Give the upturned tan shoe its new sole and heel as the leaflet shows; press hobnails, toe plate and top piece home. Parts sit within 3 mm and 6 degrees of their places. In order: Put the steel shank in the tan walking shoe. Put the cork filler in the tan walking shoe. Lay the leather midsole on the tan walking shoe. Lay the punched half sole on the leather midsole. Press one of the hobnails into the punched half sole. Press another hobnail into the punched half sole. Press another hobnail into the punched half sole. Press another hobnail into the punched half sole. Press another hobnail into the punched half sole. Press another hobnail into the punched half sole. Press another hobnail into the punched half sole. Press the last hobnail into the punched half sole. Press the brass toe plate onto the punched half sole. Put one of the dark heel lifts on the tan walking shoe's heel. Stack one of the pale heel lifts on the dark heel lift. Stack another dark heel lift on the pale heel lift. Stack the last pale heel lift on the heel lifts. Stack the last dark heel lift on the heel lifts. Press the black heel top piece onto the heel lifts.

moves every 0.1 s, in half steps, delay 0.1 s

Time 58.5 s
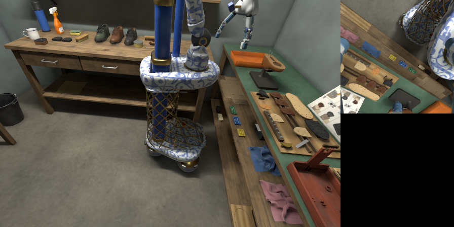C541 R573552430500600500494500600142t500418647i571541647m429541647e518496491

hold
B504498497
B513492490
B524486480
B532480473
B537478470
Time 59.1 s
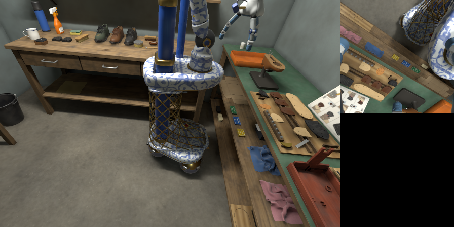C541 R578552424500600500499500600142t500418647i571541647m429541647e527496486

B536478470
B530482475
B520487483
B509494492
hold
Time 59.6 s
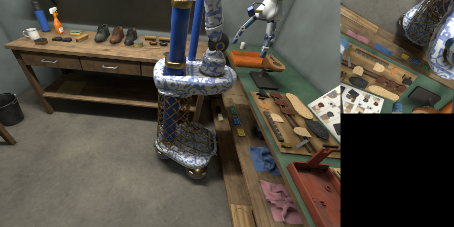C541 R586552412500600500507500600142t500418647i571541647m429541647e540496479

hold
hold
hold
hold
hold
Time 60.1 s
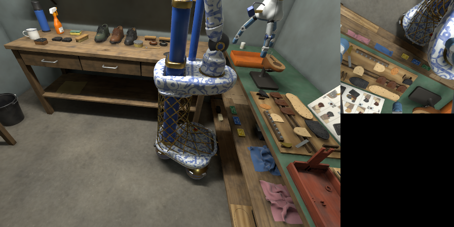C541 R586552413500600500507500600142t500418647i571541647m429541647e540496479

hold
R512512492499508498500t500503500i497499500m503499500
R523524485501516497500t500509500i493496500m507496500
R530530480501520497500t500512500i490494500m510494500
R534532478499524496500t500510500i491494500m509494500
R534532478498524494500t500508500i491495500m509495500
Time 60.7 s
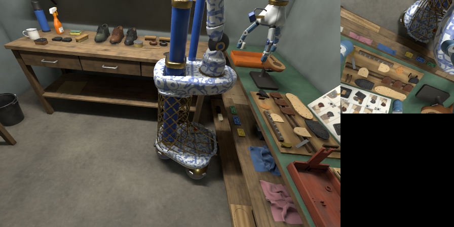C541 R591557409501600500519499598128t500428647i562536647m438536647e547494478

R535532477498524494500t500506500i491495500m509495500
R536532479498524494500t500505500i491495500m509495500
R536534479499524496500t500505500i491495500m509495500
R535534477499524496500t500507500i491495500m509495500
R535534477498524494500t500508500i491494500m509494500
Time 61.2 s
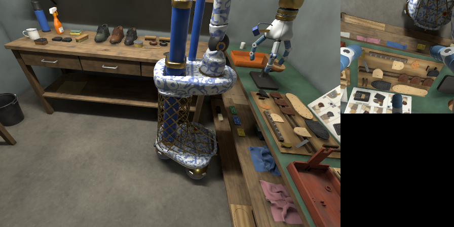C541 R601566404506600500540498591102t500438647i549529647m451529647e564491476

R535532477500524493500t500508500i490494500m510494500
R535532477500524493500t500508500i490494500m510494500
R537532476499524496500t500508500i490494500m510494500
R534534475499524496500t500508500i489494500m511494500
R532534477501524494500t500509500i489494500m511494500
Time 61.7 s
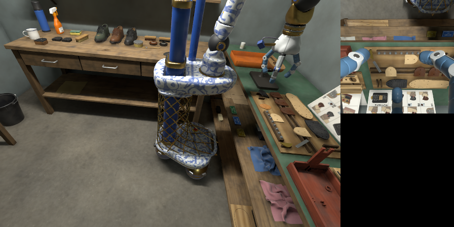C541 R610576398510599499560495580072t500450647i536520647m465520647e590493475

R535534477501524494500t500512500i489494500m511494500
R536532479500522493500t500512500i490494500m510494500
R534534478500524493500t500513499i495497499m505497499
R534534478503524493500t500513499i496498499m504498499
R535532477503524493500t500503499i495497498m505497498
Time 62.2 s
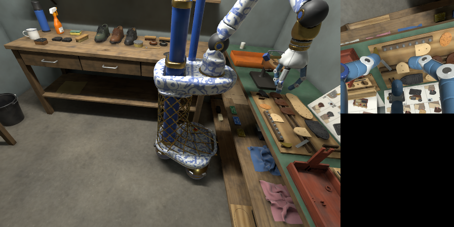C541 R620585392515599498576490564040t500467647i522513647m478513647e604499469

R536532479503524493500t500504498i491495497m509495497
R535532480501522494500t500503500i500500501m500500501
R534534478501522494500t500503501i502501501m498501501
R535534477503524493500t500502502e538528478
R535534477503524493500t500499500i500500499m500500499
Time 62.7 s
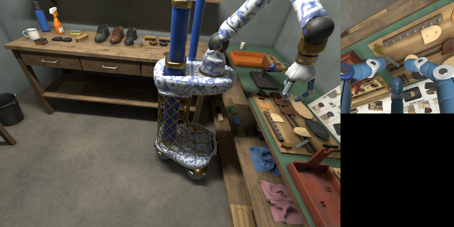C541 R630595386519598497587484546031t500474646i519511646m481511646e614505463

R535534477503524493500t500502500i501501500m499501500
R534534478503524493500
R534532478503522493500
R535532480506522494500
R535532477506524494500
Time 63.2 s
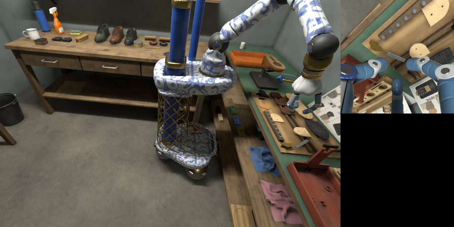C541 R639604380523597496594478525031t500476647i520512646m480512646e621513457

R535534477505524492500
R534534478503522493500
R534534478503522493500e524534482
R532536479506522494500
R530540480506520494500
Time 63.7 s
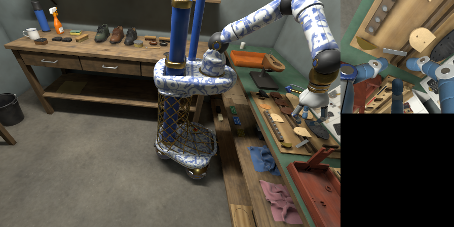C541 R649613374527596496596473503032t500476647i520512646m480512646e628522451

R525544484503516493500
R517548489499512496500
R512552492501508497500
R505548497
R502540499
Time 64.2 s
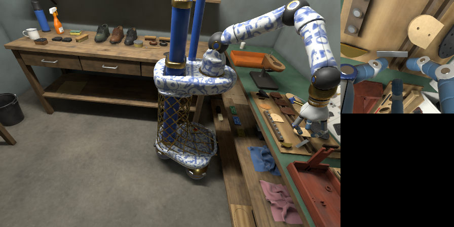C541 R654626371530595496595470491032t500476647i520512646m480512646e631530446

R500522500
hold
hold
hold
R499510496501500502500e507514496
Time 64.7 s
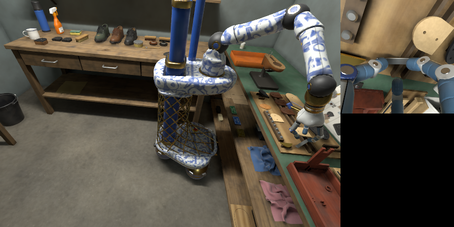C541 R654630371530595495595469491032t500476647i520512646m480512646e631531445

R500522493503502501500e508522490
R503528493
R503524498
R504520499
R506518498
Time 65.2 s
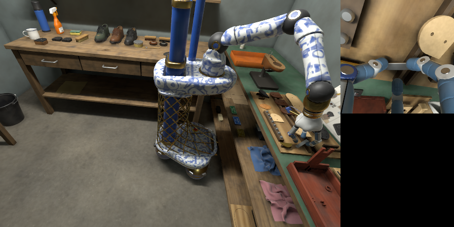C541 R655636370530595496595470489032t500476647i520512646m480512646e632536442

R504512499
hold
hold
Rt500503500i498499500m502499500
R500500500t500505500i497498500m504498500
Rt500505500i496498500
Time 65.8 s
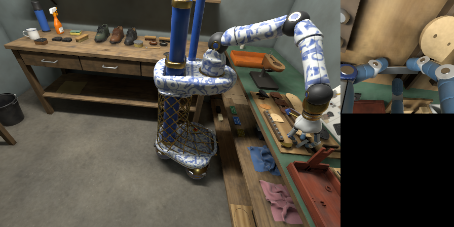C541 R656638370530595496595470489030t500477647i520512646m480512646e633537442

Rt500505500i496498500m504498500
Rt500505500i496498500m504498500
Rt500505500i496498500m504498500
Rt500505500i496497500m504497500
Rt500505500i496497500m504497500
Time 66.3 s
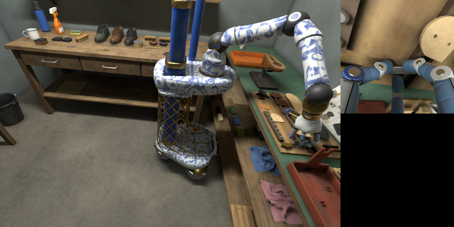C541 R656638370530595496595470489016t500485647i514509646m486509646e633537442

Rt500505500i496497500m504497500
Rt500505500i496498500m499500500
Rt500501500i495498500m499500500
Ri495498500
Ri495498500
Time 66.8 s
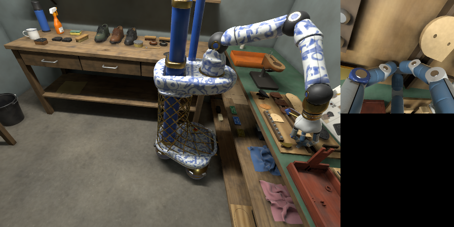C541 R656638370530595496595470489008t500490647i510505647m487507647e633537442

Ri494497499
Rt500504498i495498497m504498498
Rt500508497i490496494m509495496
Rt500511495i487494491m514493493
hold
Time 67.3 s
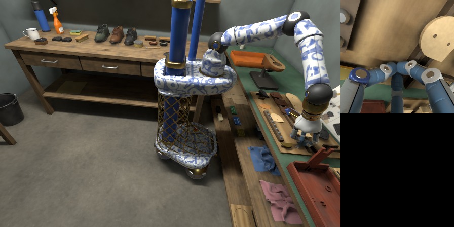C541 R656638370530595496595470490004t500492646i507502646m487507647e633537442

Rt500509495
R500500500
R500498500
R500496500t500507496i490496494m512493493
R497494499t500505497i491497495m510494494
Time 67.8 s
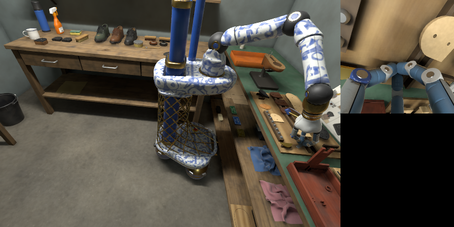C541 R656638370530595496595470489004t500493646i507502646m487508647e633537442

R496484501
R493476500
R494482502
hold
hold
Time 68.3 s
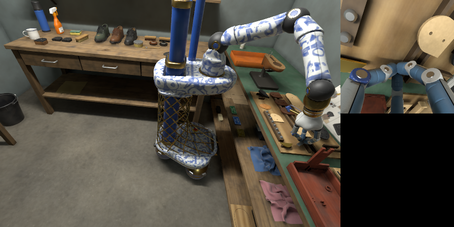C541 R654634370530595496595470490004t500493646i507502646m487508647e632534443

hold
R501480504
R503460515503506501500
R509452547507518503500e509466551
R516454580509530503500t500506497i491496495m511494494e514458579
R520456604512538504500e511450598
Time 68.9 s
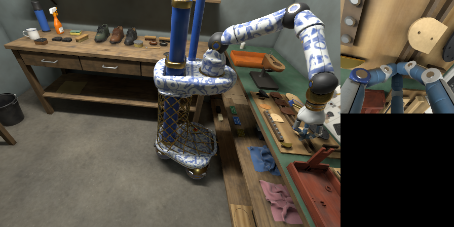C541 R656626377529596496594471480004t500493646i507502646m487508647e633527454

R520460616515544505500t500507497i490496494m512493494e504452605
R522462619514546507500t500508496i488495493m513492493e498458611
R524462621514546507500m514492492e491464611
R524460621514546507500e485470610
R522462619513546506500e481476610
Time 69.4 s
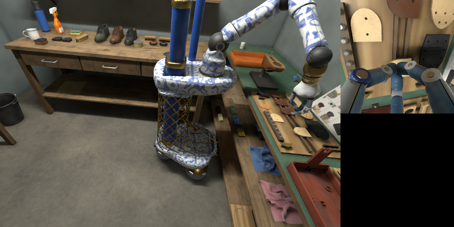C541 R661615407523597496578480441004t500493646i507502646m487508647e630515483

R523462619513546506500e475482609
R524460621512546507500e472490607
R524460621512548507500e469498606
R524462621512548507500e467506603
R524462621510548508500e464514599
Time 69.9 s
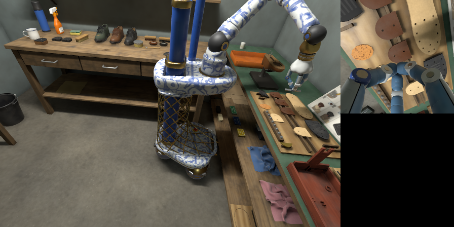C541 R666604439516599497547490412004t500493646i507502646m487508647e622513512

R524462621510546508500e466522594
R524466621509548506500e465528589
R523470619507548507500e467532581
R523472623507548507500e468536576
R523476623507548507500e472538566
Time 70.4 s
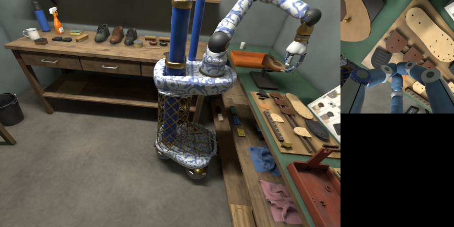C541 R671595472509600498505497400004t500493646i507502646m487508647e612521535

R523482623507550507500e473540558
R526486624506550506500e478542550
R526488624504548507500e483540544
R524492621504548507500e488538536
R519506600504540507500e493534526
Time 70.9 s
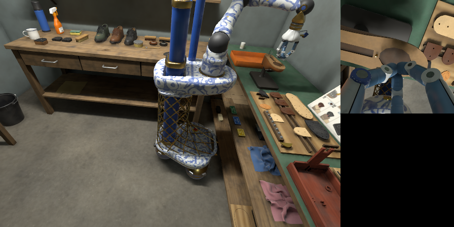C541 R677591504503600498460499408004t500493646i507502646m487508647e606531549

R513520575505528504500e499530520
R508530542504516502500
R504532517
R502520503500502500500t500507496i490496494m512493493
R500508500t500505497i491497495m510494494
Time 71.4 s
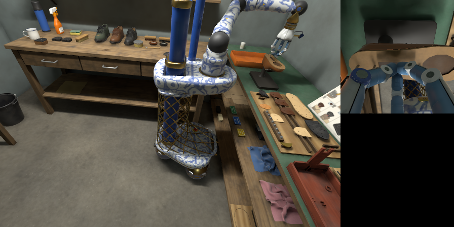C541 R679597518499600500444499417004t500493646i507502646m487508647e606537552

hold
R500500500502500499500
hold
hold
R496502501
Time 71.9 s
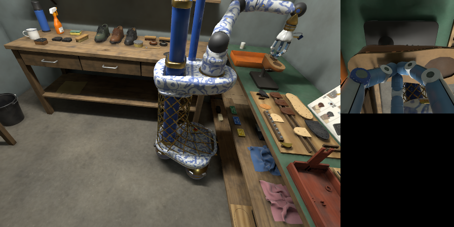C541 R679597518500600500444500417004t500493646i507502646m487508647e606537552

R493504500
R493504500
R496506501
R497508499
R499510498
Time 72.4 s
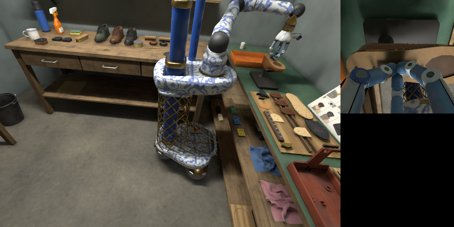C541 R678599518500600500444500417004t500493646i507502646m487508647e605537553

R500510500
R500508500
R500508500
R500508500
hold
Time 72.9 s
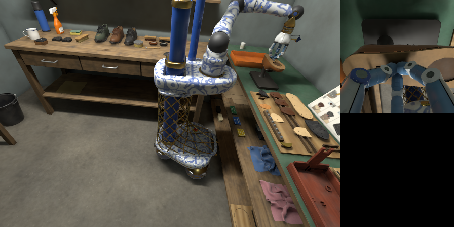C541 R678601518500600500444500417004t500493646i507502646m487508647e605538553

R500502500t500506497m511494495
Rt500507497i490496494m512493494
Rt500508496i488495493m513493493
R500500500t500509496m514492493
Rm514492492
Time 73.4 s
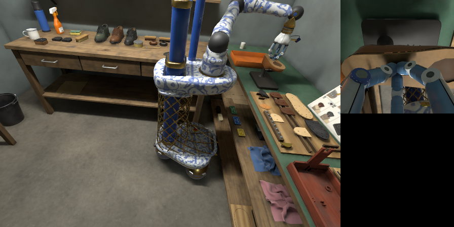C541 R678601518500600500444500417004t500493646i507502646m487507647e605538553

hold
hold
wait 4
Rt500508495
Rt500505496i491497494m512493493
Rt500497498i499502497m505497496
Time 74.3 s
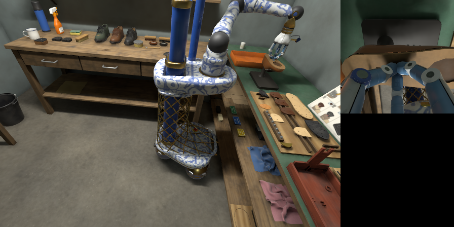C541 R678601518500600500444500417004t500493646i507502646m487508647e605538553

Rt500489500i508507500m499501499
Rt500487501i510509501m497502499
Rt500490502i510509503m496502501
Rt500497501i505504501m497501501
R499488496500496500500t500495501i507504501m494503501
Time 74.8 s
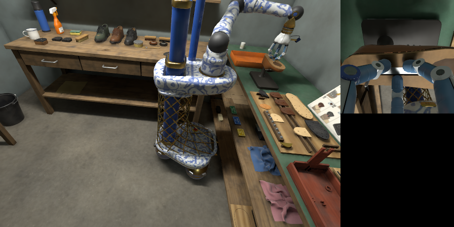C541 R678601518500600500444500417022t500480646i516510646m485509646e605538553

R497472492500492500500t500490500i512506500m488507500
R491464479500476500500t500485500i514507500m485509500
R484464465498454501500t500484500i514507500m485509500
R481470453498440501500e495460477
R480480447500434500500t500494500e495460474
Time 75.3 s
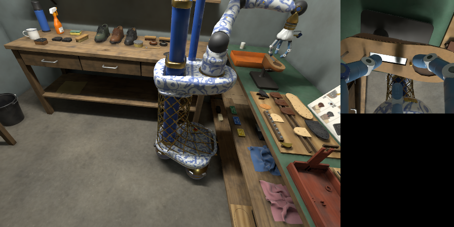C541 R675593511500600500472500404059t500462647i532519647m468519647e603530549

R478490445500432500500e496460472
R478496448498432501500e495462470
R479500449498432501500e495462467
R478504448498432501500e496460464
R478504448498430501500e495460463
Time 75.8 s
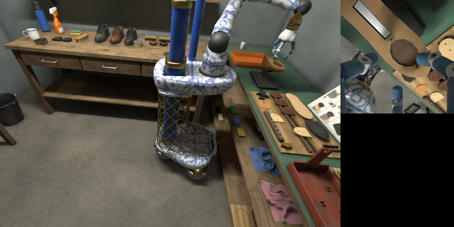C541 R669592497500600500535500406063t500460647i534520647m465520647e602519540

R478504448500430500500e495460460
R478504448500432500500e496462457
R478504448498432501500
R478502448498432501500
R478502448500432500500
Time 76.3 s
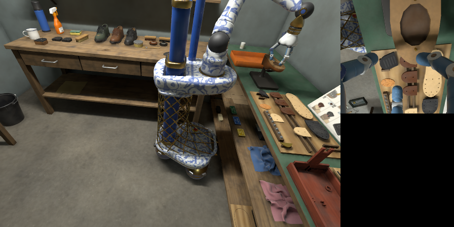C541 R664593483499600500584501446063t500460647i534520647m465520647e601508528

R480502447500432500500e491466446
R481504448498432501500e492472448
R478510448498432501500e493472445
R478520448500432500500e497476444
R478534448500432500500e506484446
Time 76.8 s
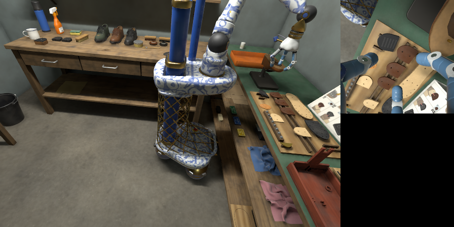C541 R658596468499600500600501508063t500460647i534520647m465520647e599500512

R479548449500432500500e515490450
R481554448499432498500e523496454
R480556447499432498500
R478556448497432499500
R478558448497432499500
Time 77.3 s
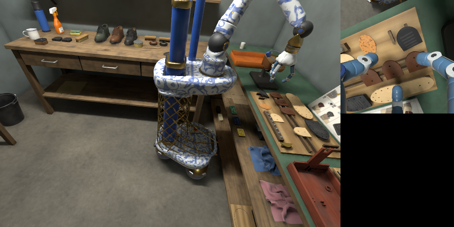C541 R653611454499600500575500566063t500460647i534520647m465520647e606499499

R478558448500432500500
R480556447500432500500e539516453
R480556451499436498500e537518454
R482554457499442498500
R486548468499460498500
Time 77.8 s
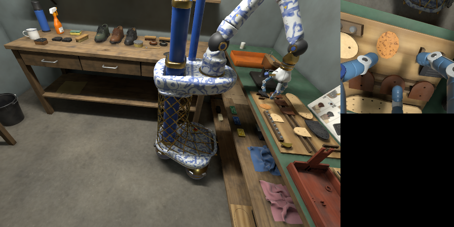C541 R647626441499600501525499597063t500460647i534520647m465520647e616503485

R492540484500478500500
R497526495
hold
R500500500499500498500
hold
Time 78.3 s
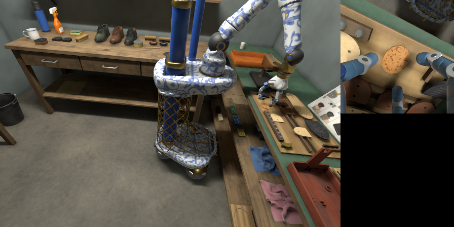C541 R646632438499600501515499599063t500460647i534520647m465520647e620506481

hold
R504494502
R509484503500498500500
R510490505
R508508505
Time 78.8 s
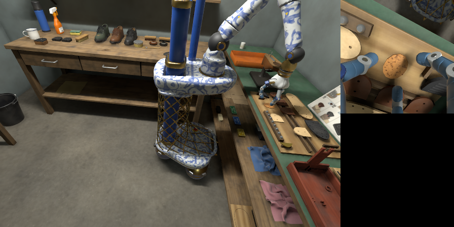C541 R648631439500600500514500599063t500460647i534520647m465520647e619505482

R507516503
R503508501500498500500
hold
R498500501500500500500
hold
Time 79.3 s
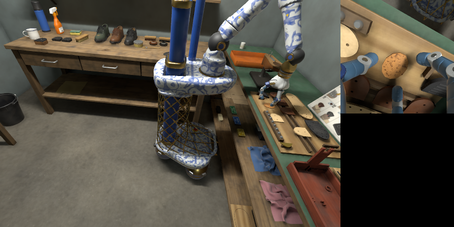C541 R649633440500600500513500599063t500460647i534520647m465520647e620506482

R500494500500506500500
R502484499500516500500
R504480499500534500500
R507484500500552500500e507506526
R508492502500564500500
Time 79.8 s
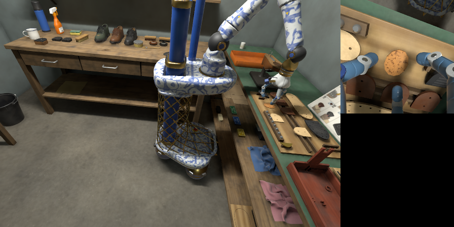C541 R649629440500600501537500593063t500460647i534520647m465520647e620506485

R508496502498568501500
R507496500500570500500
R507496500500570500500
R507500500500568500500e521518525
R507504500500564500500
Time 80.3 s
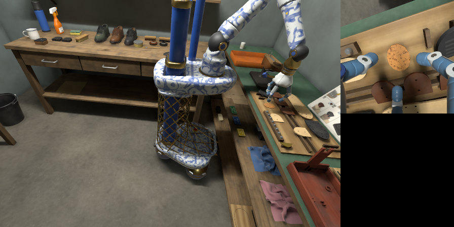C541 R651629440499600500586500551063t500460647i534520647m465520647e624509492

R504512499500548500500
R502522499500528500500
R502520499500512500500
hold
hold
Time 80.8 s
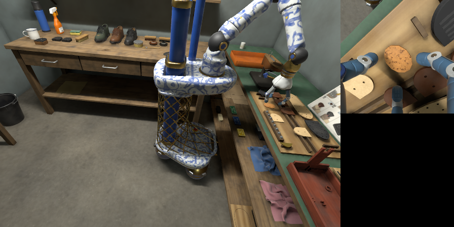C541 R652632440499600500596501528063t500460647i534520647m465520647e628513493

R500502500500500500500
R500510500500510500500
R500516500500518500500
R498522501500516500500
R498524501500510500500
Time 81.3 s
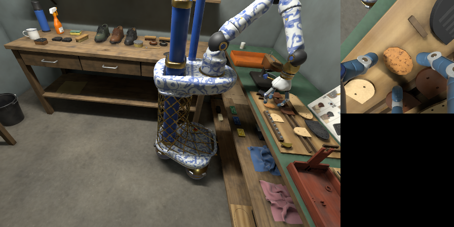C541 R652636440499600500598501519063t500460647i534520647m465520647e630515493

R500524500e515516497
R500522500t500503500i497499500m503498500e512516497
R500514500t500505500i495498500m504497500e507508496
Rt500505500m505497500e502502499
Rt500505500i496497500m504497500
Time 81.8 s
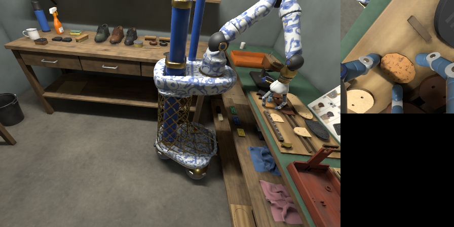C541 R652640440499600500598501517056t500464647i531518647m468518647e633518492

Rt500505500i496497500m504497500
Rt500505500i496497500m505497500
Rt500505500i496497500
Rt500505500i496497500m505498500
Rt500505500i495498500m505498500
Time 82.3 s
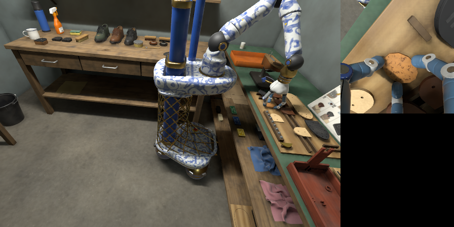C541 R652640440499600500598501517044t500472647i527515647m473515647e633518492

Rt500502499i498499499m502499499
Rt500505498i493496498m506496498
Ri493496497m507496497
Rt500505498i492496497m508496497
R500500500t500504499i492496497m509496497
Rt500505499i491495497m510495497
R500498500t500506498i490495496m511495496
R500494500t500507498i488494496m512494496
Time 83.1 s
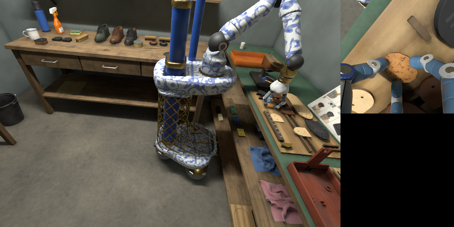C541 R652640440499600500598501517039t500475646i525514646m475514646e633518492

R500484500t500508497m513494495
R500472500
R501464502500502500500
R502456506500506500500
R510442522500516500500
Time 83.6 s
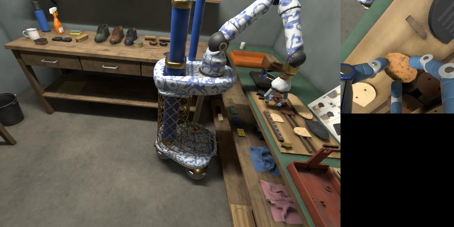C541 R652633440499600500599501516039t500475646i525514646m475513646e628514495

R515426541500528500500e461476557
R521418558500542500500
R528416568500550500500
R528414572501554502500e451490572
R527414575501554502500e455498570
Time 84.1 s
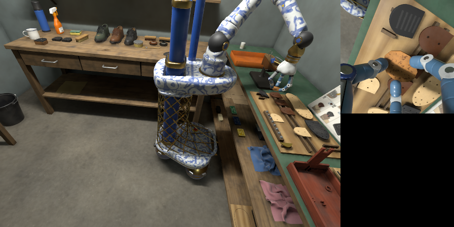C541 R657612454500600499598500482033t500478645i523513646m478510645e615508512

R530416576501556502500t500505499i492495497m507497498e460506567
R530424579501558502500e468514564
R526452566501548502500t500497503i504502504m495503505e483518551
R514484536502524499500t500497504i504502505m496502505e496512527
Rt500499503i503502504e502504506
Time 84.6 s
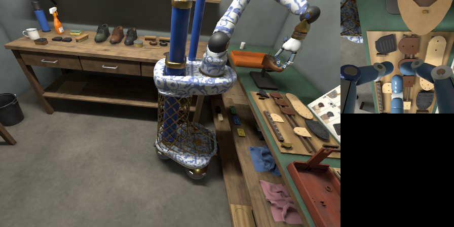C541 R664595472499600499580500440016t500483644i514508644m486508644e607510526

Rt500502501i499499501m501499501
R500500500501500502500t500505500i496498500m504498500
Rt500505500m504498500
Rt500505500i496498500m504498500
Rt500505500i496498500m504498500
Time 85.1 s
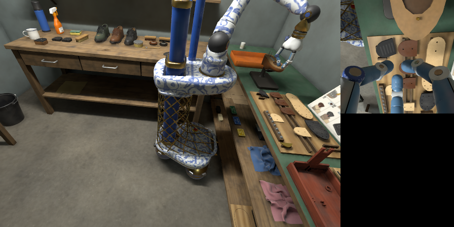C541 R664595472499600500579501439012t500487647i513507646m487507646e608511526

Rt500505500i496498500m504498500
Rt500505500i496498500m504498500
Rt500505500i496498500m504497500
R494500499502500499500t500494500i503502500m497502500
R476498492506500498500t500487500i509505500m491505500
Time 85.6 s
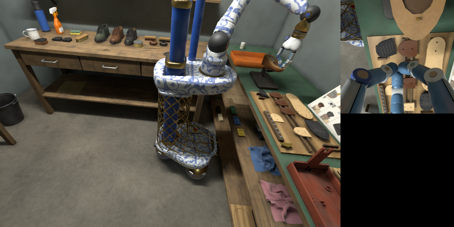C541 R664595472499600500579501439001t500493647i508505647m492505647e607510526

R452496486512500500500t500483500i514508500m486508500
R424492478519500500500t500481500i516509500m484509500
R405490471523500499500t500482500i517509500m483510500e456456450
R396492468525500498500t500484500i515508500m485508500e455458446
R391492468526500500500e457462442
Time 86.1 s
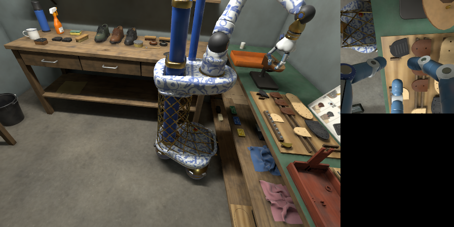C541 R646593467501599515579509440047t500468647i527515646m473516647e597500515

R389492469529500500500e464468440
R391492468528500499500e470474439
R397492469526500500500m499501500
R409492473523500502500
R432494480516498502500
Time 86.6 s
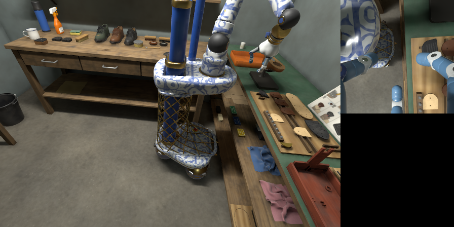C541 R618591459504592540580521443063t500460647i534520647m466520647e589493498

R456496488511498502500
R480498494
hold
hold
hold
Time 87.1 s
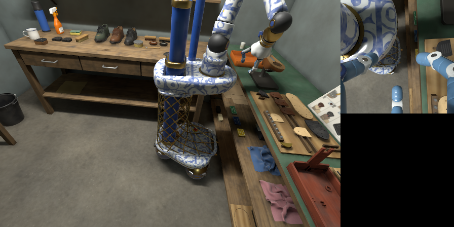C541 R610590457503589546580525446063t500460647i534520647m466520647e587492494

E502500
E511500
E528501
E549502
E572502
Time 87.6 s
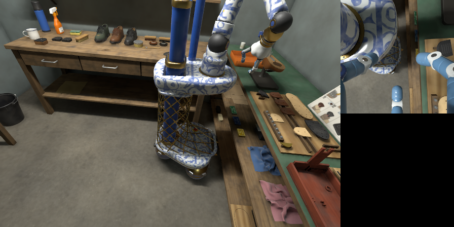C541 R610590457502589546580526446063t500460647i534520647m466520647e587492494

E594503
E615503
E633504
E649504
E662505
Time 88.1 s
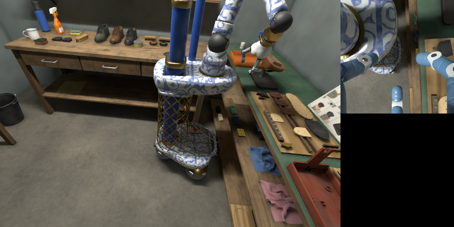C541 R610590457502589546580526446063t500460647i534520647m466520647e587492494

E674505
E682505
E687505
E687505
E685505
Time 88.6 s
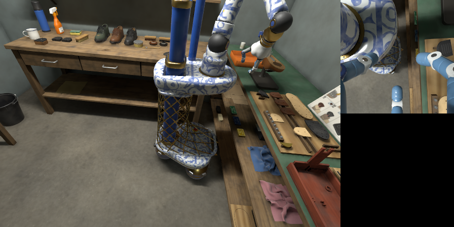C541 R610590457502589546580526446063t500460647i534520647m466520647e587492494

E679505
E671505
E659505
E645505
E628504
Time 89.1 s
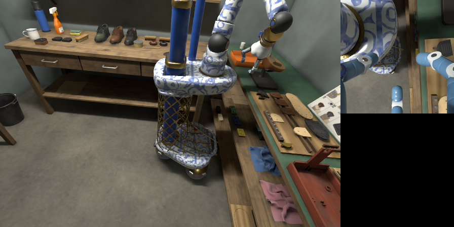C541 R610590457502589546580526446063t500460647i534520647m466520647e587492494

E608503
E587502
E564502
E540501
hold
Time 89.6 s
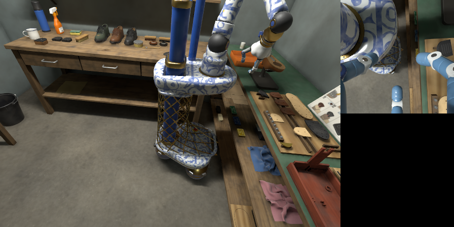C541 R610590457502589546580526446063t500460647i534520647m466520647e587492494

hold
hold
hold
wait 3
B498500500
B492500500
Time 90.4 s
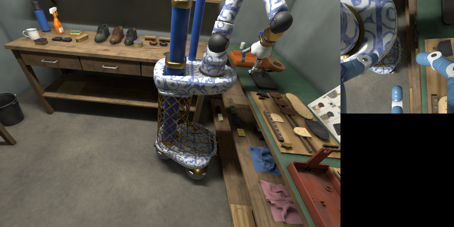C541 R610590457502589546580526446063t500460647i534520647m466520647e586492494

B483500500
B474500500
B467500500
B460500500
B453500500
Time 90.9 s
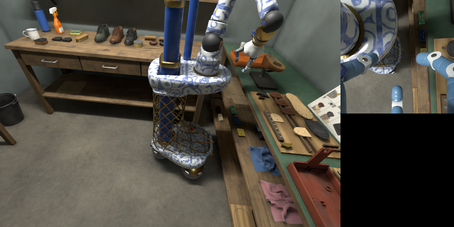C541 R598590458502589546580526446063t500460647i534520647m466520647e572492495

B446500501
B440500501
B436500500
B433500500
B431500500
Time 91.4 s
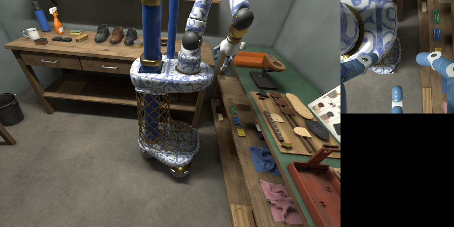C541 R567590460502589546580526446063t500460647i534520647m466520647e539492498

B428500500
B429500501
R500500500 B429500501
B431500500
B434500500
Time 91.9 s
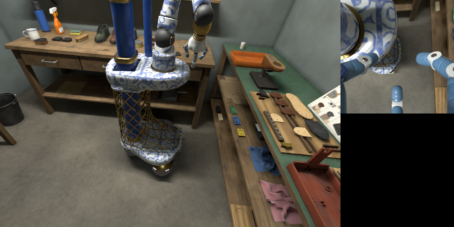C541 R529590463502589546580526446063t500460647i534520647m466520647e501492501

B437500500
B442500500
B448500500
B455500500
B461500500
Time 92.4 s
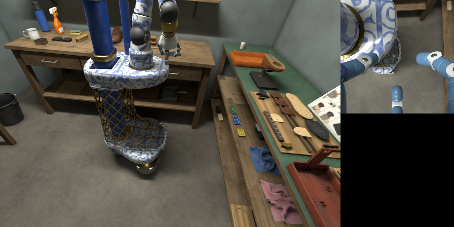C541 R497590465502589546580526446063t500460647i534520647m466520647e472492503

B469500501
B478500501
B486500500
hold
hold
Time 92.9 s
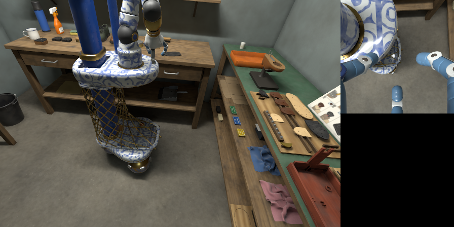C541 R485590466502589546580526446063t500460647i534520647m466520647e461492504

hold
hold
hold
E496500
E485500
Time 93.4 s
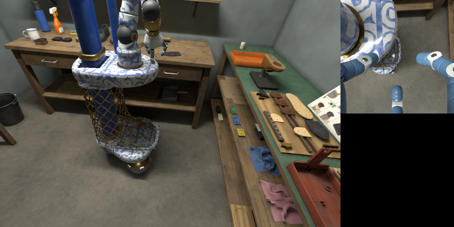C541 R485590466502589546580526446063t500460647i534520647m466520647e461492503

E466499
E444499
E421498
E400497
E380496
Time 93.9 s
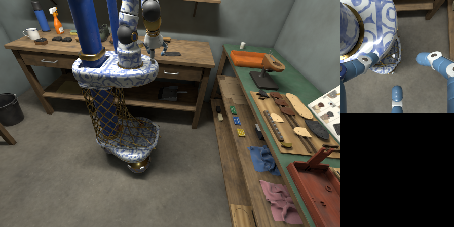C541 R485590466502589546580526446063t500460647i534520647m466520647e461492503

E362496
E347496
E334495
E324495
E317495
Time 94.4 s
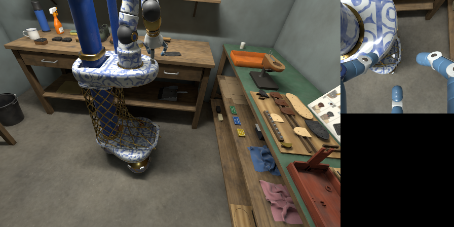C541 R485590466502589546580526446063t500460647i534520647m466520647e461492503

E313495
E313495
E317495
E323495
E333495
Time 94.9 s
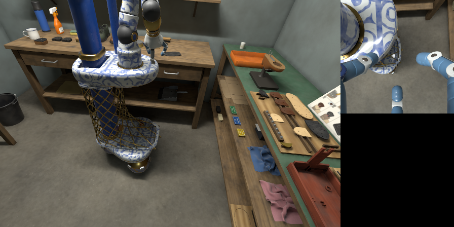C541 R485590466502589546580526446063t500460647i534520647m466520647e461492503

E345495
E360496
E378497
E398497
E420498
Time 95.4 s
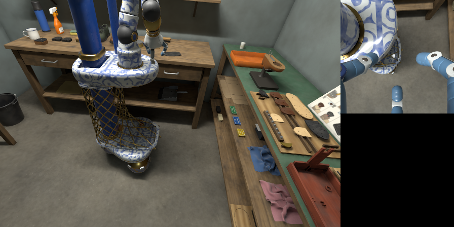C541 R485590466502589546580526446063t500460647i534520647m466520647e461492503

E443498
E466499
hold
hold
hold
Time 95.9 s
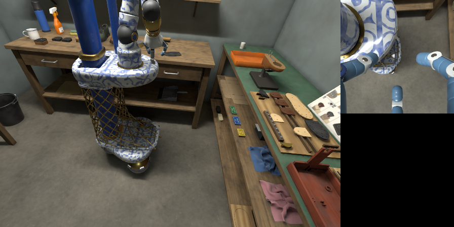C541 R485590466502589546580526446063t500460647i534520647m466520647e461492503

hold
hold
hold
R511502484500510507500
R522506467500522514500
R528508451498532518500
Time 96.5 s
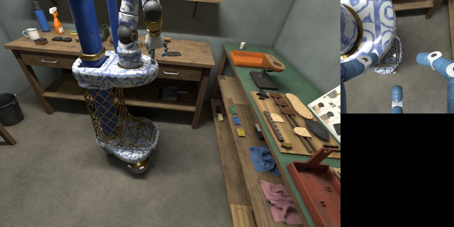C541 R487591463501589546574530440063t500460647i535520647m466520647e457491496

R533508445494538520500e392504363
R541508438494542523500e406522351
R550512427494550528500
R558516420492556532500
R556522416492560532500
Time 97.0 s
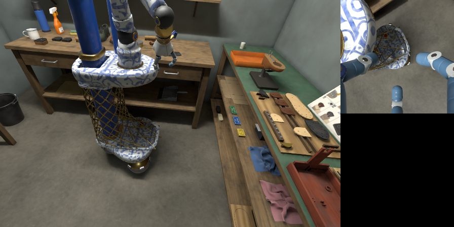C541 R499593445497591541534540415063t500460647i535520647m466520647e442497460

R549528418490562533500
R543534422490562533500e535546425
R538540426487562532500e525556424
R532548427486562530500e520560428
R526556430486562530500e521562434
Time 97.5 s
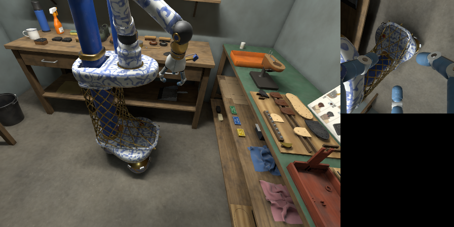C541 R510603425493593537471533410063t500460647i535520647m466520647e450512438

R520564435486562530500e522566438
R512574437485562529500e518570443
R505582442484560527500e514570448
R500588445484562527500e513572454
R499592446484562527500e512578456
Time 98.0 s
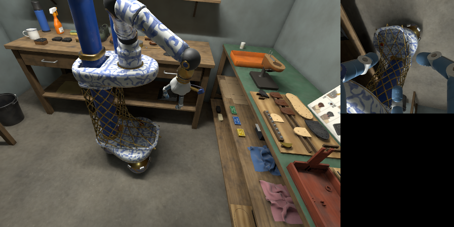C541 R514623408488594532420510441063t500460647i535520647m466520647e455532422

R495594448483560525500e519572466
R495590451482558524500
R496578457483550521500
R497556469486536516500
R496536479490524511500
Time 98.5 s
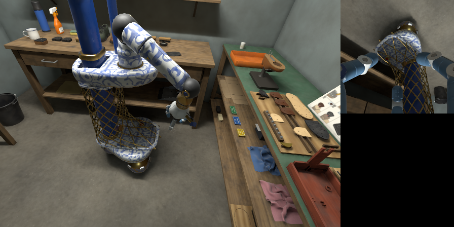C541 R513645396483595527402487486063t500460647i535520647m466520647e462547416

R496516491
hold
hold
hold
hold
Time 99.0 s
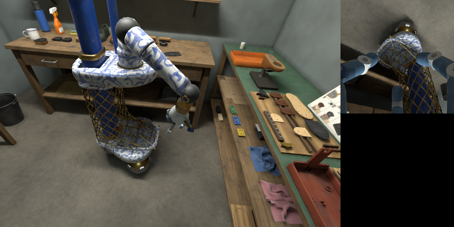C541 R513647395483595526402485491063t500460647i535520647m466520647e463548416

R500498500
R504494502501498497500
R509482506503496491500
R514466510506490484500
R520448516509484477500
R525430520512478471500
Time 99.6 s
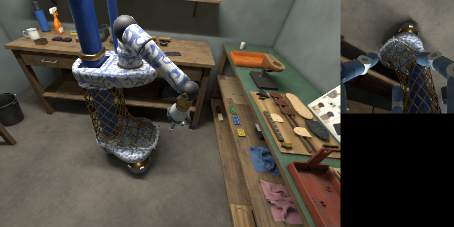C541 R515642397489595528401493485063t500460647i535520647m466520647e459545417

R530408524512472464500
R528388529509464456500
R526368536506458451500
R521348544503450446500
R512334552496444443500
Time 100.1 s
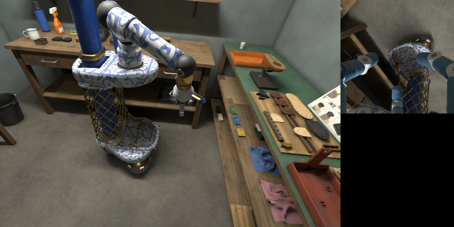C541 R523613405515592535416531455064t500460647i535520647m466520647e442533421

R499324565491438442500
R488320581482432443500
R480326591473428444500e421444563
R471338599463426450500e428438580
R467354604452424455500e437434598
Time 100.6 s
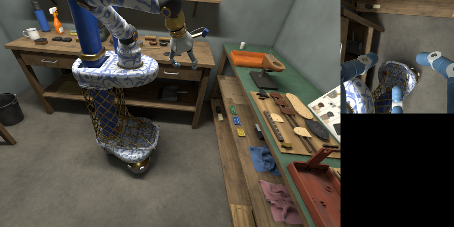C541 R521566425538585536480545413064t500460647i535520647m466520647e420517437

R472380604444426465500e450432611
R482412597437432476500e471432621
R497448590435434487500e492436624
R508482583440436499500e516442621
R519512573446438509500e537450609
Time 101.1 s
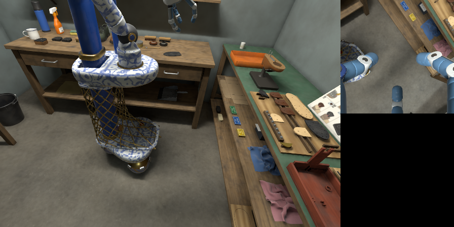C541 R516543450543590512546490412064t500460647i535520647m466520647e414500469

R524538563454438518500e554458598
R525558553462440522500e565466582
R524572544471442526500e570474567
R517580534480446527500e572480549
R513584527487450528500e571486535
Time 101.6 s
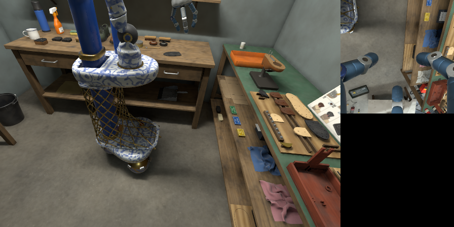C541 R522557465524597496588477458064t500460647i535520647m466520647e430491490

R505580523494456523500e563490524
R500572519499462520500e556494514
R497564514502466518500e549498506
R496552512503472515500e540500500
R497540509502478511500e529500498
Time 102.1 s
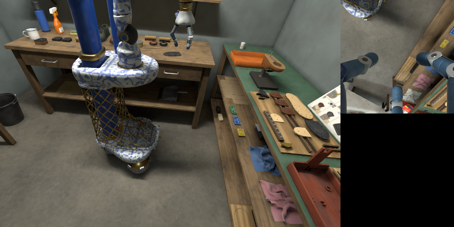C541 R522577470505600498600495494064t500460647i535520647m466520647e445490494

R497528507503486508500e522500498
R498516504503492505500
hold
hold
hold
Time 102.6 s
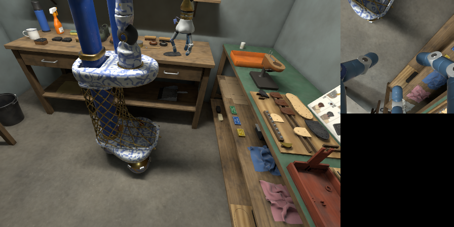C541 R521582472500600500600500504064t500460647i535520647m466520647e448490493

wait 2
B502500500
B505500500
B510500500
R500500500 B514500500
B518500500
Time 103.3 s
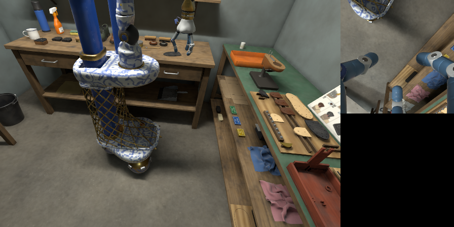C541 R524582471500600500600500504064t500460647i535520647m466520647e452490493

B522500500
B526500500
B530500500
B534500500
B536500500
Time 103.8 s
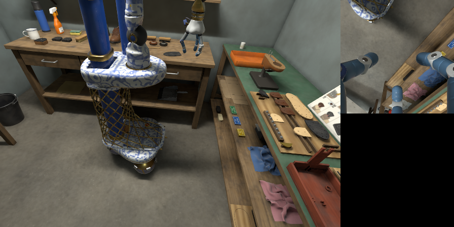C541 R537582470500600500600500504064t500460647i535520647m466520647e467490492

B540500500
B542500500
B544500501
B546500501
B548500500
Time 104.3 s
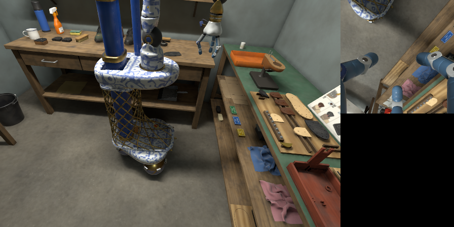C541 R560582469500600500600500504064t500460647i535520647m466520647e489490490

B550500500
B550500500
B551500500
B551500500
B551499500
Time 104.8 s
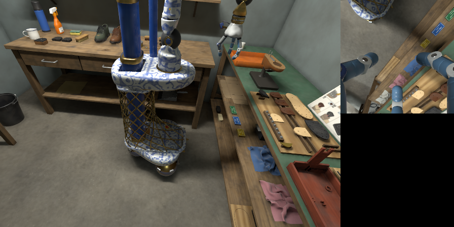C541 R586582467500600500600500504064t500460647i535520647m466520647e516490488

B550499500
B549500500
B548500500
B547500500
B545500501
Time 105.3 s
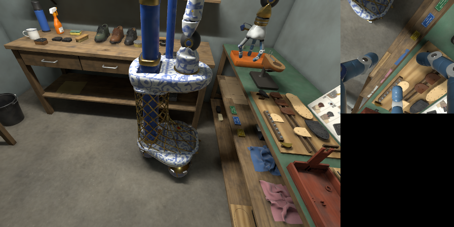C541 R613582465500600500600500504064t500460647i535520647m466520647e543490486

B542500501
B539500500
B538500500
B534500500
B531500500
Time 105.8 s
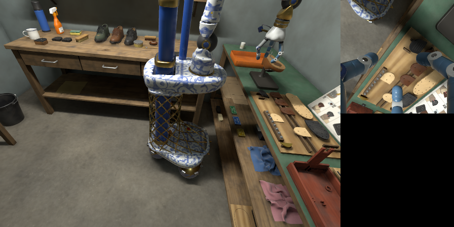C541 R635582464500600500600500504064t500460647i535520647m466520647e564490485

B527500500
B523500500
B519500500
B516500500
B511500500
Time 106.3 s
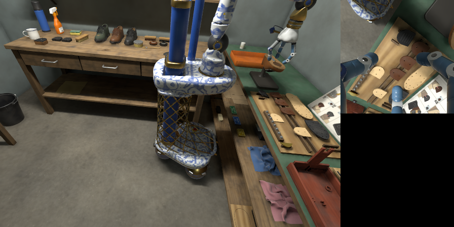C541 R648582463500600500600500504064t500460647i535520647m466520647e576490484

B507500500
hold
hold
hold
R515512493t500498500i502501500m498501500
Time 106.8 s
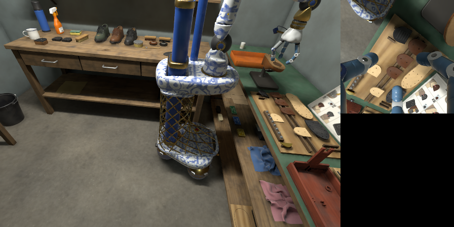C541 R650582463500600500600500504064t500460647i535520647m466520647e577490484

R532530484t500492500i507504500m493504500
R554550473t500487500i511507500m488506500
R570562465t500483500i515509500m485508500
R581574460t500482500i516510500m484509500
R586580457499502498500i512507500
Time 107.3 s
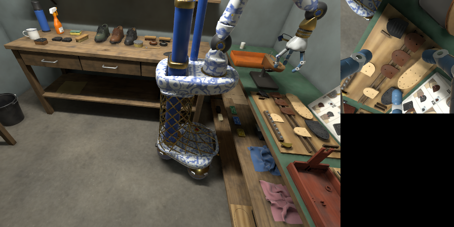C541 R663594457499600501600501504092t500445647i547527647m453527647e598494478

R590582454
R590580454
R590582454
R586580457
R578574462
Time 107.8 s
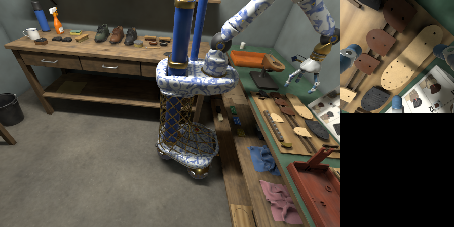C541 R687616445498600501600502503113t500436647i556532647m444532647e626510468

R563566469
R537552481
R516540492
R506522498
hold
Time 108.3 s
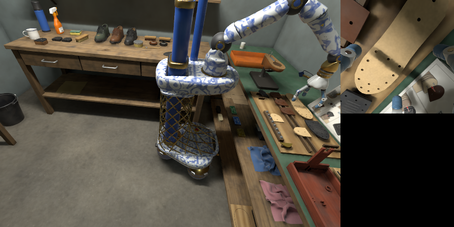C541 R698631440499600501600501503113t500436647i556532647m444532647e636521463

hold
hold
hold
R500510500500502500500
R500522500
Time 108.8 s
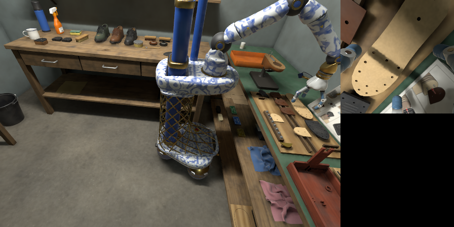C541 R698632440500600500600500503113t500436647i556532647m444532647e636522463

R500526500
R500524500
R500520500
R500518500
hold
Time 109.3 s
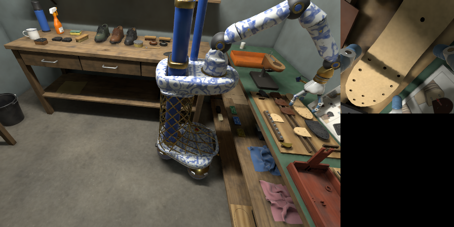C541 R698638440500600500600500502113t500436647i556532647m444532647e639525463

hold
Rt500505500i498499500m502499500
R500500500t500510500i493496500m507496500
Rt500513500i490494500m510495500
Rt500506500i490494500m510495500
Rt500496500i499499500m501500500
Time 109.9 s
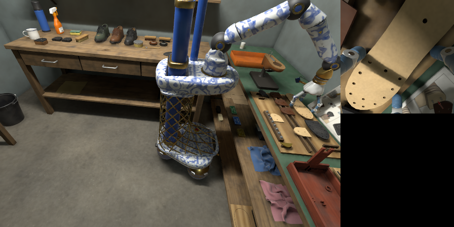C541 R698638440500600500600500502098t500444647i550529647m451529647e639525463

Rt500499500i497497500m503497500
Rt500503500i496497500m504496500
Rt500504500i495497500m506496500
Rt500509499i491495499m510494499
hold
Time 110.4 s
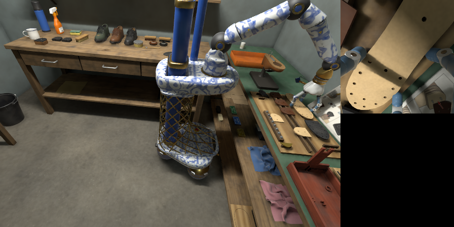C541 R698638440500600500600500502092t500443647i545526647m454527647e639525463

Rt500510499i493495499m509494499
Rm507493500
Rt500509500i495495500m507492500
Rm506492500
R499498498
R497496499
R498494501
R500492500m506491499
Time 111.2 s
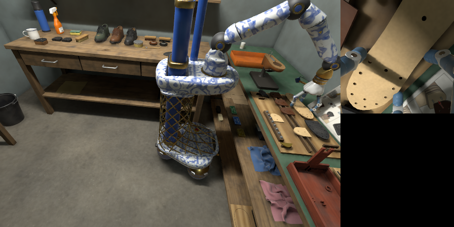C541 R698638440500600500600500502090t500444646i543526646m456527647e638524463

R500476500
R500456500
R497426502500498500500t500509500i497494500
R494402506500496500500
R485390517501490502500
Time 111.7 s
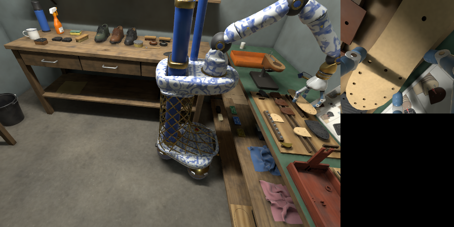C541 R698626440500600500600500503090t500443647i543526647m455526647e632517465

R472388530501484502500
R456394547501474502500
R446406561501466502500
R442414573501460502500m505491500
R442422580501456502500
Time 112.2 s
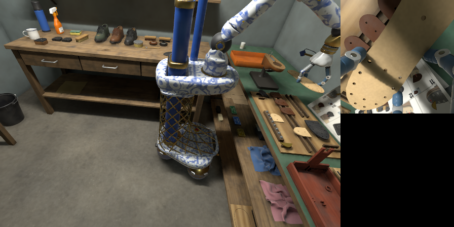C541 R688598451500600500597500525090t500443647i544525647m456526646e613501473

R445436592499450503500
R453450604499444503500
R463466616501440502500
R471480621502436503500
R477490624502434503500
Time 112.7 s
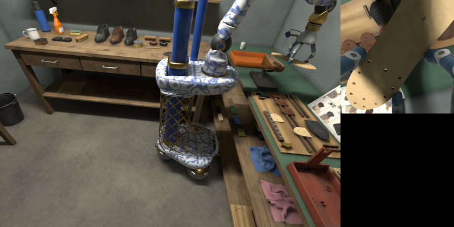C541 R675584478500600500573500568090t500443647i544525647m455526647e597493482

R480496627501432502500
R478498626501434502500
R477498624501434502500i498495500m506492499
R471502621503436501500
R461504620503436501500
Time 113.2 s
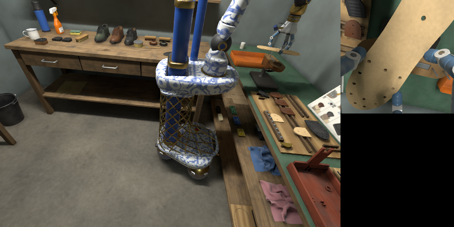C541 R668583511499600499519501598090t500443647i544525647m455526647e595493488

R448508615502438499500
R439514608500440500500
R428516599501444502500
R419520592501446502500
R411524583503452501500
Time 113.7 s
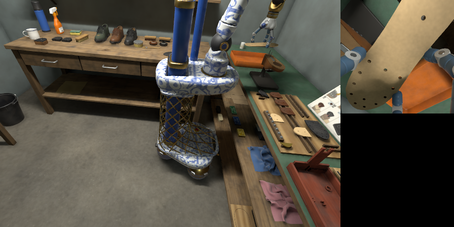C541 R651586540500600499464501593090t500443647i544525647m455526647e593492493

R404528576503454501500
R401528571501456502500
R401528568501458502500
R402528570501458502500
R402528570501458502500
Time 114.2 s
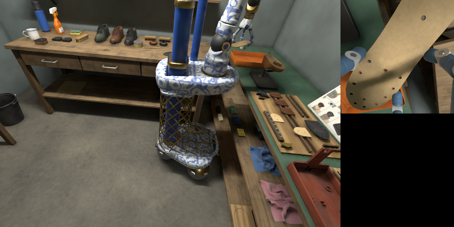C541 R625594560500600499429500570090t500443647i544525647m455526647e591492498

R401528571501458502500
R401528571503458501500
R401528571503456501500
R401530571501456502500
R402530570501458502500
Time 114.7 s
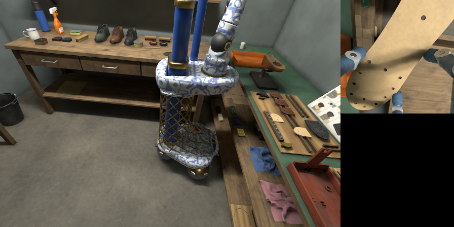C541 R597602578500600499407500536090t500443647i544525647m455526647e597497511

R402534570503460501500
R415542560503464501500
R432550549501472502500
R453550535501480502500
R472550523503486501500
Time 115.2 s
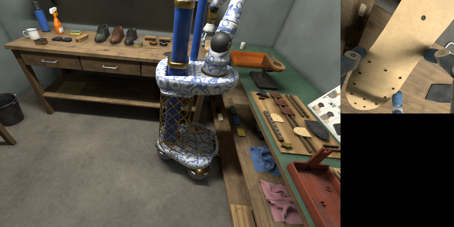C541 R574613593499600499400499504090t500443647i544525647m455526647e599508531

R483552514502492499500
R488554510502494499500
R493554507
R497552502
R500532500
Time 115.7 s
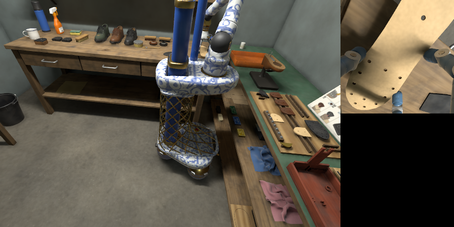C541 R570628596500600499400500497090t500443647i544525647m455526647e599515540

R500510500
hold
hold
R502514499
R501528497
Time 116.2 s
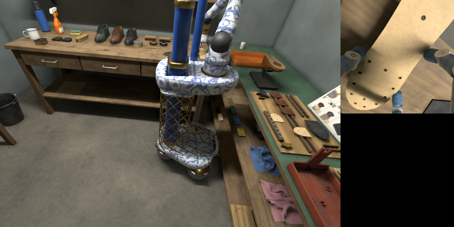C541 R570631597500600500400500497090t500443647i544525647m455526647e599516541

R499522498
hold
hold
hold
R500500500
R500504500
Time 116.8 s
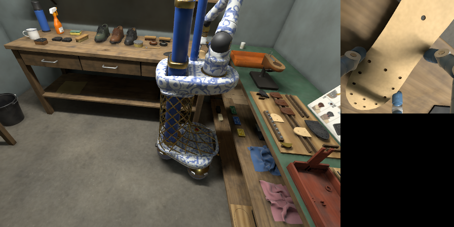C541 R570635596500600500400500497090t500443647i544525647m455526647e599517543

R500508500
R500510500
R500510500
R500510500
R500510500
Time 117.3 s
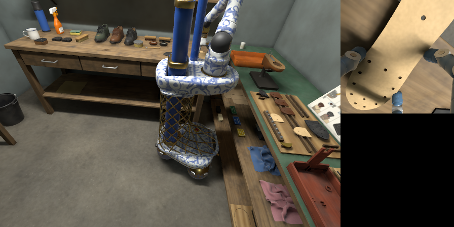C541 R570637596500600500400500498090t500443647i544525647m455526647e599519544

R500510500
R500510500
R500508500
R499508498
R499510498
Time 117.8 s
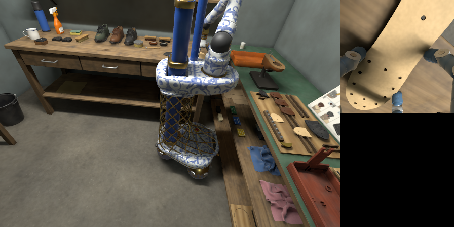C541 R570640596500600500400500497090t500443647i544525647m455526647e599520545

R500510500
R500510500
R502510499
R502510499
R500498500
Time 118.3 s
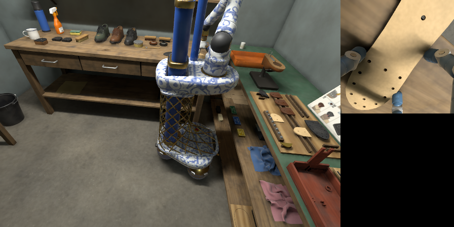C541 R570642596499600500400499497091t500443647i544525646m455526646e599522547

R500498500
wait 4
Rt500505500i499497500m503496500
Rt500501500i500499500m500499500
Rt500499500i501500500m499500500
Rt500499500i502501500m498501500
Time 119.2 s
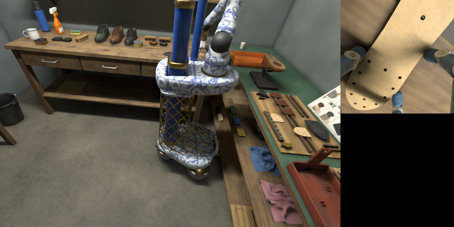C541 R570642596500600500400500497093t500441647i545525647m454527646e599521546

Rt500498500i503501500m498501500
Rt500498500i503502500m497501500
Rt500494500i509506500m493504500
Rt500497500
Rt500499500i506504500
Rt500502500i502501500m498501500
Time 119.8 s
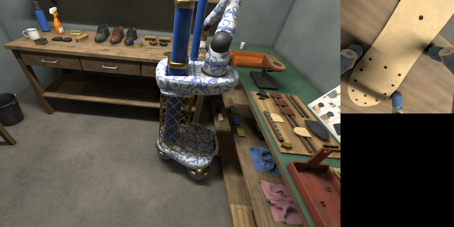C541 R570642596500600500400500497107t500436647i553530647m448530647e599521546

Rt500502500
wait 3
R502492499
R502474499
R500458500
R500446500
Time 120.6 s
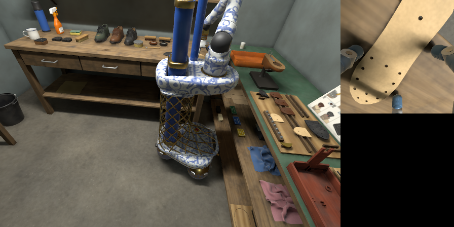C541 R570639596500600500400500497108t500438647i554531647m447531647e599519544

R500446500
R501454497
R500468500
R500486500
hold
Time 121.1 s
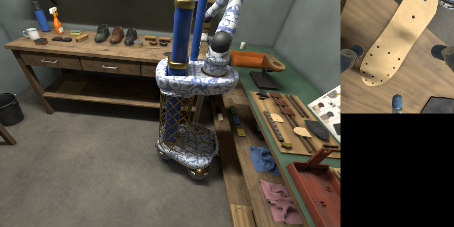C541 R570627596500600500400500497108t500438647i554531647m447531647e599514539

hold
B499500500
B494498500
B486495500
B478493500
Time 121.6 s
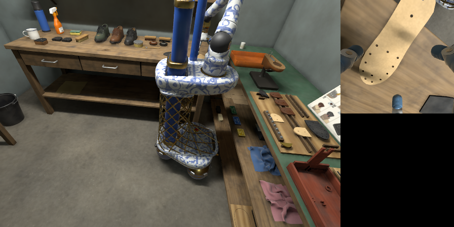C541 R568627596500600500400500497108t500438647i554531647m447531647e596514538

B470490499
B464488499
B457486500
B451484500
B446482499
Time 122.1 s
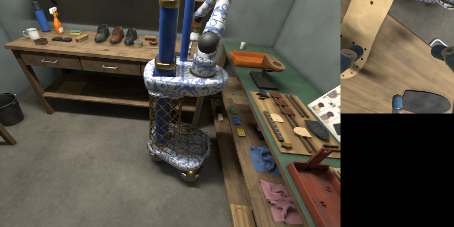C541 R546627590500600500400500498108t500438647i554531647m447531647e575514533

B441480499
B438479499
B435479499
B433478499
B432477499
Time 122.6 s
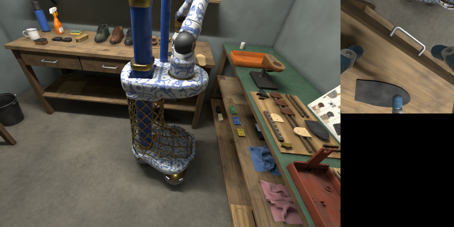C541 R512627581500600500400500498108t500438647i554531647m447531647e541514524

B432478499
B433479499
B436479499
B438479499
B442480499
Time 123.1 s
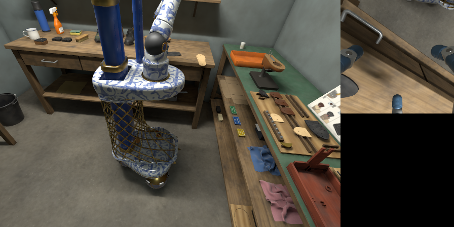C541 R476627572500600500400500498108t500438647i554531647m447531647e505514515

B446482499
B452484500
B459487500
B465489500
B472491499
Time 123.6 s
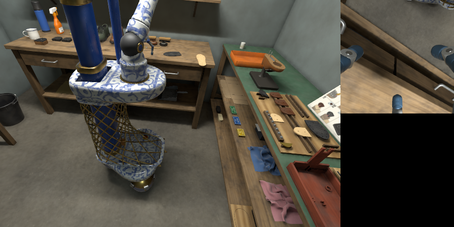C541 R451627566500600500400500498108t500438647i554531647m447531647e480514508

B480493499
B488496500
hold
hold
hold
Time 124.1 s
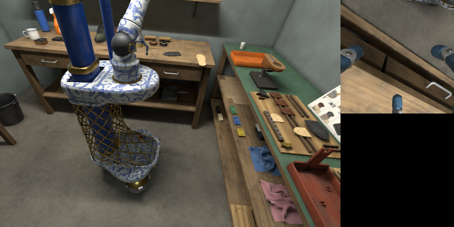C541 R446627565500600500400500499108t500438647i554531647m447531647e474514507

hold
R502500499m501500500
R519498492504506499500t500506500i495497500m505497500
R538494482512514500500t500512500i491495500m510494500
R562492471520522501500i490495500m510494500
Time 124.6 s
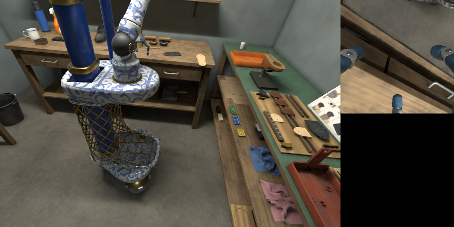C541 R450627563500600504400500504098t500443647i550529647m451529647e474511503

R584490464526528502500t500508500i490494500m510494500
R601488457529534505500t500504500i490494500m510494500
R610488452532536505500t500503500i490494500m510494500
R611488451533536507500t500505500i490494500m510494500
R611488451534536511500t500510500i489494500m510494500
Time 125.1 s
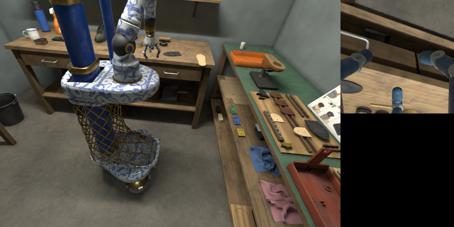C541 R476624553501595531406490532069t500453647i535520647m465520647e477501483

R612490452533536514500t500512500i489494500m510494500
R613492454536536515500t500512500i495497500m504497500
R614498458538536518500t500512500i495497500m504497500
R618502465540536521500t500502500i496498499m503498499
R621510473543534525500t500504498i490494497m509495497
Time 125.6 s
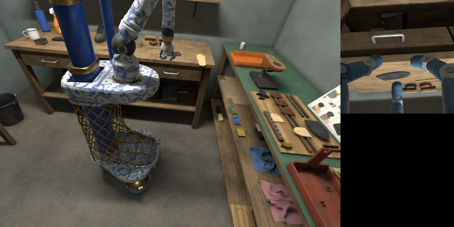C541 R507622544501580561425461553043t500469647i525515647m474514647e499507456

R619516481545532528500t500504500i498499500m502499500
R615524493546530530500t500505499i497498499m503499499
R614530502547528531500t500499501i503502501m498502502
R604532506547524531500t500501501
R596534508544520531500m498501501e502764405
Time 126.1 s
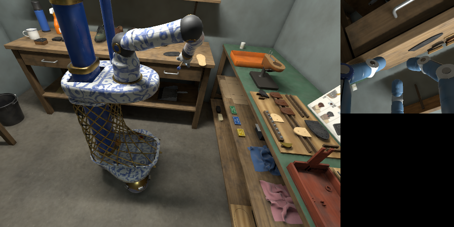C541 R538627544502549587456422545038t500471646i522513646m477513646e523558417

R599538512544518534500t500502500e476758456
R606542516548514536500e458744506
R605542517549512537500e458702549
R591544519543508536500e481626573
R571544525536504529500e510554580
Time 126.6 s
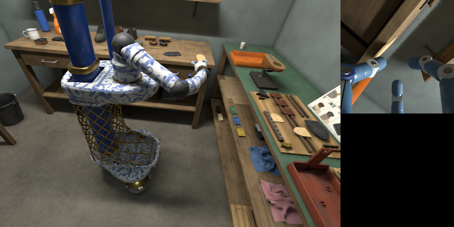C541 R566636547504512599490401512038t500473646i523514646m477513647e516613421

R548536533525504520500e520518571
R526528536514502510500e517508558
R510524534e512504547
R503518527503502501500e508502531
R498508516e504500514
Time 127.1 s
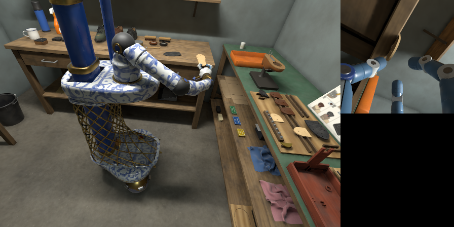C541 R574643555504499600500400499038t500473646i523514646m476513647e520615435

Re501500502
hold
R500500500
R500500507
R500502519
R501502531e513488527
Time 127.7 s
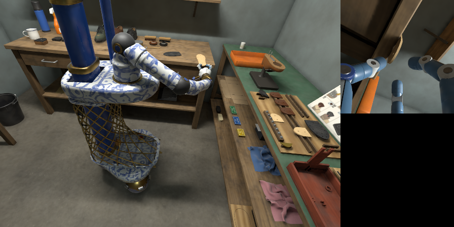C541 R573643557505499600500400499038t500473646i523514646m476513647e520615437

R502502532e518480531
R502500532
R500500529
R501500523e508492523
R502500521
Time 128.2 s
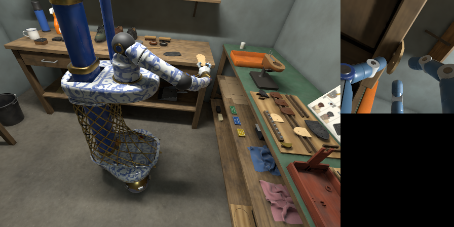C541 R574644565505499600500400499038t500473646i523514646m476513647e523612445

R501498516
hold
R499500503
hold
Rt500505500i496498500m504498500
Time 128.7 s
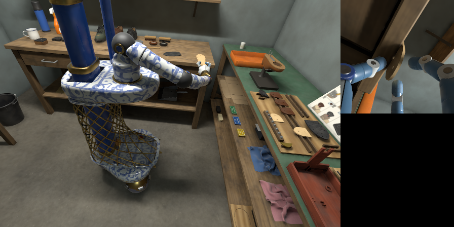C541 R574644568505499600500400499038t500473646i523514646m476513647e524612447

hold
Rt500505500i496498500m504498500
Rt500505500i496498500m504497500
R500498500t500505500i496498500m504497500
Rt500505500i496497500m504497500
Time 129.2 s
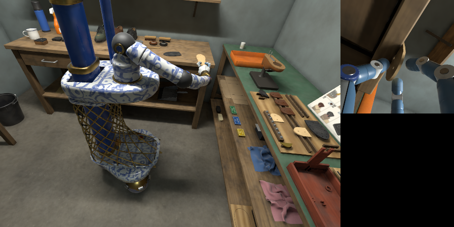C541 R574644568505499600500400499026t500480647i518511646m481511647e524612447

Rt500505500i496497500m505498500
Rt500505500i496497500m505498500
Rt500505500i496498500m505498500
Rt500505500i496498500m505497500
Rt500505500i496498500m505497500
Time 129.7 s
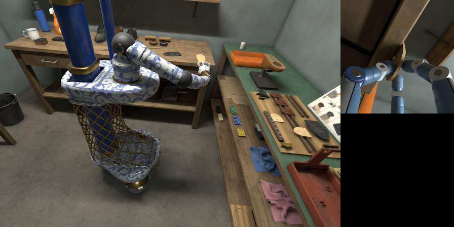C541 R574644568505499600500400499012t500487647i513507647m488507647e524612447

Rt500501500i496497500m505497500
Ri495497500m501499500
Rt500499499i495497499m500500499
Ri494497499
Rt500505498i495497497m506496497
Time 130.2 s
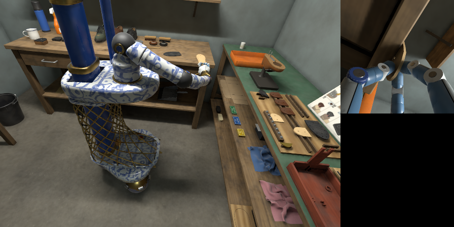C541 R574644568505499600500400499007t500487647i508505647m490506647e524612447

Rt500515493i484490489m518489489
Rt500524486i475485478m527484479
Rt500526483i472483474m529483475
Rt500525484m527484477
R500498500i473483476m527483476
R500494500500498500500
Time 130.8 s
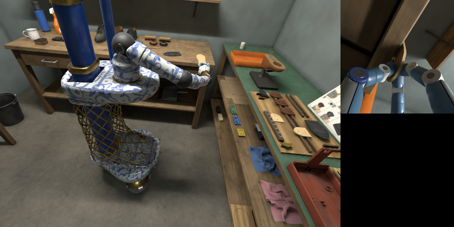C541 R574644568505499600500400499000t500490646i505504645m495504645e524612447

R500488500e509482499
R499484498e510476493
R499486498
hold
hold
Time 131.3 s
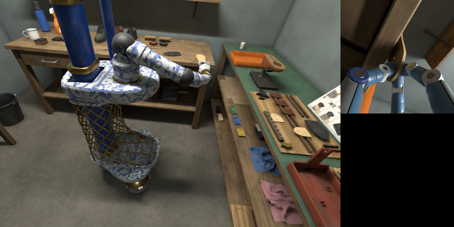C541 R574641568504500600500400500000t500490646i505504645m495504645e526608446

R500498500
hold
hold
R501480502
R502460503
R504450502
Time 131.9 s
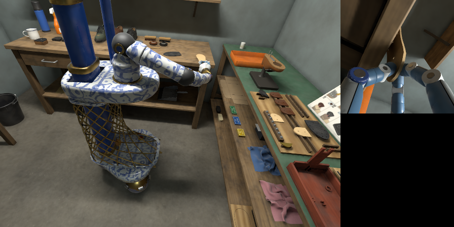C541 R574637568504499600500400499000t500490646i505504645m495504645e526606445

R503448498
R497452481
R489460462
R481478438
R475492423
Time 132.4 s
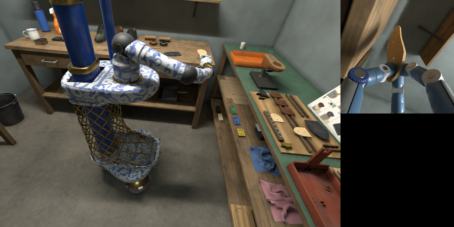C541 R572626560505500600500400500000t500490646i505504645m495504645e527599434

R473500415t500523485i473483475
R470502414
R470502414
R471504412
R472502413
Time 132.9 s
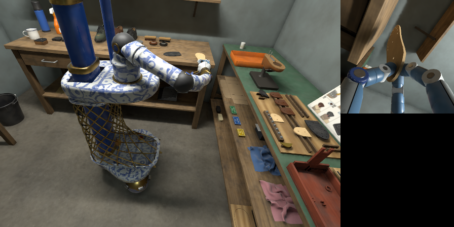C541 R565626537505500600500400500000t500490646i505504645m495504645e518598412

R472502413e463480436
R470504414
R472504413
R470508414498496501500
R469514420493494504500t500524485i473483476
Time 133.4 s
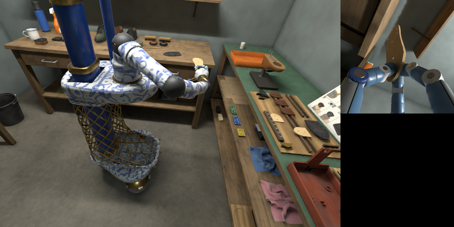C541 R557627514504500600500400500000t500490646i505504645m495504645e507593395

R466530434485490510500
R466544448476486514500
R468554466471482517500
R471556478467480519500
R474556486467480519500
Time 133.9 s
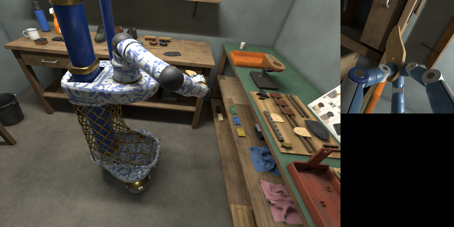C541 R548640501491522597511403523000t500490646i505504645m495504645e507578393

R472556487468482521500
R472552487470482520500
R475550488467482519500
R475548490467480519500
R473546492469480518500
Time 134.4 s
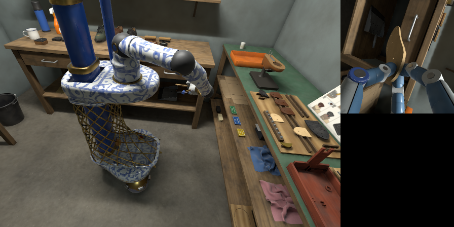C541 R540655498469545584521417552000t500490646i505504645m495504645e518568406

R473542492469482518500
R474540493469482518500
R475538495467480519500
R473536496470480520500
R472534497470480520500
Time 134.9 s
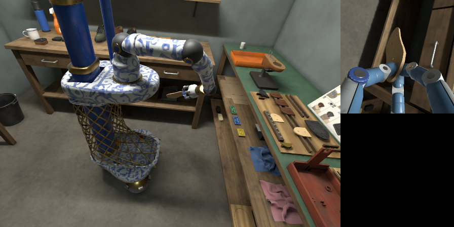C541 R533666495448558562523440576000t500490646i505504645m495504645e527565424

R472534497470480520500
R473532496469482518500
R474532498470482520500
R474530498470480520500
R473530499471480521500
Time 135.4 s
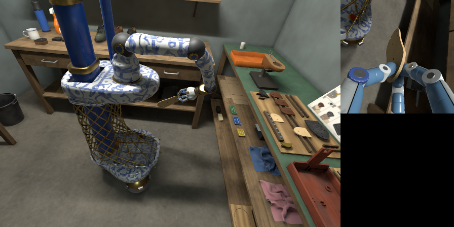C541 R525675493428560534516467593000t500490646i505504645m495504645e532571444

R473530499473480520500
R473528499473480520500
R474528500473482520500
R476526499474484519500
R481520500481486515500
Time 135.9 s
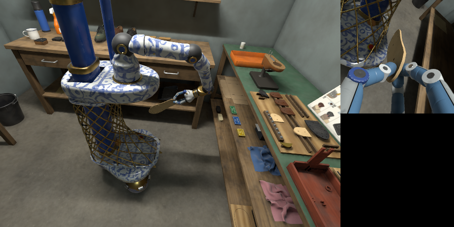C541 R517683492414551506504494600000t500490646i505504645m495504645e532585461

R486512500488490510500
R493506500
hold
R500500500500500500500
hold
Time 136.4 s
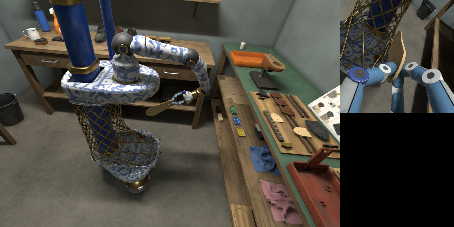C541 R515685492412547500499500600000t500490646i505504645m495504645e531589465

hold
R500506500
R500518500e499518506
R500530500e500530507
R500542500e499542503
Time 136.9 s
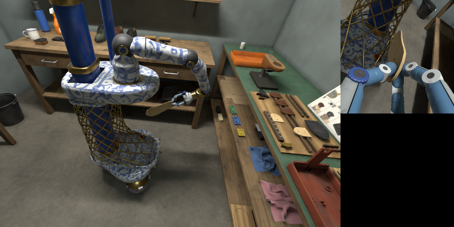C541 R515689492412547499499500600000t500490646i505504645m495504645e530593466

R500552500e498554501
R500550500e497552499
R500540500e500542500
R500536500e502536499
R500542500e500544500
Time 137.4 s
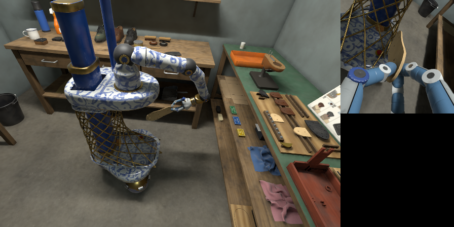C541 R515701492412547500499500600000t500490646i505504645m495504645e530606466

R500540500e500542500
R500538500e500540500
R500538500e500538500
R500538500e500538500
R499538498e500540500
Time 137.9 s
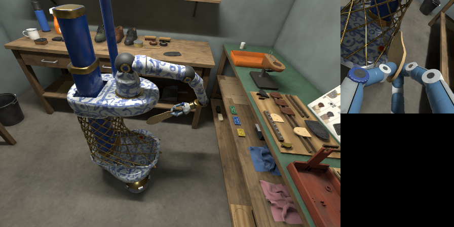C541 R515712492412547500499500600000t500490646i505504645m495504645e530617467

R500532500e500534500
R500532500e500534500
R500532500e500532500
R500530500e502530499
R500520500e503520498
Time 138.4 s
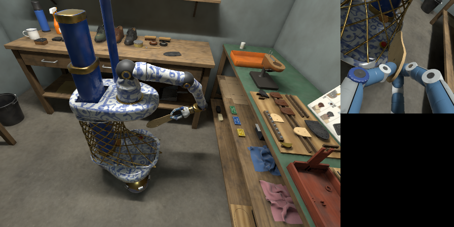C541 R515721492412547500499500600000t500490646i505504645m495504645e530625466

hold
hold
hold
hold
hold
R487508502499500506500
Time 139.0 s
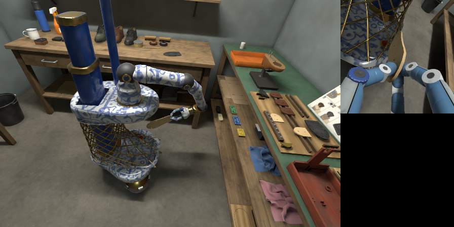C541 R515722492412547500499500600000t500490646i505504645m495504645e531626466

R473516503499502510500
R464520504500502512500
R460522505502502513500
R458524506502502513500
R460524505500502512500
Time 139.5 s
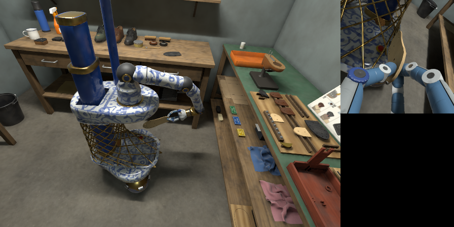C541 R507726493408538501501500600000t500490646i505504645m495504645e529635467

R460524505499502513500
R458524506500502514500
R458524506502502513500
R461522506500502512500
R466520506500502512500
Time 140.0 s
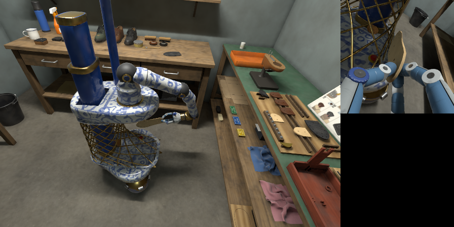C541 R496733494404527502502500600000t500490646i505504645m495504645e524646468

R472516504501500509500
R484508501501500504500
hold
hold
hold
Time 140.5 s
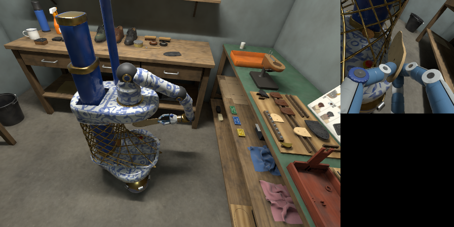C541 R491735495402522503503500600000t500490646i505504645m495504645e522650468

R500496500
R500484500e499484503
R500466500e498468501
R500452500e500454500
R500446500e503446498
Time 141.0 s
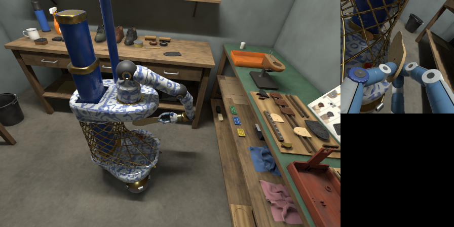C541 R491728495402522503503500600000t500490646i505504645m495504645e523643468

R500446500e506446498
R500454500e502456499
R500466500e494468502
R500478500e491484504
hold
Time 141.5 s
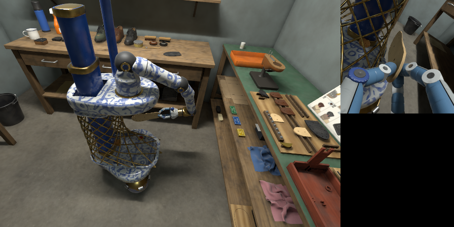C541 R491718495402522503503500600000t500490646i505504645m495504645e523632468

hold
hold
hold
hold
R506498498490502499500
R512498497480504499500
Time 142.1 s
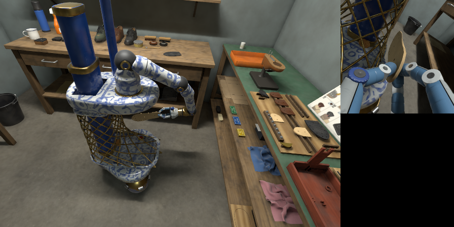C541 R491718495402522503503500600000t500490646i505504645m495504645e522632468

R519496497470506498500
R525496498460508498500
R528496496453510495500
R530496495453510495500
R529496493453510495500
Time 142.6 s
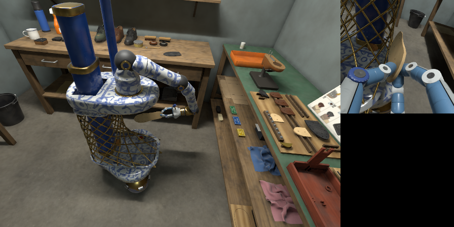C541 R498717494404526502511534593000t500490646i505504645m495504645e523630471

R526496495455512494500
R526496495455512494500
R524498493455512494500
R523498492455514494500
R521496491455514494500
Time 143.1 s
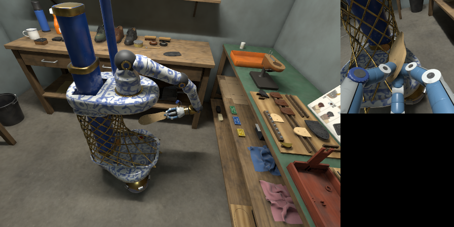C541 R505717492406533499523568569000t500490646i505504645m495504645e523628473

R521496491455514494500
R519498492455516494500
R516498492455516494500t500524484
R513498491457516493500
R512498490457516493500
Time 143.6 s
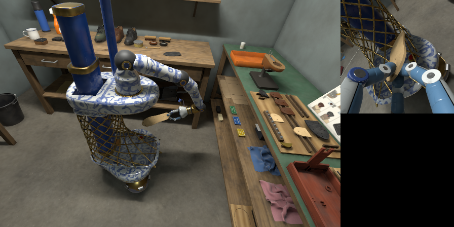C541 R510717490408538498536588531000t500490646i505504645m495504645e524625475

R509500489457518493500
R508500487457518493500
R506500487457518493500
R503500486456518491500
R501500487458520491500
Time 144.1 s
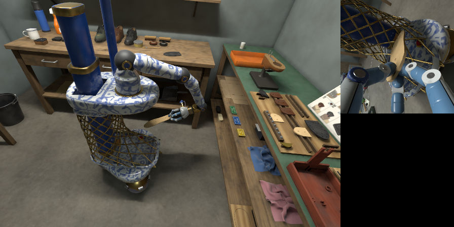C541 R512717486410544496544589487000t500490646i505504645m495504645e525620477

R500500486458520491500
R499500484458520491500
R495500484458522491500
R492502484458522491500
R492502484458522491500
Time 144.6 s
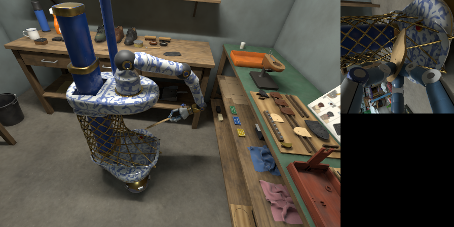C541 R512718482414550495544571446000t500490646i505504645m495504645e526615480

R491502482460522490500
R488502482460522490500
R485502481460524490500
R485502481460524490500e495484522
R485502481460524490500e494486523
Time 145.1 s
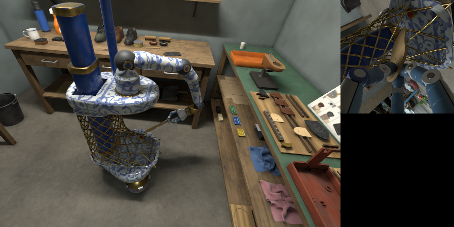C541 R509719477417556493534541415000t500490646i505504645m495504645e525610485

R482504480462526489500e494490523
R482504480462526489500e493486522
R482502480463524491500e493488519
R483502482467522493500e494494516
R487502484474518493500e494494513
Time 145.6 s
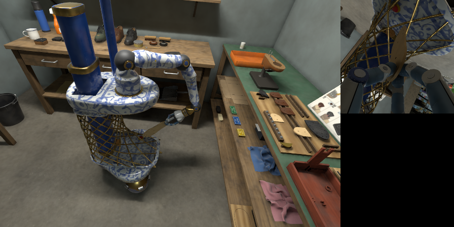C541 R504720472421560492514505401000t500490646i505504645m495504645e524607490

R492502491485512495500e495496511
R497500495493506497500e499498503
hold
hold
hold
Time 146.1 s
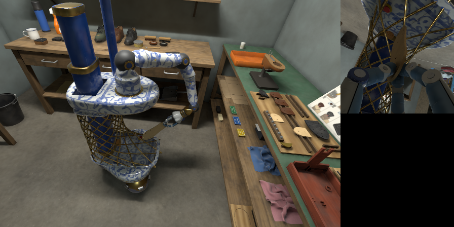C541 R503720470422562492506495400000t500490646i505504645m495504645e523606491

R494504502498500504500
R488512503498500508500
R483520504499502513500
R481522503497502514500
R479522502497502514500
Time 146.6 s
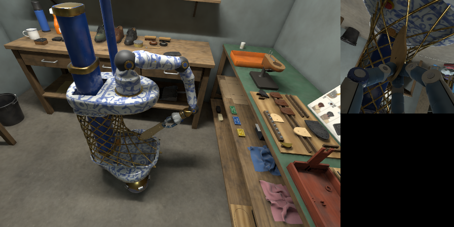C541 R499724471417556491506493400000t500490646i505504645m495504645e522614490

R481520503499502513500
R477520501
R473520499
R470520498
R469520497
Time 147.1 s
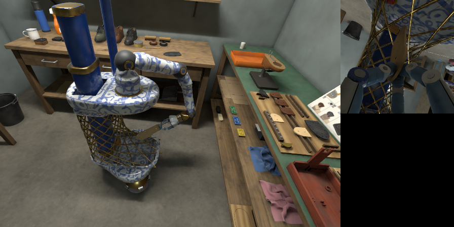C541 R493729471414551492506493400000t500490646i505504645m495504645e521621489

R471520495
R472518497
R470518498501500497500
R470518498499500496500
R470516498500500493500
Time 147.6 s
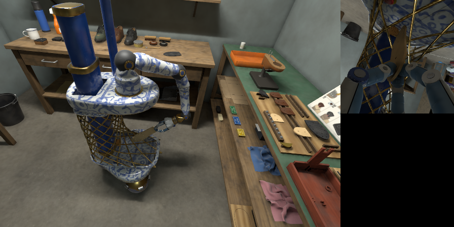C541 R484735470415552491506493400000t500490646i505504645m495504645e519624489

R469516497500498493500
R469516497499498496500
R470518498499500496500
R476518499501500497500
R481516500501498502500
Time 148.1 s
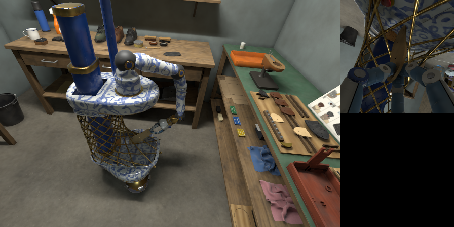C541 R476740469418556491506493400000t500490646i505504645m495504645e518625491

R486518500503496505500
R488520500504496509500
R491518501504496509500
R491514501503498505500
R493508500503498498500
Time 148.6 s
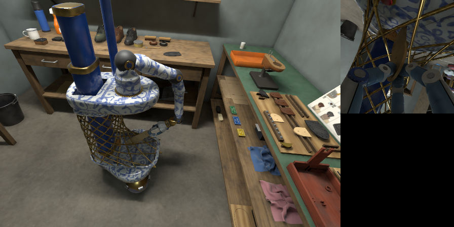C541 R473744469415551490510496401000t500490646i505504645m495504645e515632489

R497502499503498491500
R500498500502500484500
R500496500501500483500
R498496501502500482500
R497496499502498482500
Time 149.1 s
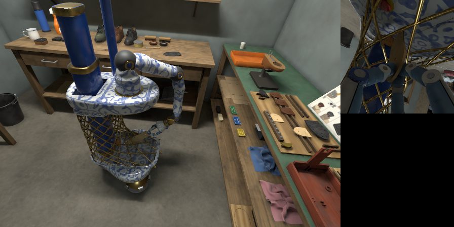C541 R473744469422562490510497401000t500490646i505504645m495504645e517626491

R497498499501498480500
R500498500501500480500
R500498500501500483500
R497498499502498484500
R497498499501498487500
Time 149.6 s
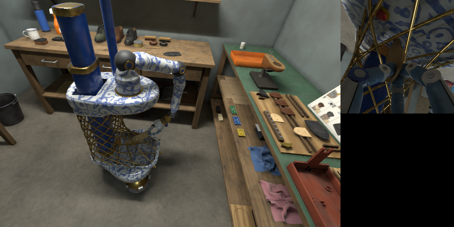C541 R473744469433574491510497401000t500490646i505504645m495504645e520618492

R500498500501500490500
hold
R500500500
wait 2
R500500500501500497500t500519489i478486482m522486483
R500500500501500494500t500516491i482488486m518488487
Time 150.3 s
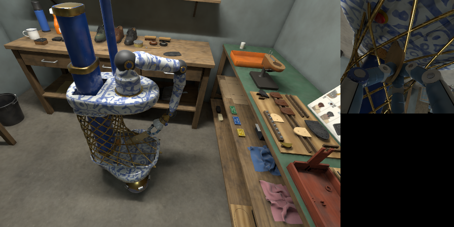C541 R473744469436576491510497401000t500490646i505504646m495504645e521616491

R500500500501500490500t500514493i484490489m515490490
R500500500500500488500t500512493i486491490m513491491
R498500501501500487500t500511494i488492491m511492492
R498500501501500487500t500510494i489492492m510493493
R499500498501500487500t500510495i490493493m509493494
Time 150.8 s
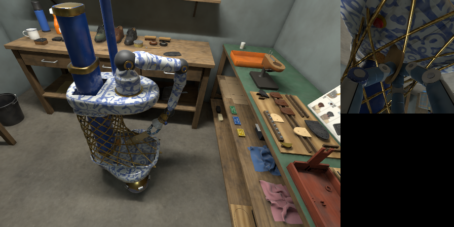C541 R473744469444582492510497401001t500489646i506504646m495504645e523613488

R497498499501498487500t500509496m509494495
R497498499501498487500i491494494m508494495
R498500501502500489500
R498500501502500492500m508494495
R500500500500500493500
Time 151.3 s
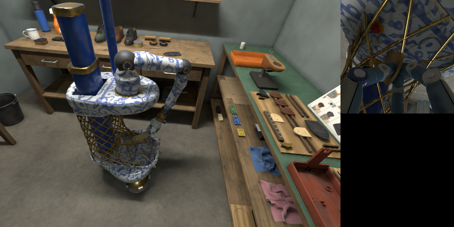C541 R473744470452588493510497401001t500489647i506505646m495504645e526611481

Rt500509496
R500500500
hold
Ri492494495
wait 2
Rt500515491i484490488m515490489
Rt500523485i474484478m525484479
Rt500527482i470482472m528482474
Rm528482474
hold
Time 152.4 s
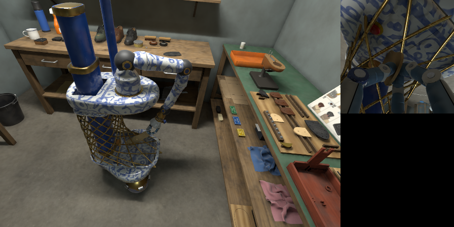C541 R473744470454588492510497401000t500490646i505504646m496504645e527611480

R500500500500500500500
R500500500499500503500
R500500500501500504500
R500500500500500507500
R500500500499500510500
R500500500498500511500
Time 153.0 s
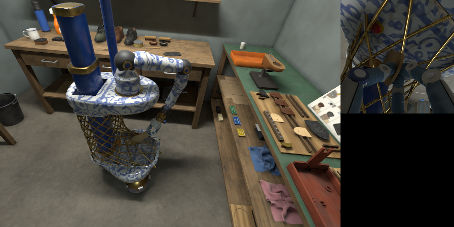C541 R473744469450586492510497401000t500490646i505504646m496504645e525612485

R500500500498500511500e483512533
R500502500499500510500
R500500500499500510500
R500500500500502507500
R502500499499502506500
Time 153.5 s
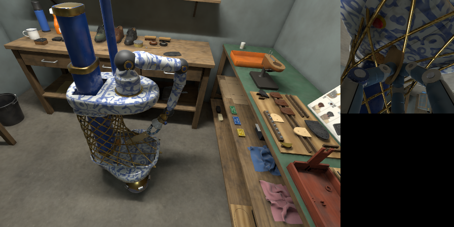C541 R472744470442581491510497401000t500490646i505504645m496504645e522614490

hold
hold
hold
hold
R499502498498500504500
R499506498494502506500
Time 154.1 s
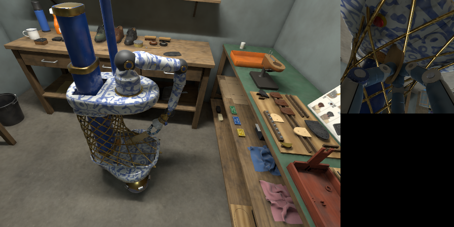C541 R473744469440580491510496401000t500490646i505504645m496504645e521615491

R497512499491504508500
R497514499488504510500
R495518503487502513500
R494520506486498512500
R490520507488496510500
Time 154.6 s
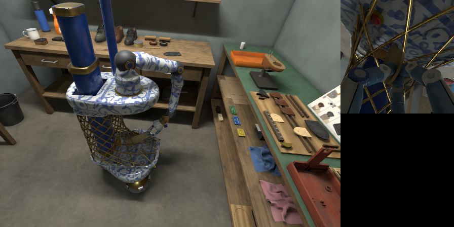C541 R471748469433572485508487401000t500490646i505504645m496504645e513624499

R487520506486496512500
R484520505485498510500
R483518504484498508500
R483510497485502503500
R483504492484506498500
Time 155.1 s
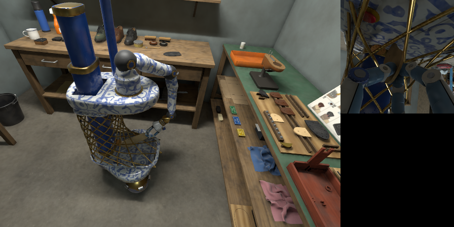C541 R467753470427563473513474404000t500490646i505504645m496504645e504634504

R482500490483508497500e479508516
R477498491482508495500
R476498489482510495500
R476500489485510495500e495502503
R478500488485510495500e501500497
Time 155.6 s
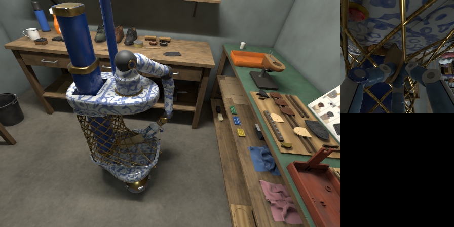C541 R462753467428562469503459409000t500490646i505504645m496504645e500635507

R479498490488510496500e504500495
R483498492492508498500e502502496
R489498495494504499500e502500499
R495498496497502499500
hold
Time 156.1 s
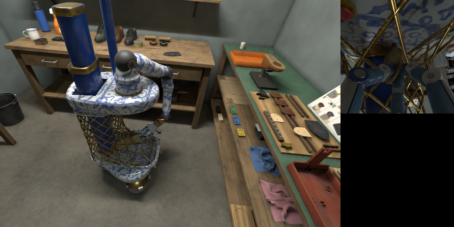C541 R457753465428562469496451413000t500490646i505504645m496504645e501635506

R500500500
hold
hold
R502500499503502501500
R502502499508502502500
R503502501514498503500
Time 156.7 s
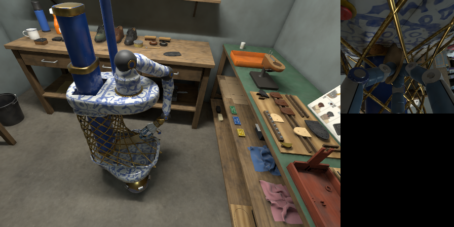C541 R458753465427562471495454411000t500490646i505504645m496504645e502635504

R502502503518494505500
R500502507518492505500
R498502508516490506500
R498500508516488506500
R497500507516488506500
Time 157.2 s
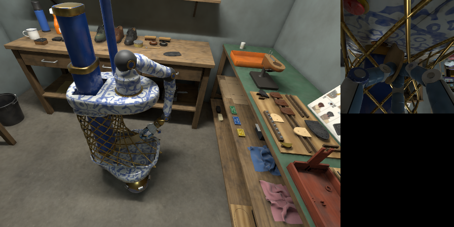C541 R458754467426563475505468405000t500490646i505504645m496504645e505635501

R496502508515488505500
R496502508517488503500
R497502507518488505500
R497502507519490507500
R497502507519490507500
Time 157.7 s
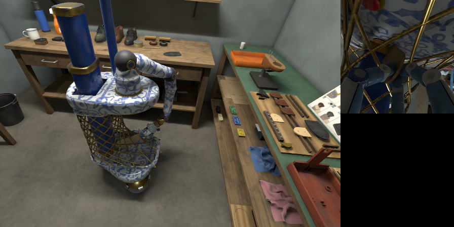C541 R457754469426563477517484403000t500490646i505504645m495504645e507635500

R500500507519492504500
R502500506521492503500
R502500503522494505500
R504500499522500505500
R507498496521504503500
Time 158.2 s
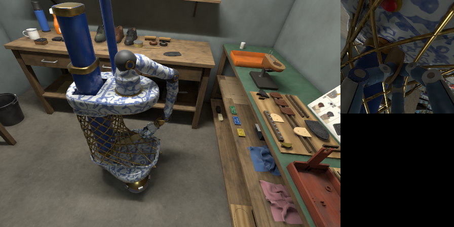C541 R458754470424564485523504403000t500490646i505504645m495504645e512634493

R507498493517508501500
R506498491514510500500
R506498491514510500500
R504498492514508500500
R503498493512506500500
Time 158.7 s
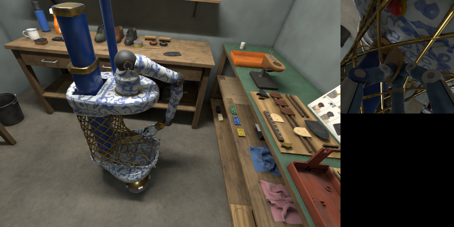C541 R459754469423564500515519403000t500490646i505504645m495504645e519633480

R501500494507506500500
hold
R500500500
hold
hold
hold
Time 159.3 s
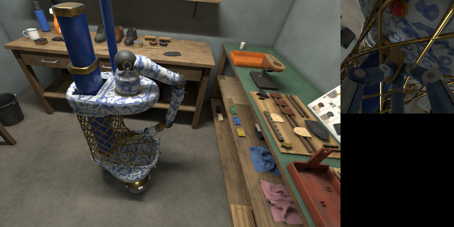C541 R459754468424564504513522403000t500490646i505504645m496504645e520633476

R498498501504498499500
R498498501507496500500
R497496502512496500500
R495496503513494498500
R494496502515492497500
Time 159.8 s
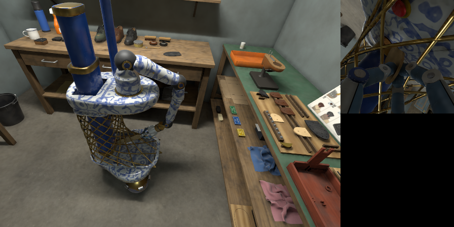C541 R459753469424564506516528405000t500490646i505504645m496504645e521633474

R494494502518494498500
R493492500519498497500
R492492498518500495500
R493492497517502493500
R493494497517504493500
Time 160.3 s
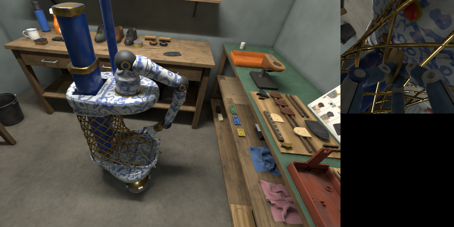C541 R458752469426566514520542412000t500490646i505504645m496504645e524631463

R494496494517506496500
R494496492517506496500
R494496492514508496500
R494498492512510497500
R496500491511510498500
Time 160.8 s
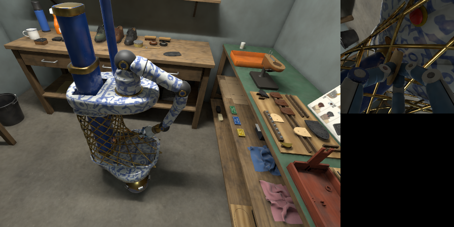C541 R457750468430566528518553417000t500490646i506504645m496505644e524631447

R496500491511510498500
R493500490511512498500
R492502491509512499500
R492504491507512500500
R491504494507510500500
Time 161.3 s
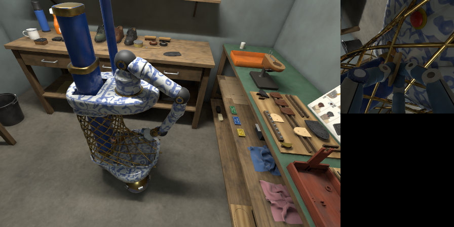C541 R457750466435565540511560421000t500490646i506503645m497505644e521632433

R491504494507508500500
hold
R492502498503502501500
hold
hold
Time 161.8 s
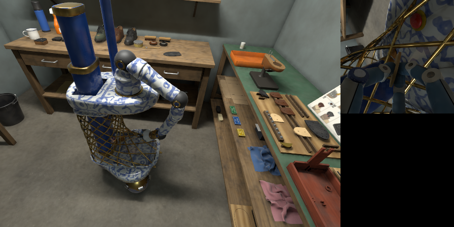C541 R457751465437563546508564423000t500490646i507503645m497505644e519633429

hold
R492502503498500501500
R493502504497496502500
R494502509494494502500
R494500509492492503500
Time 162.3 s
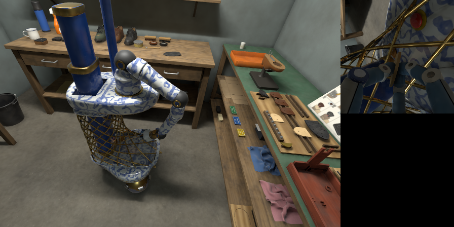C541 R457751466436564543510562422000t500490646i507503645m498505644e520633432

R494500509492490503500
R495502511491490501500
R498502511489490502500
R498502511489490502500
R499502510488490503500
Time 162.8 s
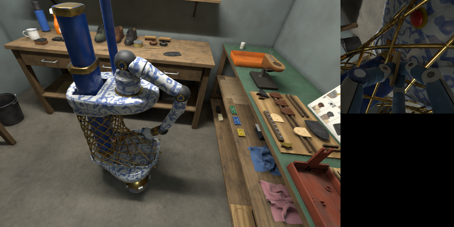C541 R457751468432566531516555418000t500490646i507503645m497505644e524631444

R500502507489490505500
R500504507487490506500
R503506508486492504500
R504506507484494505500
R507504503483496507500
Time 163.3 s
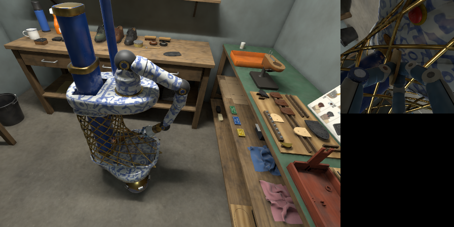C541 R457752469427565518520546414000t500490646i506503645m497505644e524632460

R510504501482498505500
R510504501483498504500
R509504499488498503500
R506502498492498503500
hold
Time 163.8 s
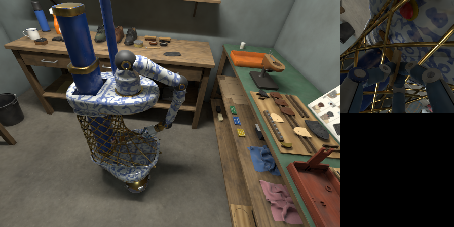C541 R459753469424565508520535409000t500490646i506503645m497505644e522632471

hold
hold
R500500500498502501500
R500500500496504501500
R500500500491504501500
R501500502486506500500
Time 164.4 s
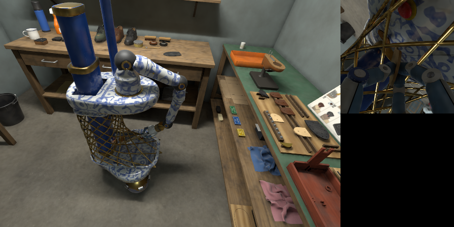C541 R459753469424565508519533407000t500490646i506503645m497505644e521632472

R501502502483508499500
R501502502481508500500
R501502502481510500500
R501500502481510500500
R501500502483510499500
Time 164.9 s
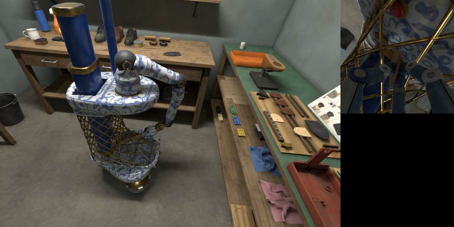C541 R460753469425566503511517402000t500490646i506503645m497505644e520632479

R501500502483508499500
R500500500484508498500
R500498500491510497500
R499496498499510496500
R499494496508506494500
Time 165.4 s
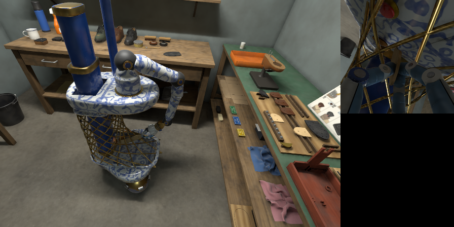C541 R460753469426567501503505400000t500490646i506503645m497505644e520631480

R498492494517504496500
R498494494519504497500
R498496494519504497500
R496494493518504495500
R496494493518504495500
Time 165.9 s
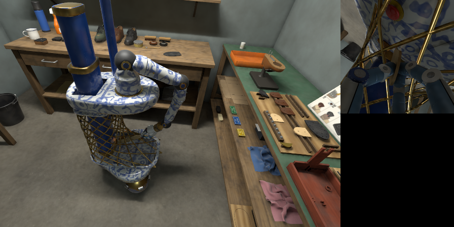C541 R460752468429569515499520402000t500490646i506503645m497505644e524630464

R496494493518504495500
R496494493518506495500
R496496493517506493500
R496498491517506493500
R496498491517506496500
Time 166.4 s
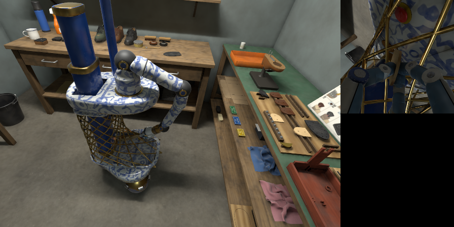C541 R459751467434569530496536407000t500490646i506503645m497505644e525630445

R494498492517508496500
R493498493514508496500
R492498491513508494500
R493498493513508494500
R494498494509508496500
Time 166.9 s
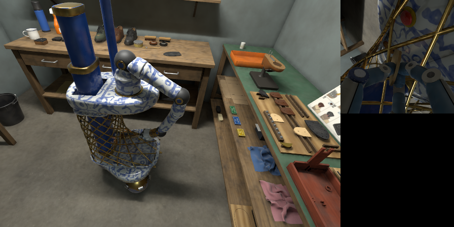C541 R458750465440567543492549413000t500490646i506503645m497505644e520631428

R495498496508506497500
R498498497
hold
R499500498
hold
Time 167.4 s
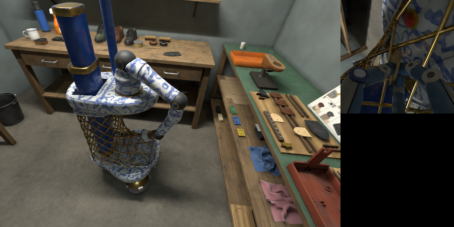C541 R457750464443566549490553416000t500490646i506503645m497505644e518632424

hold
R504502499498502504500
R506504498494502506500
R511506498492502510500
R512508497490502514500
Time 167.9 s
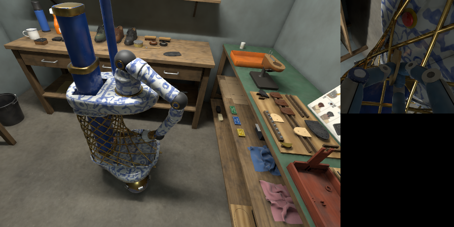C541 R458751464441566547488551415000t500490646i506503645m497505644e519632428

R515510497489502512500
R517508496489502512500
R521506498489500512500
R520506501489498509500e509506554
R516504499492498506500
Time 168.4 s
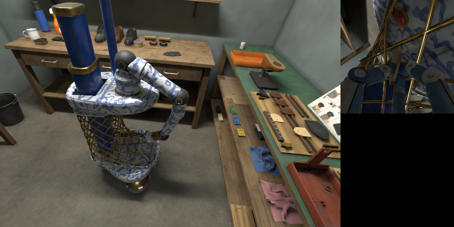C541 R462753463434563541482540410000t500490646i506503645m497505644e522634441

R512502500493500504500
R507502500
hold
hold
R500498500
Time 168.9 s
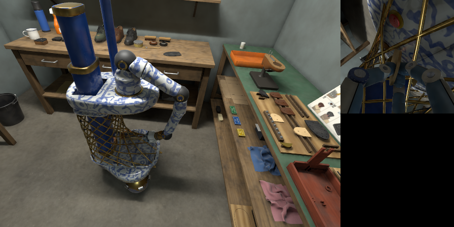C541 R464754463433563539481536409000t500490646i506503645m497505644e522634444

hold
R500498500501500502500
Re507502500
Re513502498
Re515500497
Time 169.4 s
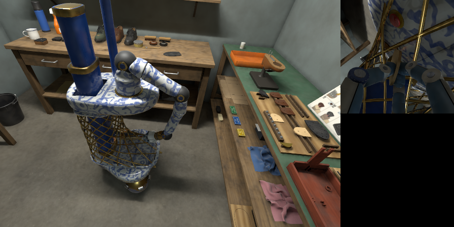C541 R464754463433563539481536409000t500490646i506503645m497505644e524635444

Re514500496
Re512502497
R500500500e511504498
Re506504498
hold
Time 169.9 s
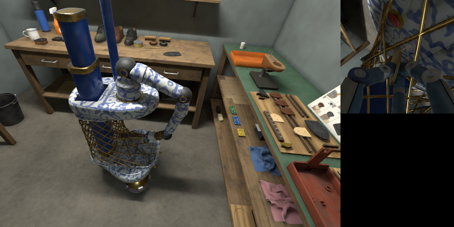C541 R464753463433563539481536409000t500490646i506503645m497505644e527635442

hold
hold
hold
R500502500
R499504498498500504500
R499508498497502507500
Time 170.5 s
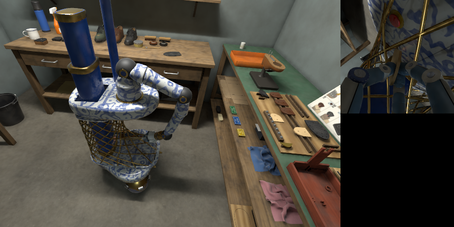C541 R464754463432562539480535409000t500490646i506503645m497505644e526636443

R499512498498502508500
R496510498498502508500
R496510498498502508500
R496512498498502508500
R497512499500502507500
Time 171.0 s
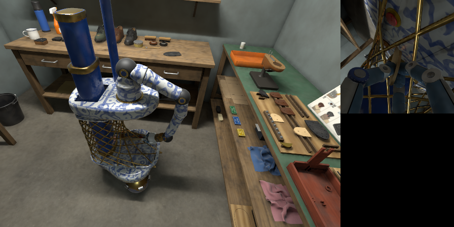C541 R463757462428557539476532408000t500490646i506503645m497505644e524641446

R497510499502502506500
R496506498506500501500
R496502498511496498500
R497500499514494493500
R496498501516494492500
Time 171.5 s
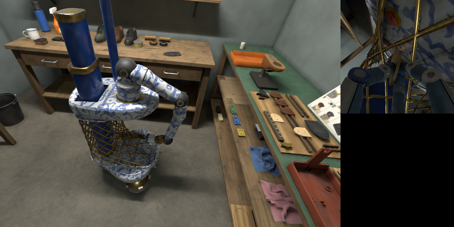C541 R462758462427555542478538410000t500490646i506503645m497505644e523644444

R496498501518494491500
R496498501518494491500
R496498501518496491500
R494496499518496491500
R494496499518496491500
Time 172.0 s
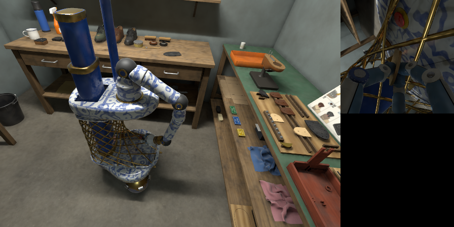C541 R461758463430554547486554417000t500490646i506503645m497505644e521644436

R494494499517498489500
R493494497517500489500
R493496497517500489500
R491498497518502491500
R491498497518504491500
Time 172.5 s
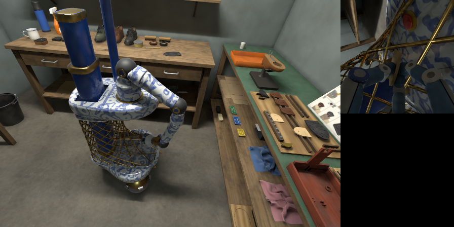C541 R459757462435552555492568427000t500490646i506503645m497505644e518644426

R489498495515508490500
R489496495512510492500
R488496496508510494500
R489498498505510497500
R487498499502512499500
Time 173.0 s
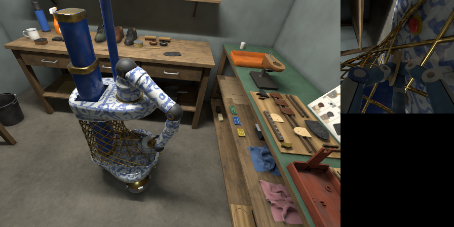C541 R457756462444550566492575435000t500490646i506503645m497505644e512645415

R488498500498512501500
R488498500495512503500
R489500502493512504500
R489500502492510506500
R489498505490510507500
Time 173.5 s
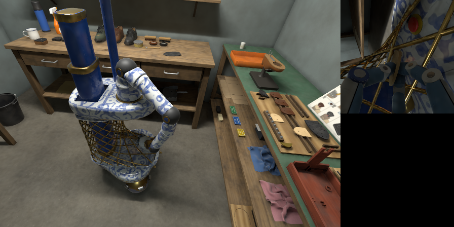C541 R454756462449552569482572433000t500490646i506503645m497505644e509645411

R491498504492510506500
R491500501496510505500
R493500500499510503500
R494500499502506499500
R496498501502504499500
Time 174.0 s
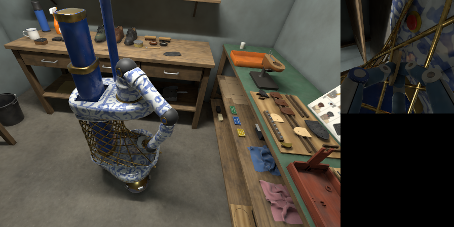C541 R452756462454553571475569432000t500490646i506503645m497505644e506646407

hold
R500500500500500500500
hold
hold
R507500496498500504500
R515500490495500511500
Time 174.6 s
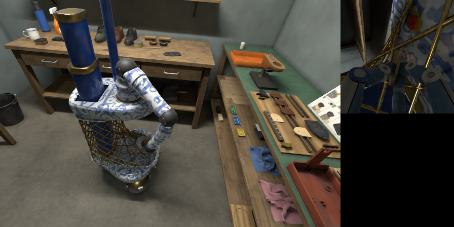C541 R452756462454553571474569432000t500490646i506503645m497505644e506645407

R519500490493502512500
R519502490492502513500
R521504488491504511500
R521504488491504511500
R519502490491504511500
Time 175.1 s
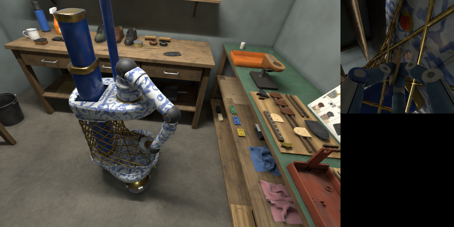C541 R457756459450553568466560428000t500490646i506503645m497505644e511645413

R521500488489506509500
R526496481490508507500
R530492476489508505500
R532484476487506502500
R533478481486504497500
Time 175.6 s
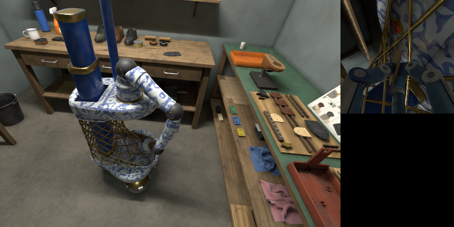C541 R464756455451557566458550425000t500490646i506503645m497505644e515639415

R533478481
R532480479496502501500
R529476483490502499500
R525470491486502497500
R527470490489500498500
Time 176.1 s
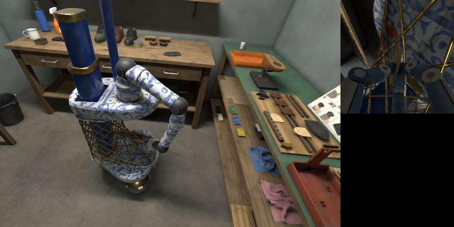C541 R473750450453564561457543421000t500490646i506503645m497505644e520628415

R532474486494498502500
R534480482499498506500
R537482480502496506500
R537484480503496508500
R537484480503496508500
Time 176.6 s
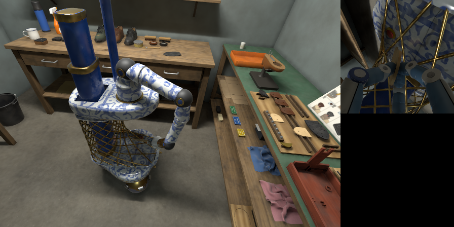C541 R481744445451566557458539418000t500490646i506503645m497505644e524622420

R537484480504496507500
R537482483
R532480505499496503500
R526476528495494503500
R524470554491492504500
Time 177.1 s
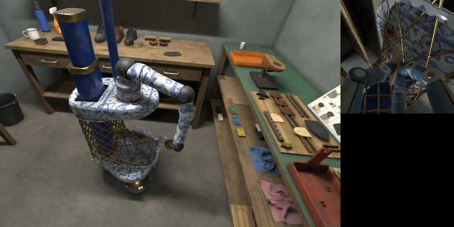C541 R491739444446563556459538417000t500490646i506503645m497505644e527618426

R524464573488490503500
R521466582486488504500
R513468585486488504500
R504472586485486503500
R498474588484486501500
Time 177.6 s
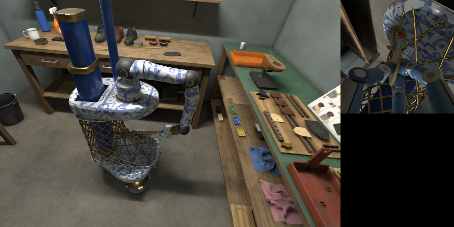C541 R495730463439567541467526409000t500490646i506503645m497505644e533606451

R486482588484488501500
R475488586486486500500
R462496580486486500500
R452502577486488500500
R444510568486490497500
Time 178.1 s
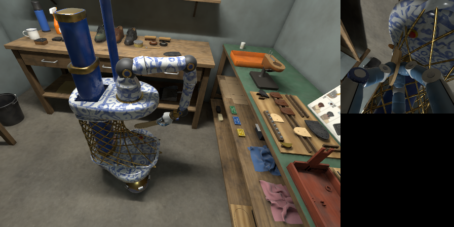C541 R488727485435572523479512403000t500490646i506503645m497505644e529600478

R437516561488490496500
R431520555488490496500
R430520553491490497500
R430522551491490497500
R434522546492492496500
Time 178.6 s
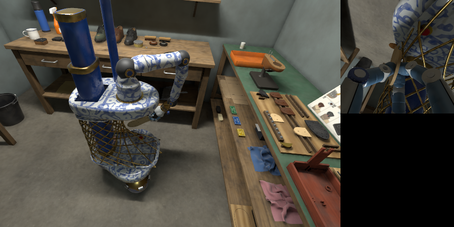C541 R470732500436576508489501401000t500490646i506503645m497505644e520604498

R447518535492494496500
R460512524495496496500
R483506514499498498500
R495500503
hold
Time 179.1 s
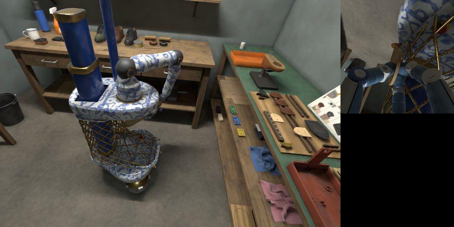C541 R459736507438578501493497400000t500490646i506503645m497505644e515607506

hold
hold
R502502496497502499500
R503504493494506499500
R503504491494508499500
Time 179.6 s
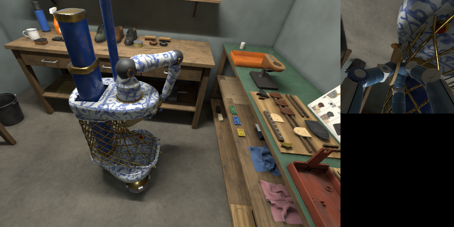C541 R459737506438579501491495401000t500490646i506503645m497505644e515607506

R502504489494508499500
R502504489494508499500
R503504491494506499500
R503504491496506501500
R503504491496508501500
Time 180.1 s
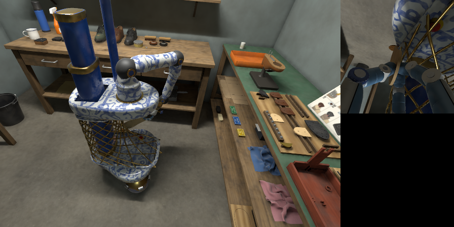C541 R460738503439579501485490402000t500490646i506503645m497505644e516608504

R502504489494508499500
R502504489494508499500
R503506491494508499500
R503506491494506499500
R503504491494506499500
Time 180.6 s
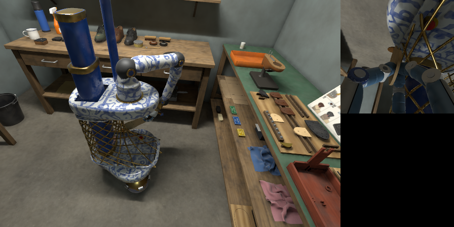C541 R461739501440580502477485404000t500490646i506503645m497505644e517610503

R503504491497506499500
R502506492497504499500
R500508493
R500510493500502500500
R501510494
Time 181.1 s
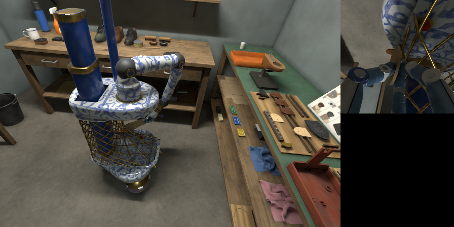C541 R461741499441580502474483405000t500490646i506503645m497505644e518612501

R501510494
R499510496
R498510494
R497508495
R495508496
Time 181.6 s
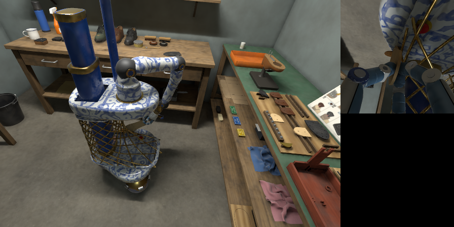C541 R461744497441580503474484405000t500490646i506503645m497505644e519615499

R494508499
R492506498
R490502499
R488500500
R488500500
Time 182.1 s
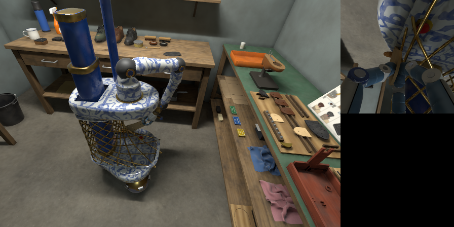C541 R459746497441580503474484405000t500490646i506503645m497505644e519617498

R488500500
R488500500
R488500500
R488498500
R487498502
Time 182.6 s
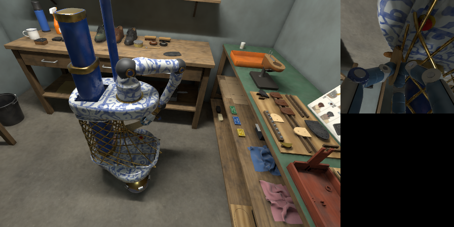C541 R456746497441580503474484405000t500490646i506503645m497505644e520618497

R488500500
R488500500
R488500500
R488500500
R488500500
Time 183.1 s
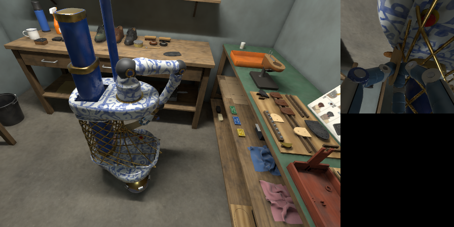C541 R453746497441580503474484405000t500490646i506503645m497505644e520619496

R488498500
R488498500
R488500500
R488500500
R488500500
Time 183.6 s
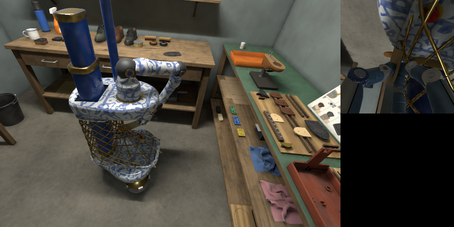C541 R450746497441580503474484405000t500490646i506503645m497505644e521621494

R488500500
R488500500
R488498500
R491498501
hold
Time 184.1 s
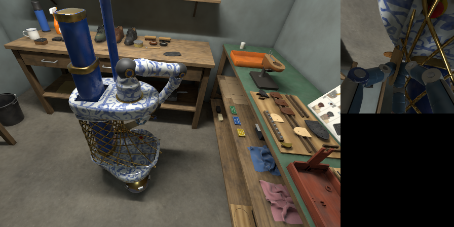C541 R447746498441580503474484405000t500490646i506503645m497505644e521623492

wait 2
R497500499
R493502500
R488502500499500503500
R488502500
R488502500499500503500
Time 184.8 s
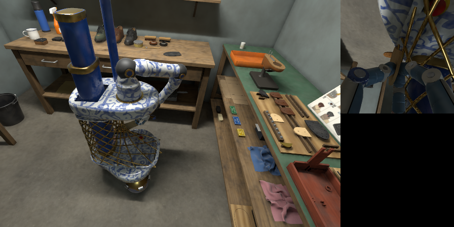C541 R445746498440580502474483405000t500490646i506503645m497505644e521624493

R488502500
R488504500501500502500
R490502499
R491502501499500503500
R489502502499500503500
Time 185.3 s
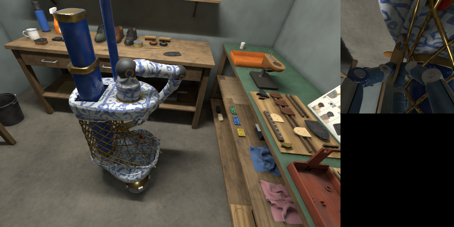C541 R442747498439579503474483405000t500490646i506503645m497505644e520626493

R488504500499500503500
R488502500502500503500
R489502502
R489502502499500503500
R488502500
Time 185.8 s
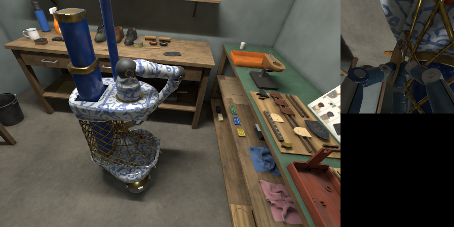C541 R439748498437577503475483405000t500490646i506503645m497505644e519628493

R488502500499500503500
R492498503
R497494507
R498492508
R500490507
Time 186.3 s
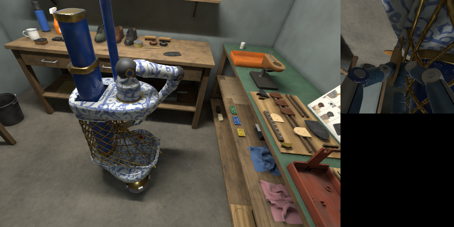C541 R437747499436576502475482405000t500490646i506503645m497505644e518628495

R500490507501500502500
R501490509
R502492506
hold
hold
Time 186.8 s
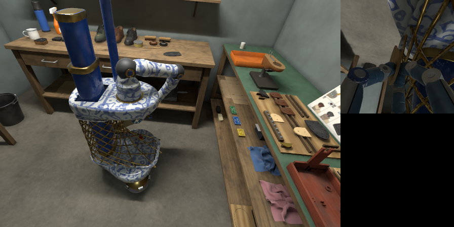C541 R437745501435576503475482405000t500490646i506503645m497505644e518626496

hold
hold
hold
hold
hold
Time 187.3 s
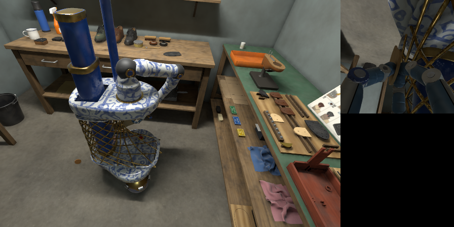C541 R437745501435576503475482405000t500490646i506503645m497505644e518626496

hold
hold
hold
hold
hold
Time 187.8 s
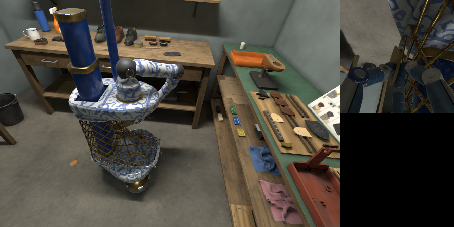C541 R437745501435576503475482405000t500490646i506503645m497505644e518626496

E504500
E518502
E541505
E569509
E598512
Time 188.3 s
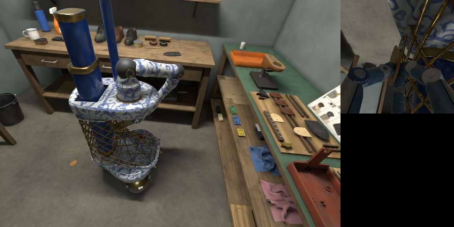C541 R437745501435576503475482405000t500490646i506503645m497505644e518626496

E623515
Ri471483473m526482475 E644518
Rm525482475 E660520
Ri472483473m524482475 E669521
E671521
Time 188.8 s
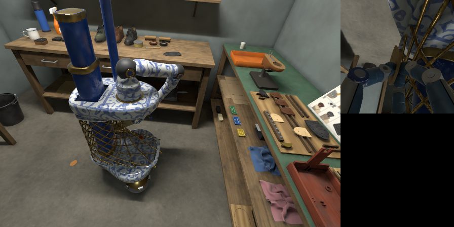C541 R437745501435576503475482405000t500490646i506503645m497505644e518626496

Ri473483473m523482475 E667520
Ri474483473m522482475 E656519
E639517
Ri475483474m521482476 E618515
Ri476483474m520482476 E591512
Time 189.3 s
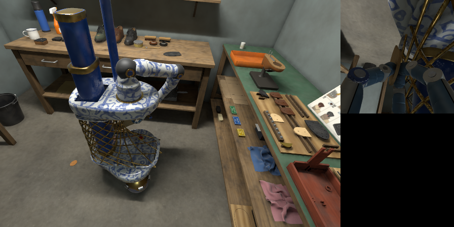C541 R437745501435576503475482405000t500491646i507503645m497505643e518626496

E561508
Rt500525483i477483475m519482477
Rm518482477
Ri478482476m518482478
hold
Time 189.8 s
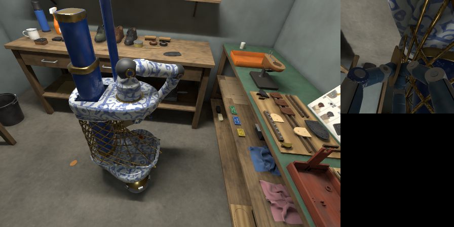C541 R437745501435576503475482405000t500491645i507504643m497506641e518626496

hold
Rm517482479
hold
R508496500i476482477m519482479
R528490504504496499500i475482477m520482480
R553482507508492500500i474482477m521481480
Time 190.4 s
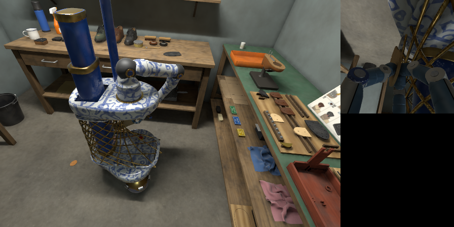C541 R438744501435576503475482405000t500491645i507504643m497506641e518624498

R576474510510490500500i473482476m522481479
R588470512512488499500m523481479
R593468513512486499500i472482476
R590468511515486501500m524481478
R582468509518482500500i471482475
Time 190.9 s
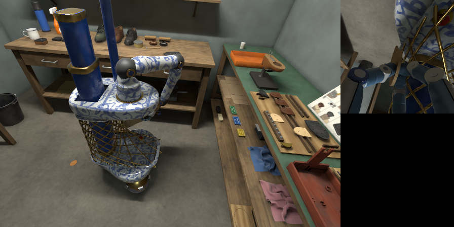C541 R460737504436576504486493401000t500491645i507504644m497506643e517608503

R573466505525478501500
R561464499529474502500m525481477
R554466495533472501500
R550466495537470500500i470483474
R548464496537470500500m525481476
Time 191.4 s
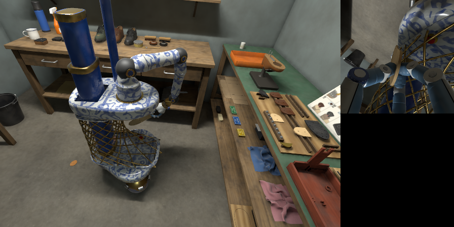C541 R478728505434574509508519402000t500491645i507504645m498506643e522599495

R548464496536470498500
R548464496536470498500
R548464494536472498500
R548464494538472498500
R548466496538472496500
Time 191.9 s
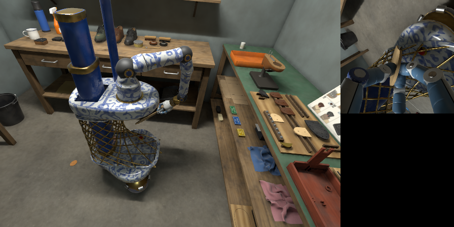C541 R491718504432571516534551421000t500491645i507504645m498506643e527592482

R548466496538472496500
R550464495538474494500
R548464494540474494500
R543464493540476494500
R540464494540478494500
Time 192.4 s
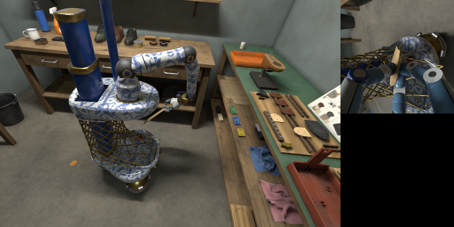C541 R504708504430568524554571455000t500491645i507504645m498506643e529588470

R537462492541480491500
R530462489541482491500
R530460489543482491500
R531460491543484489500
R531460491542486487500
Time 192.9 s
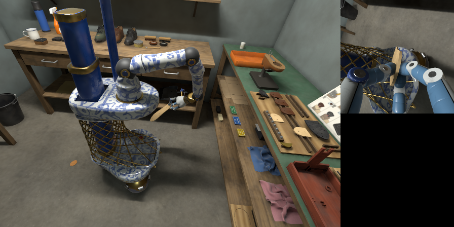C541 R514698502431562537565576495000t500491645i507504645m498506643e530585454

R528462490542486485500
R528462490542486485500
R528460490541486483500
R528460490541486481500
R530462489540488479500
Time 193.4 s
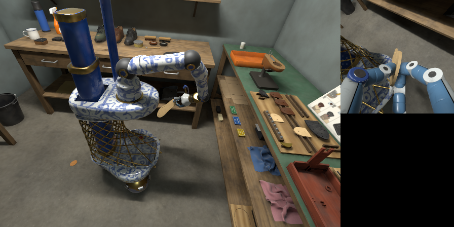C541 R522687500434555551574559532000t500491645i507504645m498506643e528583439

R530462489540490477500
R528462490540490475500
R528462490540490475500
R529462492539492473500
R527460492539494471500
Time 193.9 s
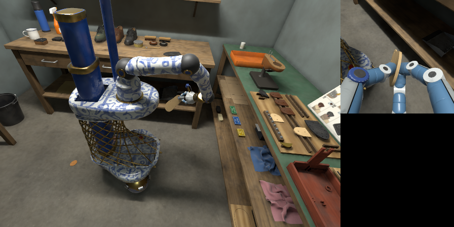C541 R530676497440548564579525556000t500491645i507504645m498506643e525583425

R522458495539496471500
R518456500537500474500
R515454503535502474500
R513454503535504472500
R511454504534506470500
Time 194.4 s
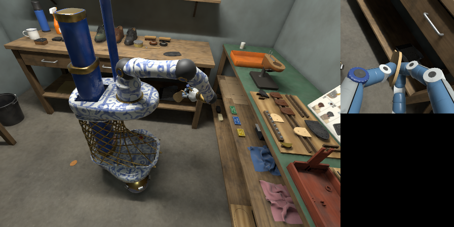C541 R536664498451539578580483558000t500491645i507504645m498506643e519584412

R511454504532508469500
R511454504532510467500
R511454504531510465500
R511454504529510463500
R511454504527512462500
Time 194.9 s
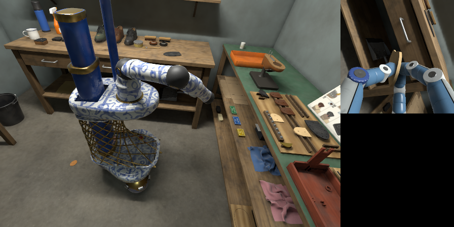C541 R540651499468526591572444541000t500491645i507504645m498506643e509586398

R509464502522510469500
R506480501513506483500
hold
hold
hold
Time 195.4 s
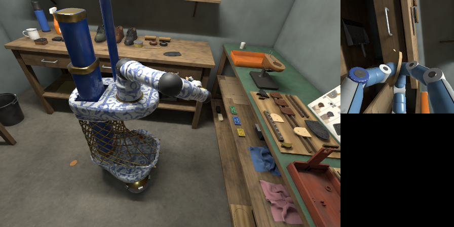C541 R542645500478519596562427529000t500491645i507504645m498506643e505589393

hold
R504482501508506482500
R509464504519512463500
R511456514520516459500
R515458532519520463500
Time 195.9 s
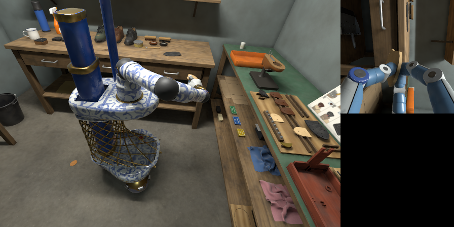C541 R544639501489513598547414517000t500491645i507504645m497506643e500593388

R518462557518522468500
R521468577515524472500
R523470589513526475500
R522472591513524475500
R518482592508520482500
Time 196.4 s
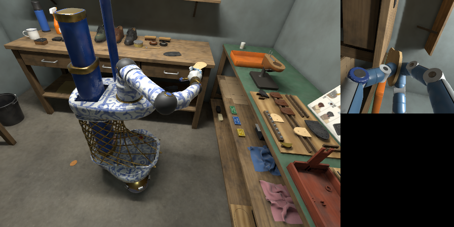C541 R550630521511500599524403497000t500491645i507504645m497506643e503614390

R514494593506514489500
R510504592
R510510592
R507512591
R507512591500502500500
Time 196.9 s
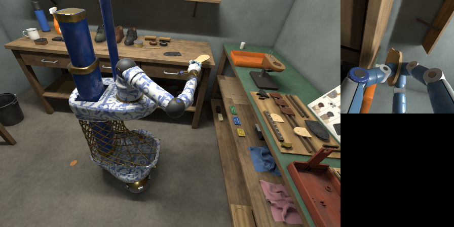C541 R553630546517497599519402494000t500491645i507504645m497506643e515628407

R507512591
R505514589
R503520573
R503526553
R501528535
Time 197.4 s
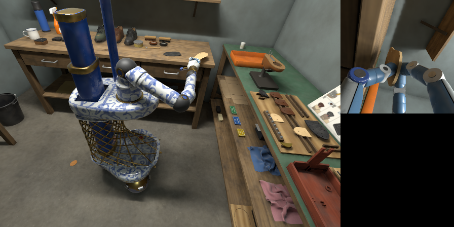C541 R555635566517497598519402494000t500491645i507504645m497506643e522636425

R501530522
R501526514
R500520508
R499510504
hold
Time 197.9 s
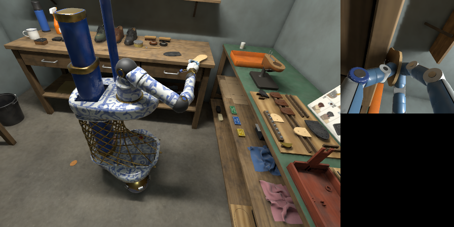C541 R555641570518497598519402494000t500491645i507504645m497506643e521641429

hold
R500504500
R500510500
R500512500
R500512500
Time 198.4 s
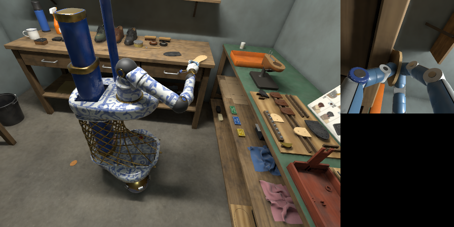C541 R555642570518497598519402494000t500491645i507504645m497506643e521642430

R500508500
R500506500
hold
Rt500519488i476486481m520485483
Rt500507497i491495495m507494495
Rt500499500i501500500m499500500
Rt500499500i501501500m499500500
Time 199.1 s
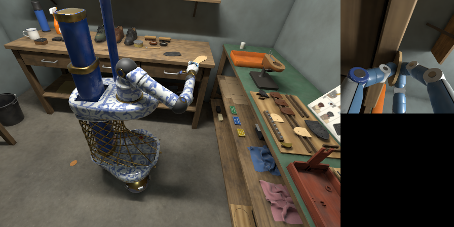C541 R555644570518497598519402494001t500490646i507504646m497506644e520643430

Rt500499499i501501499m499501499
Rt500499499i501501499m498501499
Rt500495499i504503499m494502500
Rt500488500i509506501m488504502
Rt500489501m487504503
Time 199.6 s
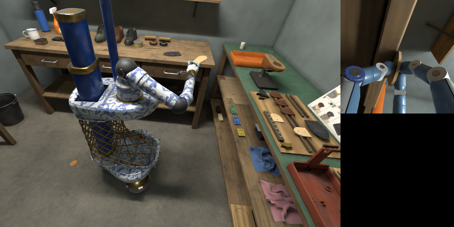C541 R555644570518497598519402494013t500483645i512507645m491509644e520643430

Rt500494501i507504501
Rm494501502
hold
Rm498500500
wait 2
R496500489
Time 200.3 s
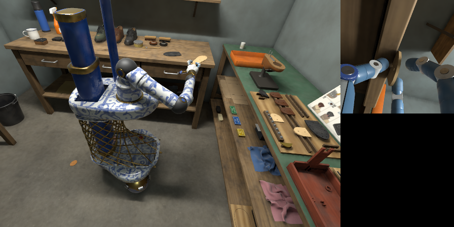C541 R555644570518497598519402494029t500477646i519511646m480511646e520643430

R493502475
R492502461
R491500451
R489500437
R486502427
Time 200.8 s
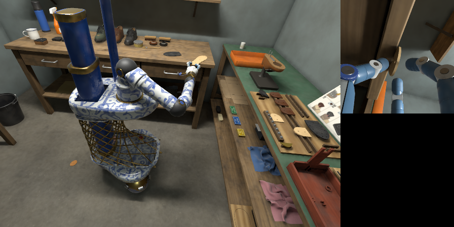C541 R553644560518497598519402494029t500477646i519511646m480512646e516642419

R484502417
R483500414
R484502417e463472430
R487502431
R494500460
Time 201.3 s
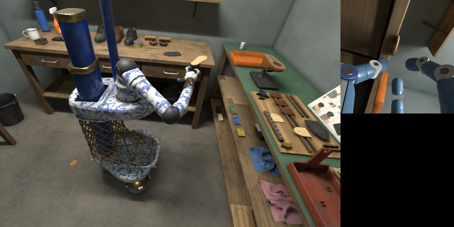C541 R549645538518497598519402494029t500477646i519511646m480512646e506638401

R497500486
hold
hold
hold
B500494500
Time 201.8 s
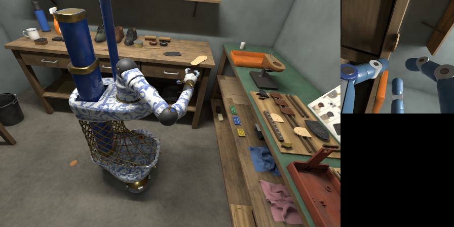C541 R549645535518497598518402494029t500477646i519511646m480512646e505637399

B500485500
B500474500
B500465500
B500457501
B500450501
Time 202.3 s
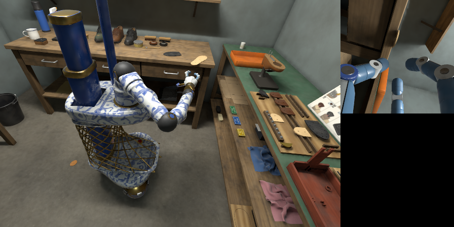C541 R547645520518497598518402494029t500477646i519511646m480512646e504637384

B500445500
B500443500
B500443501
B500444501
B500449500
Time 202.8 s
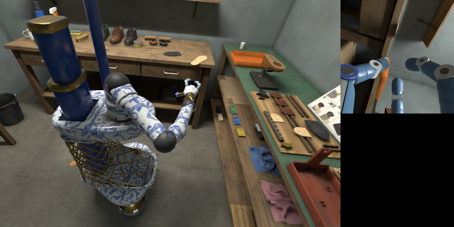C541 R545645490517497598518402494029t500477646i519511646m480512646e502637354

B500456500
B500463500
B500473500
B500484501
hold
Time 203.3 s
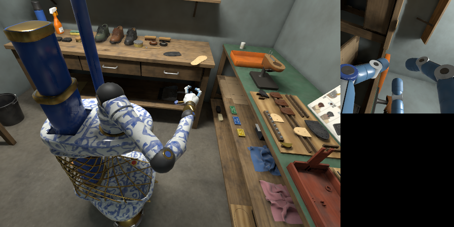C541 R543645473517497598518402494029t500477646i519511646m480512646e500637337

hold
hold
hold
hold
R495506507498498502500
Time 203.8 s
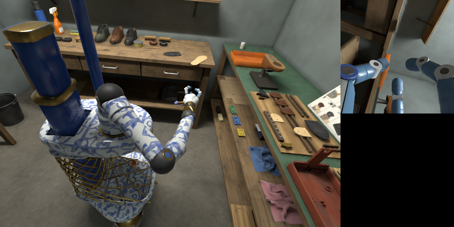C541 R543645473517497598518402494029t500477646i519511646m480512646e500637337

R483520518498494509500
R470536533495490515500
R457554546490484520500
R438572556485478528500
R421588564480476533500e546488556
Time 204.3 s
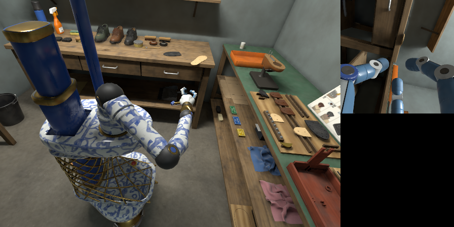C541 R533657483505506600534406504029t500477646i519511646m480512646e507635344

R403602563475474536500e549488569
R388616558467470540500e554482583
R377626548462470541500e557474596
R368636534455470540500e554472611
R366642516449470537500e547470627
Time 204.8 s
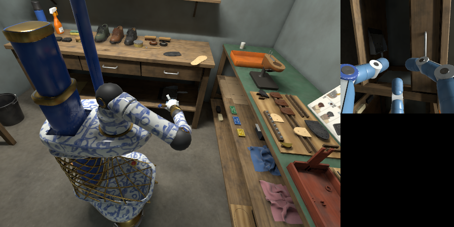C541 R501690497473531591558430541029t500477646i519511646m480512646e520632368

R370642495441472533500e539464635
R382640474436476526500e526464646
R399634458434478518500e512462655
R421626447432480508500e497460660
R449612441434484497500e480460659
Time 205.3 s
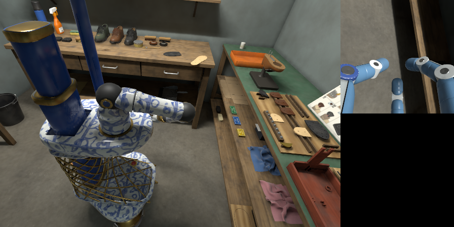C541 R470729488446565554556479580029t500477646i519511646m480512646e524626405

R476598444438488488500e463462657
R500582453443492481500e448464652
R520564467450494474500e434462645
R536544484459496470500e424460633
R544528505466498466500e413464622
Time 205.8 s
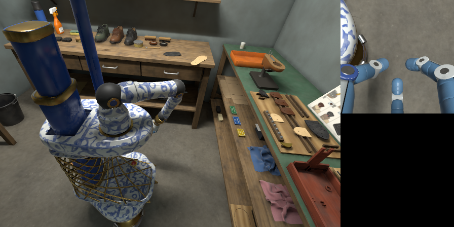C541 R472751475458590513550511586030t500477646i519511646m480512646e510618441

R548512523474498465500e412466604
R545500538480500465500e410468588
R539490549487500466500e412474576
R531484553494500471500e415476563
R523482552499500474500e426480548
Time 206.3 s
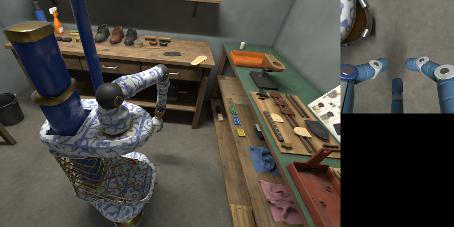C541 R484751485486599499553508585030t500477646i519511646m480512646e488611463

R517482550499502478500e434486538
R511482543501502484500
R507484531501500487500
R504490518
R500498508502500498500
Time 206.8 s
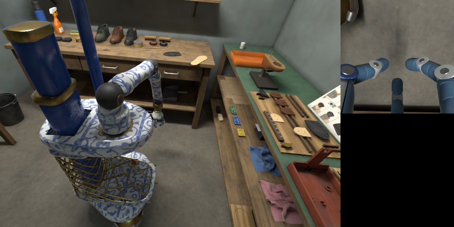C541 R487747495499600500554501584030t500477646i519511646m480512646e476608469

hold
R500500498
hold
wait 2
B500500501
B500500506
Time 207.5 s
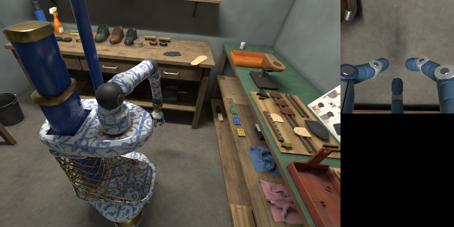C541 R487747495500600500554500584030t500477646i519511646m480512646e476608469

B499501512
B499503519
B499504526
B499504533
B498504540
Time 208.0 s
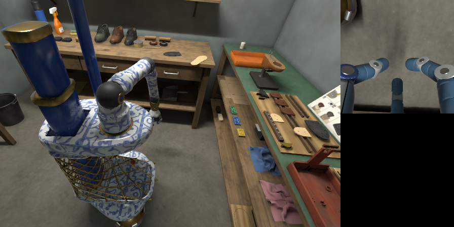C541 R478747501500600500547500588030t500477646i519511646m480512646e470608474

B497505546
B497506552
B497507557
B497508562
B497508567
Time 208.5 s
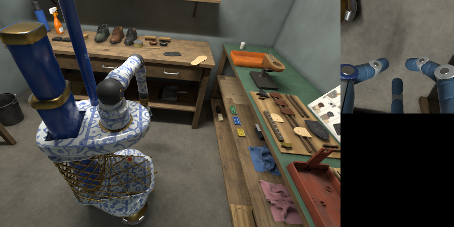C541 R453747512500600500528500596030t500477646i519511646m480512646e451608484

B496508571
B496509575
B496510578
B496510580
B495510583
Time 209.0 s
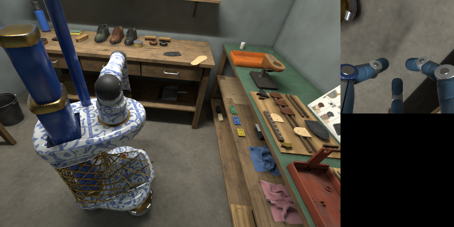C541 R417747519500600500500500600030t500477646i519511646m480512646e422608492

B495510584
B495510585
B496510585
B496510585
B495510585
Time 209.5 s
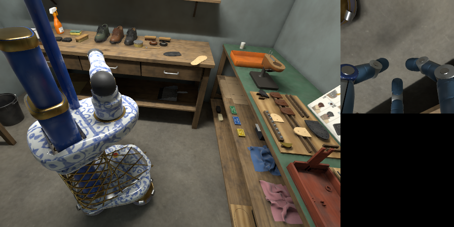C541 R375747515500600500469500595030t500477646i519511646m480512646e388608490

B495510582
B496510580
B496509578
B496509574
B496509570
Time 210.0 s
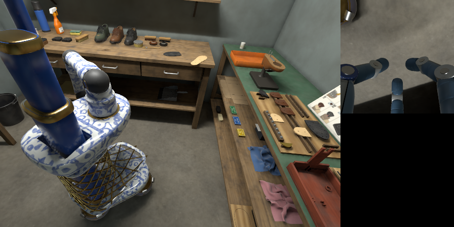C541 R339747499500600500442500582030t500477646i519511646m480512646e359608479

B496508567
B497507561
B497507557
B497506551
B498505545
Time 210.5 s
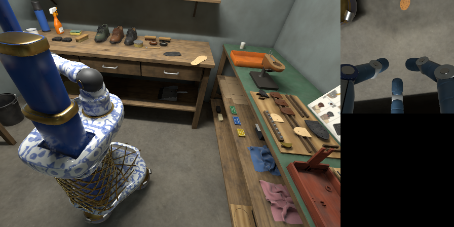C541 R316747480500600500426500567030t500477646i519511646m480512646e340608465

B499505539
B499504532
B498503526
B499502519
B500502511
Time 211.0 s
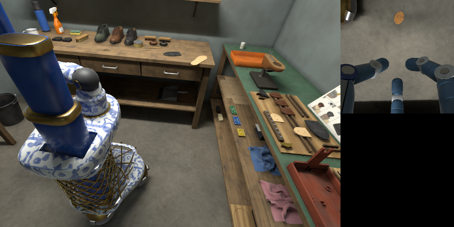C541 R306747468500600500418500558030t500477646i519511646m480512646e331608457

hold
hold
hold
R500502500
R500506500e500506500
R500514500
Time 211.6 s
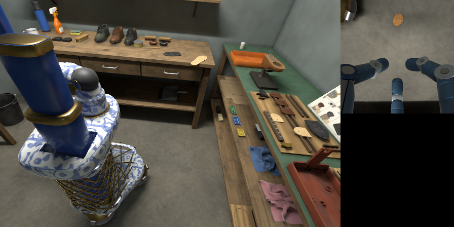C541 R305748468500600500418500557030t500477646i519511646m480512646e331608457

R500522500e500522500
R500530500e500530498
R500536500e500536500
R500542500e500542500
R500550500e500550500
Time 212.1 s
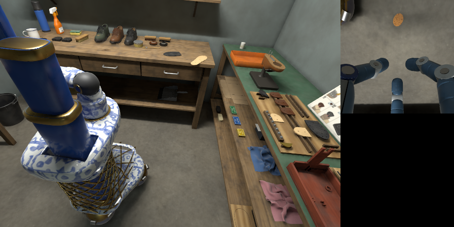C541 R305756468500600500418500557030t500477646i519511646m480512646e331617456

R500552500e500554500
R500546500e500546500
R500540500e500540500
R500542500e500542500
R500544500e500544500
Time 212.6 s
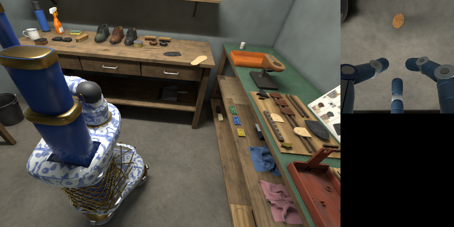C541 R305768468500600500418500557030t500477646i519511646m480512646e331630456

R500544500e500544500
R500544500e500544500
R500546500e500546500
R500548500e500548500
R500544500e500544500
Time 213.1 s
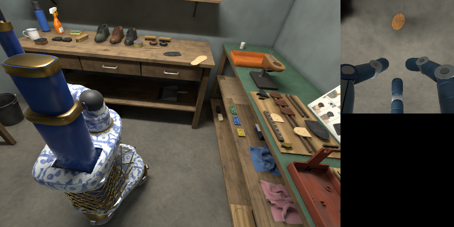C541 R305781468500600500418500557030t500477646i519511646m480512646e331643456

R502542500e500542500
R502540500e500540502
R500542500e500542500
R500544500e500544500
R500546500e500546500
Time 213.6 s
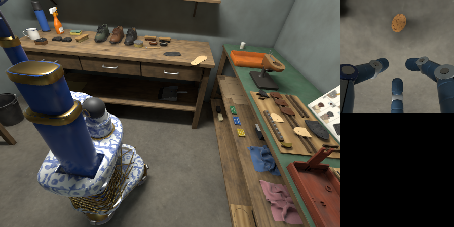C541 R305793468500600500418500557030t500477646i519511646m480512646e331655456

R500544500e500546500
R500538500e500538500
R500538500e500538500
R500544500e500544500
R500542500e500542500
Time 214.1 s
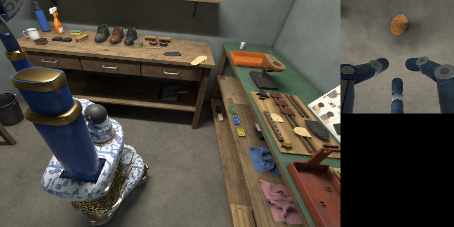C541 R305805468500600500418500557030t500477646i519511646m480512646e331666456

R500542500e500542500
R500546500e500546500
R500546500e500546500
R500544500e500544500
R500544500e500544500
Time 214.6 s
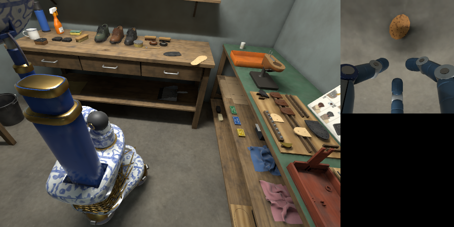C541 R305817468500600500418500557030t500477646i519511646m480512646e331678456

R500542500e500542500
R500536500e500536500
R500526500e498526499
R500520500e500520500
R500512500
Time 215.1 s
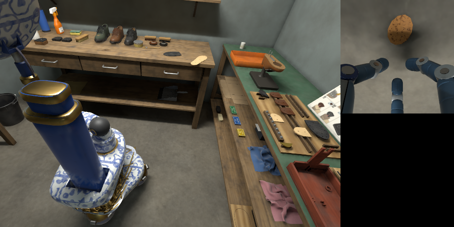C541 R305826468500600500418500557030t500477646i519511646m480512646e331687456

hold
hold
hold
R498510492t500498500i502501500m499501500
R494516485500498500500t500493500i507504500m494503500
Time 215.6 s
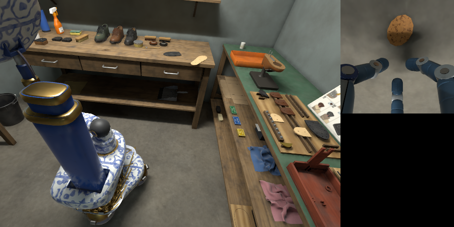C541 R305827468500600500418500557030t500477646i519511646m480512646e331688456

R493518481t500487500i511506500m489506500
R493518479500498500500t500485500i513508500m487508500
R495518481m490506500
R493518481500498500500
R493518481
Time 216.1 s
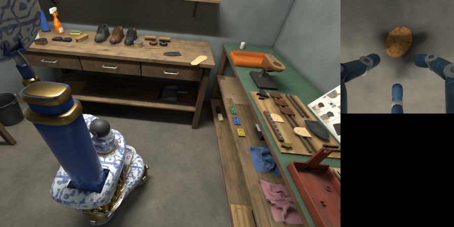C541 R304832463500600500417500556061t500461646i533519646m467519646e329693452

R495518479500498500500
R493516481
R494516483
R497510488
hold
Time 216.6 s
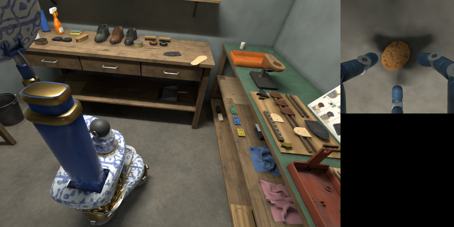C541 R302837458501600500416501555063t500460646i534520646m466520646e328697448

hold
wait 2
R500502500
R500508500
R500510500
R500510502
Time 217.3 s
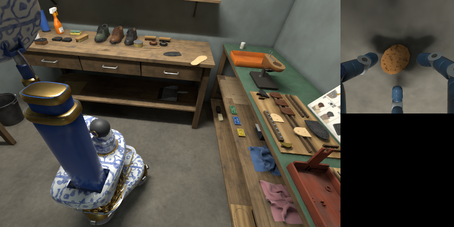C541 R302838457500600500416501555063t500460646i534520646m466520646e328699448

R500512502
R500512500
R498510500
R500510500
R500510500
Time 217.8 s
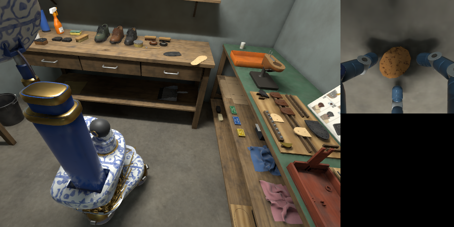C541 R302841458501600500416501555063t500460646i534520646m466520646e329702448

R500508500
R500506500
R500504500
hold
hold
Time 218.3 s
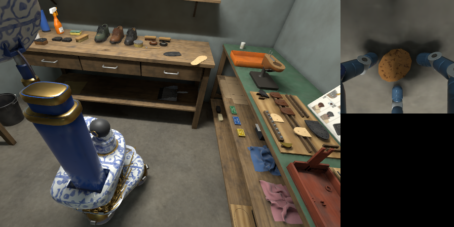C541 R302843458500600500417500555063t500460646i534520646m466520646e329704448

Rt500504500i497498500m504498500
Rt500505500
R500502498
Rt500505500i497498500m504498500
Rt500505500i497498500m504498500
Rt500505500
Rt500505500i497498500
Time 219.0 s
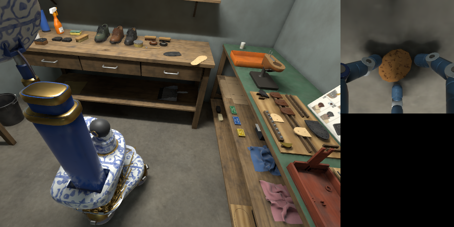C541 R302843458500600500417500555053t500468646i530518646m468518647e329704448

Rt500505500i497498500m504498500
Rt500505500i497498501
Rt500505500i497498501m504497500
Rt500501500i501500500m504497500
R500502500t500502499i499499499m502499499
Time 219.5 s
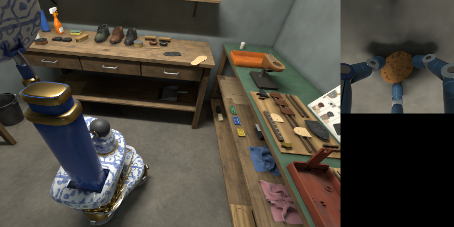C541 R302842457500600500416500555046t500473647i527516647m471517647e329703448

Rt500505498i494496498m506497498
Rt500507498i492495498m507496498
hold
Rt500505498i494496498m506496498
Rt500504499i493496498m508496498
R502502500t500505498i492495497m508495497
R502500500
R502498500
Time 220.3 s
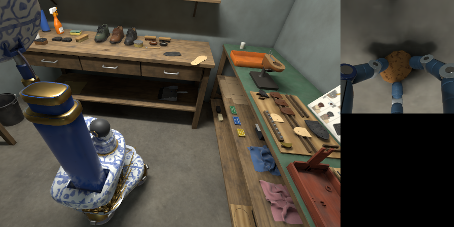C541 R302842457500600500417500555039t500477645i525514646m474515646e329703448

R500494500
R498490500
R498484500
R500480500
R502482500
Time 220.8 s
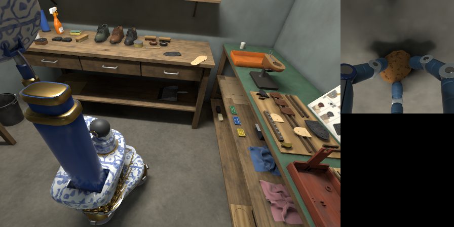C541 R302840457500600500416500555039t500476646i524514646m474515646e329700448

R500488500
hold
hold
hold
R500498500
R500492500e501492504
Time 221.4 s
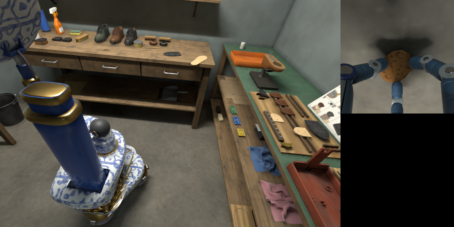C541 R302838457500600500416500555039t500476646i524514646m474515646e328698448

R500484500e501486504
R500478500e500480500
R500474500e500476498
R500468500e500468500
R500458500e500460502
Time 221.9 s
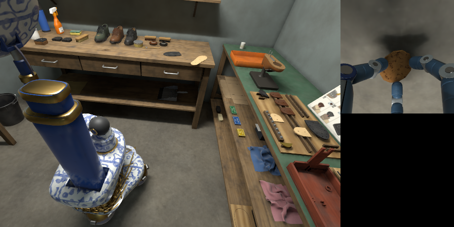C541 R302831457500600500417500555039t500476646i524514646m474515646e328692448

R500454500e500454500
R500448500e500450500
R500450500e500450500
R500452500e500452500
R500452500e500452500
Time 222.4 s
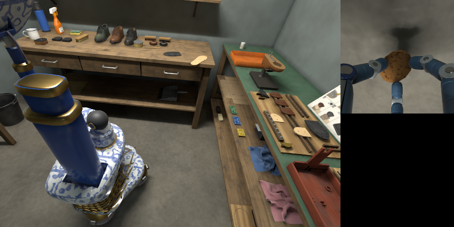C541 R302818457500600500416500555039t500476646i524514646m474515646e328678449

R500456500e500456500
R500458500e500458500
R500460500e500460500
R500462500e500464500
R500460500e500460500
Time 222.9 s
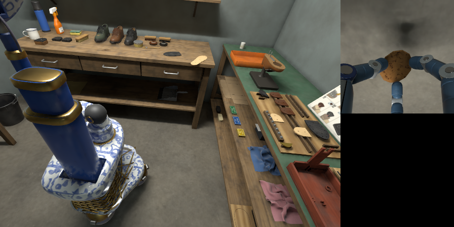C541 R302807457500600500416500555039t500476646i524514646m474515646e328667449

R500458500e500460500
R500458500e500458500
R500462500e500462500
R500466500e500468500
R500462500e500462500
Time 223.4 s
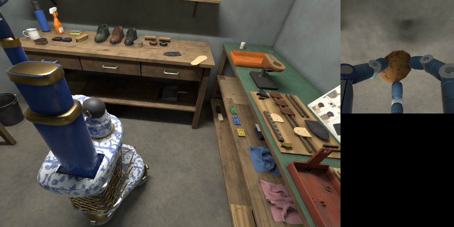C541 R302796457500600500416500555039t500476646i524514646m474515646e328657449

R500462500e500462500
R500466500e500466500
R500468500e500468500
R500470500e500472500
R502466500e500468500
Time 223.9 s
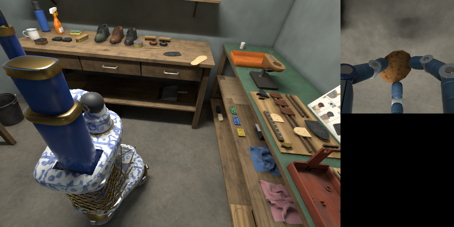C541 R302787457500600500416500555039t500476646i524514646m474515646e328648449

R502462500e500462500
R500464500e500464500
R498468500e500470498
R500464500e500466500
R500460500e500462502
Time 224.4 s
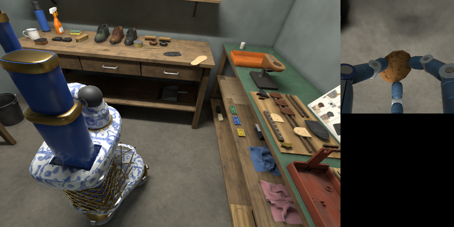C541 R302777457500600500416501555039t500476646i524514646m474515646e328638449

R500458500e500458500
R500458500e500460500
R500458500e500458500
R500460500e500462500
R500460500e500460500
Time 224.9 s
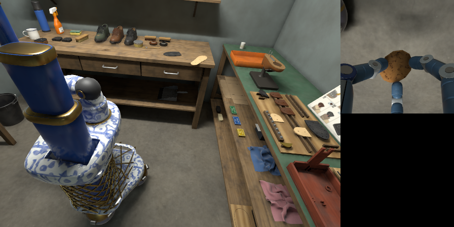C541 R302766457500600500416500555039t500476646i524514646m474515646e328627449

R500462500e500462500
R500464500e500466500
R500460500e500462500
R500456500e500458500
R502454500e500454500
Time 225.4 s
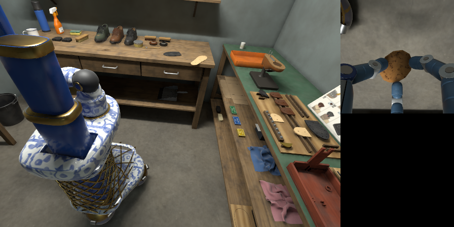C541 R302756457500600500416500555039t500476646i524514646m474515646e328616449

R502456500e500456500
R500458502e500458500
R500460500e500462500
R500460500e500462500
R500462500e500464498
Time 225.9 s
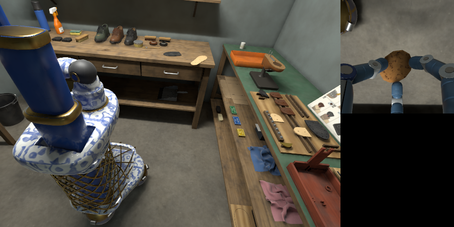C541 R302744457500600500416500555039t500476646i524514646m474515646e328605449

R500468500e502468500
R500472500e502474500
R500480500e502478500
R500488500e500488500
R500492500e500490502
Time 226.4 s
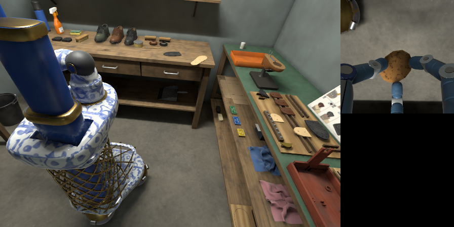C541 R302738457500600500416501555039t500476646i524514646m474515646e329599448

Re500494502
hold
hold
R500496500
R500484500e500484498
R500468500e500468498
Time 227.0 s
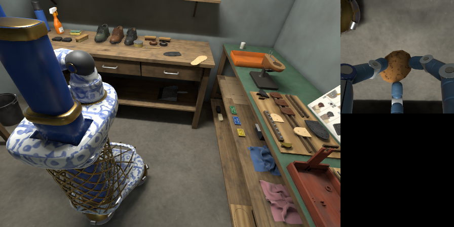C541 R302737457500600500417501555039t500476646i524514646m474515646e328597449

R500456500e500458500
R502456500e500458500
R500464500e500464500
R500480500e500482500
Re500494500
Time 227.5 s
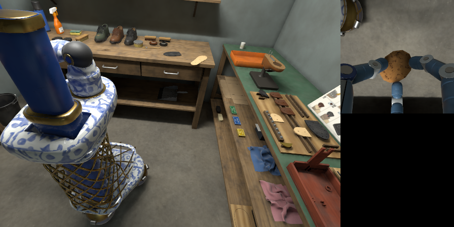C541 R302727457500600500416500555039t500476646i524514646m474515646e329588449

hold
hold
hold
R500480500
R500456500
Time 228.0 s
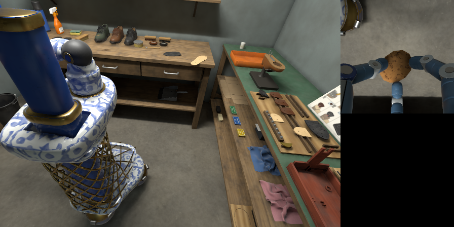C541 R302727457500600500416501555039t500476646i524514646m474515646e328586449

R500432500
R500416500
R500408502
R500404502
R500404500
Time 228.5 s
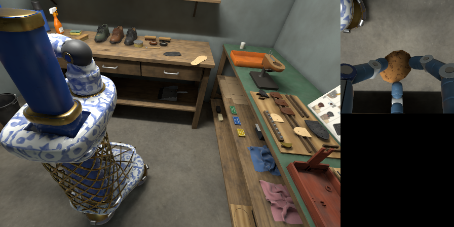C541 R302706458500600500416500555039t500476646i524514646m474515646e328564449

R500402500
R500402500498500499500
R500404502
R500402502
R500402500
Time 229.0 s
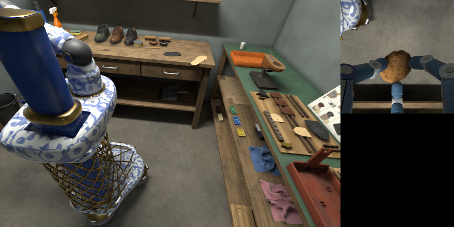C541 R302680458500600499416500555039t500476646i524514646m474515646e335540448

R500402500
R500402500
R500402500e539434476
R498402500
R498404500
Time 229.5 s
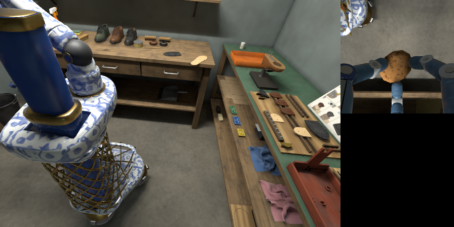C541 R302654458500600499416500555039t500476646i524514646m474515646e346521442

R500402502
R500402502
R500402500
R498404500
R498402500
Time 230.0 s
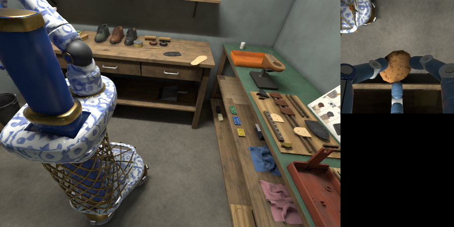C541 R302628458500600499416500555039t500476646i524514646m474515646e359508438

R498402500
R500404500
R499404502
R499404502
R499406502
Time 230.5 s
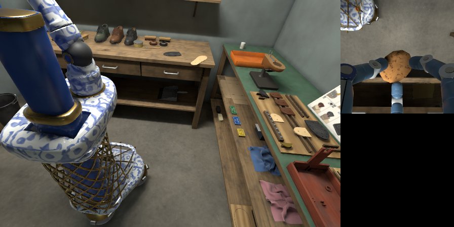C541 R302602458500600499416500555039t500476646i524514646m474515646e370500434

R500414500
R500432500
R499454502
R499478502
R500492500
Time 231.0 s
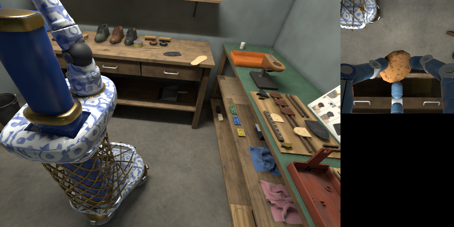C541 R301584459500600499416500555039t500476646i524514646m474515646e375497433

hold
hold
E499500
E488498
E467496
E439492
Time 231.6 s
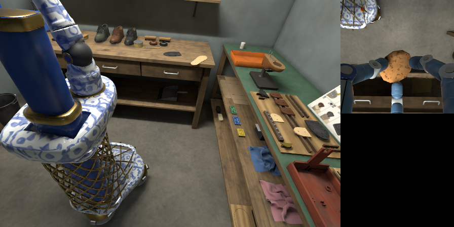C541 R301584458500600499416501555039t500476646i524514646m474515646e375498433

E410489
E384486
E361483
E345481
E333479
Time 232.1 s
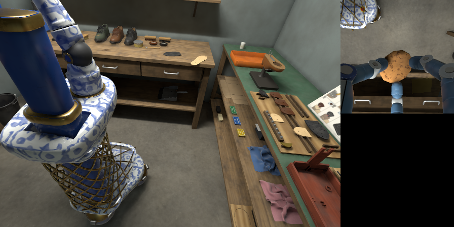C541 R301584459500600499416501555039t500476646i524514646m474515646e375498433

E329479
E331479
E339480
E354482
E375485
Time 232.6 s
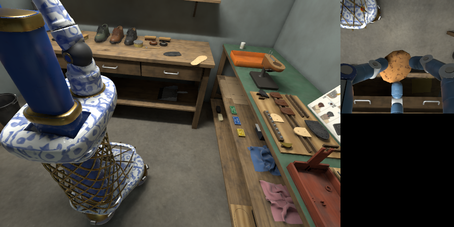C541 R301584458500600499416501555039t500476646i524514646m474515646e375498433

E401488
E430491
E460495
hold
hold
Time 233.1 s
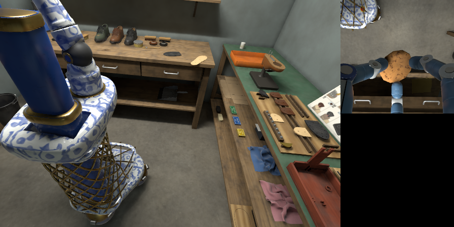C541 R301584458500600499416501555039t500476646i524514646m474515646e375498433

hold
hold
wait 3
B502500498
B505500493
B509499488
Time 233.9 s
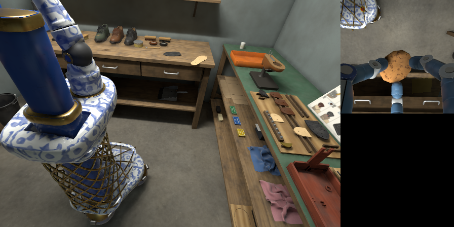C541 R302584459500600499416501555039t500476646i524514646m474515646e375498434

B513498483
B516498479
B520498474
B524497469
B526497465
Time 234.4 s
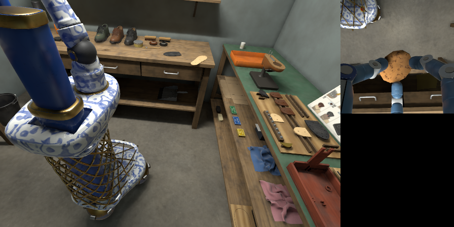C541 R308584476500600499421501561039t500476646i524514646m474515646e380498446

B529496460
B532495456
B536495453
B539495449
B541494445
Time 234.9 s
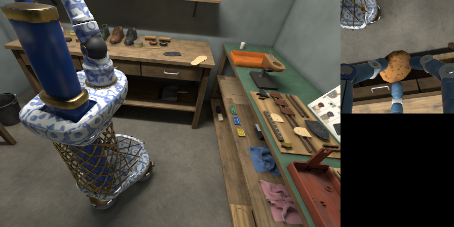C541 R326584507500600499432501573039t500476646i524514646m474515646e393498467

B542494443
B544493441
B547493438
B548493436
B550492433
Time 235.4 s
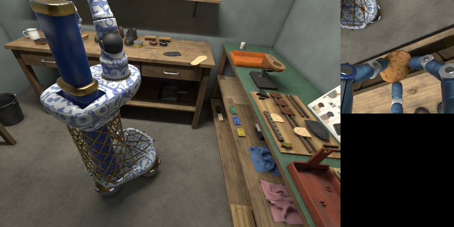C541 R358584545500600499450501586039t500476646i524514646m474515646e415498492

B551492432
B552492430
B552492430
B553491429
B552491430
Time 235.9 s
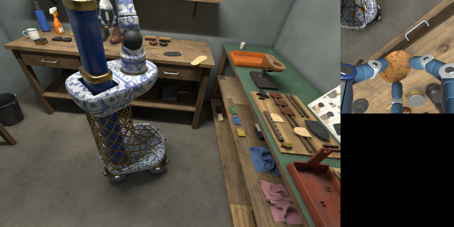C541 R405584579500600499474501596039t500476646i524514646m474515646e446498513

B553491429
B553492429
B552492431
B550492432
B549492434
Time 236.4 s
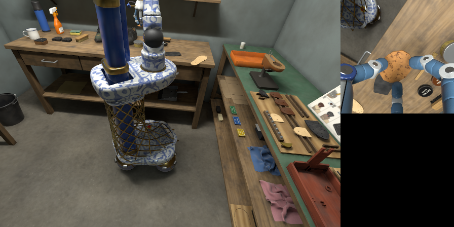C541 R460584601499600499500501600039t500476646i524514646m474515646e482498525

B548493436
B547493437
B545493439
B543493443
B541494446
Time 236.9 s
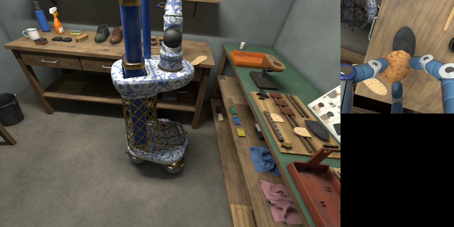C541 R512584606499600499523501597039t500476646i524514646m474515646e516498528

B538495449
B535495453
B533495456
B530496460
B527497464
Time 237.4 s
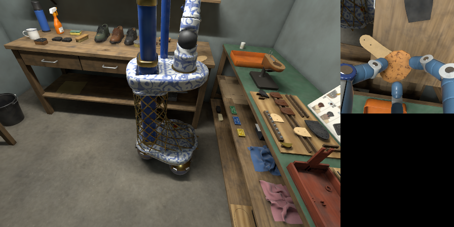C541 R553584602499600500540501591039t500476646i524514646m474515646e541498525

B524497468
B520498474
B516498479
B513498482
B509499487
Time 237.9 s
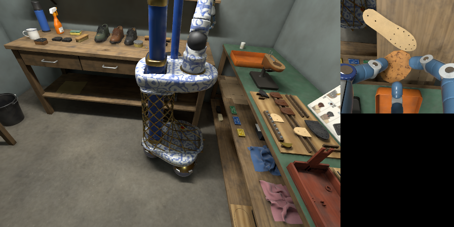C541 R575584597499600500550501587039t500476646i524514646m474515646e554498522

B506500493
hold
hold
hold
hold
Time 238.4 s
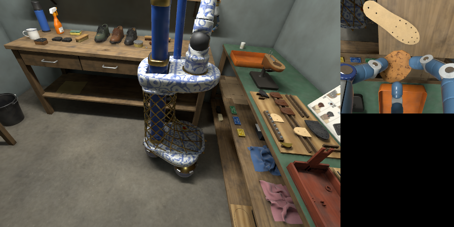C541 R579584596499600500551501586039t500476646i524514646m474515646e556498522

hold
B503500500
B512499500
B523498500
B532498500
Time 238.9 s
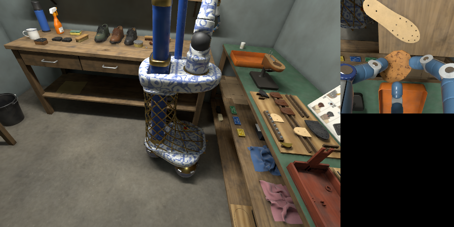C541 R584584595499600500551501586039t500476646i524514646m474515646e561498521

B537498500
B538497500
B535497500
B529498500
B519499500
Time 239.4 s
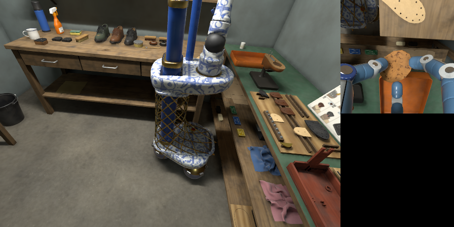C541 R603584592499600500551501586039t500476646i524514646m474515646e579498518

B509500500
hold
hold
hold
hold
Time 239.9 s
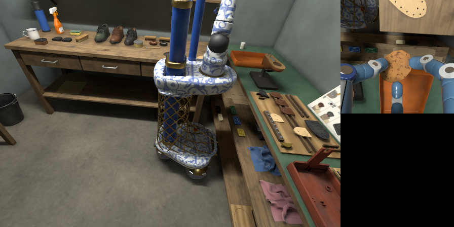C541 R605584592499600500551501586039t500476646i524514646m474515646e582498518

hold
R511502483500506500500
R525504465500512500500
R541504445500518500500
R551506428500524500500
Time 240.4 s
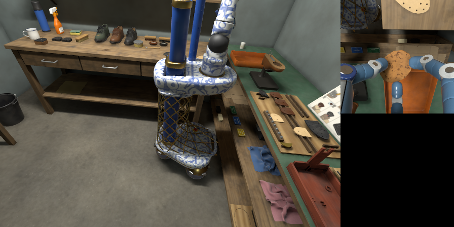C541 R610584586499600500558501581039t500476646i524514646m474515646e582496514

R561510415500528500500
R568510406497530499500
R570510402497532499500
R568510403498532501500
R569510405500532500500
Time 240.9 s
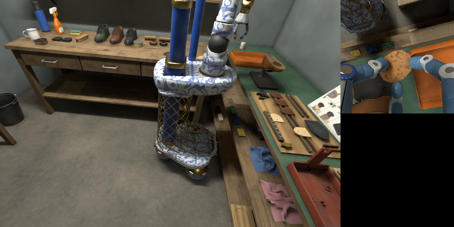C541 R628587561499600500578501562039t500476646i524514646m474515646e582493502

R569510405499532498500
R568508403497532499500
R568510403497532499500
R569510405499532498500
R569510405499532498500
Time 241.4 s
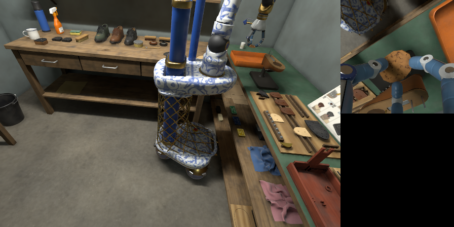C541 R647590536499600501593501536039t500476646i524514646m474515646e585492497

R569510405497532499500
R569510405497532499500
R569512405499532498500
R569510405499532498500
R563510414499528498500e545516511
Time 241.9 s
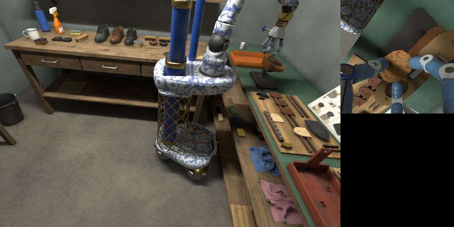C541 R666593510499600500600501506039t500476646i524514646m474515646e595495498

R555510426499524498500
R534516454499516498500
R517522475499508498500
R506516491
hold
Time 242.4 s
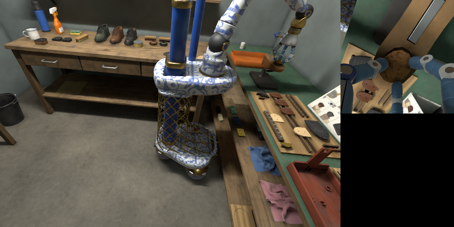C541 R675597499499600500600501493039t500476646i524514646m474515646e603498499

hold
hold
R500502500500502500500
R500506500
R500508500500502500500
R500510500
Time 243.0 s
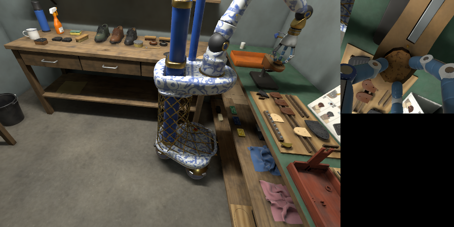C541 R675598499499600500600501492039t500476646i524514646m474515646e603498500

R500510500
R500508500
R500508500
R500508500
R500506500
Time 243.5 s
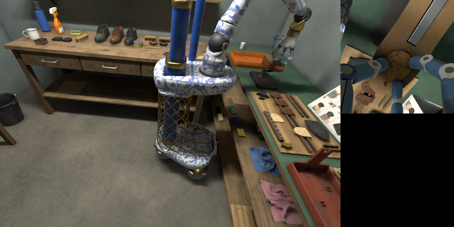C541 R675601499499600500600501492039t500476646i524514646m474515646e604498500

hold
hold
R500500500
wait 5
Rt500504499i494496498m507496498
Rt500498499i498499499m503499499
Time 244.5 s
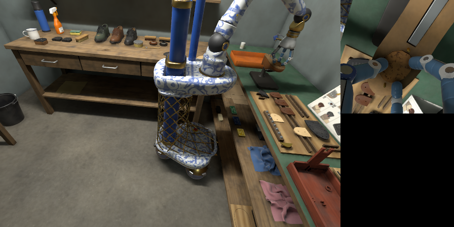C541 R675601499499600500600501492039t500476646i524514646m474514646e604498500

Rt500492501i504502501m498502501
Rt500490501i506503501m496503501
Rt500491501i506504501
hold
hold
hold
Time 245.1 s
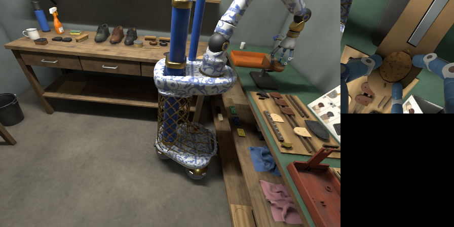C541 R675601499499600500600501492053t500465646i530517646m470517647e604499500

R498490501t500495500i505503500m495503500
R495472503500496500500t500489500i510505500m490506500
R479460519500484500500t500484500i514508500m486508500
R453460542500468500500t500482500i516509500m484509500
R431472559500452500500t500485500i514508500m486508500
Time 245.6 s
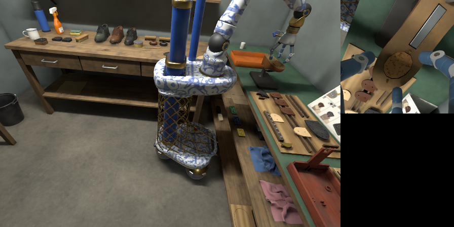C541 R670594504500600500600500504083t500450646i543525647m458524647e597495498

R417490571500442500500i509505500
R411506577499436503500
R411516579499434503500
R411524579501436502500
R411530577501438502500
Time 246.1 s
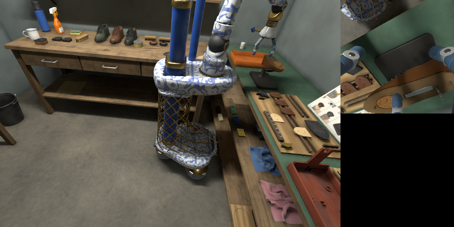C541 R646596523500600500581500558102t500441646i551529647m449530647e583491493

R412534574501438502500
R413536576501438502500
R413538576501438502500
R413538576501438502500
R413538576501438502500
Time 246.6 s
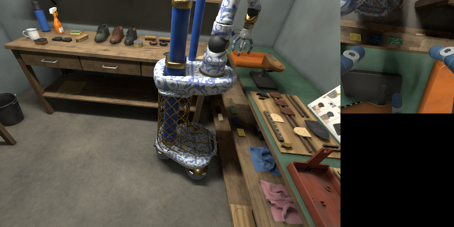C541 R622605543500600499535501594103t500441646i551529647m449530647e580491496

R415538574501440502500
R413538576501438502500
R411538577502438503500
R411538577502438503500
R413538576501438502500e499520565
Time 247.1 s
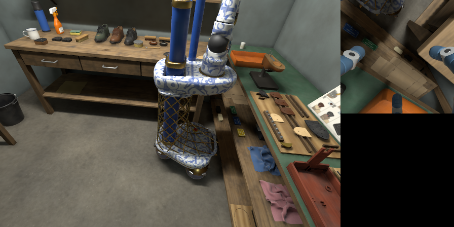C541 R599616562500600499478501598103t500441646i551529647m449530647e581494509

R414538577501438502500e494524568
R413538578501438502500e495528570
R414538577503438501500e495532570
R415538574504440502500e492536572
R422536570502444503500
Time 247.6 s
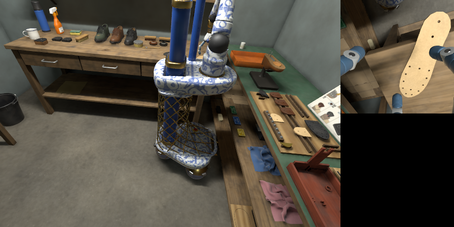C541 R575626582500600499428501570103t500441646i551529647m449530647e579502528

R432536561501452502500
R453536542503466501500
R476536522503482501500
R492526510
R499512503
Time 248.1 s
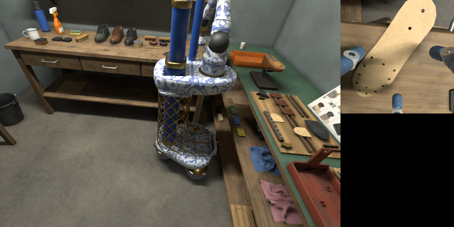C541 R564635592500600499412500548103t500441646i551529647m449530647e577510540

hold
hold
R500500500
R508496495500504500500
R522488483500514500500
R543478467500526500500
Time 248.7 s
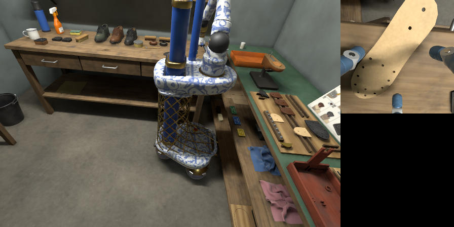C541 R565634591500600499414500551103t500441646i551529647m449530647e578509538

R561468451500538500500
R578460440500550500500
R588456433498556501500
R591454431497556499500
R592454428497556499500
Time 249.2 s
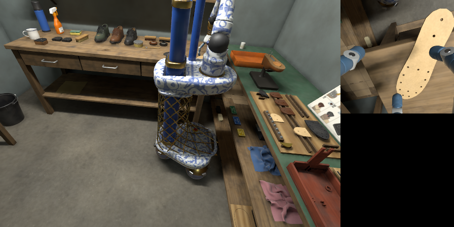C541 R585625577499600500442499581103t500441646i551529647m449530647e582499521

R593452427497558499500
R595452429497560499500
R593454430499558498500
R593454430499558498500
R594452427497558499500
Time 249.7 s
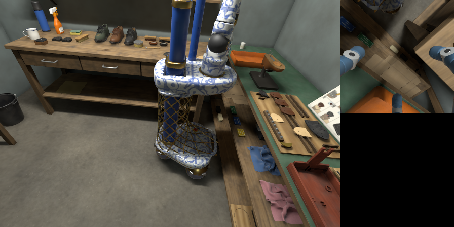C541 R610612558500600500492500600103t500441646i551529647m449530647e582493504

R595452429498558501500
R593454430497558499500
R595454429497558499500
R595454429497558499500
R595456429499558498500
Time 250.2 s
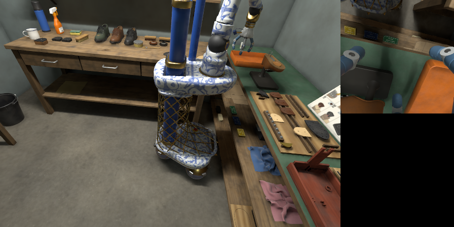C541 R635600540499600500545500589103t500441646i551529647m449530647e583492496

R596462428499560498500
R598470427497560499500
R600476426497560499500
R600478426499562498500e546516520
R599486424499562498500
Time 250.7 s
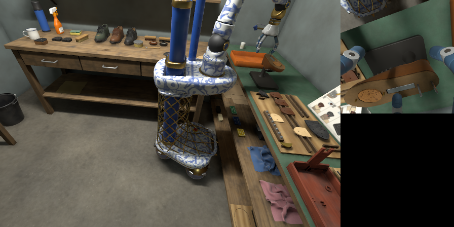C541 R662591520498600501586501551103t500441646i551529647m449530647e593494498

R598498427497560499500
R593512430499558498500
R579522439498550497500
R555528457498534497500
R529532479499518498500
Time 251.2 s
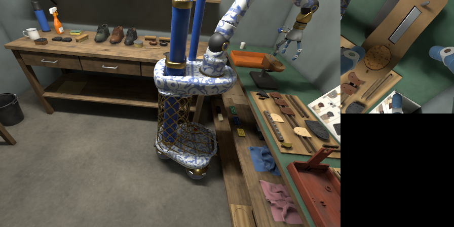C541 R685593503498600500600502502103t500441646i551529647m449530647e611502502

R512528492
hold
hold
hold
hold
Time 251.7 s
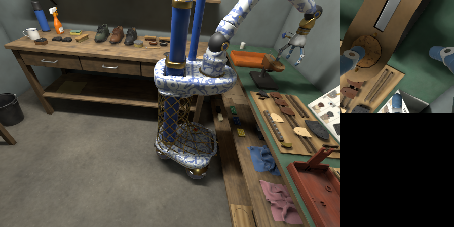C541 R688597501499600500600501497103t500441646i551529647m449530647e613504503

hold
R500504500
R500508500
R500510500
R498510501
R498510501
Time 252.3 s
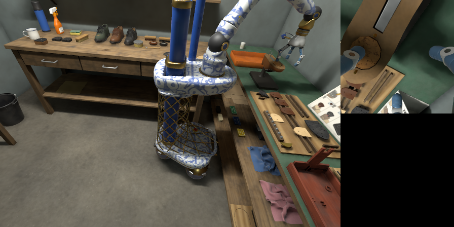C541 R688599501499600500600501497103t500441646i551529647m449530647e614504503

R500510500
R500510500
R500510500
hold
R500498500
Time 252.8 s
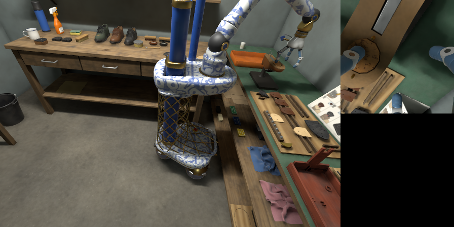C541 R688601501499600500600501497103t500441646i551529647m449530647e615505503

R500498500
hold
hold
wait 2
R500500500
R502502499
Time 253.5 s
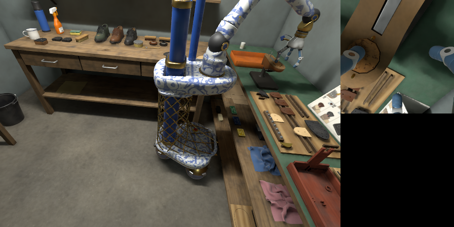C541 R688601501499600500600501497103t500440646i551529647m449530647e614505503

hold
R501502497
R501502497
hold
hold
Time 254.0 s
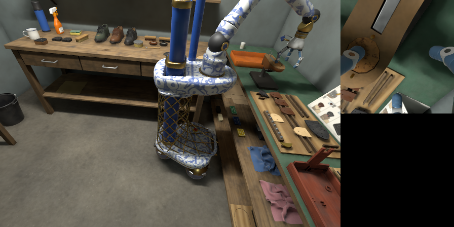C541 R688602501499600500600501497103t500440646i551529647m449530647e615505503

R499502498
hold
R500502500
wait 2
R500492500
R500482500
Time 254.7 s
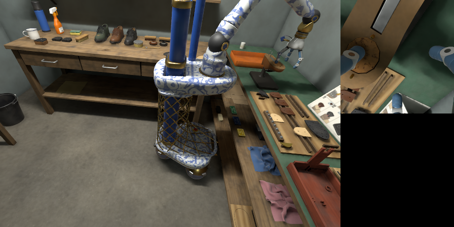C541 R688601501499600500600501497103t500440646i551529647m449530647e615505503

R500478500
R500482500
R502490499500502500500
hold
R499498498500500500500
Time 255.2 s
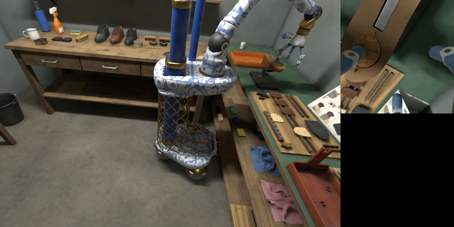C541 R688598501499600500600501497103t500440646i551529647m449530647e613504502

hold
R498498501500498500500
R489488509500492500500
R474476519500484500500
R450468537500470500500
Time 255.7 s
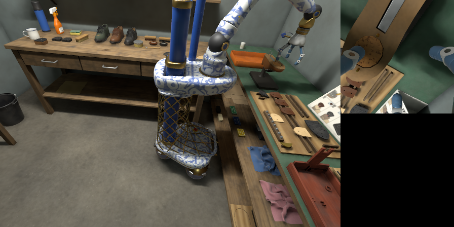C541 R686595502499600500600501503103t500440646i551529647m449530647e610502502

R429466556500456500500
R413476568500446500500
R403490575501440502500
R400506574499440503500
R401518576499438503500
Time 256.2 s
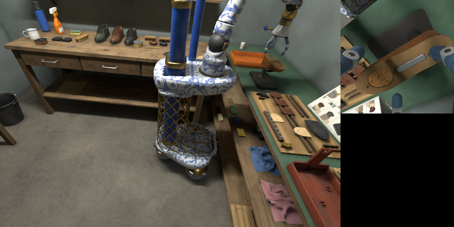C541 R662591520500600500587500550103t500440646i551529647m449530647e592494497

R401526576501438502500
R401530576501440502500
R402532573501440502500
R404534572501440502500
R407538573501440502500
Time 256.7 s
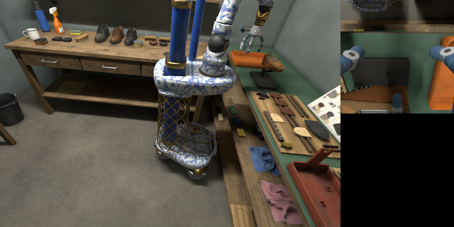C541 R636599539500600499546500589103t500440646i551529647m449530647e582492496

R407540573501442502500
R407542573501442502500
R407542573501442502500
R405542571501442502500
R405542574501440502500
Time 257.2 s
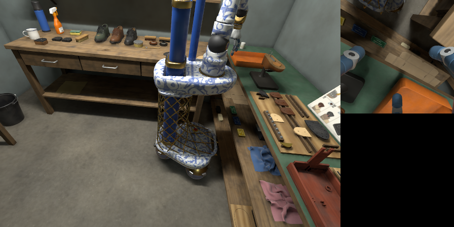C541 R610610558500600499493501600103t500440646i551529647m449530647e582493504

R405542574501440502500e498516559
R405542574501442502500
R405542574501442502500
R408542574501442502500
R408542574502442503500
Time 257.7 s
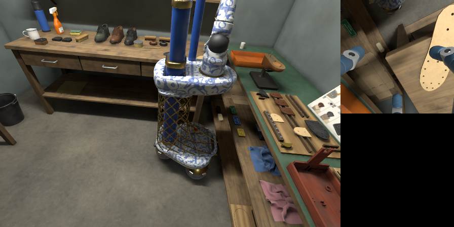C541 R584622577501600498441502581103t500440646i551529647m449530647e581499522

R408540572504442502500
R417540563503448501500
R434538552501460502500
R460538533501476502500
R484534515503488501500
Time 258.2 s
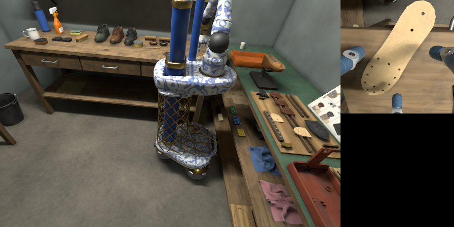C541 R565632591500600499414501550103t500440646i551529647m449530647e578509538

R496520505
hold
hold
R500500500
hold
R500504500
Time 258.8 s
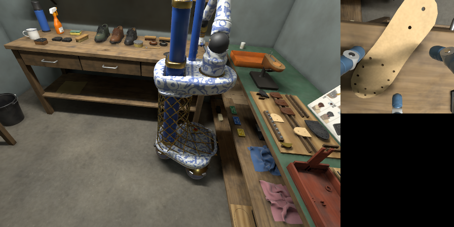C541 R564635592500600500413500549103t500440646i551529647m449530647e578511540

R500508500
R499512498
R499512498
R501510497
R502508499
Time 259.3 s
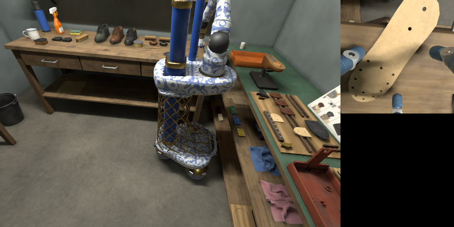C541 R564638591500600500413500549103t500440646i551529647m449530647e578512541

R500508500
R498508501
R500508500
R502508499
R500508500
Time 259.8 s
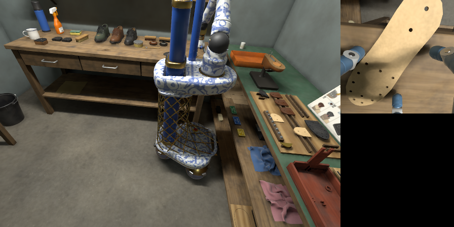C541 R564640591500600500413500549103t500440646i551529647m449530647e578513543

R500508500
R500508500
R500508500
R500508500
R500508500
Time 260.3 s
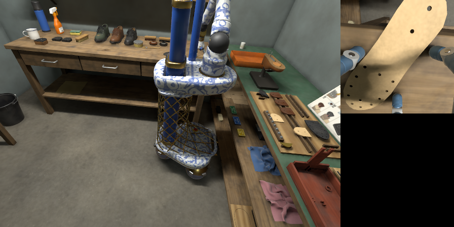C541 R564642592500600500413500549103t500440646i552529647m449530647e577515544

R500500500
hold
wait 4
Rt500503500i499500500
R499500498t500509500i495497500m505497500
Rt500514500i490494500m510495500
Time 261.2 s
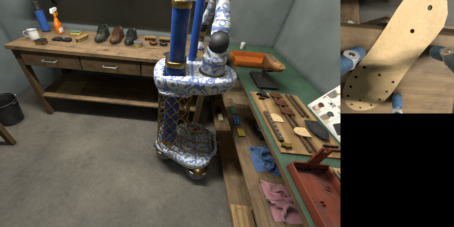C541 R564642591500600500413500549100t500443646i551529647m449529647e577515544

Rt500506500i489494500m510495500
Rt500494500i489494500m510494500
Ri490494500m510494500
Ri490494500m510494500
Rt500504500i497498500m503498499
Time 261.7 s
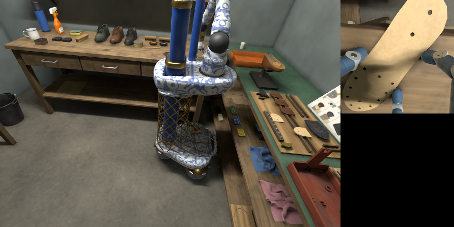C541 R563642591500600500413500549081t500442647i538523647m462522647e577514544

R502500499t500512499i493495498m507495498
Rt500517499i488492497m512493497
Rt500509500i494496499m505497499
Rt500509500i493495499m506495499
Rt500510499i494494499m505494499
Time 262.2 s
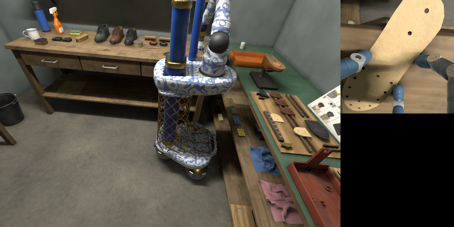C541 R564642591500600500413500549065t500451646i531520646m470520646e577514544

Ri493494498m507494498
Rt500511499i493493498m508493498
Rt500512499i492492498m508492498
R500500500t500513498i492492497m508492497
hold
R500498500
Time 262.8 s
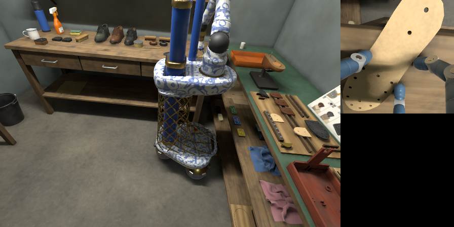C541 R564642591500600500413500549060t500451646i526520645m474520645e577514544

R500496500
R500496500
R500492500
R500490500
R500484500
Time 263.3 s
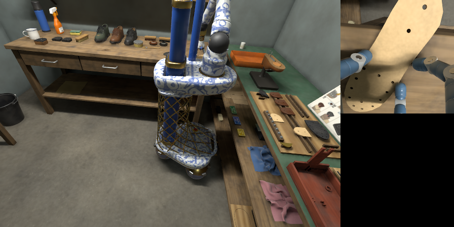C541 R564641591500600500413500549059t500451646i525519644m476521645e578514543

R500480500
R500484500
R500492500
hold
hold
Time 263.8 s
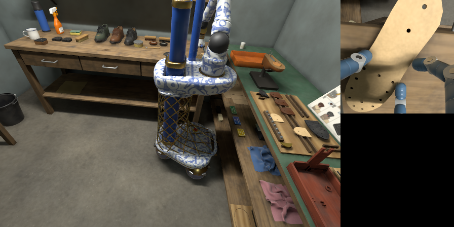C541 R564638591500600500413500549059t500451646i525519644m476521645e578512541

R503498498500502500500
R515490490500510500500
R531480478500520500500
R551468462500534500500
R571456451500546500500
R583448444498556501500
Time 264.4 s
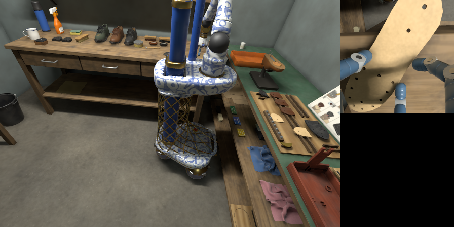C541 R572632586500600500424500565059t500451646i525519644m476521645e581505532

R588446438498560501500
R590444437497560499500
R592442436497560499500
R590444437498560501500
R592444436498562501500
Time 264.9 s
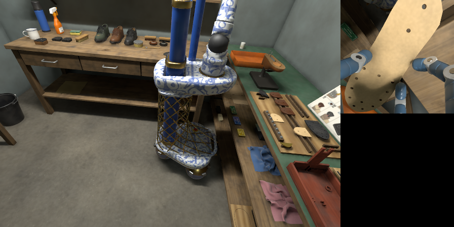C541 R596618570499600500470499595058t500451646i525519644m476521645e583496512

R592444436497562499500
R593444437497560499500
R593444437499560498500
R592446436497562499500
R593450435497564499500
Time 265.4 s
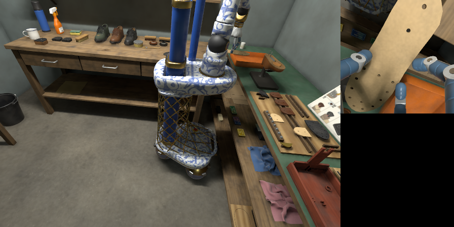C541 R621603553499600501526500597058t500451646i525519644m476521645e582492499

R598456434497564499500
R600462433497564499500
R601468432497566499500
R601476432497566499500
R602482429499568498500
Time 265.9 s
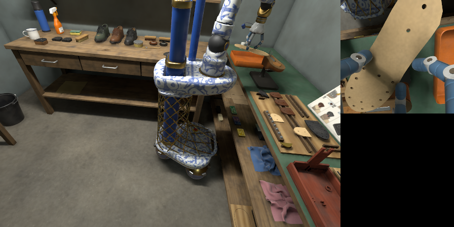C541 R648592536498600500577501564058t500451646i525519644m476521645e588493498

R602486429499568498500e546514520
R600488430497566499500
R593488437497560499500
R580492443499554498500
R553504461499536498500
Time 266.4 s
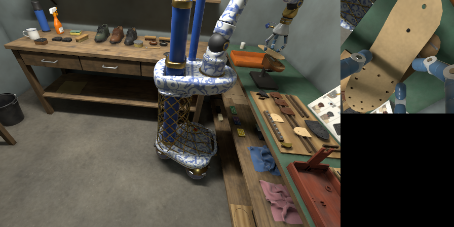C541 R674589518497600501600503509058t500451646i525519644m476521645e602498502

R529516481499518498500
R510514493
R503504498499502498500
hold
hold
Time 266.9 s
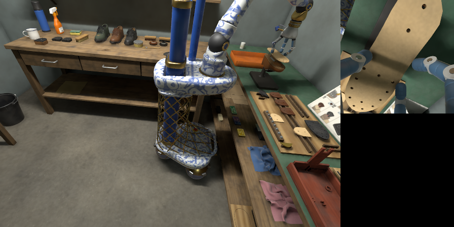C541 R680591514498600500600502495058t500451646i525519644m476521645e606500503

R498500501
R498504501
R501508502
R501510502
R500510500
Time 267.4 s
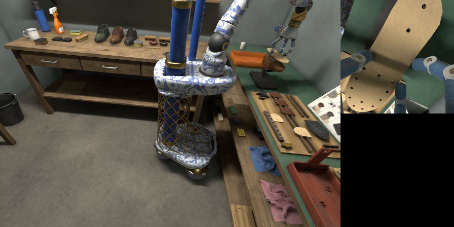C541 R680592514498600500600502496058t500451646i525519644m476521645e606500504

R500510500
R500510500
R500510500
R500510500
R500508500
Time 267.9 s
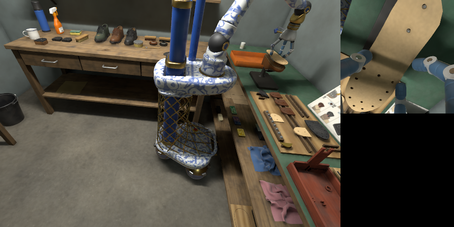C541 R680595514498600500600502496058t500451646i525519644m476521645e607501504

R500508500
R500510500
R500510500
R500510500
R500510500
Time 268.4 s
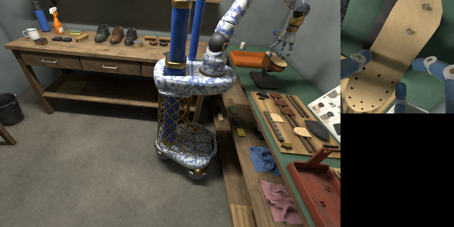C541 R680598515498600500600502496058t500451646i525519644m476521645e608501505

R500510500
R500510500
R500510500
R500508500
R500506500
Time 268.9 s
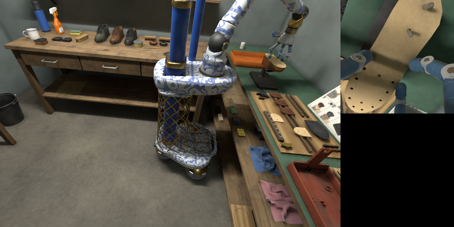C541 R680601515498600500600502496055t500452646i522513643m476521645e609502505

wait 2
R502500499i500500501m504491498
R502498499t500509499i506503502m499494499
Rt500501501i516509504m488500502
R502494499t500505501
R500482493t500499500i520511503m482504502
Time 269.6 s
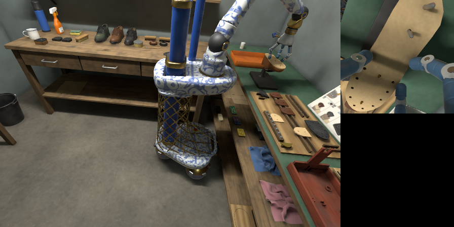C541 R680600514498600500600502496065t500452647i531518646m469522646e609502505

R500470481500498500500t500492500i520511501m481506500
R502472448500494500500t500485500i517510500m482508500
R506484417500490500500t500488500
R507492393500488500500m494504500
R507498383500486500500i502501500
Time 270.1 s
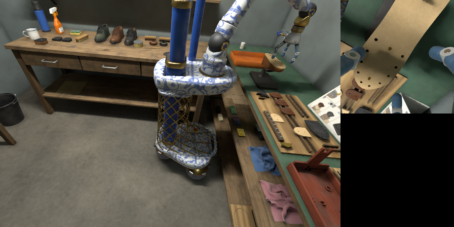C541 R682595498498600501600502502104t500440647i552530647m448530647e608500498

R507504379500486500500
R508512380500486500500
R507522383499486498500e528514470
R507530386499486498500e534518471
R507536386497486499500
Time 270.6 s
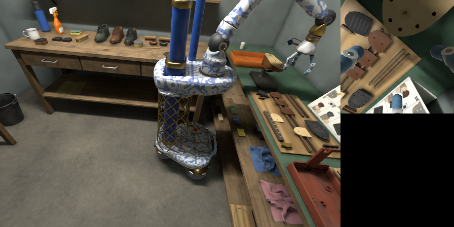C541 R684600466499600501599501516106t500440647i553531647m447531647e615503489

R507540386497488499500
R508542387499488498500
R506542389499488498500
R506542389499486498500
R506544389499486498500
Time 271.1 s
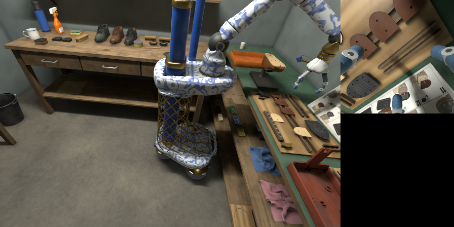C541 R687611436499600501596501528106t500440647i553531647m447531647e626512475

R507544386499488498500
R508542387499488498500
R508544387499488498500
R507544393498488497500
R507540407498488497500
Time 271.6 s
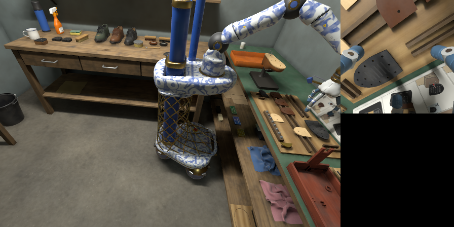C541 R689623406499600502592500539106t500439647i553531647m447531647e634527455

R506538425499490498500
R506536453
R502532482
R501518497
hold
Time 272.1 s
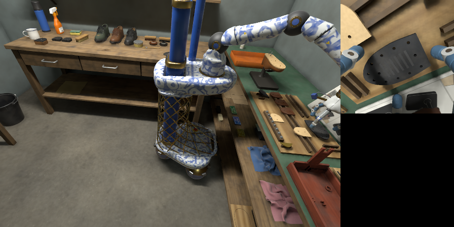C541 R690631395500600501590500543106t500439647i553531647m447531647e636537446

hold
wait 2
R500500500
R501506502
R499516503
R499522503e509510506
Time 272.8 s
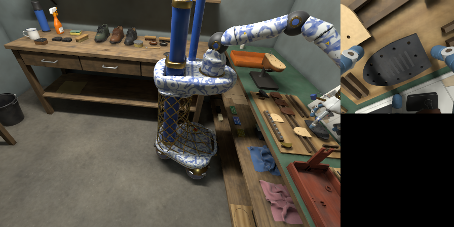C541 R690632395500600501590500543106t500439647i553531647m447531647e636538446

R498522501
R500516500t500506500i496498500m504498500
hold
R501502502i496498500m504498500
R501500502i496497500m504497500
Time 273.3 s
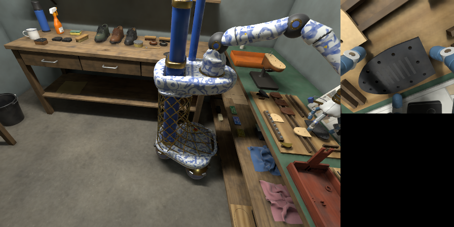C541 R690636395500600501590500543098t500444647i550529647m450529647e637540447

Ri496497500m504497500
Ri496497500m504497500
Rt500502500i496498500m504498500
Rt500503500i499500500m499500500
Rt500503500i500501500m499501500
Rt500504500
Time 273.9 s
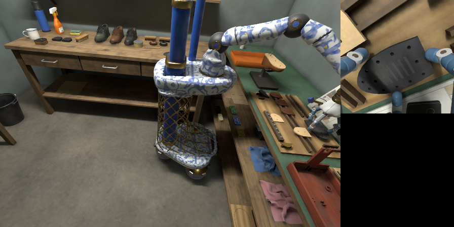C541 R690637395500600501590500543091t500448647i546527647m453527647e637540447

Rt500504500
Rt500505500
Rt500505500
Rt500505500
Rt500505500
Rt500501500i498498500m502499500
Rt500505499i492495500m508495500
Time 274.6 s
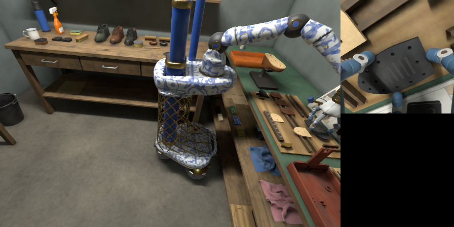C541 R690636395500600501590500543085t500455647i546526647m454527647e637540447

hold
Rt500506499i492495500m508495500
R500498500t500506499i492495499m508495499
Rt500507499i490495499m509495499
R497498499t500508499i490494499m510494499
R498488501i489494498m511493498
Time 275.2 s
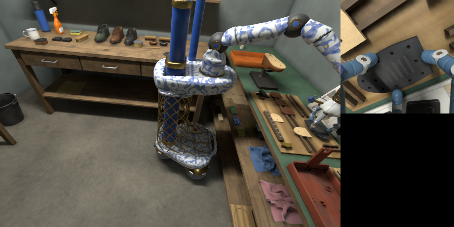C541 R690636395500600501590499543075t500460646i541523647m458524647e637539447

R499470503t500509498i488493498m513493498
R496454524t500510498i486493498m514492498
R492444553t500511497i485492497m515491497
R489440579
R487440597
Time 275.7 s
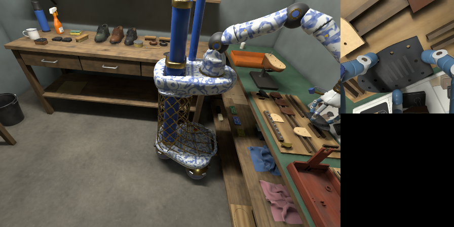C541 R688624405500600501590499543075t500460646i541523647m458524647e634527455

R485442605
R484442608
R484442608
R484444608
R485444610
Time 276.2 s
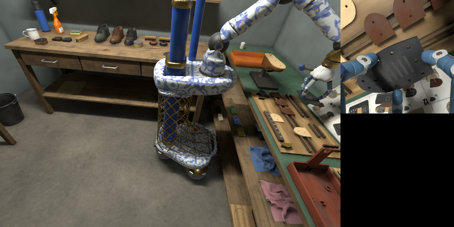C541 R684609434501600500590499543075t500460646i541523647m458524647e622509473

R485442610
R484444608
R484446608
R485456612
R485476617
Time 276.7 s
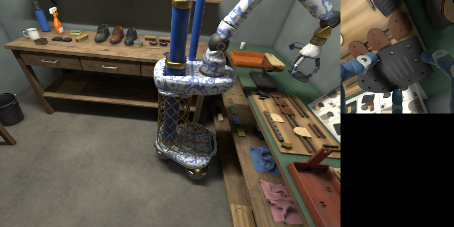C541 R679595463500600500590500543075t500460646i541523647m458524647e608499485

R485492620
R483498621
R484500615e479494533
R485500602
R489508579
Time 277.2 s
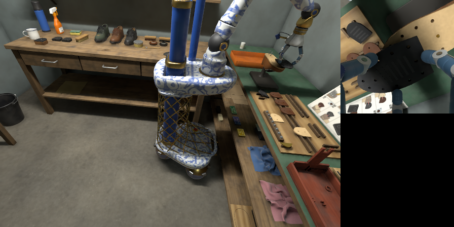C541 R674594494500600500590500543075t500460646i541523647m458524647e601496493

R493518545
R499518520500500500500
R500508507
hold
hold
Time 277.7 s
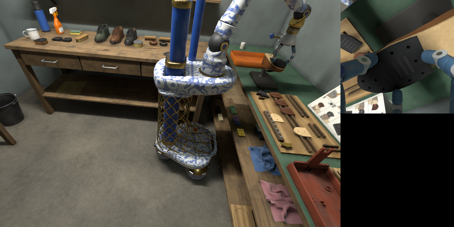C541 R673597500500600500590500543075t500460646i541523647m458524647e601497495

R500500500
R501502502500498500500
R503506501
R503508501
R503508501
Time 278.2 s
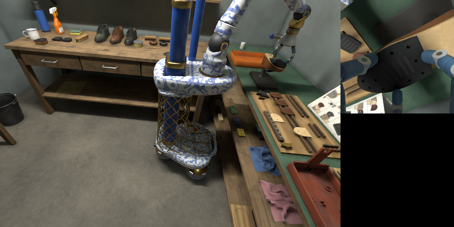C541 R674598500500600500590500544075t500460646i541523647m458524647e602497495

R500506500
R500506500
hold
R500502500
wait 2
Rt500509499i488493498m513493498
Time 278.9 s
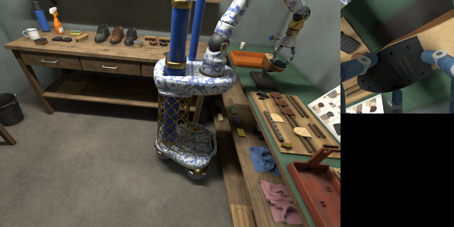C541 R674599500500600500590500544075t500460646i541523647m458524647e603497495

Rt500498502i498499502m503498502
Rt500478504i512507503m489506503
Rt500465502i527516501m474515501
Rt500465499
R500504500t500477497
Rt500489497i510506497m491505497
Ri505503498
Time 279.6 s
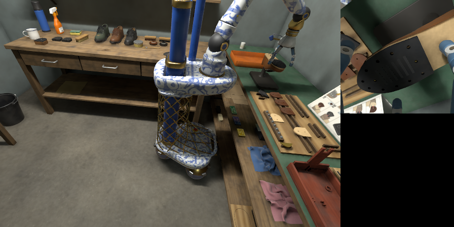C541 R674600500500600500590500544140t500420648i567538648m433538648e603497495

hold
hold
R498480497t500510500i495497500m505498500
R494464487t500513500i490495500m510495500
R481468460t500512500i490494500m510494500
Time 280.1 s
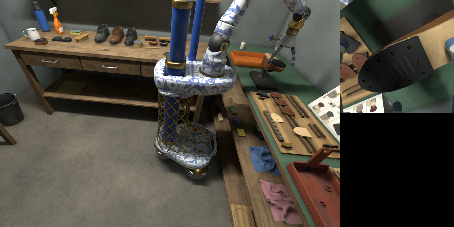C541 R674597500500600500590500544140t500423647i568539647m432539647e601496494

R470480431t500508500i491495500m509495500
R461492414t500506500i491494500m509494500
R458498406t500505500i490494500m510494500
R457502404t500505500i490495500m510495500
R457506404t500506500i490495500m510495500
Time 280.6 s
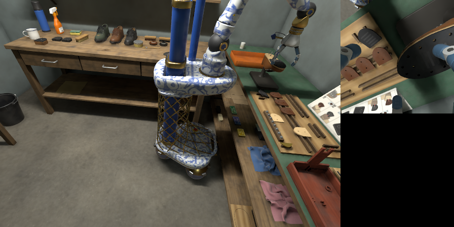C541 R665593479500600500590500544107t500436647i552530647m447530647e592493487

R458520406t500507500i490494500m510494500
R459534412t500508500i490494500m510494500
R464548419t500508499i490494496m510494496
R465558420t500508500i490494492m510494492
R465562420t500508500i490494489m510494489
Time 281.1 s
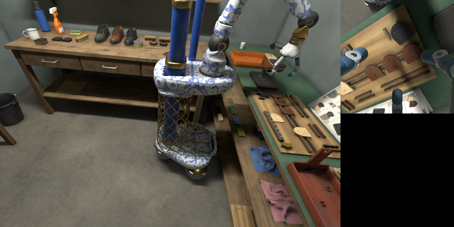C541 R654602455500600501590500544077t500447647i537522645m462522645e594494482

R464562423t500510497i490494489m510494489
R464562423t500512493i490495493m510494493
R465562420t500512489i491495496m509495496
R465562420t500512489i494497499m508495499
R465560425t500510492i495497499m505497499
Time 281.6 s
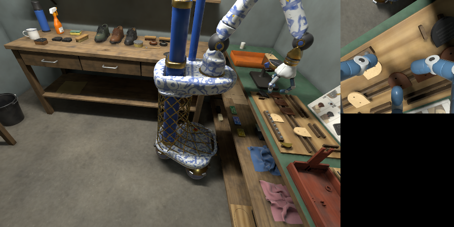C541 R645619434500600501590500544043t500464638i523513633m477513633e606499473

R472556439t500508496i496497500m505497500
R479552454t500506499i496497500e536530460
R488544474t500505500
R495534489t500505500
R498518497500502500500t500506500
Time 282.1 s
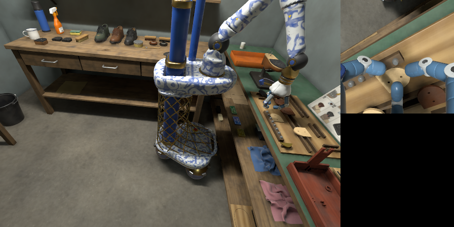C541 R640633421500600501590500544026t500476633i517510633m483510633e614506463

R500506500t500502499i497499498m503498498
Rt500501500i499500500m501500500
Rt500501499i498499499m502499499
R500500500t500502501i501500501m499501501
R498510501
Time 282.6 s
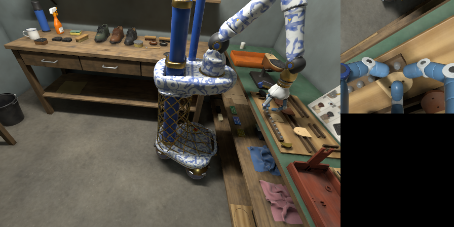C541 R640635421500600501590500543021t500480632i515509632m485509632e615506462

R499520503
R501522502
R501518502t500503500i498499500m502499500
R500510500t500505500i496498500m504497500
Rt500505500
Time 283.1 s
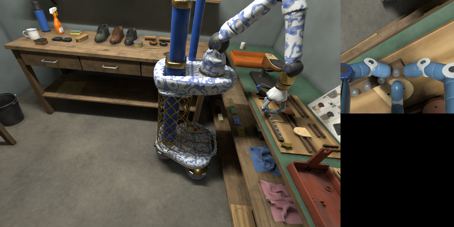C541 R640639421500600501590500543018t500483633i515508633m485509633e617509460

Rt500505500i496498500m504497500
Rt500505500i496498500m505498500
Rt500505500i496498500m505498500
Rt500502500i496498500m505498500
Rt500499499i496497500m500500499
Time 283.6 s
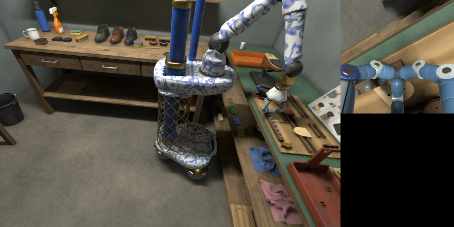C541 R640639421500600501590500543006t500489634i510505633m490506634e617509460

Rt500502498i498499498m503498498
Rt500505497i495498496m505497496
Rm506497496
R500490500i495498496m506496496
R501478502t500505497i495497495m507495495
R502466503
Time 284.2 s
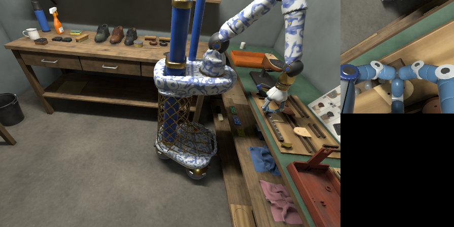C541 R640637421500600501590500543006t500489633i509505633m490506633e616507461

R505458508
R520448530
R533440555
R545438573t500506496i493496495m508494494
R552438583
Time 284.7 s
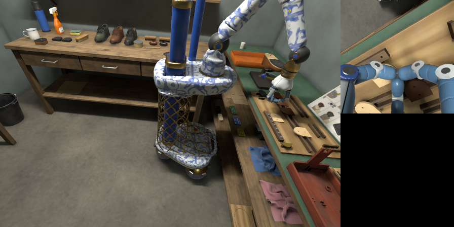C541 R646623432500600500590500543006t500489633i509505632m490506633e609500473

R555440588
R556440590
R556440590
R555440588
R555440588
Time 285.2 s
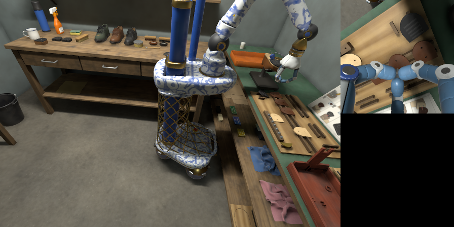C541 R660606456500600500590501543006t500489633i509505632m490506633e601496484

R556442590
R557450594
R559464595e517508534
R556482590
R550498580500498500500
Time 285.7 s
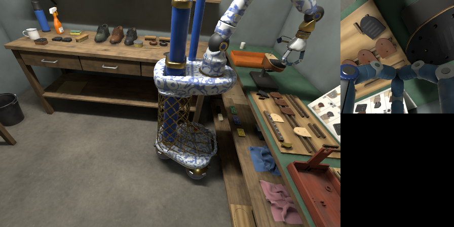C541 R675595481499600500590501543006t500489633i509505632m490506633e603497492

R534512552
R516522528
R505516508
R501506502
hold
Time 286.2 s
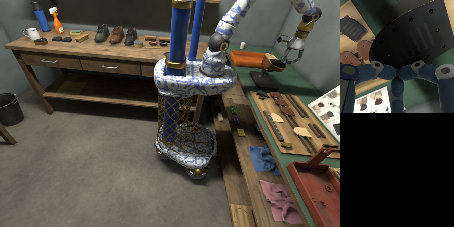C541 R680598489499600500590501544006t500489633i509505632m490506633e607499495

hold
R500502500
R500504500
R500508500
R500508500
R500508500
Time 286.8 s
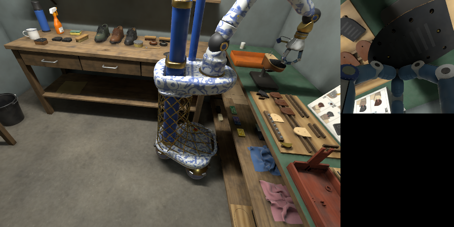C541 R680600489499600500590501544006t500489633i509505632m490506633e608499495

R500508500
R500508500
hold
hold
Rm508493493
hold
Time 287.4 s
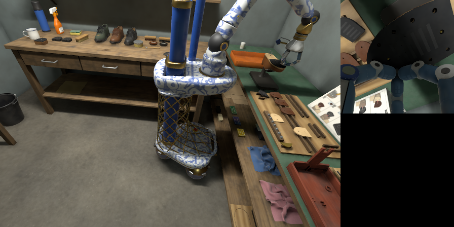C541 R680601489499600500590501544006t500489633i509505632m490506633e608500495

R501502502
R501508502
R500514500
R500518500
R500518500
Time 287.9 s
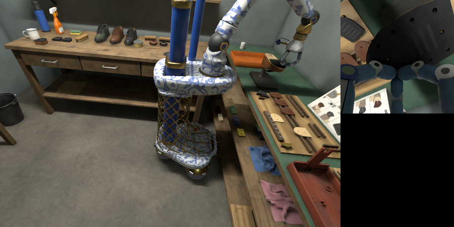C541 R680602489500600500590500544006t500488633i509505632m490505633e609500495

Rm509496495
R501516502
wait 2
R501510502t500504498i496498498m505498497
R501504502t500500501i499500500m501500500
R501500502t500499500i501500500m499500500
R500496500t500498500i502501500m498501500
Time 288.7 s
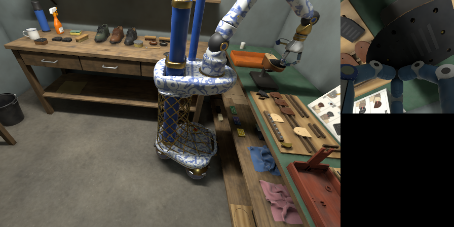C541 R680602489499600500590501544007t500488633i509505632m490505632e609500495

R496480493t500497500i503502500
R488466482t500496500i504502500m496502500
R472470449t500495500i505503501m495503500
R454484418t500496500i505503501
R444500398
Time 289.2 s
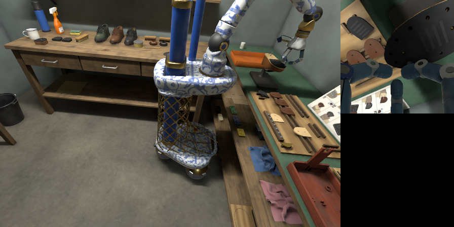C541 R674596479500600500590500544018t500482633i515508632m485508632e602497491

R440518396
R441538398
R444554398m500501500
R446562402
R445562404
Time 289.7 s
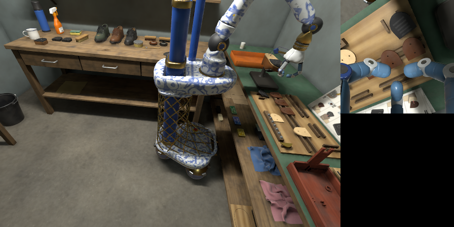C541 R659607451500600501590500544022t500481633i516509633m484509632e602496482

R444562403
R444562403
R444562403
R446562406e538530444
R452558415500502500500
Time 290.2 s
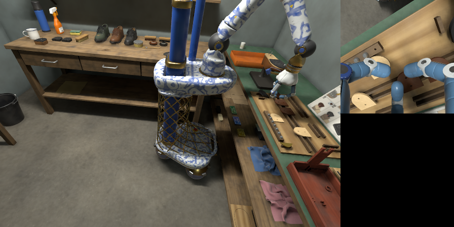C541 R644624425499600501590500544022t500481633i517509633m484510632e611502469

R463552431
R476544459
R491536482497500499500
R497522495
hold
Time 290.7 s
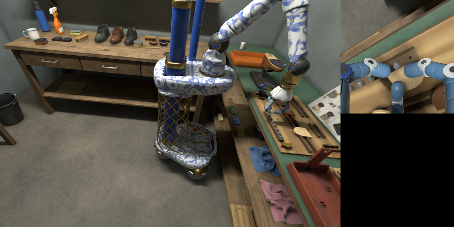C541 R639635415499600501590500543022t500481633i517509633m484510632e616508459

hold
hold
hold
R502510499
R503520501
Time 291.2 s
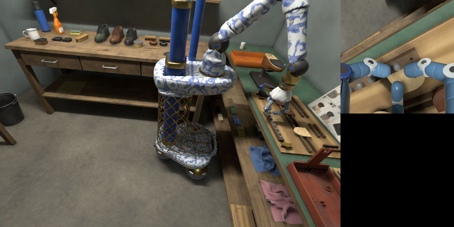C541 R639636415500600501590500543022t500481633i517509633m484510632e616509459

R503522501
R500518500t500503500i498499500m502499500
R500510500t500505500i496498500m504498500
Rt500505500
Rt500504500i496498500m504497500
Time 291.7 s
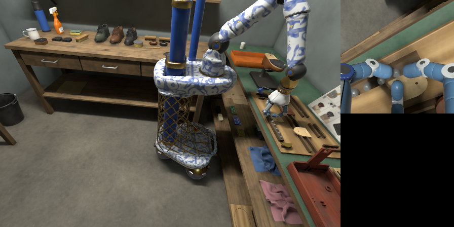C541 R639640415500600501590500543015t500485633i514508633m487508632e618511457

Rt500504500i496497500m504497500
Rt500504500i496497500m504497500
Rt500499500i496497500m504498500
R500500500i495498500m504498500
Rt500502498i498499498m502499498
Rt500505497i495498496m504498496
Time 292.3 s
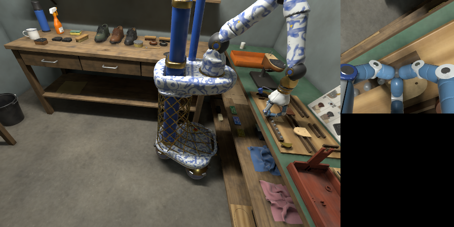C541 R639639415500600501590500543007t500487632i510505634m490505633e618510457

Rt500505498
Rm505498496
R500498500i495497496m506497496
R500490500t500505498i494496496m506496496
R500478500t500505497i493496495m507496495
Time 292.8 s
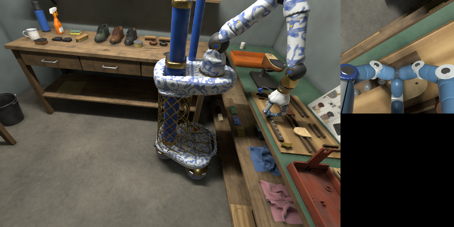C541 R639639415500600501590500543006t500489633i509506633m491505633e617510457

R502466503
R505458511
R516452535
R526446562
R535446587
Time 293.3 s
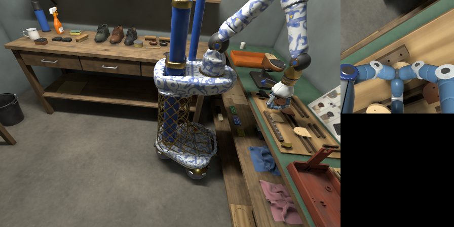C541 R642627422500600500590500543006t500489633i509506633m491506633e612503467

R540450598
R540452603
R540452603
R542452601
R543452603
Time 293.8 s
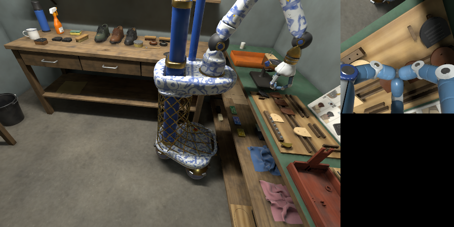C541 R653614449500600499590501543006t500489633i509506633m491506633e601496482

R541450604
R540450603
R542450601t500506496
R543452599
R539458594e499502527
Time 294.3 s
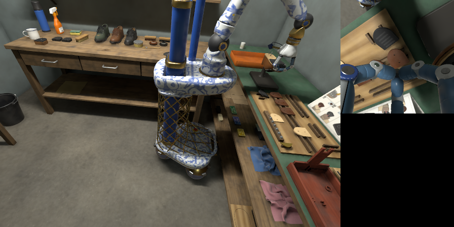C541 R663600477499600499590501543006t500489633i509506633m491506633e595494488

R533466581
R522490555
R510512527
R504514509
hold
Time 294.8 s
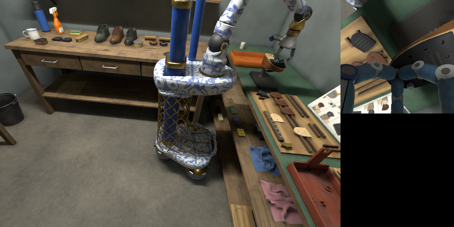C541 R668598490499600500590501543006t500489633i509506633m491506633e597495493

hold
hold
R502502499
R501506497
R499508498
R499510498
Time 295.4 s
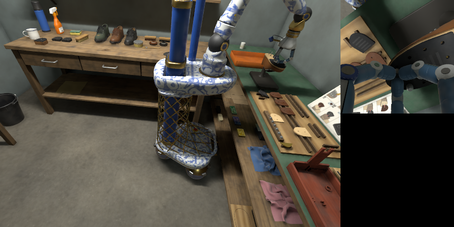C541 R668599490499600500590501543006t500489633i509506633m491506633e598495493

R500510500
R500508500
R500506500
hold
hold
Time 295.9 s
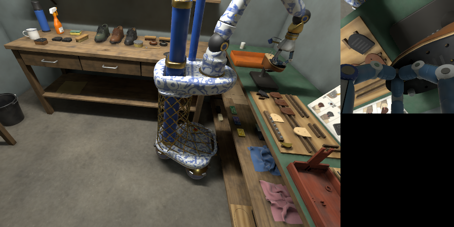C541 R668601490499600500590501543006t500489633i509506633m491506633e599496493

hold
R500506500
R500512500
R500516500t500506495i494497496m506496496
R500518500
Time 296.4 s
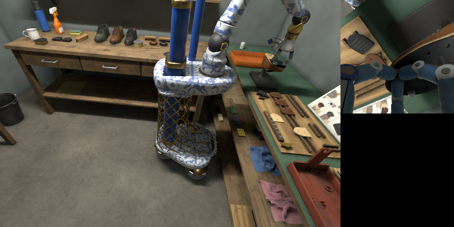C541 R668602490500600500590500543006t500489632i510506632m491506632e599496493

hold
Rt500505498i493496496m507496496
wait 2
R502510499t500503499i496498498m504498498
R502504499t500500499i499500500m501500500
R500502500t500499500i501501500m499501500
R500496500t500498500i502501500m498501500
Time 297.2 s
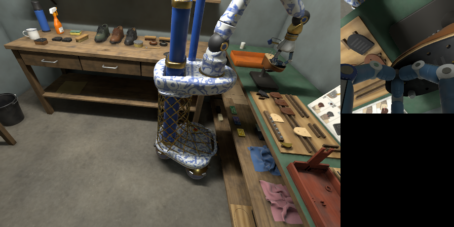C541 R668602490500600500590500543007t500488631i510506631m491506631e599496493

R498482494t500497500i502502500m497502500
R495468484t500495500i505503500m495503500
R484470458t500495501i505503501m495503501
R472480428m496502501
R466500408
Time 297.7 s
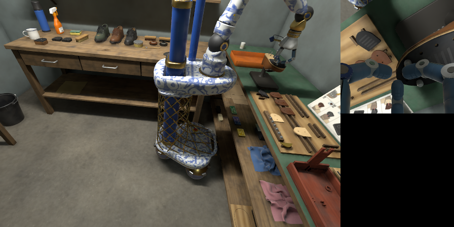C541 R665596481500600500590500543019t500482632i515509632m485509632e594494489

R462520401t500499501
R463538402
R463548402
R463552402
R463550402
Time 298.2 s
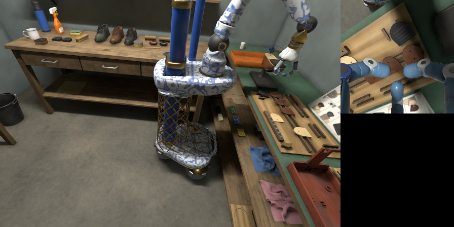C541 R655606454499600501590500544021t500481633i516510632m484509632e597495483

R463550402
R463550402
R463552402
R463552402
R465550401e543532446
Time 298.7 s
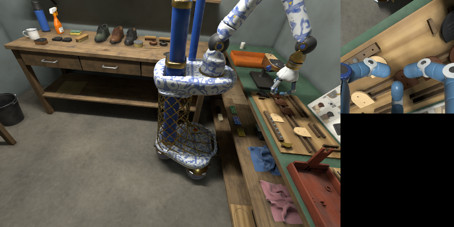C541 R646620428499600501590500543021t500481633i516510632m484509632e609501472

R465550406
R470546421
R477542439
R486538464
R495532484
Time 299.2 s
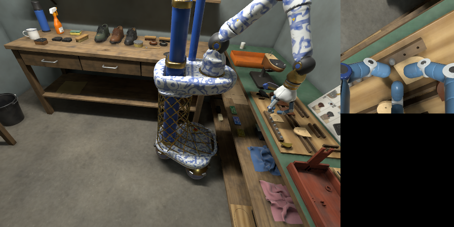C541 R639632409499600501590500543021t500481633i516510632m484509632e616509458

R498518497
hold
R500500500
hold
R500502500
R501510502
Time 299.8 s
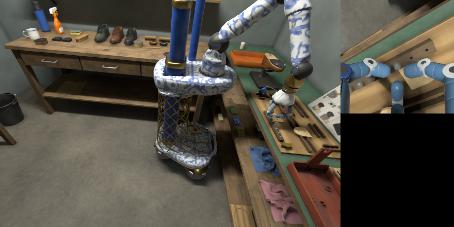C541 R639635408500600501590500543021t500481633i516510632m484509632e617510456

R501520502
R500522500
R500518500t500503500i498498500m502499500
R500510500t500505500i496497500m504498500
R500504500t500505500
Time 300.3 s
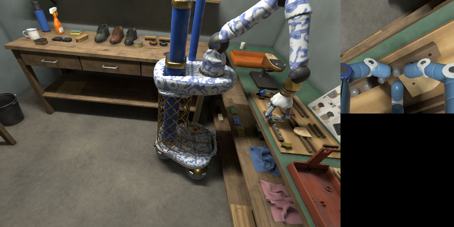C541 R639640408500600501590500543017t500483633i515508632m486509632e619513454

Rt500505500i496498500m504497500
Rt500504500i496498500m504497500
Rt500504500i496498500m504497500
Rt500499500i496498500m504498500
Ri500500499m502499500
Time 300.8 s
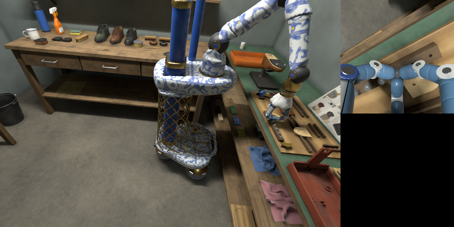C541 R639640408500600501590500543007t500488633i510506633m490505633e619513454

Rt500503498i497498498m503499498
Rt500505497i495497496m505498496
hold
R500490500m504498497
R500478500
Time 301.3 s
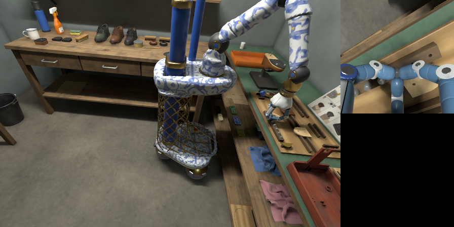C541 R639639408500600501590500543006t500488633i510506633m491505632e619512454

R501464504
R506456513i494497496m504497497
R520448537
R534440564
R544440586t500505497m505497496
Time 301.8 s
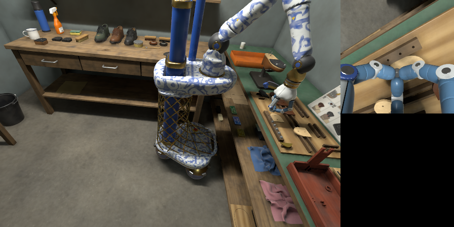C541 R643626416500600500590500543006t500488633i510506633m491505632e613505464

R549442597i493496495m506497496
R553444599t500506497m507496495
R553444599e473478561
R552444602i492495494
R552444602
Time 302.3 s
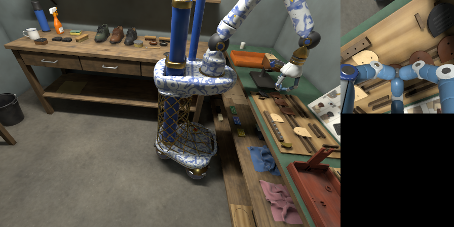C541 R656611443500600500590501543006t500489633i510506633m491505633e605497481

R553444599
R552444598
R553444599
R552448602
R554464605
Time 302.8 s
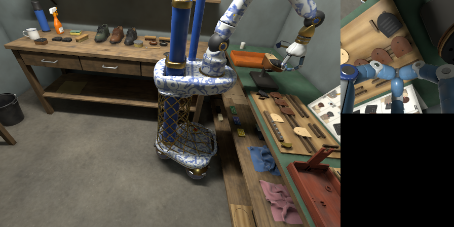C541 R669596470499600499590501543006t500489633i510506633m491505633e600495489

R555484607
R554500601
R544510586
R529522555
R513528527
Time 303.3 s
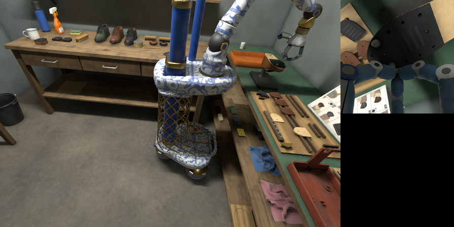C541 R681596494499600499590501543006t500489633i510506633m491505633e607500497

R504520507
hold
hold
hold
hold
R499504498
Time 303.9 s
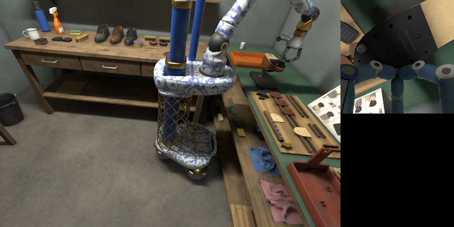C541 R682599495499600500590501543006t500489633i510506633m491505633e609500498

R499508498
R502508499
R500508500
R500508500
hold
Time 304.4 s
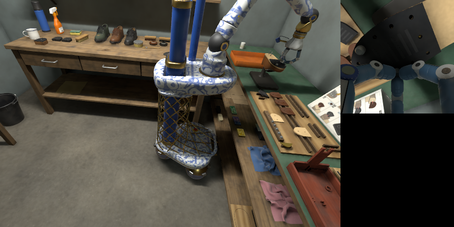C541 R682601495499600500590501543006t500489633i510506633m491505633e610501498

R500502500
Rt500506496i492496494m506497496
hold
hold
R500504500
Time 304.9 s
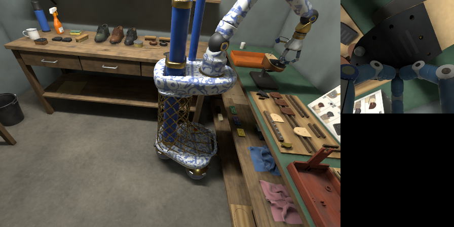C541 R682601495499600500590501543006t500489633i510506633m491505633e610501498

R500510500
R500514500
R500518500
hold
Ri493495495m507496495
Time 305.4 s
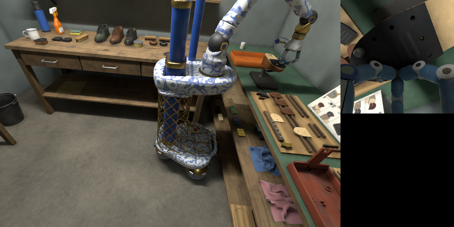C541 R681602495500600500590500543007t500489632i510507631m491506632e610501498

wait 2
R501508502t500503499i496497498m504498498
R501502502t500500501i499500500m500500501
R501500502t500499500i501500500m499500500
R500496500t500498500i502501500m498501500
R498480494t500497500i503502500m497502500
R492468484t500495500i504502500m495503500e483490499
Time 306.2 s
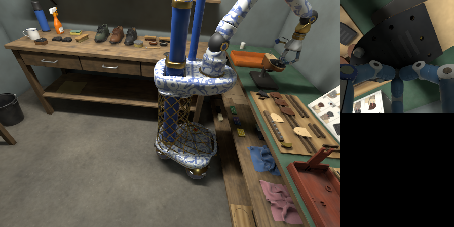C541 R681601495499600500590501543009t500487632i511507632m490506632e609500497

R479472456t500495500i505502500m495503500
R465482427i504502501m496502501
R455488405t500498501
R450494397
R449512395498500501500
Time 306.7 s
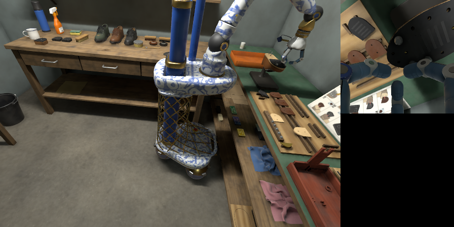C541 R674595478500600501590500543020t500482632i516510632m484509633e601496490

R451530398
R453542402
R453548402
R454550403
R454550403
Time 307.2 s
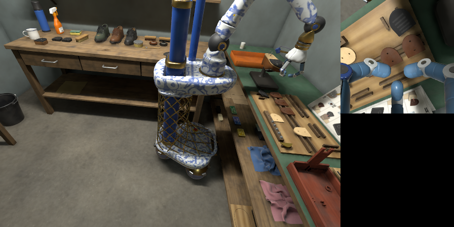C541 R661605450500600501590500544021t500481633i516510632m484509633e603497482

R453550402
R454548403
R453548402
R453548402e533528448
R452548405
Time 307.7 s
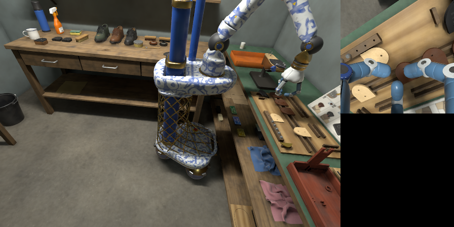C541 R649619424499600501590500543021t500481633i516510632m484509633e612503469

R454548408
R461546418
R471540438
R483536463
R492532484
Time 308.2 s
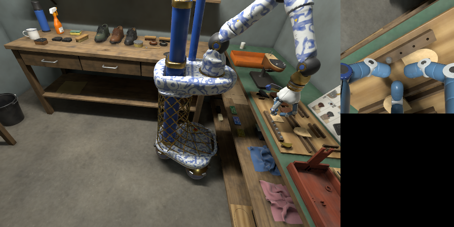C541 R639631403499600501590500543021t500481633i516510632m484509633e617511454

R498520497
R500506500
hold
hold
R498510501
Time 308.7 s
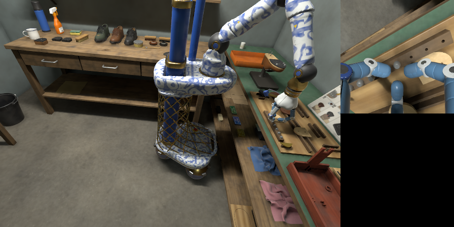C541 R638635401500600500590500543021t500481633i516510632m484509633e618512453

R498522501
R498524501
R498520501t500504500i498498500m503499500
R498512501t500506500i496497500m505497500
R500504500
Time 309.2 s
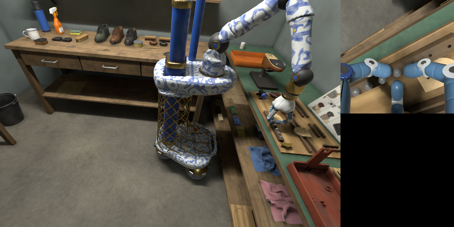C541 R638640402500600500590500543016t500485633i515508633m486508633e619515451

Rt500505500i496498500m505497500
Rt500505500i496498500m505497500
Rt500505500i496498500m505497500
Rt500500499i496497500m500500499
Rt500502498i498499499m503498498
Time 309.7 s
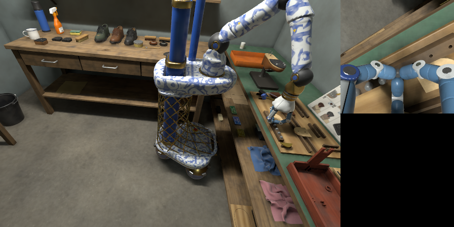C541 R638639402500600500590500543007t500489633i510506633m490506634e619515451

Rt500504496i496498496m506496495
Ri496498496
R500500500
R500490500
R501478502
R501464504
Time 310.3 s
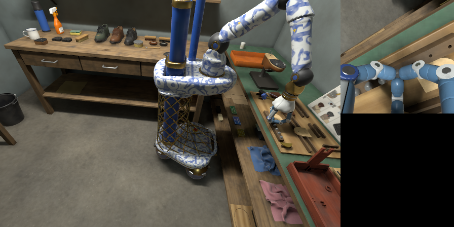C541 R638638402500600500590500543006t500489633i510506632m491506633e618513452

R503456512
R514448541
R525444572e483460569
R532444596t500505497i495497496m507495495e477460579
R534448607i494497495
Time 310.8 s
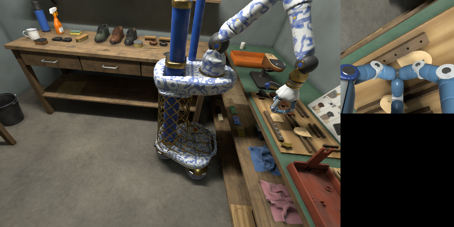C541 R642625413500600500590500543006t500489633i510506632m491506633e613504466

R536450610t500506497i493496495m508495494
R537448612
R537448612
R536448610m508494494
R537448612
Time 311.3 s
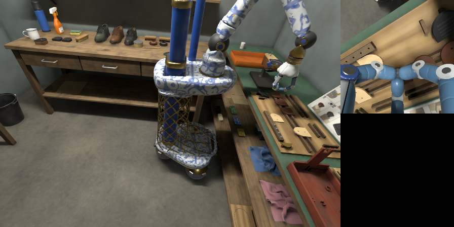C541 R651611443500600499590501543006t500490633i510506632m491506633e599495482

R537448612
R537448612
R537450612
R538454614
R538464614
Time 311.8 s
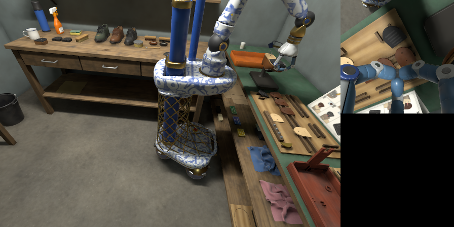C541 R660597473499600499590501543006t500490633i510506632m491506633e591493488

R535484609
R531504595
R521520562
R510528530
R503520508t500505496i494497495m506495495
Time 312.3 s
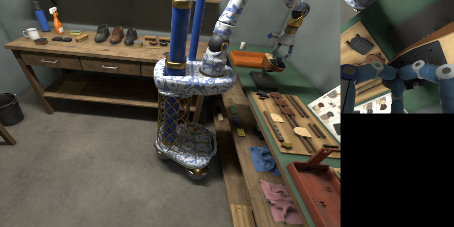C541 R667597496499600499590501543006t500489633i510506632m491506633e596495494

R501506502t500504497i495498496m505495496
hold
hold
R500502500
R499504498
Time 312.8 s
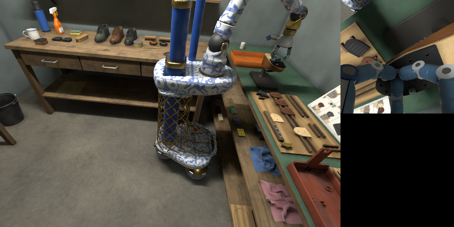C541 R667598496499600500590501543006t500489633i510506632m490505633e597495494

R501506497
R502508499
R500508500
R500508500
R500506500
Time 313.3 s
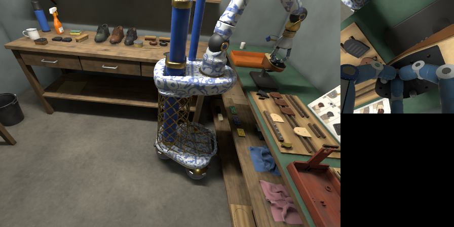C541 R667600496499600500590501543006t500489633i510506632m490505633e598495494

hold
hold
Ri496497498m506496496
hold
R500502500
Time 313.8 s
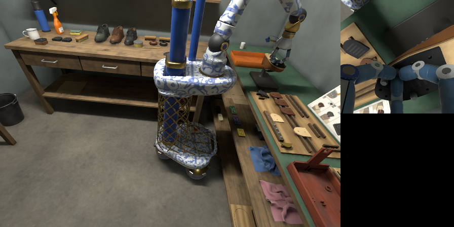C541 R667601496499600500590501543006t500489633i509506632m490505633e598495494

R500508500
R500514500e507504510
R500518500t500505497i496497497m507496495
R500518500t500506497i495496496
Rt500507497i494496496m509496495
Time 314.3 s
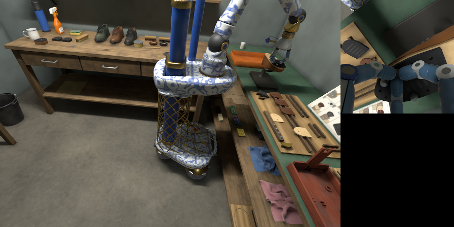C541 R667602496500600500590500544006t500489632i510506632m490505632e599496495

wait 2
R501510502t500503499i497498498m504498498
R501504502t500499500i499500500m501500500
R501502502i501500500m499500500
R500496500t500498500i502501500m498501500
R498482494t500498500i503502500m497502500
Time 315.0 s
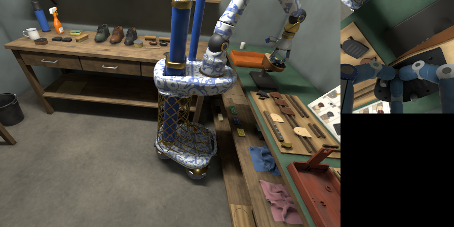C541 R667602496499600500590501544008t500488632i510506631m490505632e598496495

R494468483t500496500i504502500m496503500
R486470452t500495500i505503500m495504500
R477480420t500495500i504502501
R471496400
R465512391
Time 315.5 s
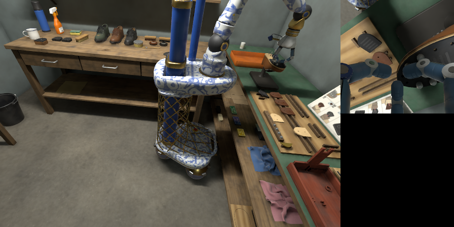C541 R663596481500600500590500544021t500481632i516509632m484509632e592493489

R465528391
R466538393
R466544393
R466546393
R468546392
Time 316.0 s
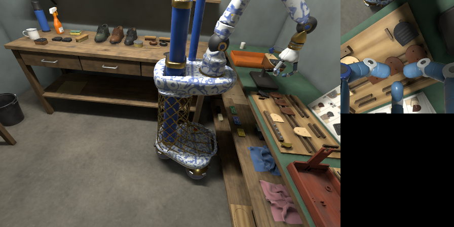C541 R654606451499600501590500544021t500481632i516509632m484510632e597495483

R469546394
R467544395
R467544395
R466546393e549532447
R468546392
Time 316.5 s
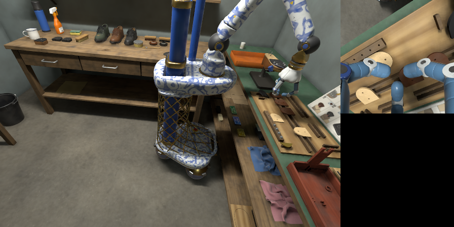C541 R646618423499600501590500543021t500481632i516509632m484510632e610501471

R469544394
R468544396
R473542410
R479540430
R487536458
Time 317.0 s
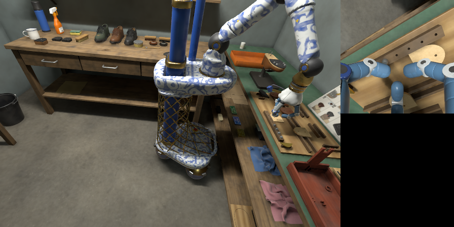C541 R638630398499600501590500543021t500481632i516509632m484510632e617512453

R495532482
R501520494
hold
hold
hold
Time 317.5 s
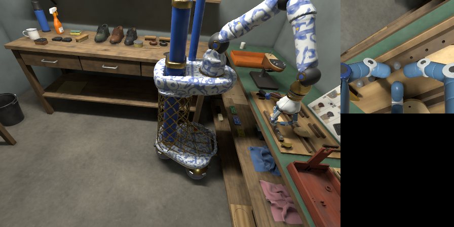C541 R638635395500600500590500543021t500481632i516509632m484510632e618515449

hold
R498510501
R498522501
R498524501
R500518500t500503500i498499500m502499500
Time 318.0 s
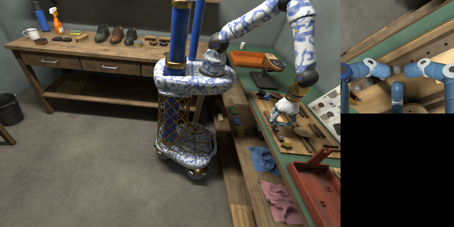C541 R638638395500600500590500543021t500481632i516509632m484510632e619516448

R500510500t500505500i496498500m504498500
R500504500
Rt500504500i496498500m504498500
Rt500504500i496498500m504497500
Ri496498500m504497500
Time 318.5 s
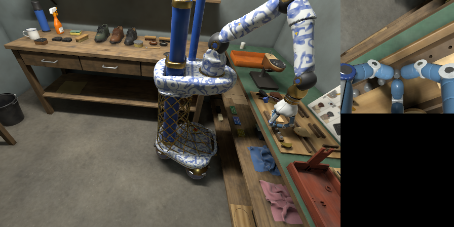C541 R638640395500600500590500543010t500487632i511507632m488507632e619517447

Rt500504500i496498500m504497500
Rt500499500i499500500m501500500
Rt500501499i497498498m503499498
Rt500502498i495497496m505497496
R500498500
R500490500t500503498
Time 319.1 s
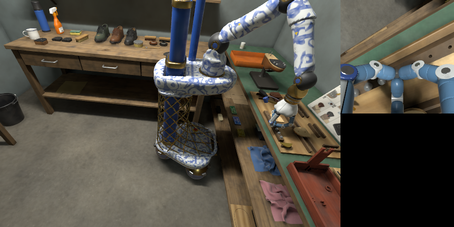C541 R638640395500600500590500543006t500488632i509505632m490506632e619517447

R500478500t500504498
R501464504i494497496m506497496
R506456513t500505497m506496496e494478530
R518448543i493496495m507496495e494468549
R532446572e489460567
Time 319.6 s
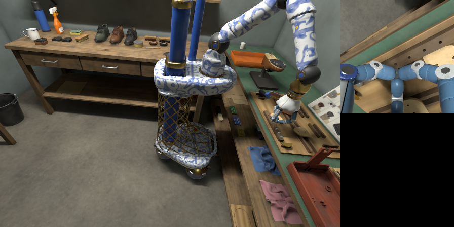C541 R639631397500600500590500543006t500489632i509505632m490506632e617511455

R542446594
R547448605
R548448610
R548450610
R548450610
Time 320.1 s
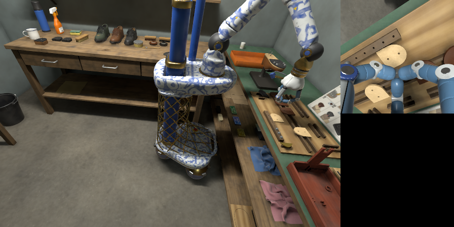C541 R650617424500600499590500543006t500489632i509505632m490506632e610500474

R549450609
R548450610
R548450610
R549450609
R549450609
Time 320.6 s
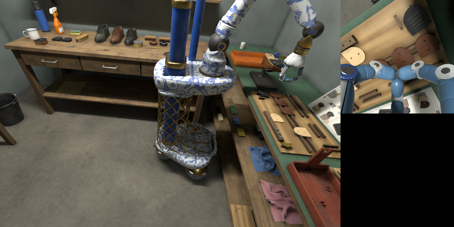C541 R662603454500600499590501543006t500489632i509505632m490506632e601496486

R549452609
R549458612
R551474615e516510540
R551494615
R546506608
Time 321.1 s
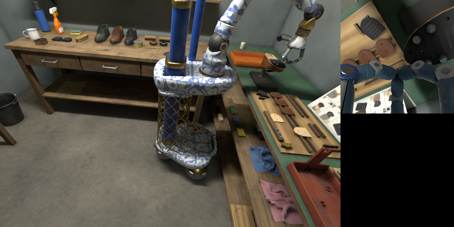C541 R675593484499600499590501543006t500489632i509505632m490506632e603497495

R540510591t500506496
R528520561
R512528530
R504520509
hold
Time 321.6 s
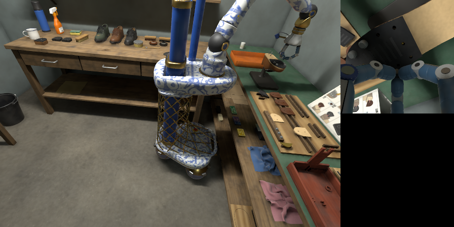C541 R682598502499600499590501543006t500489632i509505632m490506632e609501501

hold
hold
hold
hold
R502504499
R501506497
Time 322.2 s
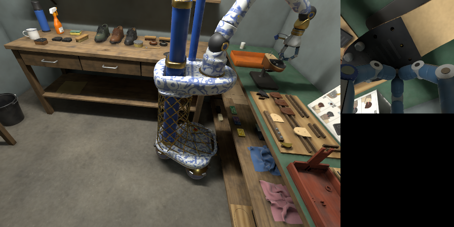C541 R682599502499600500590501543006t500489632i509505632m490506632e609501501

R501508497
R500508500
R500508500
R500508500i494496496m506495496
hold
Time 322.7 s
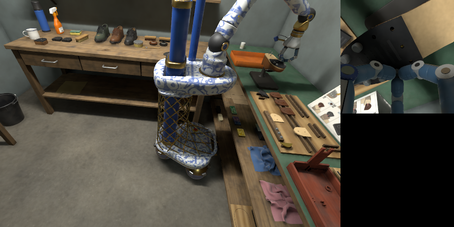C541 R682601501499600500590501543006t500489632i509505632m490506633e610502501

hold
hold
R500506500
R500512500
R500514500
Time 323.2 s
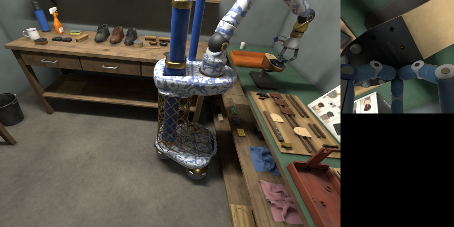C541 R682602501500600500590500543006t500489632i509505632m490506633e610502501

R500518500
hold
R500516500t500505497i493496495m507496495
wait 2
R500508500t500504499i495497497m506497497
R500504500t500501500i498499500m502499500
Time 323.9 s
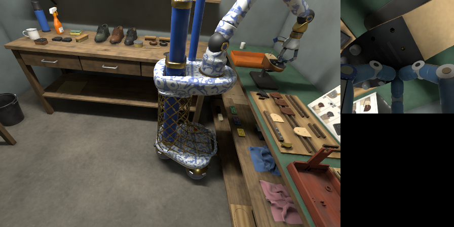C541 R682602501500600500590500543007t500488631i509506631m490506631e610502501

R500500500t500499500i500500501m500500501
R500496500t500498500i501501500m499501500
R498482494t500497500i502501500m498501500
R494468483t500497500i504502500m497502500
R480470451t500495501i506503501m495503501
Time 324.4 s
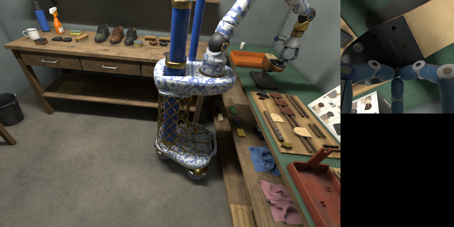C541 R681599500499600500590501544011t500486631i511507632m489507632e608501500

R467480419
R458488399t500497501m496502501
R454492389m498501500
R454502389
R455514391
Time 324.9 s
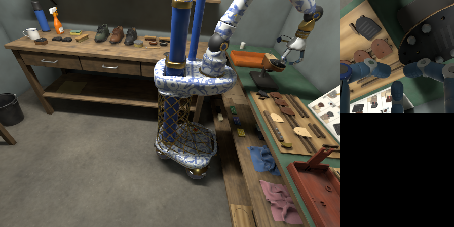C541 R671596473500600500590500544021t500482632i516509633m484509633e600496490

R456530392
R456540392
R456544395e524508478
R456546395
R456546395
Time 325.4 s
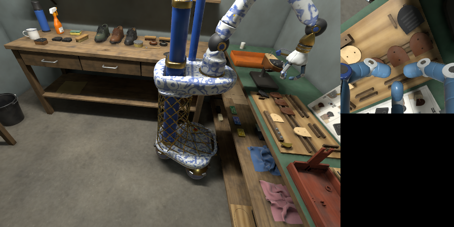C541 R660606444500600501590500544021t500482632i516509633m484510632e605497482

R457544397
R457544397
R457544397
R456544395
R457544394
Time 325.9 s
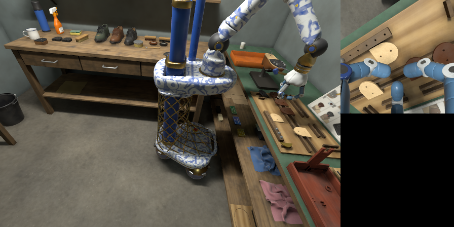C541 R648618416499600501590500543021t500482632i516509633m484510632e613504468

R457546394
R458544399e521544429
R463542410
R470538429
R482536457
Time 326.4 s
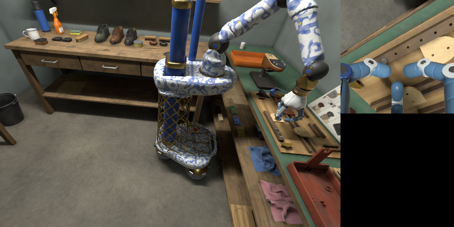C541 R638630391499600501590500543021t500482632i516509633m484510632e618515449

R492534481
R499520496
hold
hold
hold
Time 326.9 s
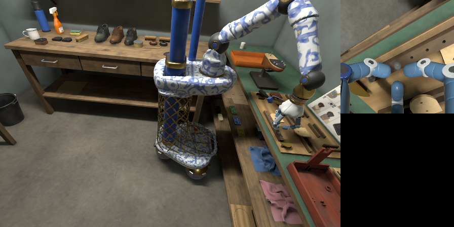C541 R637635388500600500590500543021t500482632i516509633m484510632e619518446

hold
R501510502
R499520503
R498524501
R500520500t500503500i498499500m502499500
R500510500t500505500i496498500m504497500
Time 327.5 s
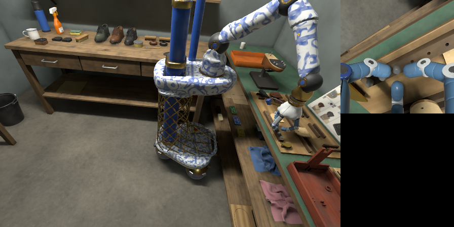C541 R637639389500600500590500543021t500482632i516509633m484510632e620520444

Rt500505500
Rt500504500i496498500m504497500
R500500500t500504500i496497500m504498500
Rt500504500i496497500m504498500
Rt500504500i496497500m504498500
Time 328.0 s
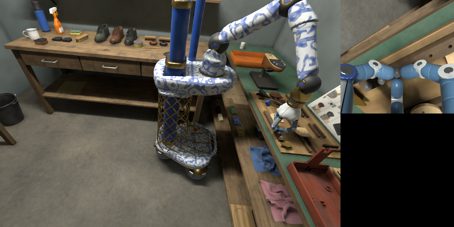C541 R637640389500600500590500543008t500488632i511506633m489506633e620520444

Rt500499500i500500499m505498500
Rt500501499i497498498m503499498
Rt500503497i494497495m504498496
R498500501i494497496
R500490500
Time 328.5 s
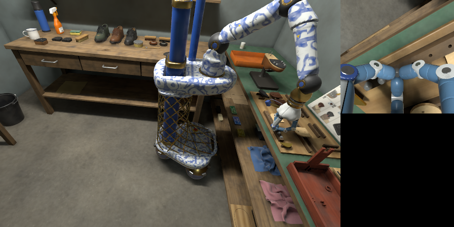C541 R637640389500600500590500543006t500488633i510506633m491505633e620520444

R501478502i495497497
R502466503t500504498m504497497
R503460512
R510454537
R519450566
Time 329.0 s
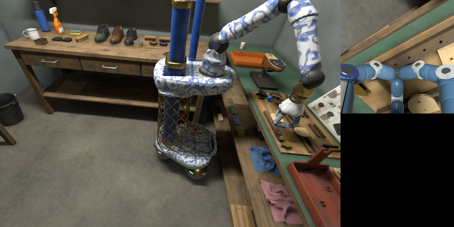C541 R638632391500600500590500543006t500489633i510506633m491505632e617514450

R526452591t500504497i495496496e489456574
R529454603t500505497i494495496m505497496e485456579
R531456606t500505496i494495495m506496495e475460576
R530456609t500506496i493495495e468462571
R530456609e462466566
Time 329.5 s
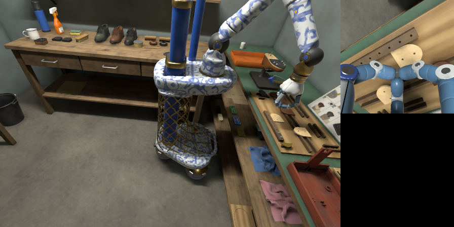C541 R645619416500600499590500543006t500489633i510506633m491505632e611502470

R530458609
R532458608
R531456606
R530456609
R531458606
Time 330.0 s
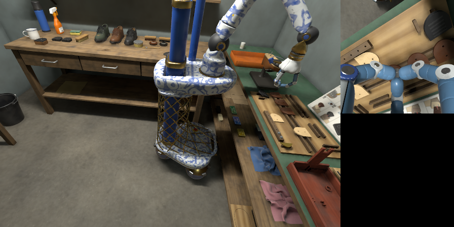C541 R652608445500600499590501543006t500489633i510506633m491505632e598495483

R532456608
R532456608
R530458609
R530464609
R533474612
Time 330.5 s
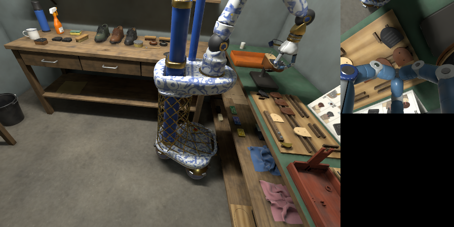C541 R660596475500600499590501543006t500489633i510506633m491505632e590493488

R533488612
R529500603i494494495
R524510585
R515520552
R508526523
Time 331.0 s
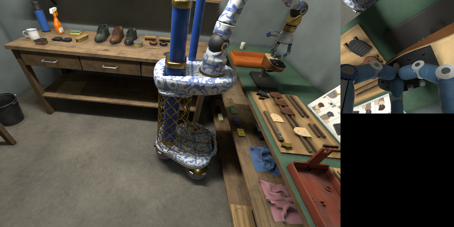C541 R667595501499600499590501543006t500489633i510506633m491505632e596495495

R503518508t500505496i495495495m504496496
Rt500504497i496495496m503497497
Rm503497498
hold
R502500499
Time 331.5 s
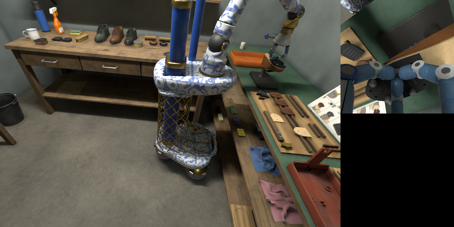C541 R667598503499600500590501543006t500488633i510505633m491505632e597495496

R503502498
R503506498
R503508498
R502508499
R500508500
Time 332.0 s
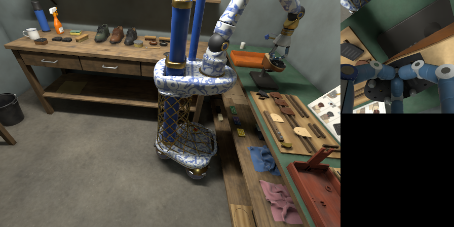C541 R668600502499600500590501543006t500488633i510505633m491505632e598496496

R498508501
R500506500
hold
hold
hold
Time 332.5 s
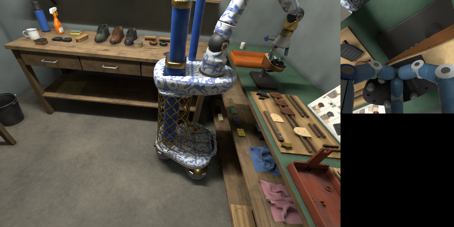C541 R668601502499600500590501543006t500488633i510505633m491505632e599496496

R500506500e501502509
R500512500
R500514500
R500518500t500506496i495496497m504496497
hold
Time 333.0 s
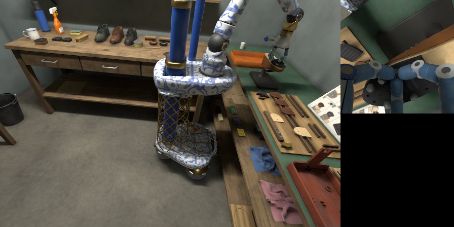C541 R668602502500600500590500543007t500488632i510504631m491505632e599496497

Rt500506498i492497496m507497496
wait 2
R501510502t500503499i496498498m504498498
R501504502t500499500i500499500m500499500
R501502502i501500500m499500500
R502496499t500498500i502501500m498501500
R497480492t500498500i503502500m497502500
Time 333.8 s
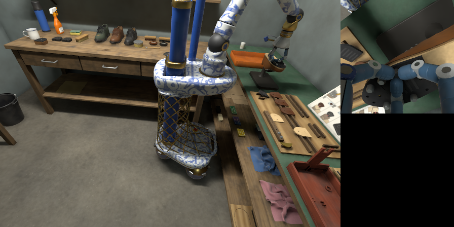C541 R668602502499600500590501544007t500487631i510504631m490504631e599496497

R494466480t500496500i504503500m496503500
R485470448i504504501m495504501
R478482414t500497501
R471490393t500498501i502502501
R468498385
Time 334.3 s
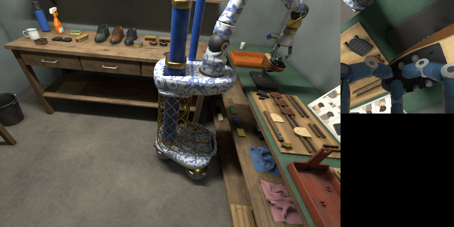C541 R665596489500600500590500544019t500482632i515508632m485509632e593493490

R468514385m499501500
R470532384i501501500
R469540386
R470542388
R469542386
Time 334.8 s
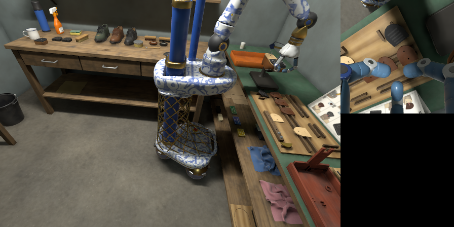C541 R657602458500600501590500544022t500481632i516509632m484510632e596494484

R469542386
R469542386
R469542386e554526458
R469542386e551530450
R469542386e546536439
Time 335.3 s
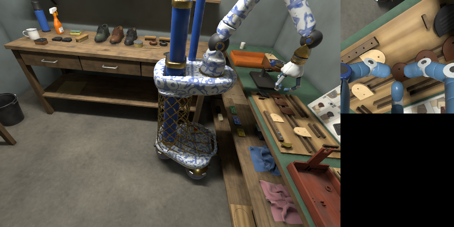C541 R649614427499600501590500543022t500481632i517509632m484510632e609500473

R469542386
R470542388
R470542388
R471542390
R475540402
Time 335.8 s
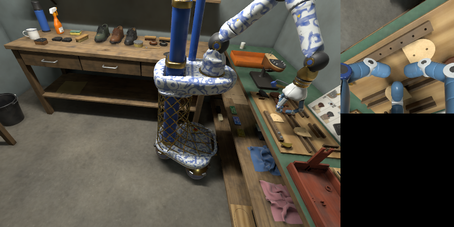C541 R641625397499600501590500543022t500481632i517509632m484510632e617512452

R480538422
R488536453
R499534479
R501522494
R501506497500498500500
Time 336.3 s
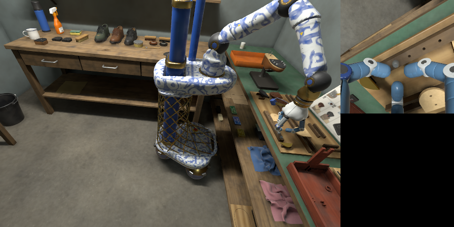C541 R637635382499600501590500543022t500481632i517509632m484510632e619521442

hold
hold
R499510503e508506502
R497520502
R498522501
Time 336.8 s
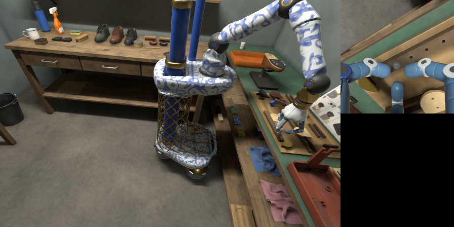C541 R637637382499600501590500544022t500481632i517509632m484510632e620522442

R498520501t500503500i498499500m502499500
Rt500505500i496498500m504498500
Rt500505500
Rt500504500i496498500m504498500
R500500500t500504500i496498500m504497500
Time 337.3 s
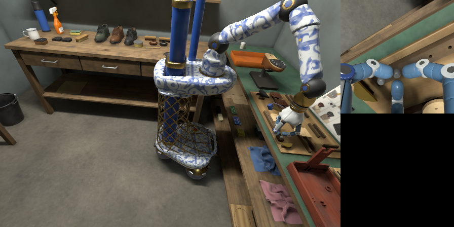C541 R637640382499600501590500544014t500486632i513508632m487508632e621523441

Rt500504500i496498500m504497500
Rt500504500i496498500m504497500
Rt500499500i496497500m500500501
Rt500501499i498499499m502499499
Rt500503497i496497496m505497496
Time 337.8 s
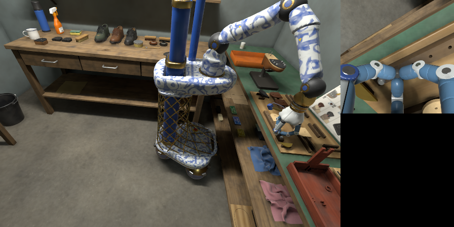C541 R637640382500600501590500544007t500488633i510506633m490506633e621523441

R500500500t500504497
R500490500
R500478500
R501466502t500504498
R505458511
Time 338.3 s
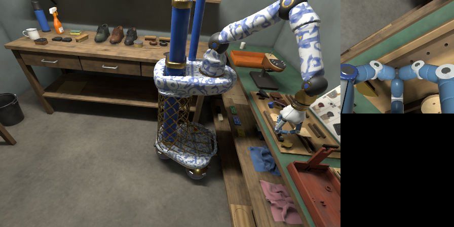C541 R637636383500600501590500544006t500489632i510505632m490506632e620521442

R515452538
R525450567
R533452591
R538456602t500504497i495497496m506496496
R540458605t500505497i494497496m506496495
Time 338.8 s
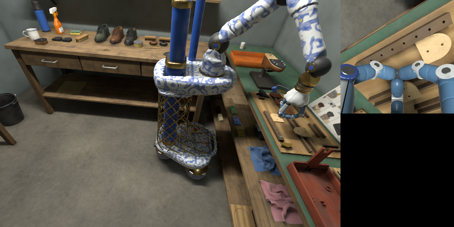C541 R644623401500600500590500544006t500489632i510505632m490506632e616509458

R541458607m507495495e484464577
R541458607
R541458607
R541458607
R541458607
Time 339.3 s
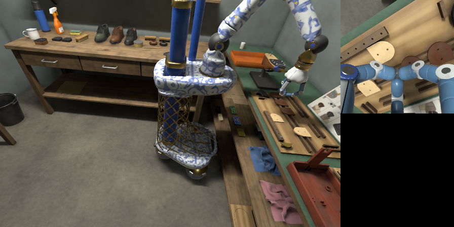C541 R654611430500600500590500544006t500489633i510506632m490506633e608500477

R541456607
R541456607
R540458605
R539458608
R541462607
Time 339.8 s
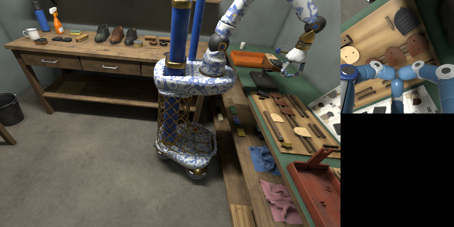C541 R664600459499600500590501544006t500489633i510506632m490506633e600495486

R542466609
R542474609
R541482611500500500500e512508537
R541492611e521512544
R541502611
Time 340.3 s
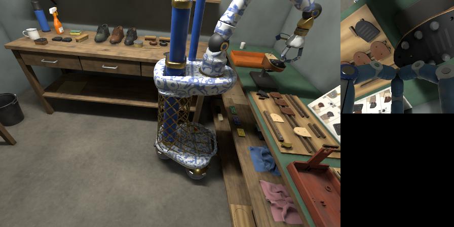C541 R675594489499600499590501544006t500489633i510506632m490506633e602497496

R539506601
R532510586
R520518553
R509526525
R502518506
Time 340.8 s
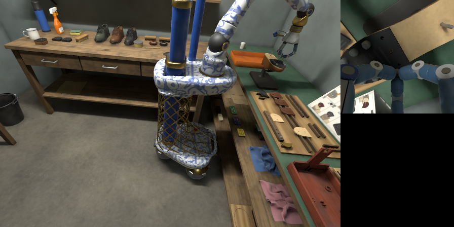C541 R681598508499600499590502544006t500489633i510506632m490506633e608501503

R500506500
hold
hold
R502500499
R502504499
R501508497
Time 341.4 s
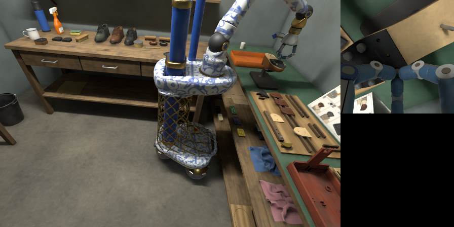C541 R682599508499600500590501544006t500489633i509506632m490506633e609501503

R501508497
R501508497
R500508500
R500506500
hold
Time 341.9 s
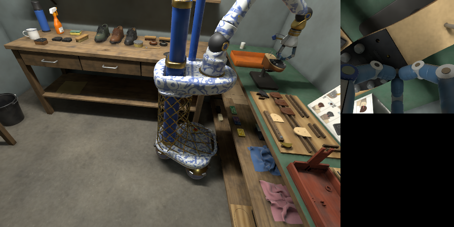C541 R682601508499600500590501544006t500489633i509506632m490506633e609502504

hold
hold
R500506500m506494494
R500512500
R500514500
R500518500
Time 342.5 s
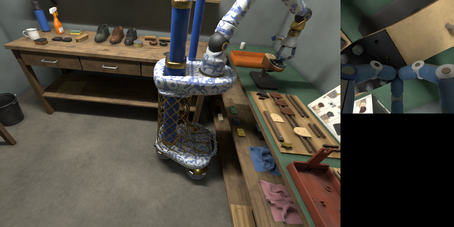C541 R682602508499600500590501544006t500489632i509506632m490505632e610502504

hold
Ri494496496m507496496
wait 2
R502510499t500503499i497498498m504498498
R502504499t500500501i499500500m500499500
R502502499t500499500i501500500m499500500
R502496499t500498500i502501500m498501500
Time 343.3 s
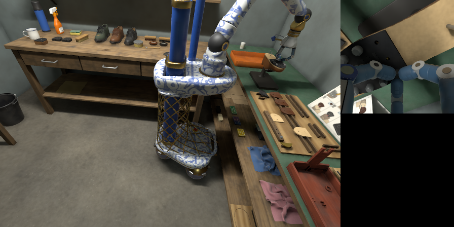C541 R682602508499600500590501544007t500488632i510505631m490505631e610502504

R497480492t500497500m497502500
R492468481t500496500i503502500m497502500
R481472448t500495501i505503501m496503501
R469484415m496503501
R461490392m497502501
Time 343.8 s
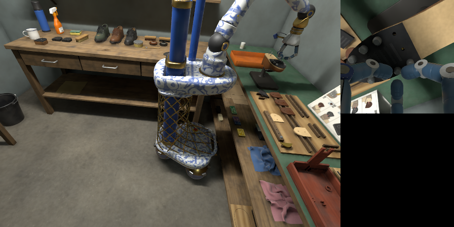C541 R678597497499600500590501544018t500482632i515508632m485508632e605499498

R459492386t500499500
R458496384t500499500
R458502384
R458516384
R458532387
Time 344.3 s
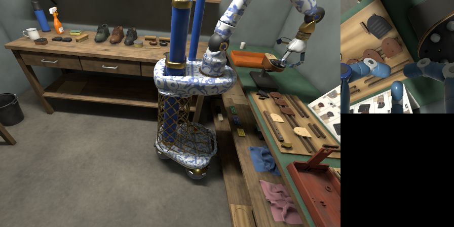C541 R668597465500600500590500544021t500481633i516509632m484509632e600495488

R459540389e519508478
R460540390e528512477
R460542390
R461542389
R460542387
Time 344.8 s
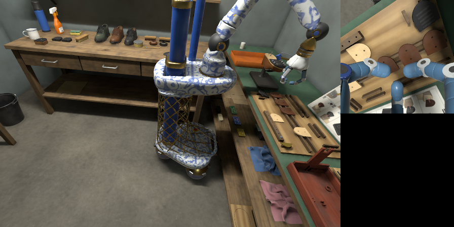C541 R657608435499600501590500544021t500481633i516509632m484509632e607499479

R459540389499502498500
R459540389
R461542389
R461542389498500501500
R460542390
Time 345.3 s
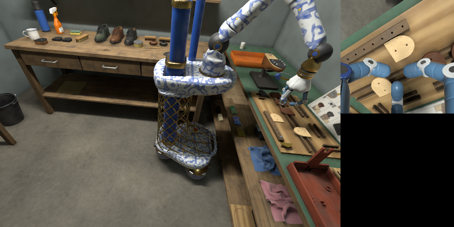C541 R647620405499600501590500544021t500481633i516509632m484509632e616507461

R459542389e520548425
R461540392
R467538405
R473538422
R486536452
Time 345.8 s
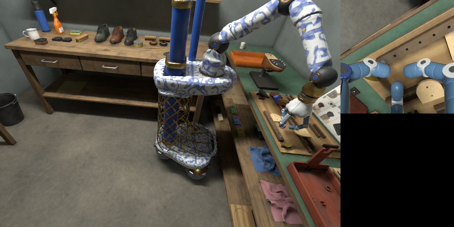C541 R637631378499600502590500544021t500481633i516509632m484509632e619521441

R494532480
R499520496
hold
hold
hold
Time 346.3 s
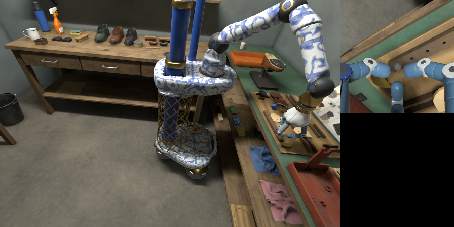C541 R636635376500600501590500543021t500481633i516509632m484509632e619524438

hold
R501510502
R501520502
R502522499
R502518499t500503500i498499500m502499500
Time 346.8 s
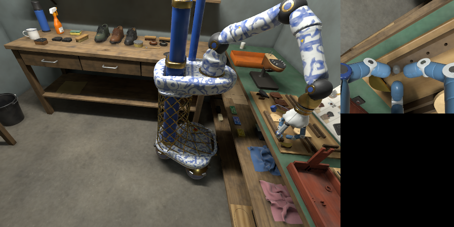C541 R636639376500600501590500543021t500481633i516509632m484509632e620526437

R500510500t500505500i496498500m504498500
Rt500505500
Rt500505500i496498500m504498500
Rt500504500i496498500m504497500
Rt500504500i496498500m504497500
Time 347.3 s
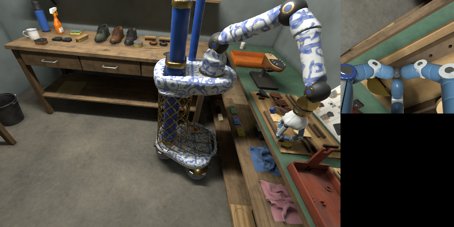C541 R636640376500600501590500543010t500488633i511507632m489507633e620526437

Rt500499500i496498500m504497500
Rt500499500i501500500m504498500
Rt500502498i498498498m502499498
Rt500505497i495497496m505498496
hold
R500490500t500504498m504498497
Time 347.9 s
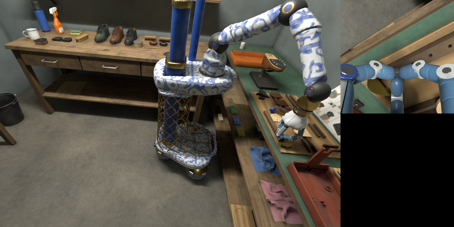C541 R637640376500600501590500543006t500488632i510506632m491505632e620526437

R501478502
R501466504
R503458512
R510452541e498462544
R519450573e499450565
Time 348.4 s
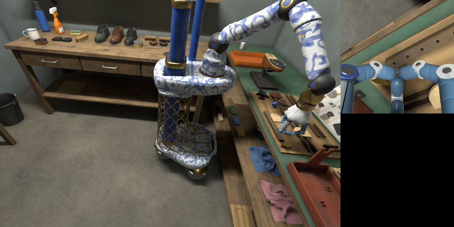C541 R637631380500600500590500543006t500489632i510506633m491505632e619520443

R525454598e494444578
R528458609t500505497i493496495m505497496e487446580
R531458614m506497496e481450581
R532458615i492495494m506497495e476454580
R531460614e470460575
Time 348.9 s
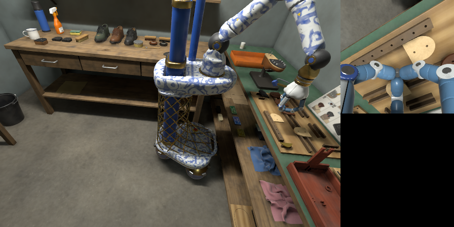C541 R645619408500600500590500543006t500489632i510506633m491505632e614505464

R529460615e464462569
R531460614e458466563
R531460614e455472555
R531460614e452476548
R529458615e452478540
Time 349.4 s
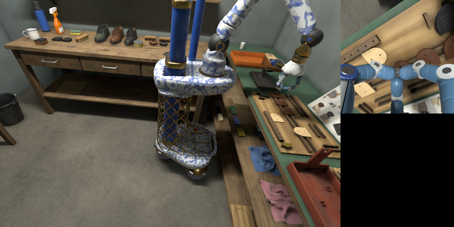C541 R652608439500600499590501543006t500489633i510506633m491505632e602496481

R529460615
R531460614
R532460615
R532460615
R530466616
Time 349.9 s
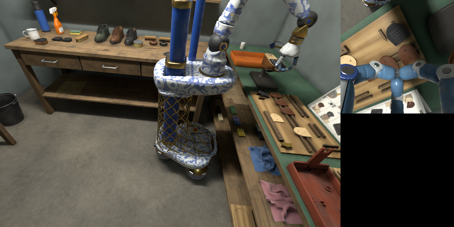C541 R659597469499600499590501544006t500489633i510506633m491505632e592493487

R531474618
R532486620
R531496618
R530504609
R526510591
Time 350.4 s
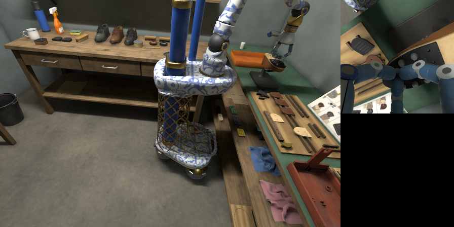C541 R667594500499600499590501544006t500489633i510506633m491505632e595494495

R517520558t500506496i492496494m506497496
R507526529
R501518509
hold
hold
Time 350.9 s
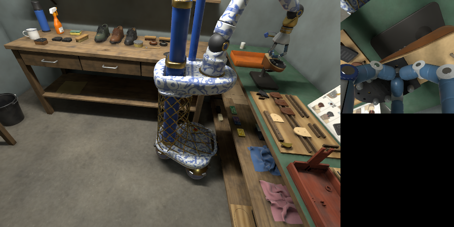C541 R669598509499600500590501544006t500489632i510506633m491505632e599496498

hold
R500502500
R499504498
R499508498
R501508497
R502508499
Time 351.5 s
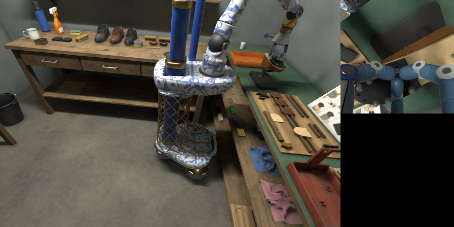C541 R669600508499600500590501544006t500489632i510506633m491505632e599496499

R500508500
R498506501
hold
R500500500
hold
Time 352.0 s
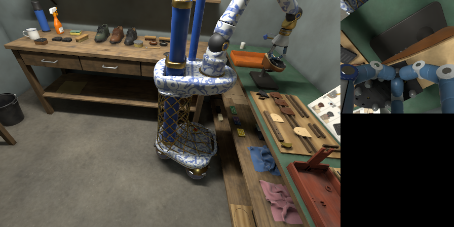C541 R669601508499600500590501544006t500489632i510506632m491505633e600497499

hold
R500506500
R500512500
R500514500i492495494m506497497
R500518500
hold
Ri493495496m507496496
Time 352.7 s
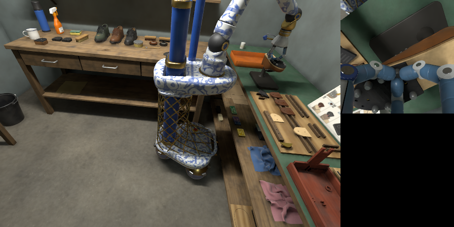C541 R669602508500600500590500544007t500489631i510507631m491505632e600497499

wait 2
R501510502t500503499i496497498m504498498
R501504502t500501500i499500500m501500500
R501500502t500499500i501501500m499501500
R500496500
R498482494t500499500
R495468482t500497500i503501500m496502500
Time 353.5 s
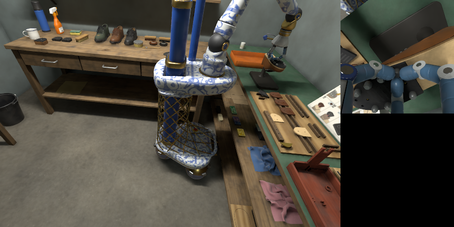C541 R669601508499600500590501544008t500488632i511507632m490506632e599496498

R489470450t500491501i508504501m491505501
R483482418t500488501i510505501m489506501
R475490395
R472494387m495503500
R473500384
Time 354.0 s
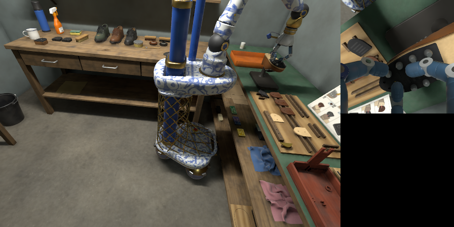C541 R665596489499600501590500544031t500476633i520512633m480512633e593493490

R473508384
R473520384
R473530384e520506487
R475534388e530510488
R473536389e537512480
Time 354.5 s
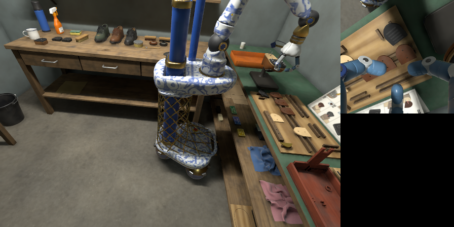C541 R658600458499600501590500544033t500475633i521512633m479512633e596494485

R472536387
R475536388497500499500
R475536388
R473536389
R473536389
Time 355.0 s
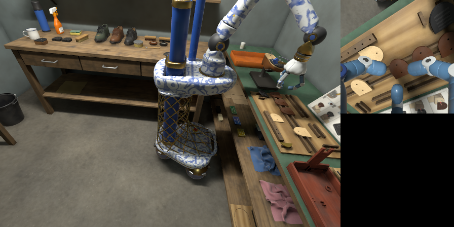C541 R651610428499600501590500544034t500475633i521512633m479512633e608500474

R475534388
R475536388
R475536388e532544429
R475536388e529550427
R475536388e519554423
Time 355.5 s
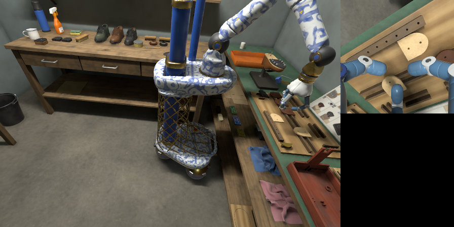C541 R644620397499600501590500544034t500475633i521512633m479512633e618511455

R476536389e510556420
R477534391499498498500e505560420
R478534404
R483534425
R492534455
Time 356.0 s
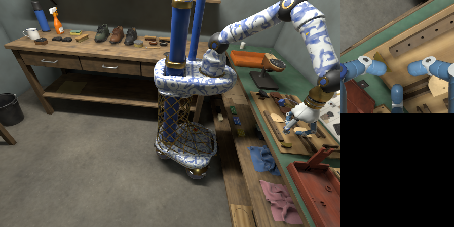C541 R638629370499600502590500544034t500475633i521512633m479512633e619527435

R499532479
R501520494
hold
hold
hold
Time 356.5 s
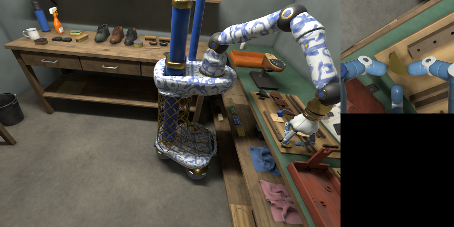C541 R637635365500600501590499544034t500475633i521512633m479512633e619530432

hold
hold
R501512497500502500500
R501522494
R501524494500502500500
R499520498t500504500i498499500m502499500
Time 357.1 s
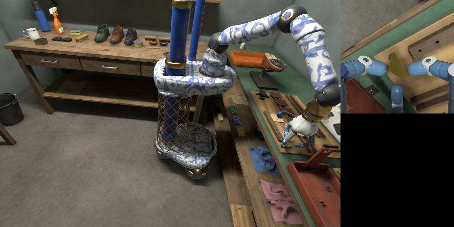C541 R638638364500600501590499544034t500475633i521512633m479512633e620533431

R498512501t500506500i496497500m504498500
R500504500t500506500
Rt500504500i496497500m504497500
R500500500t500503500i495498500m504497500
Rt500498500i495498500m504497500
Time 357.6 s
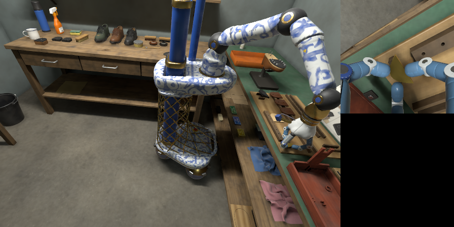C541 R638640364500600501590499543023t500481633i517509633m483510633e620534430

Ri498499500m504498500
Rt500501498i497499498m503499498
Rt500505497i495498496m506498496
Rt500507497i492496495m508497495
R500498500i492496495m508496495
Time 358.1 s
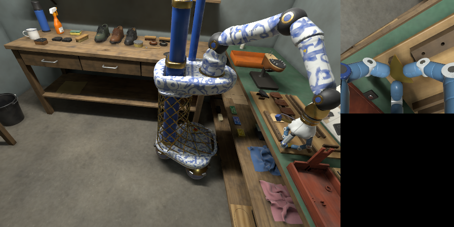C541 R638640364500600501590499543021t500481632i516509633m484509633e620534430

R500490500
R500478500
R501466504
R504458514
R514452543
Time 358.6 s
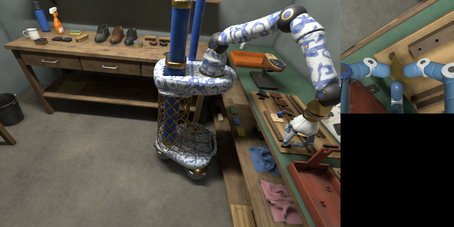C541 R638634366500600501590499543021t500481633i516509633m484509633e619529433

R525452575
R532456596e508440578
R535458609
R537460612501500502500
R535460613
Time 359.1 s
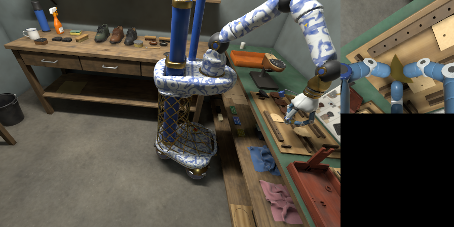C541 R646622391500600500590500543021t500481633i516509633m484509633e619513453

R536460615
R538460614
R537460612
R535460613e474468570
R536460615
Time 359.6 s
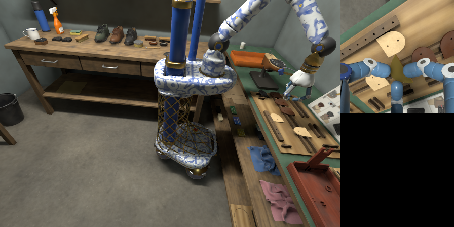C541 R655611421500600500590500543021t500481633i516509633m484509633e612502473

R538460614
R538462614
R536460615
R536460615
R537462612
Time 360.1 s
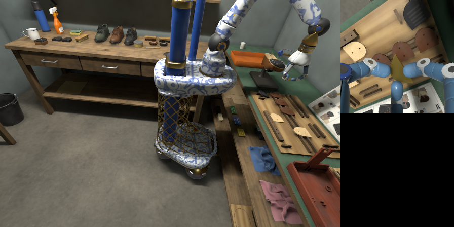C541 R664600452500600500590501543021t500481633i516509633m484509633e602496485

R537464612
R536468610
R533484605
R530504590
R519520559
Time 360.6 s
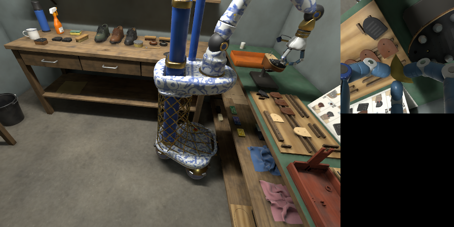C541 R672595480499600499590501543021t500481633i516509633m484509633e601496492

R510526530
R504518509t500506496m508497495
R501506502
hold
hold
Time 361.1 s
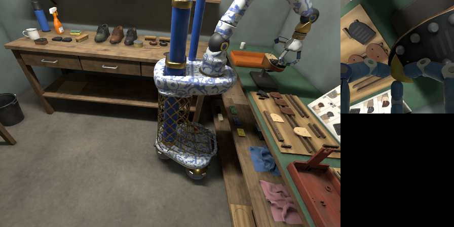C541 R674599484499600500590501543021t500481633i516509633m484509633e603497494

hold
R501502497500498500500
R499506496
R501508497e504504509
R500508500
R500508500
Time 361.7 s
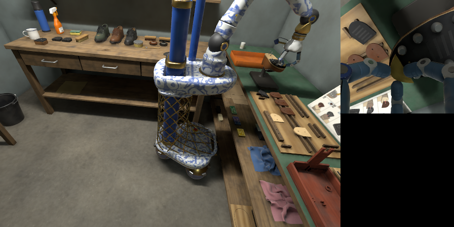C541 R674600484499600500590501544021t500481632i516509633m484509633e604498495

R499506498
R500504500
R500502500
hold
hold
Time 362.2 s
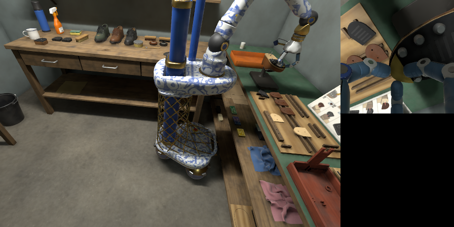C541 R674601484499600500590501544021t500481632i516509633m484509633e604498495

R500506500
R500512500
R500516500
R500520500m508498496
hold
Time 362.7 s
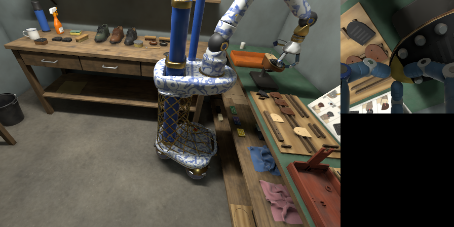C541 R673602484500600500590500544021t500481632i517509631m484509632e605498495

Rt500505498m507496496
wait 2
R501508502t500503499i496498499m504498498
R500504500t500501500i499500500m500500501
R500500500t500499500i501501500m499501500
R500496500t500498500i502501500m498501500
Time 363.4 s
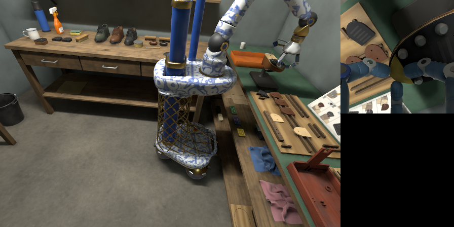C541 R674603484499600500590500544022t500480632i517509631m484508632e605498495

R500480500t500497500i502502500m497502500
R500464500t500496500i503502501m495503500
R500462500i503502501
R500466500i503502501
R500480500t500499501m499502501
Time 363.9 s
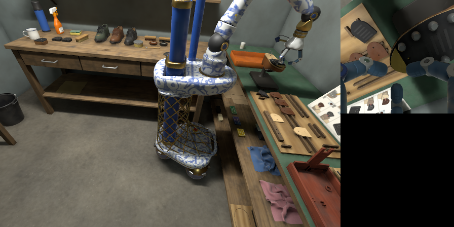C541 R674595484500600500590500544031t500476632i520511632m479511632e601497494

Rt500499501i501501501
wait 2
Rt500498502i502501502m498501502
Rt500486510i512507510m487507510
Rt500467516i530518516m469517516
Rt500455512i541524512m459523512
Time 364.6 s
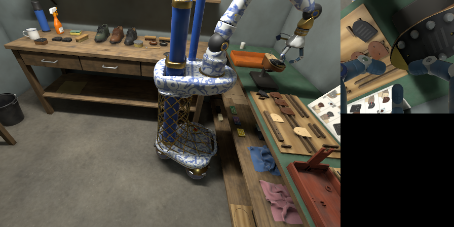C541 R674594484499600500590501544048t500468639i528516639m472516639e601496494

Rt500460504i537521504m463521504
Rt500474498i524513498m477514498
Rt500487498i511506498
Rm496502499
hold
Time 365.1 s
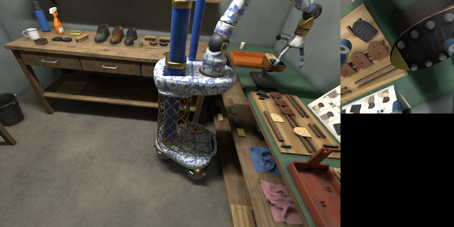C541 R674594484499600500590501544142t500419647i571541647m430541647e601496494

hold
hold
R498494482500488500500t500507500i495497500m505497500
R495488463500474500500t500512500i490495500m510495500
R490492437500456500500i490494500m510495500
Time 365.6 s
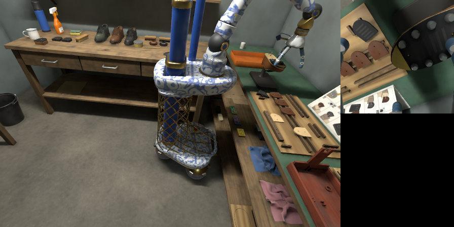C541 R673593481499600500587501550141t500422647i568539647m432539647e600496492

R489502421500446500500t500509499i491495499m509495499
R490516423500448500500t500506500i491495500m509494500
R493530438498456501500t500505500i490495500m509494500
R495542463498472501500t500505500i490494500m510494500
R496550483t500506500i490494500m510495500
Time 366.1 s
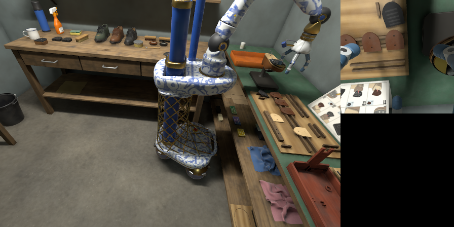C541 R672597463499600500558500581109t500435647i553531647m447530647e604497487

R498556494499498498500t500507500i490494500m510495500
R499556498t500508500i491495500m509495500
R500556500t500508500i496498500m504497500
R500556500t500509500i497498500m503498500
R500556500t500509500m502499500
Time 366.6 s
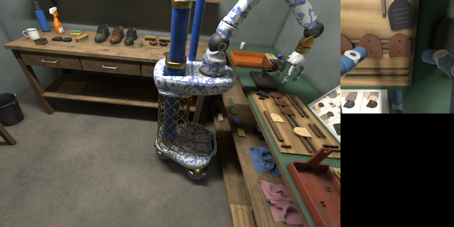C541 R671612462499600500556500583084t500446647i541524647m458524647e612501487

R500554500t500499500i495497500m505497500
R498556501t500503499i491495498m510494498e534522504
R498556501t500501500i499499500m501499500
R500548500t500508499i496498499m504498499
R500536500t500502500i505503501m495503501
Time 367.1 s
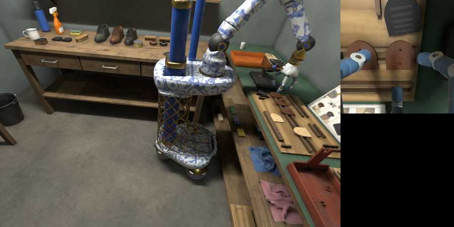C541 R671628462499600500556500583070t500452647i536520646m465520646e621507487

R500520500t500501500
hold
hold
hold
R498510501
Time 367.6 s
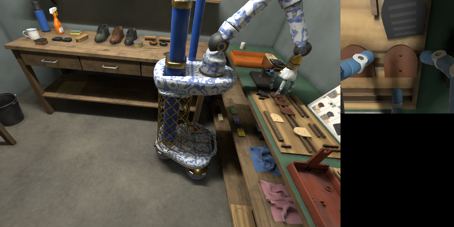C541 R671631462500600500556500583075t500454647i539523647m461523647e622508487

R498520501
R499522498
R499518498t500503500i497498500m503499500
R500512500t500505500i496497500m505498500
Rt500505500i496497500
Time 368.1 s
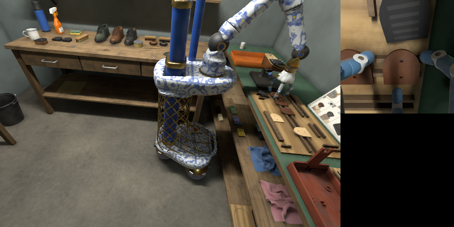C541 R671636462499600500557500583071t500456647i538522647m463522647e625510486

Rt500505500i495497500m504497500
Rt500505500i495498500m504497500
Rt500505500i495498500m504497500
Rt500505500i498499500m501499500
Rt500505500i500500499
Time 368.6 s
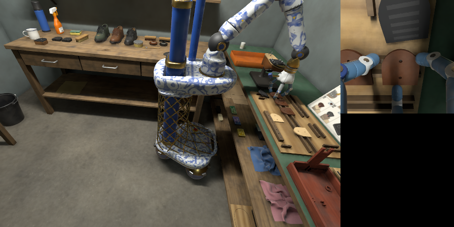C541 R671636462500600500556500583059t500464647i533519647m467519647e625510486

Rt500505500
Rt500505500
Rt500505500
Rt500505500
Rt500505500
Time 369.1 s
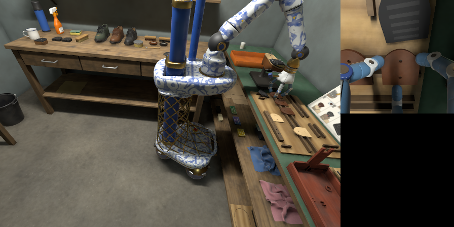C541 R671636462500600500557500583055t500471647i534519646m466519647e625510486

Rt500503499i495498500m506497499
Rt500504498i493496499m509495498
R500498500m509494497
Rt500505498i492496498m509495497
R498498501t500505499i493496498m508496498
R500492500i492496498m508496498
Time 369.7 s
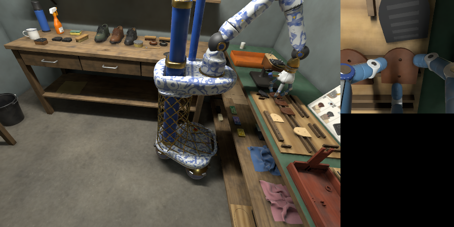C541 R671636462500600500557500583046t500475645i530517646m471516646e625510486

R500478500t500507498i491495498m510495498
R500458500i489494497m511494497
R500430500t500508497i488494497m512494496
R500408500t500509497i487493496m513493496
R500392500
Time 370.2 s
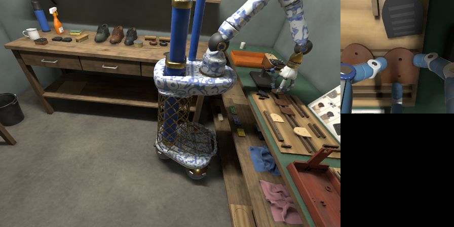C541 R671624462500600500556500583046t500475646i530517646m471516646e616503487

R501382502m513493495
R501380509499504503500
R501388521499514503500
R504422554501534502500
R508456586500554500500
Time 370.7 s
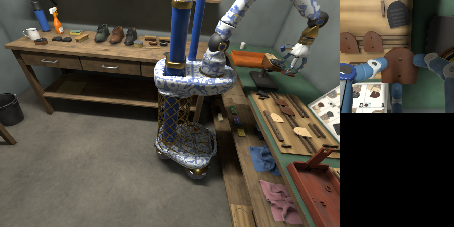C541 R671594466500600500563500578046t500475646i530517646m471516646e600496488

R510480603500564500500e487496535
R509490606500568500500
R509496606501568502500
R509496606503568501500
R508494607502568499500
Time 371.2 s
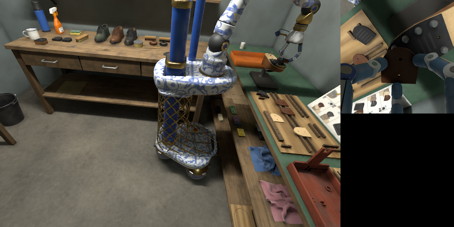C541 R673590494499600499596501528046t500475646i530517646m471516646e598496497

R508494604500566500500
R508496604502568499500
R508496604502568499500
R508496600502564499500
R508498590502556499500
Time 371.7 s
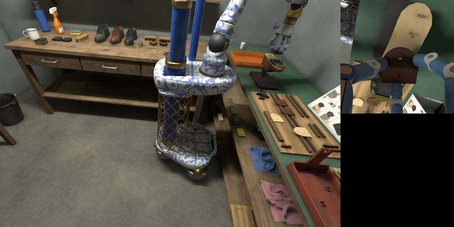C541 R675588522499600499594500467046t500475646i530517646m471516646e600499508

R506508561502540499500
R502518532500522500500e505512526
R500514512e501506516
R499506503502502499500
hold
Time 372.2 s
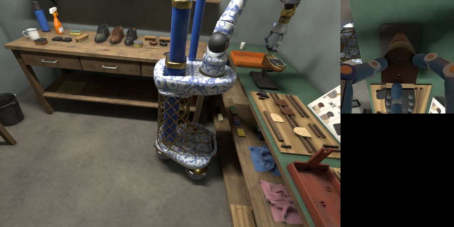C541 R675591534499600499583500444046t500475646i530517646m471516646e601501514

hold
R502500499500498500500
R502502496500494500500
R504504495500490500500
R504506495500492500500
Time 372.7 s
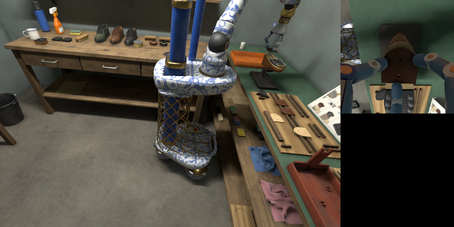C541 R676591533499600500584500446046t500475646i530517646m471516646e602502514

R502508496500496500500
R501508497
R500510500
R500510500
R500510500
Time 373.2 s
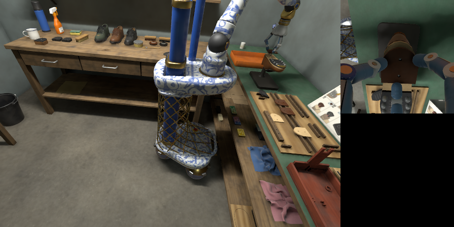C541 R676594533499600500586500448046t500475646i530517646m471516646e603502514

R500510500
R500510500
R500510500
R502510499
R502510499
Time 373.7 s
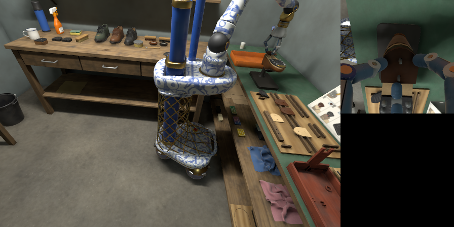C541 R676597533499600500586500448046t500475646i530517646m471516646e604503515

R500510500
R500510500
R500510500
hold
hold
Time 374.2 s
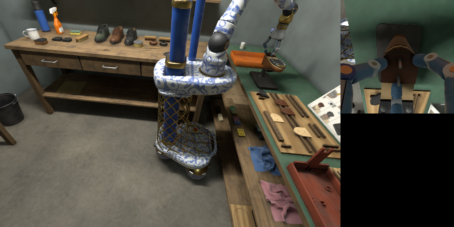C541 R676599533499600500586500448046t500475646i530517646m471515646e604503515

R500500500t500509496
R500498500t500504498i491495497m509496497
R500496500t500494499i498499499m501500499
R499494498t500493500i498500500m501501500
R499480496500498500500t500487501i503504501m495505501
R500462488500496500500t500484501i510507501m488508501
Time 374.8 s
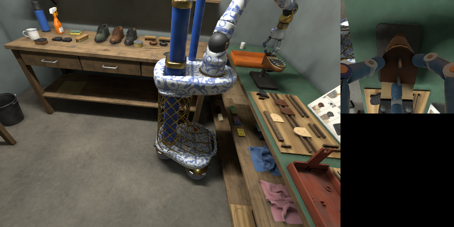C541 R676597533500600500586500449051t500467646i530517646m471517646e604503515

R496454457500488500500t500486500i511507500m488507500
R493458423500478500500t500492500i508504500m492504500
R489474395500470500500
R489488383498466501500i501500500
R490498378498464501500
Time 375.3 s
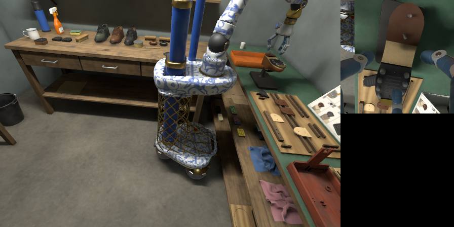C541 R675589511500600500595500468076t500454647i540523647m460523647e599497503

R490504375498462501500
R488508374498464501500
R488510374498464501500
R489510376498464501500
R490512378498464501500e516506477
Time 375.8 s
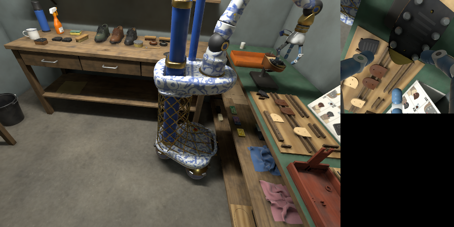C541 R672591478500600500600500502076t500454647i540523647m460523647e599495492

R490520378500464500500
R489530381500464500500
R491540384497466499500
R490548385497466499500
R491550387498466501500
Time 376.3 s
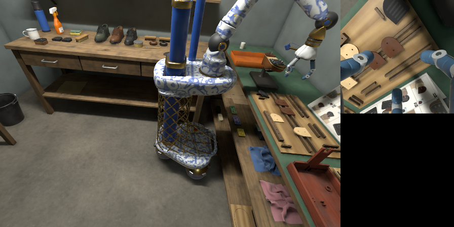C541 R670600445499600500594500535076t500454647i540523647m460523647e609500484

R490550385498466501500
R490550385499466498500
R491548387499466498500
R490548385499466498500
R490550385499466498500e534548428
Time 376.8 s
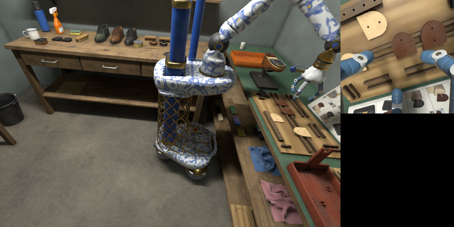C541 R668613415499600501578500562076t500454647i540523647m460523647e621509466

R490550385499466498500
R493550390497466499500
R494548403497470499500
R495542422498478497500
R497538452498486497500
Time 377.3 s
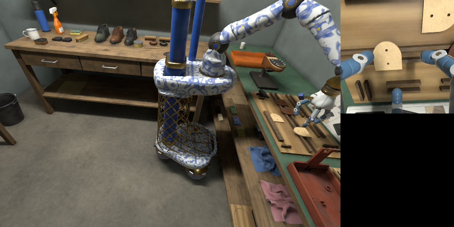C541 R665626387499600501558499581076t500454647i540523647m460523647e626524446

R500534478
R502520496
hold
R501500502
hold
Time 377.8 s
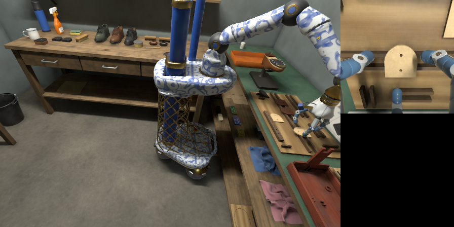C541 R665631384500600501556499583076t500454647i540523647m460523647e627527443

hold
hold
R500512500
R501522502
R501526502
R500522500t500503500i497499500m503499500
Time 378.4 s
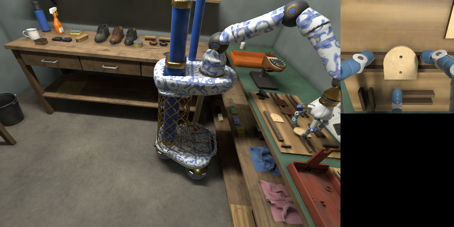C541 R666634385500600501556499583076t500454647i540523647m460523647e627529442

Rt500505500i496498500m505498500
R500504500t500505500i495498500
R498500501t500505500i496497500m505497500
Rt500505500i496497500m505497500
R500498500t500505500i495497500m505497500
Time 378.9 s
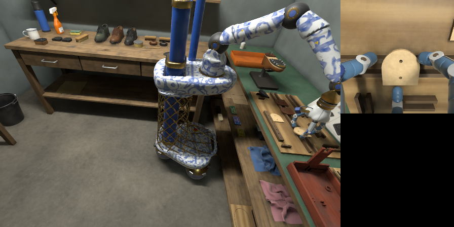C541 R666637385500600501556499583065t500460647i535521647m465520647e628530442

Rt500505500i495497500m505497500
Rt500505500i499500500m501500500
Rt500505500
Rt500505500
Rt500505500
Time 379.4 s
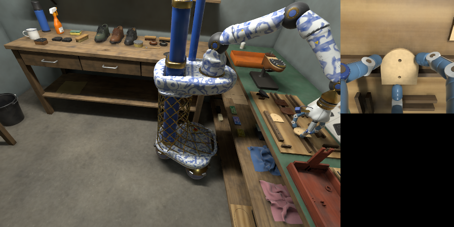C541 R666636385500600500556499583057t500468647i534519647m467519647e628530442

Rt500505500
Rt500501499i497498499m503498499
Rt500504498i491495497m509494497
hold
Rt500505499i492496498
R499498498t500504499i493497499m507497499
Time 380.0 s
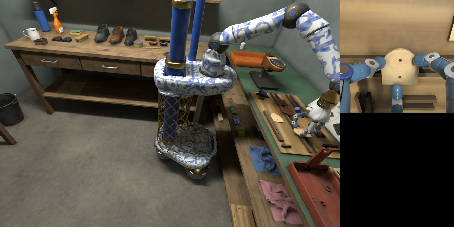C541 R666636385500600500556499583046t500473645i530517645m471516645e628530442

Rt500505499i492496499m508496499
R500492500i491495498m509496498
R501478504t500506498i490495497m510495497
R502462513500504500500t500507497i489494496m511494496
R503450541500512500500t500508497i488494496m512494496
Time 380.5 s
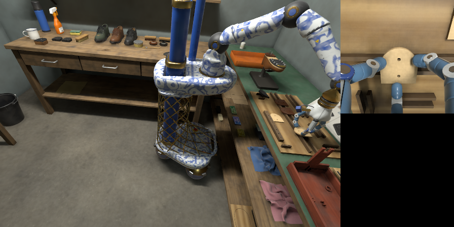C541 R666633385500600501557499582046t500473646i529516646m471516646e627527444

R505442571500522500500e496448564
R509442594501528502500
R510446608501532502500
R509448613501534502500
R509448616501534502500
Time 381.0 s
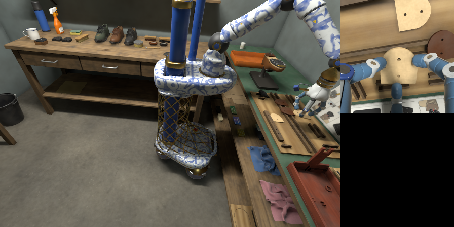C541 R667618407500600500574500567046t500473646i529516646m471516646e622511464

R510448615501534502500
R511448612501534502500
R509448613501534502500
R510448615501534502500
R510448615503534501500
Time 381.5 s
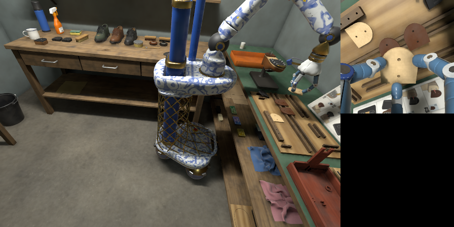C541 R669604438500600499591500541046t500473646i529516646m471516646e611501482

R509448613503534501500e455478548
R509450616501536502500
R511454617501536502500
R510468618503536501500
R510480622502536499500
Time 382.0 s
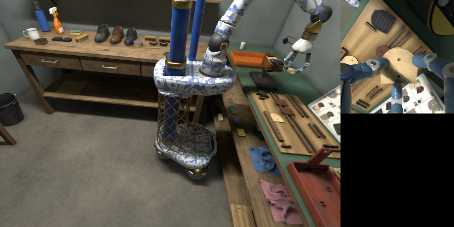C541 R671591468500600499600500509046t500473646i529516646m471516646e599496492

R511488624500536500500
R511488624501536502500
R510490622503538501500
R510492625502538499500
R510496625502538499500
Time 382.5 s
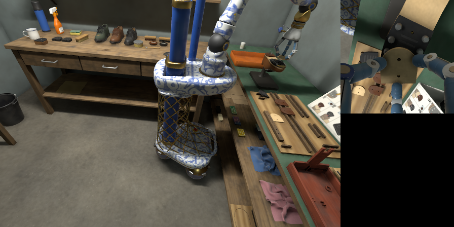C541 R673588502499600499597500474046t500473646i529516646m471516646e598496501

R511498619502536499500
R510500611502534499500e513518553
R508504597502530499500
R505514566502520499500
R503520534502510499500
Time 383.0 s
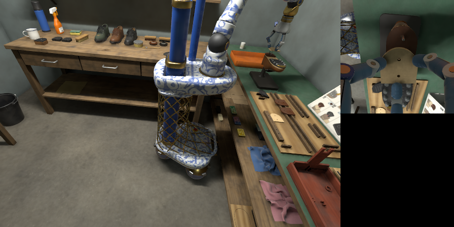C541 R675589531500600499584500446046t500473646i529516646m471516646e600501513

R502514511
hold
hold
hold
hold
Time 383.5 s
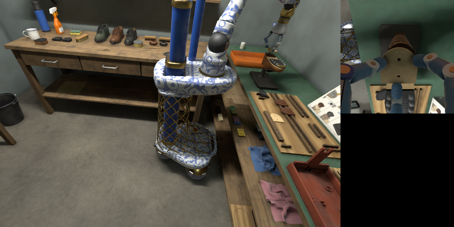C541 R675591534500600500583500444046t500473646i529516646m471516646e601501514

hold
R502502496
R506504494
R507506496500498500500
R503508498
R502510499
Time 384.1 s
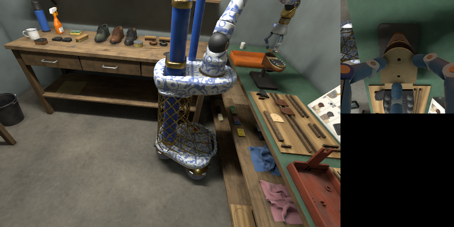C541 R676592533500600500583500445046t500473646i529516646m471516646e602502514

R500510500
R500510500
R500510500
R500510500
R500510500
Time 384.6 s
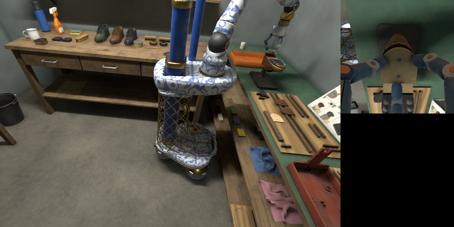C541 R676595533500600500583500445046t500473646i529516646m471516646e603503515

R499510498
R500510500
R500510500
R500508500
hold
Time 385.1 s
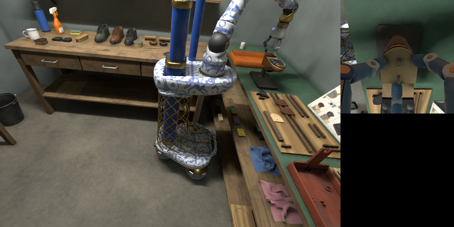C541 R676598533500600500583500445046t500473646i529516646m471516646e604503516

R500502500
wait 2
R500500500t500507497i489494496m511494496
R500498500t500500499i495497498m505498498
Rt500492501i501501500m499502500
R499494498m499502500
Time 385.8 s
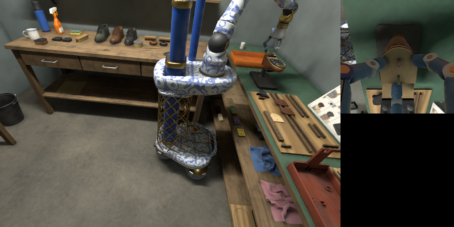C541 R676598533500600499583500445047t500472645i529516646m471516646e604503516

R499478498t500487501i506505501m493505501
R498462494500498500500t500486501i511507501m489507501
R497456466500482500500t500489500
R494460432499466503500m494503500
R492476400499452503500i502501500
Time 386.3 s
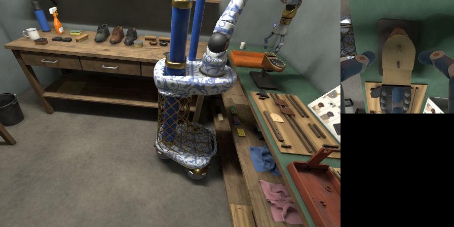C541 R676589526500600500590500456074t500455647i539523647m461523647e601500510

R490492385500444500500
R489502376500440500500
R489506376498440501500
R490510378498438501500
R488510379498438501500
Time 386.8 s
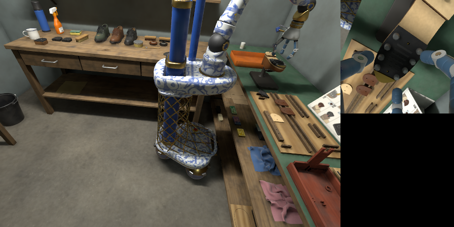C541 R674590493500600500600500510076t500454647i540523647m460523647e598496496

R488510379498438501500
R488512379498440501500
R489520381498440501500e522508476
R491534387498444501500e531512478
R493566409499456498500e545518478
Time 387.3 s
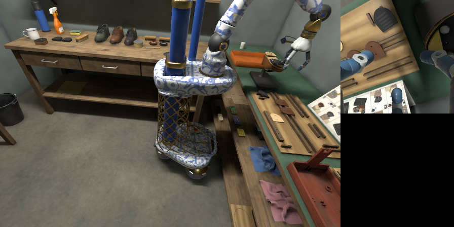C541 R671595461499600500579501561076t500454647i540523647m460523647e603497488

R493594431499466498500
R495608444498470501500
R495608448498472501500
R496596457499478498500
R497580466499484498500
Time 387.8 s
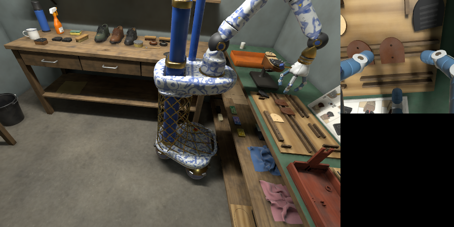C541 R670621445499600501560500580076t500454647i540523647m460523647e619506480

R498560482499490498500
R501542494
R500522500
hold
hold
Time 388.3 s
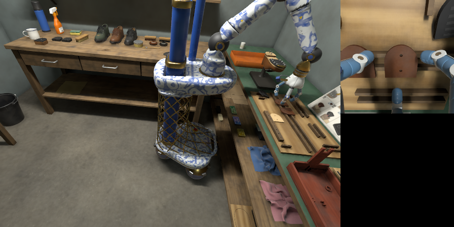C541 R670631443499600500556500583076t500454647i540523647m460523647e624510476

R500498500
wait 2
R500510500
R498520501
R498524501
R498520501t500503500i497499500m503499500
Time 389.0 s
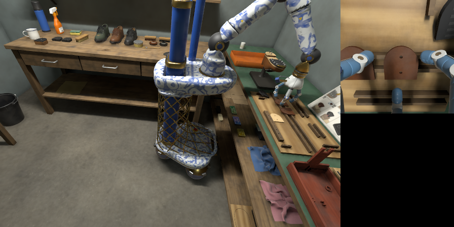C541 R669634443499600500557500582076t500454647i540523647m460523647e626512476

R500512500t500505500i495497500m505498500
Rt500505500
Rt500505500i495497500m505497500
Rt500505500i495497500m505497500
Rt500505500i495497500m505497500
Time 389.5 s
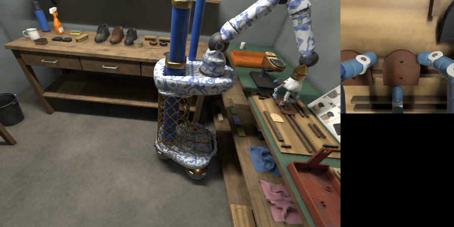C541 R669636443499600500557500582064t500460647i535520647m465520647e627512475

Rt500505500i499500500m501499500
Rt500505500
Rt500505500
Rt500505500
Rt500505500
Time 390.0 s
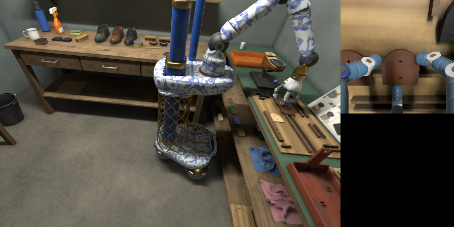C541 R669636443499600500556500583057t500468647i534519647m466519647e627512475

Rt500505500
Rt500505500
Rt500502499i496498499m504498499
Rt500505498i491494497m510495497
Rt500504498
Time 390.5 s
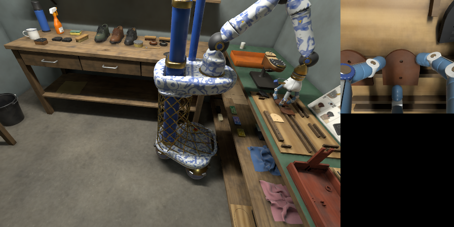C541 R669636443499600500557500583054t500472647i533519647m467519647e627512475

Rt500505498
R500500500t500504499i493497499m507496499
Ri491496498m508496498
R500498500t500505499i490496498m509495498
R500492500t500506498i489495497m511494497
R501476502t500507497i488494496m512494496
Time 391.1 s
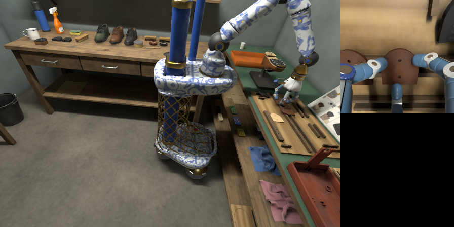C541 R669636443499600500557500583046t500475646i530516646m470516646e626512475

R501458504500502500500t500508497i487494496m513493496
R501434516500508500500
R502414529500514500500i487493496e454464539
R503400541500520500500
R506394549500524500500
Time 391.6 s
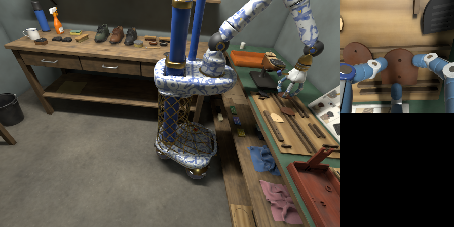C541 R670619448500600500562500578046t500475646i529516646m470516646e615503483

R504390550501526502500
R504394554501528502500
R506414575501536502500
R508440597501548502500
R511466612499556503500
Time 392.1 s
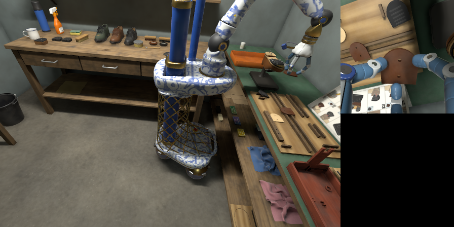C541 R671593464500600500582500557046t500475646i529516646m470516646e600496489

R511482619501558502500
R511488619500558500500
R509488620500560500500
R509490620502560499500e501504542
R509492620502560499500
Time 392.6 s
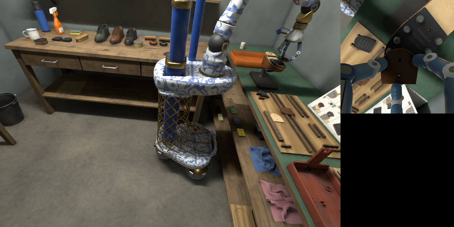C541 R673588496499600499600501505046t500475646i529516646m470516646e598496499

R509496620502560499500
R511498619502560499500
R510502608502554499500
R508504593502546499500
R504514562502532499500
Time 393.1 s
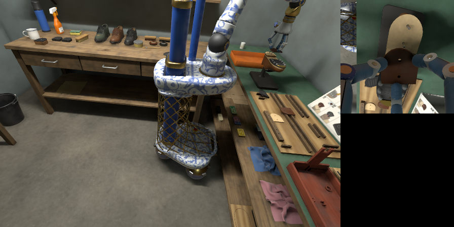C541 R675588527499600499589500454046t500475646i529516646m470516646e600500511

R502520532503518501500
R502514511
hold
R499500498
hold
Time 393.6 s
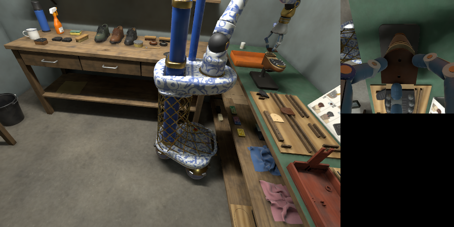C541 R675591534499600500583501444046t500475646i529516646m470516646e602501514

hold
R503502498500498500500
R505506497500496500500
R503508498500496500500
R502508499
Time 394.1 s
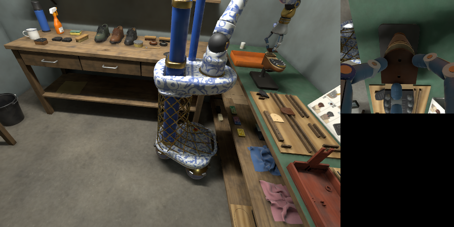C541 R676592533499600500584501445046t500475646i529516646m470516646e602502514

R501508497
R499510498
R500510500
R500510500
R500510500
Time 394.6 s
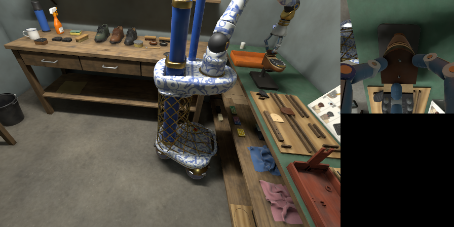C541 R676594533499600500584501446046t500475646i529516646m470516646e603502515

R499510498
R499508498
R500508500
hold
R500502500
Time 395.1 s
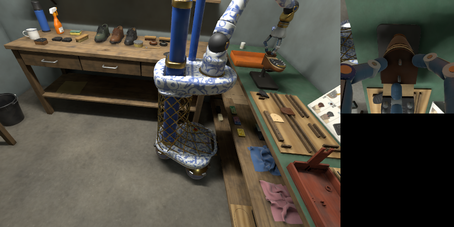C541 R676597533499600500584501446046t500475646i529516646m470516646e604503515

hold
hold
R500500500t500507497i489494496m512495496
R500498500t500499499i494497498m506498498
Rt500491500i501501500m500502500
R500494500t500492501i500501501m501501501
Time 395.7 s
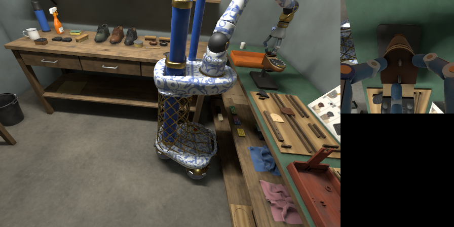C541 R676597533499600500584500446047t500473645i530516646m470516646e603503515

R498478494t500487501i505504500m495504500
R496464483500502500500t500489500i508505500m492505500
R489464450500506500500t500491500i507504500
R480472415500510500500
R473484389500512500500e468476454
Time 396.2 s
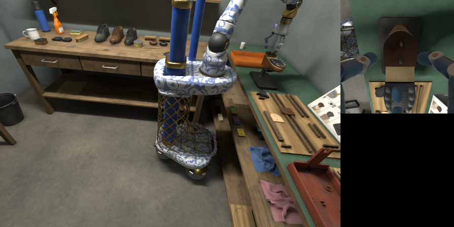C541 R674589523500600500582500443069t500458646i537521647m463521646e599498508

R471496378500514500500
R470504376498516501500
R470510376498516501500
R472514375498514501500
R472518375498514501500
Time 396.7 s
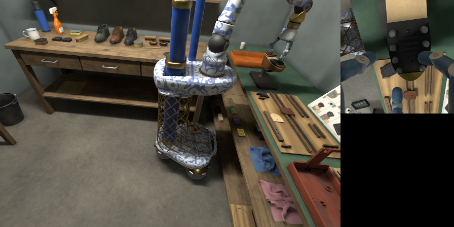C541 R667591490500600500573500432070t500457646i537521647m463522646e593494496

R472526380498514501500
R472534380498516501500
R473542384498514501500
R474550386497514499500
R474556390497514499500
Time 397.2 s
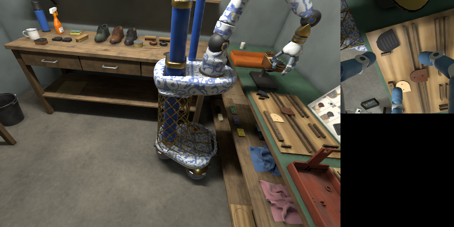C541 R660601458499600501564501423070t500457646i537521647m463522646e599495490

R475560392498514501500e566526481
R477564391500512500500e571532470
R476564389499512498500e568536458
R474562390497512499500
R476560397497512499500
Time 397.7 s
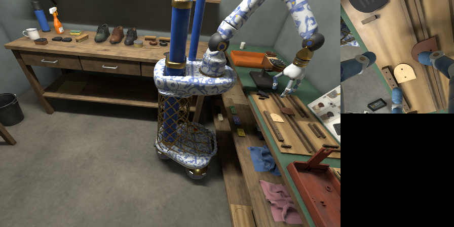C541 R653618429499600501554501416070t500457646i537521647m463522646e617504481

R478558407499512498500
R481554424499510498500
R491546453
R497538481
R499520496
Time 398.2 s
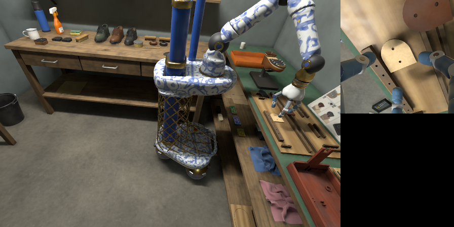C541 R650631412499600501548501412070t500457646i537521647m463522646e626514467

R500506500
hold
hold
hold
R499512503500502500500
R499522503
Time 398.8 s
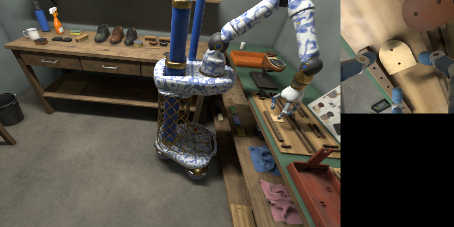C541 R650632412500600500548501412070t500457646i537521647m463522646e627514467

R498526501
R498524501
R500522500
R500518500t500502500i497499500m502499500
R500510500t500505500i496498500m504498500
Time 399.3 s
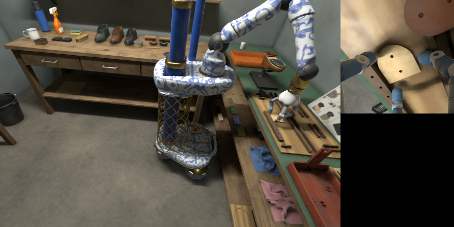C541 R650639412499600501547501412070t500457646i537521647m463522646e629517464

Ri496498500
Rt500505500i496497500m504498500
R500500500t500505500i496497500m504498500
Rt500505500i496497500m504498500
Rt500499500i495498500m504497500
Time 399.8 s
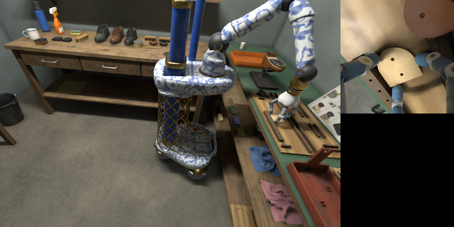C541 R650640412500600501547501412058t500464647i532518647m467519646e629518464

Rt500501500i498499500m502498500
Rt500506498i493496497m507496498
hold
Rt500507499i493496498m507496498
Ri494497499m507496499
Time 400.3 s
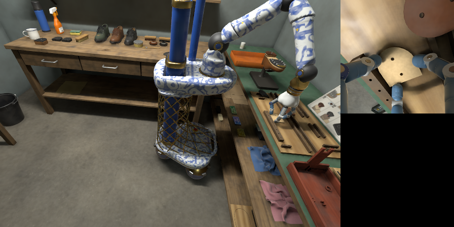C541 R650640412500600500547501412050t500467645i528516645m470518646e629518464

R500498500t500505499i493496498m508495498
R500498500t500506498i492495497m509494497
R500494500t500507498i491495497m510494497
R500484500t500509498i490494497m511493497
R498472501t500510497i489494496m512492496
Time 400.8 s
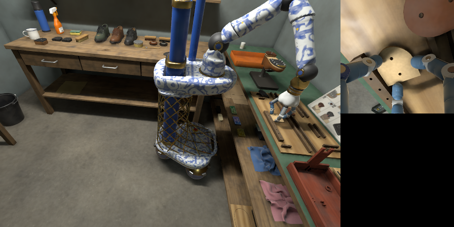C541 R650638412500600501547501412049t500467646i526516645m471517646e629517465

R499462503
R502454511
R510442537
R515434564
R522430586
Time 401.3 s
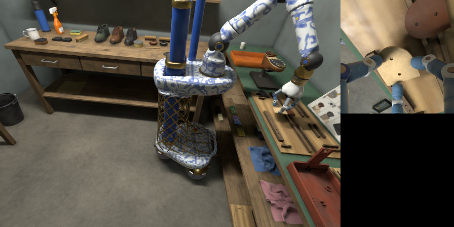C541 R651624420500600500547500412048t500467646i526516645m471517646e621508474

R525432598e452458577
R524432603
R524432603
R524432603t500509497i491493497m511493496
R525434605t500506499i494496499m506496498
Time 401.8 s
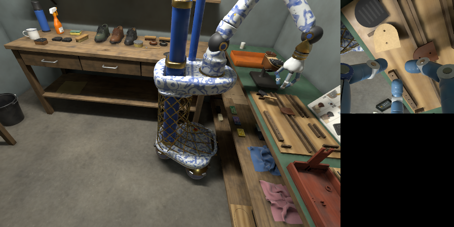C541 R657605447500600500547500412025t500477643i516510642m483510642e605498490

R526440602t500495503i507503505m495503504
R518462567t500497504i504502505m496502505
Rt500498503i503502504m497502504
Rt500502501i498499501m502499501
R500500500500500500500t500504500i496498500m504498500
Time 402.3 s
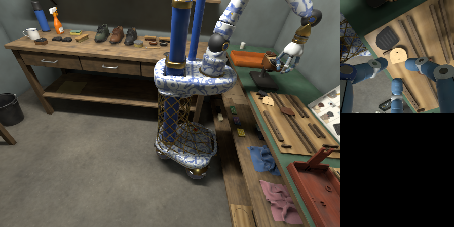C541 R661597461500600500547500412028t500476646i518510646m481511646e597495493

Rt500504500i496498500m504498500
Rt500504500i496498500m504498500
Rt500504500i496498500m504498500
Rt500504500i496498500m504498500
Rt500504500i496498500m504498500
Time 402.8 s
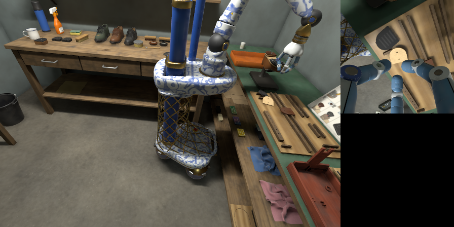C541 R660597461500600500547500412016t500482646i513507646m487508646e597495493

Rt500504500i496498500m504498500
Rt500504500i496497500m504498500
Rt500504500i496497500m504498500
Rt500504500i496497500m504497500
Rt500504500i496498500m504497500
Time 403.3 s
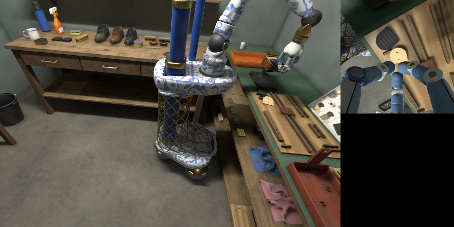C541 R660597461500600500547500412004t500489646i507504647m492505647e597495493

Rt500501500i500501500m500499500
R497510495503498501500t500493500i508505499m493505499
R493526485506494498500t500487500i513508499m488508499
R488540477511490498500t500483500i517510500m484510500
R485550474513488498500t500482500i518510500m483510500
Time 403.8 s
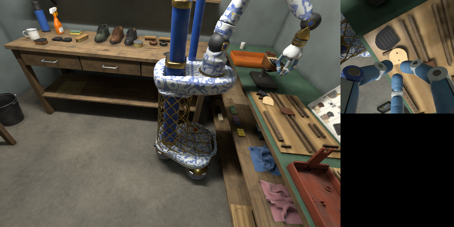C541 R659602459500600504551504414024t500478647i517510646m483510646e600496492

R483556470513486498500t500482500i517510500m483510500
R482558469512486497500t500482500i517510500m483510500
R482558469514488496500t500487500i513507500m487507500
R481558471514488496500
R484558472512488497500t500497500
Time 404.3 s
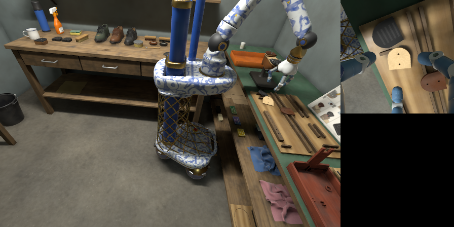C541 R655618451501599517561513422073t500455647i539522646m462522646e613501484

R486556475509488496500
R491548482507492496500
R495538492503496498500
R496524498
hold
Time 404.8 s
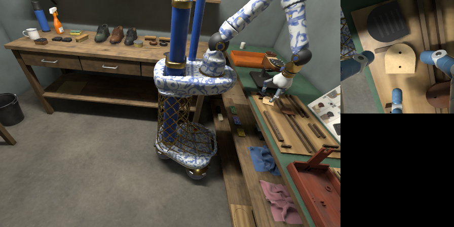C541 R652630447501597523566516427075t500454647i540522646m461523646e621507477

hold
hold
R501510502
R501520504
R502524506
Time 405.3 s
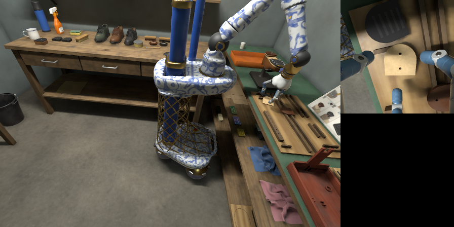C541 R652632448501597523566516427075t500454647i540523646m461523646e622508476

R502522506
R499520506
R501518504t500503500i498499500m502499500
Rt500505500i496498500m504498500
R500504500t500505500
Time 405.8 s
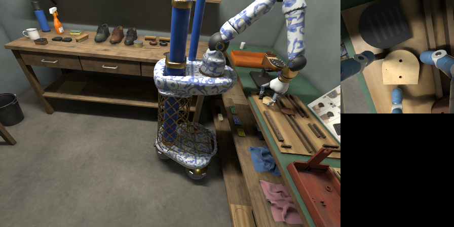C541 R653637449501597523566516427072t500457647i539522646m462522646e625511475

Rt500505500i496498500m504498500
Rt500505500i496498500m504498500
Rt500505500i496498500m504498500
Rt500505500i496498500m504498500
Rt500505500i496498500m504498500
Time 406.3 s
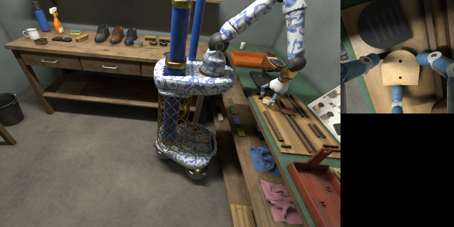C541 R653637449501597523566516427059t500464647i533519646m467519646e625511475

Rt500505500i496498500m504498500
Rt500505500i501500500m499500500
Rt500505500i501501500
Rt500505500
Rt500505500
Rt500503499i495497499m505497499
R500500500t500505498i492495498m508495498
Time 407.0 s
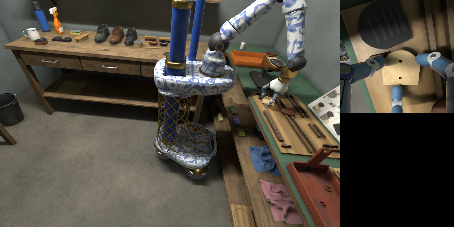C541 R652637449501597523566516427054t500472647i533520647m467519646e625511475

R500498500
R500498500t500506498i492495498m507496498
R500498500i493496498m508496498
R499494498t500505498i491495498m509496498
R499484496t500506498i490495498m510495498
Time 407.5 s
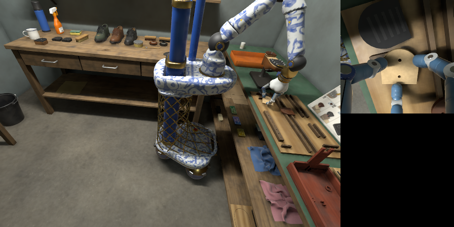C541 R653637449501597523566516427046t500475646i530517646m470516646e624510475

R499472496t500507497i489494497m511494497
R501462497t500508497i488494496m512494496e480482518
R502452506499498498500t500509497i487493496m513493496
R508432523497498499500
R512414545497496499500
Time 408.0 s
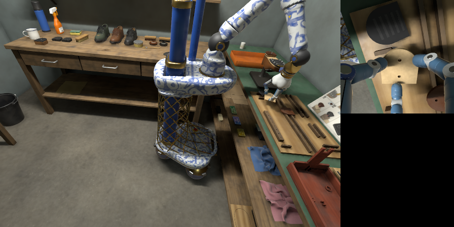C541 R653627449502598522567515427046t500475646i530517646m470516646e616504480

R518402560496494501500
R520398568496494501500
R521396572496496501500
R522400574496494501500
R525420586494492502500
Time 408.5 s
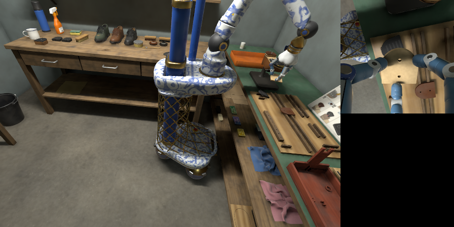C541 R657600466502598517570511430046t500475646i529517646m470516646e594494487

R532444604494492502500
R535468616491492501500
R535482620491490501500
R536488622493490500500
R536490622493490500500
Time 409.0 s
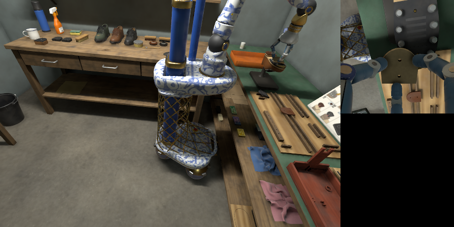C541 R665589495500600509576506435046t500475646i529517646m470516646e592493494

R535494623493490500500e530516557
R535496620493490500500
R534500614493490500500
R528504599494492499500
R519512566497494499500
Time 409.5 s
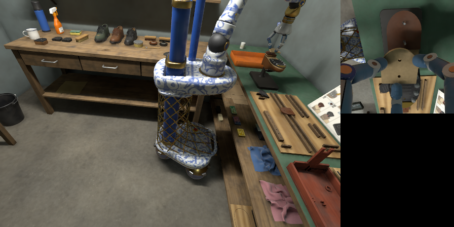C541 R674588527499600501581501442046t500475646i529517646m470516646e600499509

R510520534
R505516511
hold
hold
hold
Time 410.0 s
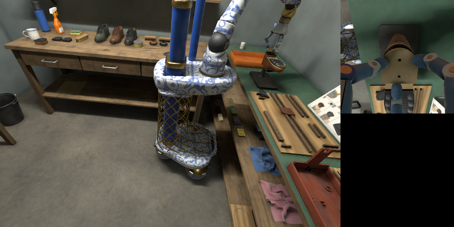C541 R676591534499600500582501443046t500475646i529517646m470516646e603501512

hold
R500500500499500498500
R499504498496498498500
R499508498496496498500
R501510497
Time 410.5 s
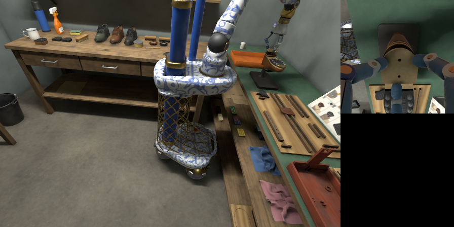C541 R676592533500600498583499444046t500475646i529517646m470516646e602501513

R502510499500498500500
R500510500
R500510500
R499510498
R499510498
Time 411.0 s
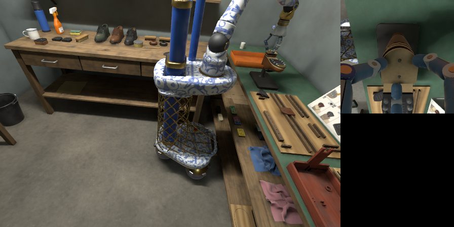C541 R676595533500600498584499445046t500475646i529517646m470516646e603502513

hold
hold
R501498502
Rt500504498i491495497m509496497
R500498500t500494500i498499499m502500499
R499494498t500493501i499500500m501500500
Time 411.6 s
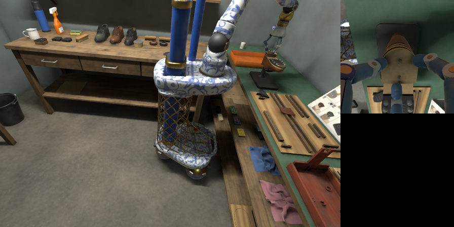C541 R676595533500600498584499445046t500475646i529517646m470516646e603502513

R499480498t500486501i504503500m496504500
R498466489500496500500t500484500i510507500m489507500
R495466456500482500500t500486500i511507500
R494474421500468500500t500492500i508505500
R490488397499458503500m497502500
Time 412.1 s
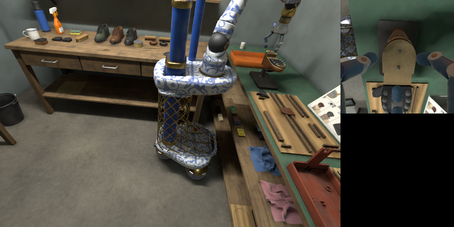C541 R676589527501600499588498453072t500455646i538522646m462522646e600498507

R490498385499454503500
R489504381498452501500
R488506379498450501500
R488508382498452501500
R489508381499452503500
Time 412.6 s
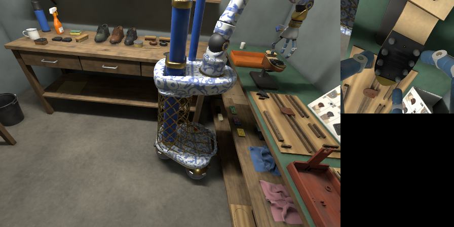C541 R673589496501600499600499495076t500454647i540523646m460523646e597495495

R489508381499452503500
R489512381498452501500
R490522385498452501500e520506480
R490532389498454501500
R491552398498458501500
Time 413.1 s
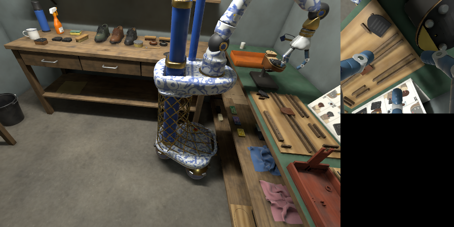C541 R671593464500600500592500539076t500454647i540523646m460523646e602496487

R491570406500462500500
R493578412499464498500
R493580412499464498500
R493580412497464499500
R492578414497466499500
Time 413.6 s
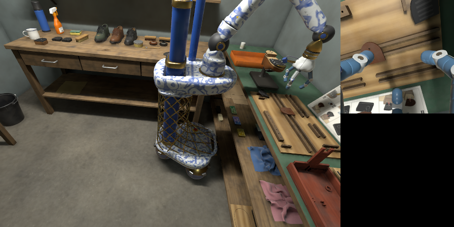C541 R669613439499600501573500568076t500454647i540523646m460523646e616504476

R494570428499470498500
R495560444500476500500
R497548466499486498500
R500538488499494498500
R501520497
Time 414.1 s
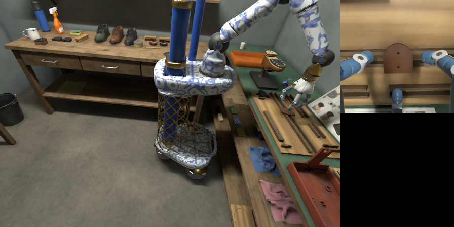C541 R668629424500600501557500582076t500454647i540523646m460523646e624513465

hold
hold
hold
R501512502
R501522502
R502524499
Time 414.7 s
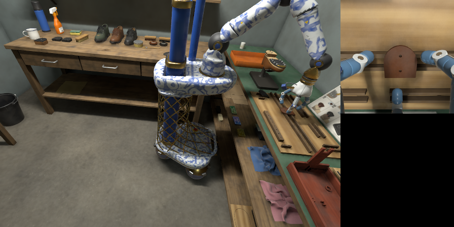C541 R668633424500600500557500582076t500454647i540523646m460523646e626514464

R502520499t500503500i498498500m502499500e514512500
R500512500t500505500i496497500m504498500
Rt500505500
Rt500505500i496498500m504498500
Rt500505500i496498500m504498500
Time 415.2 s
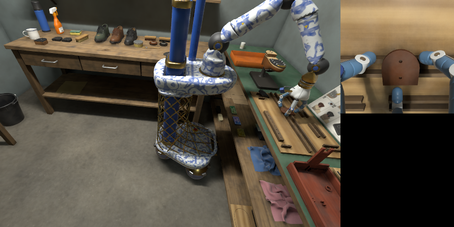C541 R668636424500600500557500582068t500458647i537521646m464521646e627516464

R500500500t500505500i496498500m504498500
Rt500505500i496498500m504498500
Rt500505500i496498500m504497500
Rt500505500i500500501m499500500
Rt500505500i501501500m499500500
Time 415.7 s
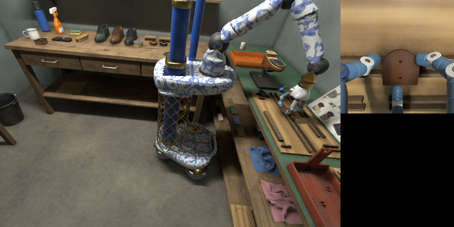C541 R668636424500600500557500582057t500466647i533519647m467519647e627516464

Rt500505500
Rt500505500
Rt500502500
Rt500503499i494496499m506497499
Rt500504498i492495498m508495498
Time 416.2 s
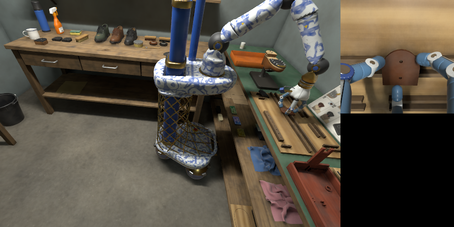C541 R668636424500600500557500582055t500471647i534520647m466519646e627516464

R500498500t500505498i491495498m509495498
Rt500505498
R500498500t500504499i493497499m507497499
R500492500t500505498i492496498m508496498
R499478503t500506499i491495498m509496498
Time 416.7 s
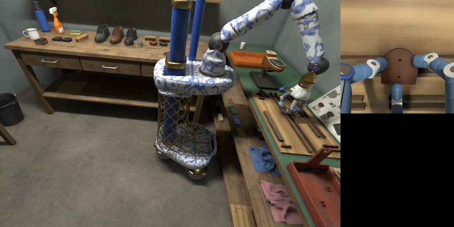C541 R668636424500600500557500582046t500474645i530517646m470516646e627515464

R501460509500502500500t500507498i490495497m510495497
R501442528500512500500t500508498i489494497m511494497
R504428550500520500500t500509497i488493496m512494496
R507420569500528500500
R507420581501534502500
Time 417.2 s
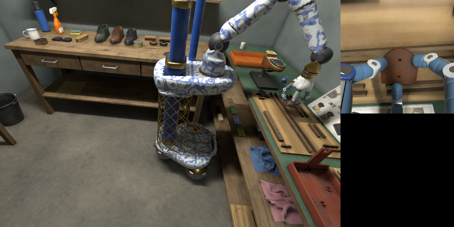C541 R669622431501600500565500576046t500475646i529517646m471516646e619506474

R507418588501536502500m512493496
R508418590501536502500
R507418588501536502500
R508420590501536502500
R510434596501540502500
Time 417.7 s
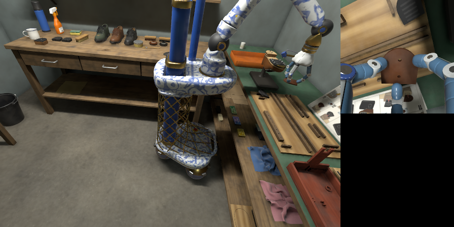C541 R670600455500600500586500550046t500475646i529517646m471516646e604497486

R510450603501544502500
R509468613501546502500
R510482618500548500500
R512490621502548499500
R511490619502548499500e498504537
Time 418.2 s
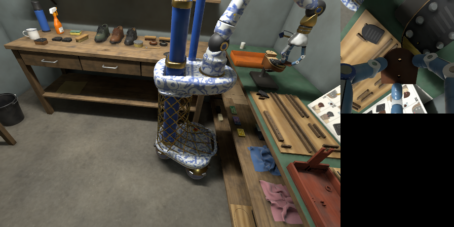C541 R672590484500600499599500511046t500475646i529517646m471516646e598495494

R510490618503548501500e501508542
R510492618502548499500
R510496618502550499500
R510498618502548499500
R510502608502544499500
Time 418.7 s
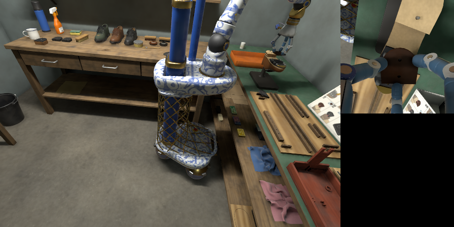C541 R674588516500600499594500466046t500475646i529517646m471516646e599498505

R508506590502538499500
R505514559503526501500
R502520529503512501500
R502514511502504499500
hold
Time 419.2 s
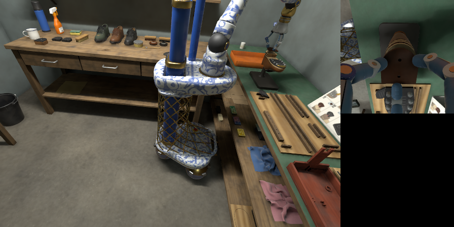C541 R676591534499600499583500444046t500475646i529517646m471516646e602501513

hold
hold
hold
R501502497500498500500
R501504494500494500500
R501506494
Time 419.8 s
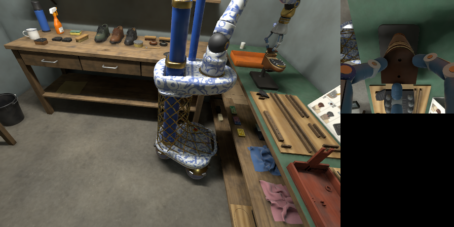C541 R676591534500600500583500445046t500475646i529517646m471516646e602501512

R502508496500498500500
R502508499
R500508500
R500508500
R500508500
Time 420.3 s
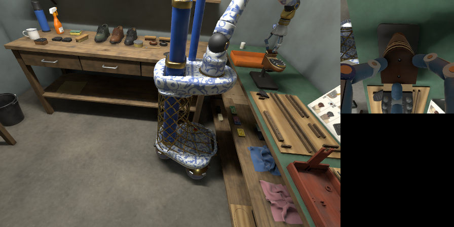C541 R676594533500600500584500446046t500475646i529517646m471516646e603502513

R499506498
R499502498
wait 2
R499500498t500507497i489494496m511494496
R499498498t500499499i495497499m505497499
Rt500490500i501501500m499501500
R500494500500498500500t500492501i500500501m500501501
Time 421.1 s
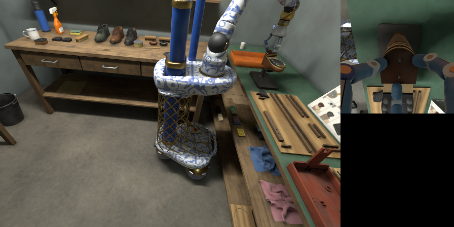C541 R676594533500600500584500446047t500473646i530516646m471516646e603502513

R498480494498494501500t500488501i505504500m495504500
R495468482499486503500t500488500i509506500m491506500
R486472452503468508500t500490500i508505500m492505500
R479484423503448512500
R474492409505436516500
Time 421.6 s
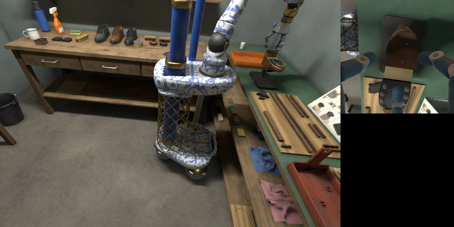C541 R673589523495600500594505468071t500456646i538522647m463522646e601499506

R473494408506432517500
R474496405508432516500
R474500405510434515500
R473502403513434516500
R473506403514434515500
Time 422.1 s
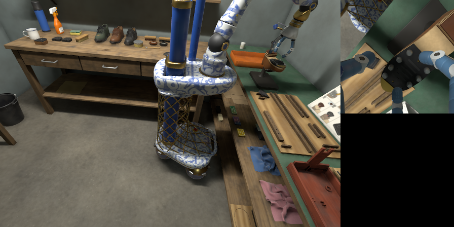C541 R666588498480598502594518530072t500456647i538522647m462522647e602497496

R473520403515434516500
R473536408517436515500e531512482
R477564417518442512500
R479588428514450510500
R483606437513458508500
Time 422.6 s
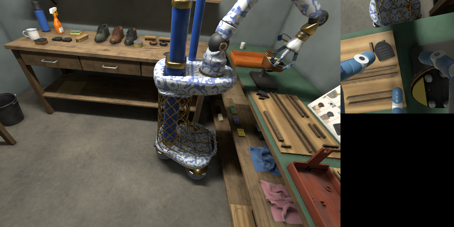C541 R659601474467594503561519577072t500456647i538522647m462522647e612501490

R485608448512464507500
R487598458510472505500
R491582468508478505500
R495562482506486501500
R497542492
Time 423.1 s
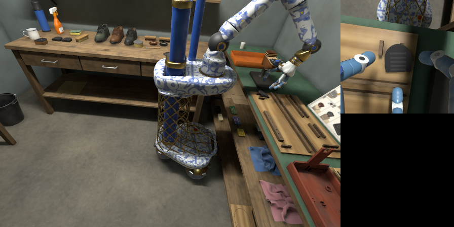C541 R657625464461592503539513591072t500456647i538522647m462522647e627511485

R499522498
hold
R500500500
hold
R498500501
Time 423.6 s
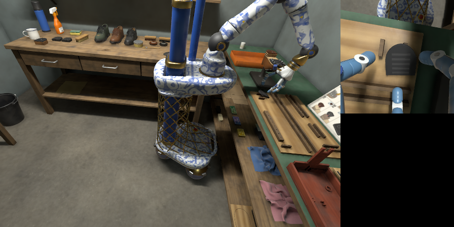C541 R656628464461592503539513591072t500456647i538522647m462522647e628513484

R494508502499500498500
R492518503496502498500
R491522504
R489522502499500498500
R491520501
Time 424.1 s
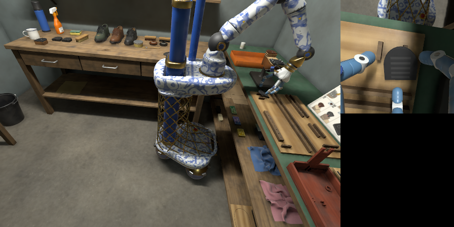C541 R654633464463593502540514591072t500456647i538522647m462522647e629513485

R493518500t500503500i498499500m502498500
Rt500505500i496498500m504497500e506504506
hold
R500500500t500505500i496498500m504498500
Rt500505500i496497500m504498500
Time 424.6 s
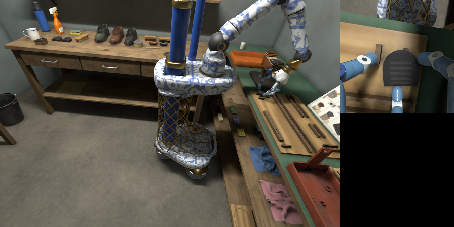C541 R653635464463593502540514591063t500461647i535520647m466520647e630514485

Rt500505500i496497500m504498500
Rt500505500i496497500m504498500
Rt500505500i500501500m501500500
Rt500505500
Rt500505500
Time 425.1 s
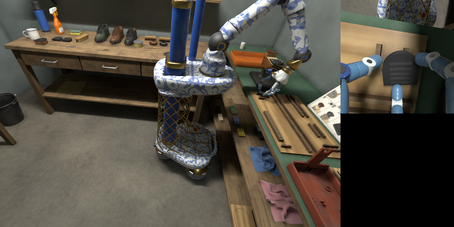C541 R654635464463593502540514591055t500469647i533519647m468519647e630514485

Rt500505500
Rt500505500
Rt500501500i499499500m501499500
Rt500504498i492495498m508495498
Rt500509496i485491495m515491495
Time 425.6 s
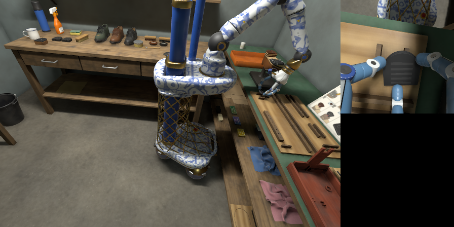C541 R653635464463593502540514591053t500472647i533519647m468519647e630514485

Rt500513495i482490494m519489493
Ri486492495m517491494
Rt500507498i486493496m515492495
R499498498t500503499m515493495
R501496497
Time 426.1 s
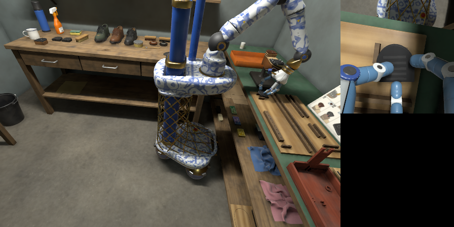C541 R654635465463593502540514591032t500487642i527513645m475512645e630514486

hold
hold
R500500500i486495495
hold
hold
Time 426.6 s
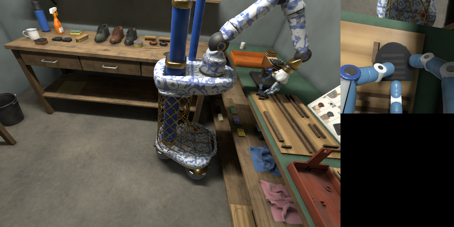C541 R654635465463593502540514591030t500487641i527512645m476512645e630514486

hold
hold
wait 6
R499478496
R499454496
R498424497
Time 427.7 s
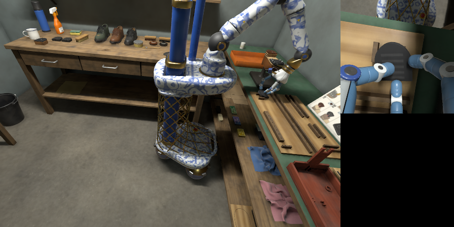C541 R654632465463593502540514591025t500487641i523511644m480511644e627511486

R499400498t500504500i492496498m507496498
R500382500t500505500
R501376504500502500500t500494505i506504506m494504506
R507380522494514499500t500495505i505503506m494503506
R514394543489530498500t500497504i504503505m496503505
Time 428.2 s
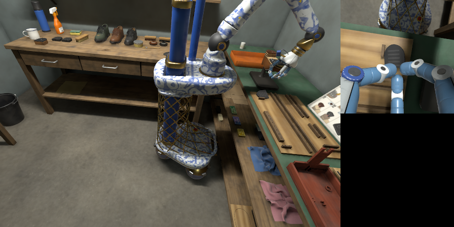C541 R654603465465593502542514590014t500487644i515508644m487508643e610500486

R523428569484546494500i498499502m501500502
R528460587481560489500t500504500i496498500m503498500
R529478596480566487500t500505500i495497500m504498500
R529484596481568486500i495497499m504497500
R530486595484568486500t500504500i495497500m504498500
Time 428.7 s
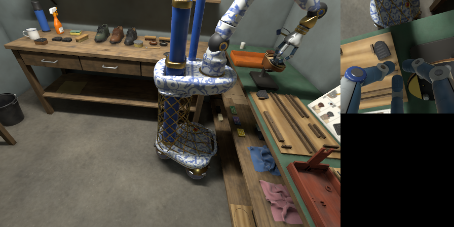C541 R661589486474597500580521556012t500489646i513508647m487508646e602496493

R532486596487568487500t500504500i495497500m504498500e491500534
R531488595489568486500t500504500i496498500m504498500
R530492597490570485500t500504500i495497500m504498500
R528496594492570484500i495497500m504497500
R529498593493570485500m505497500
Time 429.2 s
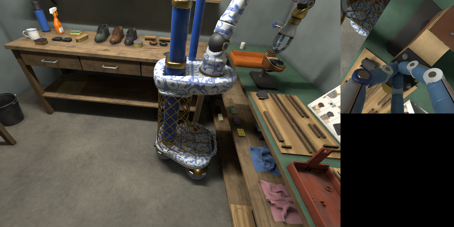C541 R669586512488599500599512494001t500494647i508505647m492505647e600497502

R528502591496566486500t500503499i497498498m502498499
R527506582497560485500t500506498i493496496m506497497
R518514557500542488500t500506497m506497496
R510522530500524493500
R505516511
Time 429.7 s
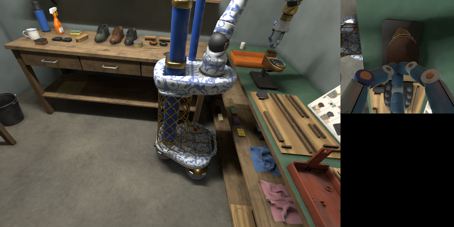C541 R675588532499600500584501446000t500494647i507505648m493505647e602500510

Rm505496497
hold
hold
R492498481503496501500t500500499i498498498m501499498
R484496458507490500500t500481502i514508501m485508501
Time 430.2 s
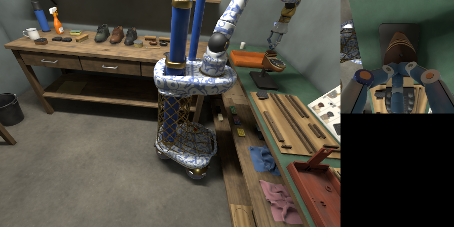C541 R675590533500600500583500444000t500494647i507505648m493505647e601500509

R476494434509482499500t500463501i530517501m469517501
R470494421511478498500t500462500i535520500m464521500
R469496415512476497500t500472498i528516498
R468498414512476497500t500486498m486508498
R468500414511476498500
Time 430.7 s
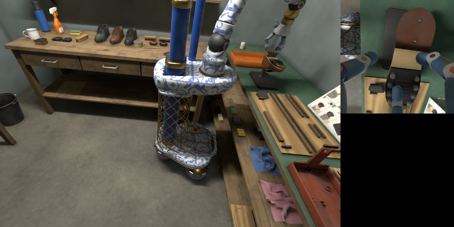C541 R669589514501599510592503460078t500453647i540524648m459524647e593494495

R468502414511476498500
R468506411511476495500i501500500
R469510413511476495500
R469514415511476495500
R470520417508476495500
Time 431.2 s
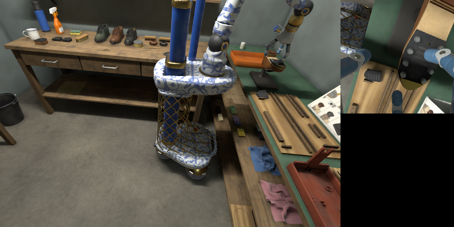C541 R660590491502598522598502482086t500449647i545526647m456526647e587492487

R470526417508478495500
R471530419510478493500
R470538421510478493500
R472542428508480495500e547514491
R476550437507484493500
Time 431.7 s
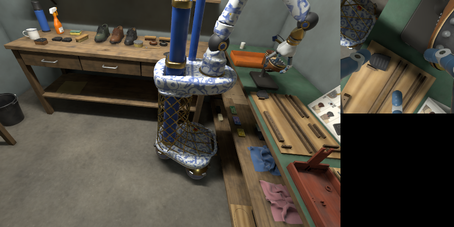C541 R653598469502595532600497503086t500449647i545526647m456526647e595494483

R481556448506486494500
R488556467502490496500
R496556483
R498556494
R499556498500500500500
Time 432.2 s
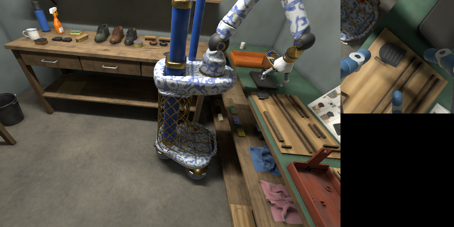C541 R649613459503593537599493512086t500449647i545526647m456526647e609499479

R500556500
R500556500
R500548500
R500538500
R498522501
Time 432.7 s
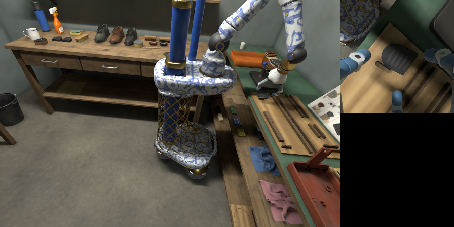C541 R649628459502593537599493512086t500449647i545526647m456526647e618506476

hold
hold
hold
R501510502502498499500
R501520504503498498500
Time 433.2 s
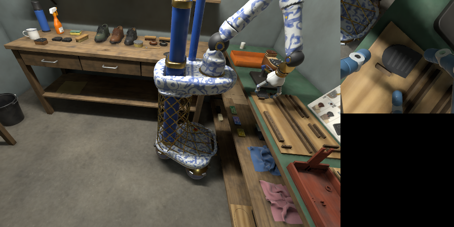C541 R649630460503593537599493512086t500449647i545526647m456526647e619506475

R502522506503500498500
R501520509
R501520509
R500518507
Re509506503
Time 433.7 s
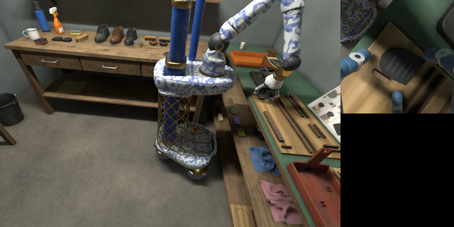C541 R649636462503592539599492512086t500449647i545526647m456526647e623509473

hold
hold
R500502500t500503500i497499500m503498500
Rt500505500i496498500m504497500
Ri496498500m504497501
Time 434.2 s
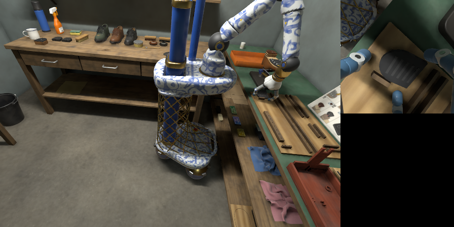C541 R649637462503592538599491512082t500451647i543525647m458525646e624510474

Rt500505500i496497500m504497501
Rt500505500i496497500m504497500
Rt500505500i496497500m504497500
Rt500505500i496498500m504497500
Rt500505500i495498500m504498500
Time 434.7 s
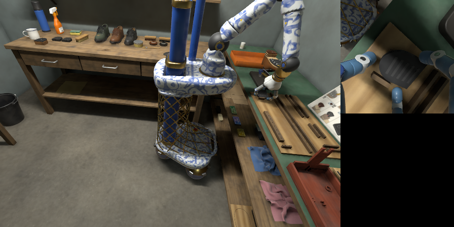C541 R649637462503592539599491512068t500459647i537521647m463521647e624510474

Rt500505500i495498500m505498500
Rt500506500i496498500m505498500
Rt500506500i499500500m505498500
Rt500506500m499500500
Rt500503499i496498499m503498499
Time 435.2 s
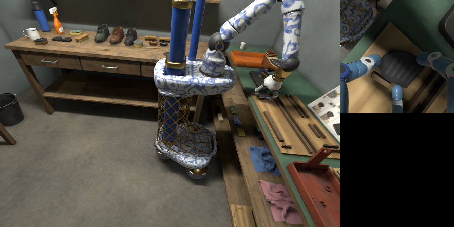C541 R649637462503592539599491512059t500466647i535520647m467519647e624510474

Rt500506498i492495498m508495498
hold
R500498500t500506498i492495498m509495498
Rt500506498i490495498m510495498
R500496500t500506498i489495497m510495497
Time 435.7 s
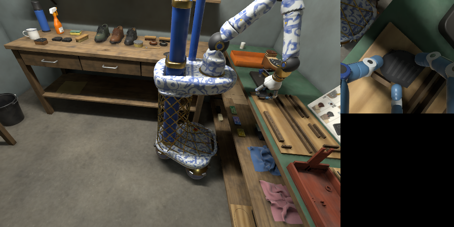C541 R649636462503592539599491512051t500472645i533517646m469516646e623509474

R501494497t500504499i488495497m511495497
R500484493t500504499i487495497m513495496
R499476491t500505499i486494497m514495496
R497472492t500505499i485495496m515495496
R498474497t500507498i486494496m514495496
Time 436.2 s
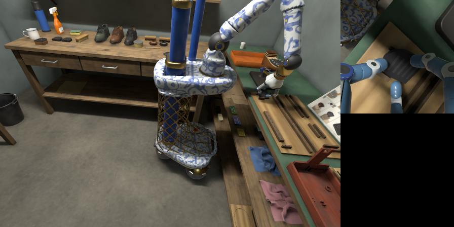C541 R649632460503592539599491512032t500477644i522512644m480511643e620507475

R500484500t500509498i490495497m510495497
Rt500496503i504503504m495503504
Rt500497504i504502505m496502505
Rt500498503i503502504m496502504
Ri498499501m501499501
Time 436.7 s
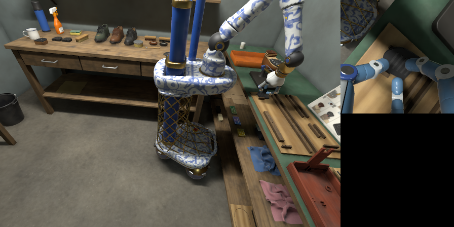C541 R649630460503592539599491512028t500478646i520511646m481511646e619506475

Rt500504500i496498500m503498500
Rt500504500i496498500m503498500
Rt500504500i496498500m503498500
Rt500504500i496498500m503498500
Rt500504500i496498500m503498500
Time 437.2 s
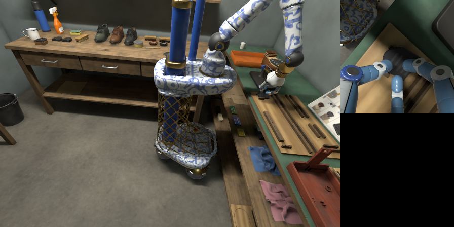C541 R649630460503592539599491512017t500484646i514509646m485508646e619506475

Rt500504500i496497500m504498500
Rt500504500i496497500
Rt500504500i496497500m504498500
Rt500504500i496498500m504498500
Rt500504500i495498500m504498500
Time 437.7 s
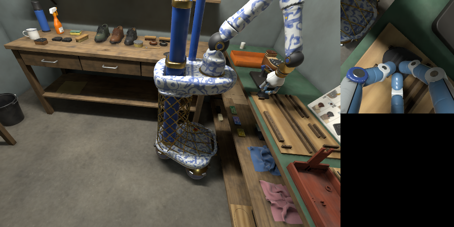C541 R649630460503592539599491512005t500490646i509505647m490506646e619506475

Rt500504500i495498500m504498500
Rt500494500i504502500m496502500
R501498502499496498500t500488500i510505499m491505500
R503498501498490497500t500483500i515508499m486508500
R504500502498486494500t500482500i517510500m484509500
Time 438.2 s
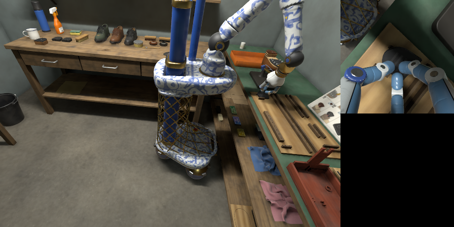C541 R649629460503592538598490515019t500481647i514508646m485509646e619506475

R504500502498484494500t500482500i517510500m483510500
R505500504498482494500t500482500i517510500m483510500
R505500504498480494500t500482500i517510500m483510500
R507500503497480492500t500484500i515509500m485508500
R507500503497480492500
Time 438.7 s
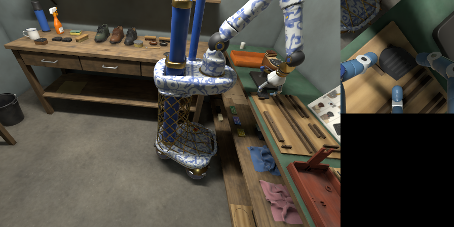C541 R651630461503593537593484532074t500454647i539522647m461522647e619506475

R504500502498482494500
R504500502498484494500
R504500502497488495500m499501500
R503498501498492497500
hold
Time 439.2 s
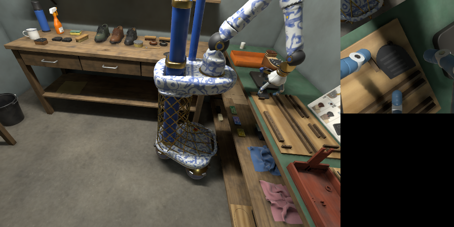C541 R652630462502593536587481545086t500449647i544526646m456525647e618505475

R500500500
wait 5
R500500500
R501504502501500502500
R501510502501498504500
R501512504
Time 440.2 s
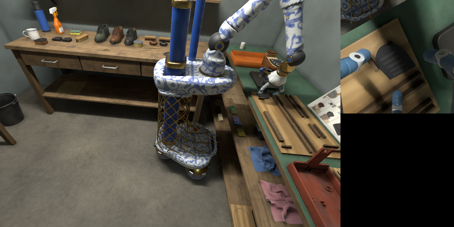C541 R652631462501593536587482545086t500449647i544526646m456525647e619506475

R501510504499500503500
R501510504501500502500
R499510503
R499510503
R501510504
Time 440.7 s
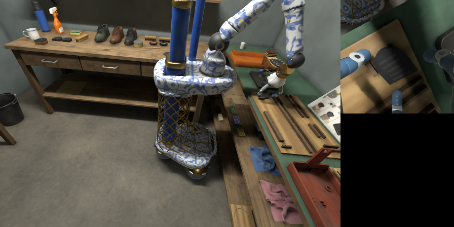C541 R652634463499593537587483545086t500449647i544526646m456525647e622508475

R501510504
R499510503
R499510503
R501510504
R501510504
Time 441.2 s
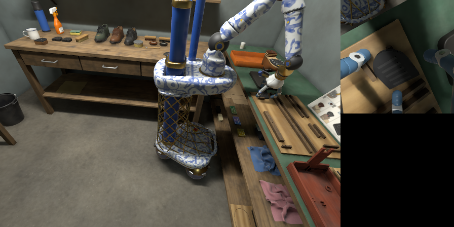C541 R652637464499593536587483545086t500449647i544526646m456525647e623509474

R501508504
R499506503
R500500500
R500498500
hold
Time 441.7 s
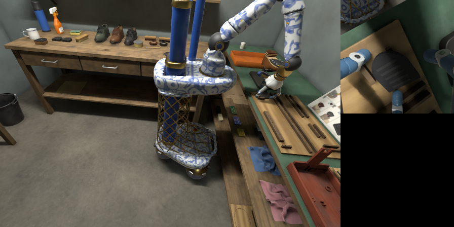C541 R652637464500593536587483545086t500449647i544526646m456526646e624510474

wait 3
Rt500503500i497498500m503498500
Rt500505500i496497500m504497500
Rt500505500i496497500m504497500
Rt500505500i496497500m504498500
Rt500505500i496498500m504498500
Rt500505500i496498500m504498500
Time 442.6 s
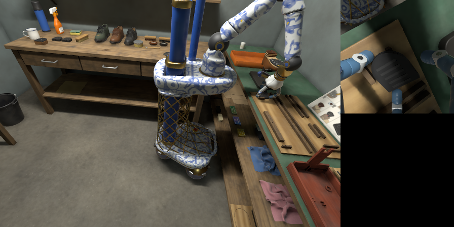C541 R652637464500593536587483545075t500455647i539522646m460523647e624510474

Rt500501500i496498500m504498500
Rt500499500i496498500m499500500
Ri496498500m499500500
Ri496498500m499500500
Ri496498500
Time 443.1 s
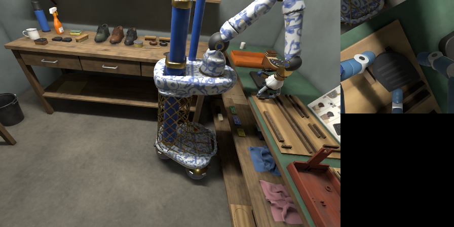C541 R652637464500593536587483545070t500455647i534520647m461523647e624510474

Ri496498500
Ri496498500
Ri496497500
Ri496497500
Ri496498500
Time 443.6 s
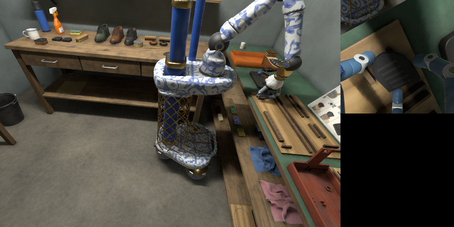C541 R652637464500593536587483545066t500455647i528516647m461523647e624510474

Ri496498500
Ri496498500
Rt500501500i499499500m501499500
Rt500506499i494497498m507496499
Rt500511498i489494495m513493497
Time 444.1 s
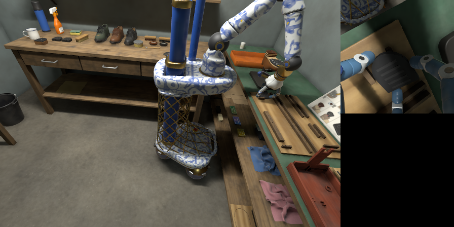C541 R652637465500593536587483545063t500455647i525515647m461522647e624510474

Rt500512498i486492494m515491497
Rt500511498
Ri488492495m512492497
hold
Ri489492495
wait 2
R499498498
R499496498
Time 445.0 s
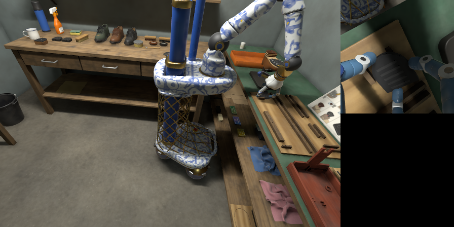C541 R652637465500593536587483545058t500458646i523514646m464521646e624510474

R501494497
R499492496
R498488494
R500484493
R499482491t500511498i490492496m508492498
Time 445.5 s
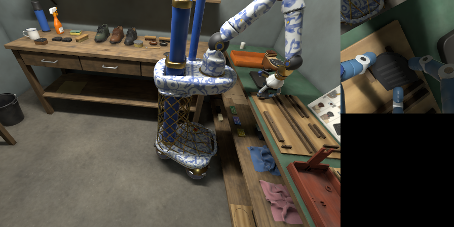C541 R652635464500593537587482545055t500458646i523514645m468521645e622508474

R499480491
R501480490t500513497i490489496m509494498
R500484493t500510498i489492496m508496499
R499490496t500506499i490495497
Rt500501501i496499501m500501501
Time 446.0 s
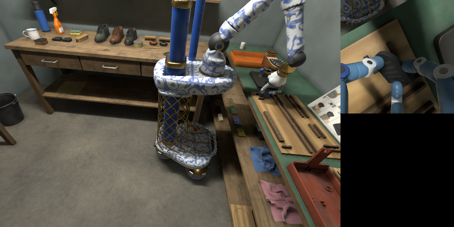C541 R652631462500593537587483545029t500472644i513506642m479512643e619506475

R501500497
hold
R500500500t500502501i496498500m500500501
Rt500502500i495497499
Rt500502500m502499500
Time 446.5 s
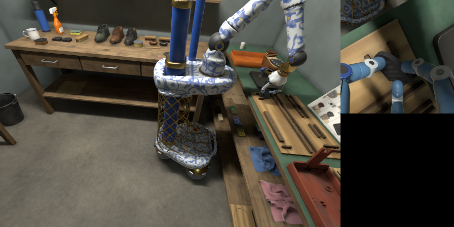C541 R652630462500593537587483545029t500473645i513507645m478513644e619506475

Rt500502500i494497499m502498500
Rt500502500i495497498
hold
Rm501500500
hold
hold
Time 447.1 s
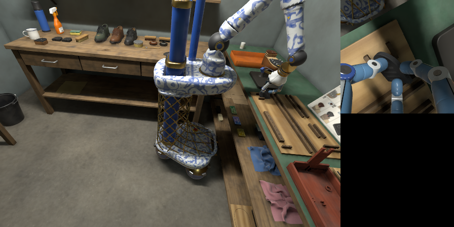C541 R652630462500593537587483545024t500476645i511507645m480511645e619506475

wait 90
R500500500
hold
Rt500502500i494497499m502499500
hold
hold
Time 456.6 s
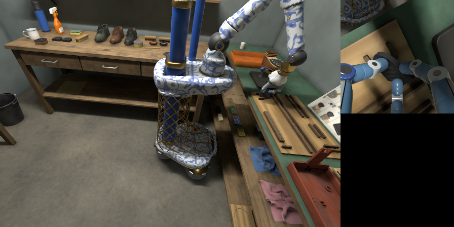C541 R652630462500593537587483545022t500477645i511506646m481511645e619506475

Rt500496501i501501500m497502501
Rt500483502i518510502m485509502
Rt500474502i531518501m476514502
Rt500476500i531518500m478513501
Ri521512499
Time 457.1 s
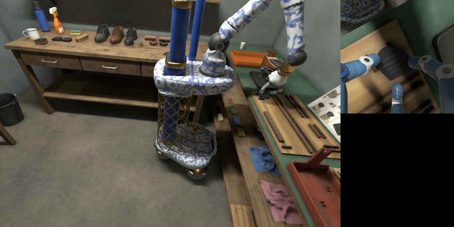C541 R652630462500593536587483545070t500455647i534520648m462522647e619506475

hold
Rt500499500
hold
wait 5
R500502500
R503506501501502502500
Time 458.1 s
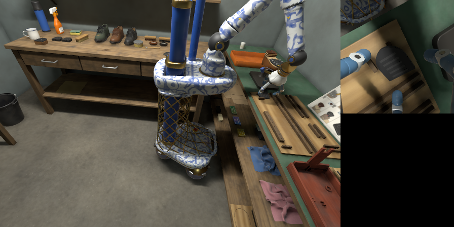C541 R652630462500593536587483545085t500449646i544526647m456525646e619506475

R503510501501504502500
R503512501499504503500
R502512503498504501500
R502510503
R501508504
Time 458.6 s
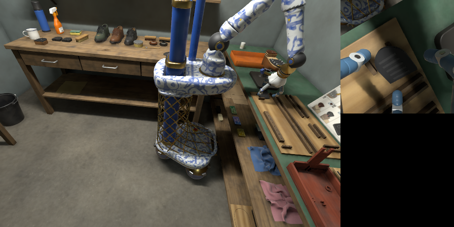C541 R653633463499593536589484543085t500449646i544526647m456525646e622508475

R501508504
R501510504
R499510503
R499510503
R501510504
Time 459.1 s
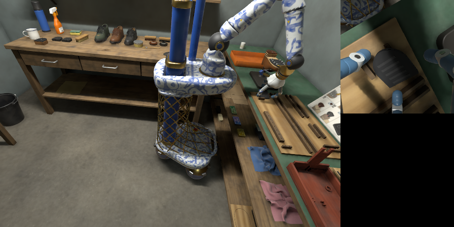C541 R653636464499593536589484543085t500449646i544526647m456525646e623509474

R501510504
R499510503
R499508503
R500500500
hold
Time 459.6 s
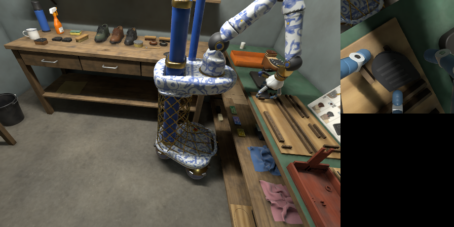C541 R653637464500593536589484543085t500449646i544526647m457525646e624510474

Rm498500500
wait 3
Rt500501500i499499500m500499501
Rt500505500i496497500m504497500
hold
Rt500505500i496498500m504498500
Rt500505500i496498500m504498500
Rt500505500i496498500m504498500
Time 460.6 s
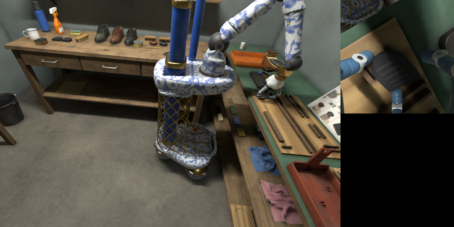C541 R653637464499593536589484543076t500454646i540523647m460523646e624510474

Rt500501500i496498500m504498500
Rt500499500i496498500m499500500
Ri496497500m499500500
Ri496497500
Ri496497500
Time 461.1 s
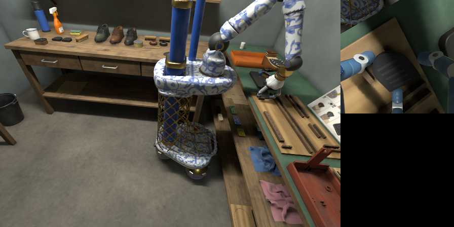C541 R653637464499593536589484543071t500455647i535520647m461523647e624510474

Ri495498500
Ri495498500
Ri495498500
Ri495497500
Ri496497500
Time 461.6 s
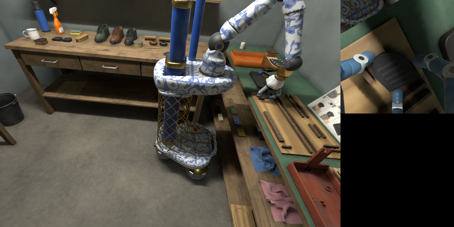C541 R653637464499593536589484543066t500455647i528517647m461523647e624510474

Ri496497500
Ri498499500
Rt500505499i495497498m505497499
Rt500509499i491495496m511494498
Rt500513498i487492494m515491497
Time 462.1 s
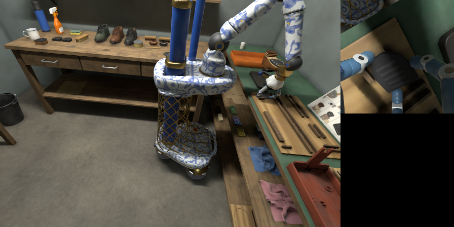C541 R653637464499593536589484543062t500456646i525514646m462522646e624510474

hold
R500498500
hold
Ri490492496m511492497
hold
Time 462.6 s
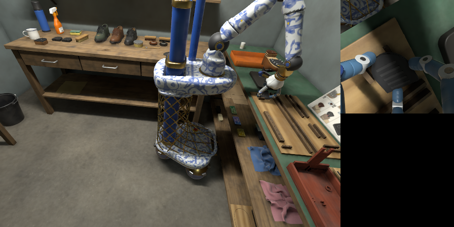C541 R653637464499593536589484543058t500457646i523514646m464521646e624510474

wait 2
R499498503
R501496504
R501494504
R499494503
R499492503
R499490503
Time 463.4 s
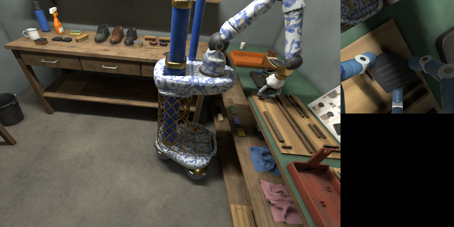C541 R653636465500593536589484543058t500457646i523514646m464521646e623509475

R499488503
R500482500i491492496m511491497
R500480500
R500480500
R500484500501500502500
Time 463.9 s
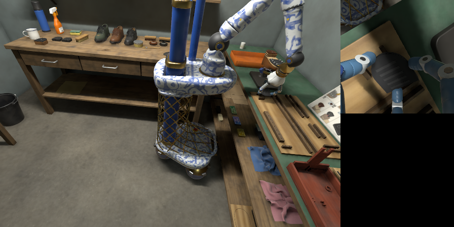C541 R653632466500593536589484543058t500457646i523513646m464521646e620506476

R500490500
hold
hold
R500480500
R500454500
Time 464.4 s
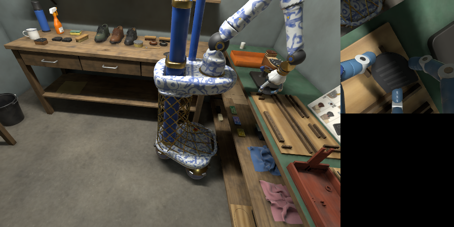C541 R653630466499593537589484543058t500457646i523513646m464521646e618505477

R500422500i492492496m510491497
R500398500
R503384505498504501500
R508382516498510504500
R520400549494530513500
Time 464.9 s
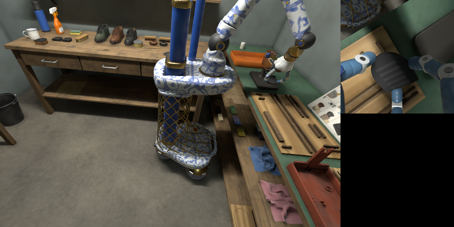C541 R654605466500594535590485541058t500457647i523513645m464520646e599495481

R532426579489552519500
R540450598487564520500
R539468601486566519500
R541484600486568519500
R542494601486568516500i493492497m510491497
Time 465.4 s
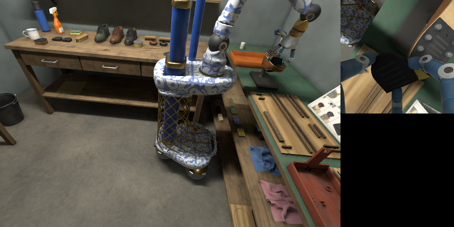C541 R662590488499597523600503492058t500457647i523513645m464520646e591493488

R542498601486568511500
R542496601485570510500e527512552
R540496603485570507500
R539498601485570507500
R538498595486568504500
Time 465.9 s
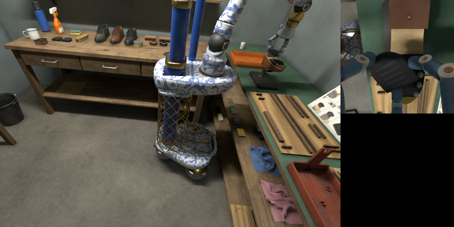C541 R673589516499600508574506433058t500457647i524512646m464520646e599497502

R535500587487562502500
R526510562492544498500
R515520533496524498500
R505516511500510500500
hold
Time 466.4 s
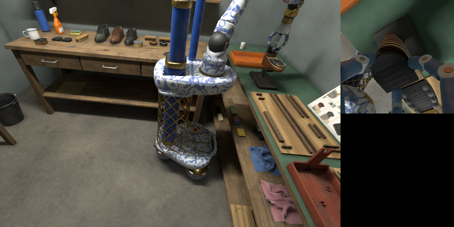C541 R679592532499600500542500409058t500457647i524512646m464520646e605503513

hold
hold
hold
hold
R502500499501500502500
R502504499503502505500t500512497i493493497m509490497
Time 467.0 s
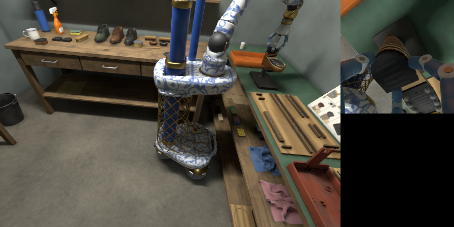C541 R679592532499600500541501409058t500456647i524512646m464520646e605503513

R502508499503502505500
R500508500
R500508500
R500510500
R500508500
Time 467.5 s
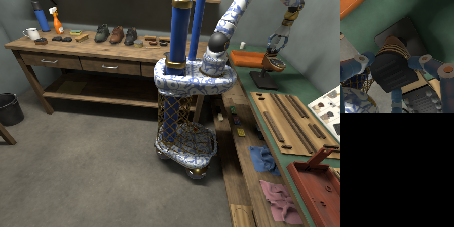C541 R680594532496600502540503409059t500456646i523512646m464520646e607504513

R500500500
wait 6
R500502500t500519495i487489494m516486495
R500504500t500520495i486488493m518485494
R500506500
R499508498
R499510498
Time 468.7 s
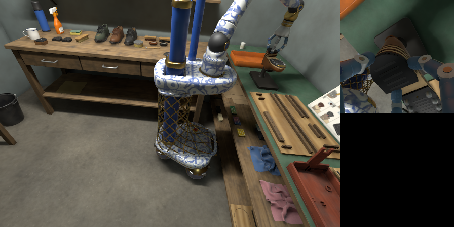C541 R680594532496600502540503409058t500456646i523512645m464520645e607504513

R500512500
hold
hold
R497502499
R496494498500498500500
hold
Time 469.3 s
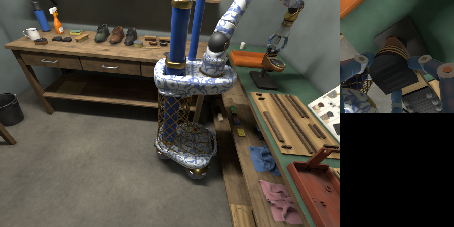C541 R679595532496600502540503409057t500456646i522511645m464520645e607503513

Ri487490494m517484494
R500498500
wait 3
R500500500
R500504500i488490495
R500508500
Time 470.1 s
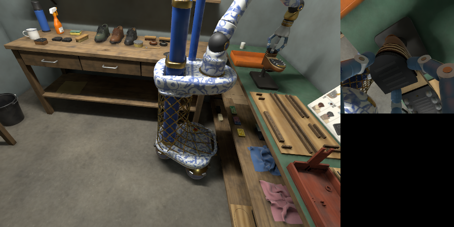C541 R679594532496600502541503409057t500456646i522511645m464519645e607503513

R502510499
R500508500
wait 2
R500502500t500510498i494495497m509492498
R500500500t500499500i499500500m501500500
R500498500i501500500m499500500
Rt500499500i502501500m499501500
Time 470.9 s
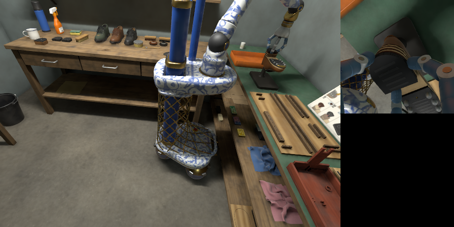C541 R679595532496600502541503409060t500455646i523512646m463520646e607504513

R498490501t500499500i502501500m499501500
R497480499499500498500t500498500i502501500m498501500
R496476501498500497500t500491500i511507500m492504500
R492478503t500503501i498500501m502500501
R488484503498500497500m505499501
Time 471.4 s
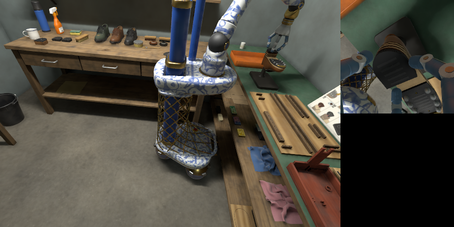C541 R679591532498600501541502409072t500449646i529516646m458523646e605502512

R488488503t500505500i496499500m505498500
R492494503t500505500i495498500m504498500
Rt500505500i495497500m504498500
R500500500i496497500m504498500
Rt500505500i495497500m504498500
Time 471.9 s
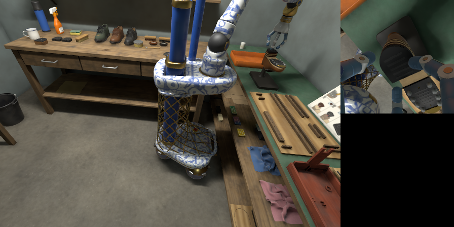C541 R677589533499600500541501409056t500458647i522513647m465520646e603501512

Rt500505500i495497500m504498500
Rt500505500m504498500
Rt500505500i495497500m504498500
Rt500505500i495497500m504498500
Rt500505500i495497500m504498500
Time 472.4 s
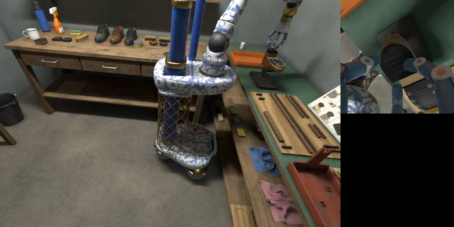C541 R677589533499600500541501409042t500465647i516509647m470517646e603501511

Rt500505500i495497500m504498500
Rt500505500i495497500m504498500
Rt500505500i495497500m504498501
Rt500505500i495497500m504498501
Rt500506500i494497499m504497500
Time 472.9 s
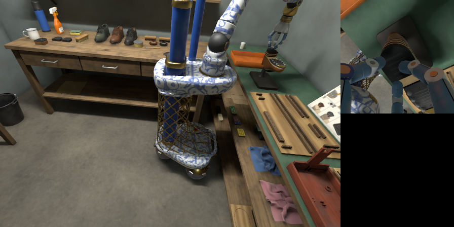C541 R677589533499600500541501409027t500473647i509505647m476514647e603501511

Rt500506500m505497500
Rt500506500m505496500
Rt500506500m505497500
Rt500506500m505497500
Rt500506500m506497500
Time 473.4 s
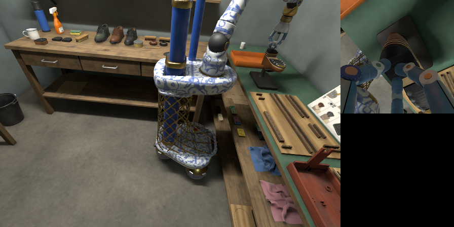C541 R677589533499600500541501409012t500482647i504502646m482510647e603501511

Rt500506500m505497500
Rt500506500m506497500
Rt500506499m506497499
R500502500t500506499m506497499
R499506498t500506499i500499500m506497499
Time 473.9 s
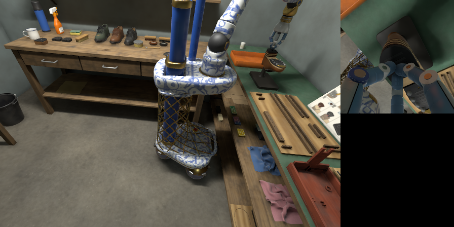C541 R677589533499600500541501409002t500490647i504503646m490506647e603501512

R499512498m505497500
R500514500t500505499m506496499
R500514500t500505498i494496497m506496497
R498514501t500506497m506496496
R499518503t500507497i493495496m507496496
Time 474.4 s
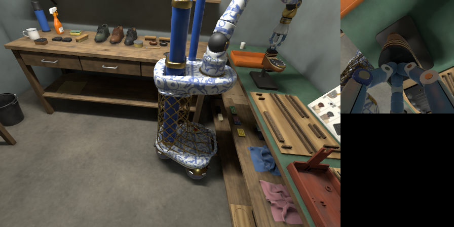C541 R677591532500600500541501409000t500492648i505504647m493504648e603501512

R501522502498500501500t500511494i487491492m513492492
R501524502t500515491i482488487m518489487
R500524500m518489488
Rt500514492
hold
hold
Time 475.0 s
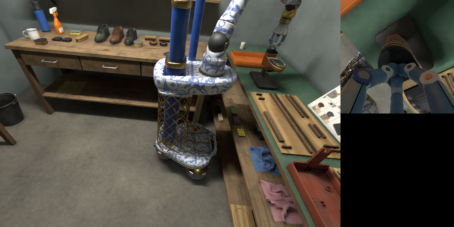C541 R677592533500600500541500409000t500494646i504504646m493503646e603501512

R498514501
R498502501
R498480501
R498456501t500513493i484489489m517491489
R494438499t500500498i497497496m505498496
R488436500t500480501i522511501m480512501
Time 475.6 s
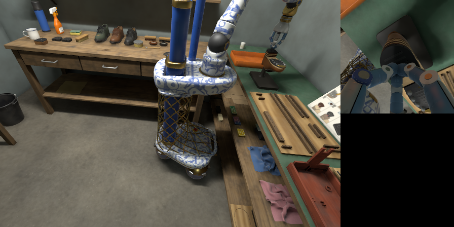C541 R676586533499600500541500409000t500493647i504504647m493503647e601500510

R476442504t500462501i534519501m468520501
R464446504t500459501i539522501m463522501
R456452502t500471499i528516499
R450458504
R457468504
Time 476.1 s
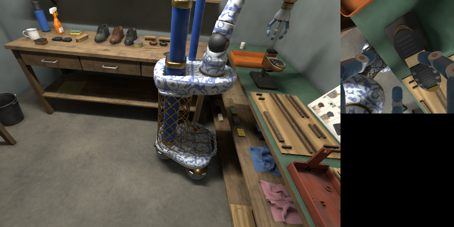C541 R668571533500600500541500409083t500450647i542524647m457525647e592495504

R466478503
R482488502
hold
hold
hold
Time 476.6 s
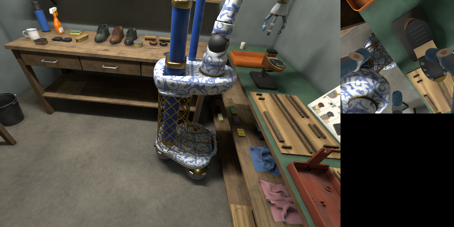C541 R662567534499600500541500409090t500447647i546527646m454526647e588493501

hold
hold
hold
hold
hold
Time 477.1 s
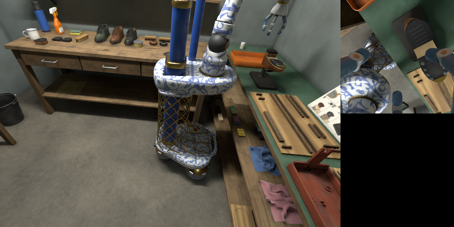C541 R662567534499600500541500409090t500447647i546527646m454526647e589493501

hold
hold
hold
hold
hold
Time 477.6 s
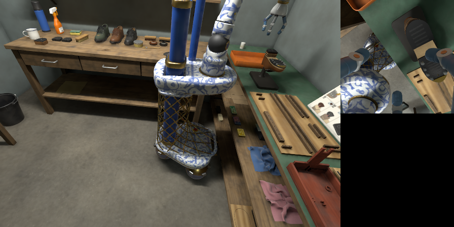C541 R662567534499600500541500409090t500447647i546527646m454526647e589493501

done
